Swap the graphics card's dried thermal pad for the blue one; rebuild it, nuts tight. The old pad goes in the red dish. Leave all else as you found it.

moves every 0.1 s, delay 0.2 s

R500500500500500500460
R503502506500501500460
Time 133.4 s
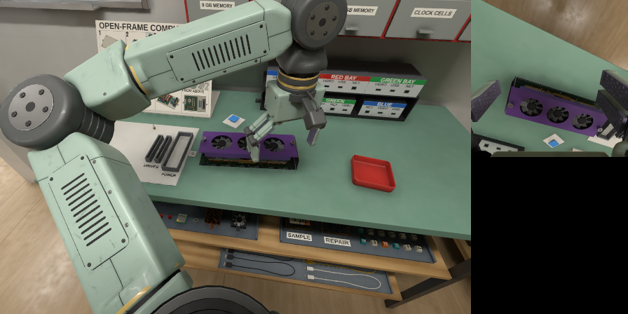C546 R523579336500600500404500473120e439544313

R508504515500503500460
R517509529500505500460
R524513542500507500460
R528515550500508500460
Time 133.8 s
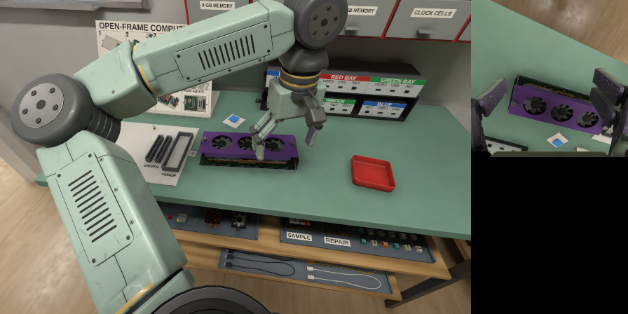C546 R528582345500600500402500478093e443545317

R529515552501509500460
R526513546501508500460
R520510534501506500460
R511506520501504500460
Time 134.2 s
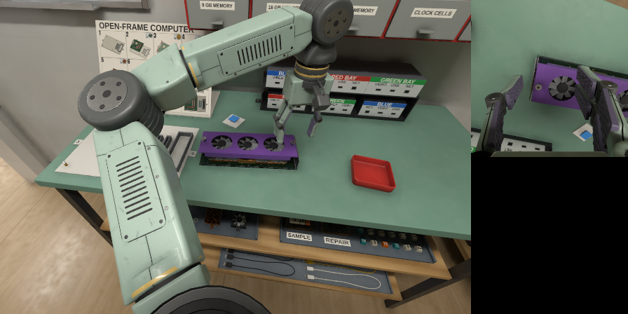C546 R538587364500600499401500490057e458549327

hold
R501500502
hold
R500500500
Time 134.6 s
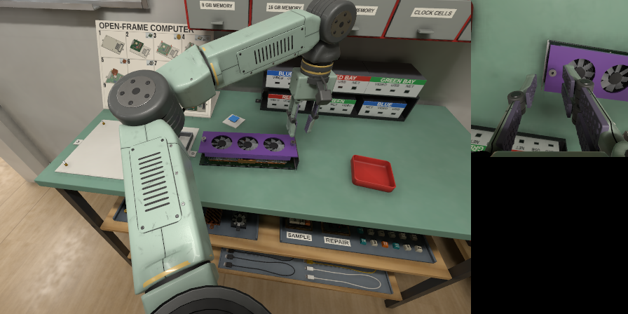C546 R541588367500600499400500492021e462550329

R499506501
R498515502
R497523503
R496524503
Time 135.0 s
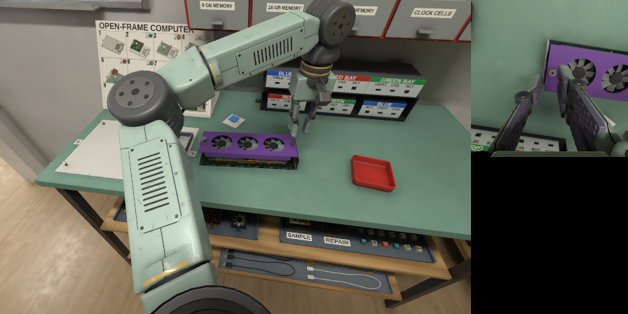C546 R540593368500600500400500492021e462551329

R497520502
R499514501
R500509500
R500506500
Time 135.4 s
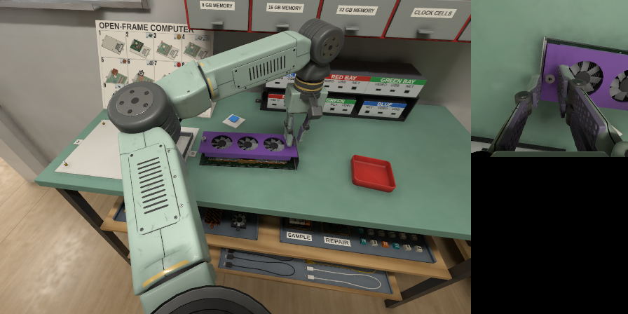C546 R539600369500600500400500492021e460556329

R500504500
hold
hold
R500500500501500500478
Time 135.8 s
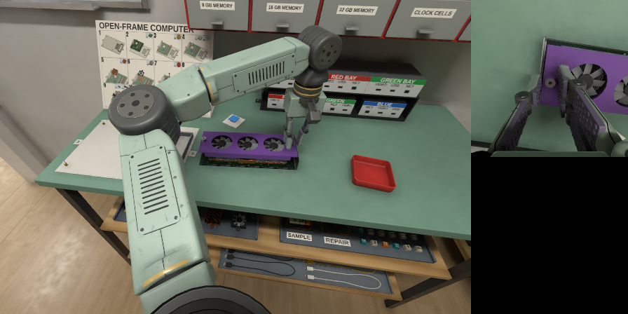C546 R539601369500600500400500492021e460556330

R500500500501499500500
R500500500500498500500
R500500500500494500500
R500500501500487500500
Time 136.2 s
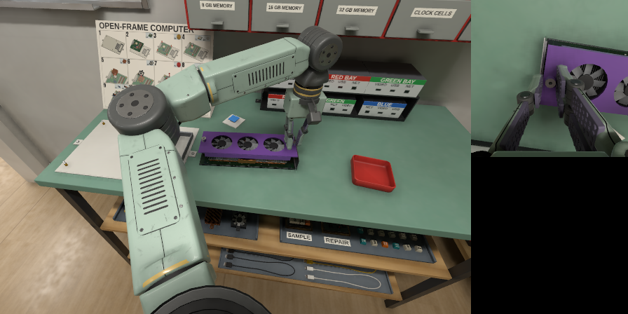C546 R539601369500600500400500490012e459556329

R500500501500469499500
R500500501500450499500
R500500501500441500500
R500500501500440500500
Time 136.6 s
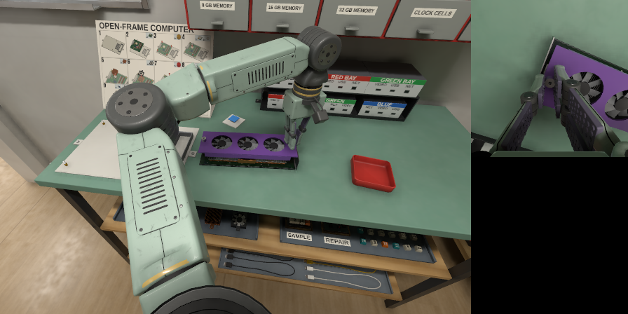C546 R539602369500600500419500441010e459554329

R500500500500439500500
R499500500500439500500
R499500500500439500500
R499500500500440500500
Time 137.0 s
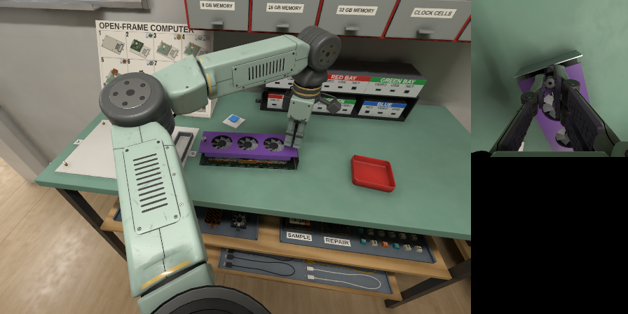C546 R539602369500600500483500401010e459549327

R500500500500439500500e501491497
R500500500500438500500e500498499
R500499500500439500500e500498499
R500499500500439500500e500503501
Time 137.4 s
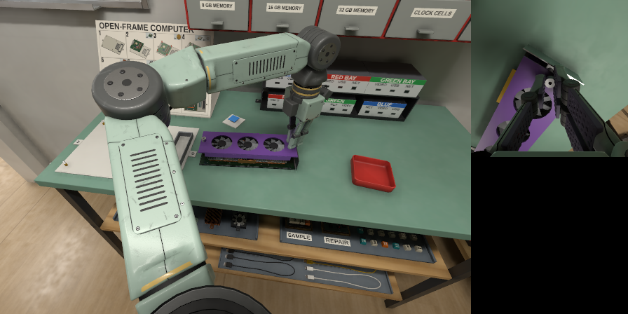C546 R539601369500600500565500424010e459545326

R500499500500439500500
R500499500500438500500e500501501
R500499500500439500500e500502501
R500499500500439500500
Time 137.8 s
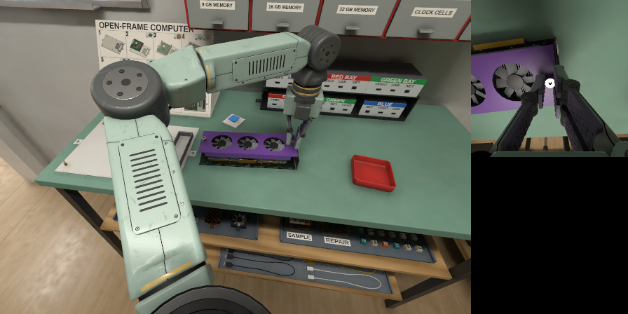C546 R539601369500600500600500502010e459545326

R500499500500439500500e500501500
R500499500500438500500e500501501
R500499500500438500500
R501499500500441500500
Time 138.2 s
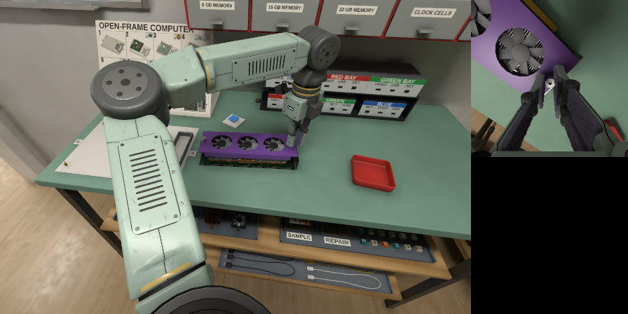C546 R539601369500600500564500577010e459546326

R500499500500457500500
R500499500500481500513
R500499500500514500500
R500500500500542500500
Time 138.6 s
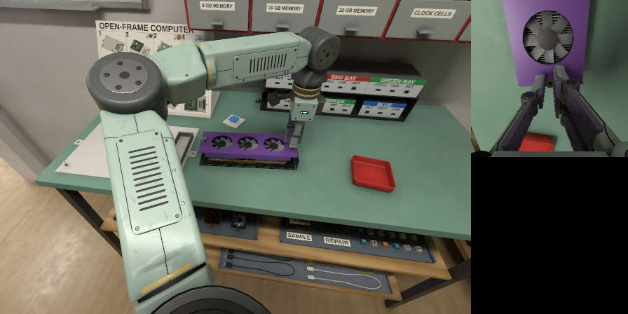C546 R539601369500600500510500599014e460541324

R500501500500556500500
R500501500500559501500
R500500500500558501500e499518506
R500500501500560500500
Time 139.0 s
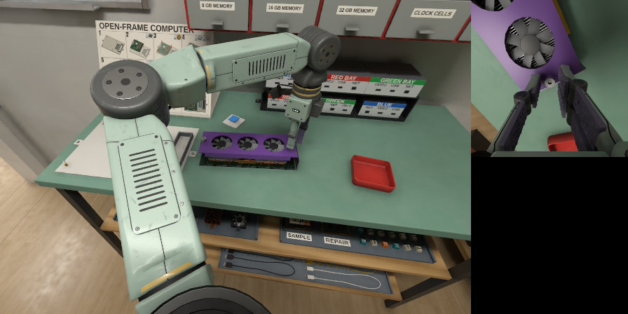C546 R539601369500600500570500571023e459546326

R499500501500559500500
R500500500500558500500
R500500500500560500500
R501500500500560500500
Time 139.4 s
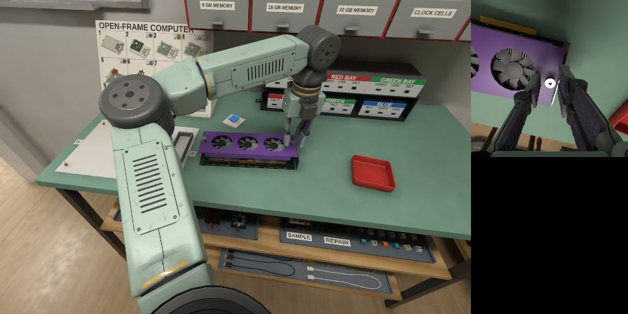C546 R539601369500600500599500484023e459552328

R500501500500558500500
R501500500500559500500
R500500500500559500500e500500500
R500500501500559500500
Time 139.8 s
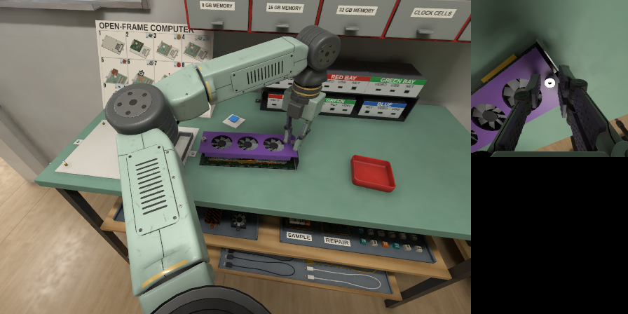C546 R539601369500600500562500422023e459557329

R500500501500560500500e500500500
R501501500500559500500
R500500500500559500500e501498500
R500500500500558500500e500496499
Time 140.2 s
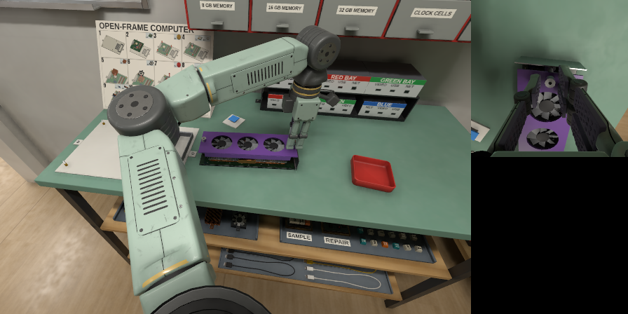C546 R539602369500600500472500404023e459557330

R500499500500558500500
R500500499500559500496
R500500499500559500500e500496499
R501500500500555500500
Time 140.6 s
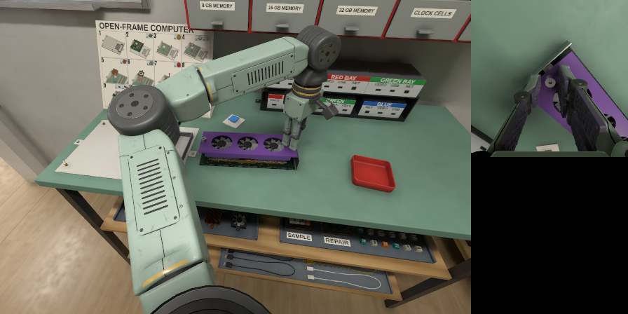C546 R539601369500600500415500447022e459557330

R500499500500534500500
R500501500500515500500
hold
hold
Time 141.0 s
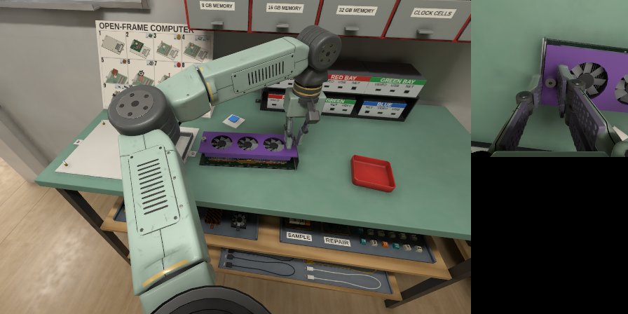C546 R539601369500600500400500498019e459557329

R500500500500494500488
R500500500500487500500
R500500500500470500500
R500500500500454500500
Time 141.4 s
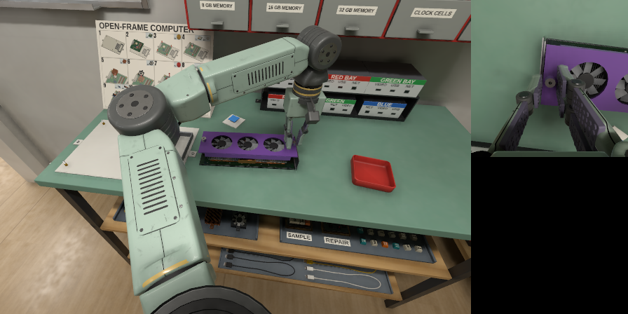C546 R539601369500600500401500490019e459556329

R500500500500445500500
R500499501500443500500e500484495
R499500501500443500500
R500500501500444500500
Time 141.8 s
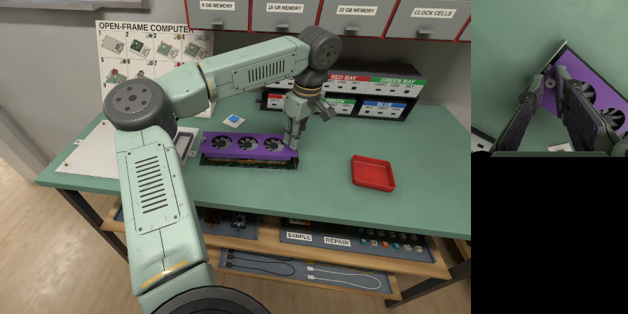C546 R539601369500600500440500420011e459551328

R500500500500443500500
R500500500501445500500
R499500500501444500500e500490496
R499500500500443500500e499500500
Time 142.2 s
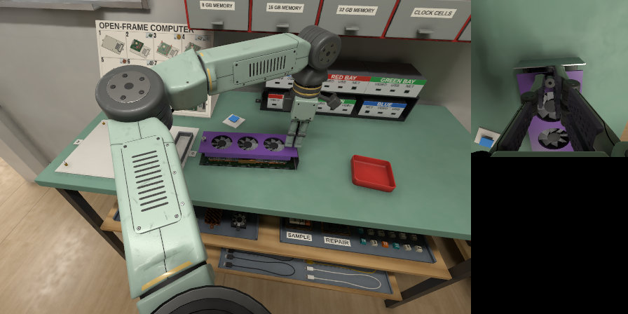C546 R539601369500600500506500400010e460546326

R499499500500442500500
R500499500500443500500e500501500
R500499500500443500500e500503501
R500499500500444500500
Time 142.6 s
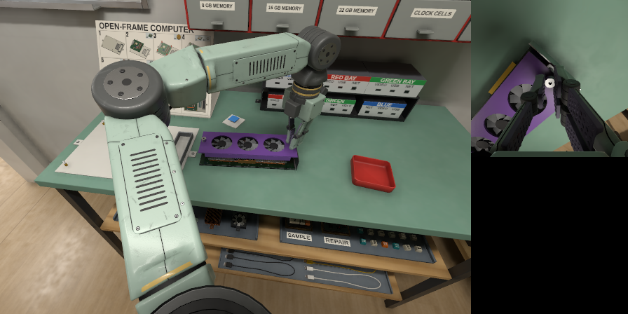C546 R539601369500600500583500445010e459545326

R500499500501444500500e499501500
R500499500501443500500e499502500
R500499500500443500500
R500499500500443500500e500500500
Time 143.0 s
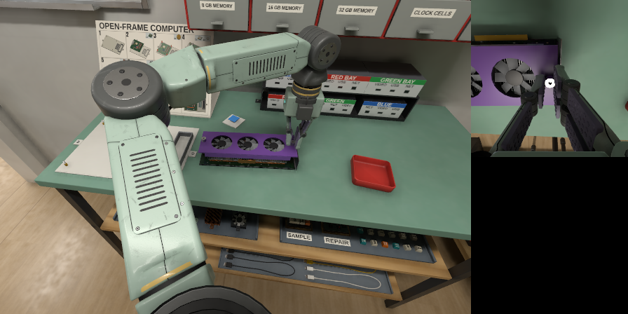C546 R539601369500600500599500512010e459545326

R500499500500444500500
R500499500500443500500e501498500
R500499500500443500500e499503501
R500499500500446500500
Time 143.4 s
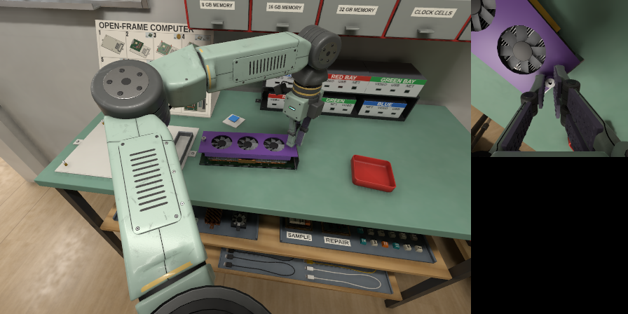C546 R539601369500600500552500586010e459544326

R500499500501460500500
R500499500501482500513
R500499500500514500500
R500500500500543500500e499514505
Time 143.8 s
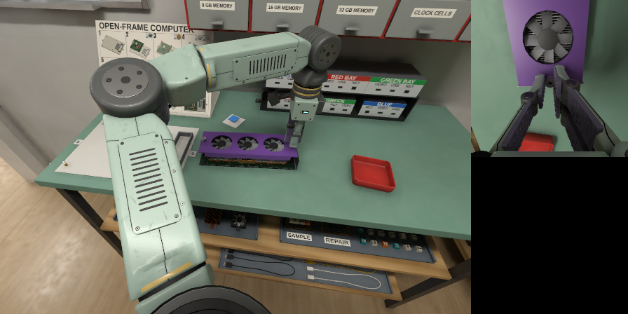C546 R539601369500600500508500600011e459544325

R500501500500557500500
R500501500500559500500
R500500500500559501500
R500500500500558501500
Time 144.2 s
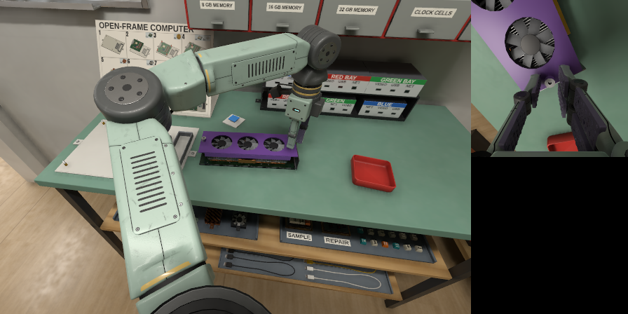C546 R539601369500600500578500563024e459549327

R500500500500559500500
R500500501500559500500
R500500501500559500500
R500500500500558500500e500515504
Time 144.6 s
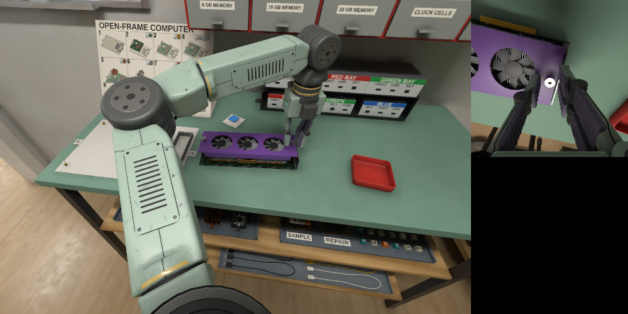C546 R539601369500600500600500494024e459554328

R500500500500559500500e500507502
R500501500500560500500e500496499
R500500501500558500500
R500500500500558500500
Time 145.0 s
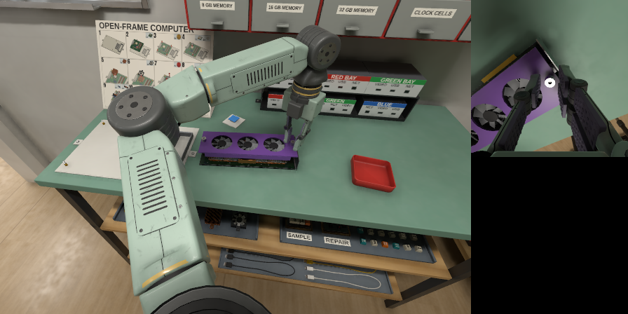C546 R539601369500600500553500415024e459556329

R501500500500559500500e501498500
R501500500500559500500
R500499500500558501500e500500500
R500501500500559500500
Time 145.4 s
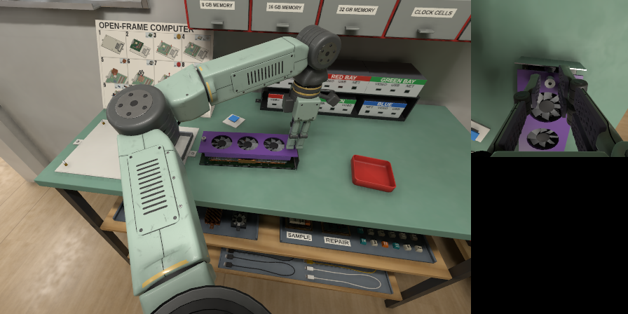C546 R539601369500600500482500402024e459556329

R501500500500559500500e500497499
R500500500500559500496e501494499
R500499500500559500500
R500500499500554500500
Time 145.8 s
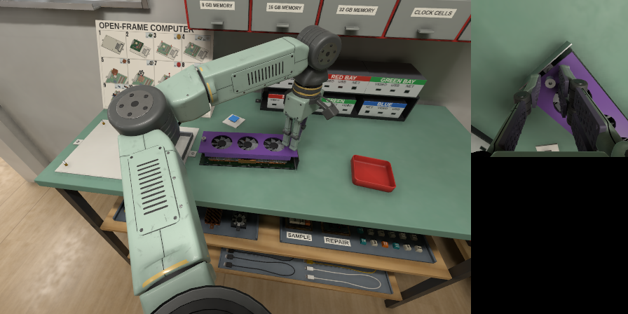C546 R539601369500600500410500457020e459556329

R500501499500536500500
R500500500500514500500
hold
R500500500500500500500
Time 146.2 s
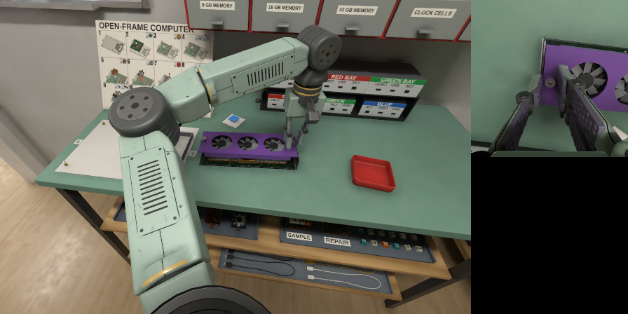C546 R539601369500600500400500498020e459558330

R500500500500499500488
R500500500500495500500
R500500500500488500500
R500500500500471500500
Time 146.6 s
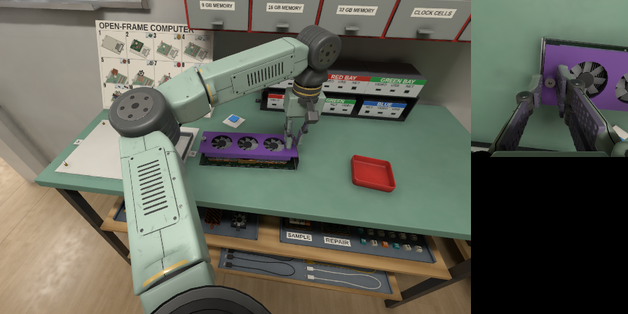C546 R539601369500600500400500493012e459558330

R500500500500454500500
R500500500500445500500
R500500500500443500500
R500500500500444500500
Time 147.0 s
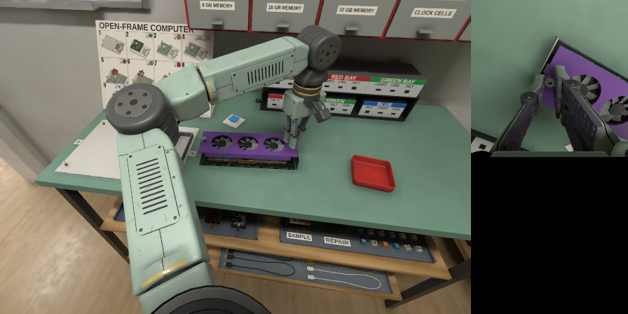C546 R539601369500600500425500433011e459555329

R500500500500444500500
R500500500500444500500
R500500500500443500500
R500500500500444500500
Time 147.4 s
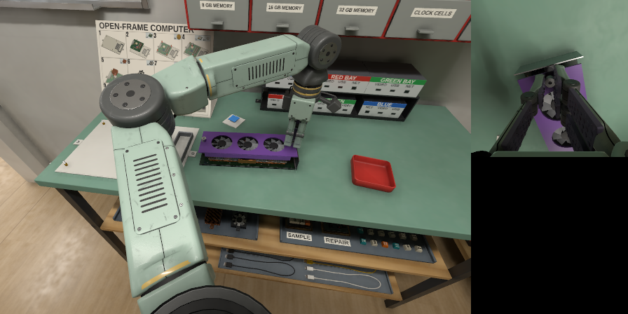C546 R539601369500600500487500401011e459550327

R500500500500443500500
R500500500500443500500e500495498
R500499500500444500500e499501500
R500499500500443500500
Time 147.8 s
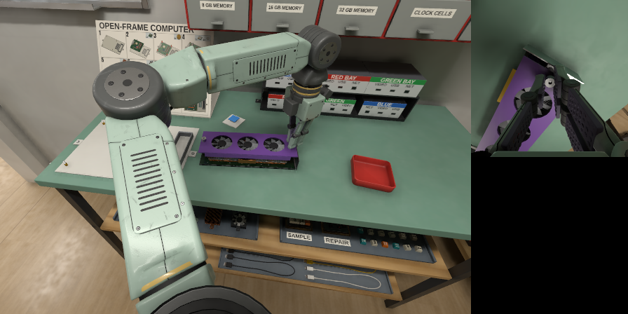C546 R539601369500600500562500422011e459545326

R500499500501443500500e499498499
R500499500501443500500e499502500
R500500500500444500500
R500500500500443500500e500501500
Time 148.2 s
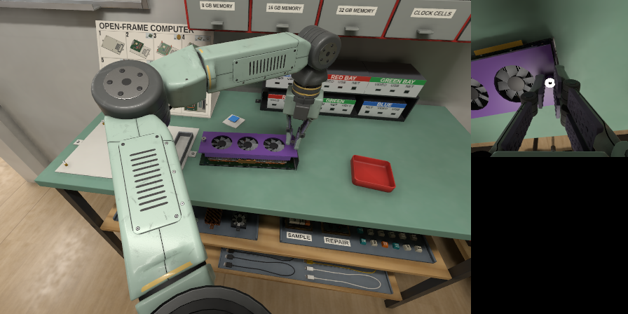C546 R539601369500600500600500502011e459545326

R500500500500443500500e499501500
R500500500500443500500e500499500
R500500500501444500500e499502501
R500500500501443500500
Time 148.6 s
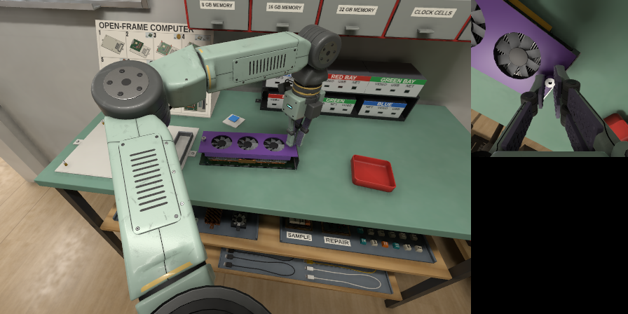C546 R539601369500600500575500566011e459545326

R500500500500446500500
R500500500500462500500
R500500500500481500513
R500500500500514500500
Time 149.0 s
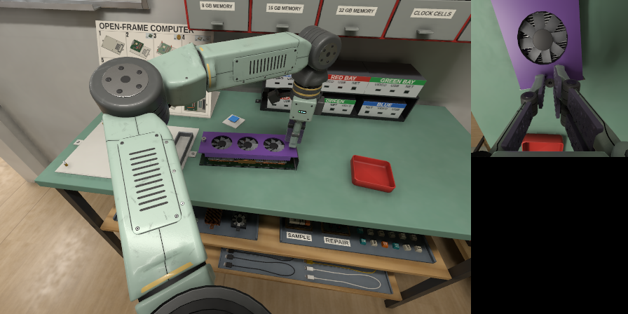C546 R539601369500600500512500599010e460543325

R500500500500542500500e498514505
R500500500500556500500
R500500500500559500500
R500500500500559500500
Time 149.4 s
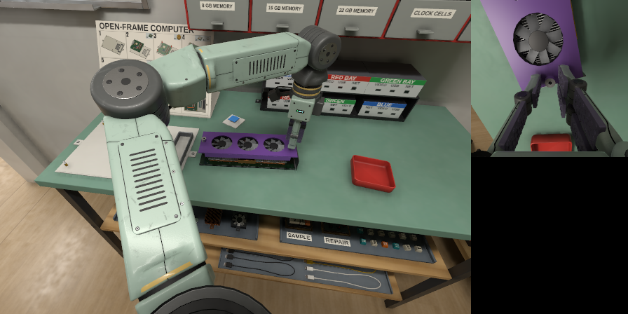C546 R539601369500600500562500578024e459547326

R500500500500560500500
R500500501500559500500
R500500501500558500500
R500500501500559500500
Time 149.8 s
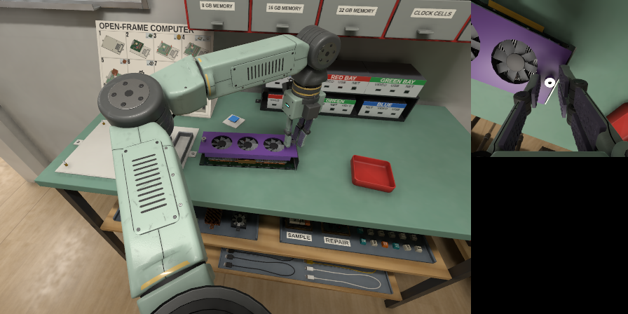C546 R539601369500600500600500504024e459552328

R500500500500558500500e501513504
R500500500500558500500
R500500500500558500500e501499500
R500500501501558500500
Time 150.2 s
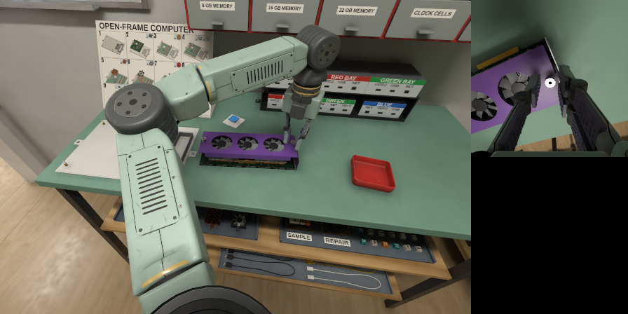C546 R539601369500600500570499428024e459557329

R500500500501558500500
R501501500500559500500
R501500500500560501500e501495499
R501500500500558500500e501490498
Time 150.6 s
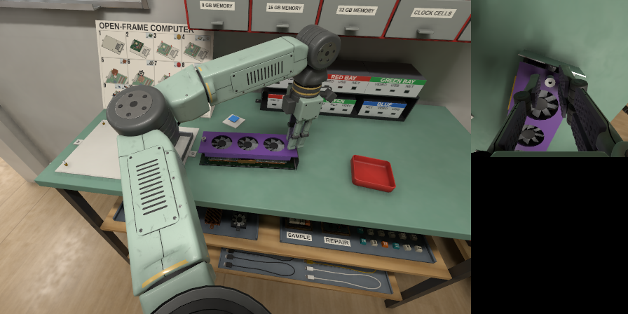C546 R539601369500600500493500400024e459558330

R500499500500559500500
R500500500499558500500
R500500500500560500496e500500500
R500500500500558500500
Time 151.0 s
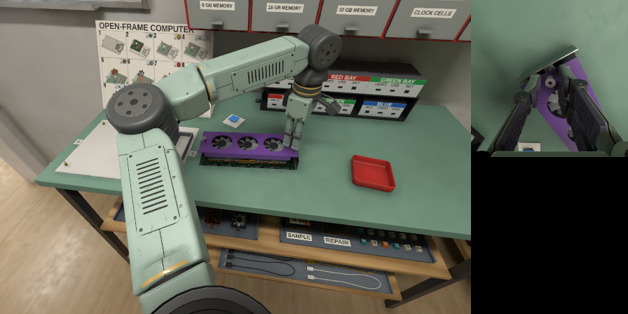C546 R539601369500600500420500439024e459557329

R500500499500554500500e500500500
R500501499500536500500
R500500500
hold
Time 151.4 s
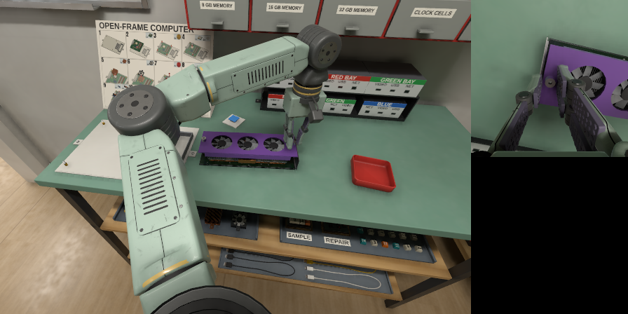C546 R539601369500600500400500498020e459556329

hold
R500500500500495500488
R500500500500487500500
R500500500500470500500
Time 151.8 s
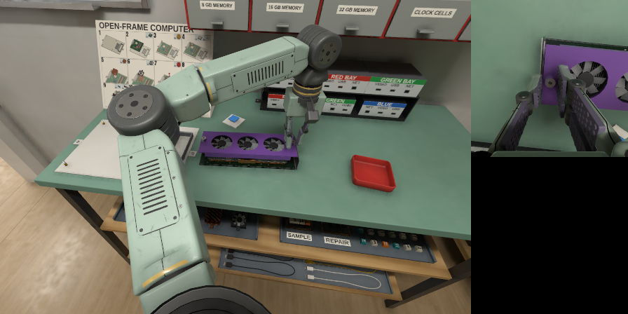C546 R539601369500600500400500493016e459556329

R500500500500454500500
R500500500500446500500
R500500500500444500500
R500500500500443500496
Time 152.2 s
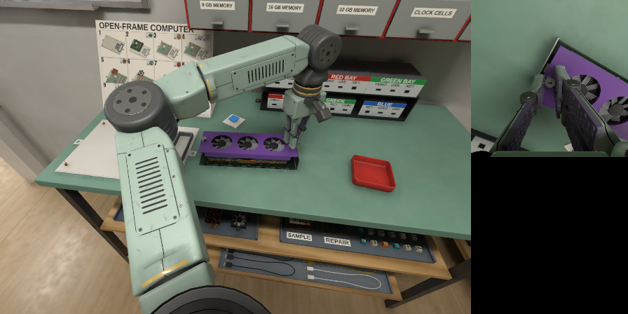C546 R539601369500600500425500434011e459553328

R500500500500444500500
R500500500500444500500
R500500500500443500500
R500500500500444500500
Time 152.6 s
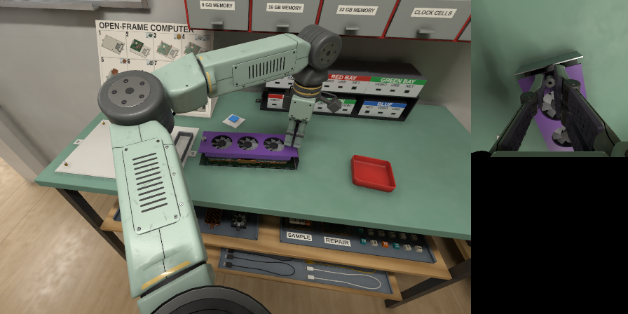C546 R539601369500600500497500400011e459548327

R500500500500444500500e501491497
R500500500500443500500e499501500
R500500500500444500500
R500500500500443500500e499501500
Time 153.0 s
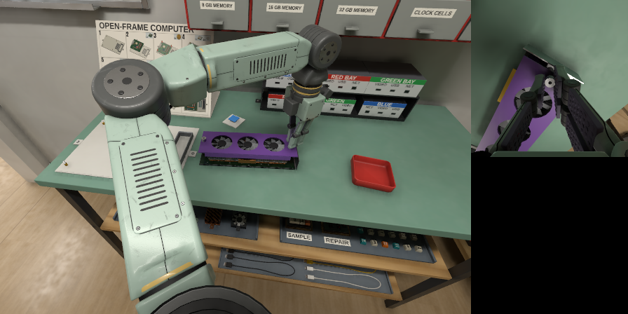C546 R539601369500600500570500429011e460545326

R500500500501444500500e499503501
R500500500501444500500
R500500500500442500500e499502500
R500500500500443500500e499502500
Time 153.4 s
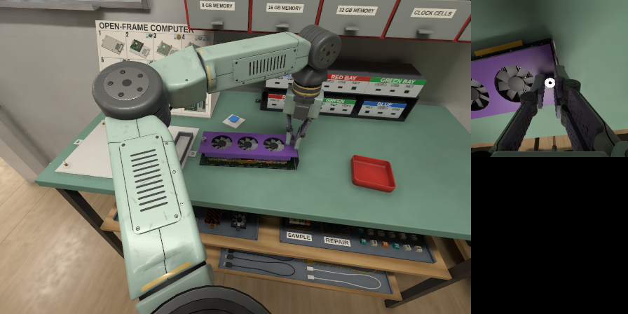C546 R539601369500600500600500502011e459545326

R500500500500444500500e499499499
R500500500501443500500e500502501
R500500500501443500500
R500500500500443500500
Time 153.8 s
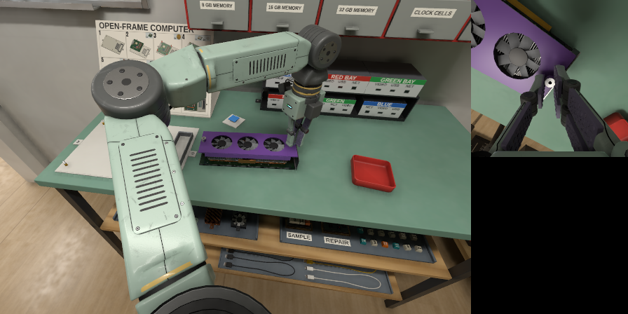C546 R539601369500600500567500574011e459545326

R500500500500447500500
R500500500500461500500
R500500500500481500512
R500500500500514500500e498507502
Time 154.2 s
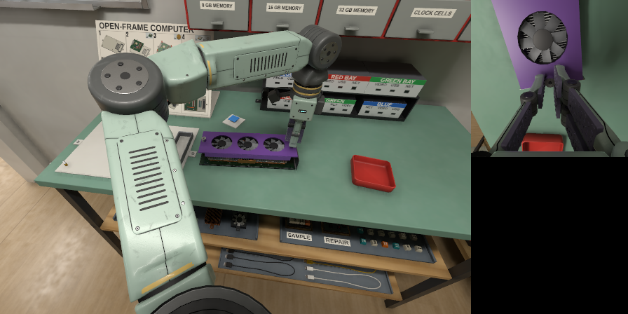C546 R539601369500600500512500599011e460541324

R499500500500542500500
R499500500500556500500
R500500500500558500500
R500500500500559500500
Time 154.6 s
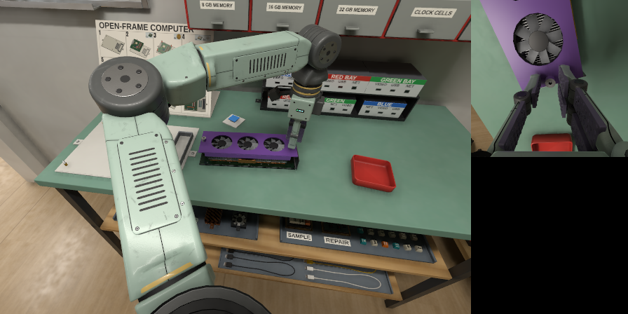C546 R539601369500600500554500584023e459545326

R500500501500559500500
R500500501500559500500
R501500501500558500500
R500501500500560500500
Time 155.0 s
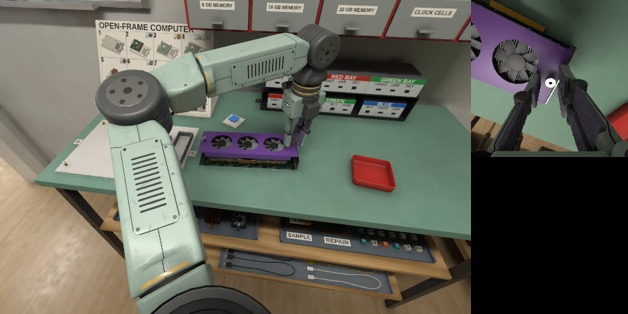C546 R539601369500600500600500505023e459550327

R500500500500559500500
R500500500500558500500e501513504
R501500501500559500500
R500500500500559500500e501498500
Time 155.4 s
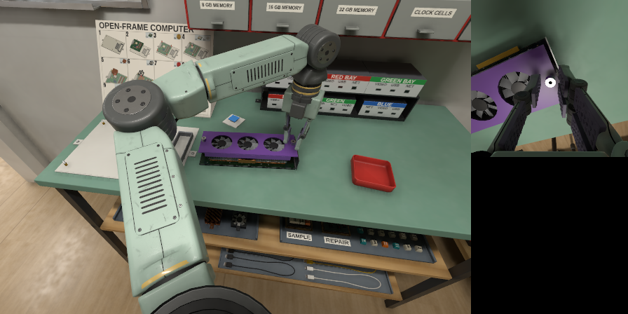C546 R539601369500600500570500429023e459555329

R500500500500559500500
R500499500501558500500
R501501500500560500500e500504501
R501500500500559500500e501494499
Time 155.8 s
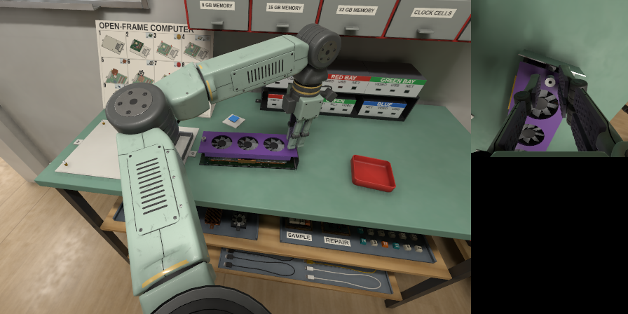C546 R539601369500600500504500400023e459556329

R501500500500558500500
R500500500500559500500
R500501500500559500496e500504501
R500500500500560500500e500492498
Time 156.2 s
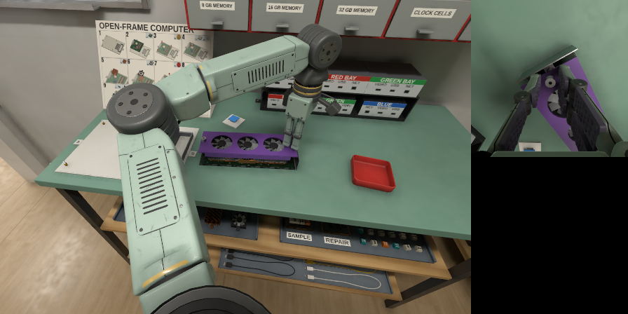C546 R539601369500600500421500439023e459557329

R500499499500556500500
R500500499500534500500
R500501500500514500500
hold
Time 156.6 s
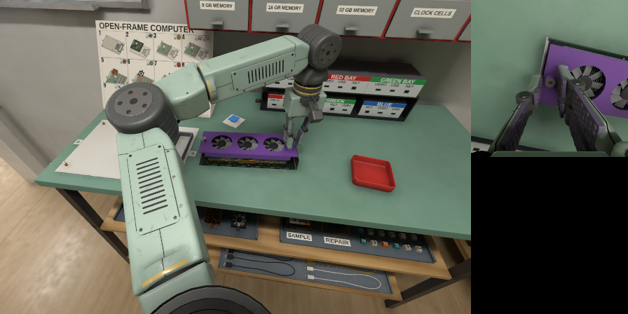C546 R539601369500600500400500496019e459556329

hold
R500500500500495500488
R500500500500487500500
R500500500500470500500
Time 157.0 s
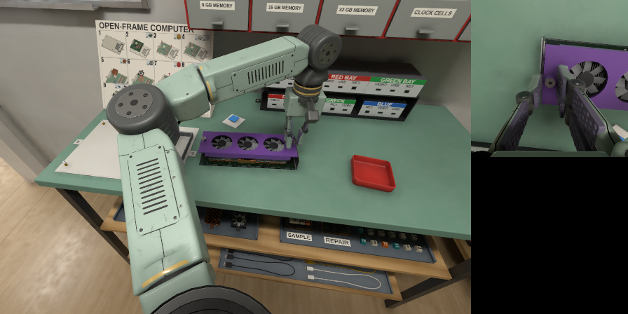C546 R539601369500600500400500493015e459556329

R500500500500454500500
R500500500500446500500
R500500500500444500500
R500500500500443500500
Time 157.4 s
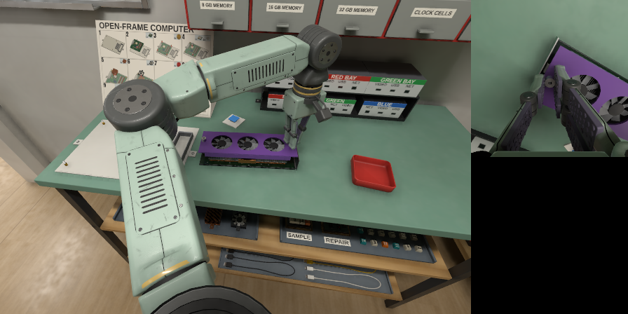C546 R539601369500600500425500434011e459553328

R500500500500443500500
R500500500500443500500
R500500500500444500500
R500500500500444500500
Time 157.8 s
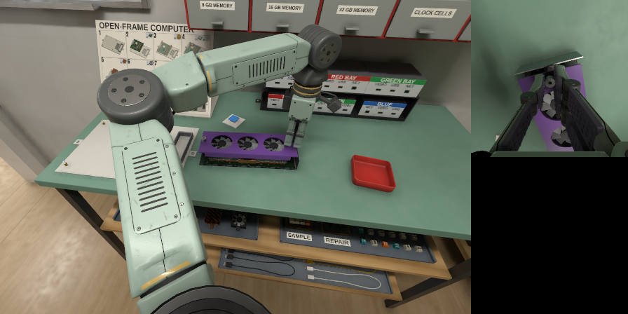C546 R539601369500600500486500401011e459547327

R500500500500444500500e499500500
R500499500500443500500
R500499500501443500500e499497498
R500499500501443500500e499502500
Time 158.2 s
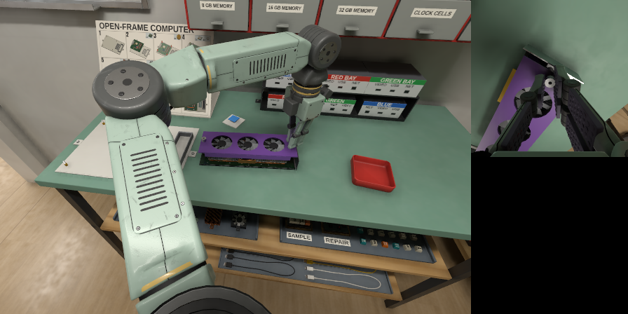C546 R539601369500600500562500422011e460545326

R500499500500443500500
R500499500500443500500e499501500
R500499500500443500500e499502500
R500499499501444500500
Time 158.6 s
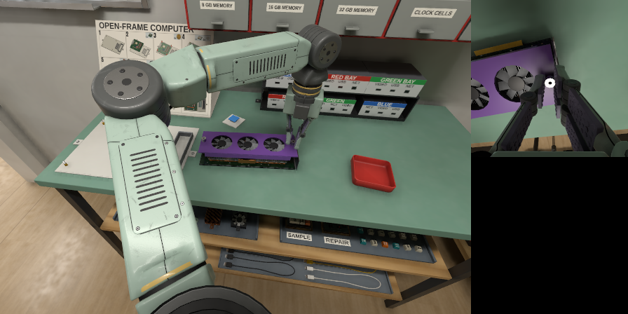C546 R539601369500600500600500492011e459545326

R500499499501444500500e499501500
R500499500500444500500
R500499500500443500500e500500500
R500499500500442500500e500503501
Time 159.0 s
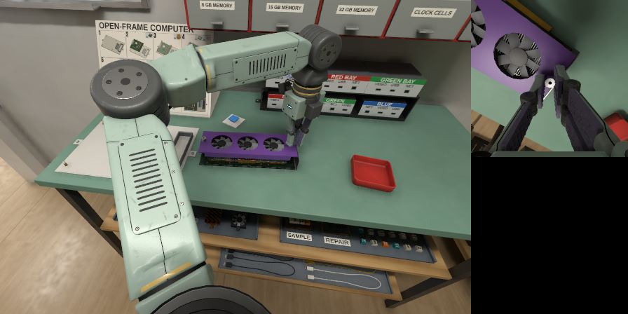C546 R539601368500600500575500566011e459545326

R500499500500445500500
R500499500500461500500
R500499500500481500512
R500500500500515500500
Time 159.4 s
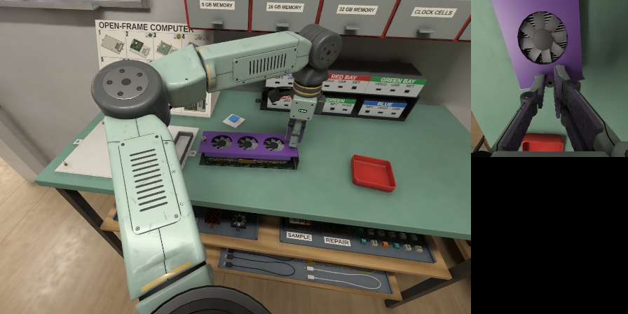C546 R539601369500600500512500599011e459544325

R500500500500543500500e498513505
R500501500500556500500
R500500500500558500500
R499500500500558500500
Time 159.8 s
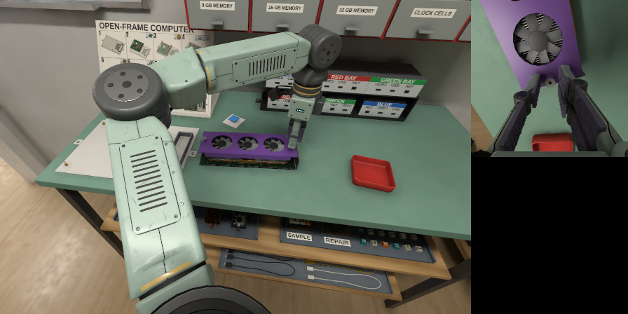C546 R539601369500600500555500584023e459548327

R500500500500558500500
R500501500500558500500
R500500501500558500500e501514504
R500500500500559500500
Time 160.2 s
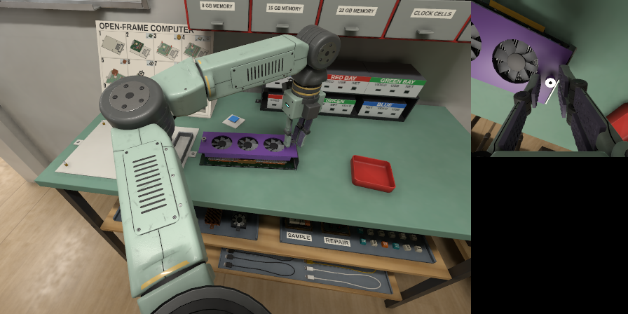C546 R539601369500600500599500515023e459553328

R500500501500560500500
R500500500500559501500e501497500
R501500501500559500500
R501499500500559500500
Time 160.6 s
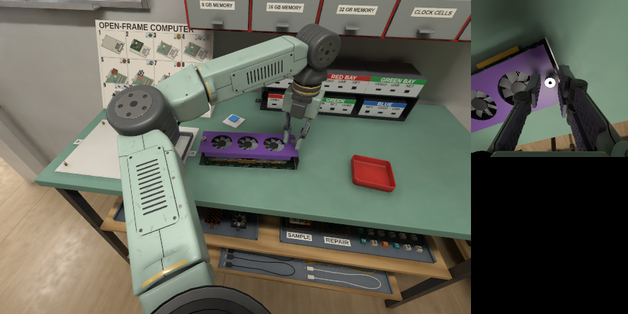C546 R539601369500600500577500436023e459556329

R500501500500558500500
R500500500500559500500e499494498
R500500500500558500500
R500499500500559500500
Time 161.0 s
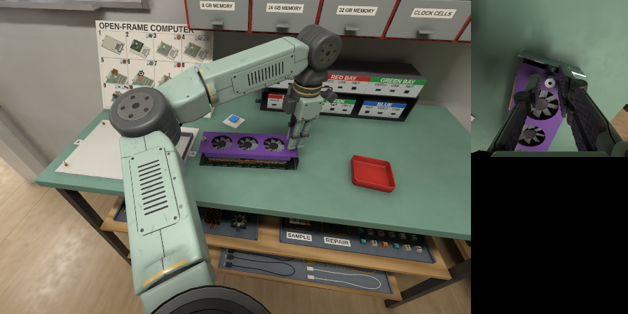C546 R539601369500600500504500400023e459557329

R501501500500558500500e501503501
R501500500500558500500e500493498
R500499500500559500496
R500500500500558500500
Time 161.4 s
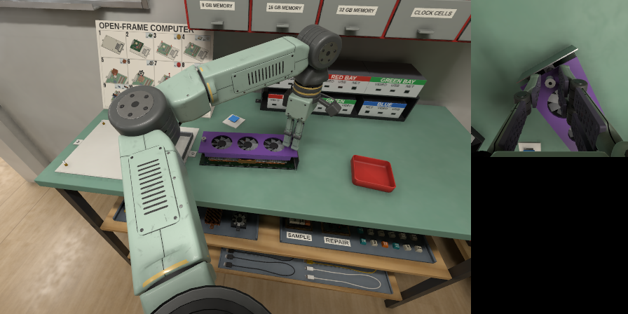C546 R539601369500600500421500439023e459556329

R500501499500555500500
R500500499500536500500
hold
hold
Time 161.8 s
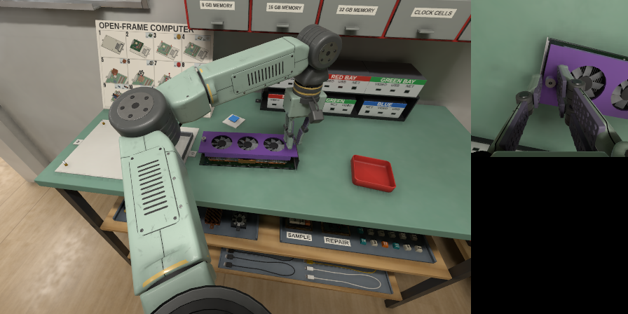C546 R539601369500600500400500497019e459558330

R500501500500500500500
hold
R500500500
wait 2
R500500500500495500488
R500500501500488500500
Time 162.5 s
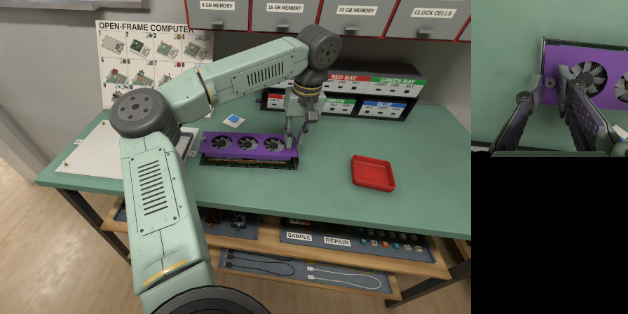C546 R539601369500600500400500498019e459558330

R500500501500470500500
R500500500500454500500
R500500501500446500500
R500500501500445500500
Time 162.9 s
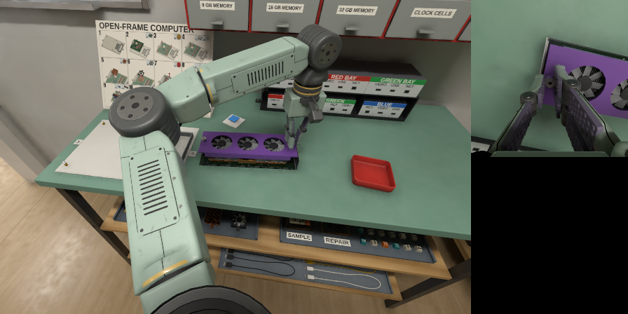C546 R539601369500600500405500468011e459556329

R500500501500443500500
R500500500500443500500
R499500500500443500500
R499500500500443500500
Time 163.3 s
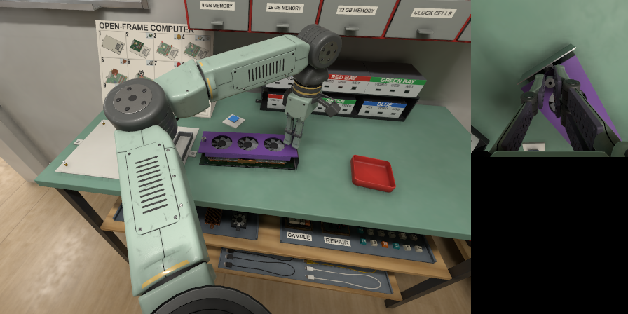C546 R539601369500600500457500410011e459552328

R499500500500445500500
R500500500500443500500
R500500500500443500500
R500499500500444500500e499499499
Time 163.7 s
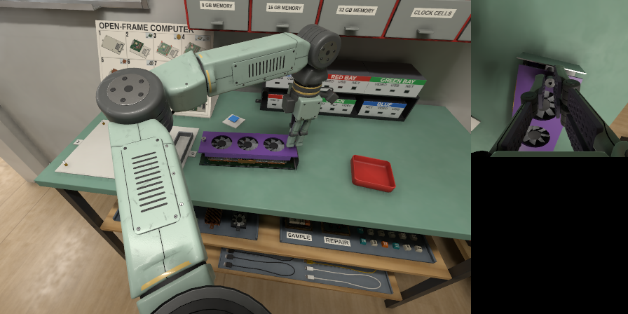C546 R539601369500600500546500411010e459546326

R500499500500444500500
R500499500500443500500e500497499
R500499499501443500500e500501501
R500499500500443500500
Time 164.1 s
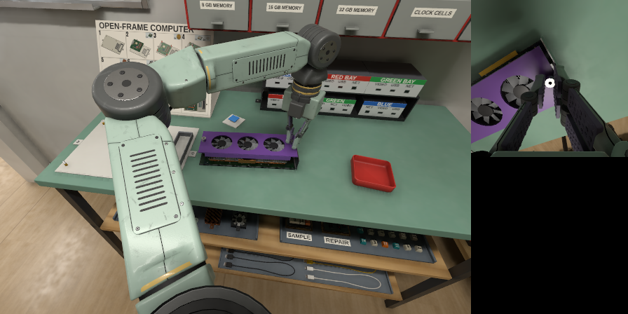C546 R539601369500600500596500472010e459545326

R500500500500445500500e500501500
R500500500500443500500e501502501
R500500499500444500500
R500500499500443500500e500502501
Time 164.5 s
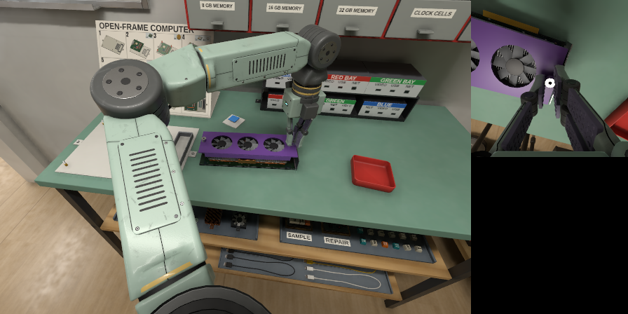C546 R539601369500600500587500550010e459545326

R500500499500443500500e500503501
R500501500500447500500
R500500500500461500500
R501499500500478500500
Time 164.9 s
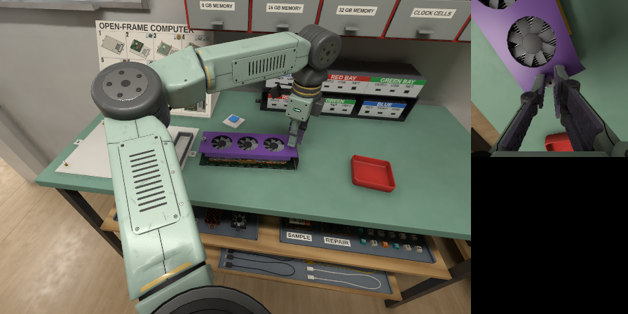C546 R539601368500600500524500597010e459544325

R500498500500491500500
R500497500500497500500
hold
hold
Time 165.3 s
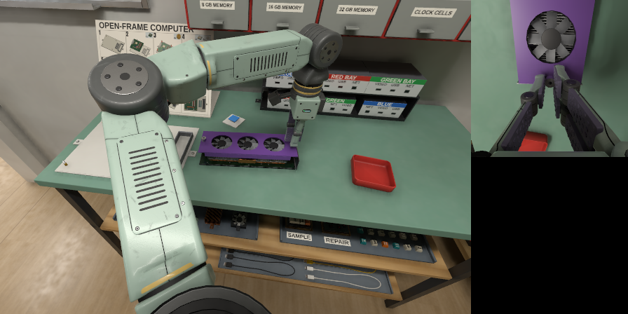C546 R539600368500600500504500600010e460542325

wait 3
R500495500
R501490499500503500500
R506485491500515500500
R513484482500528500500
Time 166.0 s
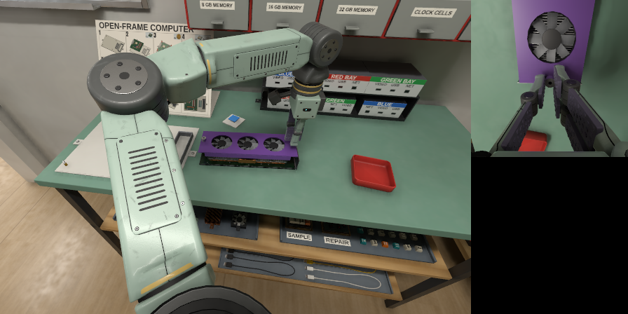C546 R539598368500600500505500600010e460541324

R520492470500540500500
R525502462500546500500e508510508
R528510459499549501500e510515511
R527513460499549501500e513516512
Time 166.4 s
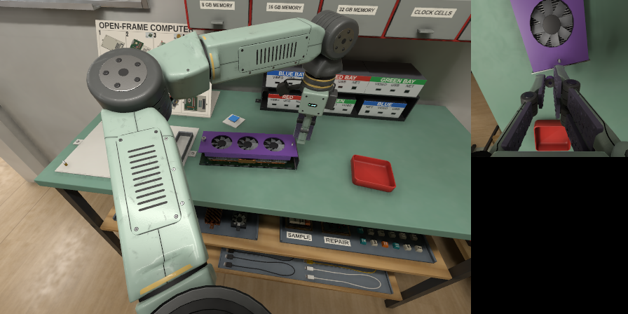C546 R545594359500600501547499588010e462542326

R527516460499550500500
R526518461499549499500
R524522464499547500500
R520524469500543500500
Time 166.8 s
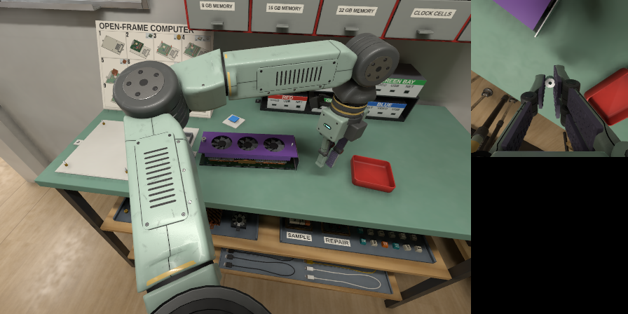C546 R556600342500600500593500536010e468549330

R514523479500535500500
R507519489499524499500
R502515496499513499500
R501511499
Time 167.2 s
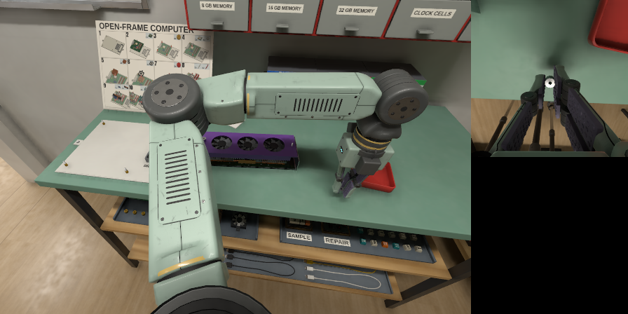C546 R564610331500600500597500477010e474556334

R500508500
R500505500
hold
R500501500500500500511
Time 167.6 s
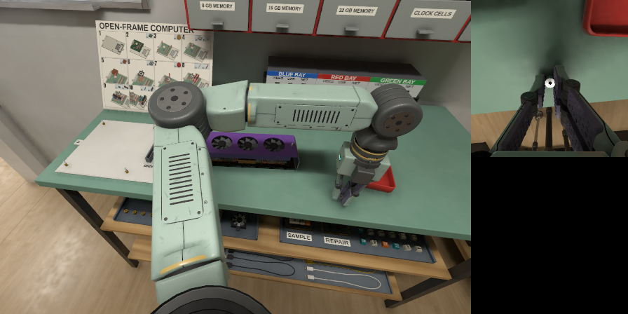C546 R564614331500600500596500473010e473558334

hold
R500500500
hold
hold
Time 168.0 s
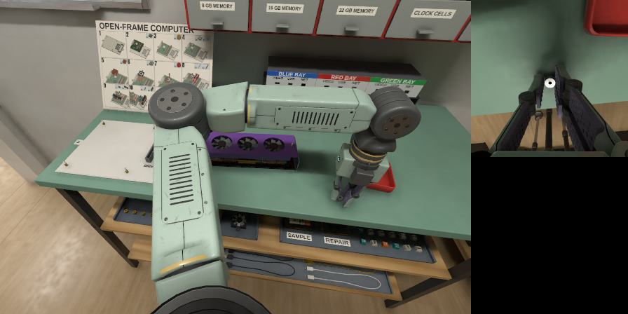C546 R564614331500600500596500473021e473558334

hold
R500494500
R499486501500502501500e500496499
R496471502500512500500e498494498
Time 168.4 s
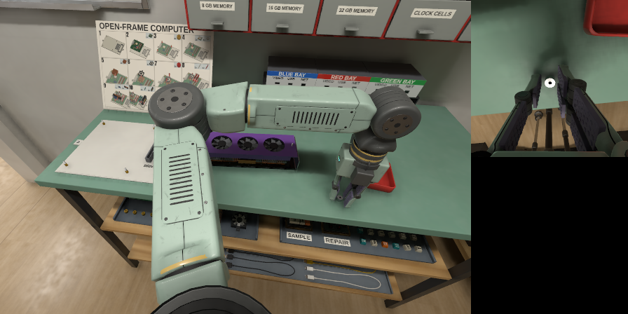C546 R564614331500600500596500473022e473557334

R490458505500524500500
R475454512500533500500
R460461519500537500500e467486486
R449476524500538500500e456486480
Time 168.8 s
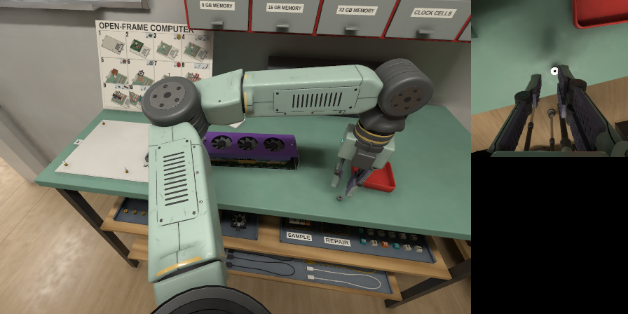C546 R557596334500600500581500441022e470554332

R443486527500540501500e452490477
R441495528500540501500e453494475
R440499529500540501500e455498474
R440501528500539500500e459498472
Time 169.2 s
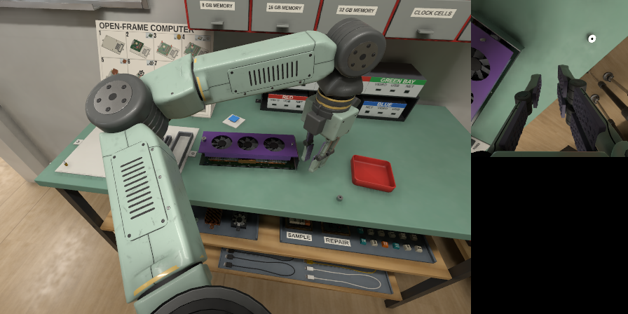C546 R536591344500600500543500410022e451550323

R441501527500539500500e465502474
R441500528500539501500e470501475
R441500528500539501500e474498475
R442500528500539501500e478498477
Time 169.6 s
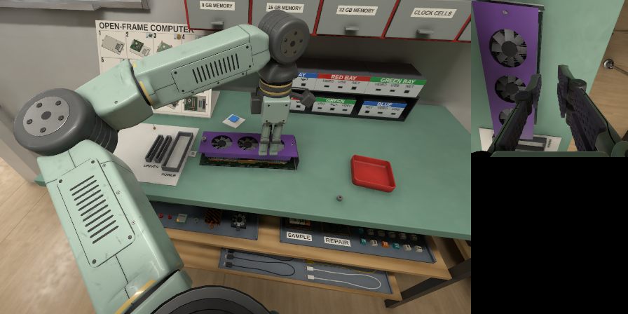C546 R509591357500600500481500402022e435550312

R440501528500540500500e480504481
R442503528500539500500e484501483
R449507525501535501500e488503487
R461510519501528501500
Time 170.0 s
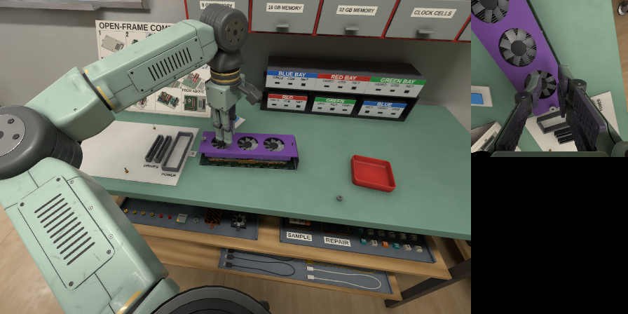C546 R484592369501600499433500426022e426551304

R475513512500520501500
R489509506500511501500
hold
R501500500501501500500
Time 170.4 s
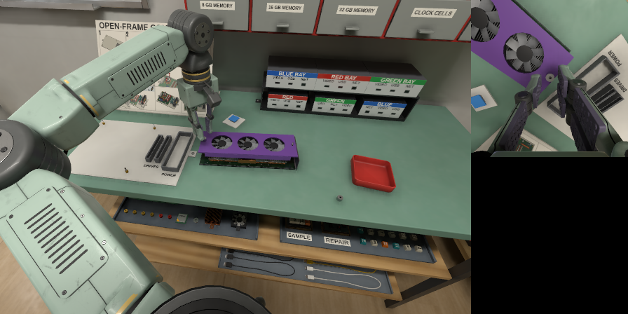C546 R475596373500600500417500445022e424554302

hold
hold
R500505500
R500510501
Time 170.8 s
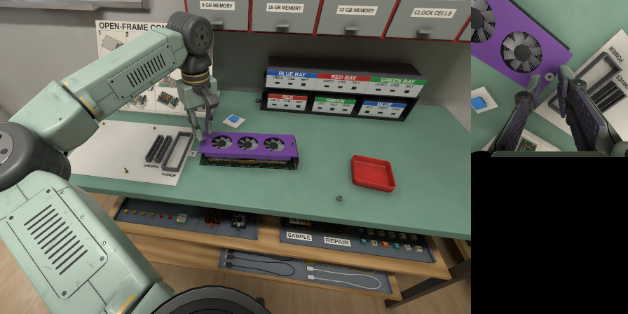C546 R475596373500600500416500445022e423554302

R500512501
R501510500
R500507500
R500505500
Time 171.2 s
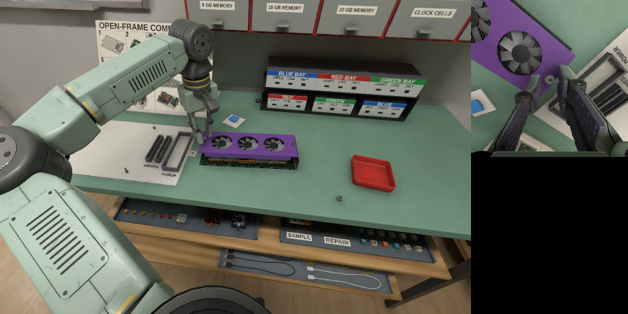C546 R475600373500600500416500445022e423557302

R500503500
hold
hold
hold
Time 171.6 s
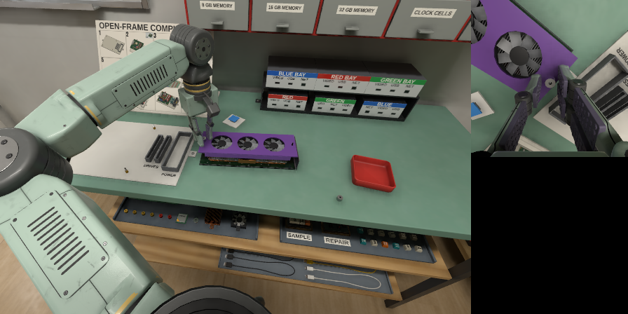C546 R475601373500600500417500445022e423557302

R500500501500499500478
R500500501500497500500
R500500500500494500500
R500500500500487500500
R500500500500469500500
R500500500500451500500
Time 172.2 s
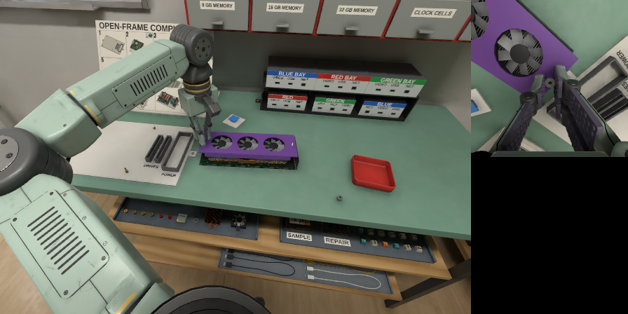C546 R475601373500600500426500433012e423557302

R500500500500442500500
R500500500500440500500
R500500500500440500500
R499500500500438500500
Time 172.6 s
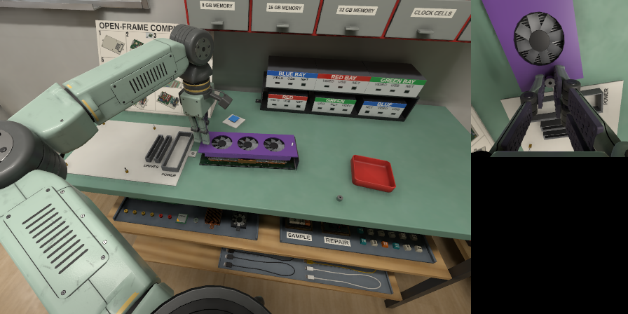C546 R475601373500600500499500400011e423552300

R499500500500439500500
R500500500500440500500
R500500500500440500500e502491497
R500500500500440501500e500498499
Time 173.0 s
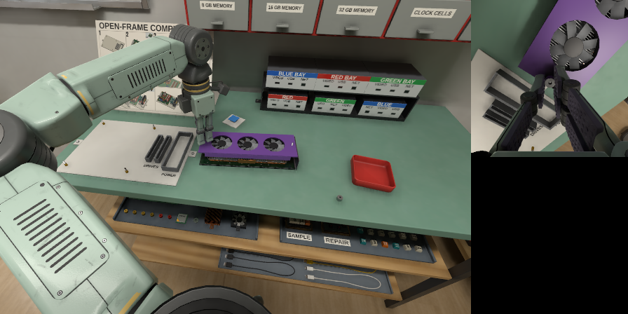C546 R475601373500600500569500428011e424546299

R500499500500439501500
R500499500500438500500e499501500
R500499500501438500500e499501499
R500499500501439501500e500499499
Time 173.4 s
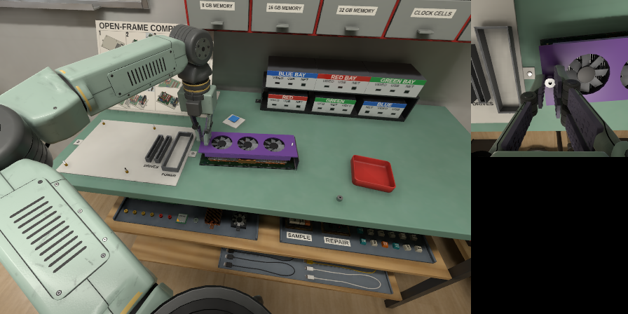C546 R475602373500600500599500517011e424545298

R500499500500439501500e500500500
R500499500500440500500
R500499500500440500500e500500500
R500499500500438500500e500501500
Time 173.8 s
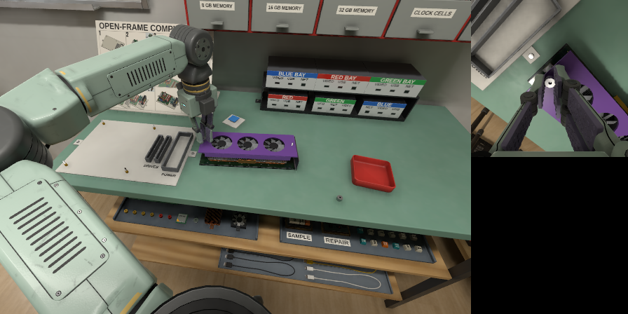C546 R475602373500600500560500580011e425545298

R500499500500439500500
R500499500500441500500
R500499500500458501500e503490498
R500499500500480501513e499502500
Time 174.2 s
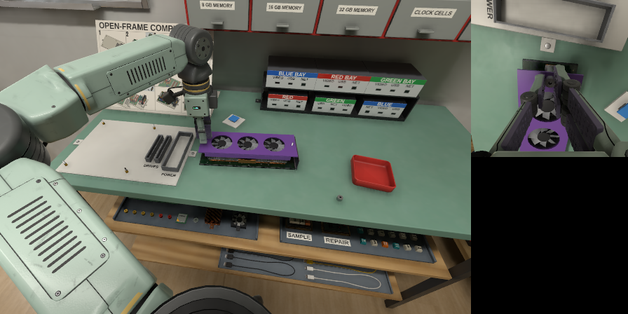C546 R475601373500600500478500598011e425542298

R500500500500514500500
R500500500500542500500
R500500500500556500500
R500500500500559500500
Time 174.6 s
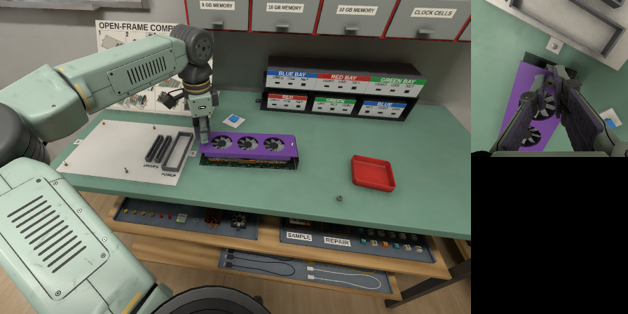C546 R475601373500600500488500599011e425545298

R500500500500560500500
R500500500500559500500e497516504
R499500501500560500500
R499500500500560500500
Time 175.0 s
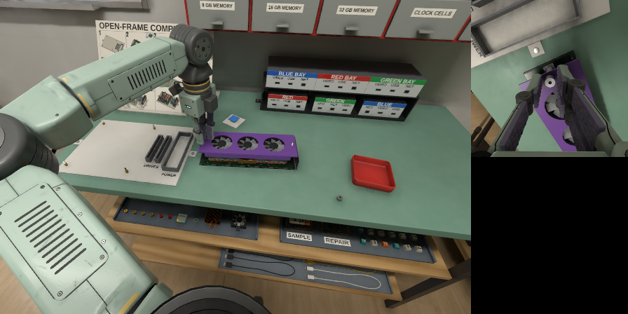C546 R475601373500600500566500575024e423551300

R500500500500559500500
R500500500499559500500
R500500501499559500500e501499501
R500500501500560500500
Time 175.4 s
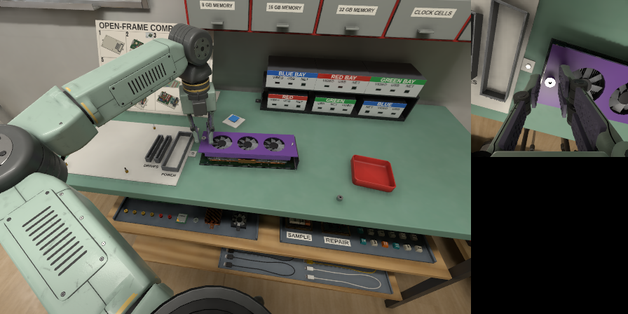C546 R475601373500600500600500500024e423556301

R500500500500559500500
R500501500500560500500e500505502
R501500501500559500500e501494499
R501499500500558500500
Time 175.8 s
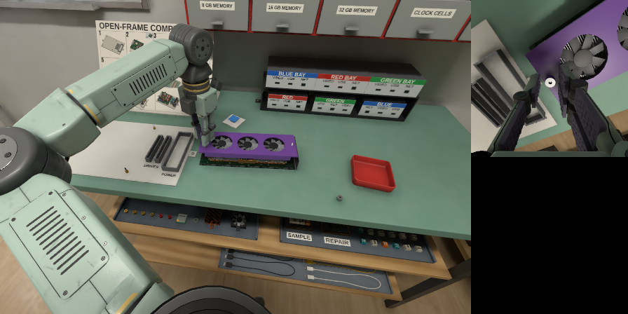C546 R475601373500600500558500418024e423557302

R500500500500559500500
R500501500500559500500e500500500
R501500500500560500500e501494499
R501499499500559500496
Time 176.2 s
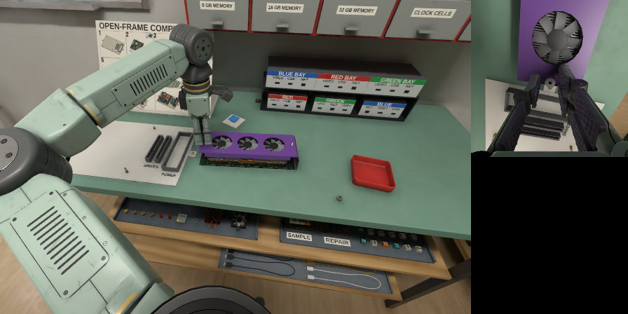C546 R475601374500600500477500403024e423556301

R500501500499558500500
R500501500499555500500e500497499
R500499500500535500500
Re500490496
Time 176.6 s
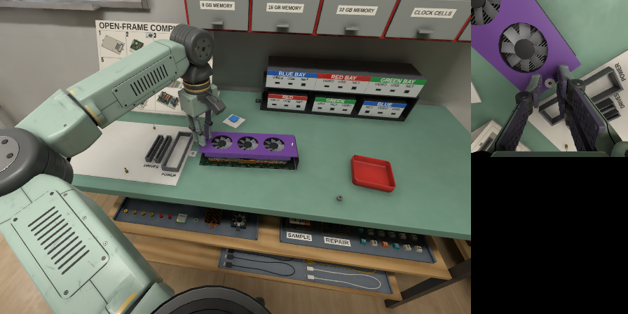C546 R475602373500600500415500448020e423557302

R500501500500502500500
R500501500500500500500
hold
hold
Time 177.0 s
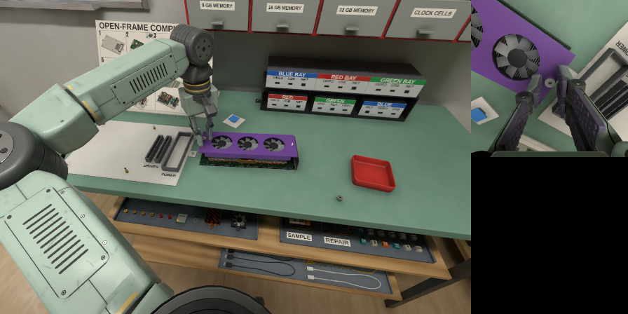C546 R475601373500600500412500453020e423554301

R500500500500495500488
R500500501500487500500
R500499501500470500500
R500499500500454500500
R500499500500445500500
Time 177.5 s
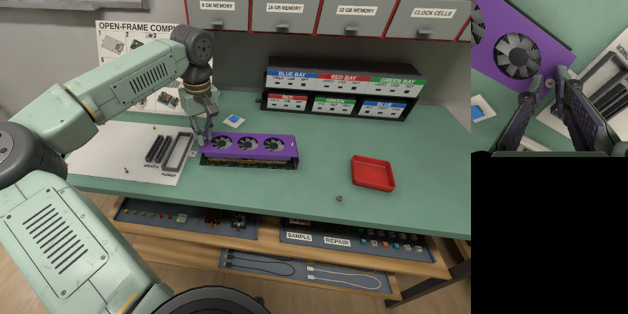C546 R475602373500600500419500442012e423553301

R500499500500444500496
R500499500501443500500
R500499500501444500500
R500499500500443500500
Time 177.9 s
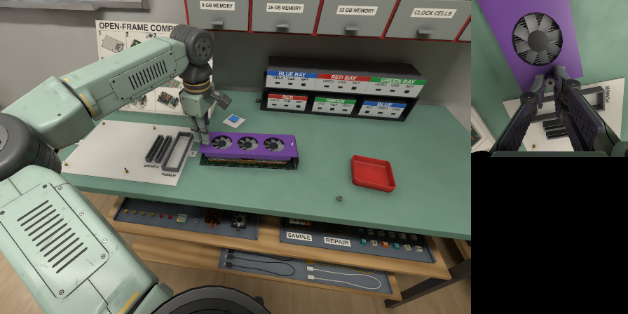C546 R475602373500600500483500401011e424548299

R500499500500443500500e501498500
R500499500500443500500
R500499500500444500500e501498500
R500499500500443500500e499502500
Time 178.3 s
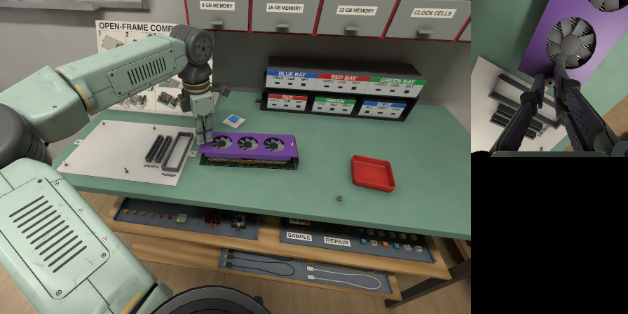C546 R475601373500600500567500426011e425545298

R500499500500443500500
R500499500501444500500e500500500
R500499500501444501500e499502500
R500499500500443500500
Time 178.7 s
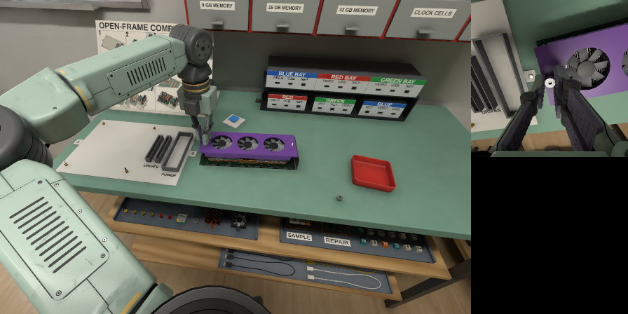C546 R475601373500600500599500488011e425545298

R500499500500443500500e500501501
R500499500500444500500e500501500
R500499500500443500500e501498500
R500499500500443501500e500501501
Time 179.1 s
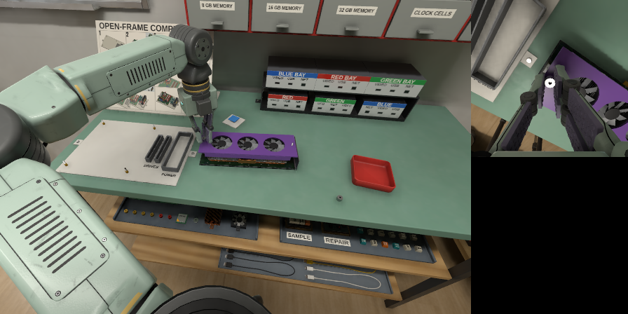C546 R475601373500600500570500571011e424545298

R500499500500444501500
R500499500500444500500e500500500
R500499500500447500500e499503500
R500499500500460500500
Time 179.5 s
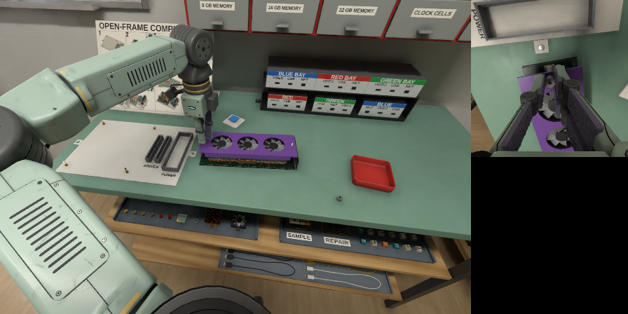C546 R475602373500600500496500600011e425545298

R500499500500482500512
R500499500500514500500
R500499500500542500500
R500501500500556500500
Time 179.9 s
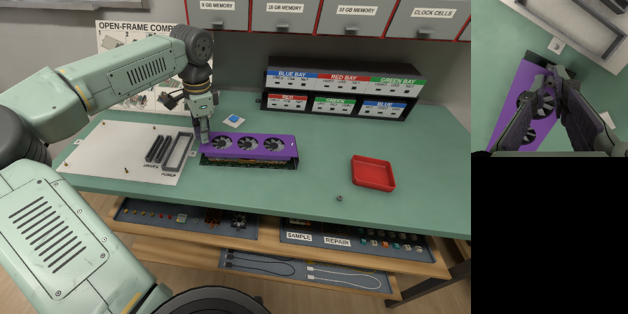C546 R475601373500600500470500595016e424545298

R499501500500559500500e496517504
R500500500500558500500
R500500500500559500500
R500500500500560500500
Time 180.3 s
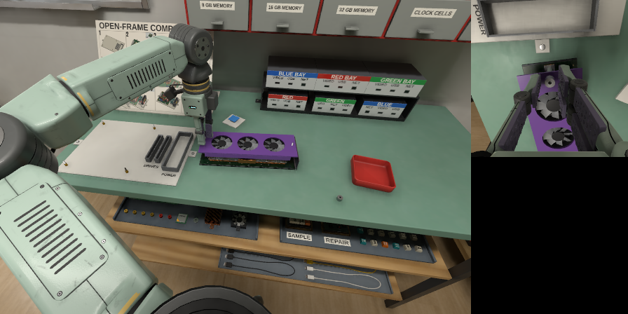C546 R475601373500600500549500587023e423552300

R499501500500560500500
R500500501500559500500
R500500501500559500500e501500501
R500500500500559500500
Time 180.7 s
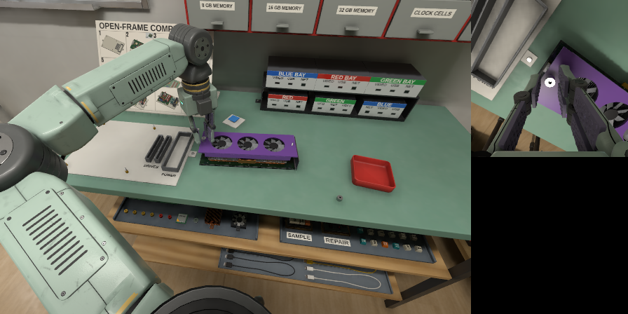C546 R475601373500600500598500520023e423556301

R500500500500559500500
R500500500500558500500e500500500
R500500501500559500500e501492498
R500499500500558500500
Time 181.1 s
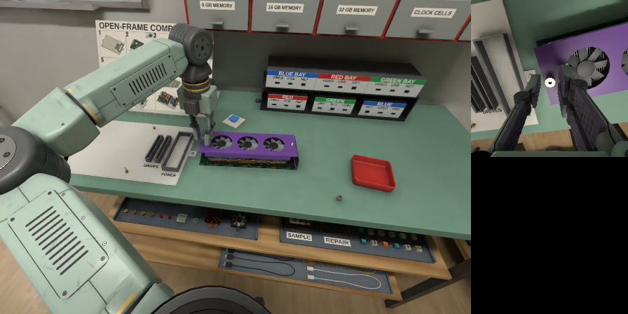C546 R475601373500600500580500440023e423556301

R500500500500559500500
R501501500500559500500e500500500
R501500500500558500500e501495500
R500499500500558500500
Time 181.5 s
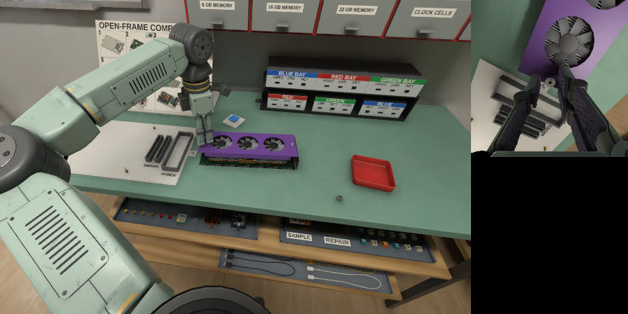C546 R475601373500600500508500400023e423556301

R500501500500558500496
R501501500499559500500e501497500
R501500500500556500500
R500499500500535500500
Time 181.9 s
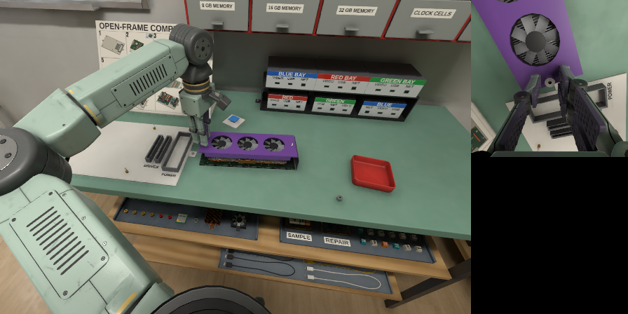C546 R475601373500600500439500421022e423556302

hold
R500500500500502500500
hold
hold
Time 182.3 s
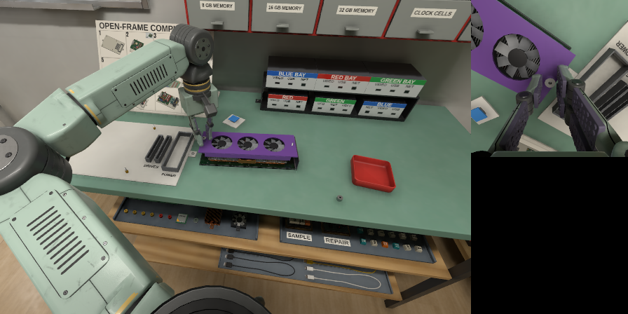C546 R475601373500600500412500453019e423557302

hold
R500500500500495500488
R500500500500487500500
R500500500500470500500e501490497
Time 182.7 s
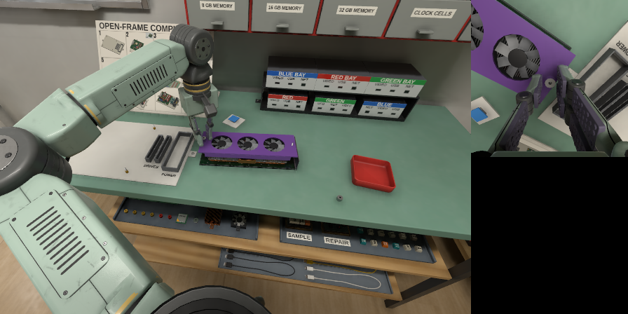C546 R475601373500600500413500451019e423557302

R500499500500454500500
R499499501500445500500
R499499501500443500500
R499499500500443500500
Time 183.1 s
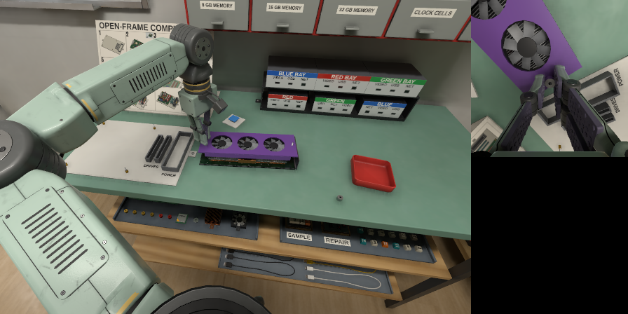C546 R475601373500600500464500407011e423552300

R499499500500444501500
R499499500500443501500
R499499500500444500500
R499499500501443500500e500497499
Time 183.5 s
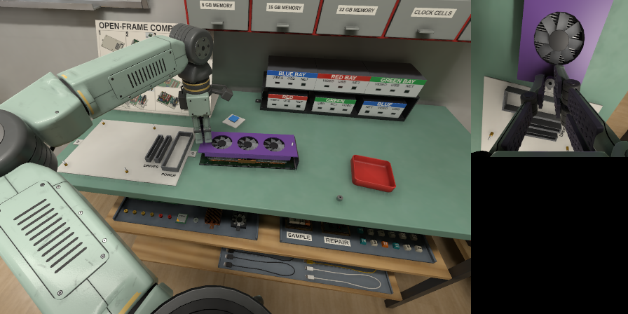C546 R475601373500600500542500409011e424547299

R500499500500444501500
R500499500500444500500e501497499
R500499500500443500500e499503500
R500499499501443500500
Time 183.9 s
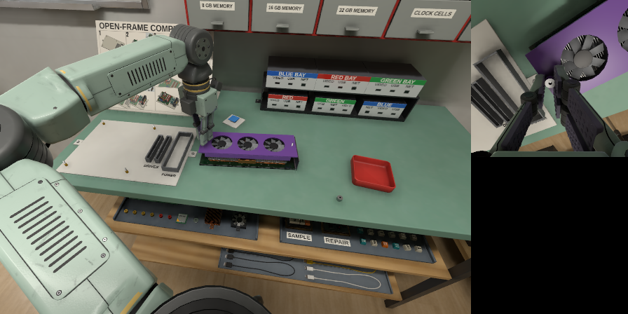C546 R475601373500600500595500468011e425544298

R500499500500442500500e499501500
R500499500500443500500e500502501
R500499500500443500500
R500499500500443501500e500501500
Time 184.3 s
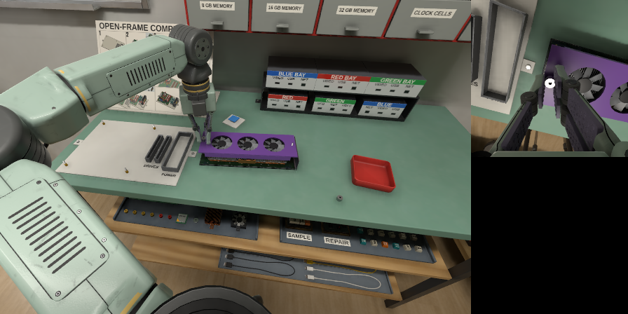C546 R475601373500600500592500538011e424546298

R500499500500444501500e499502500
R500499500500443500500e500499500
R501499500501443500500e500501501
R500499500501443500500
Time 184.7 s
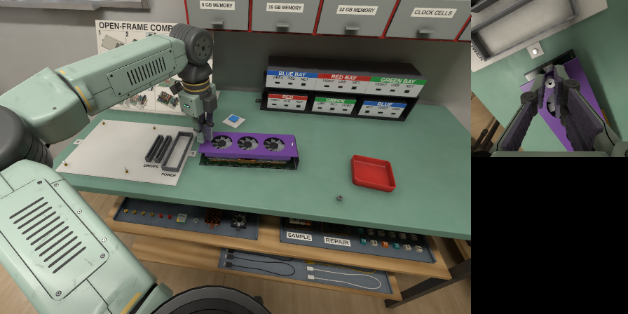C546 R475601373500600500536500593011e425545298

R500499500500445500500
R500499500500462500500
R500499500500483500513
R500499500500514500500
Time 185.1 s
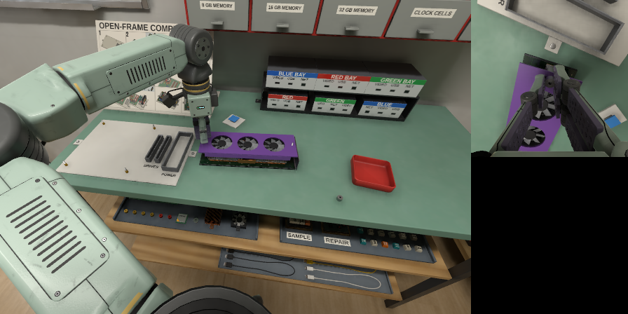C546 R475601373500600500463500593011e425542297

R500499500500542500500e496514504
R500501500500556500500
R500501500500558500500
R500500500500559501500
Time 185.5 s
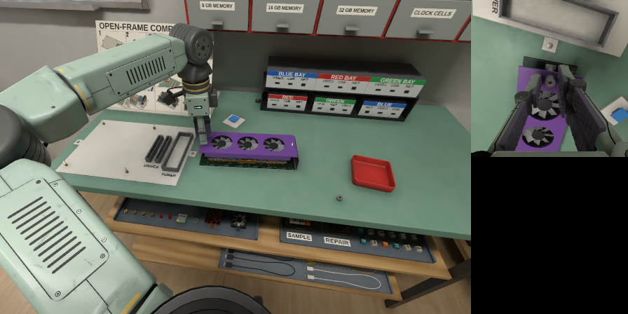C546 R475601373501600500509500600024e424547299

R500500500500560500500
R499501501500560500500
R499500500500558500500
R500500500500559500500
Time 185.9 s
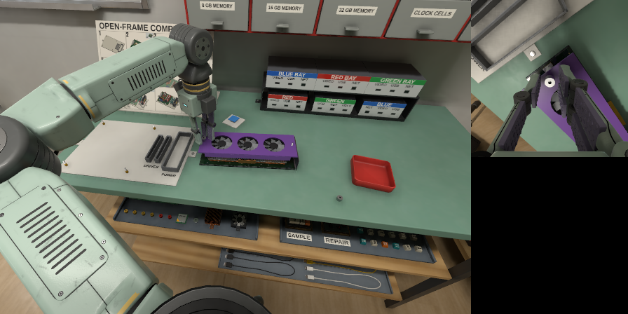C546 R475601373500600500581500559024e423552300

R500500500500559500500
R500500501500559500500
R500500501500559500500e501499501
R501500501500559500500
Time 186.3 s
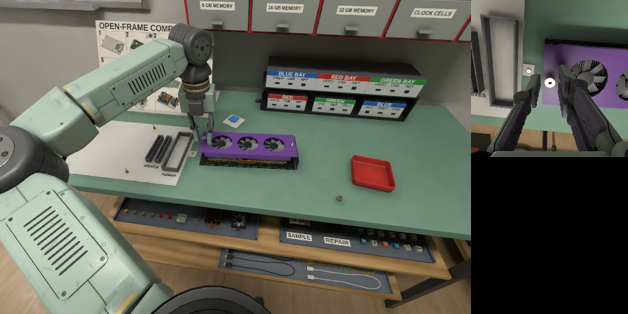C546 R475601373500600500598500479024e423557301

R500500500500559500500
R500501500500559500500e501497500
R500500500500560500500
R501499500500560500500
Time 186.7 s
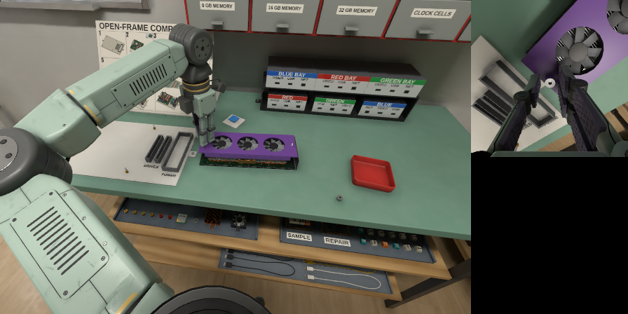C546 R475601374500600500540500408024e423556301

R501500500500560500500e500505502
R500500500500558500500e501494499
R500500500500559500496
R500500500500560500500
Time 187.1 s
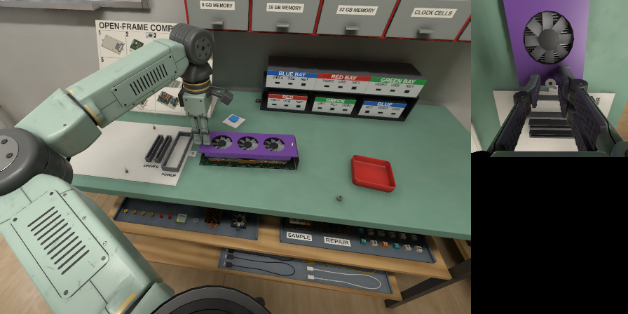C546 R475601373500600500458500409024e423556301

R501501500500556500500e500502501
R501500500500536500500
hold
R500500500
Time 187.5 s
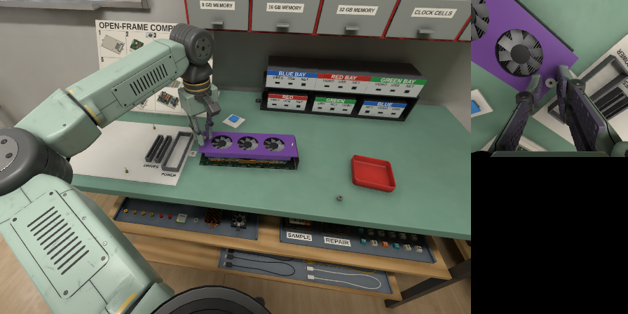C546 R475601373500600500413500451020e423557302

hold
R500499500500499500488
R500500500500495500500
R499500500500488500500
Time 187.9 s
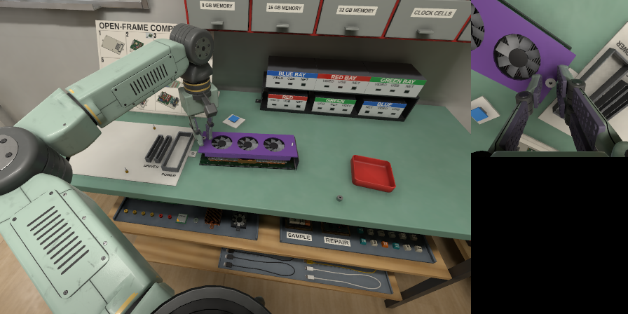C546 R475601373500600500413500452017e423557302

R499500500500471500500
R500500500500454500500
R500500500500445500500
R500500500500444500497
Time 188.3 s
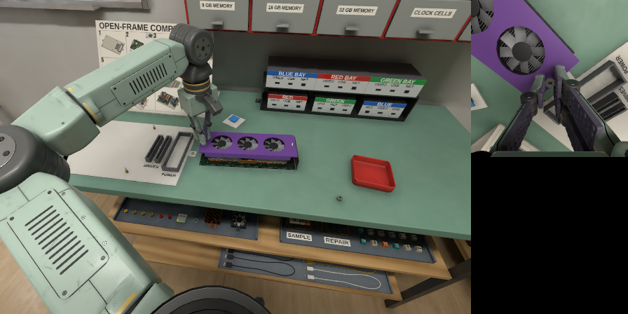C546 R475601373500600500445500417011e423554301

R499500500500442500497
R499500500500443500497e503483495
R499500500500443500497
R500500500500444501497
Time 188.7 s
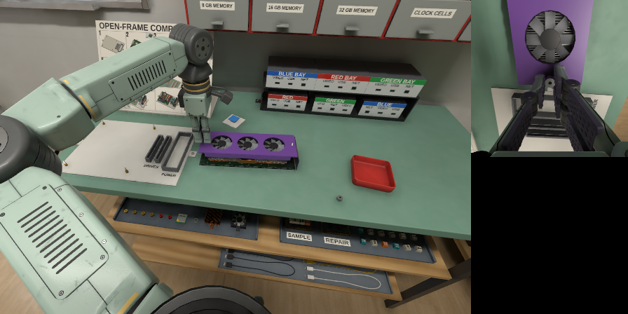C546 R475601373500600500514500401011e424549299

R500500500500444501497e502494499
R500500500500444500497e499502500
R500500500500444500497
R500499499500443500497e499501499
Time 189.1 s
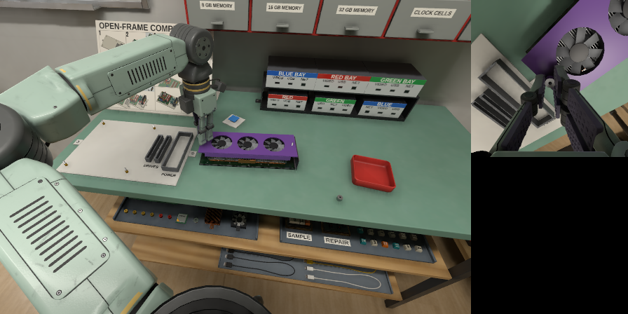C546 R475601373500600500587500450010e425545299

R500499499500444500497
R500499499500443500497e500498499
R500499499500443501497e499503501
R500499500500444500497
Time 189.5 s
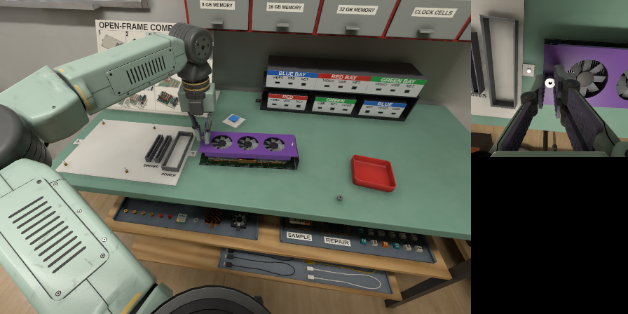C546 R475601373500600500596500529010e425544298

R500499499501443500500e499500499
R500499499501443500497e499502500
R500500500500444500500
R500500500500444500500e501500501
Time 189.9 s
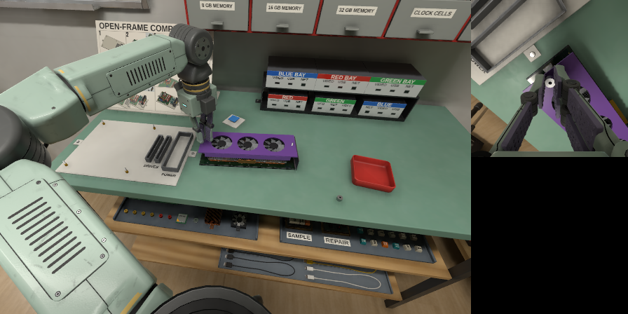C546 R475601373500600500553500585010e424545298

R500500500500443500500e500501501
R500500500500447500500
R500500500500460500500
R500500500500482500513
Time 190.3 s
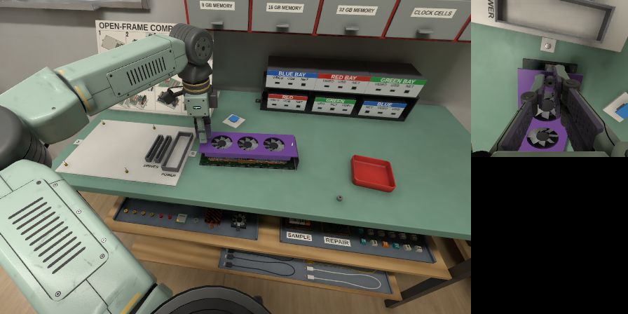C546 R475601373500600500470500595010e425544298

R500500500500514500500
R500500500500542500500
R500500500500557500500
R500500500500559500500
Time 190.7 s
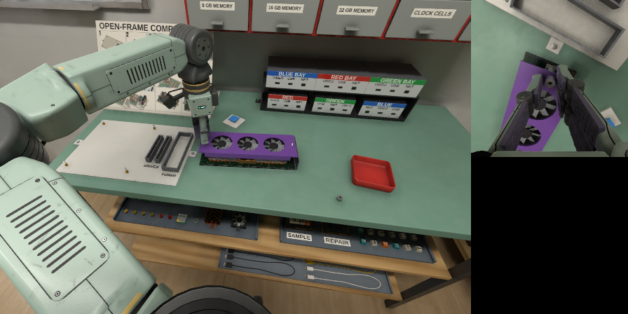C546 R475601373500600500498500600024e424545298

R499500500500560500500e497517505
R500500500500559500500
R500500500500559500500
R500500500500559501500
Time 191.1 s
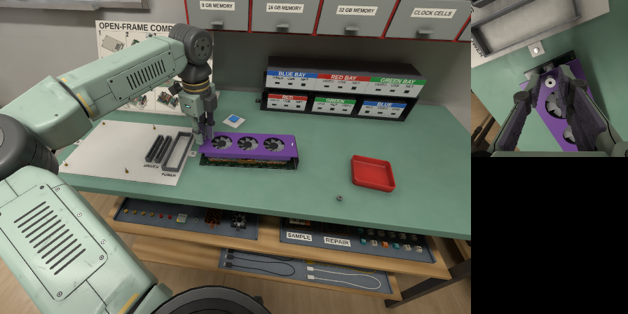C546 R475601373500600500574500567024e423551300

R500500501500558501500
R500500501500559500500
R500500501500560500500e500500500
R500500500499558500500
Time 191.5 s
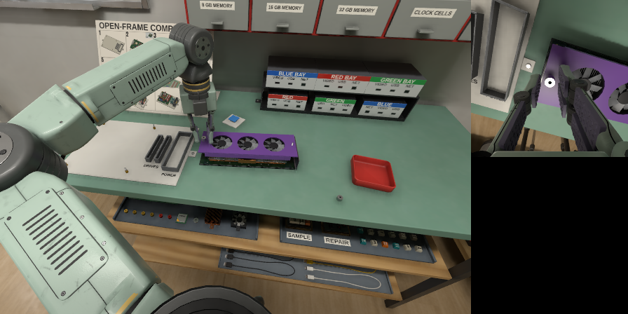C546 R475601373500600500600500499024e423556301

R500500500499559500500
R500501500500558500500e499503500
R500500500500559500500e500494498
R500499500500559500500
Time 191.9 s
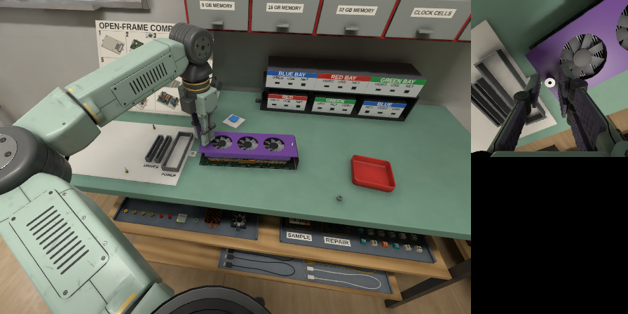C546 R475601373500600500558500419024e423556301

R500500500500560500500
R501501500500560500500e500501500
R501500500500558500500e501494499
R500499500500558500496
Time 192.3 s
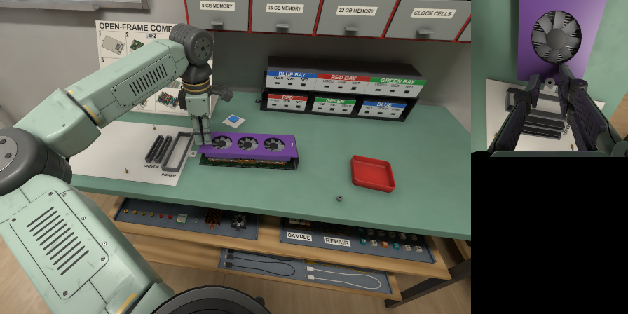C546 R475601373500600500487500401024e423556301

R500500500499558500500
R500501500499555500500e501495499
R501500500500535500500
R500499500500514500500
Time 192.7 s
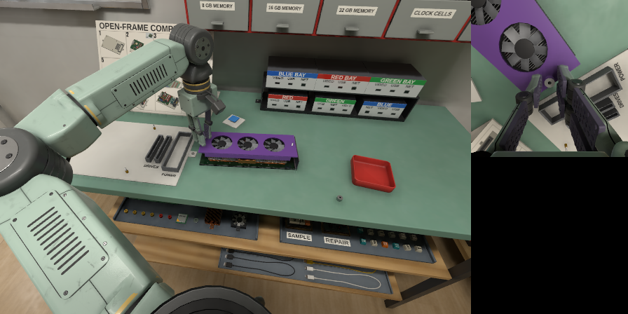C546 R475601373500600500419500442020e423556301

R500500500500502500500
hold
hold
hold
hold
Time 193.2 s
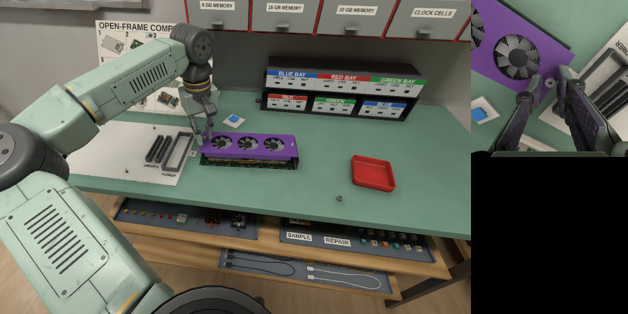C546 R475601373500600500412500453020e423555301

R500500500500495500488
R500500500500488500500
R500500500500471500500
R499500500500454500500
R500500500500446500500
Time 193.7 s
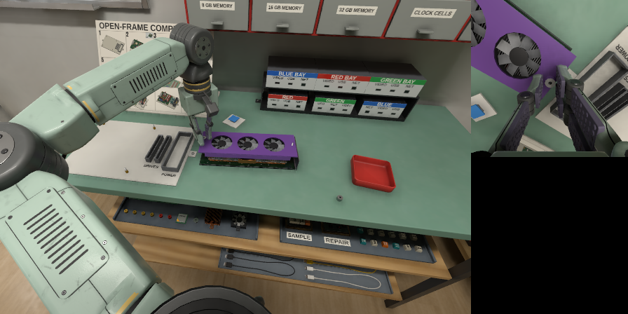C546 R475601373500600500419500442012e423553301

R500500500500444500500
R499500500500444500496
R499500500500443500500
R499500500500443500500
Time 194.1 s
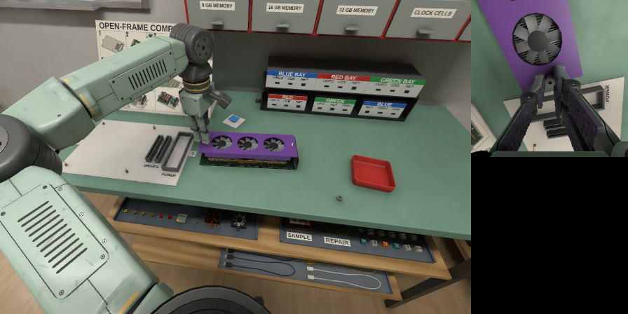C546 R475601373500600500493500400011e424549299

R500500500500442501500e501496499
R500500500500443501500
R500500500500445500500e501495498
R500500499501444500500e499501499
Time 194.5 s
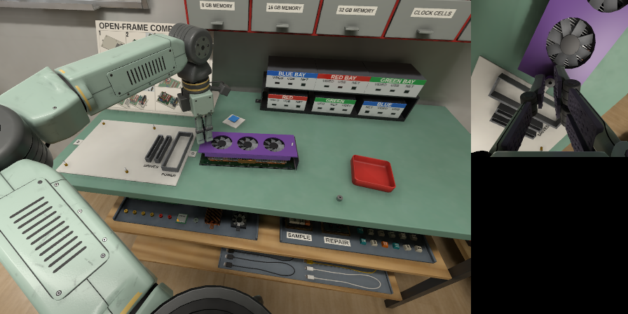C546 R475601373500600500568500427011e425545299

R499500499501443500500
R500500500500444500500e499504501
R500500500500442500500e500502501
R500500500500443500500
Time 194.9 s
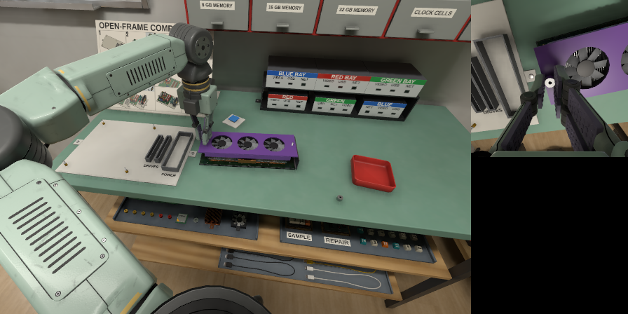C546 R475601373500600500599500488011e424545298

R500500500500443500500e500500500
R500500500500444500500e499502500
R500500500500444500500e499503501
R500500500500444500500e499503501
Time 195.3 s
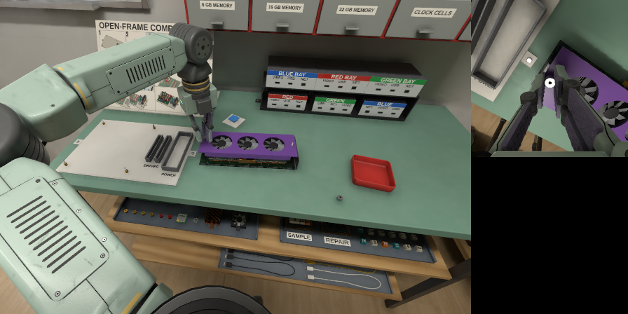C546 R475601373500600500569500572011e425545298

R500500500500443500500
R500500500500443500500e501498500
R500500500500446501500e500502501
R500500500500461500500
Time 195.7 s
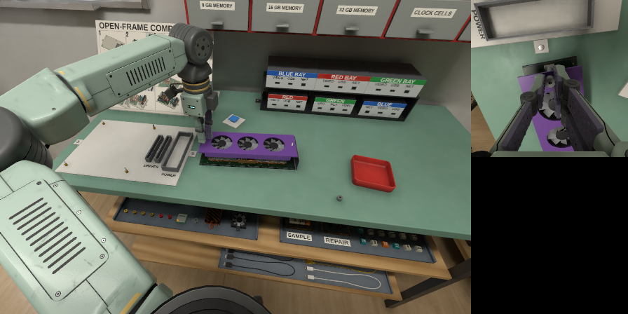C546 R475601373500600500506500600011e425545298

R500500500500482500512
R500500500500514500500
R499500500500542500500
R499500500500556500500
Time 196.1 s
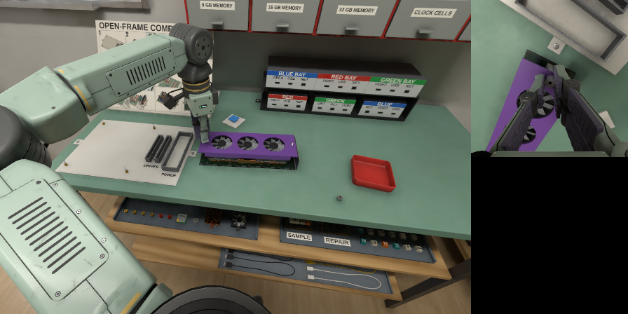C546 R475601373500600500464500593013e424545298

R500500500500558500500
R501500500500560500500
R500500500500558500500e498515505
R500500500500558500500
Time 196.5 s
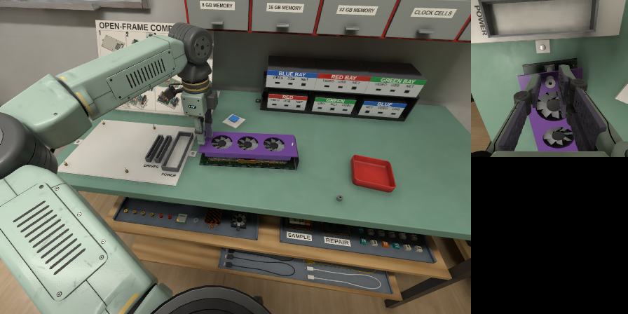C546 R475601373500600500550500587023e423551300

R499500501500558500500
R500500501500559500500
R500500500500558500500e501498500
R500500500500558500500
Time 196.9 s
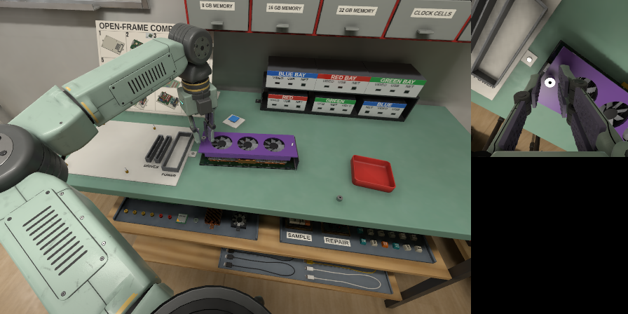C546 R475601373500600500595500530023e423557301

R500500500500560500500
R500501501500559500500e500502501
R500500501500559500500e501494499
R500499500500559500500
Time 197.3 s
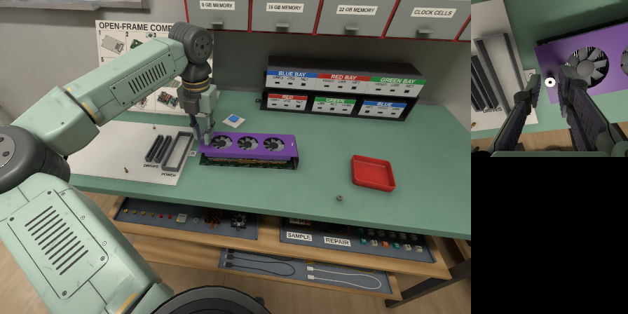C546 R475601373500600500586500449023e423556302

R501500500500560500500
R501501500500559500500e500496499
R501500500500558500500
R500499500500559500500
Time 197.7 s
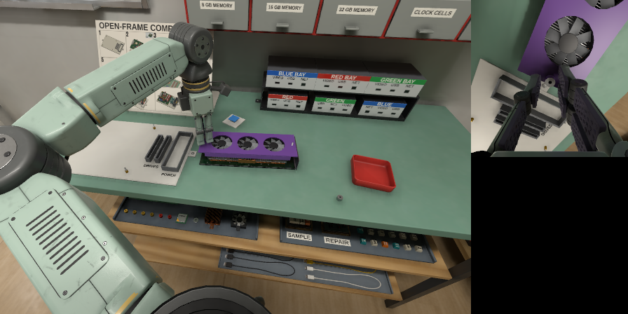C546 R475601373500600500509500400023e423556301

R500501500499558500496e500504501
R500500500500559500500e501495499
R501499499500556500500
R500500499500536500500
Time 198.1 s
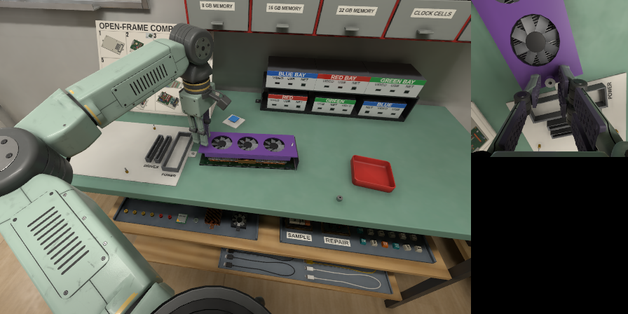C546 R475601373500600500440500420019e423556301

R500501500500513500500
hold
hold
R500500500500495500488
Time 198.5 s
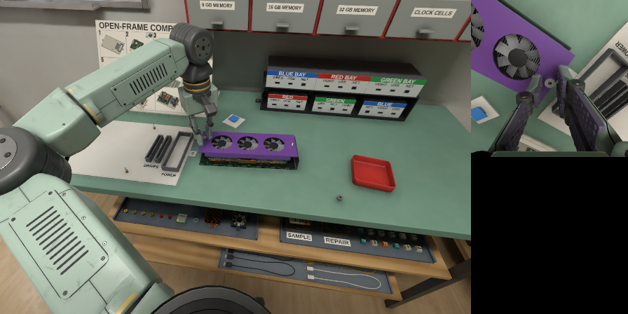C546 R475601373500600500412500453019e423556302

R500500500500487500500
R500500500500470500500
R500500501500454500500
R500500501500446500500e502485496
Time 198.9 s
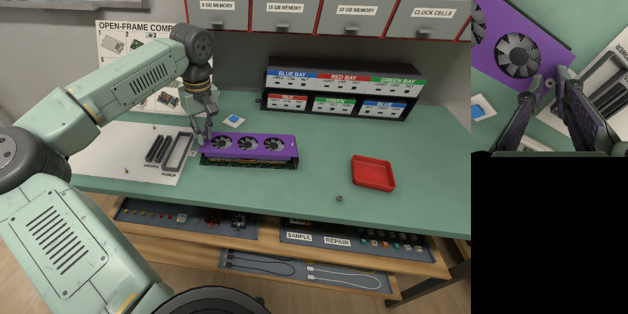C546 R475601373500600500419500442012e423555301

R499500500500444500500
R499500500500443500500
R499500500500443500500
R499500500500442500500
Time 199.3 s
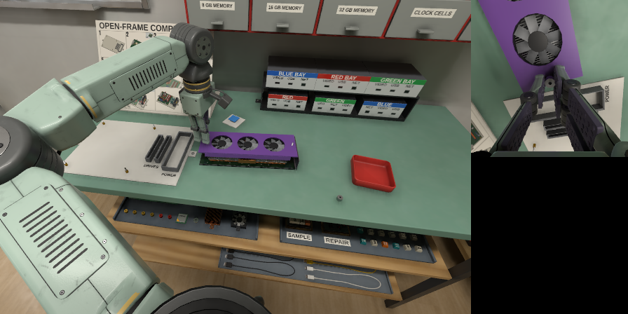C546 R475601373500600500492500400011e424549300

R499500500500443500500
R499500500500444500500e500498499
R499500500500444501500
R500500499500443501500e500498499
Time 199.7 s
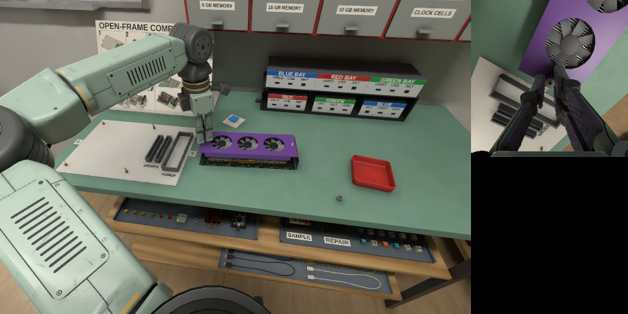C546 R475601374500600500567500426011e424545299

R500500499500443501500e499503500
R500500499500443500500
R500500499500443500500e499501499
R500500499500442500500e499502500
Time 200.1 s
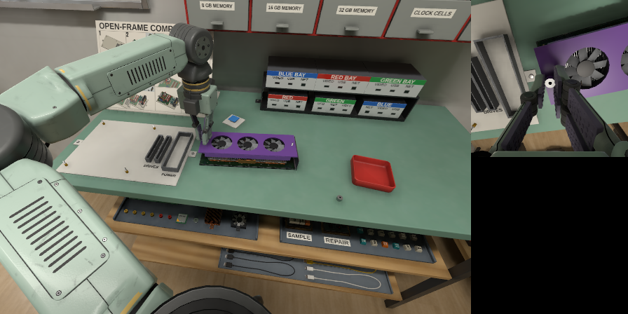C546 R475601373500600500600500498011e425545298

R500500499500443500500
R500500499500443500500e499502500
R500500499500443500500e499503501
R501500500500444500500e501499501
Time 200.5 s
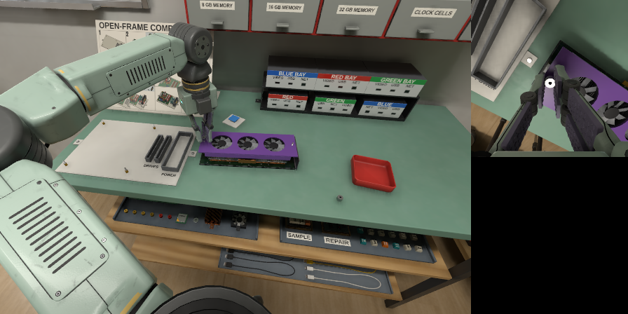C546 R475601373500600500577500564011e424545298

R501500500500444501500e500501501
R501500500500444500500
R500500500500446500500
R500500500500462500500
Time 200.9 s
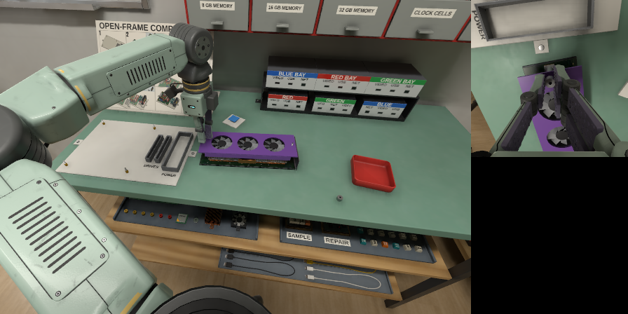C546 R475601373500600500505500600011e424545298

R500500500500478500500
R500499500500491500500
R500497500
hold
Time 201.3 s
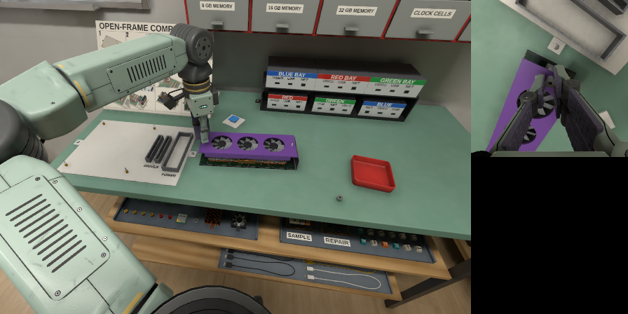C546 R475601373500600500458500591011e426542298

R500499500500500500500
hold
hold
hold
R500495500
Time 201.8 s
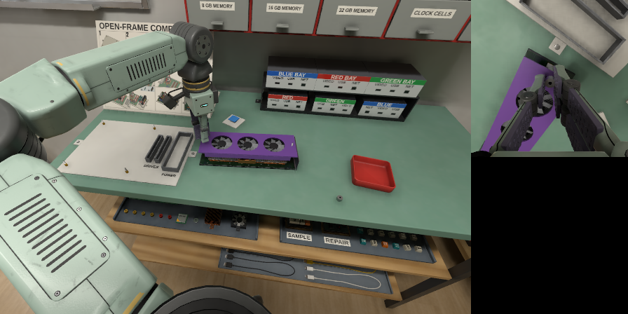C546 R475600373500600500458500591011e426542297

R500489499500502500500
R500484495500512500500e498500496
R499483488500525500500
R497490477500537500500
R496498467500544500500
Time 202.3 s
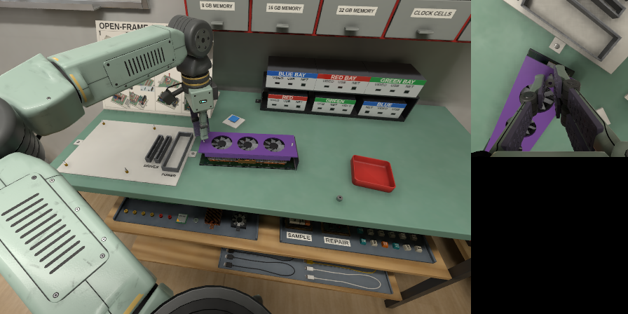C546 R475594371500600500474500597011e425541296

R495507463499546500500
R496513463499547500500
R496518465499548500500e480527481
R497522468499547500500
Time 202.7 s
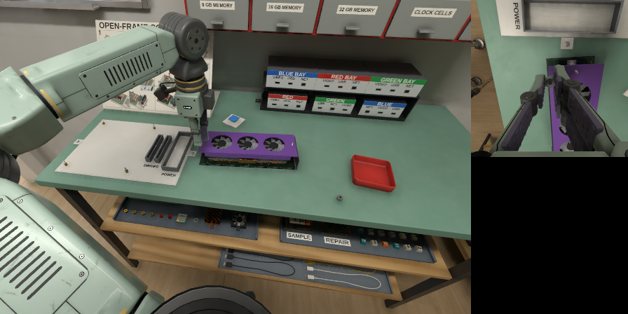C546 R473595358500600501530499595011e417546286

R498526475499544500500
R498528482499540500500
R498524490499532500500
R500519496499523500500
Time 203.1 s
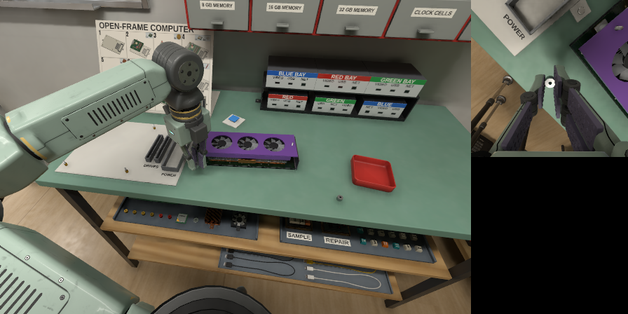C546 R472605346500600501582500557011e410558280

R500514499500512500500
R500510500
R500507500
R500505500500500500500
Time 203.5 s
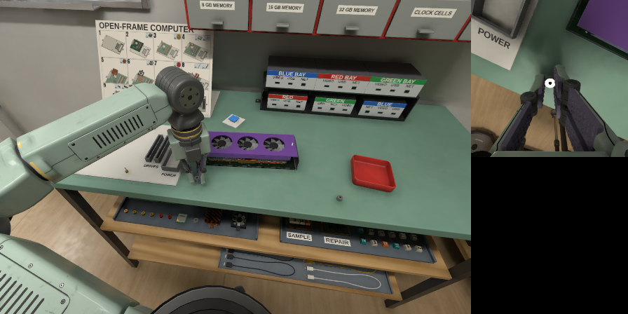C546 R472613344500600500595500532011e409563280

R500503500
R500501500500500500511
hold
hold
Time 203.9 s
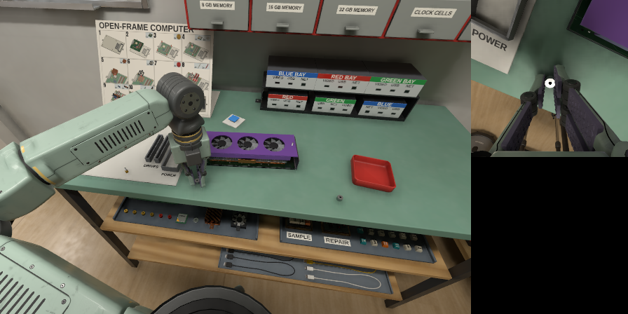C546 R472614344500600500595500532011e409563280

hold
hold
hold
R500494500
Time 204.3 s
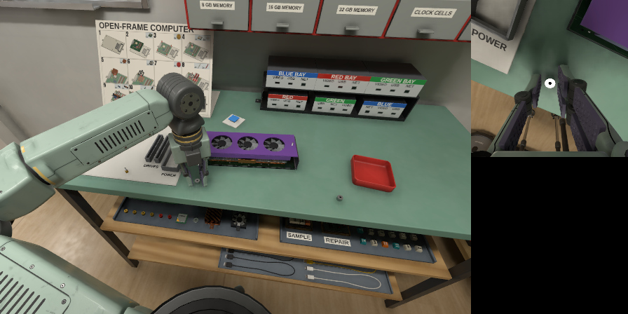C546 R472614344500600500595500532022e409563280

R500487500500502500540
R502479502500513500540
R505475504500526500540e505486506
R512472509500536500540e510479513
R520472514500542500540e514480521
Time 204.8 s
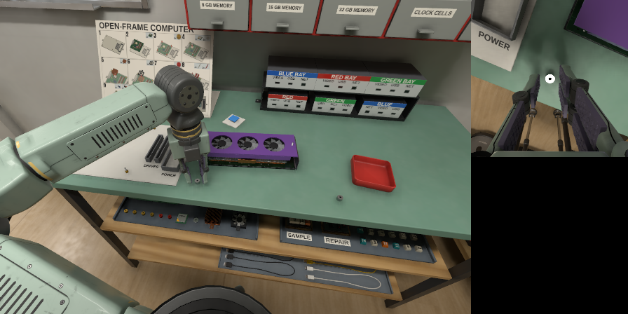C546 R473606345500600500599500514037e410560281

R526478520499544500540e519479527
R529486523500544500540e521487532
R533492525500545500540
R534497526500546500535
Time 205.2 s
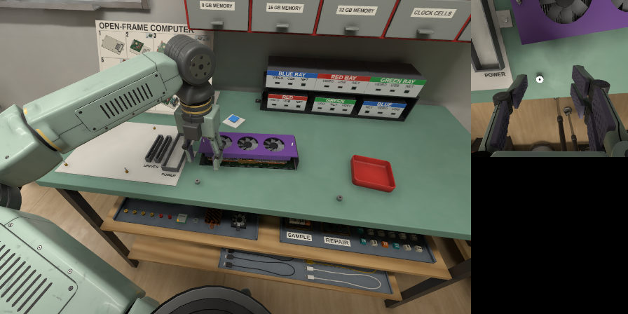C546 R481597351500600500592500462068e418551292

R533500526500546500500
R533501525500545499500e526496529
R532502524501543499500e526493525
R530503522501540500500
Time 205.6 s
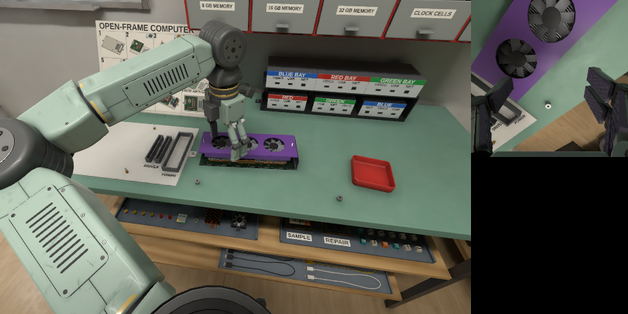C546 R497597363500600499542499409107e429553307

R523506517501532500500
R514507511500522500500
R506504506501511500500
hold
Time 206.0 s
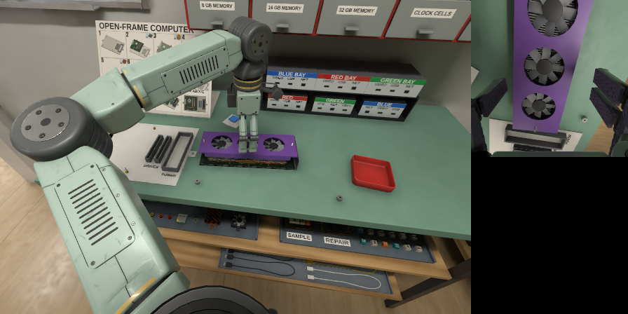C546 R506599370500600499497499400107e437554316

hold
R500508499500500499500
R500517500
R500520500
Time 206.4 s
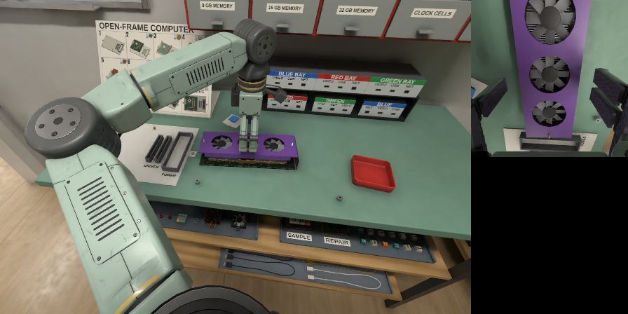C546 R507600371500600500494500400107e437555316

R500516500
R500511499
R500507500
hold
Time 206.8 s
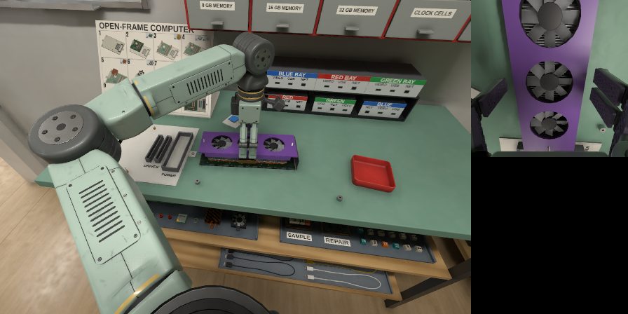C546 R507607371500600500493500400107e436558316

hold
R500500500500500500478
hold
hold
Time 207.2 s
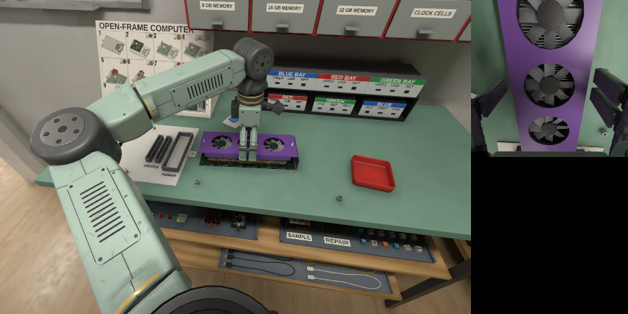C546 R507607371500600500494500400107e436559316

hold
hold
hold
hold
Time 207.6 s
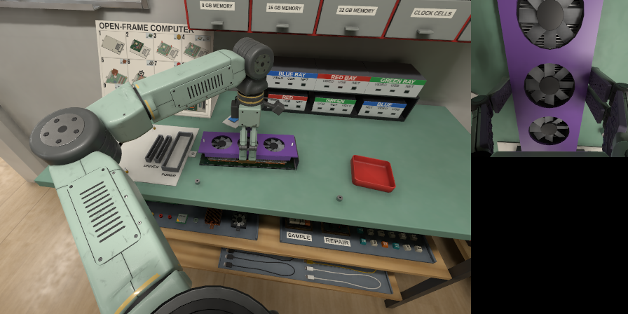C546 R507607371500600500494500400091e436559316

R500500500500500500494
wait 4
R500495500
R500489500
R500481500
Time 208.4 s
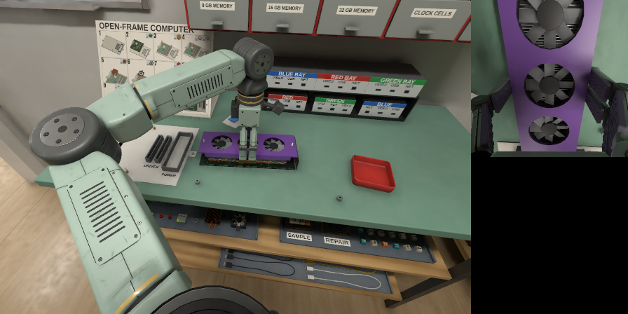C546 R507606371500600500494500400091e436558316

R502477500500498500500
R509475502500486500500
R519476504500472501500
R531482506500462501500
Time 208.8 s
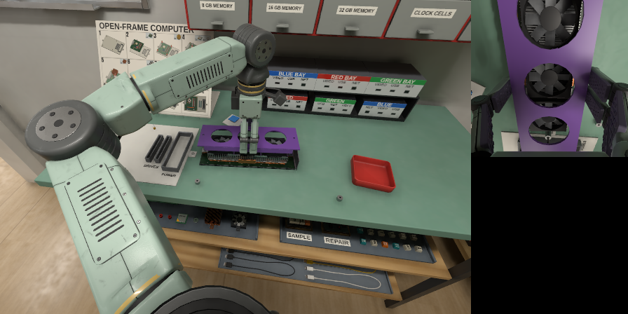C546 R510597371500600500507500400091e438554316

R539489507500458500500
R544494508501455500500
R545497508501455500500
R544499509501456500500
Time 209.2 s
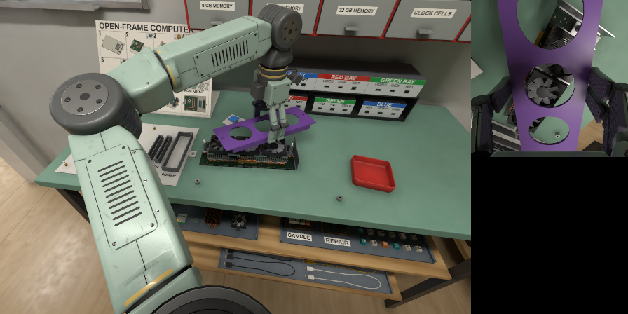C546 R526593374499600500564500423091e451546322

R544500509500456499500
R542502508501459499500
R541504508501464500500
R543511508501477500500
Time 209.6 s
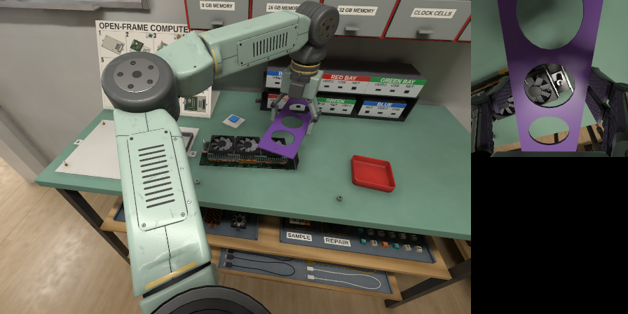C546 R542593377500600499594500467091e468542327

R546519509
R540532508
R530540506
R516537503
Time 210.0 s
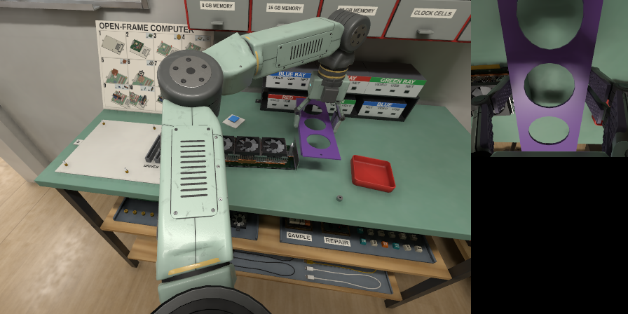C546 R560601381499600499599501487091e484546332

R507529501
R501519500
R500513500
R499507500
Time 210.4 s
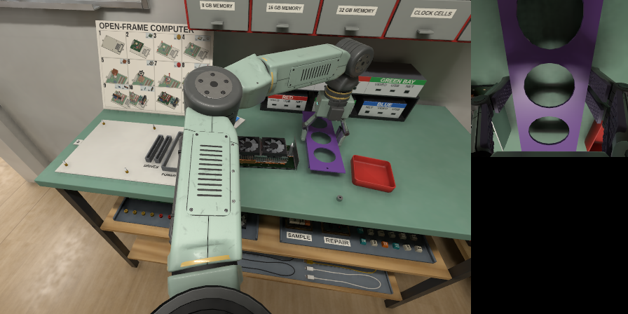C546 R564614382500600500599500487091e487552335

R500505500
R500503500
R500501500500500500516
hold
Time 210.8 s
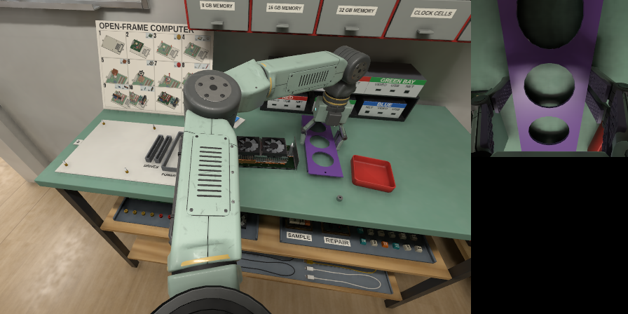C546 R564616382500600500599500486091e487553335

hold
hold
hold
hold
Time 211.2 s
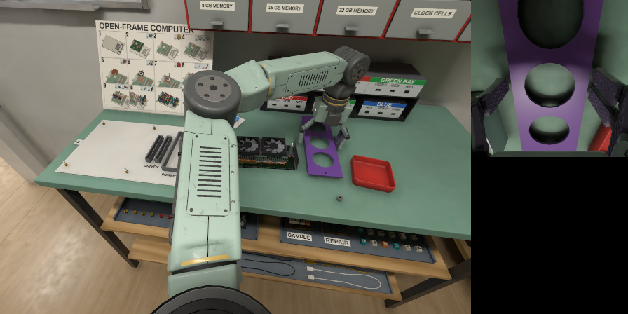C546 R564616382500600500599500486107e487553335

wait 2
R500494500
R499485500500502500496
R493471499500513500500
R483463497500525500500
R467464494500534500500
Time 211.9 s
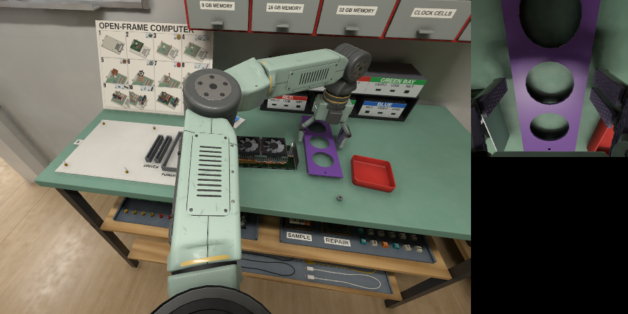C546 R564612382500600500599500484106e486550334

R452472490499539500500
R441484489499541500500
R438493488499541500500
R437499488499541501500
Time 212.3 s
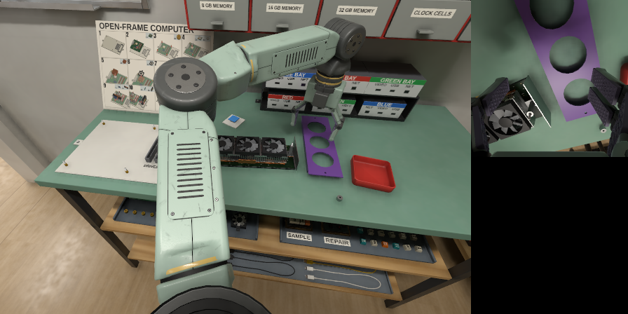C546 R549598379500600500579500438103e470546330

R439501488499540501500
R439503488499540500500
R443505489499537500500e455517478
R458507492499528500500
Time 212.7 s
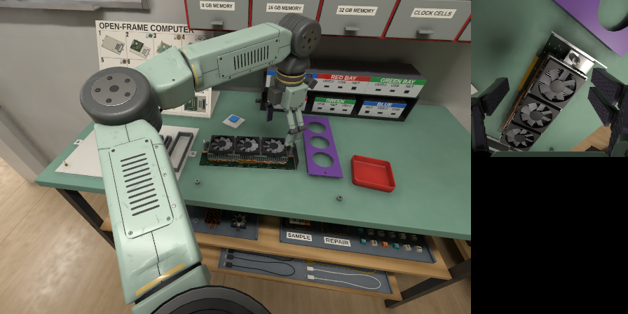C546 R523597374500600500531500405103e447549321

R473508495499519501500
R487506498500510501500
R495503499
hold
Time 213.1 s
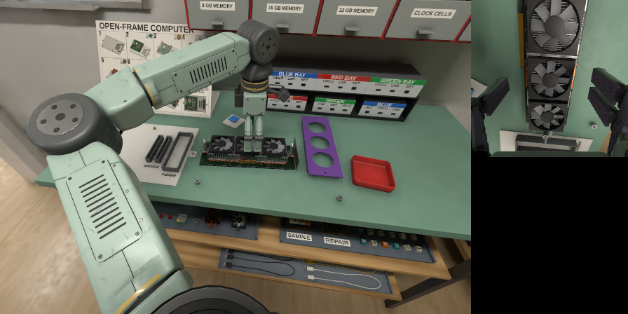C546 R507600371500600500495500400103e437554315

hold
R500512500
R500522500
R500526500
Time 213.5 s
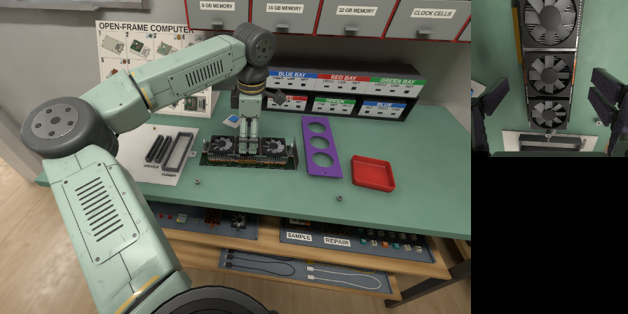C546 R507601371500600500494500400103e437554315

R501521500
R500515500
R500509500
R500504500
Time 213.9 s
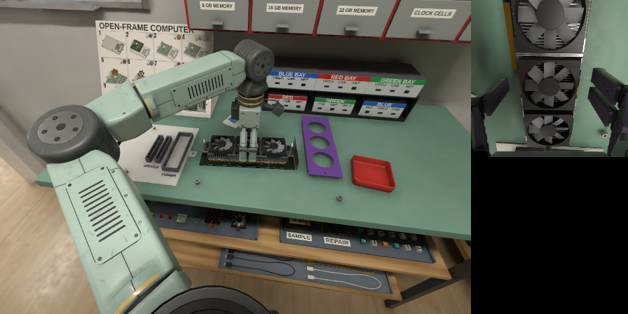C546 R507611371500600500494500400103e436559316

hold
hold
R500500500500501500470
hold
hold
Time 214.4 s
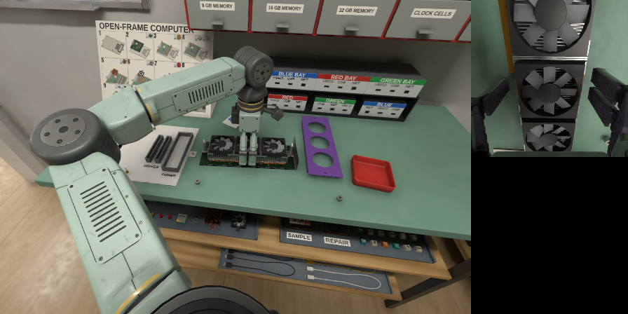C546 R507612371500600500494500400103e436559316

hold
hold
hold
hold
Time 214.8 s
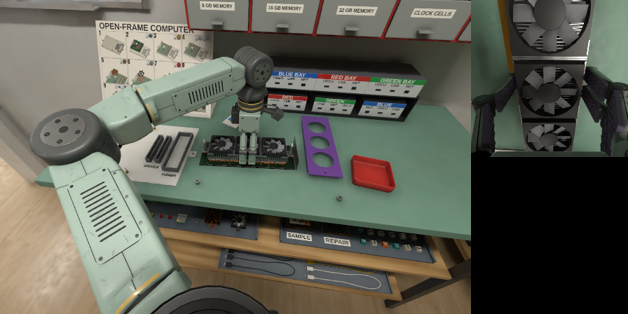C546 R507612371500600500493500400086e436559316

hold
hold
hold
R500492500
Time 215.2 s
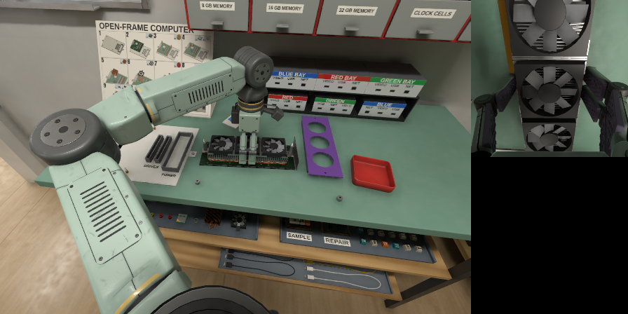C546 R507612371500600500493500400085e436559316

R500483500
R500473500
R500467500
R500467500
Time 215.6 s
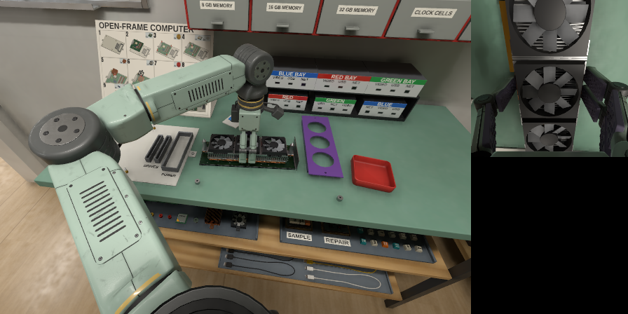C546 R507607371500600500493500400085e436557316

R501470498
R501472488
R502475476
R503485461500501500500
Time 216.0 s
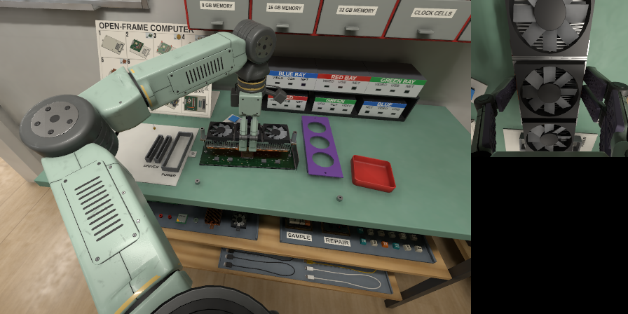C546 R507597370500600500493500400085e437551314

R505498451
R507509447499501500500
R509514449499501500500
R516521460499502500500
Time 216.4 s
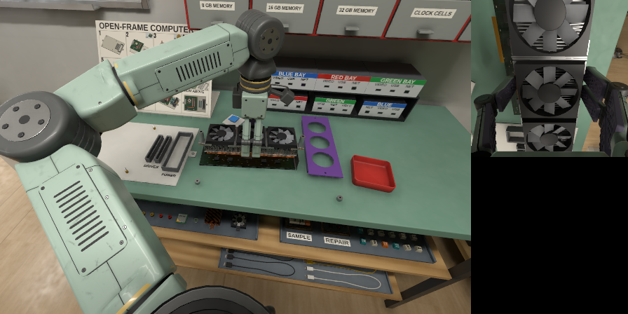C546 R509594351500600501492501400085e431549308

R522527473
R519532487
R510530495500501499500
R504524498500501499500
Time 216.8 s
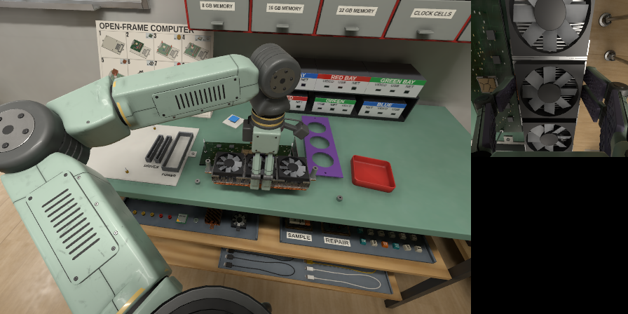C546 R516606338499600500491500400085e431552309

R502514500
R501507500
R500503500
R499501500
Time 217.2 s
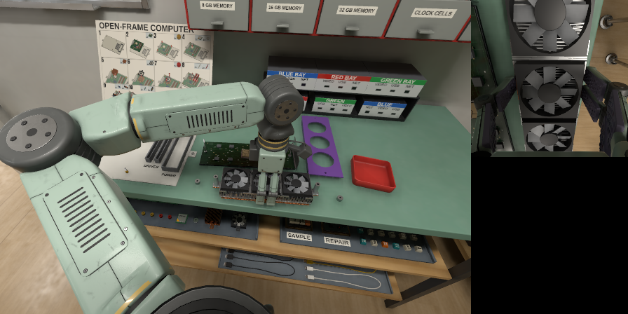C546 R517614338500600500490500401085e431556311

hold
R500499500
hold
R500497500
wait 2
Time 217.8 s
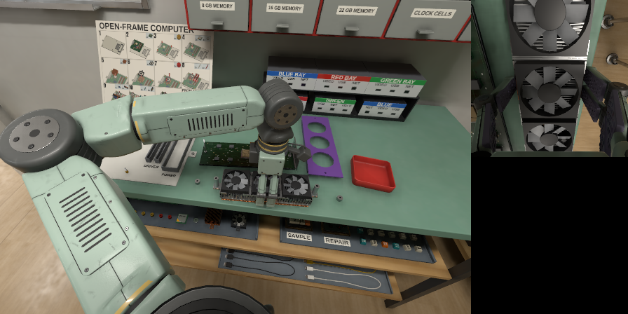C546 R517615338500600500490500401085e431556311

hold
R500500500500500500518
hold
hold
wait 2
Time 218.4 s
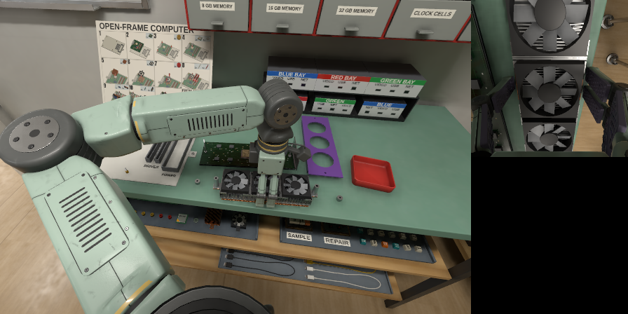C546 R517615338500600500490500401102e431556311

hold
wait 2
R500488500
R500476501499500499500
R497470510498499495500
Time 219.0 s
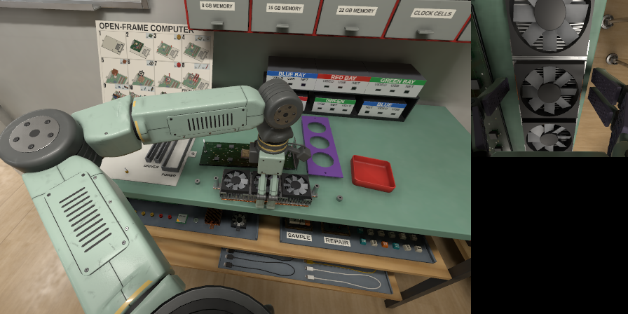C546 R517614338500600500490500401104e431555311

R494472521496499491460
R490478537493498487460
R487487549492498485460
R485496556492497484460
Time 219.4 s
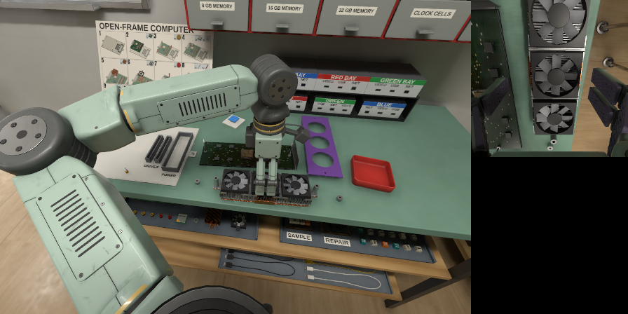C546 R516602344509599496491497400101e429557309

R485504555493497484460
R488514544494497486460
R493522529496497489460
R497521515498498493500
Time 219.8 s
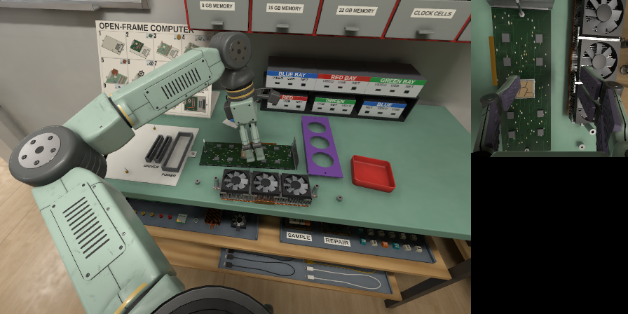C546 R510601366532594485493486401069e430568313

R499515505
R500508500
hold
hold
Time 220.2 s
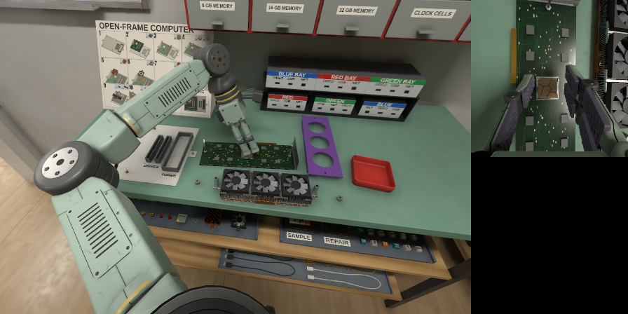C546 R508609372540590482493484402033e430574313

hold
R500501501
R500503501
R500505501
R499505500
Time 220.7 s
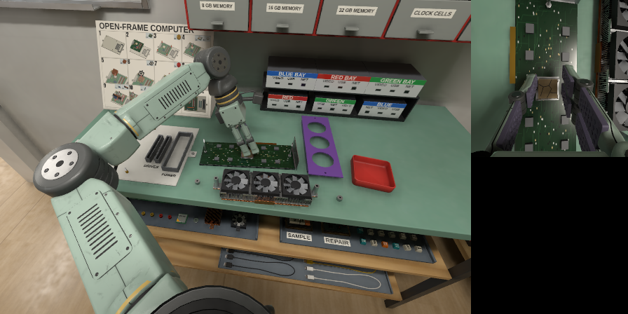C546 R508609372540590483494484401033e430574313

R500505500
R500503500
R500502500
R500502500
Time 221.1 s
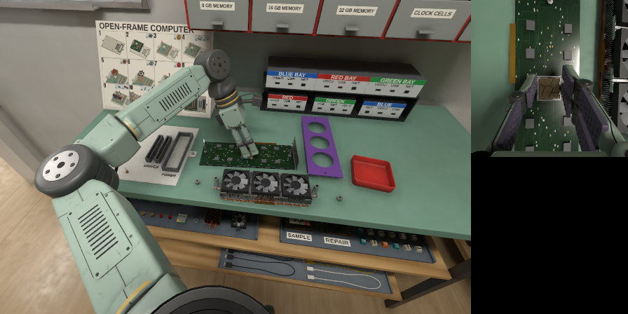C546 R508611372540590483494484401033e430575313

hold
R500502500
R500502500
hold
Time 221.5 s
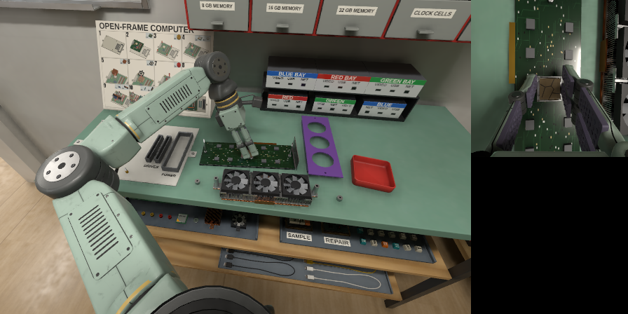C546 R508612372540590483494484401033e430576313

R500500500
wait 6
R500500499500500500494
hold
hold
R500501500
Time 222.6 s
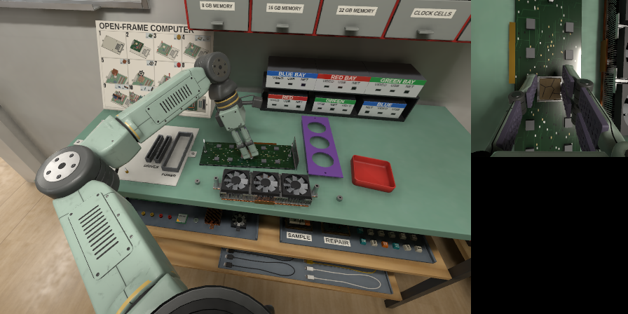C546 R508612372540590483494484401030e429575312

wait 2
R500500500500499500500
hold
R500499500
hold
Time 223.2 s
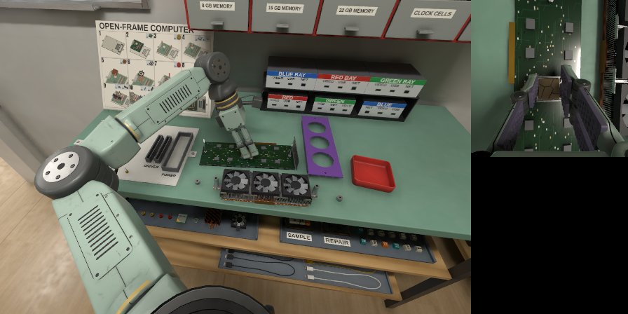C546 R508612372540590483495484401029e429575312

R501496500
R501495500
R500494500
R500493500
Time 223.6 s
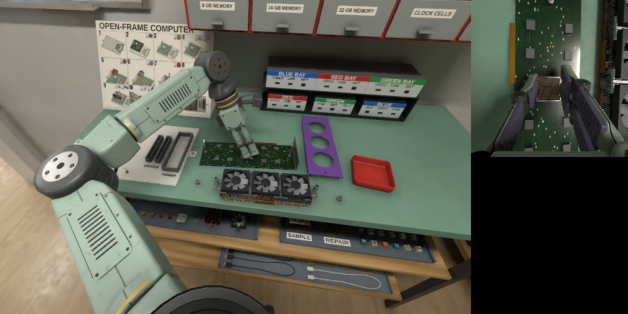C546 R509610372540590483494484401029e429575313

R501486500
R505476499
R515466497
R529461493500501500500
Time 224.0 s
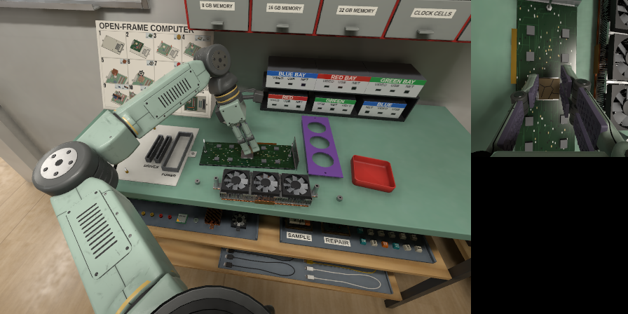C546 R510603371540590483495484401029e430572313

R544467490
R555478487500502500500
R561490485
R563496485500501500500
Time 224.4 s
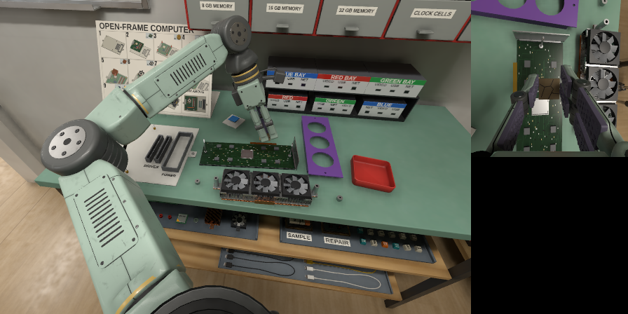C546 R526592368540590483493484401029e439564319

R562499485500501500500
R562500485
R562500485500501499500
R563501485500502499500
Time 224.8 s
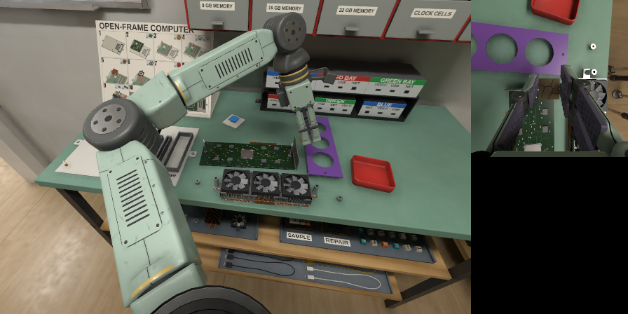C546 R555590360539590482491484402029e454560328

R563503485
R561506486
R555515488501501499500
R548524489
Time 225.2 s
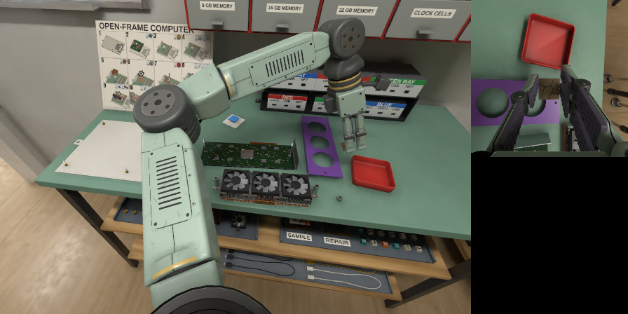C546 R581592354538590481489484402029e473558334

R530528493
R515525497
R503515500500500499500
R500506500
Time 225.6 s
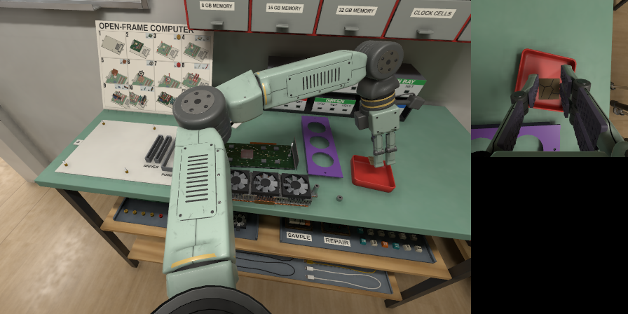C546 R592602351539590481488484402029e483561337

hold
hold
hold
R500509500
R500517500
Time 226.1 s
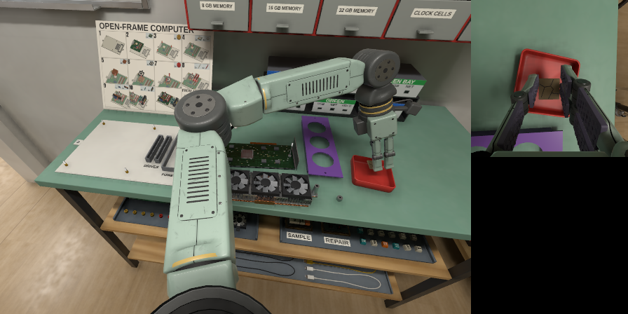C546 R592603351539590481488484402029e483563337

R499520501
R499516501
R499511500
R500507499
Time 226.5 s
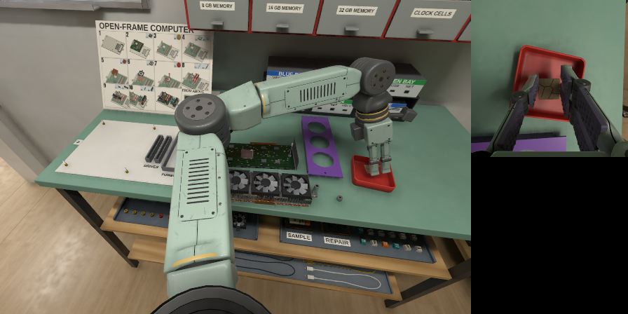C546 R592609352539590481488484402029e482566337

R500504500
R500502500500501501509
hold
R500500500500500500500
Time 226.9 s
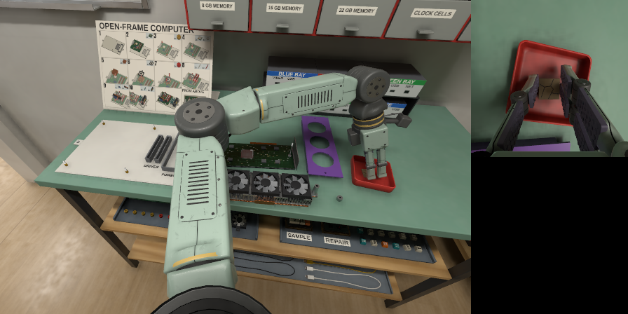C546 R592612352539590481488484402029e482567337

hold
hold
hold
R500487499
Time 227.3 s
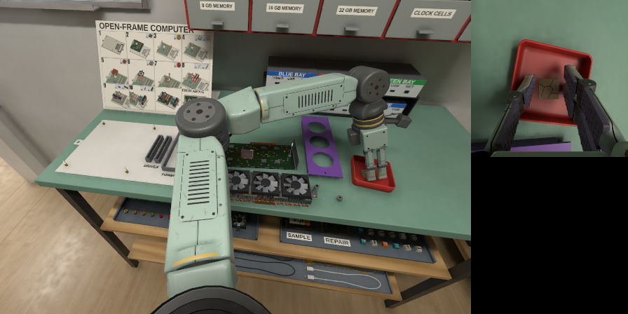C546 R592612352539590480488484402038e482567337

R499475500500499500504
R490469506500492499500
R477471513499483497500
R461479522499477495500
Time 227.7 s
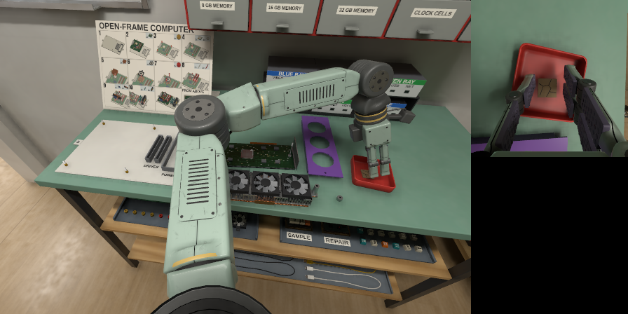C546 R591605352539590481489484402040e481563336

R450487528499473495500
R444494530499471495500
R444498530499471494500
R442500532500471494500
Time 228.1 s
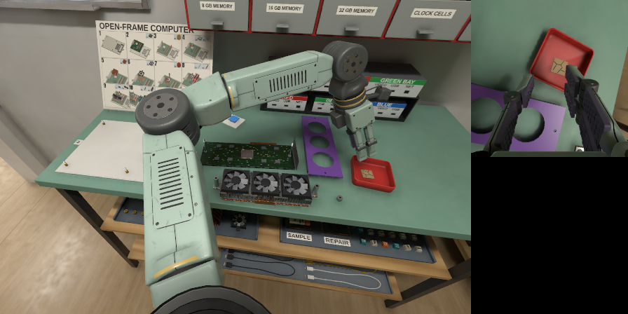C546 R575598361549587496522483404042e459560330

R443500531501472495500
R444500530501472495500
R442500531502471495500
R442500531502474496500
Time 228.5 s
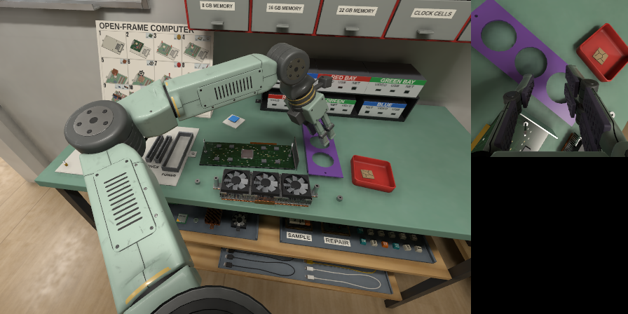C546 R551597374553583518558480421042e438559318

R443499531502480497500
R443500531501488499500
R443501530
R444501529
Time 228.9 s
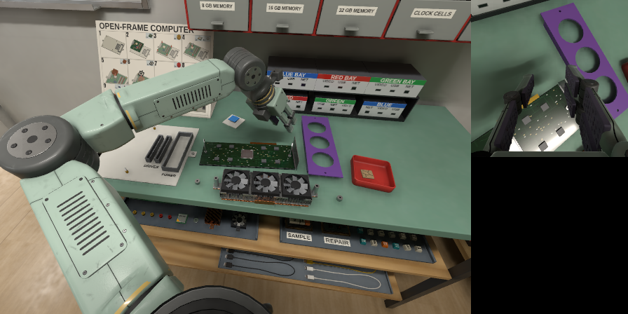C546 R524597389549579538580477445042e426559307

R443502530
R447507528
R450512526
R465517518
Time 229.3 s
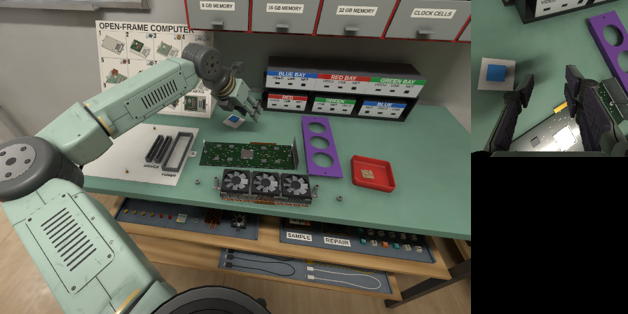C546 R500598401548579538580477445042e422565303

R480518510
R493511504
hold
R501500500
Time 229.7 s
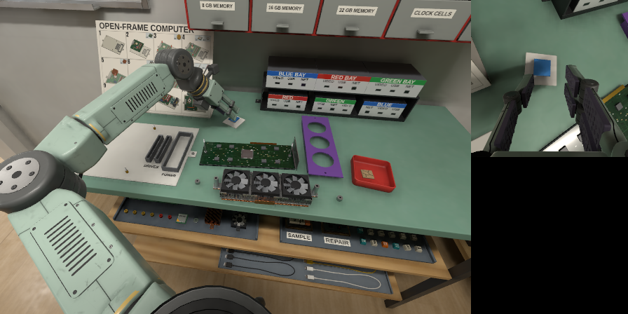C546 R490605406548579538580477445042e421570303

hold
hold
hold
R507502511
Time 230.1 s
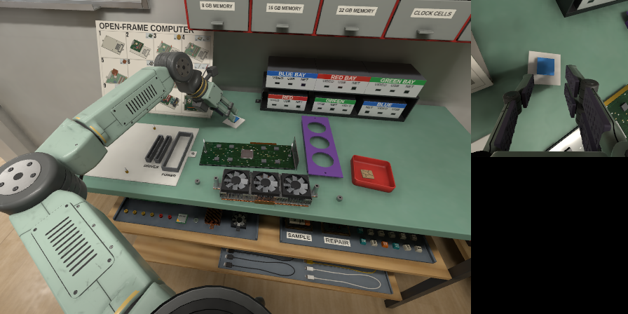C546 R490605406548579538580478445042e421570303

R513505521500501500500
R515511522
R511513517
R505512509501500500500
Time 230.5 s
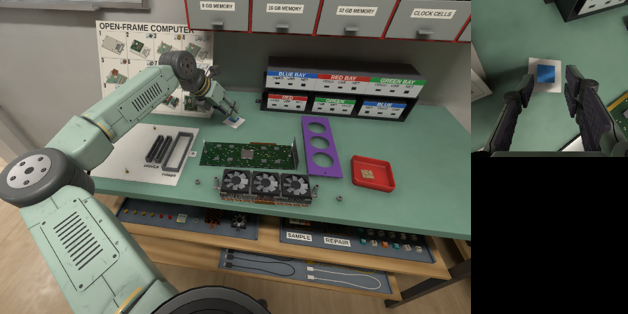C546 R494607413548579537580477444042e426571309

R502509503
R500505500
hold
hold
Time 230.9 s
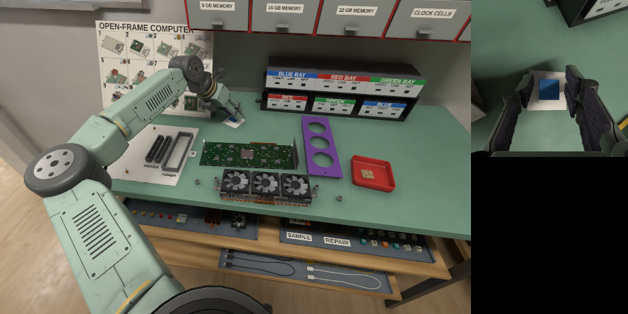C546 R496611415548579538580478444042e428573311

R500501500500500500485
hold
hold
hold
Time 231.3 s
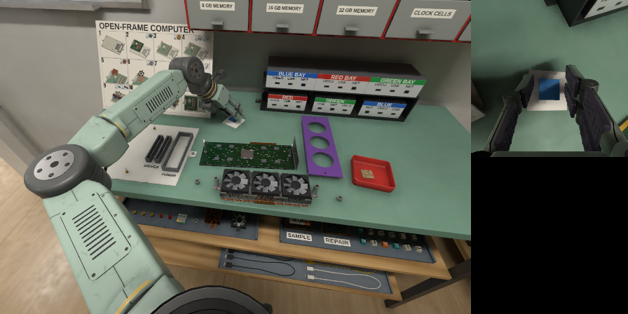C546 R496611415548579538580478444038e428573311

hold
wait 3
R500496500
R500491498500502500500
R504481487500512500500
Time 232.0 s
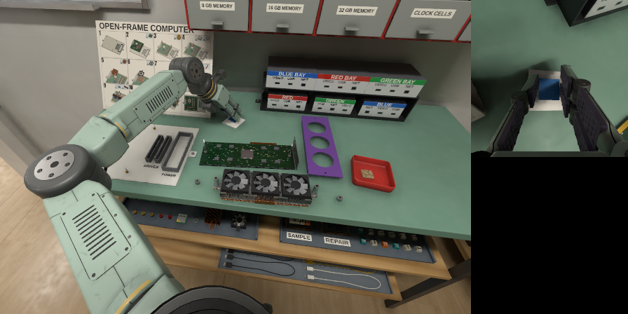C546 R496611415548579538580478444029e428573311

R508475472500523500500
R513477454500533500500
R517485440499539500500
R519493433499542499500
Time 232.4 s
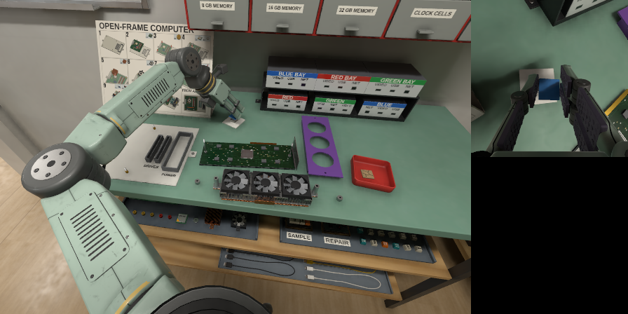C546 R498603407555579527566478428029e427572310

R519500432499542499500
R515512443499538500500
R510520459499531500500
R506521476499519500500
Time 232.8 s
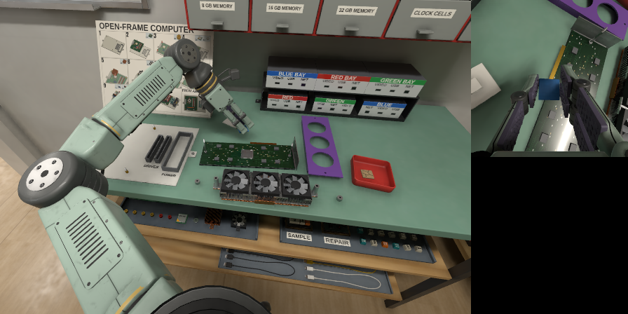C546 R506602378560579489511478403029e426577309

R503515491499507500500
R501508498
hold
R500501500
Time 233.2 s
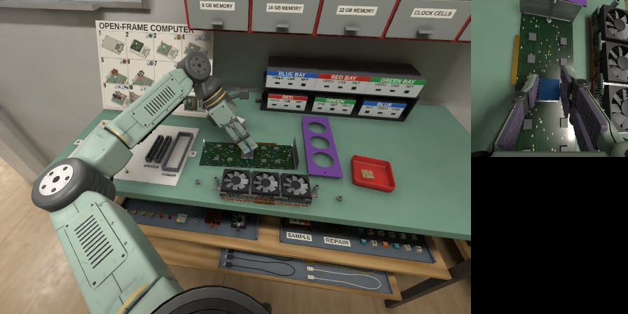C546 R507608372558579478494478403029e427581310

hold
hold
R500502500
R500504500
R500505500
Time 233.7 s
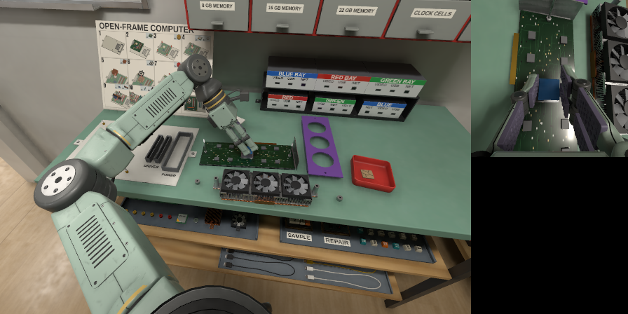C546 R507609372558579478494477403029e427581310

R500506500
R500505500
R500503500
R500501500
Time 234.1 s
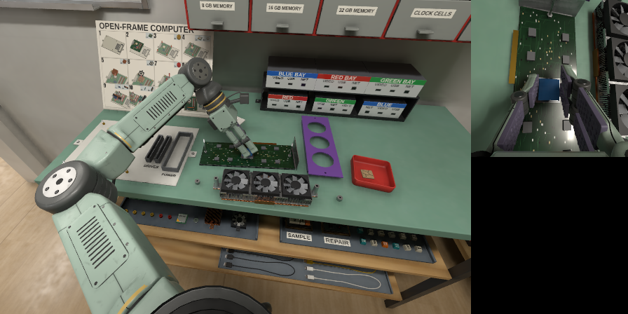C546 R507611372558579478494477403029e427582310

R500501500
R500502500
R500502500
R500502500
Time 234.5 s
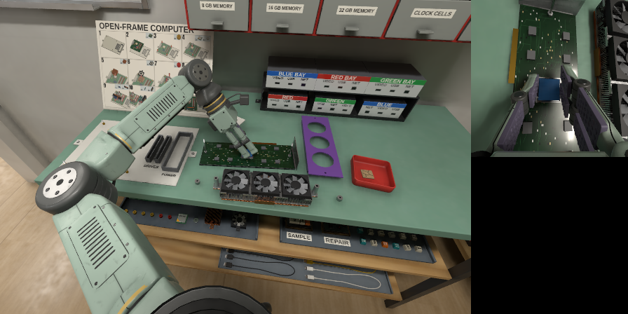C546 R507612372558579478494477403029e427583310

R500500500
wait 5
R500500500500500500504
hold
hold
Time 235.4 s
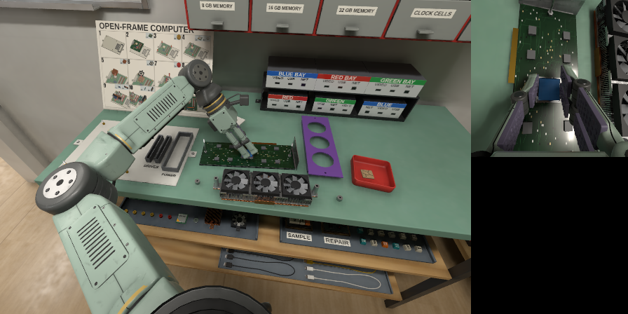C546 R507612372558579478494477403032e427583310

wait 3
R500498500
R500495500
R500492500
R500491499501501501540
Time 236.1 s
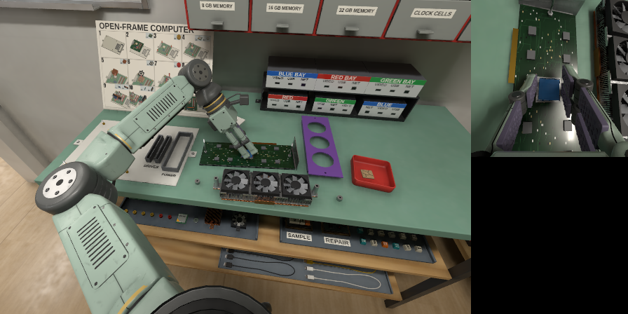C546 R507610372558579478494477403033e427582310

R501484495502502505540
R503477488505503511540
R510476469508504519540
R515481449511506525540
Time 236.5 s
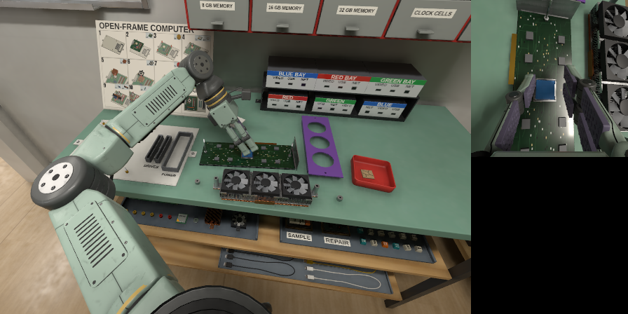C546 R508604370551584480493480402045e427576310

R518491438513506528540
R518500438513504528540
R514508452510502523532
R509512468506502516500
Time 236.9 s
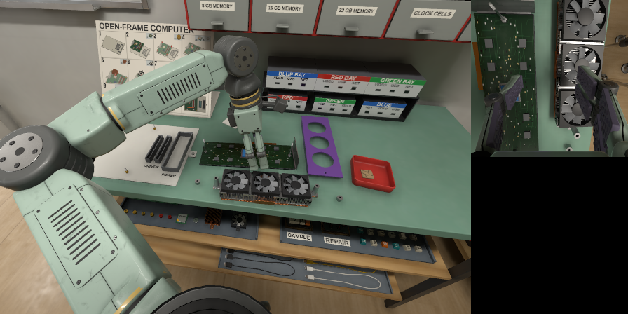C546 R516600344511599496491497400085e428555307

R504509484502501508500
hold
hold
hold
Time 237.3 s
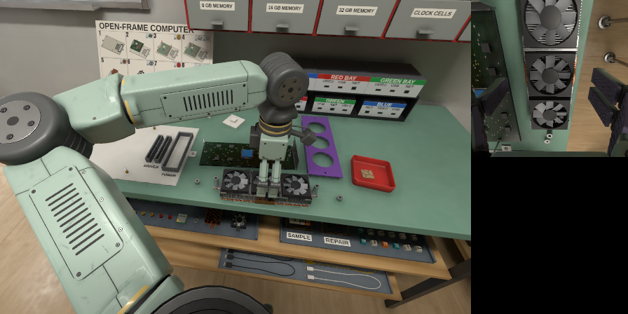C546 R517603338500600500490500400104e432548308

R500511500500500500500
R500522500
R500526500
R501520500
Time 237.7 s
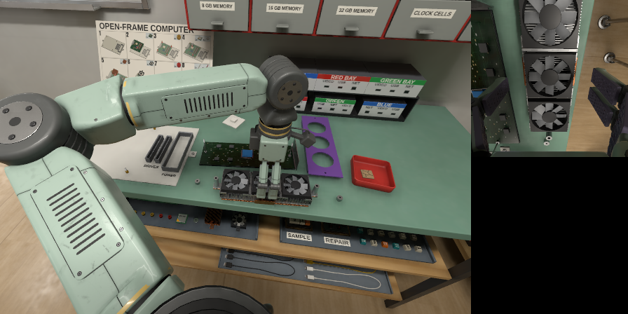C546 R517608338500600500490500400104e432550309

R500514500
R500509500
hold
hold
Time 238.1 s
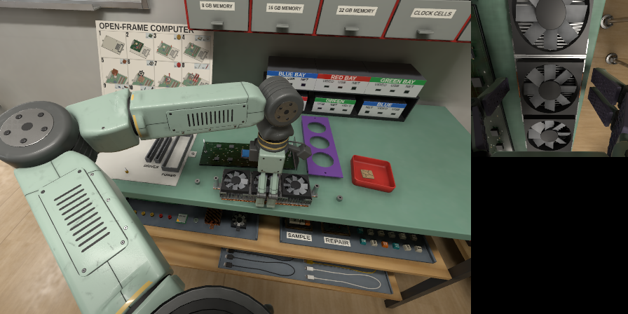C546 R517614338500600500490500400104e431552310

R500500500500500500470
hold
R500501500
hold
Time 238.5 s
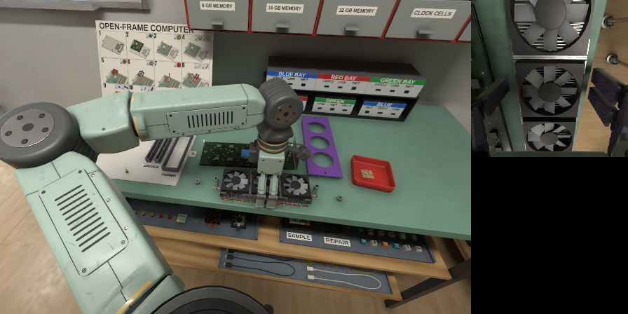C546 R517614338500600500490500400096e431553310

hold
hold
hold
hold
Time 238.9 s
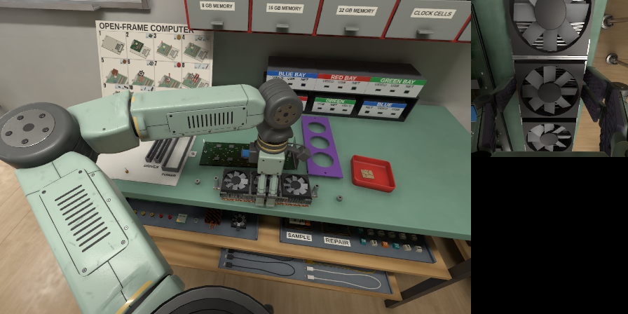C546 R517615338500600500490500400086e431553310

hold
hold
R500494500
R500486500
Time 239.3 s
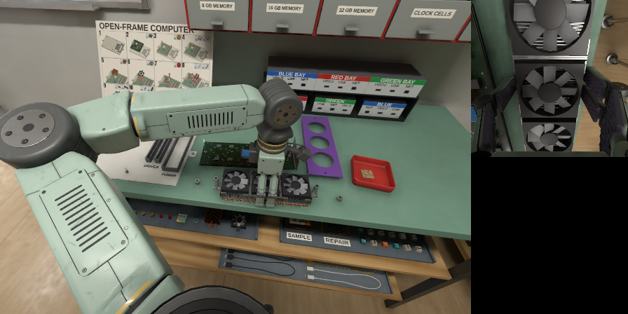C546 R517615338500600500490500400085e431553310

R499471502
R498458507
R495451517500499500500
R492454527
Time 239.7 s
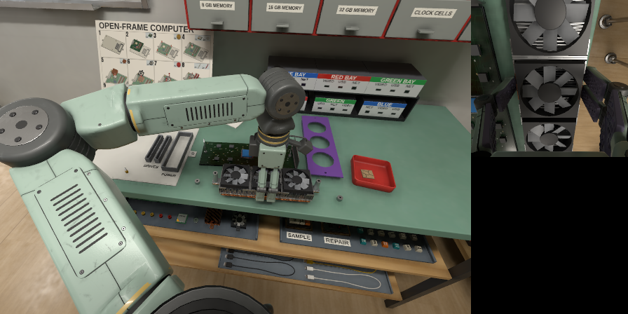C546 R517605339500600500490500400085e432549308

R488467539500498500500
R486483547
R484496551501499500500
R484503549
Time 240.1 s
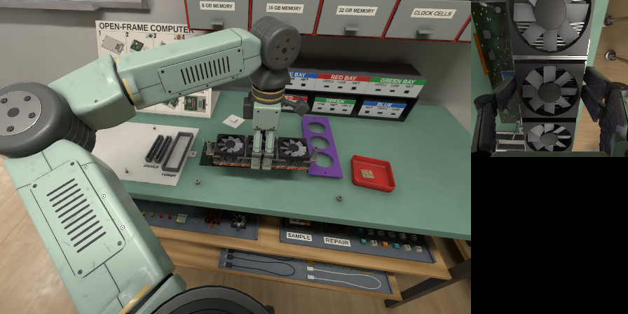C546 R512592354500600499492499400085e435545310

R488511537501499500500
R492515524
R497510511
R499502503
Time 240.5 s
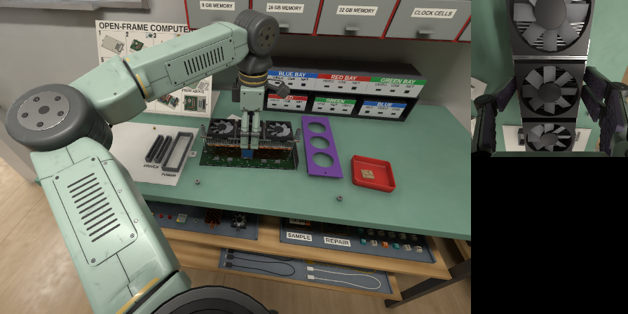C546 R507596370500600499493499400085e438549314

hold
hold
hold
R500499499
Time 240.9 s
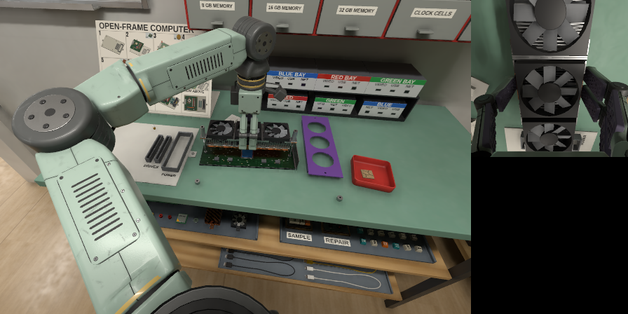C546 R507598371500600500493500400085e438550314

R500501499
R500502500
R500502500
R500502499
R500503499
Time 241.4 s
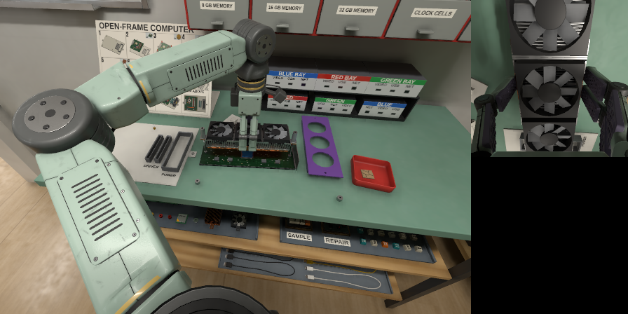C546 R507599371500600500493500400085e437550314

R500503500
R500503500
R500503500
R500503500
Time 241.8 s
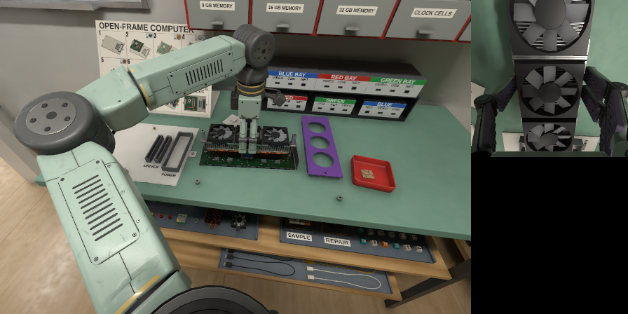C546 R507602371500600500493500400085e437552314

R500502500
R500502499
R500503499
R500503500
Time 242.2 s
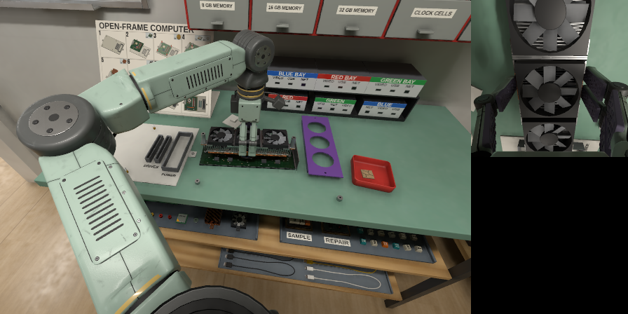C546 R507605371500600500493500400085e437553315

R500503500
R500502500
R500503499
R500503499
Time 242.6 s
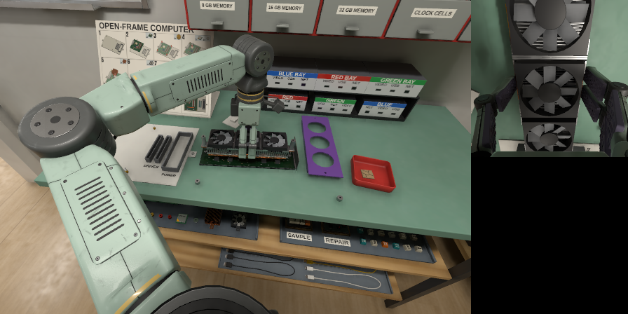C546 R507607371500600500493500400085e436554315

R500503499
R500502500
R500502500
R500502500
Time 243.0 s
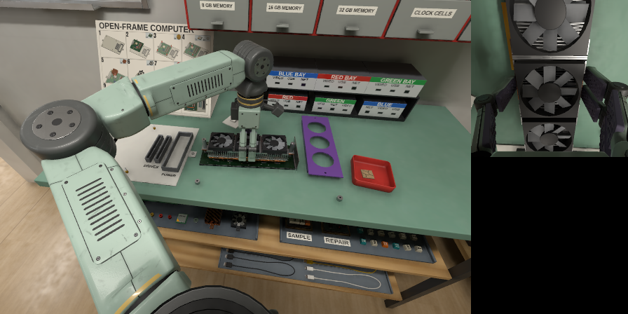C546 R507609371500600500493500400085e436555315

R500502500
R500500500
R500499500
hold
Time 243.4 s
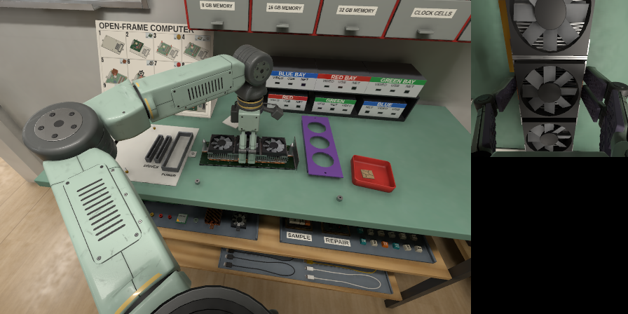C546 R507612371500600500493500400085e436556315

R500499500
hold
hold
R500497500
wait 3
R500500500500500500518
hold
hold
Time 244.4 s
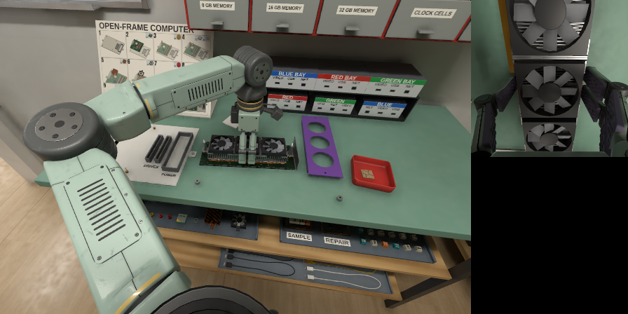C546 R507612371500600500493500400085e436556315

hold
hold
hold
hold
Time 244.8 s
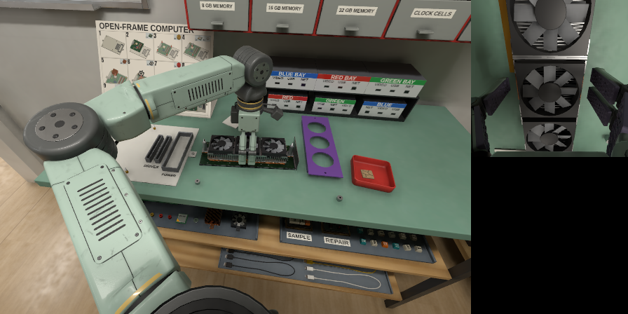C546 R507612371500600500493500400104e436556315

hold
R500494499
R500487499
R500480500
R502477501500500500504
R514479503
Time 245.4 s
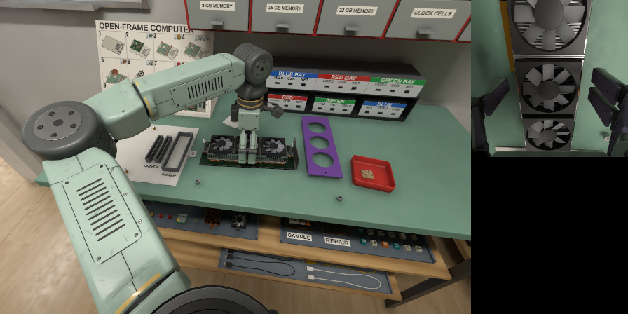C546 R507607371500600500493500400104e436554315

R528485505
R544491508
R553496510500499500500
R549498509500494500500
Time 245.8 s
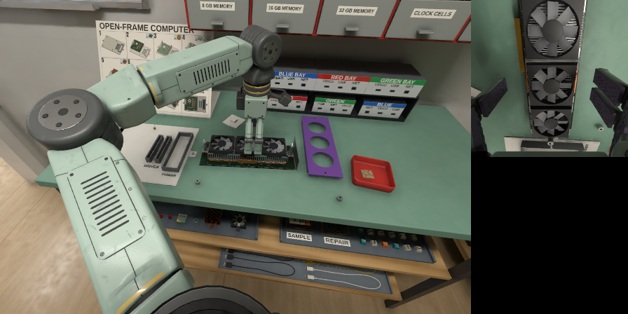C546 R517600373500600499493499400108e445550320

R540499508501486500500
R534500507501473500500
R536500507501462500500
R537501507501457500500
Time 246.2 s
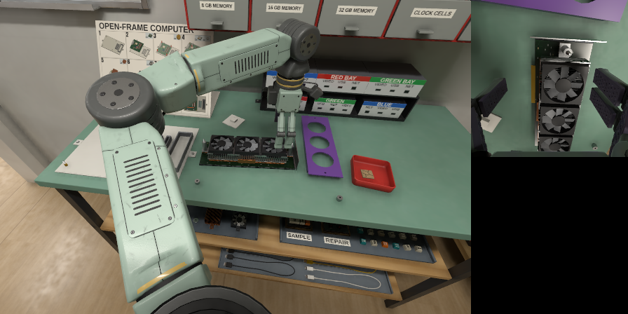C546 R534600376500600499507500400108e460548327

R538501507501455500500
R538503507501455500500
R537505507501456499500
R534509507501457499500
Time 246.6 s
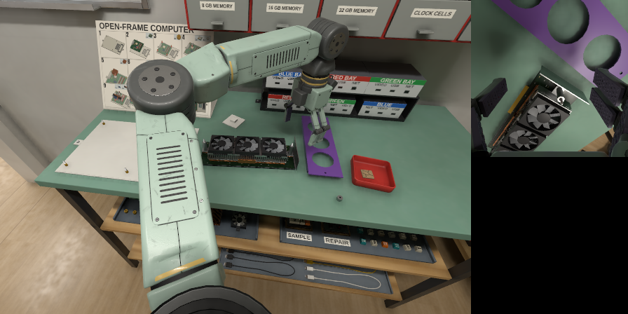C546 R551601379499600500570500429108e475546331

R530513506500459500500
R521515504500468500500
R511513502501479500500
R503508501501489499500
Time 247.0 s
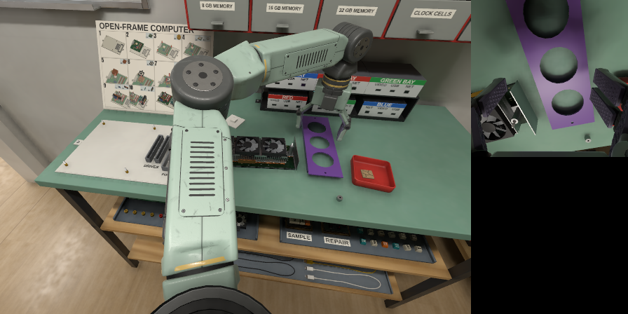C546 R564605381500600499597500477108e488547333

hold
hold
R500500500500500500500
hold
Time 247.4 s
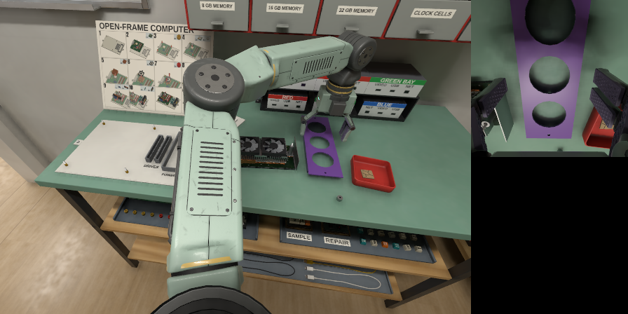C546 R564608382500600500599500487108e488547333

R500501500
R500508500
R500516500
R500519500
R500515500
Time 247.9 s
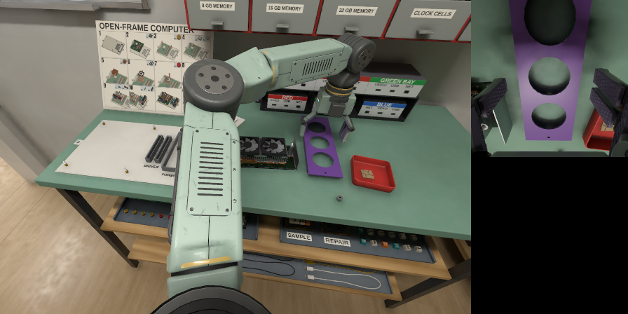C546 R564612382500600500599500487108e488549334

R500510500
R500507500
R500504500
hold
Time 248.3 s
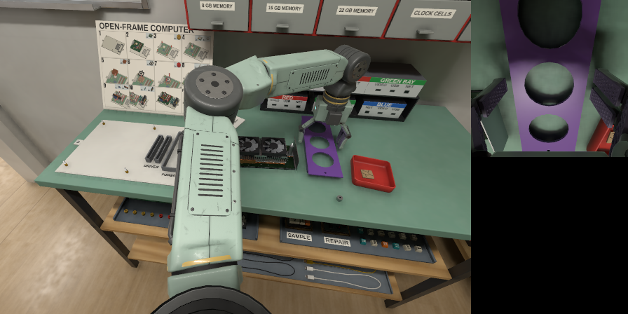C546 R565616382500600500599500487108e487551334

hold
R500500500500500500478
hold
hold
hold
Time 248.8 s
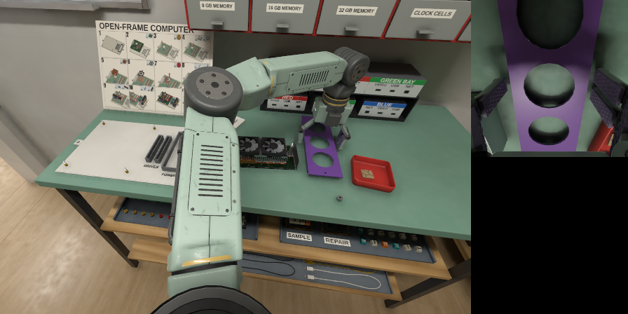C546 R565616382500600500599500487105e487551334

hold
hold
hold
R500500500500500500494
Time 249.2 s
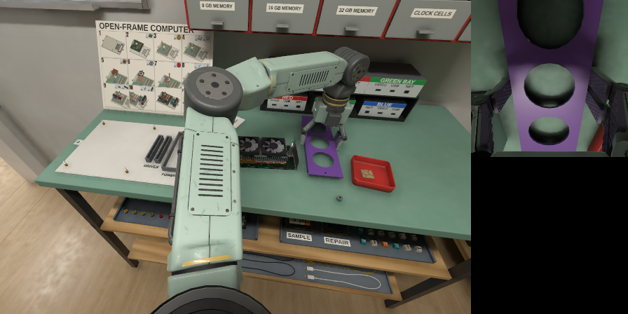C546 R565616382500600500599500487091e487551334

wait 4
R500495500
R499486500
R495470499
R489458498
R475455495e478482491
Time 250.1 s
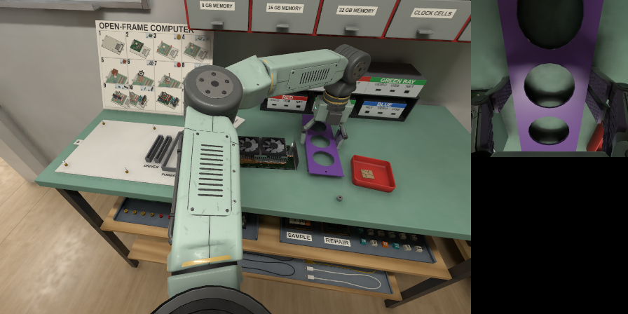C546 R564612382500600500599500487091e487548334

R461461493500501500500e465490492
R455474492499506500500e459496491
R457486492499514501500
R459496492499527501500
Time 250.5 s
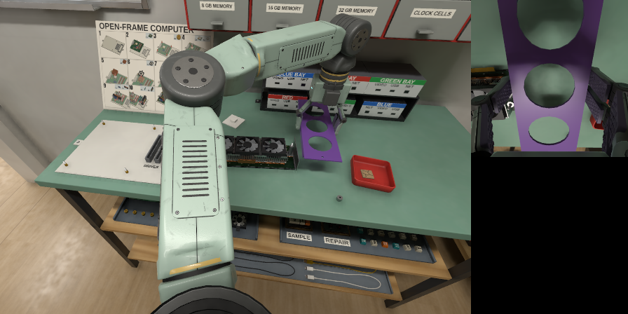C546 R552595380501600501599499485091e474543330

R457499492500538501500
R456500492499543500500
R457501492499544500500
R456502492499545501500
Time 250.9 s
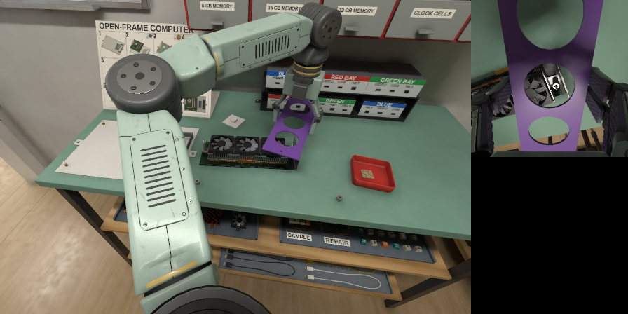C546 R535593376500600501584500446091e458545325

R456504491500544501500e465506482
R459507492499542500500
R463510493499540500500
R474514496499531500500
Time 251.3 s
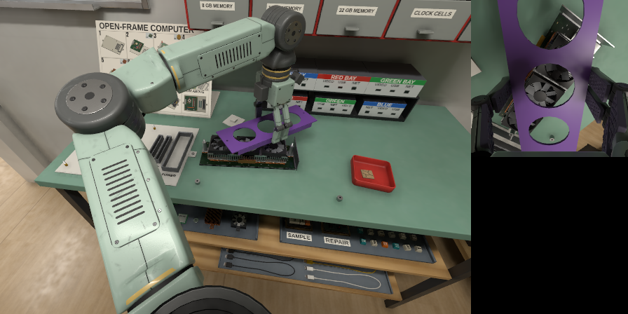C546 R516594373500600501535501406091e443549318

R486514497500522501500
R495508499500511501500
hold
hold
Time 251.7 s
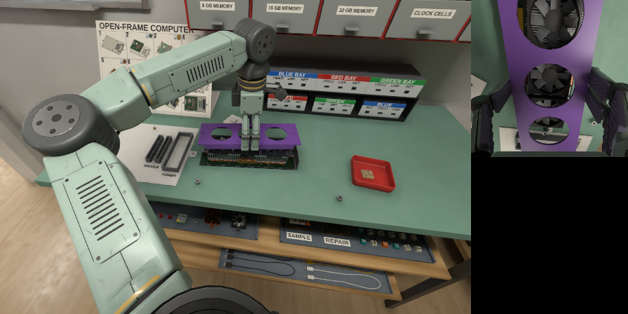C546 R507600371500600500494500400091e437554315

R501500500500500500500
hold
R500502500
R500504499
R500505499
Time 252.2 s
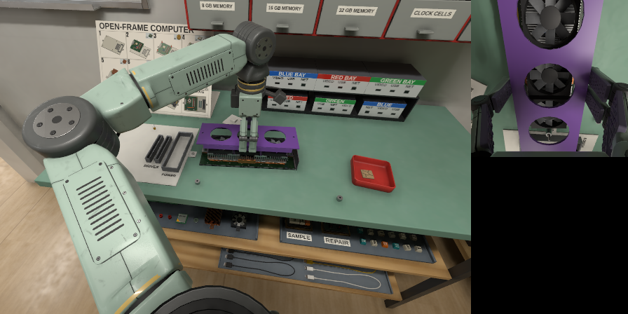C546 R507600371500600500494500400091e437554316

R501505500
R500506501
R500506500
R500506500
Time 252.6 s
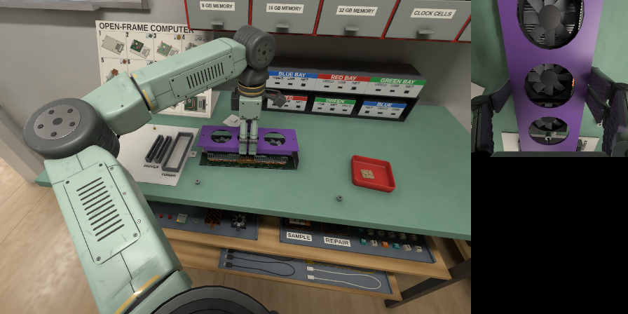C546 R507602371500600500494500400091e437555316

R500505500
R500506500
R500506500
R500505500
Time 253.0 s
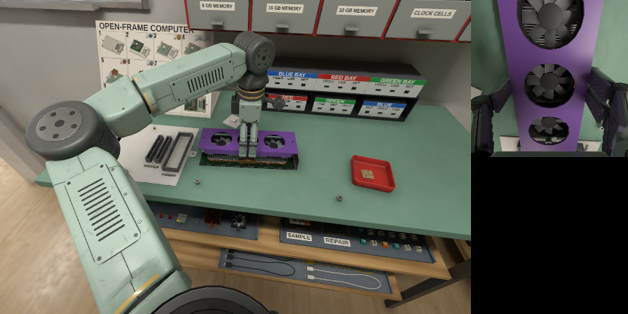C546 R507605371500600500494500400091e437556316

R500505500
R500505500
R500504500
hold
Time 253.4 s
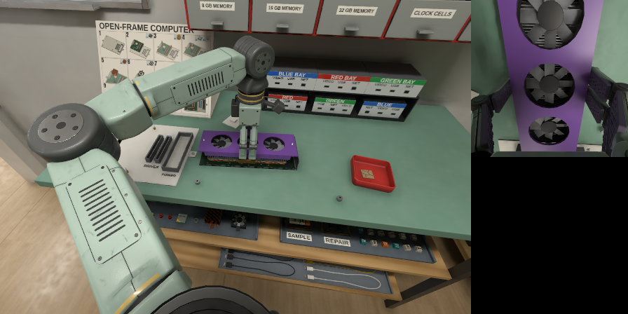C546 R507607371500600500494500400091e436557316

hold
R500501500500500500516
hold
hold
hold
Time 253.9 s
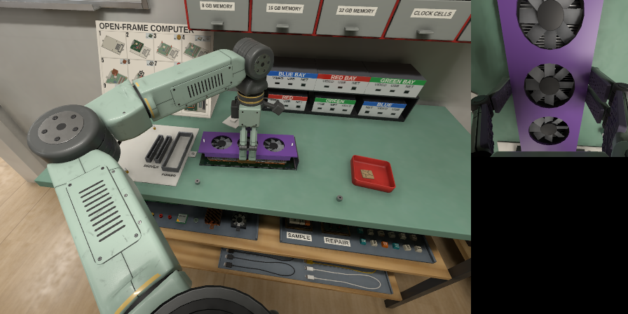C546 R507608371500600500494500400096e436558316

hold
hold
hold
hold
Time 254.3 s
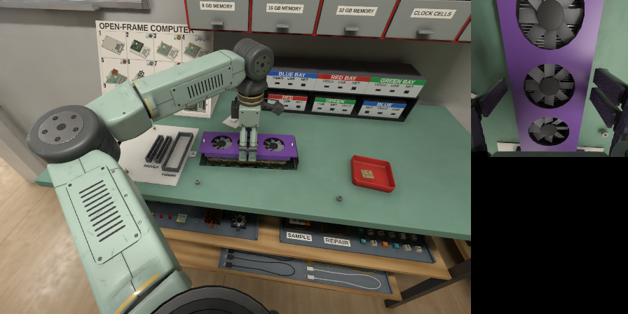C546 R507608371500600500494500400107e436558316

R500487500
R498474498500498500500
R489469491500487500500
R478474483500473500460
R464482474500462500460
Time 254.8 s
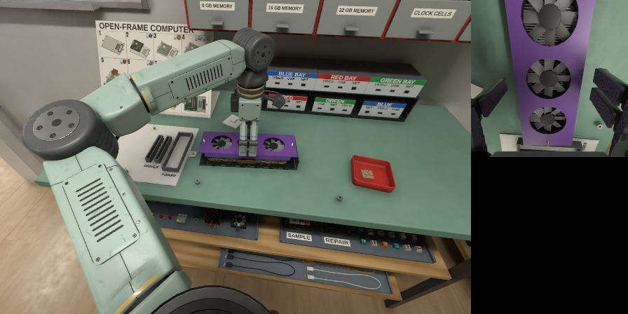C546 R505600370500600500501500400107e435553314

R455490466500455500460
R451498463499453500460
R452505463499453500460
R455516466499454500460
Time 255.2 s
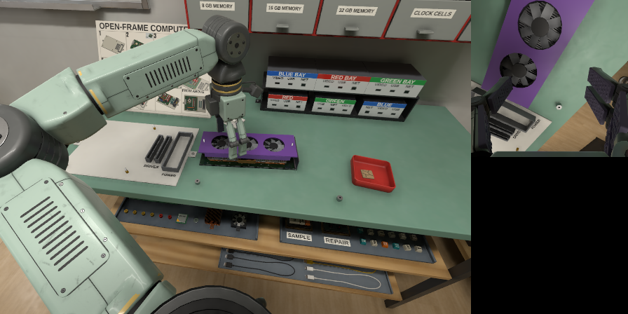C546 R488595357500600501558500418088e422547296

R460525470499456500460
R475527481499467500460
R488525491500476500463
R497515498500488500500
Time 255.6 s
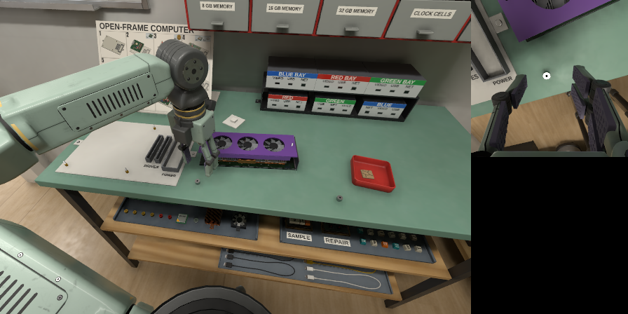C546 R473603345500600500594500465051e413546277

hold
hold
hold
R500507500
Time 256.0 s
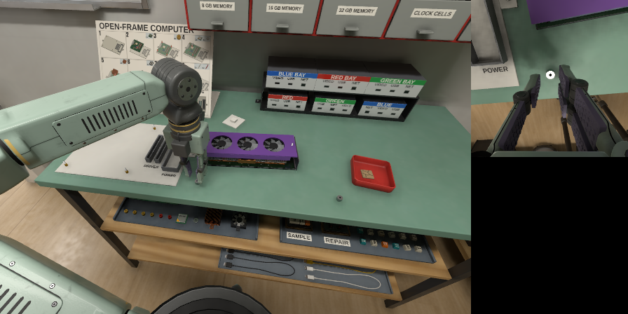C546 R472607345500600500597500476024e412547276

R500514499
R500516499
R500513500
R501509500
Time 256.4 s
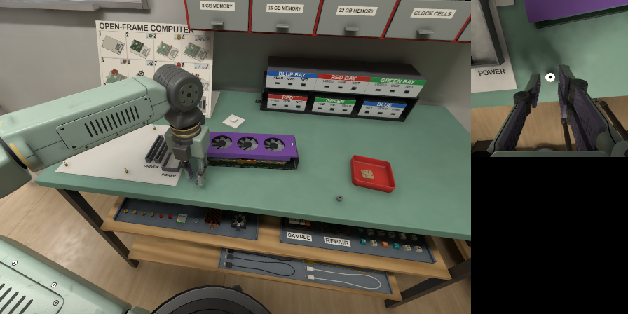C546 R472612344500600500597500475024e412549277

R501506500
R500503500500500501500
hold
hold
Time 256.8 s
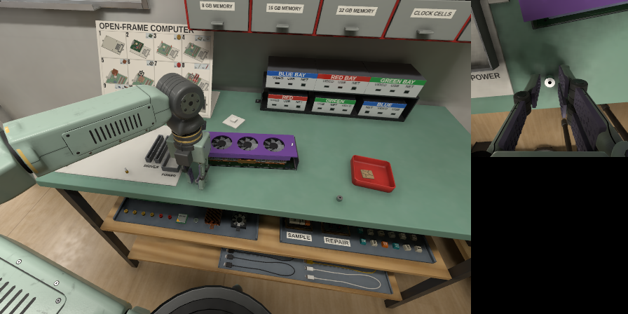C546 R472614344500600500597500475024e411550277

R500500500500500500484
hold
hold
hold
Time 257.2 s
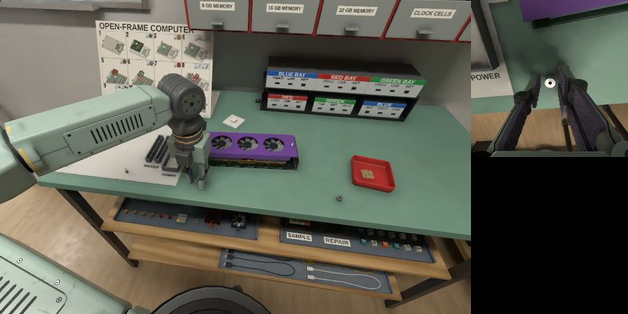C546 R472614344500600500597500475015e412550277

hold
hold
R500500500500500500497
R500500500500500500497
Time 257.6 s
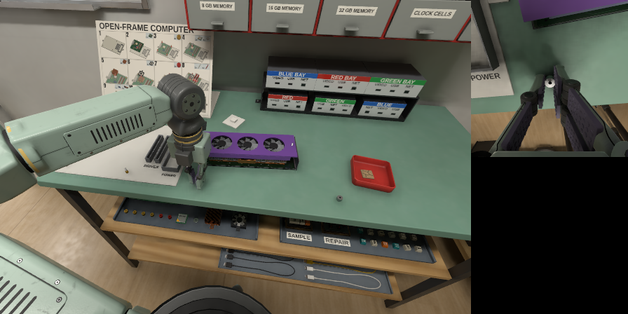C546 R472614344500600500597500475011e412550277

R500500500500500500497
R500500500500500500497
R500500500500500500497
R500500500500500500497
R500500500500500500497
R500500500500500500497
R500500500500500500497
R500500500500500500497
R500499500500500500497
R500496500500500500497
R500491500500498500497
R501483500500488500497
R502475500500478500497e504487498
R506472501500472500497e503495503
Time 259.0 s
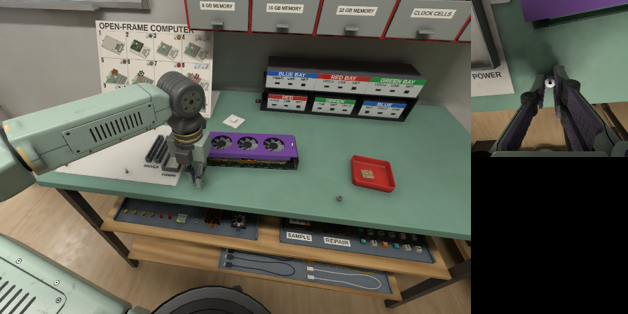C546 R472611344500600500598500482011e412547277

R508475504500471500497e504497508
R508481516500469500497e509493516
R505485529500466500504e511498524
R502489538500461500500e514498528
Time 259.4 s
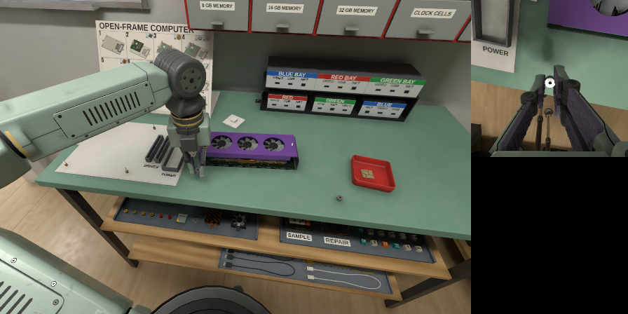C546 R474601346500600500598500517011e415544280

R500490542500458500500e516495528
R499490542501459500500e516500529
R499492538501462501500e515503526
R499496530501470501500
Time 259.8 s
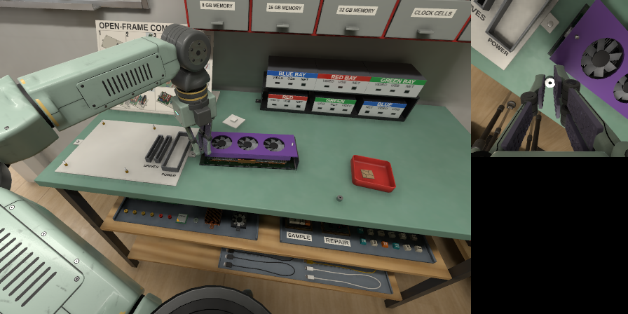C546 R475596364500600499569500572010e421544292

R499497521501479501500
R499498510501490500500
hold
R500500500
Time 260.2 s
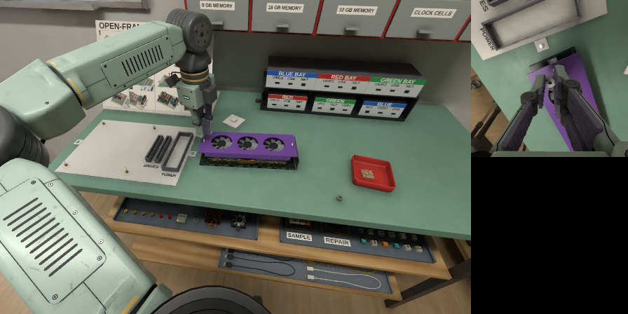C546 R475594373500600500542500591010e425543298

R500500500500500500500
hold
R500502500
R501504501
R501506501
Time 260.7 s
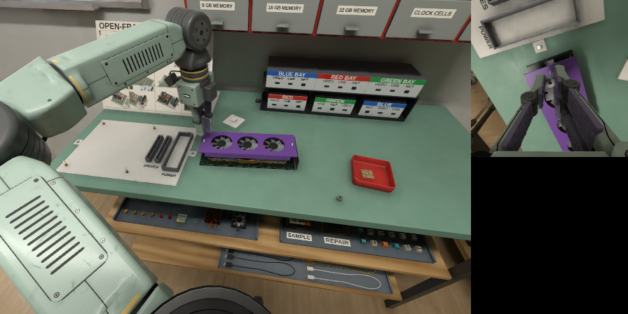C546 R475594373500600500542500591010e425543298

R500506500
R500506499
R500506500
R500506500
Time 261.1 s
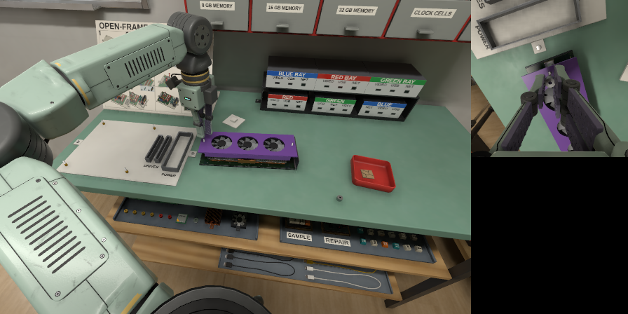C546 R475597373500600500542500591010e425544298

R500505500
R500505500
R500506500
R500506500
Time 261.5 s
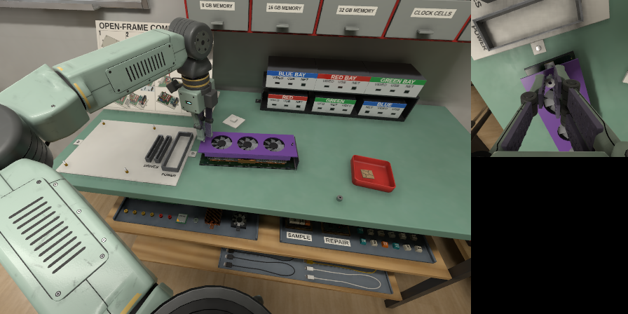C546 R475599373500600500542500591010e425545299

R500505500
R500503500
hold
hold
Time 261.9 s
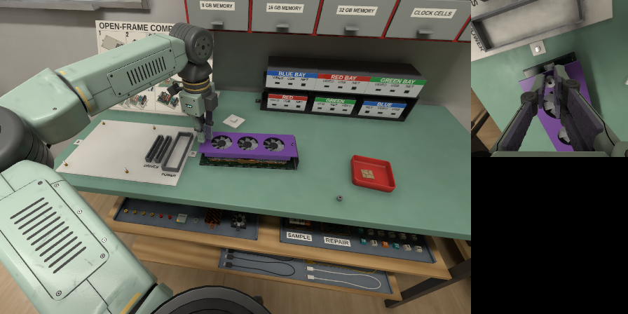C546 R475601373500600500542500591010e424546299

R500501500500505500500
R500501500500513500500
R500501500500531500500
R500501500500548500500
R500501500500557500500
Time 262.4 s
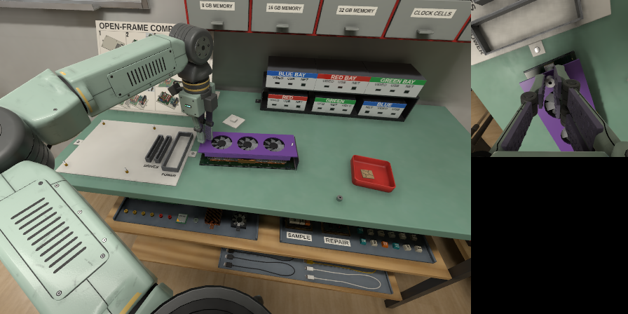C546 R475601373500600500561500579010e424547299

R500501500500560500500
R500501501500560500500
R500501501500560499500
R500501501500561499500
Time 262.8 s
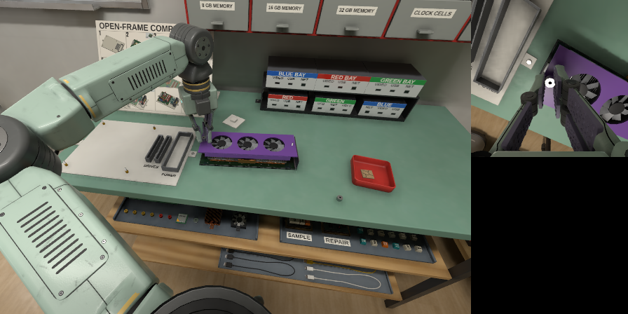C546 R475601373499600500600501509010e423552300

R500501500500560500500
R500501500500560500500e500499500
R500501500500560500500
R500501500500559500500
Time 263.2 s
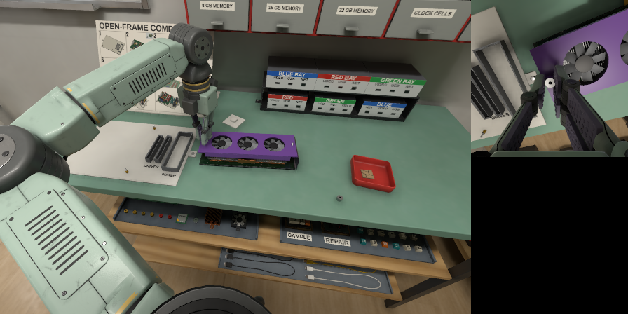C546 R475601373500600500578500438010e423556301

R500501501499560500500e501500501
R500501500499561500500e501495499
R500501500500559500500
R500501500500559500500
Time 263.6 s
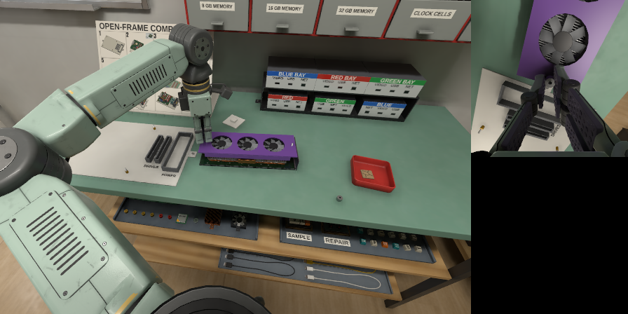C546 R475601374500600500504500400010e423555301

R500501500500560500500e501497500
R500501500500560500500
R500501500500556500500
R500501500500541500500
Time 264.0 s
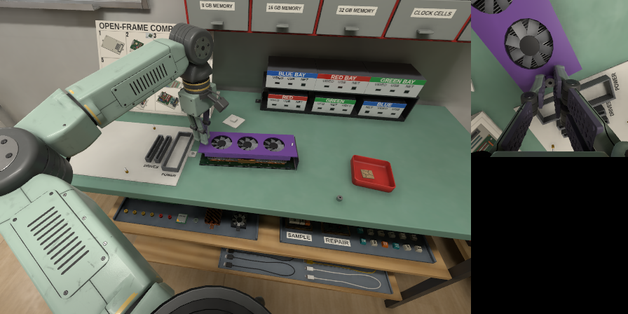C546 R475601373500600500427500431010e423556301

R500501500500519500513
R500501500500485500500
R500501501500456500500
R499499501500442500500
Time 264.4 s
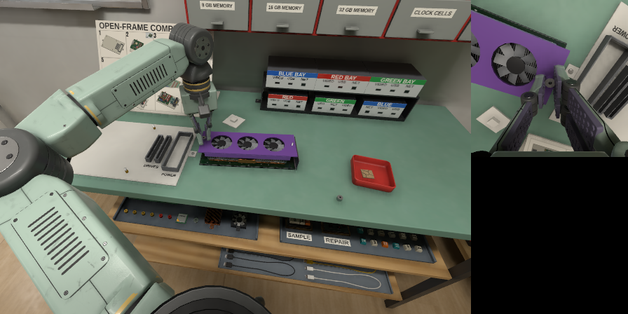C546 R475601373500600500405500470013e423557302

R499499500500438500500
R499500500500439500500
R500500500500439500500
R500500500500439500500
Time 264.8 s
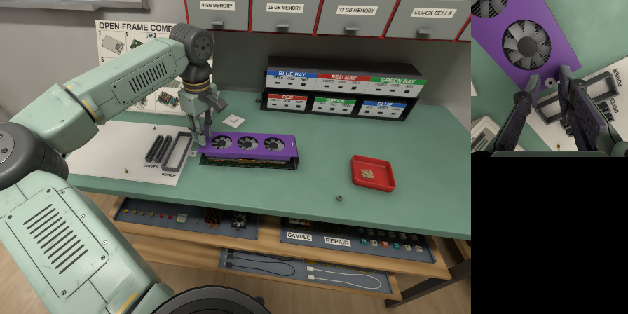C546 R475601374500600500467500406024e423552300

R500499500500439500500
R499499500500439500500
R499500500500439500500e501493498
R500500500500438501500e500496498
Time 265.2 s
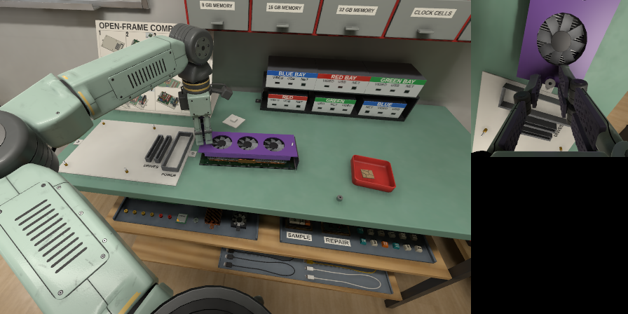C546 R475601373500600500551500414024e424546299

R500500499500438500500e500497499
R500500499501438500500e499501499
R500500499500438500500
R501501500500439500500e500501501
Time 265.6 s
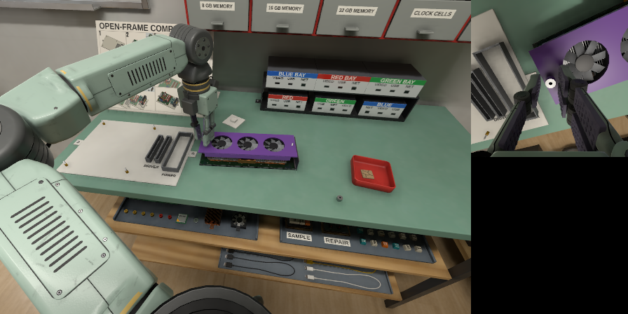C546 R475601373500600500599500486024e424546298

R500500500500439500500e500501501
R500500499500439500500e501497499
R500500499500439500500e500500500
R501499500500438500500e501499501
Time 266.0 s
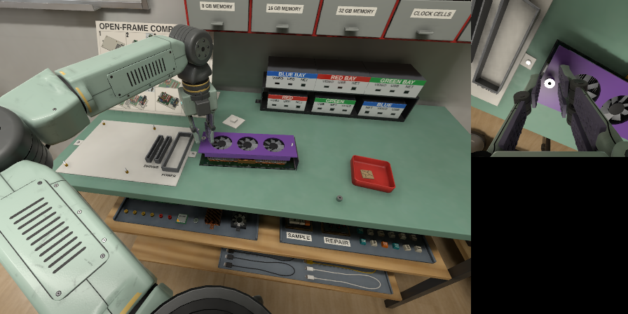C546 R475601373500600500574500567024e425545298

R501500500500439500496e500503502
R500500500500439500500e500501501
R501500500500442500500
R500500500500463500500
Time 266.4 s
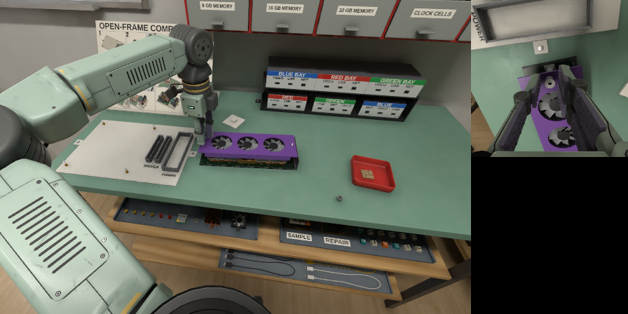C546 R475601373500600500495500600020e424546298

hold
R499500500500498500500
hold
R500500500
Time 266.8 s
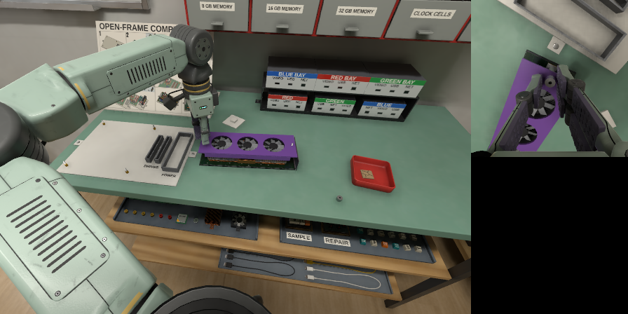C546 R475601373500600500463500593020e425543298

hold
hold
R500500500500505500488
R500500500500513500500
R500500500500531500500
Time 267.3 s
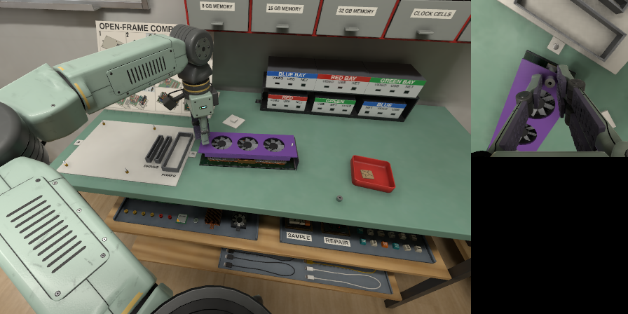C546 R475601373500600500468500595017e425544298

R500500500500548500500
R500500500500557500500
R500500500500559500500e497517505
R500500500500559500500
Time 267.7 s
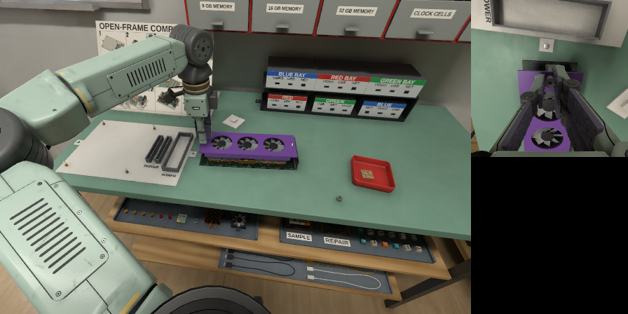C546 R475601373500600500534500594011e424548299

R500500500500560500500
R500500500500560500500
R500500500500560500500
R500500500500560500500
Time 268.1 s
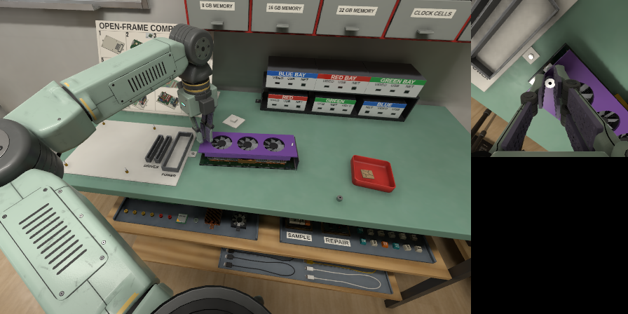C546 R475601373500600500593500536011e423553300

R500500501499559500500e500505502
R500500501499559500500e501497500
R500500500500560500500
R500500500500558500500
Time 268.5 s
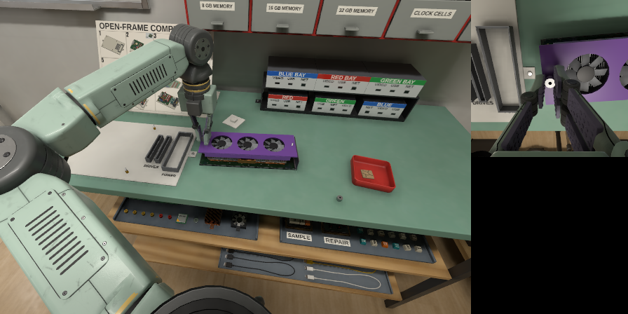C546 R475601373500600500588500453010e423555301

R501500500500559500500e500499500
R501500500499559500500
R501500500499560500500
R501500500499560500500e500504501
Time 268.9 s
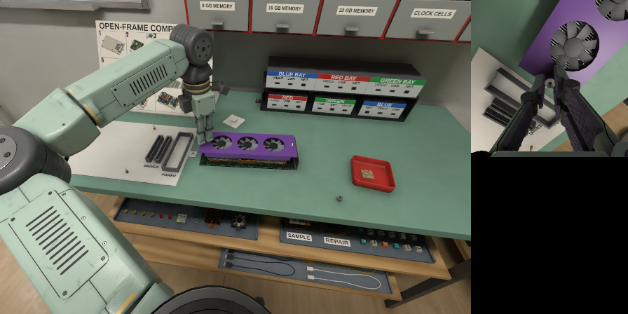C546 R475602373500600500535500406010e423556301

R500500500500559499500e501494499
R500500500500560499500
R500500500500558500500
R501500500500558500500e501497500
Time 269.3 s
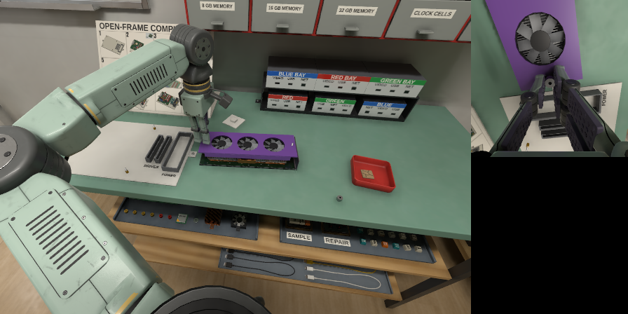C546 R475601373500600500442500418010e423556301

R501500500500555500500e501492498
R500500500500541500500
R500500500500519500513
R500500500500485500500
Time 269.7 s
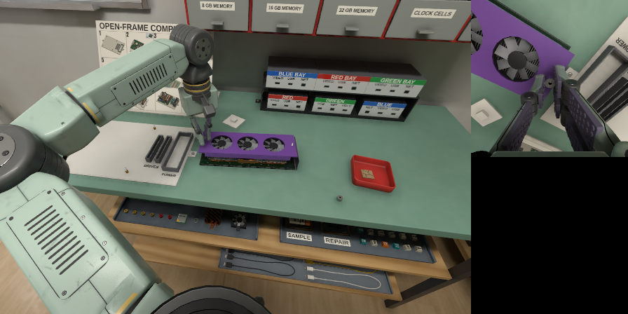C546 R475601373500600500404500471010e423555301

R500500500500456500500
R499500500500441500500
R499500501500438500500
R500500501500439500500
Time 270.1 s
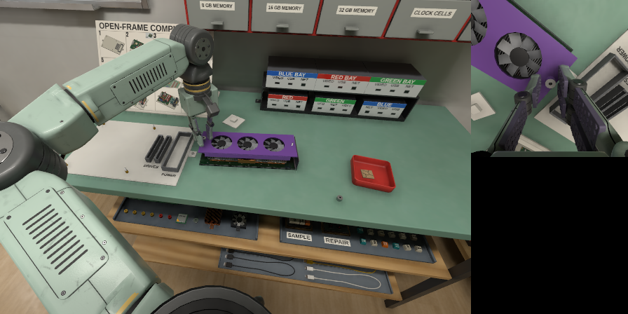C546 R475601373500600500430500428024e423553300

R500500500500439500500
R500500499500438500500
R499500500500439500500
R499500500500440500500e501497500
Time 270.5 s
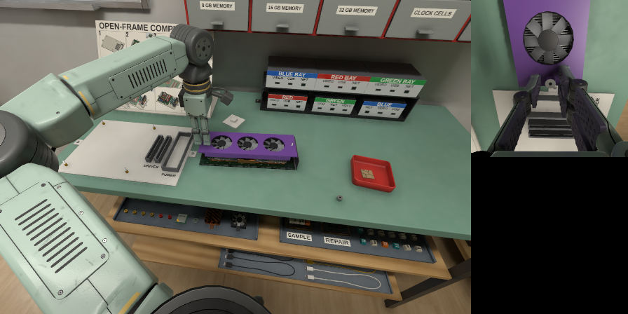C546 R475601373500600500521500402024e424547299

R499499500500439500500
R500500500500439500500e499502500
R500500500500439500500e499501499
R500500499500439500500e500498499
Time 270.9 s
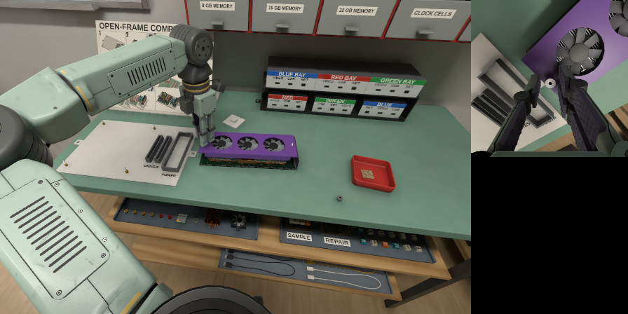C546 R475601373500600500589500454024e425545299

R500500499500439501500e499501499
R501500499500439501500
R501501500500439500500e500501500
R500499500501438500500e499501500
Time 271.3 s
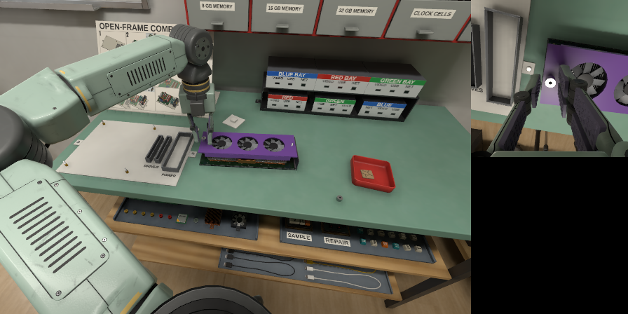C546 R475602373500600500596500529024e425545298

R500500500500440500500e499501500
R500500500500439500500e499502500
R500500500500439500496
R500500500500438500500e501497499
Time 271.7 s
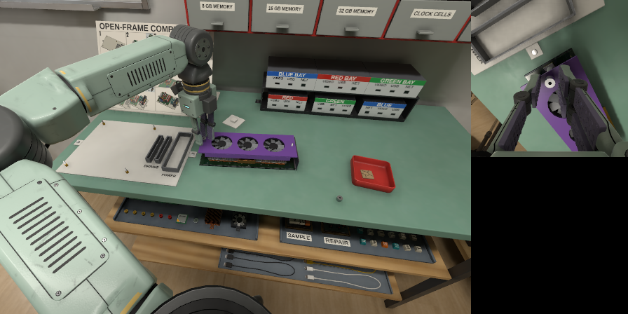C546 R475602373500600500539500592024e424546298

R501499500500443500500e500502501
R501500500500463500500
R500500500500485500500
hold
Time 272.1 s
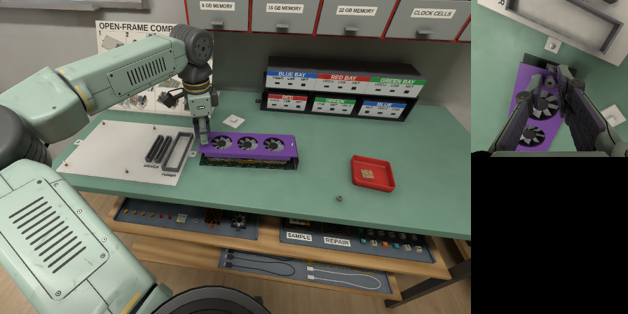C546 R475601373500600500466500594020e425545298

hold
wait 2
R500500500500505500488
R500500500500513500500
R500500499500531500500
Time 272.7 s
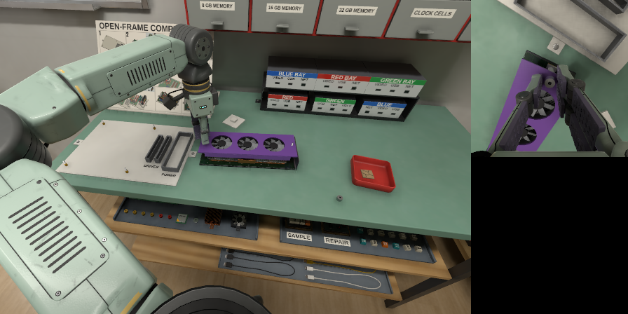C546 R475601373500600500465500594019e425545298

R500500499500548500500
R500501500500557500500
R500501500500559500500e497517505
R500501500500559500497
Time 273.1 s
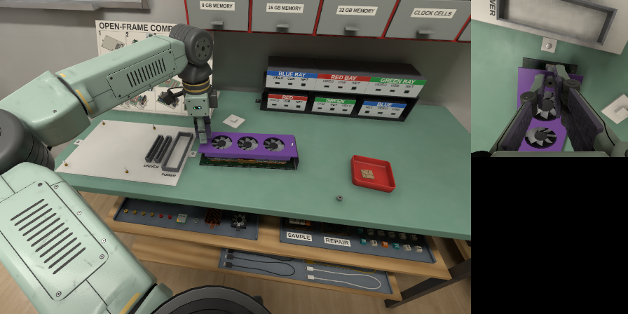C546 R475601373500600500514500599011e423549299

R500501500500559500497
R500500500500559500497
R500500500499560500497
R500500500500559500497e500502501
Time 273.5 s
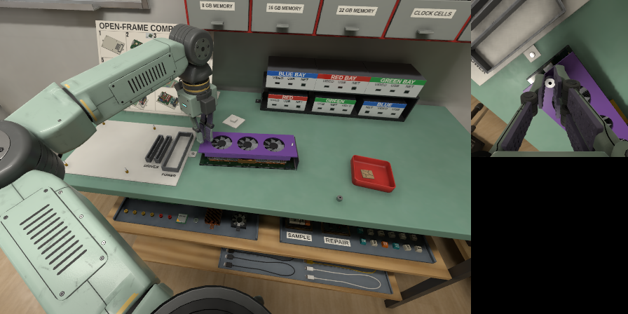C546 R475601373500600500589500546011e423555301

R500500500500559500497e500498499
R500501500500560500497
R500501500499559500497
R501501500499560500497e501499501
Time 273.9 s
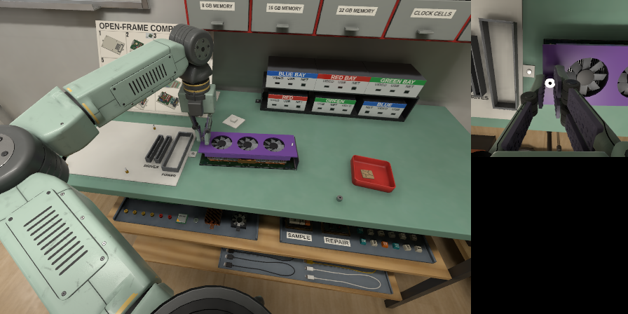C546 R475601373500600500597500474011e423556301

R501501500499560500497e501496500
R501501500500560500497
R501501500499559500497e500503501
R501501500499559500497e501497500
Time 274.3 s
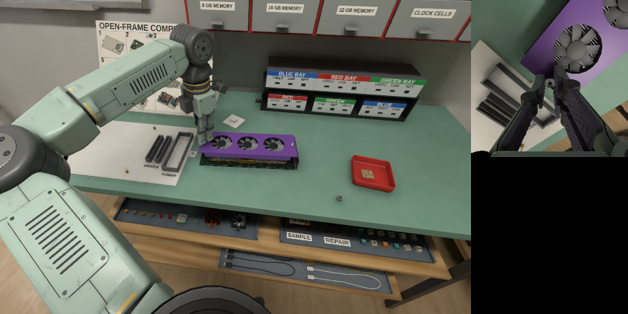C546 R475601373500600500534500406010e423556302

R501501500500559500497
R500501500500558499497
R501501500499559500497e500500500
R501501500499559500497e501493499
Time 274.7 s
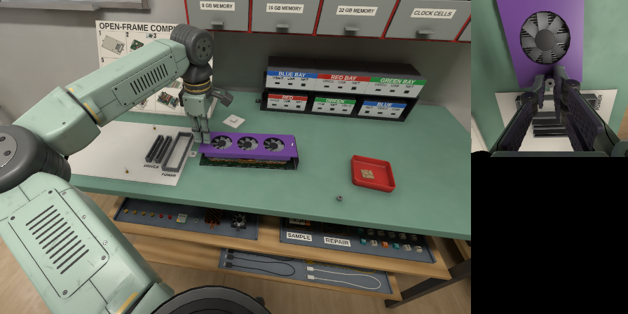C546 R475601373500600500452500412010e423557302

R501501500500557500500
R500501500500541500500
R500500500500519500513
R500500500500485500500
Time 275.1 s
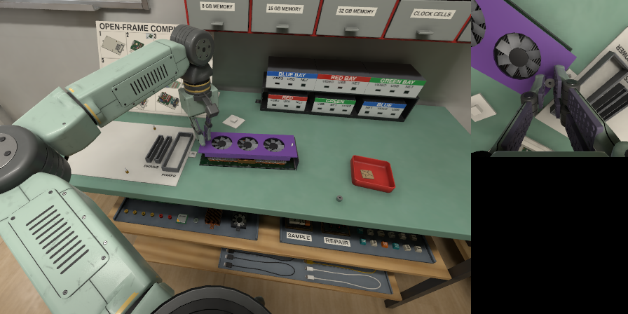C546 R475602373500600500405500468010e423557302

R500500500500456500500
R500500500500442500500
R499500501500438500500
R499500501500439500500
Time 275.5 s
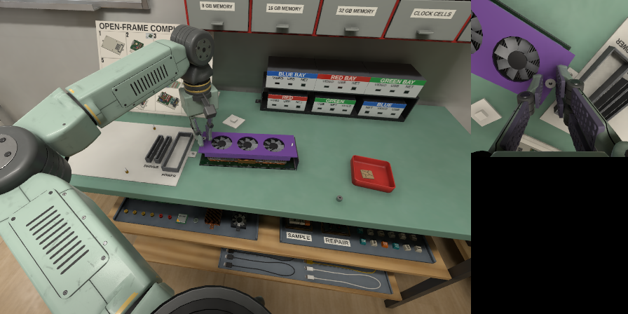C546 R475602373500600500430500429024e423554301

R499500500500438500500
R499500500501438500500
R500500500501439500500
R500500500500439500500
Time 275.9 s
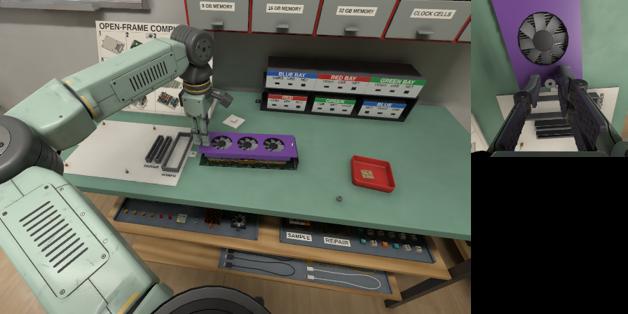C546 R475602373500600500500500400024e424549300

R500500500500440500500e501496498
R499499500500439500500
R500500499500438500500e499501499
R500499499500439500500e499501500
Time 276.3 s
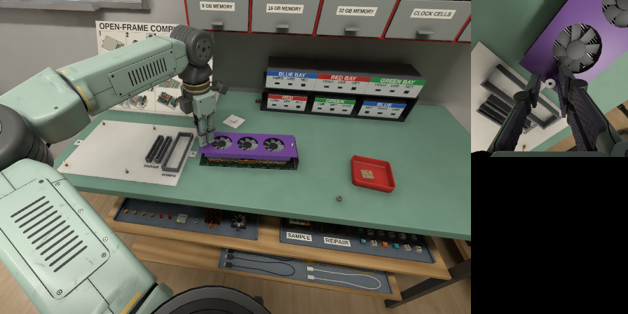C546 R475601373500600500583500445024e425545298

R500500499500439500500
R500500500500439500500e500500500
R500500500500438500500e500501500
R500501500500439500500e498506501
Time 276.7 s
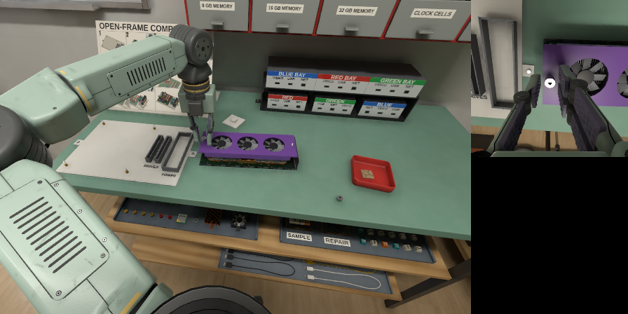C546 R475601373500600500596500529024e425545298

R500500499500440501500e499501500
R501500499500439501500e501496499
R501500500500439500496e500501500
R501500500500440500500
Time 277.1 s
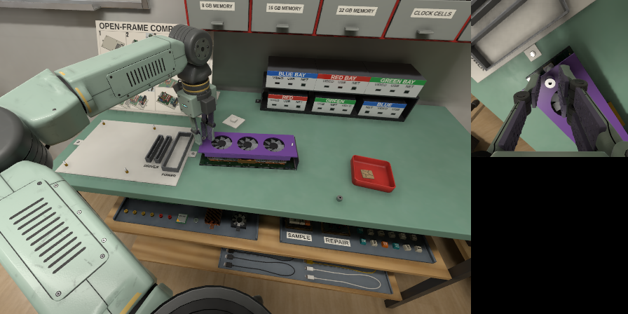C546 R475602373500600500538500593024e425545298

R500500500500442500500e502493498
R500499500500462500500
hold
hold
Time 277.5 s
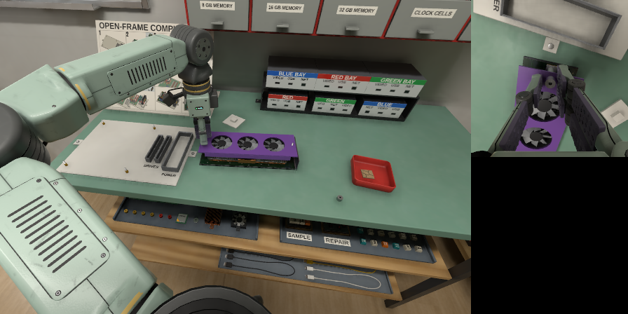C546 R475601373500600500469500595020e425543298

hold
hold
hold
R500500500500505500488
R500500500500513500500
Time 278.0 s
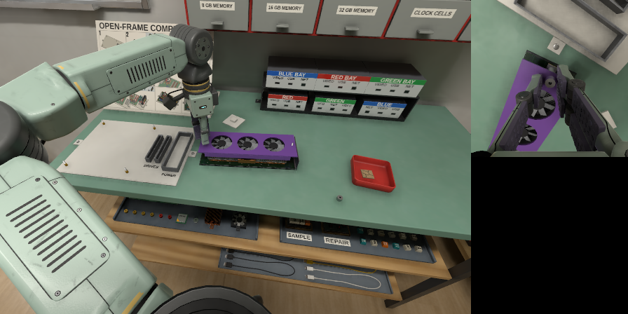C546 R475601373500600500464500593020e425543298

R500501500500530500500
R500501500500547500500
R500500500500556500500
R500500500500558500500
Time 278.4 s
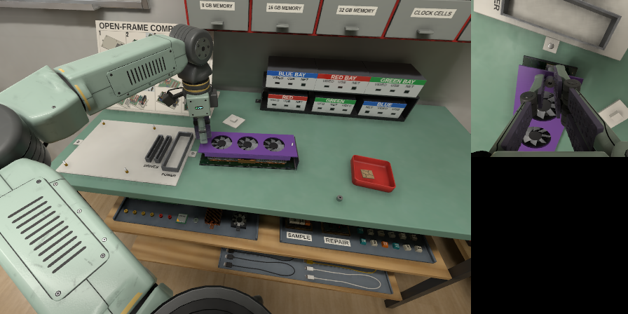C546 R475601373500600500504500600011e424546298

R500500500500559500497
R500500500500560500497
R500500500500559500497
R500500500500559500497
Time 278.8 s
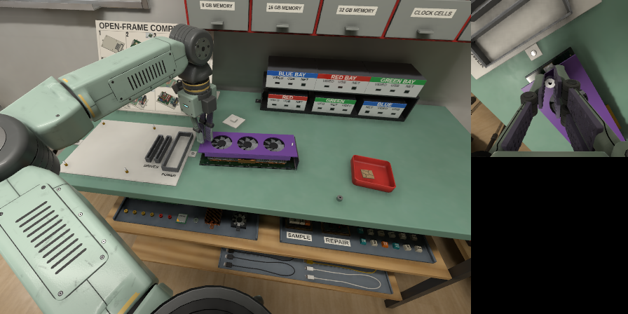C546 R475601373500600500584500554011e423551300

R500500500500558500497e498515504
R500500500499558500497
R500500500499559500497e500500500
R500501500500559499497
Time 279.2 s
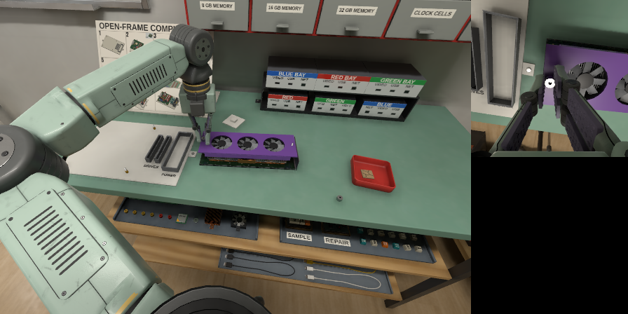C546 R475602373499600500599501484011e423557302

R500501500500559499497
R501501500499559500497e500503501
R501501500499559500497e502493500
R501501500500559500497
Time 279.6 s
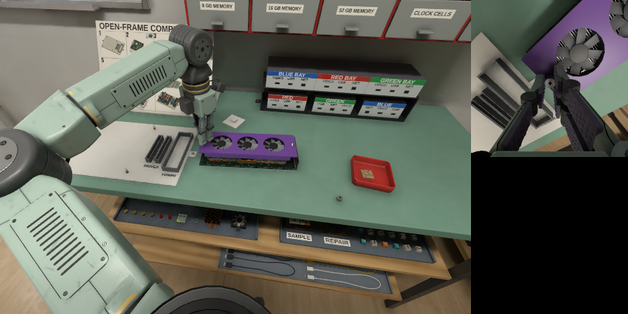C546 R475602373500600500553500415011e423557302

R501501500500559500497
R501500500500560500497e500500500
R501500500499560500497e501494499
R501500500499559500497
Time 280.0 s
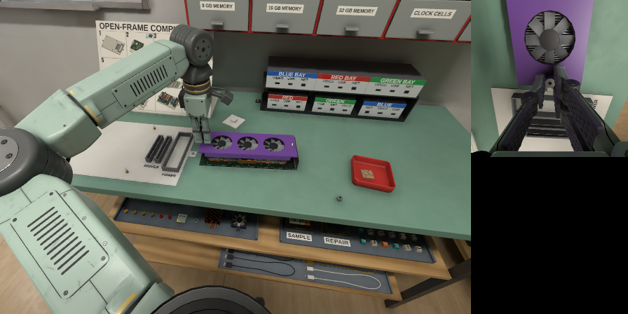C546 R475602373500600500461500408010e423557302

R500500500500559500500
R501500500500555500500e500497499
R500500500500540500497e501491498
R500500500500518500513
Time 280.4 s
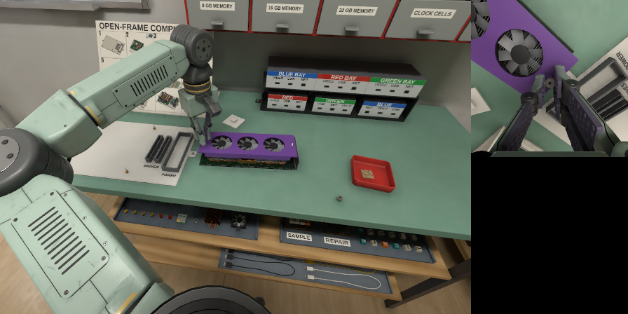C546 R475602373500600500410500457010e423557302

R500500500500485500500
R500500500500456500500
R499500500500442500500
R499500501500439500500
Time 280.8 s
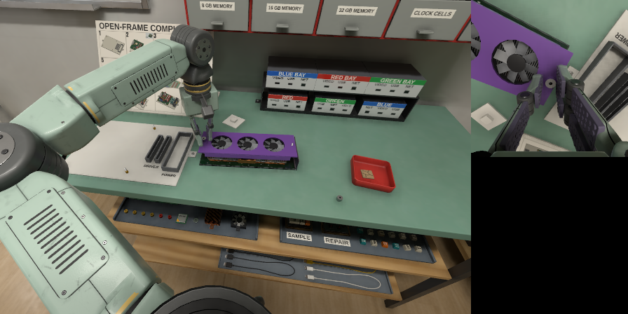C546 R475602373500600500423500437024e423554301

R499500501500439500500
R500499500501439500500
R500500499501439500500e503482494
R500500500500439500500e502490497
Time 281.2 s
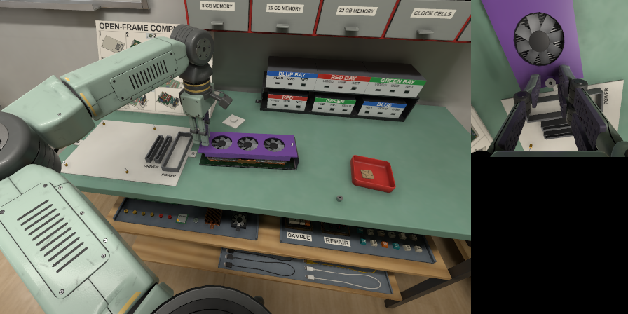C546 R475602373500600500499500400024e424548299

R499500500500439500500e501498500
R500500500500439500500e500501500
R500500499500438500500e499503500
R500500500500439500500
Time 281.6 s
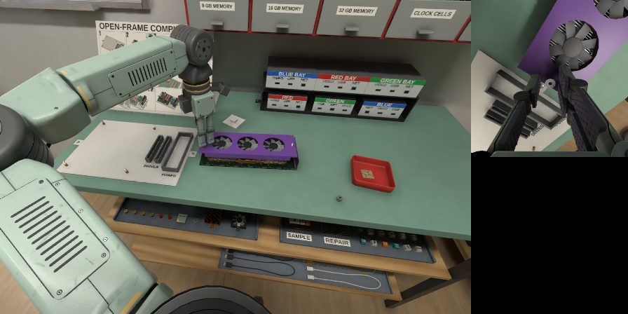C546 R475602373500600500577500436024e425545299

R499500500500439500500e499501499
R500499499501439500500e499500499
R500500499501440500500e500498499
R500500499500438500500e500501501
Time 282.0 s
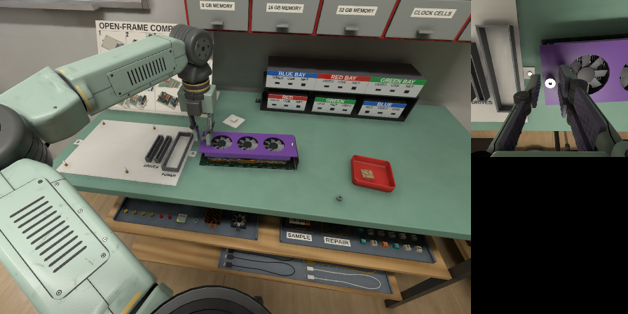C546 R475601373500600500600500507024e424545298

R500500500500438500500
R501501500500439500500e500503502
R501500500500438500500e500502501
R501500500500440500496e500500500
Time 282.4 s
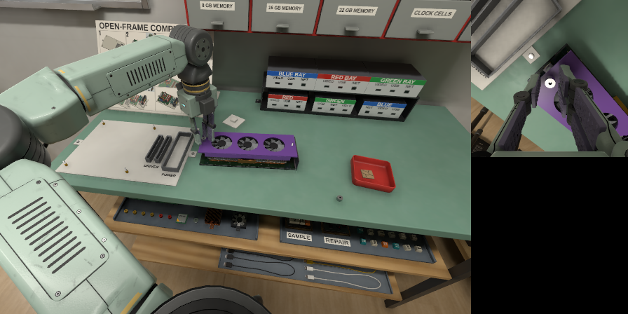C546 R475602373500600500548500588024e424545298

R500500500500439500500e500501501
R500500500500443500500
R500500500500463500500
R500499500500485500500
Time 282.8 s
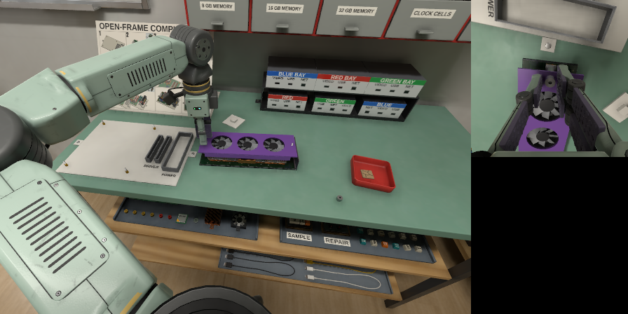C546 R475602373500600500476500597020e425545298

hold
hold
hold
hold
R500501500500505500488
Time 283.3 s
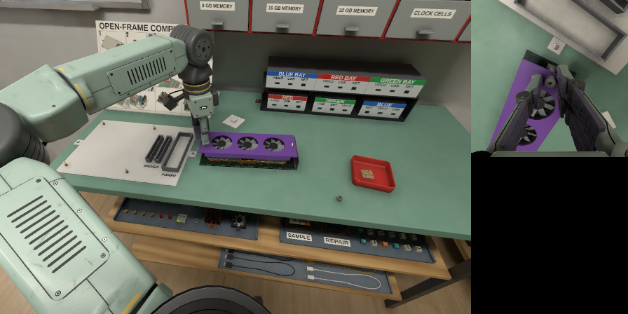C546 R475602373500600500463500593020e425544298

R500501500500513500500
R500500500500531500500e497511503
R500499500500548500500
R500499500500556500500
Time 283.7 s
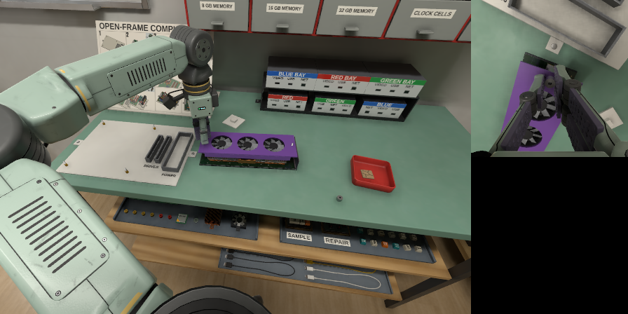C546 R475602373500600500494500600011e424546298

R500499500500558500500
R500499500500559500497
R500499500500559500497
R500499500500559500497
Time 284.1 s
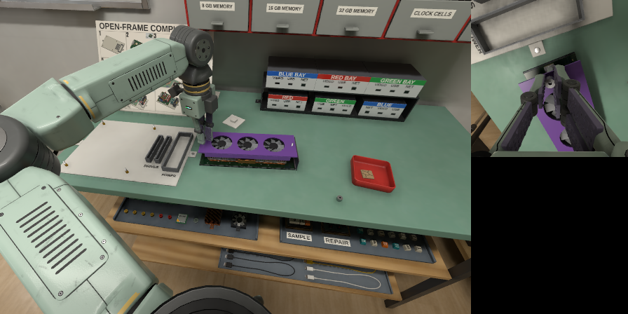C546 R475602373500600500562500578011e423552300

R500499500500559500497e499516505
R500499500499559500497
R500499500499559499497e500498499
R500499500500560499497
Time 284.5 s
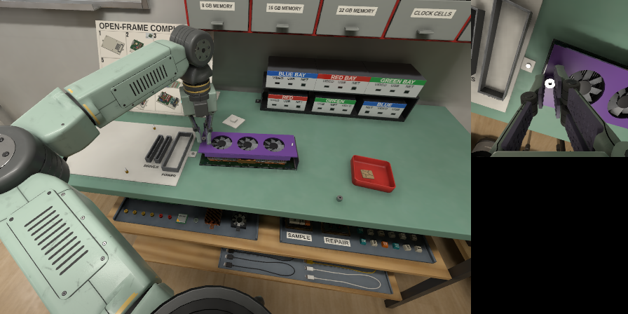C546 R475602373499600500600501506011e423557302

R500500500500559500497
R501500500500559500497e500506502
R501500500500558500497e501494499
R501500500500560500497
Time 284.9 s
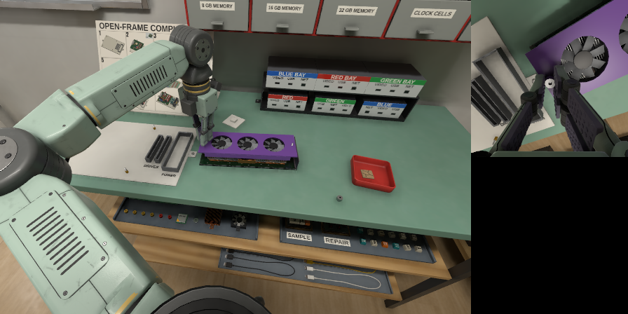C546 R475602373500600500570500429011e423557302

R501500500499559500497
R501500500499560500500e501502502
R501500500499559500497e501494499
R501500500500559500497
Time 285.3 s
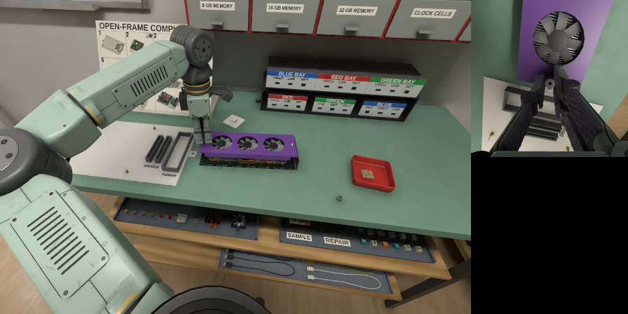C546 R475602373500600500482500402010e423557302

R501500500499559500497
R501499500499559500497e500500500
R500499500500555499500e500494498
R500499500500541499497
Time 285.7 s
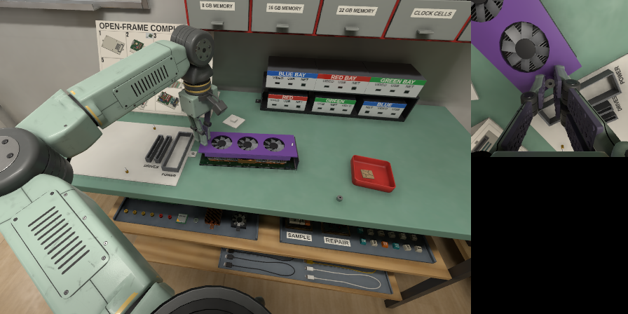C546 R475602373500600500414500448010e423557302

R500499500500519500513
R500499500500485500500
R500500500500456500500
R499501500500442500500
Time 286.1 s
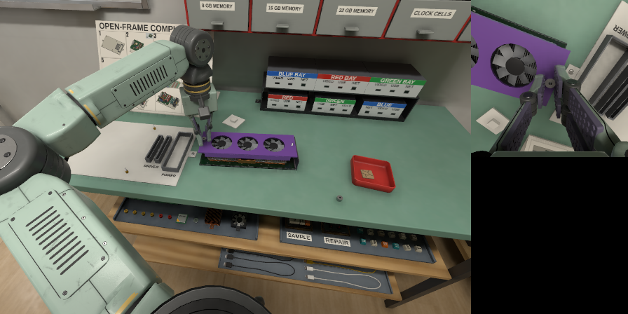C546 R475602373500600500407500463018e423556301

R499500501500438500500
R499499500500438500500
R500500500500439500500
R500500500500439500500
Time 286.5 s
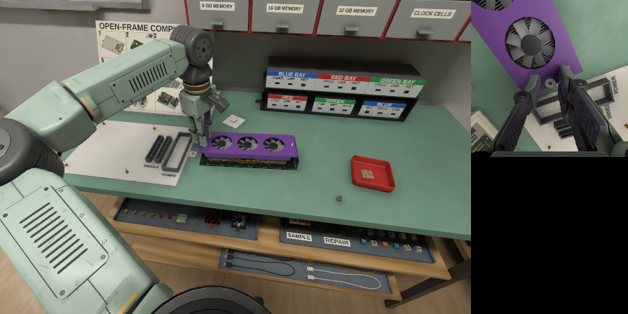C546 R475602373500600500467500406024e423551300

R500500500500439500500
R499500500500438500500e502492498
R499500500500439500500e500497498
R500500500500438500500e499501499
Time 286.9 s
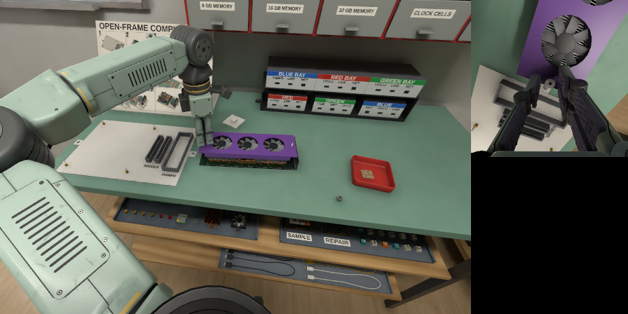C546 R475602373500600500551500414024e425546299

R500500499500438500500e499502500
R500500499500439500500
R500500500500439501500e499501499
R500499500500438501500e500501500
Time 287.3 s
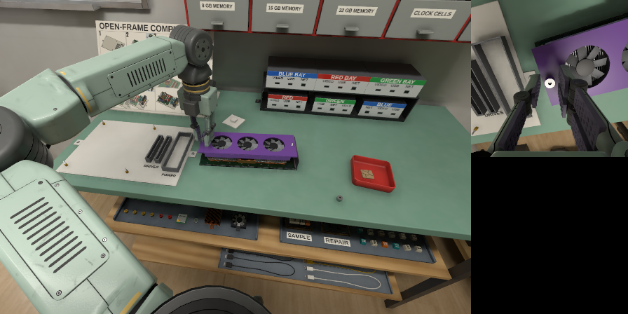C546 R475602373500600500599500485024e425545298

R501500500500438500500e500499499
R500500499500439500500e499501499
R500500499500438500500
R500500500500438500500e499504501
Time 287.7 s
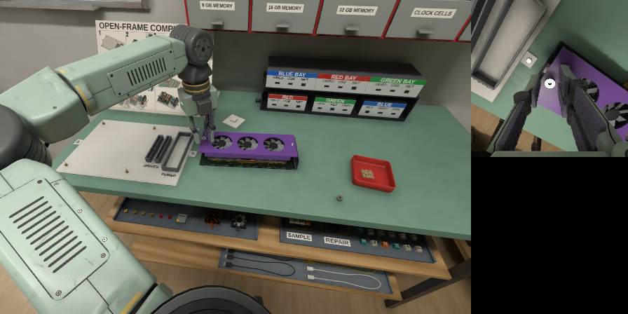C546 R475602373500600500574500567024e424545298

R501499500500438501496
R501501500500438500500e502494499
R500500500500442500500
R500500500500463500500
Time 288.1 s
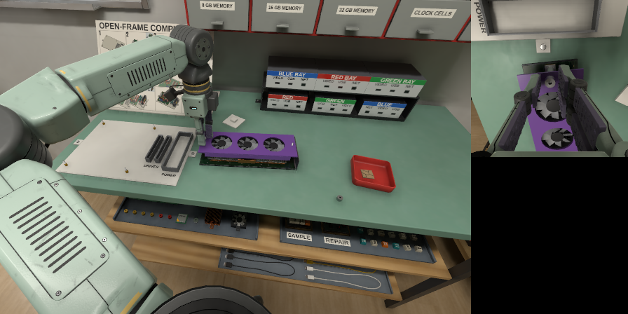C546 R475602373500600500495500600020e425544298

hold
R500500500500498500500
R500500500
hold
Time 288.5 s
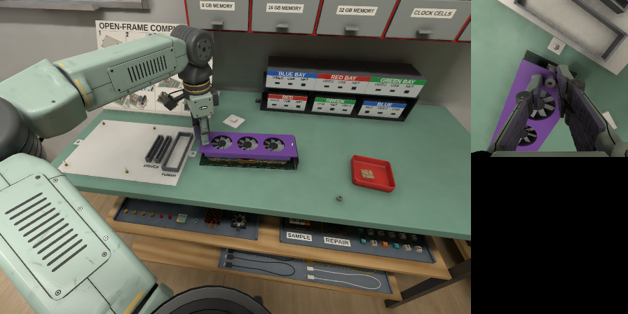C546 R475602373500600500464500593020e426541297

hold
R500500500500505500480
R500500500500512500500
R500500500500530500500
R500500500500546500500
R500500500500555500500
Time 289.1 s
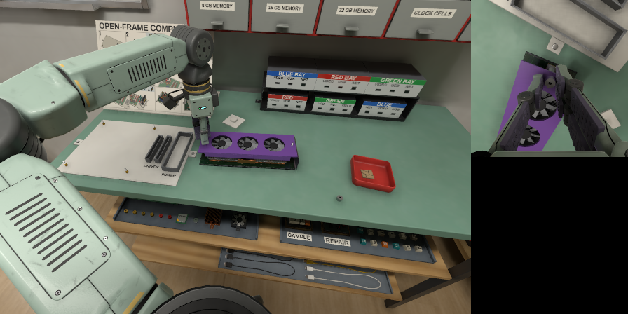C546 R475602373500600500476500597011e425543298

R500500500500557500500
R500500500500557500500e496518505
R500500500500557499500
R500500500500556499500
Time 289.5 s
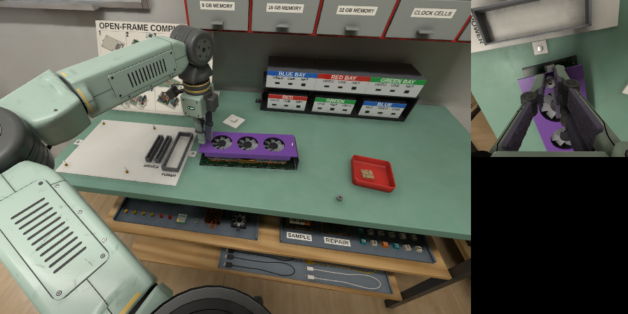C546 R475602373499600500560500580010e424549299

R500500500500557500500
R500500500500556500500
R500500500500557500500
R500500501499557500500
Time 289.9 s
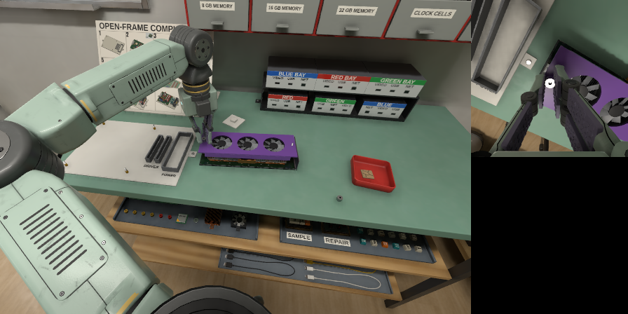C546 R475602373500600500597500523010e423555301

R500500501499557500500e501499501
R500500500500557500500
R501500500500556500500
R501500500500551500500
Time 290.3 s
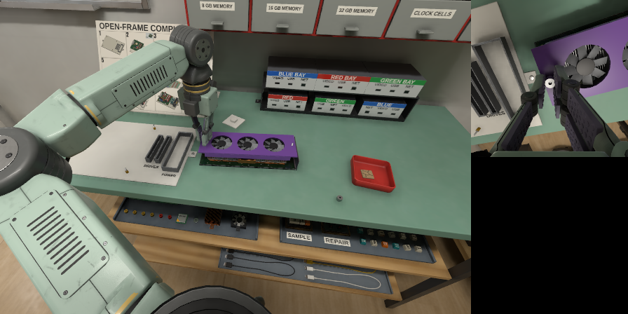C546 R475602373500600500583500444010e423556301

R501500500500545500500e501502502
R501500500500543500500e501491498
R500500500499540500500
R500500500499530500500
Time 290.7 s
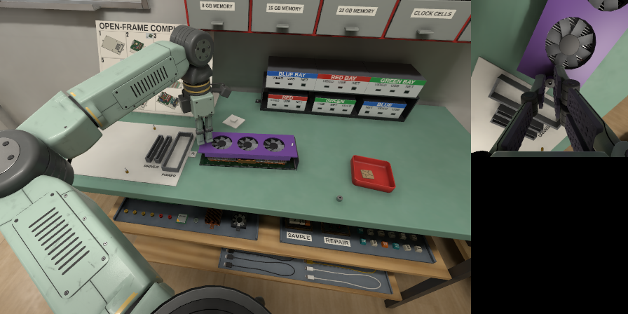C546 R475602373500600500520500402010e423556301

R500500500500518500500
R500500500500509500500
hold
hold
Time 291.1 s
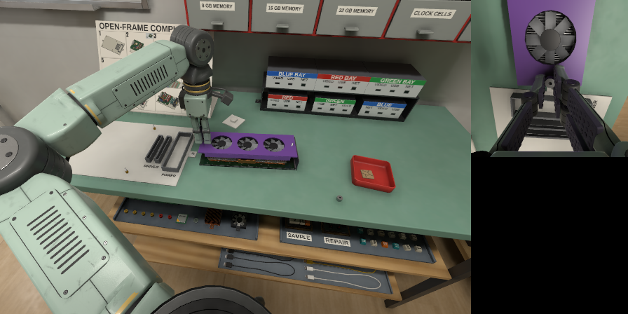C546 R475602373500600500491500400010e423557302

R500500500500501500511
hold
hold
hold
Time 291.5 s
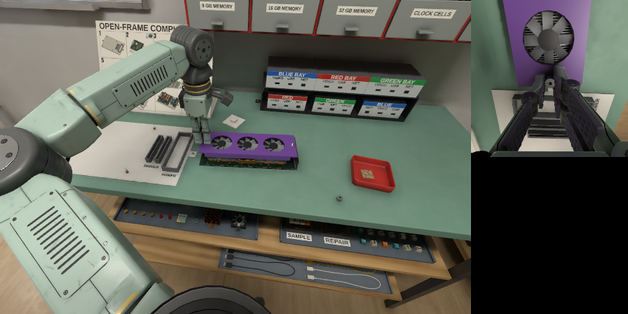C546 R475602373500600500489500401014e423557302

hold
hold
R500494500
R503489499500499500500
R516487493500494500503
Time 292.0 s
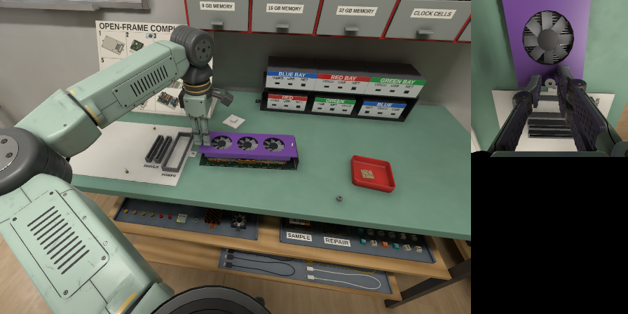C546 R475601373500600500489500401021e423556302

R531491485500489500500
R547495478500484500500
R557498473500480500500
R563501470500478500500
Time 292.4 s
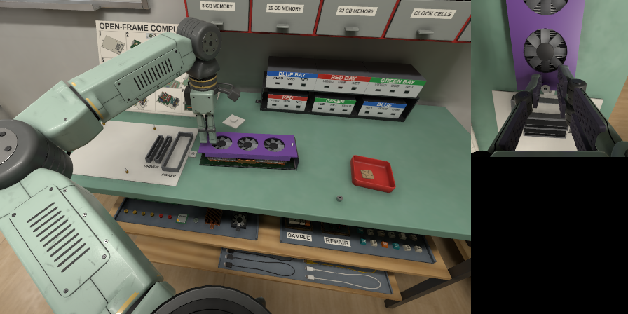C546 R484597369499600500500500400021e426552303

R562502470500478499500
R562502470500479499500
R563502470500478499500e531490523
R565503469500478499500e536496527
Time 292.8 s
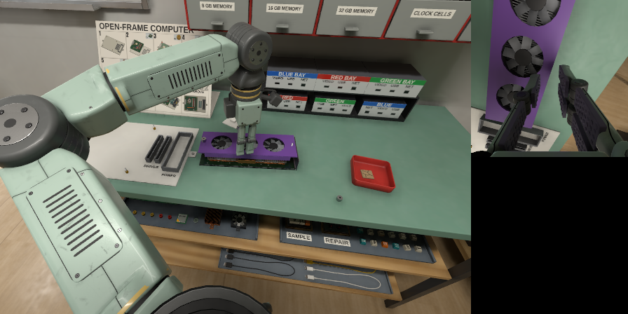C546 R513598355499600501534501406024e435546310

R564503470499478499500e540498528
R563503470499478499500e544503529
R563504470500478499500e549500526
R561508471500479500500e550500523
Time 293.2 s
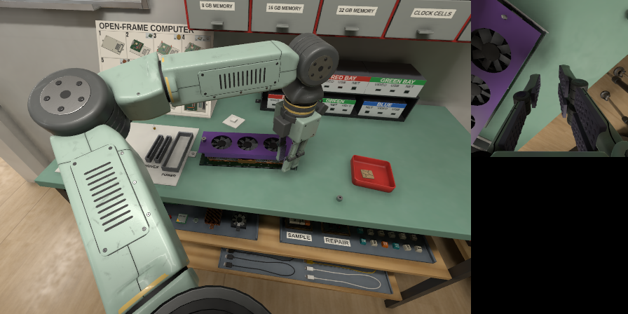C546 R539599343499600500562500421024e452544322

R556512474500480500500e549508522
R540517481500484499500e535512516
R523520489500488499500e520510509
R509513496
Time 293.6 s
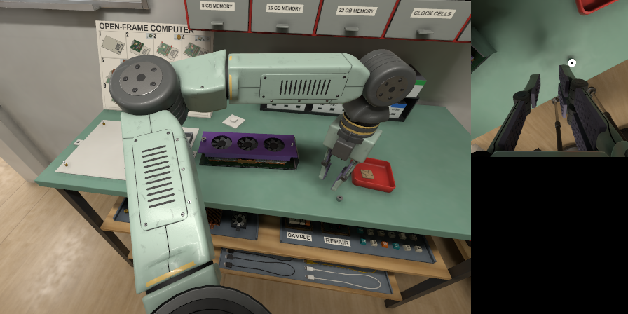C546 R560603332499600500579501439024e472546331

R503505499500498499500
hold
hold
R499507501
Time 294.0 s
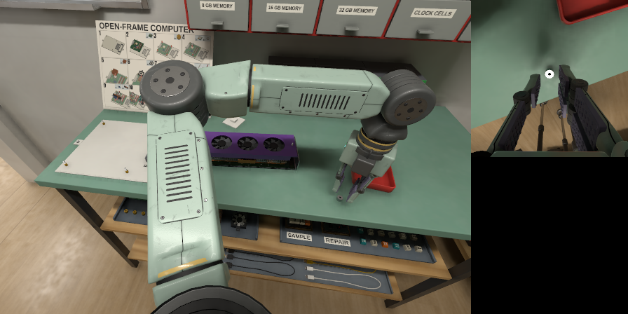C546 R564607330500600500584500445024e474547331

R499514501
R500516501
R500513500
R500509500
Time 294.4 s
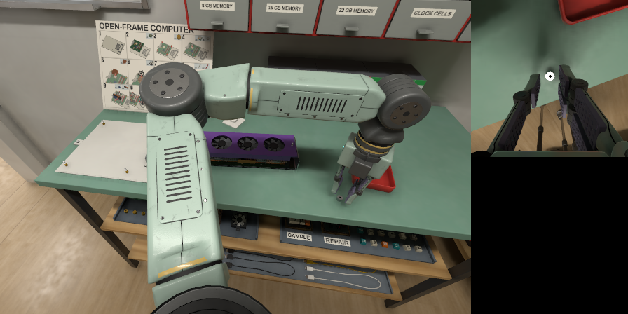C546 R564611331500600500584500445024e473549332

R499506500
R500503501
hold
hold
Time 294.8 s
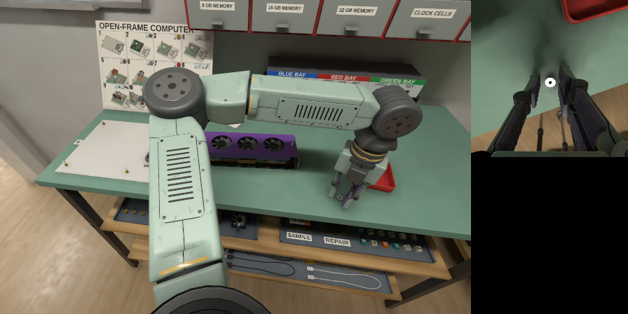C546 R564614331500600500584500445024e473551332

R500499500500500500483
R500500500
hold
hold
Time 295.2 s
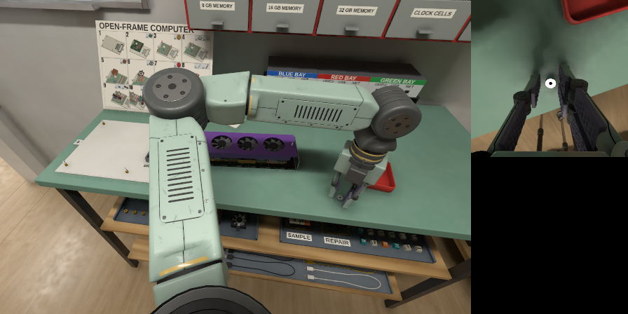C546 R564614331500600500584500445016e473551332

hold
hold
hold
hold
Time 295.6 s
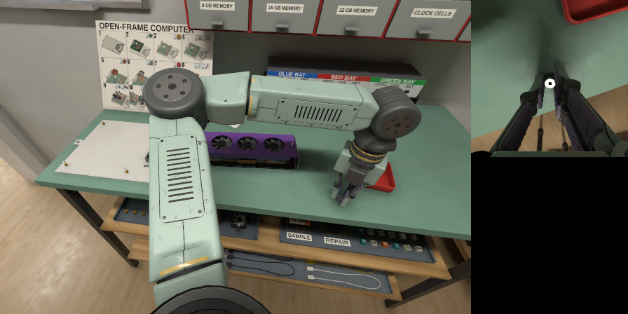C546 R564614331500600500584500445011e473551332

R500496500
R499491501500498500500
R494481509500488500500
R487473519500476500500
R479472532500466500500
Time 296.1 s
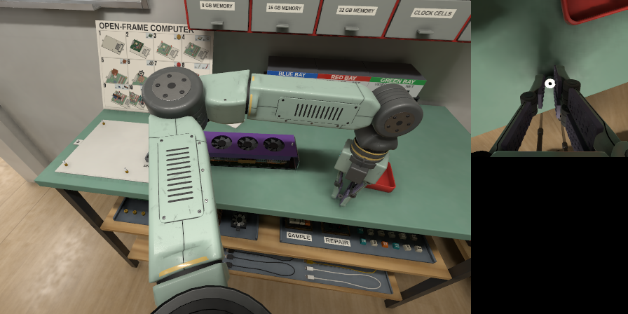C546 R563610332500600500587500451011e472548331

R472476542500460500500e480500494
R468481547500458500500e480506496
R466484550500457501500
R468486547501459501500
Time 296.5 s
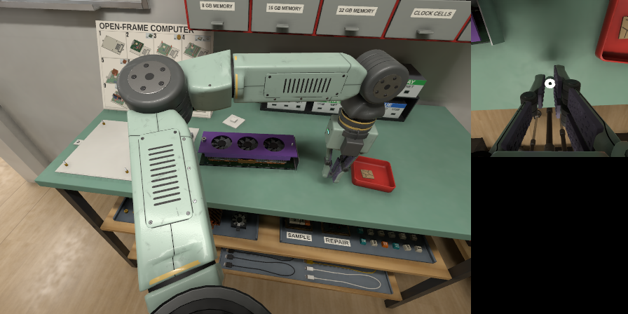C546 R554601346501600500600499496011e464547328

R470488544501462501500
R477491535501471500500
R485494523501481500500
R493497511501490500500
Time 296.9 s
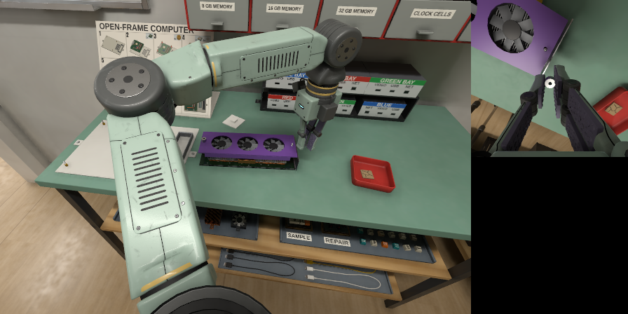C546 R540595366500600499584500554011e460543325

hold
hold
hold
hold
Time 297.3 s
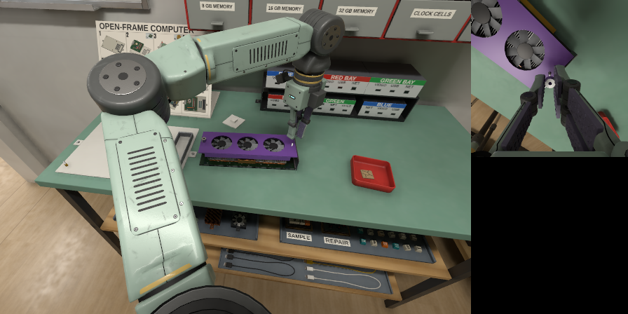C546 R538594369500600500579500561011e460542325

R501501499
R501503498
R501505499
R500506500
R500506500
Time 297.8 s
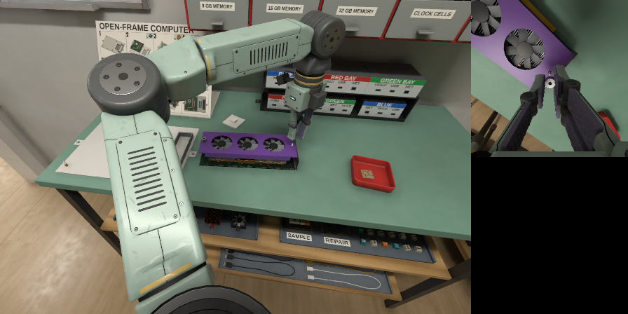C546 R539595369500600500579500561011e460542325

R500506500
R500506500
R500506500
R500505500
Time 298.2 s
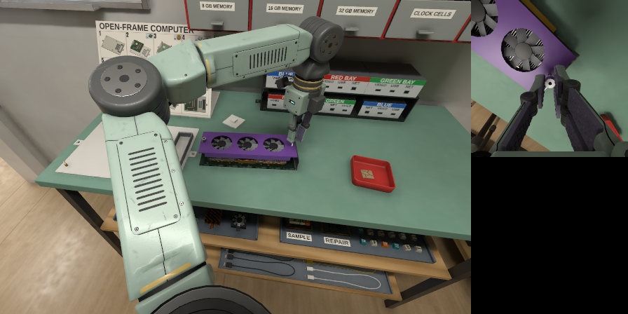C546 R539598369500600500579500561011e460544325

R500505500
R500506500
R500505500
R500503500
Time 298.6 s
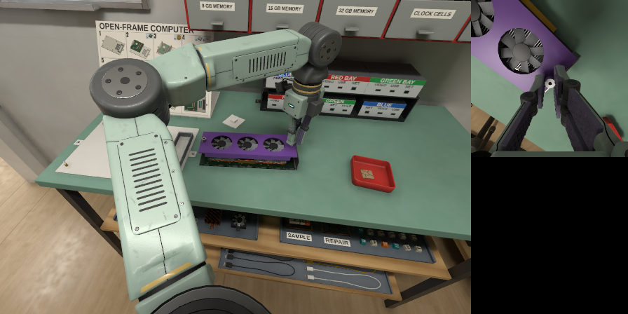C546 R539600369500600500579500561011e459545326

R500502500
hold
hold
R500501500500505500500
R500501500500513500500
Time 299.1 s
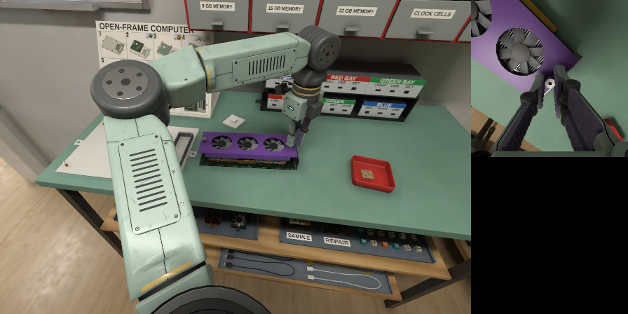C546 R539601369500600500579500561011e459545326

R500501500500531500500
R500501500500548500500
R500501500500558500500
R501501500500560501500e501517506
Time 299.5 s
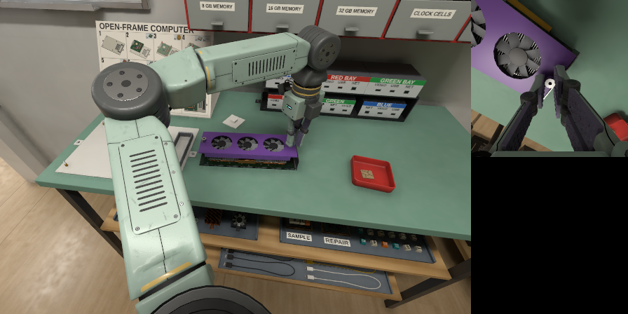C546 R539601369500600500597500524011e459548327

R501501500500561501500
R501501500499561500500
R501501500499560500500
R501501500500559500500
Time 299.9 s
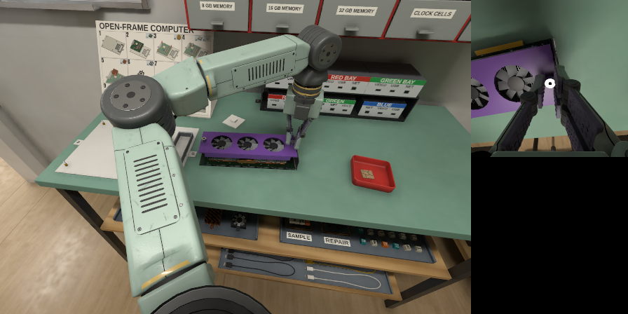C546 R539601369500600500582500442011e459553329

R501501500500560500500
R501501500499560500500e500500500
R501501500499559500500
R501501500500560500500
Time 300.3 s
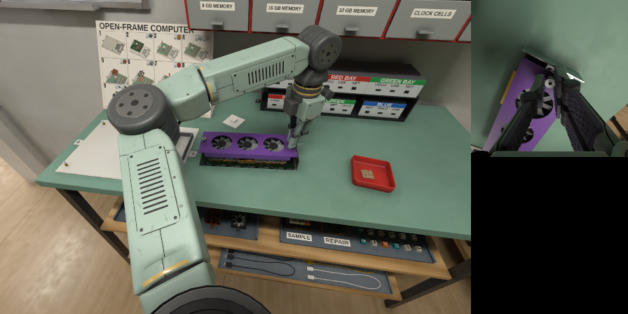C546 R539601369500600500521500402011e460556330

R501501499500560500500e500505501
R500501500499559500500e500493498
R500501500499560500500
R500501499500561500500
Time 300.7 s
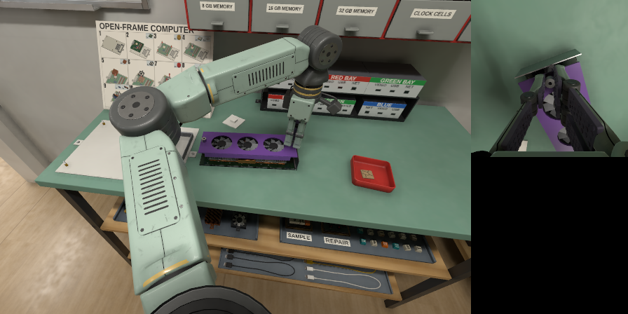C546 R539601369500600500432500427011e460556329

R500501499500560500500e499502500
R500501499500558500500e500495499
R500501500500541500500
R500501500500519500513
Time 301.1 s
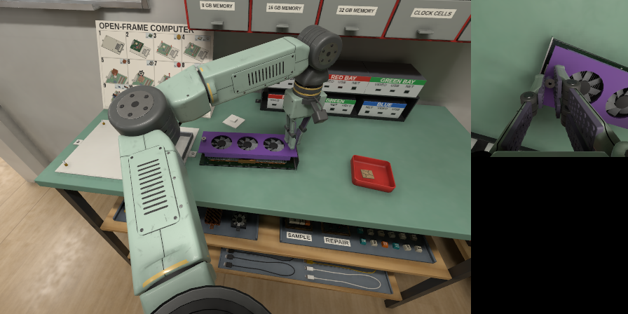C546 R539601369500600500400500503011e459556329

R500501500500485500500
R500500500500456500500
R500499500500442500500
R500499501500439500500
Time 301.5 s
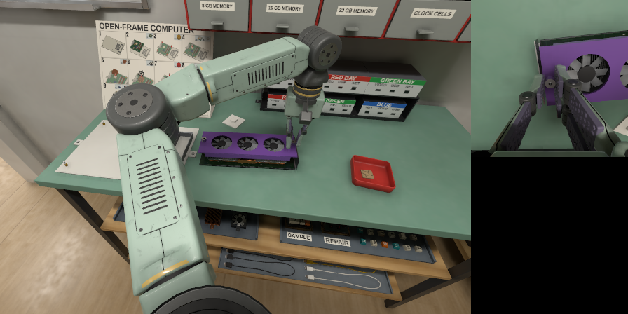C546 R539602369500600500400500491024e459554329

R500500501500439500500
R500500501500439500500e501484495
R500500501500439500500
R500499501501439500500
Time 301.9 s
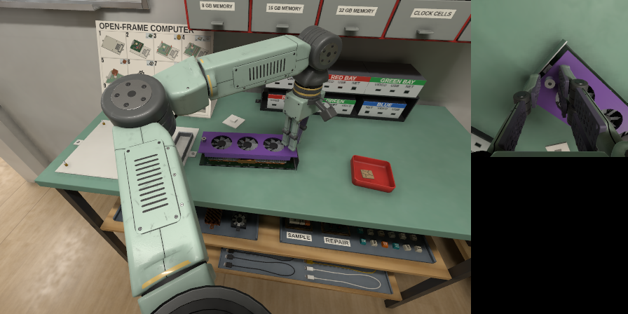C546 R539601369500600500435500424024e460549327

R500500500501439500500e499497498
R499500500501438500500
R499500500500439499500e499501500
R499499500500439500500e499503501
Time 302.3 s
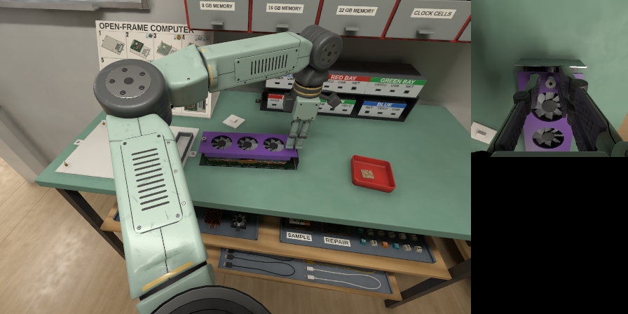C546 R539601369500600500518500402024e460545326

R500500500500439500500
R500501500500440500500e500502501
R500500499501438500500e499501500
R499500499500439500500e499499499
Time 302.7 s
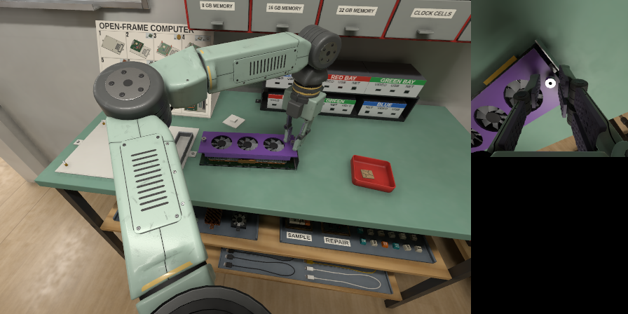C546 R539601369500600500592500460024e460545326

R500500500500438500500e499501500
R500500500500439500500
R500501500500438500500e500502501
R500500499501438500496e499502500
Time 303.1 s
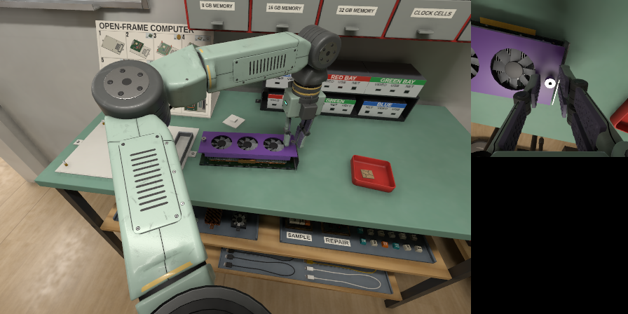C546 R539601369500600500594500535024e459545326

R500500499500439500500
R500499500500443500500
R500499500500464500500
R500500500500485500500
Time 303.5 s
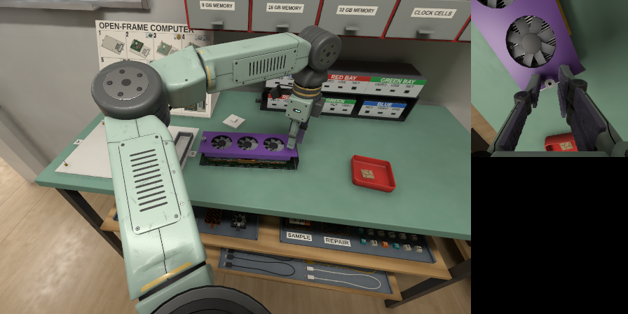C546 R539601369500600500532500595020e460543325

hold
hold
hold
hold
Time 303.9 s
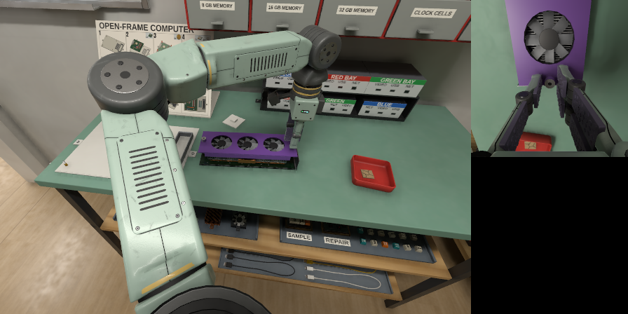C546 R539601369500600500510500599020e460542325

R500500500500505500488
R501499500500513500500
R500499500500531500500
R500500500500548500500
R500500500500556500500
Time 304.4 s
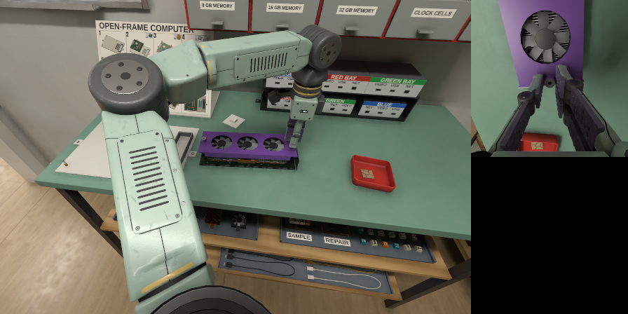C546 R539601369500600500532500595012e460543325

R500500500500559500500
R500500500500560500496e498518506
R500500500500560500500
R500500500500560500500
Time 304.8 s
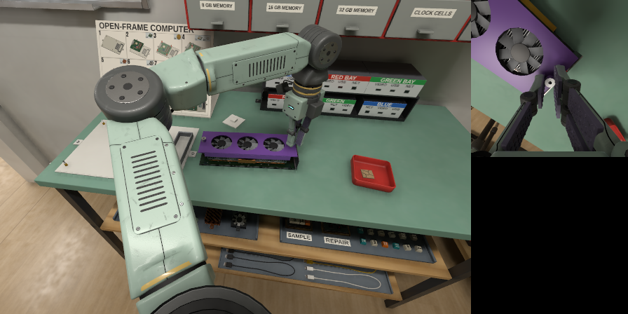C546 R539601369500600500591500542011e459549327

R500500501499560500500
R500500501499559500500
R500500500500559500500
R501501500500558500500
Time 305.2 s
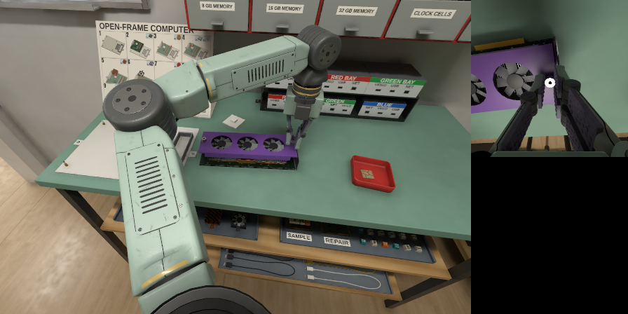C546 R539601369500600500591500457011e459555329

R501501500500559500500e501499500
R501501500499559500500
R501501500499559500500
R501501500499560500500e500504501
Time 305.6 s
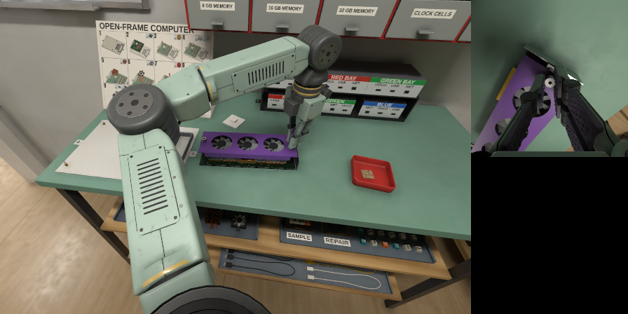C546 R539601369500600500518500402011e459556329

R501501500500559500500e499494498
R501501500500559500500
R501501500499559500500
R501501500499560500500e499502500
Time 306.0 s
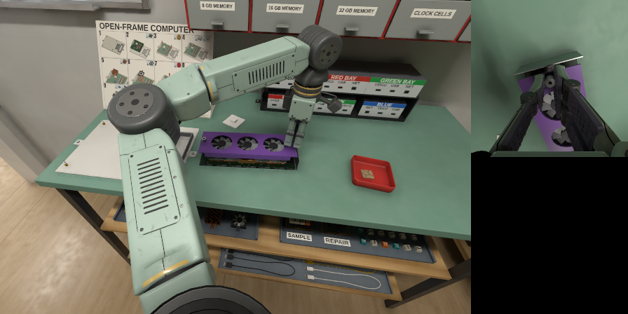C546 R539601369499600500447500415011e460556329

R501501499499560500500e499494498
R500501499500558500500
R500501499500556500500
R500500500499542500500
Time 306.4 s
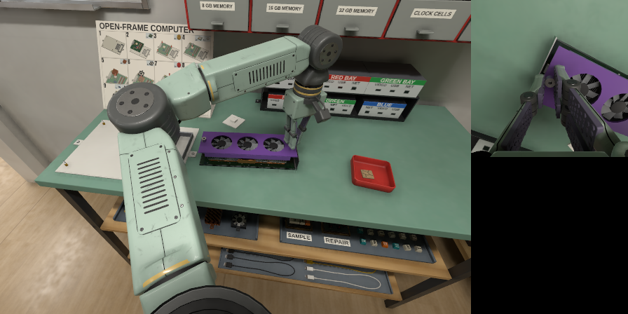C546 R539601369500600500400500493011e459555329

R500500500499519500512
R500500500500485500500
R500500500500456500500
R500500500500441500500
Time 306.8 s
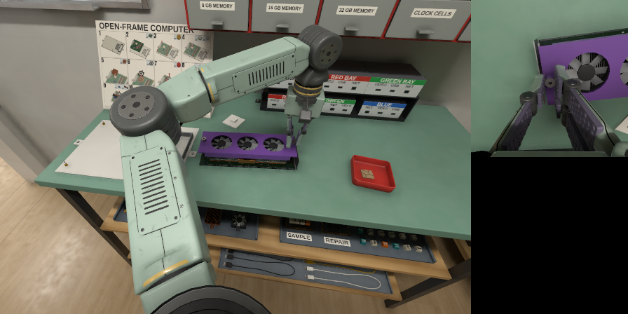C546 R539601369500600500401500511017e460557330

R500500501500439500500
R500500501501438500500
R499500501501437500500
R499500500500439500500
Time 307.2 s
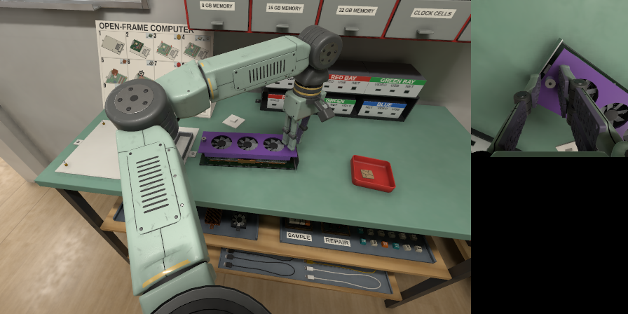C546 R539601369500600500436500423023e460552328

R499500500500440500500
R500500500500439500500
R500500500501438500500
R500499500501440500500e499496498
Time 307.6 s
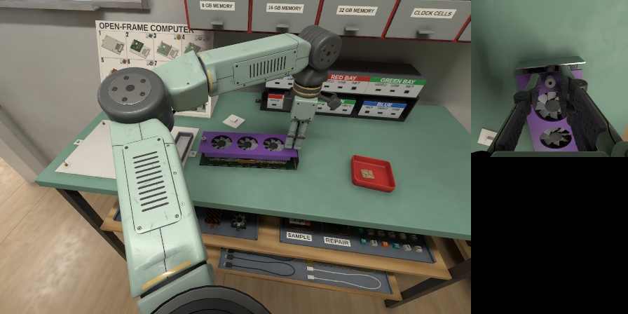C546 R539601369500600500507500400023e460547327

R499500499501439500500
R499500499500438499500e498501500
R500500500500438500500e499504501
R500500500500439500500
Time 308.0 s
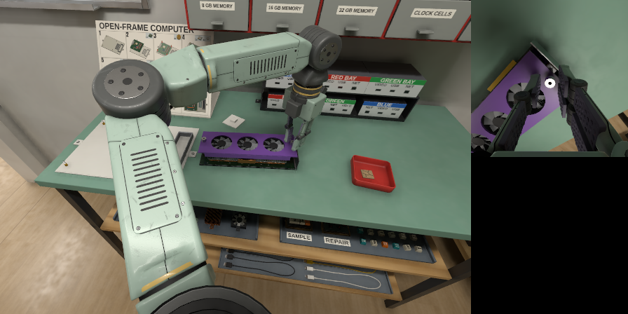C546 R539601369500600500581500441023e459545326

R500501500500439500500e499502500
R500499499500439500500e499501500
R500500499500439500500e500499500
R500500500500438500500e499501500
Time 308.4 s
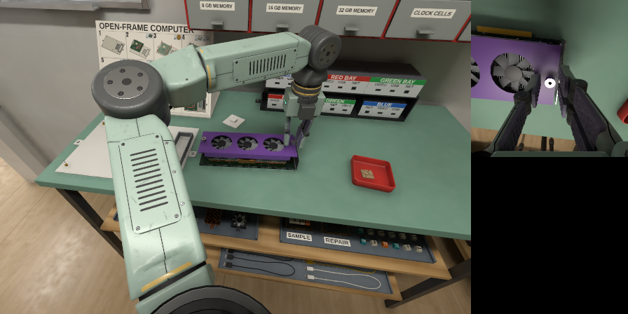C546 R539601369500600500593500536023e459545326

R500500499500439500496
R500501500500438500500e500502501
R501499500500443500500e500503501
R501500500500462500500
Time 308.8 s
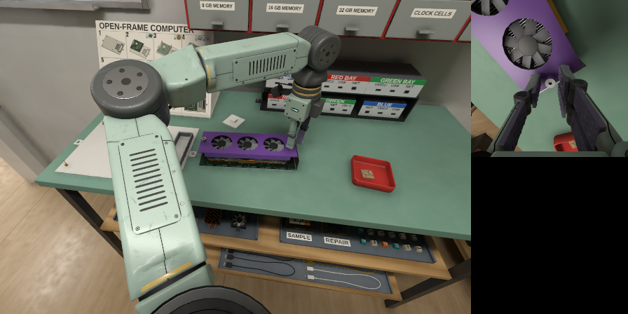C546 R539601369500600500543500590020e459545326

hold
hold
R500500500500500500500
hold
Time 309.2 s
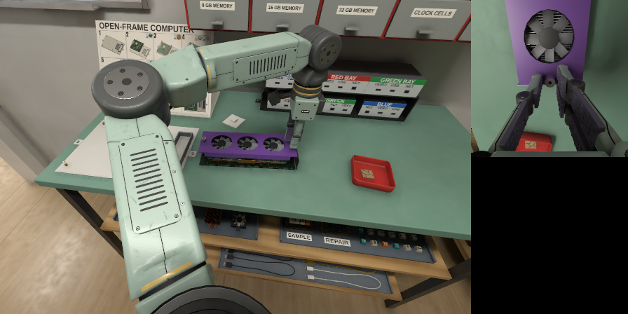C546 R539601369500600500510500599019e459545326

hold
R500500500500505500488
R500500500500513500500
R499500500500531500500
R499500500500548500500
R499500500500558500500
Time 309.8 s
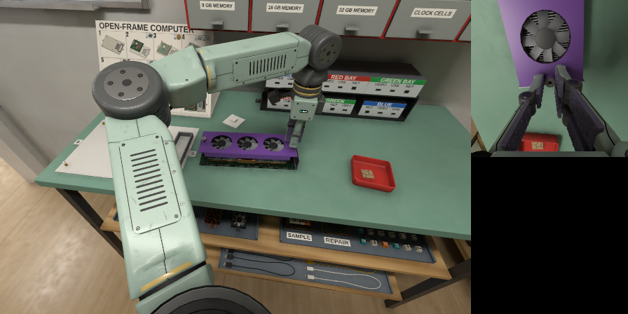C546 R539601369500600500531500595012e459546326

R500500500500558500500
R500500500500559500500e500515505
R500500500500559500500
R500500500500560500500
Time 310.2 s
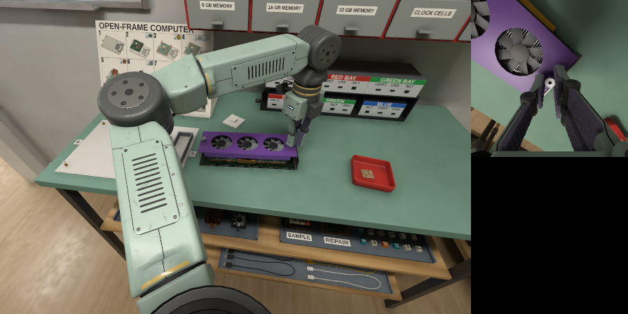C546 R539601369500600500591500542011e459552328

R500500500500558500500
R500500500500558500500
R500500500500559500500e501501501
R500500500500560500500e501497500
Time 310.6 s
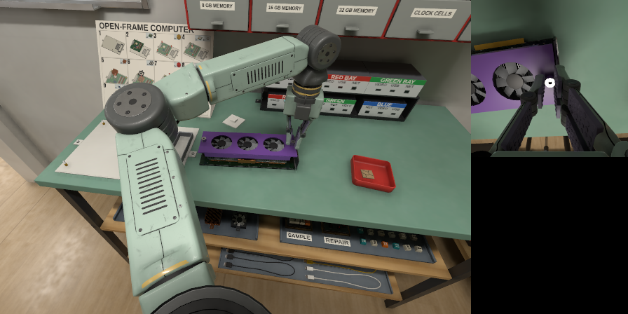C546 R539601369500600500591500459011e459556329

R500501500500559500500
R501501500500559501500
R501501500500559501500e502497500
R501501500499560500500
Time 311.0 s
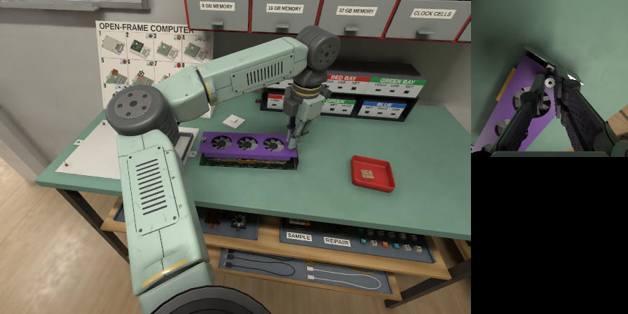C546 R539601369500600501518501402011e459557330

R501501500499559500500
R500501500499559500500e500504501
R500500500500558500500e500492498
R500500499500558500500
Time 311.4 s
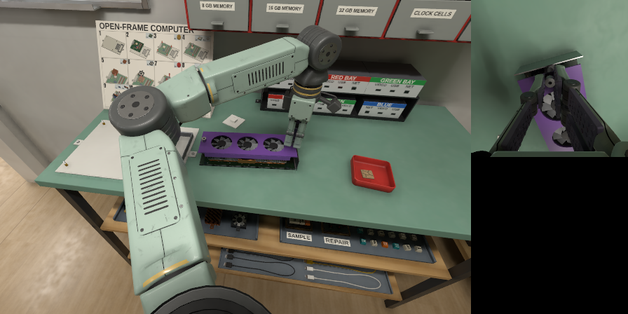C546 R539601369500600500438500422011e459557330

R500500499500558500500
R500500499499560500500
R500500499499557500500e500495499
R500500499500541500500
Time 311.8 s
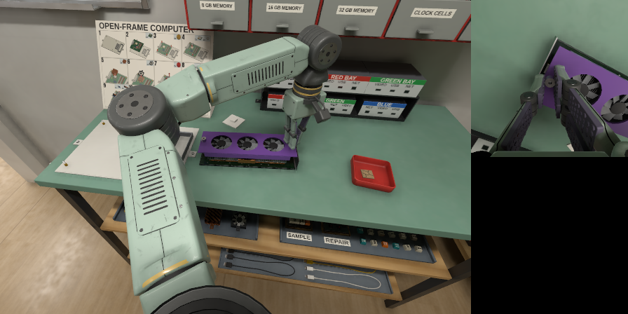C546 R539601369500600500400500493011e459558330

R500500500500519500512
R500500500500485500500
R500500500500456500500
R500500500500442500500
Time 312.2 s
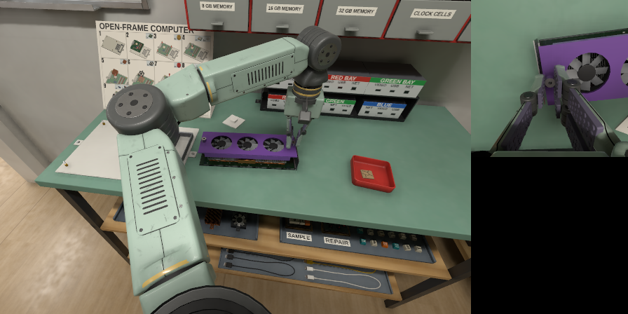C546 R539602369500600500400500501019e459556329

R500500501500439500500
R499500501500438500500e501483495
R500500500500438500500
R500499500500439500500
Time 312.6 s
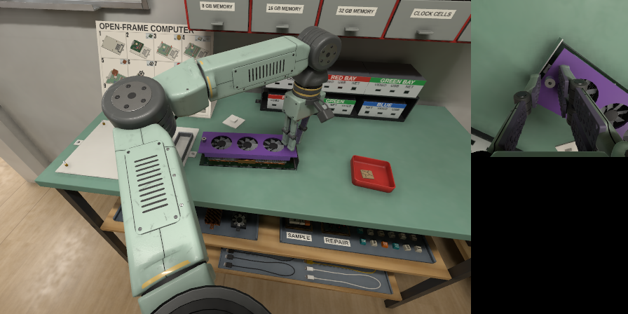C546 R539602369500600500427500431023e459550328

R500500501500440500500
R499500500501439500500e499498499
R499500500501438500500
R499500500500438500500e499501500
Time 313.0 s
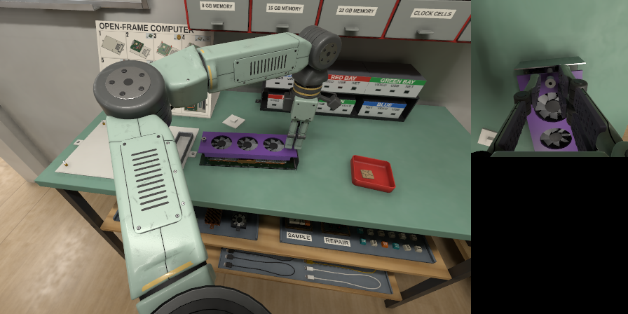C546 R539602369500600500505500400023e460545326

R499500500500438500500e499502500
R500500499500439500500
R500500499500439500500e499502500
R500499500500438500500e499501500
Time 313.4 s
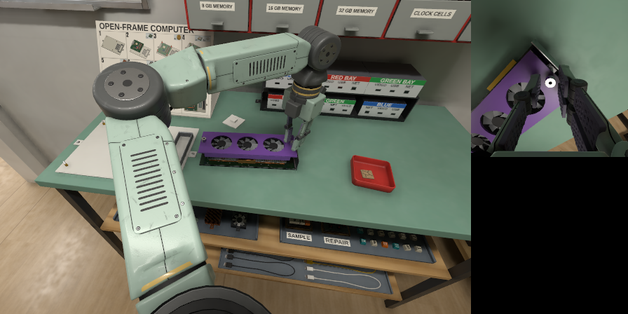C546 R539601369500600500587500450023e459545326

R500501500500439500500e500499500
R500500500501438500500e499501500
R500500499501439500500
R500500499500438500500e499502500
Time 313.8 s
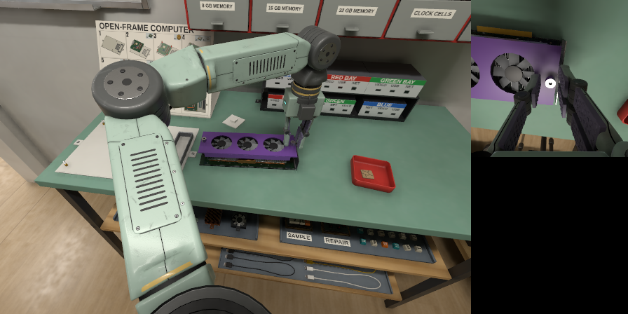C546 R539601369500600500597500524023e459545326

R500499499500438500496e501501501
R501500500500438500500
R500500500500443500500
R500500500500463500500
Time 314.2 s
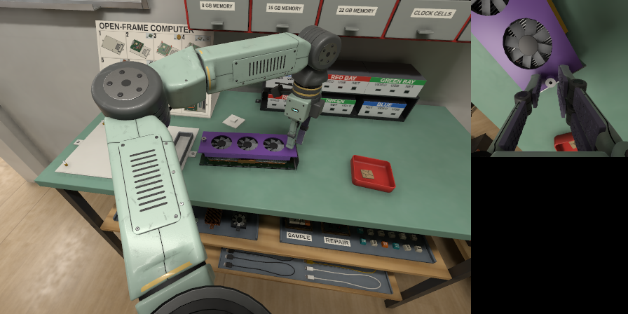C546 R539601368500600500543500591019e459544325

R500500500500486500500
hold
hold
R500500500500505500488
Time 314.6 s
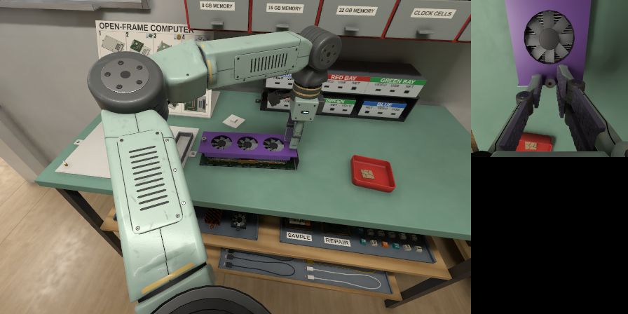C546 R539601369500600500511500599019e460542325

R500500500500513500500
R500500500500531500500
R500500500500548500500
R500500500500556500500
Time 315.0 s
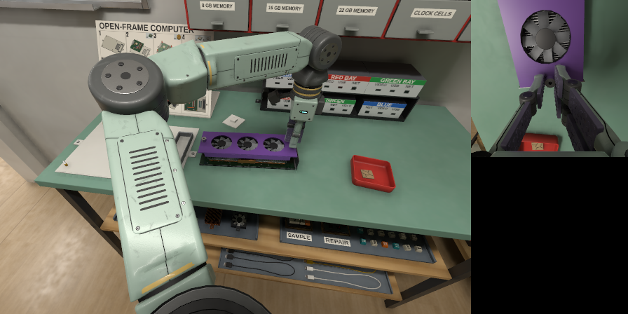C546 R539601369500600500532500595012e460543325

R500500500500559500500e498518506
R500500500499559500500
R500500500499559500500
R500500500500560500500
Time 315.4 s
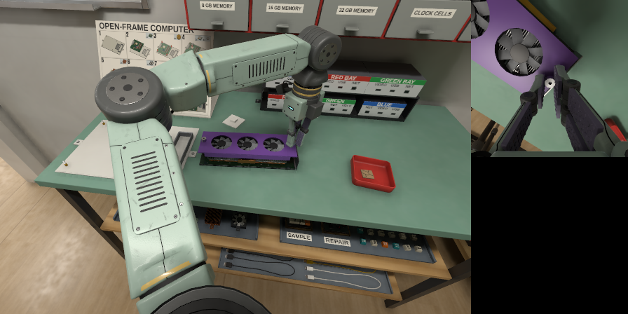C546 R539601369500600500595500531011e459550327

R500500500500559500500
R500500500499559500500
R500500500499559500500
R500500500500560500500
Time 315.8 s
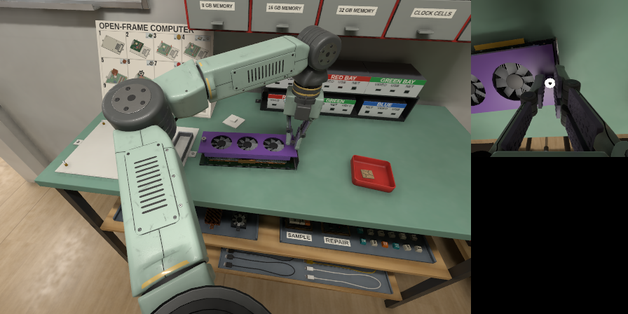C546 R539601369500600500586500449011e459554329

R501500500500559500500e500500500
R501500500499559500500
R500500500499559500500
R500500500500559500500
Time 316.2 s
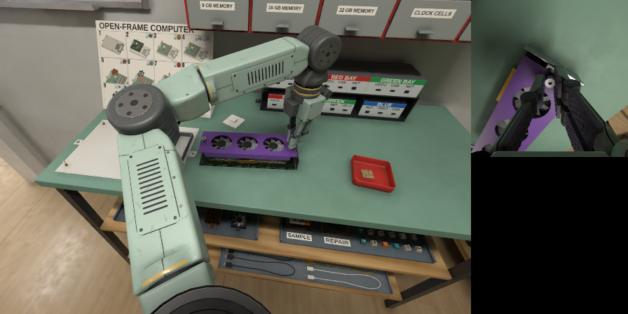C546 R539601369500600500519500402011e459556329

R501500500500559500500e500495499
R501500500500559500500e500492498
R500500500500559500500
R500500500499560500500
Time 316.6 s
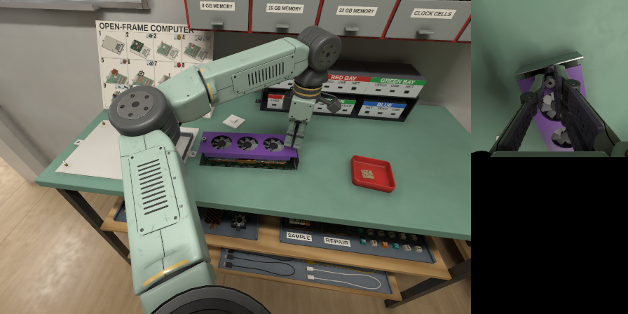C546 R539601369500600500438500421011e459556329

R500500500499559500500e501497500
R500500500500559500500
R500500500500557500500
R500500500500540500500
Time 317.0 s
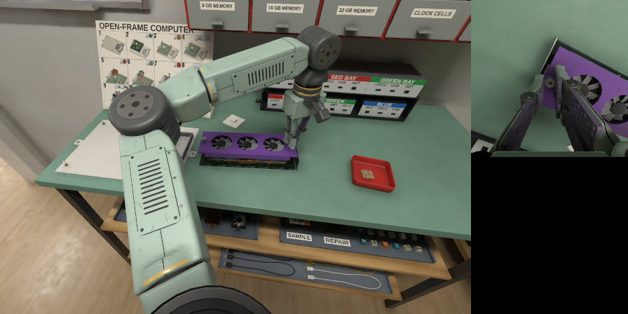C546 R539602369500600500400500494011e459557330

R500500500500519500512
R500500500500485500500
R500500500500456500500
R500500500501442500500
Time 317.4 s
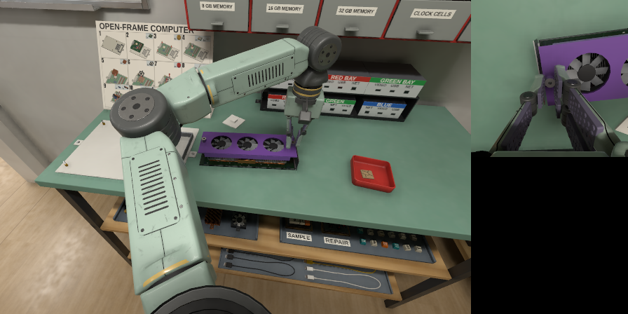C546 R539602369500600500401500510017e459558330

R500500501501440500500e499484495
R500500500500439500500
R500500501500438500500
R500500500500438500500
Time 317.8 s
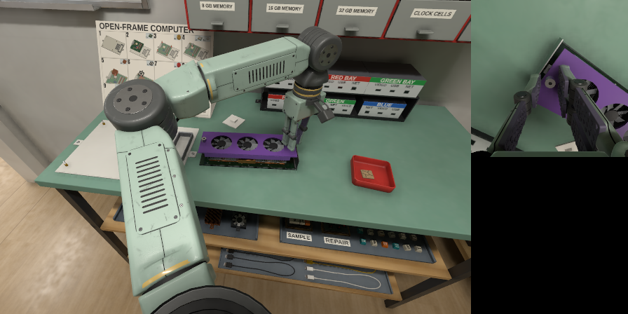C546 R539602369500600500426500432023e459552328

R499500500500438500500
R499499500501438499500
R499500500501439500500e500490496
R500500500500439500500e500500500
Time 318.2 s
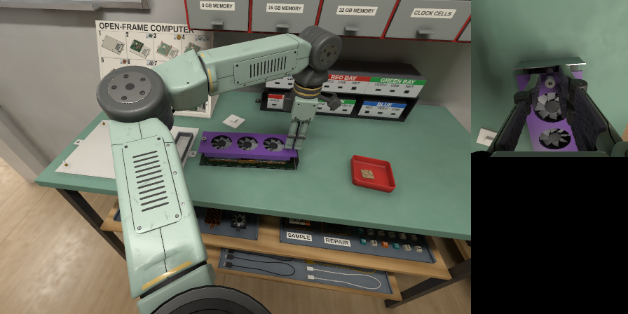C546 R539601369500600500517500401023e459546326

R500500500500438500500
R500500500500439500500e499502500
R499500499500439500500e499501500
R500500500500439500500e499499499
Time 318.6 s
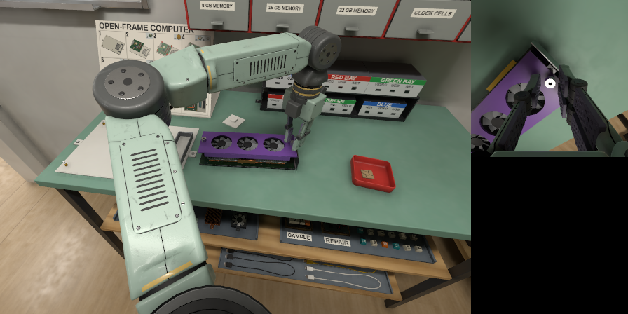C546 R539601369500600500581500441023e460545326

R500500500501438500500e499501500
R500500499501439500500
R500500499500438500500e499501500
R500499499500439500500e500502501
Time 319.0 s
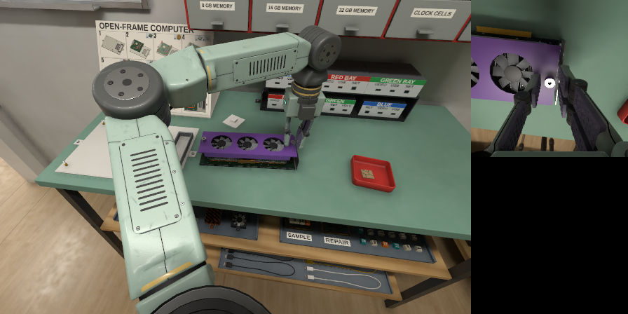C546 R539601369500600500593500536023e459545326

R501500500500439500496
R500501500500440500500e500502501
R500500500500442500500
R500500500500464500500e500501500
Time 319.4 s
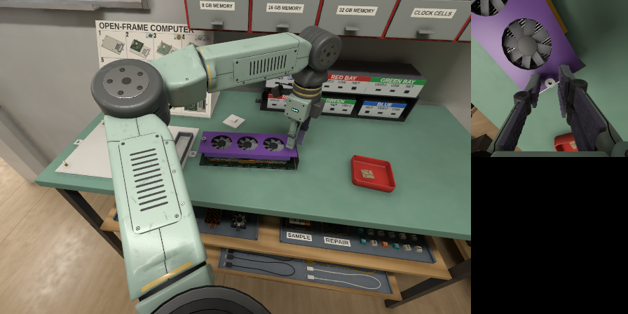C546 R539601369500600500542500591020e459545326

R500499500500485500500
hold
hold
hold
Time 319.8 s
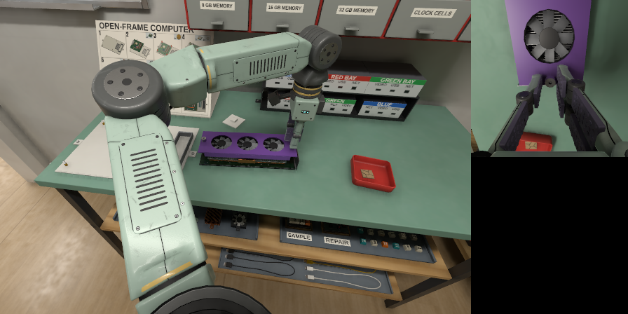C546 R539601369500600500511500599019e459545326

hold
R500501500500505500488
R500500500500513500500
R500500500500531500500
R500500500500548500500
R500500500500558500500
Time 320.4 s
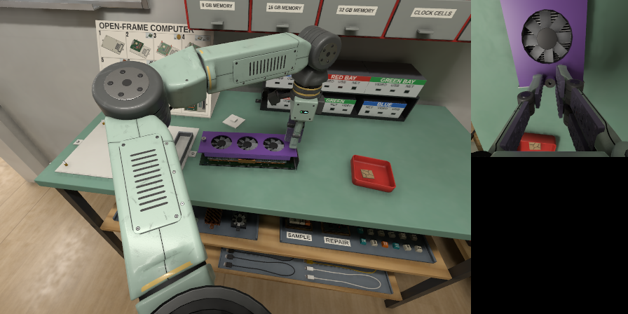C546 R539601369500600500531500595012e459546326

R500500500500558500500
R500500500500559500500
R500500500500559500500
R500500500500560500500
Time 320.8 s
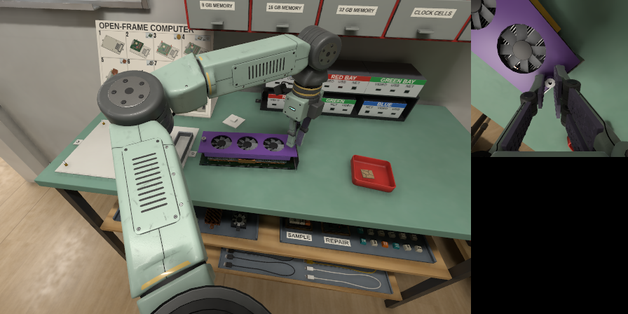C546 R539601369500600500586500551011e459551328

R500500500499559500500
R500500500499559500500e501513504
R500500500500560500500e501505502
R500500500500559500500e501497500
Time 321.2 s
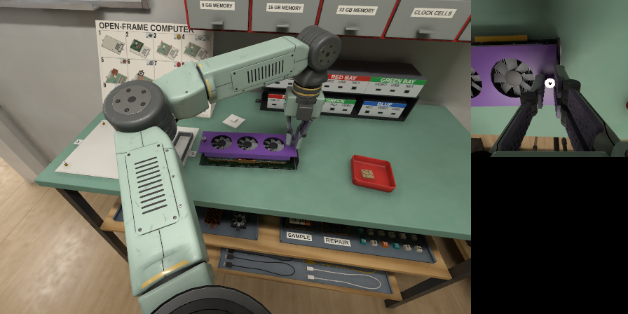C546 R539601369500600500595500468011e459556329

R500500500500560500500
R500500500499559500500
R501500500499560500500e501499500
R501500500500558500500e501494499
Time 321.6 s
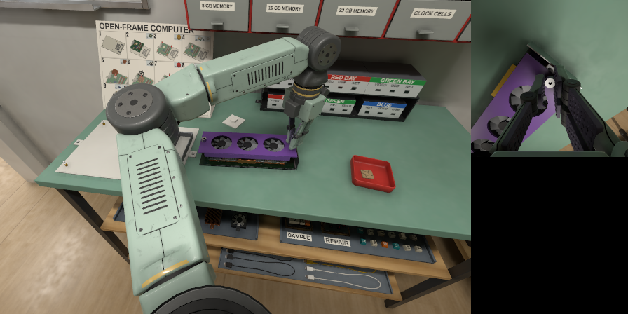C546 R539602369500600500538500408011e459557330

R501500500500559500500
R500500500500559500500
R500500500500559500500e500500500
R500500500500559500500e501494499
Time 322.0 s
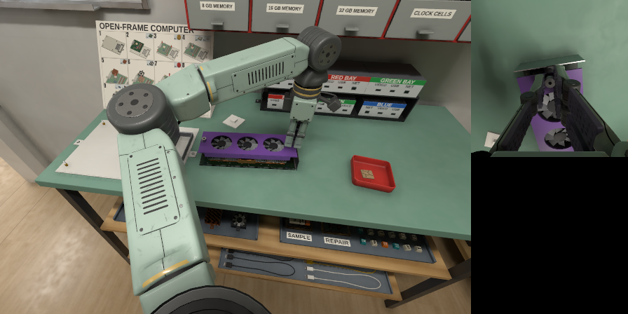C546 R539602369500600500447500415011e459557330

R500500500500559500500
R500500500500560500500
R500500500500555500500e500496499
R500500500500540500500
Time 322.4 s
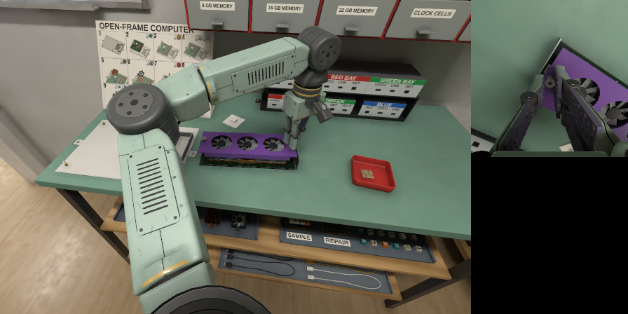C546 R539602369500600500404500474011e459557330

R500500500500519500512e501493499
R500500500500485500500
R500500500500456500500
R500500500500442500500
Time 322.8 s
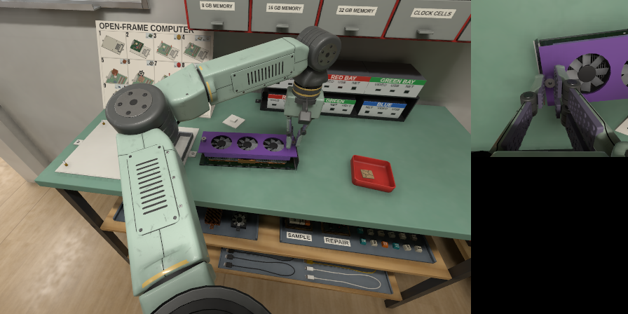C546 R539602369500600500401500510016e459554329

R500500501500439500500
R500500501500438500500
R500500501500439500500
R500500500500438500500
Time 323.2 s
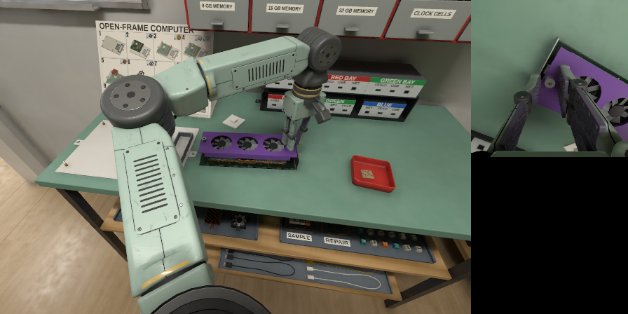C546 R539602369500600500427500432023e459550327

R499500500500439500500
R499499500500439500500e500497499
R499500500500439500500
R500500500501438500500e500503501
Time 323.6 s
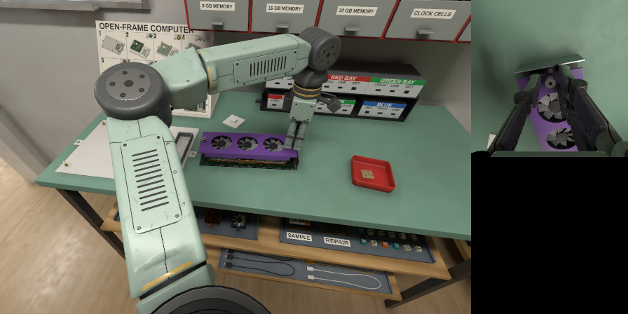C546 R539602369500600500506500400023e460545326

R500500499501439500500e499502500
R500500499500439500500
R499500500500439500500e499501500
R500499500500438500500
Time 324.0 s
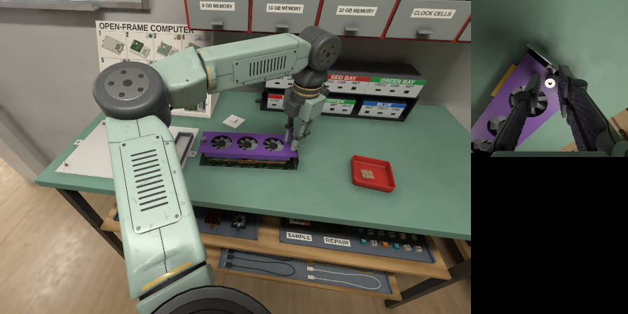C546 R539602369500600500580500441023e460545326

R500500500500439500500e499503501
R500500500500440500500e500502501
R500501499500438500500
R500500499500439500500e500501500
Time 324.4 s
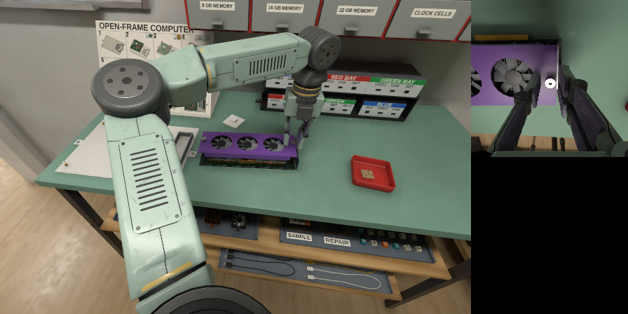C546 R539602369500600500599500515023e459546326

R500499499501438500496e500501500
R501500500500438500500
R500500500500443500500e502492498
R501500500500463500500
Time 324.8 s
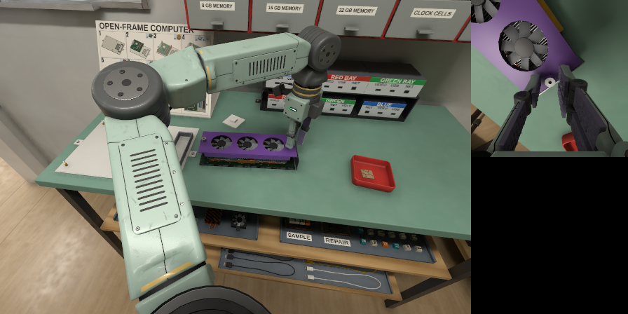C546 R539601368500600500543500591019e460544325

R500501500500486500500
hold
hold
hold
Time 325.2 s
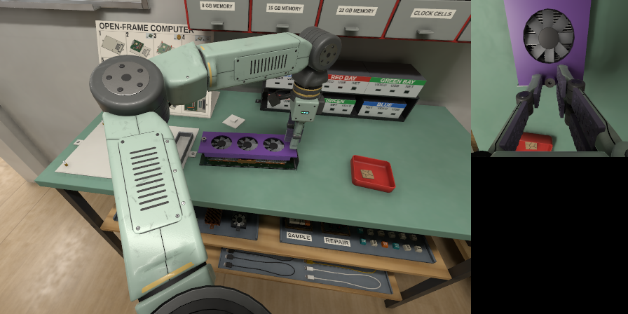C546 R539602369500600500511500599019e460543325

hold
R500500500500505500480
R500500500500513500500
R499500500500530500500
R499500500500546500500e498515505
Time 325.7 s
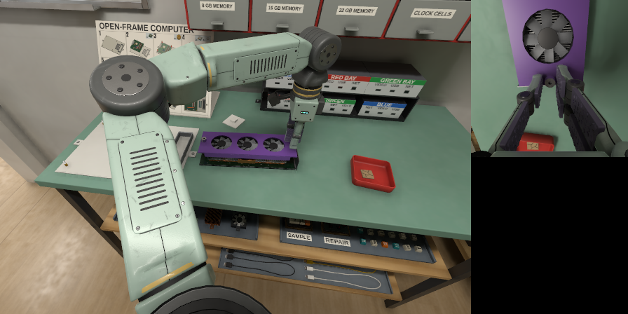C546 R539602369500600500519500598012e460543325

R499500500500555500500
R500500500500557500500
R500500500500556500500
R500500501500557500500
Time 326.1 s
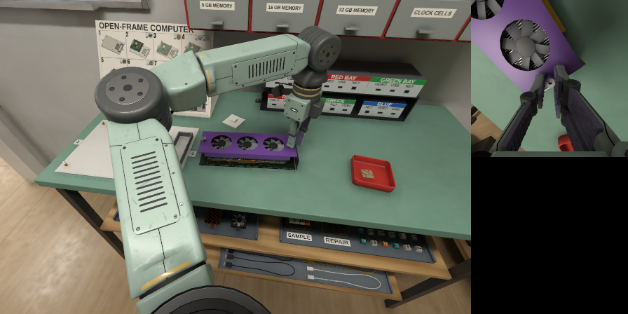C546 R539602369500600500585500553011e459549327

R500500501500557500500
R500500501500557500500
R500500501500557500500
R500500501500557500500
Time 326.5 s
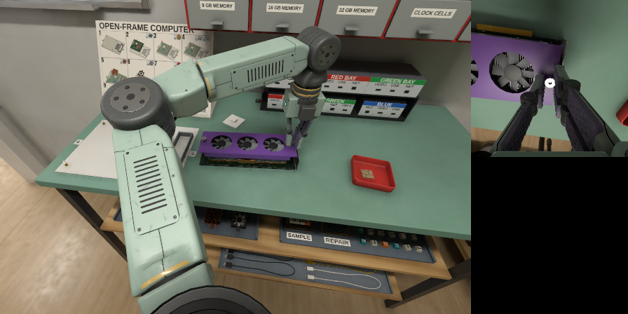C546 R539602369500600500599500485011e459554328

R500500501500557500500
R501500500500556501500e501498500
R501500500500556501500
R500500501499556500500
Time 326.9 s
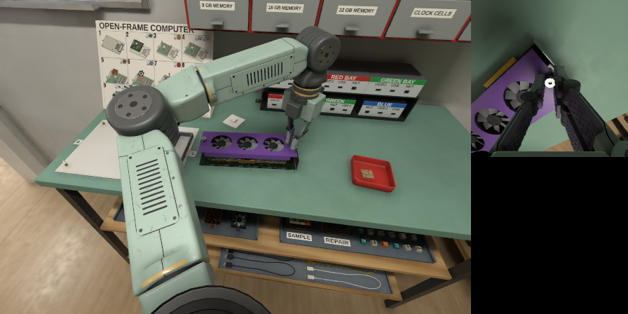C546 R539602369500600501548501412011e459556329

R500500500499550500500
R500500500500545500500e500496499
R501500500500543500500e500492498
R501500500500540500500
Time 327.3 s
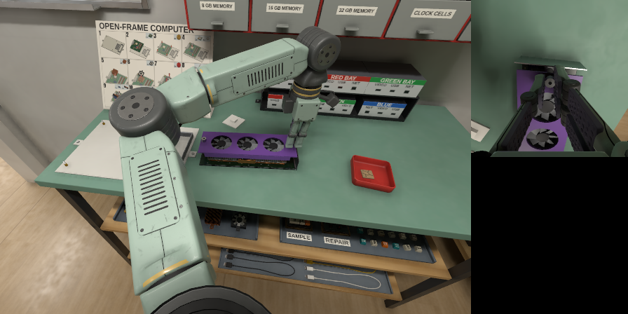C546 R539602369500600500480500402011e459557330

R500500500500531500500
R500500500500519500500
R500500500500508500500
hold
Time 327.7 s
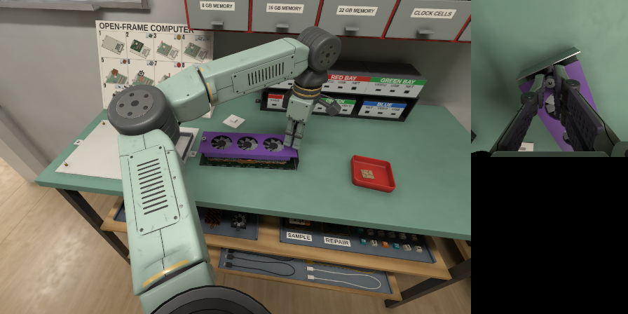C546 R539602369500600500447500415010e459557329

R500500500500501500500
hold
R500500500500501500511
hold
hold
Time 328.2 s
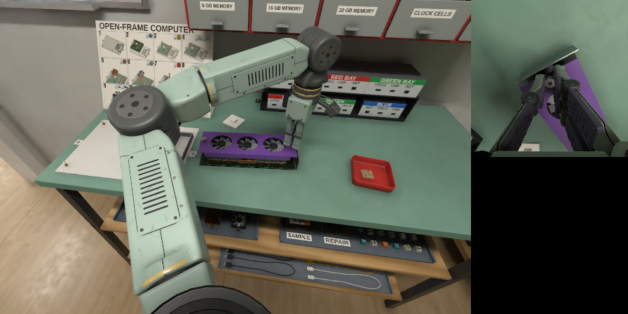C546 R539602369500600500445500417012e459557330

hold
hold
hold
R500494500
R500486499500500500529
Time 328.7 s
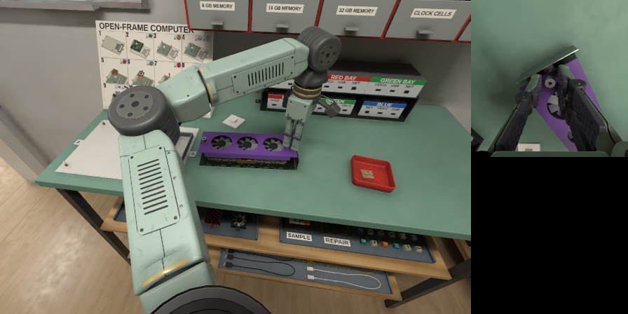C546 R539602369500600500444500417021e459557330

R497473492
R494463483
R490457475
R490457471
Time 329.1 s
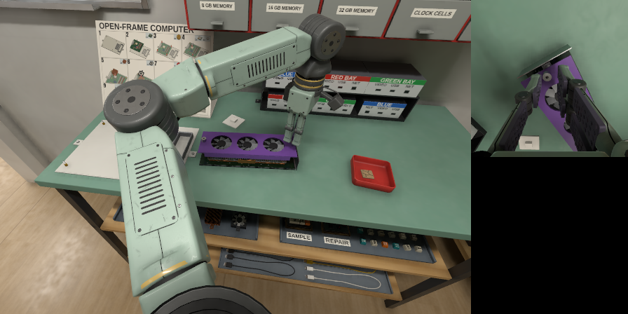C546 R537589364500600501444500417023e458552328

R491467475
R493479482
R496490491
hold
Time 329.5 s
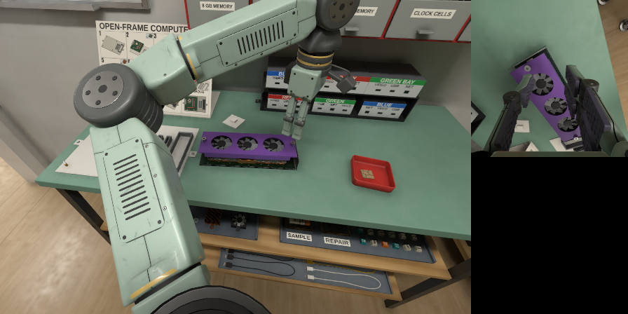C546 R534578356500600501444501417050e454545323

R500500500
hold
hold
hold
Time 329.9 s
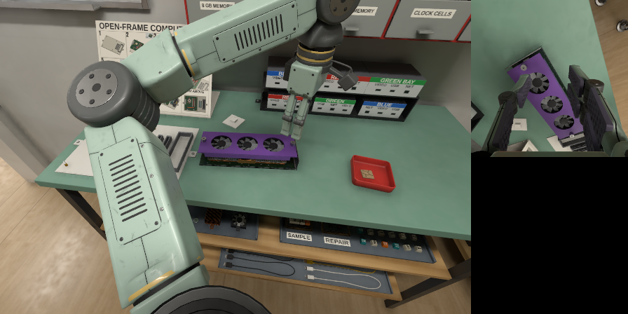C546 R534577355500600500444500417050e454544323

hold
hold
hold
hold
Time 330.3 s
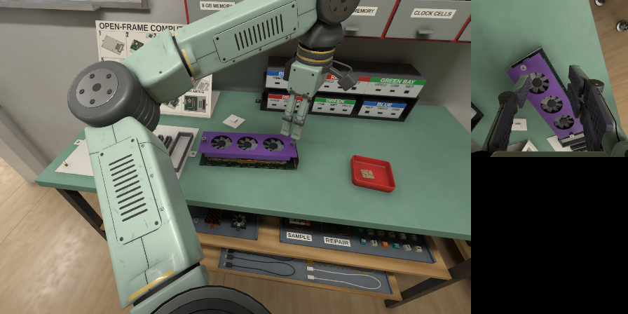C546 R534577355500600500444500417050e454544323

hold
hold
hold
hold
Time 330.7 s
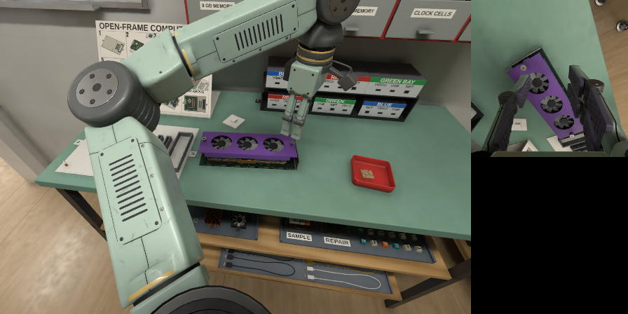C546 R534577355500600500444500417050e454544323

done
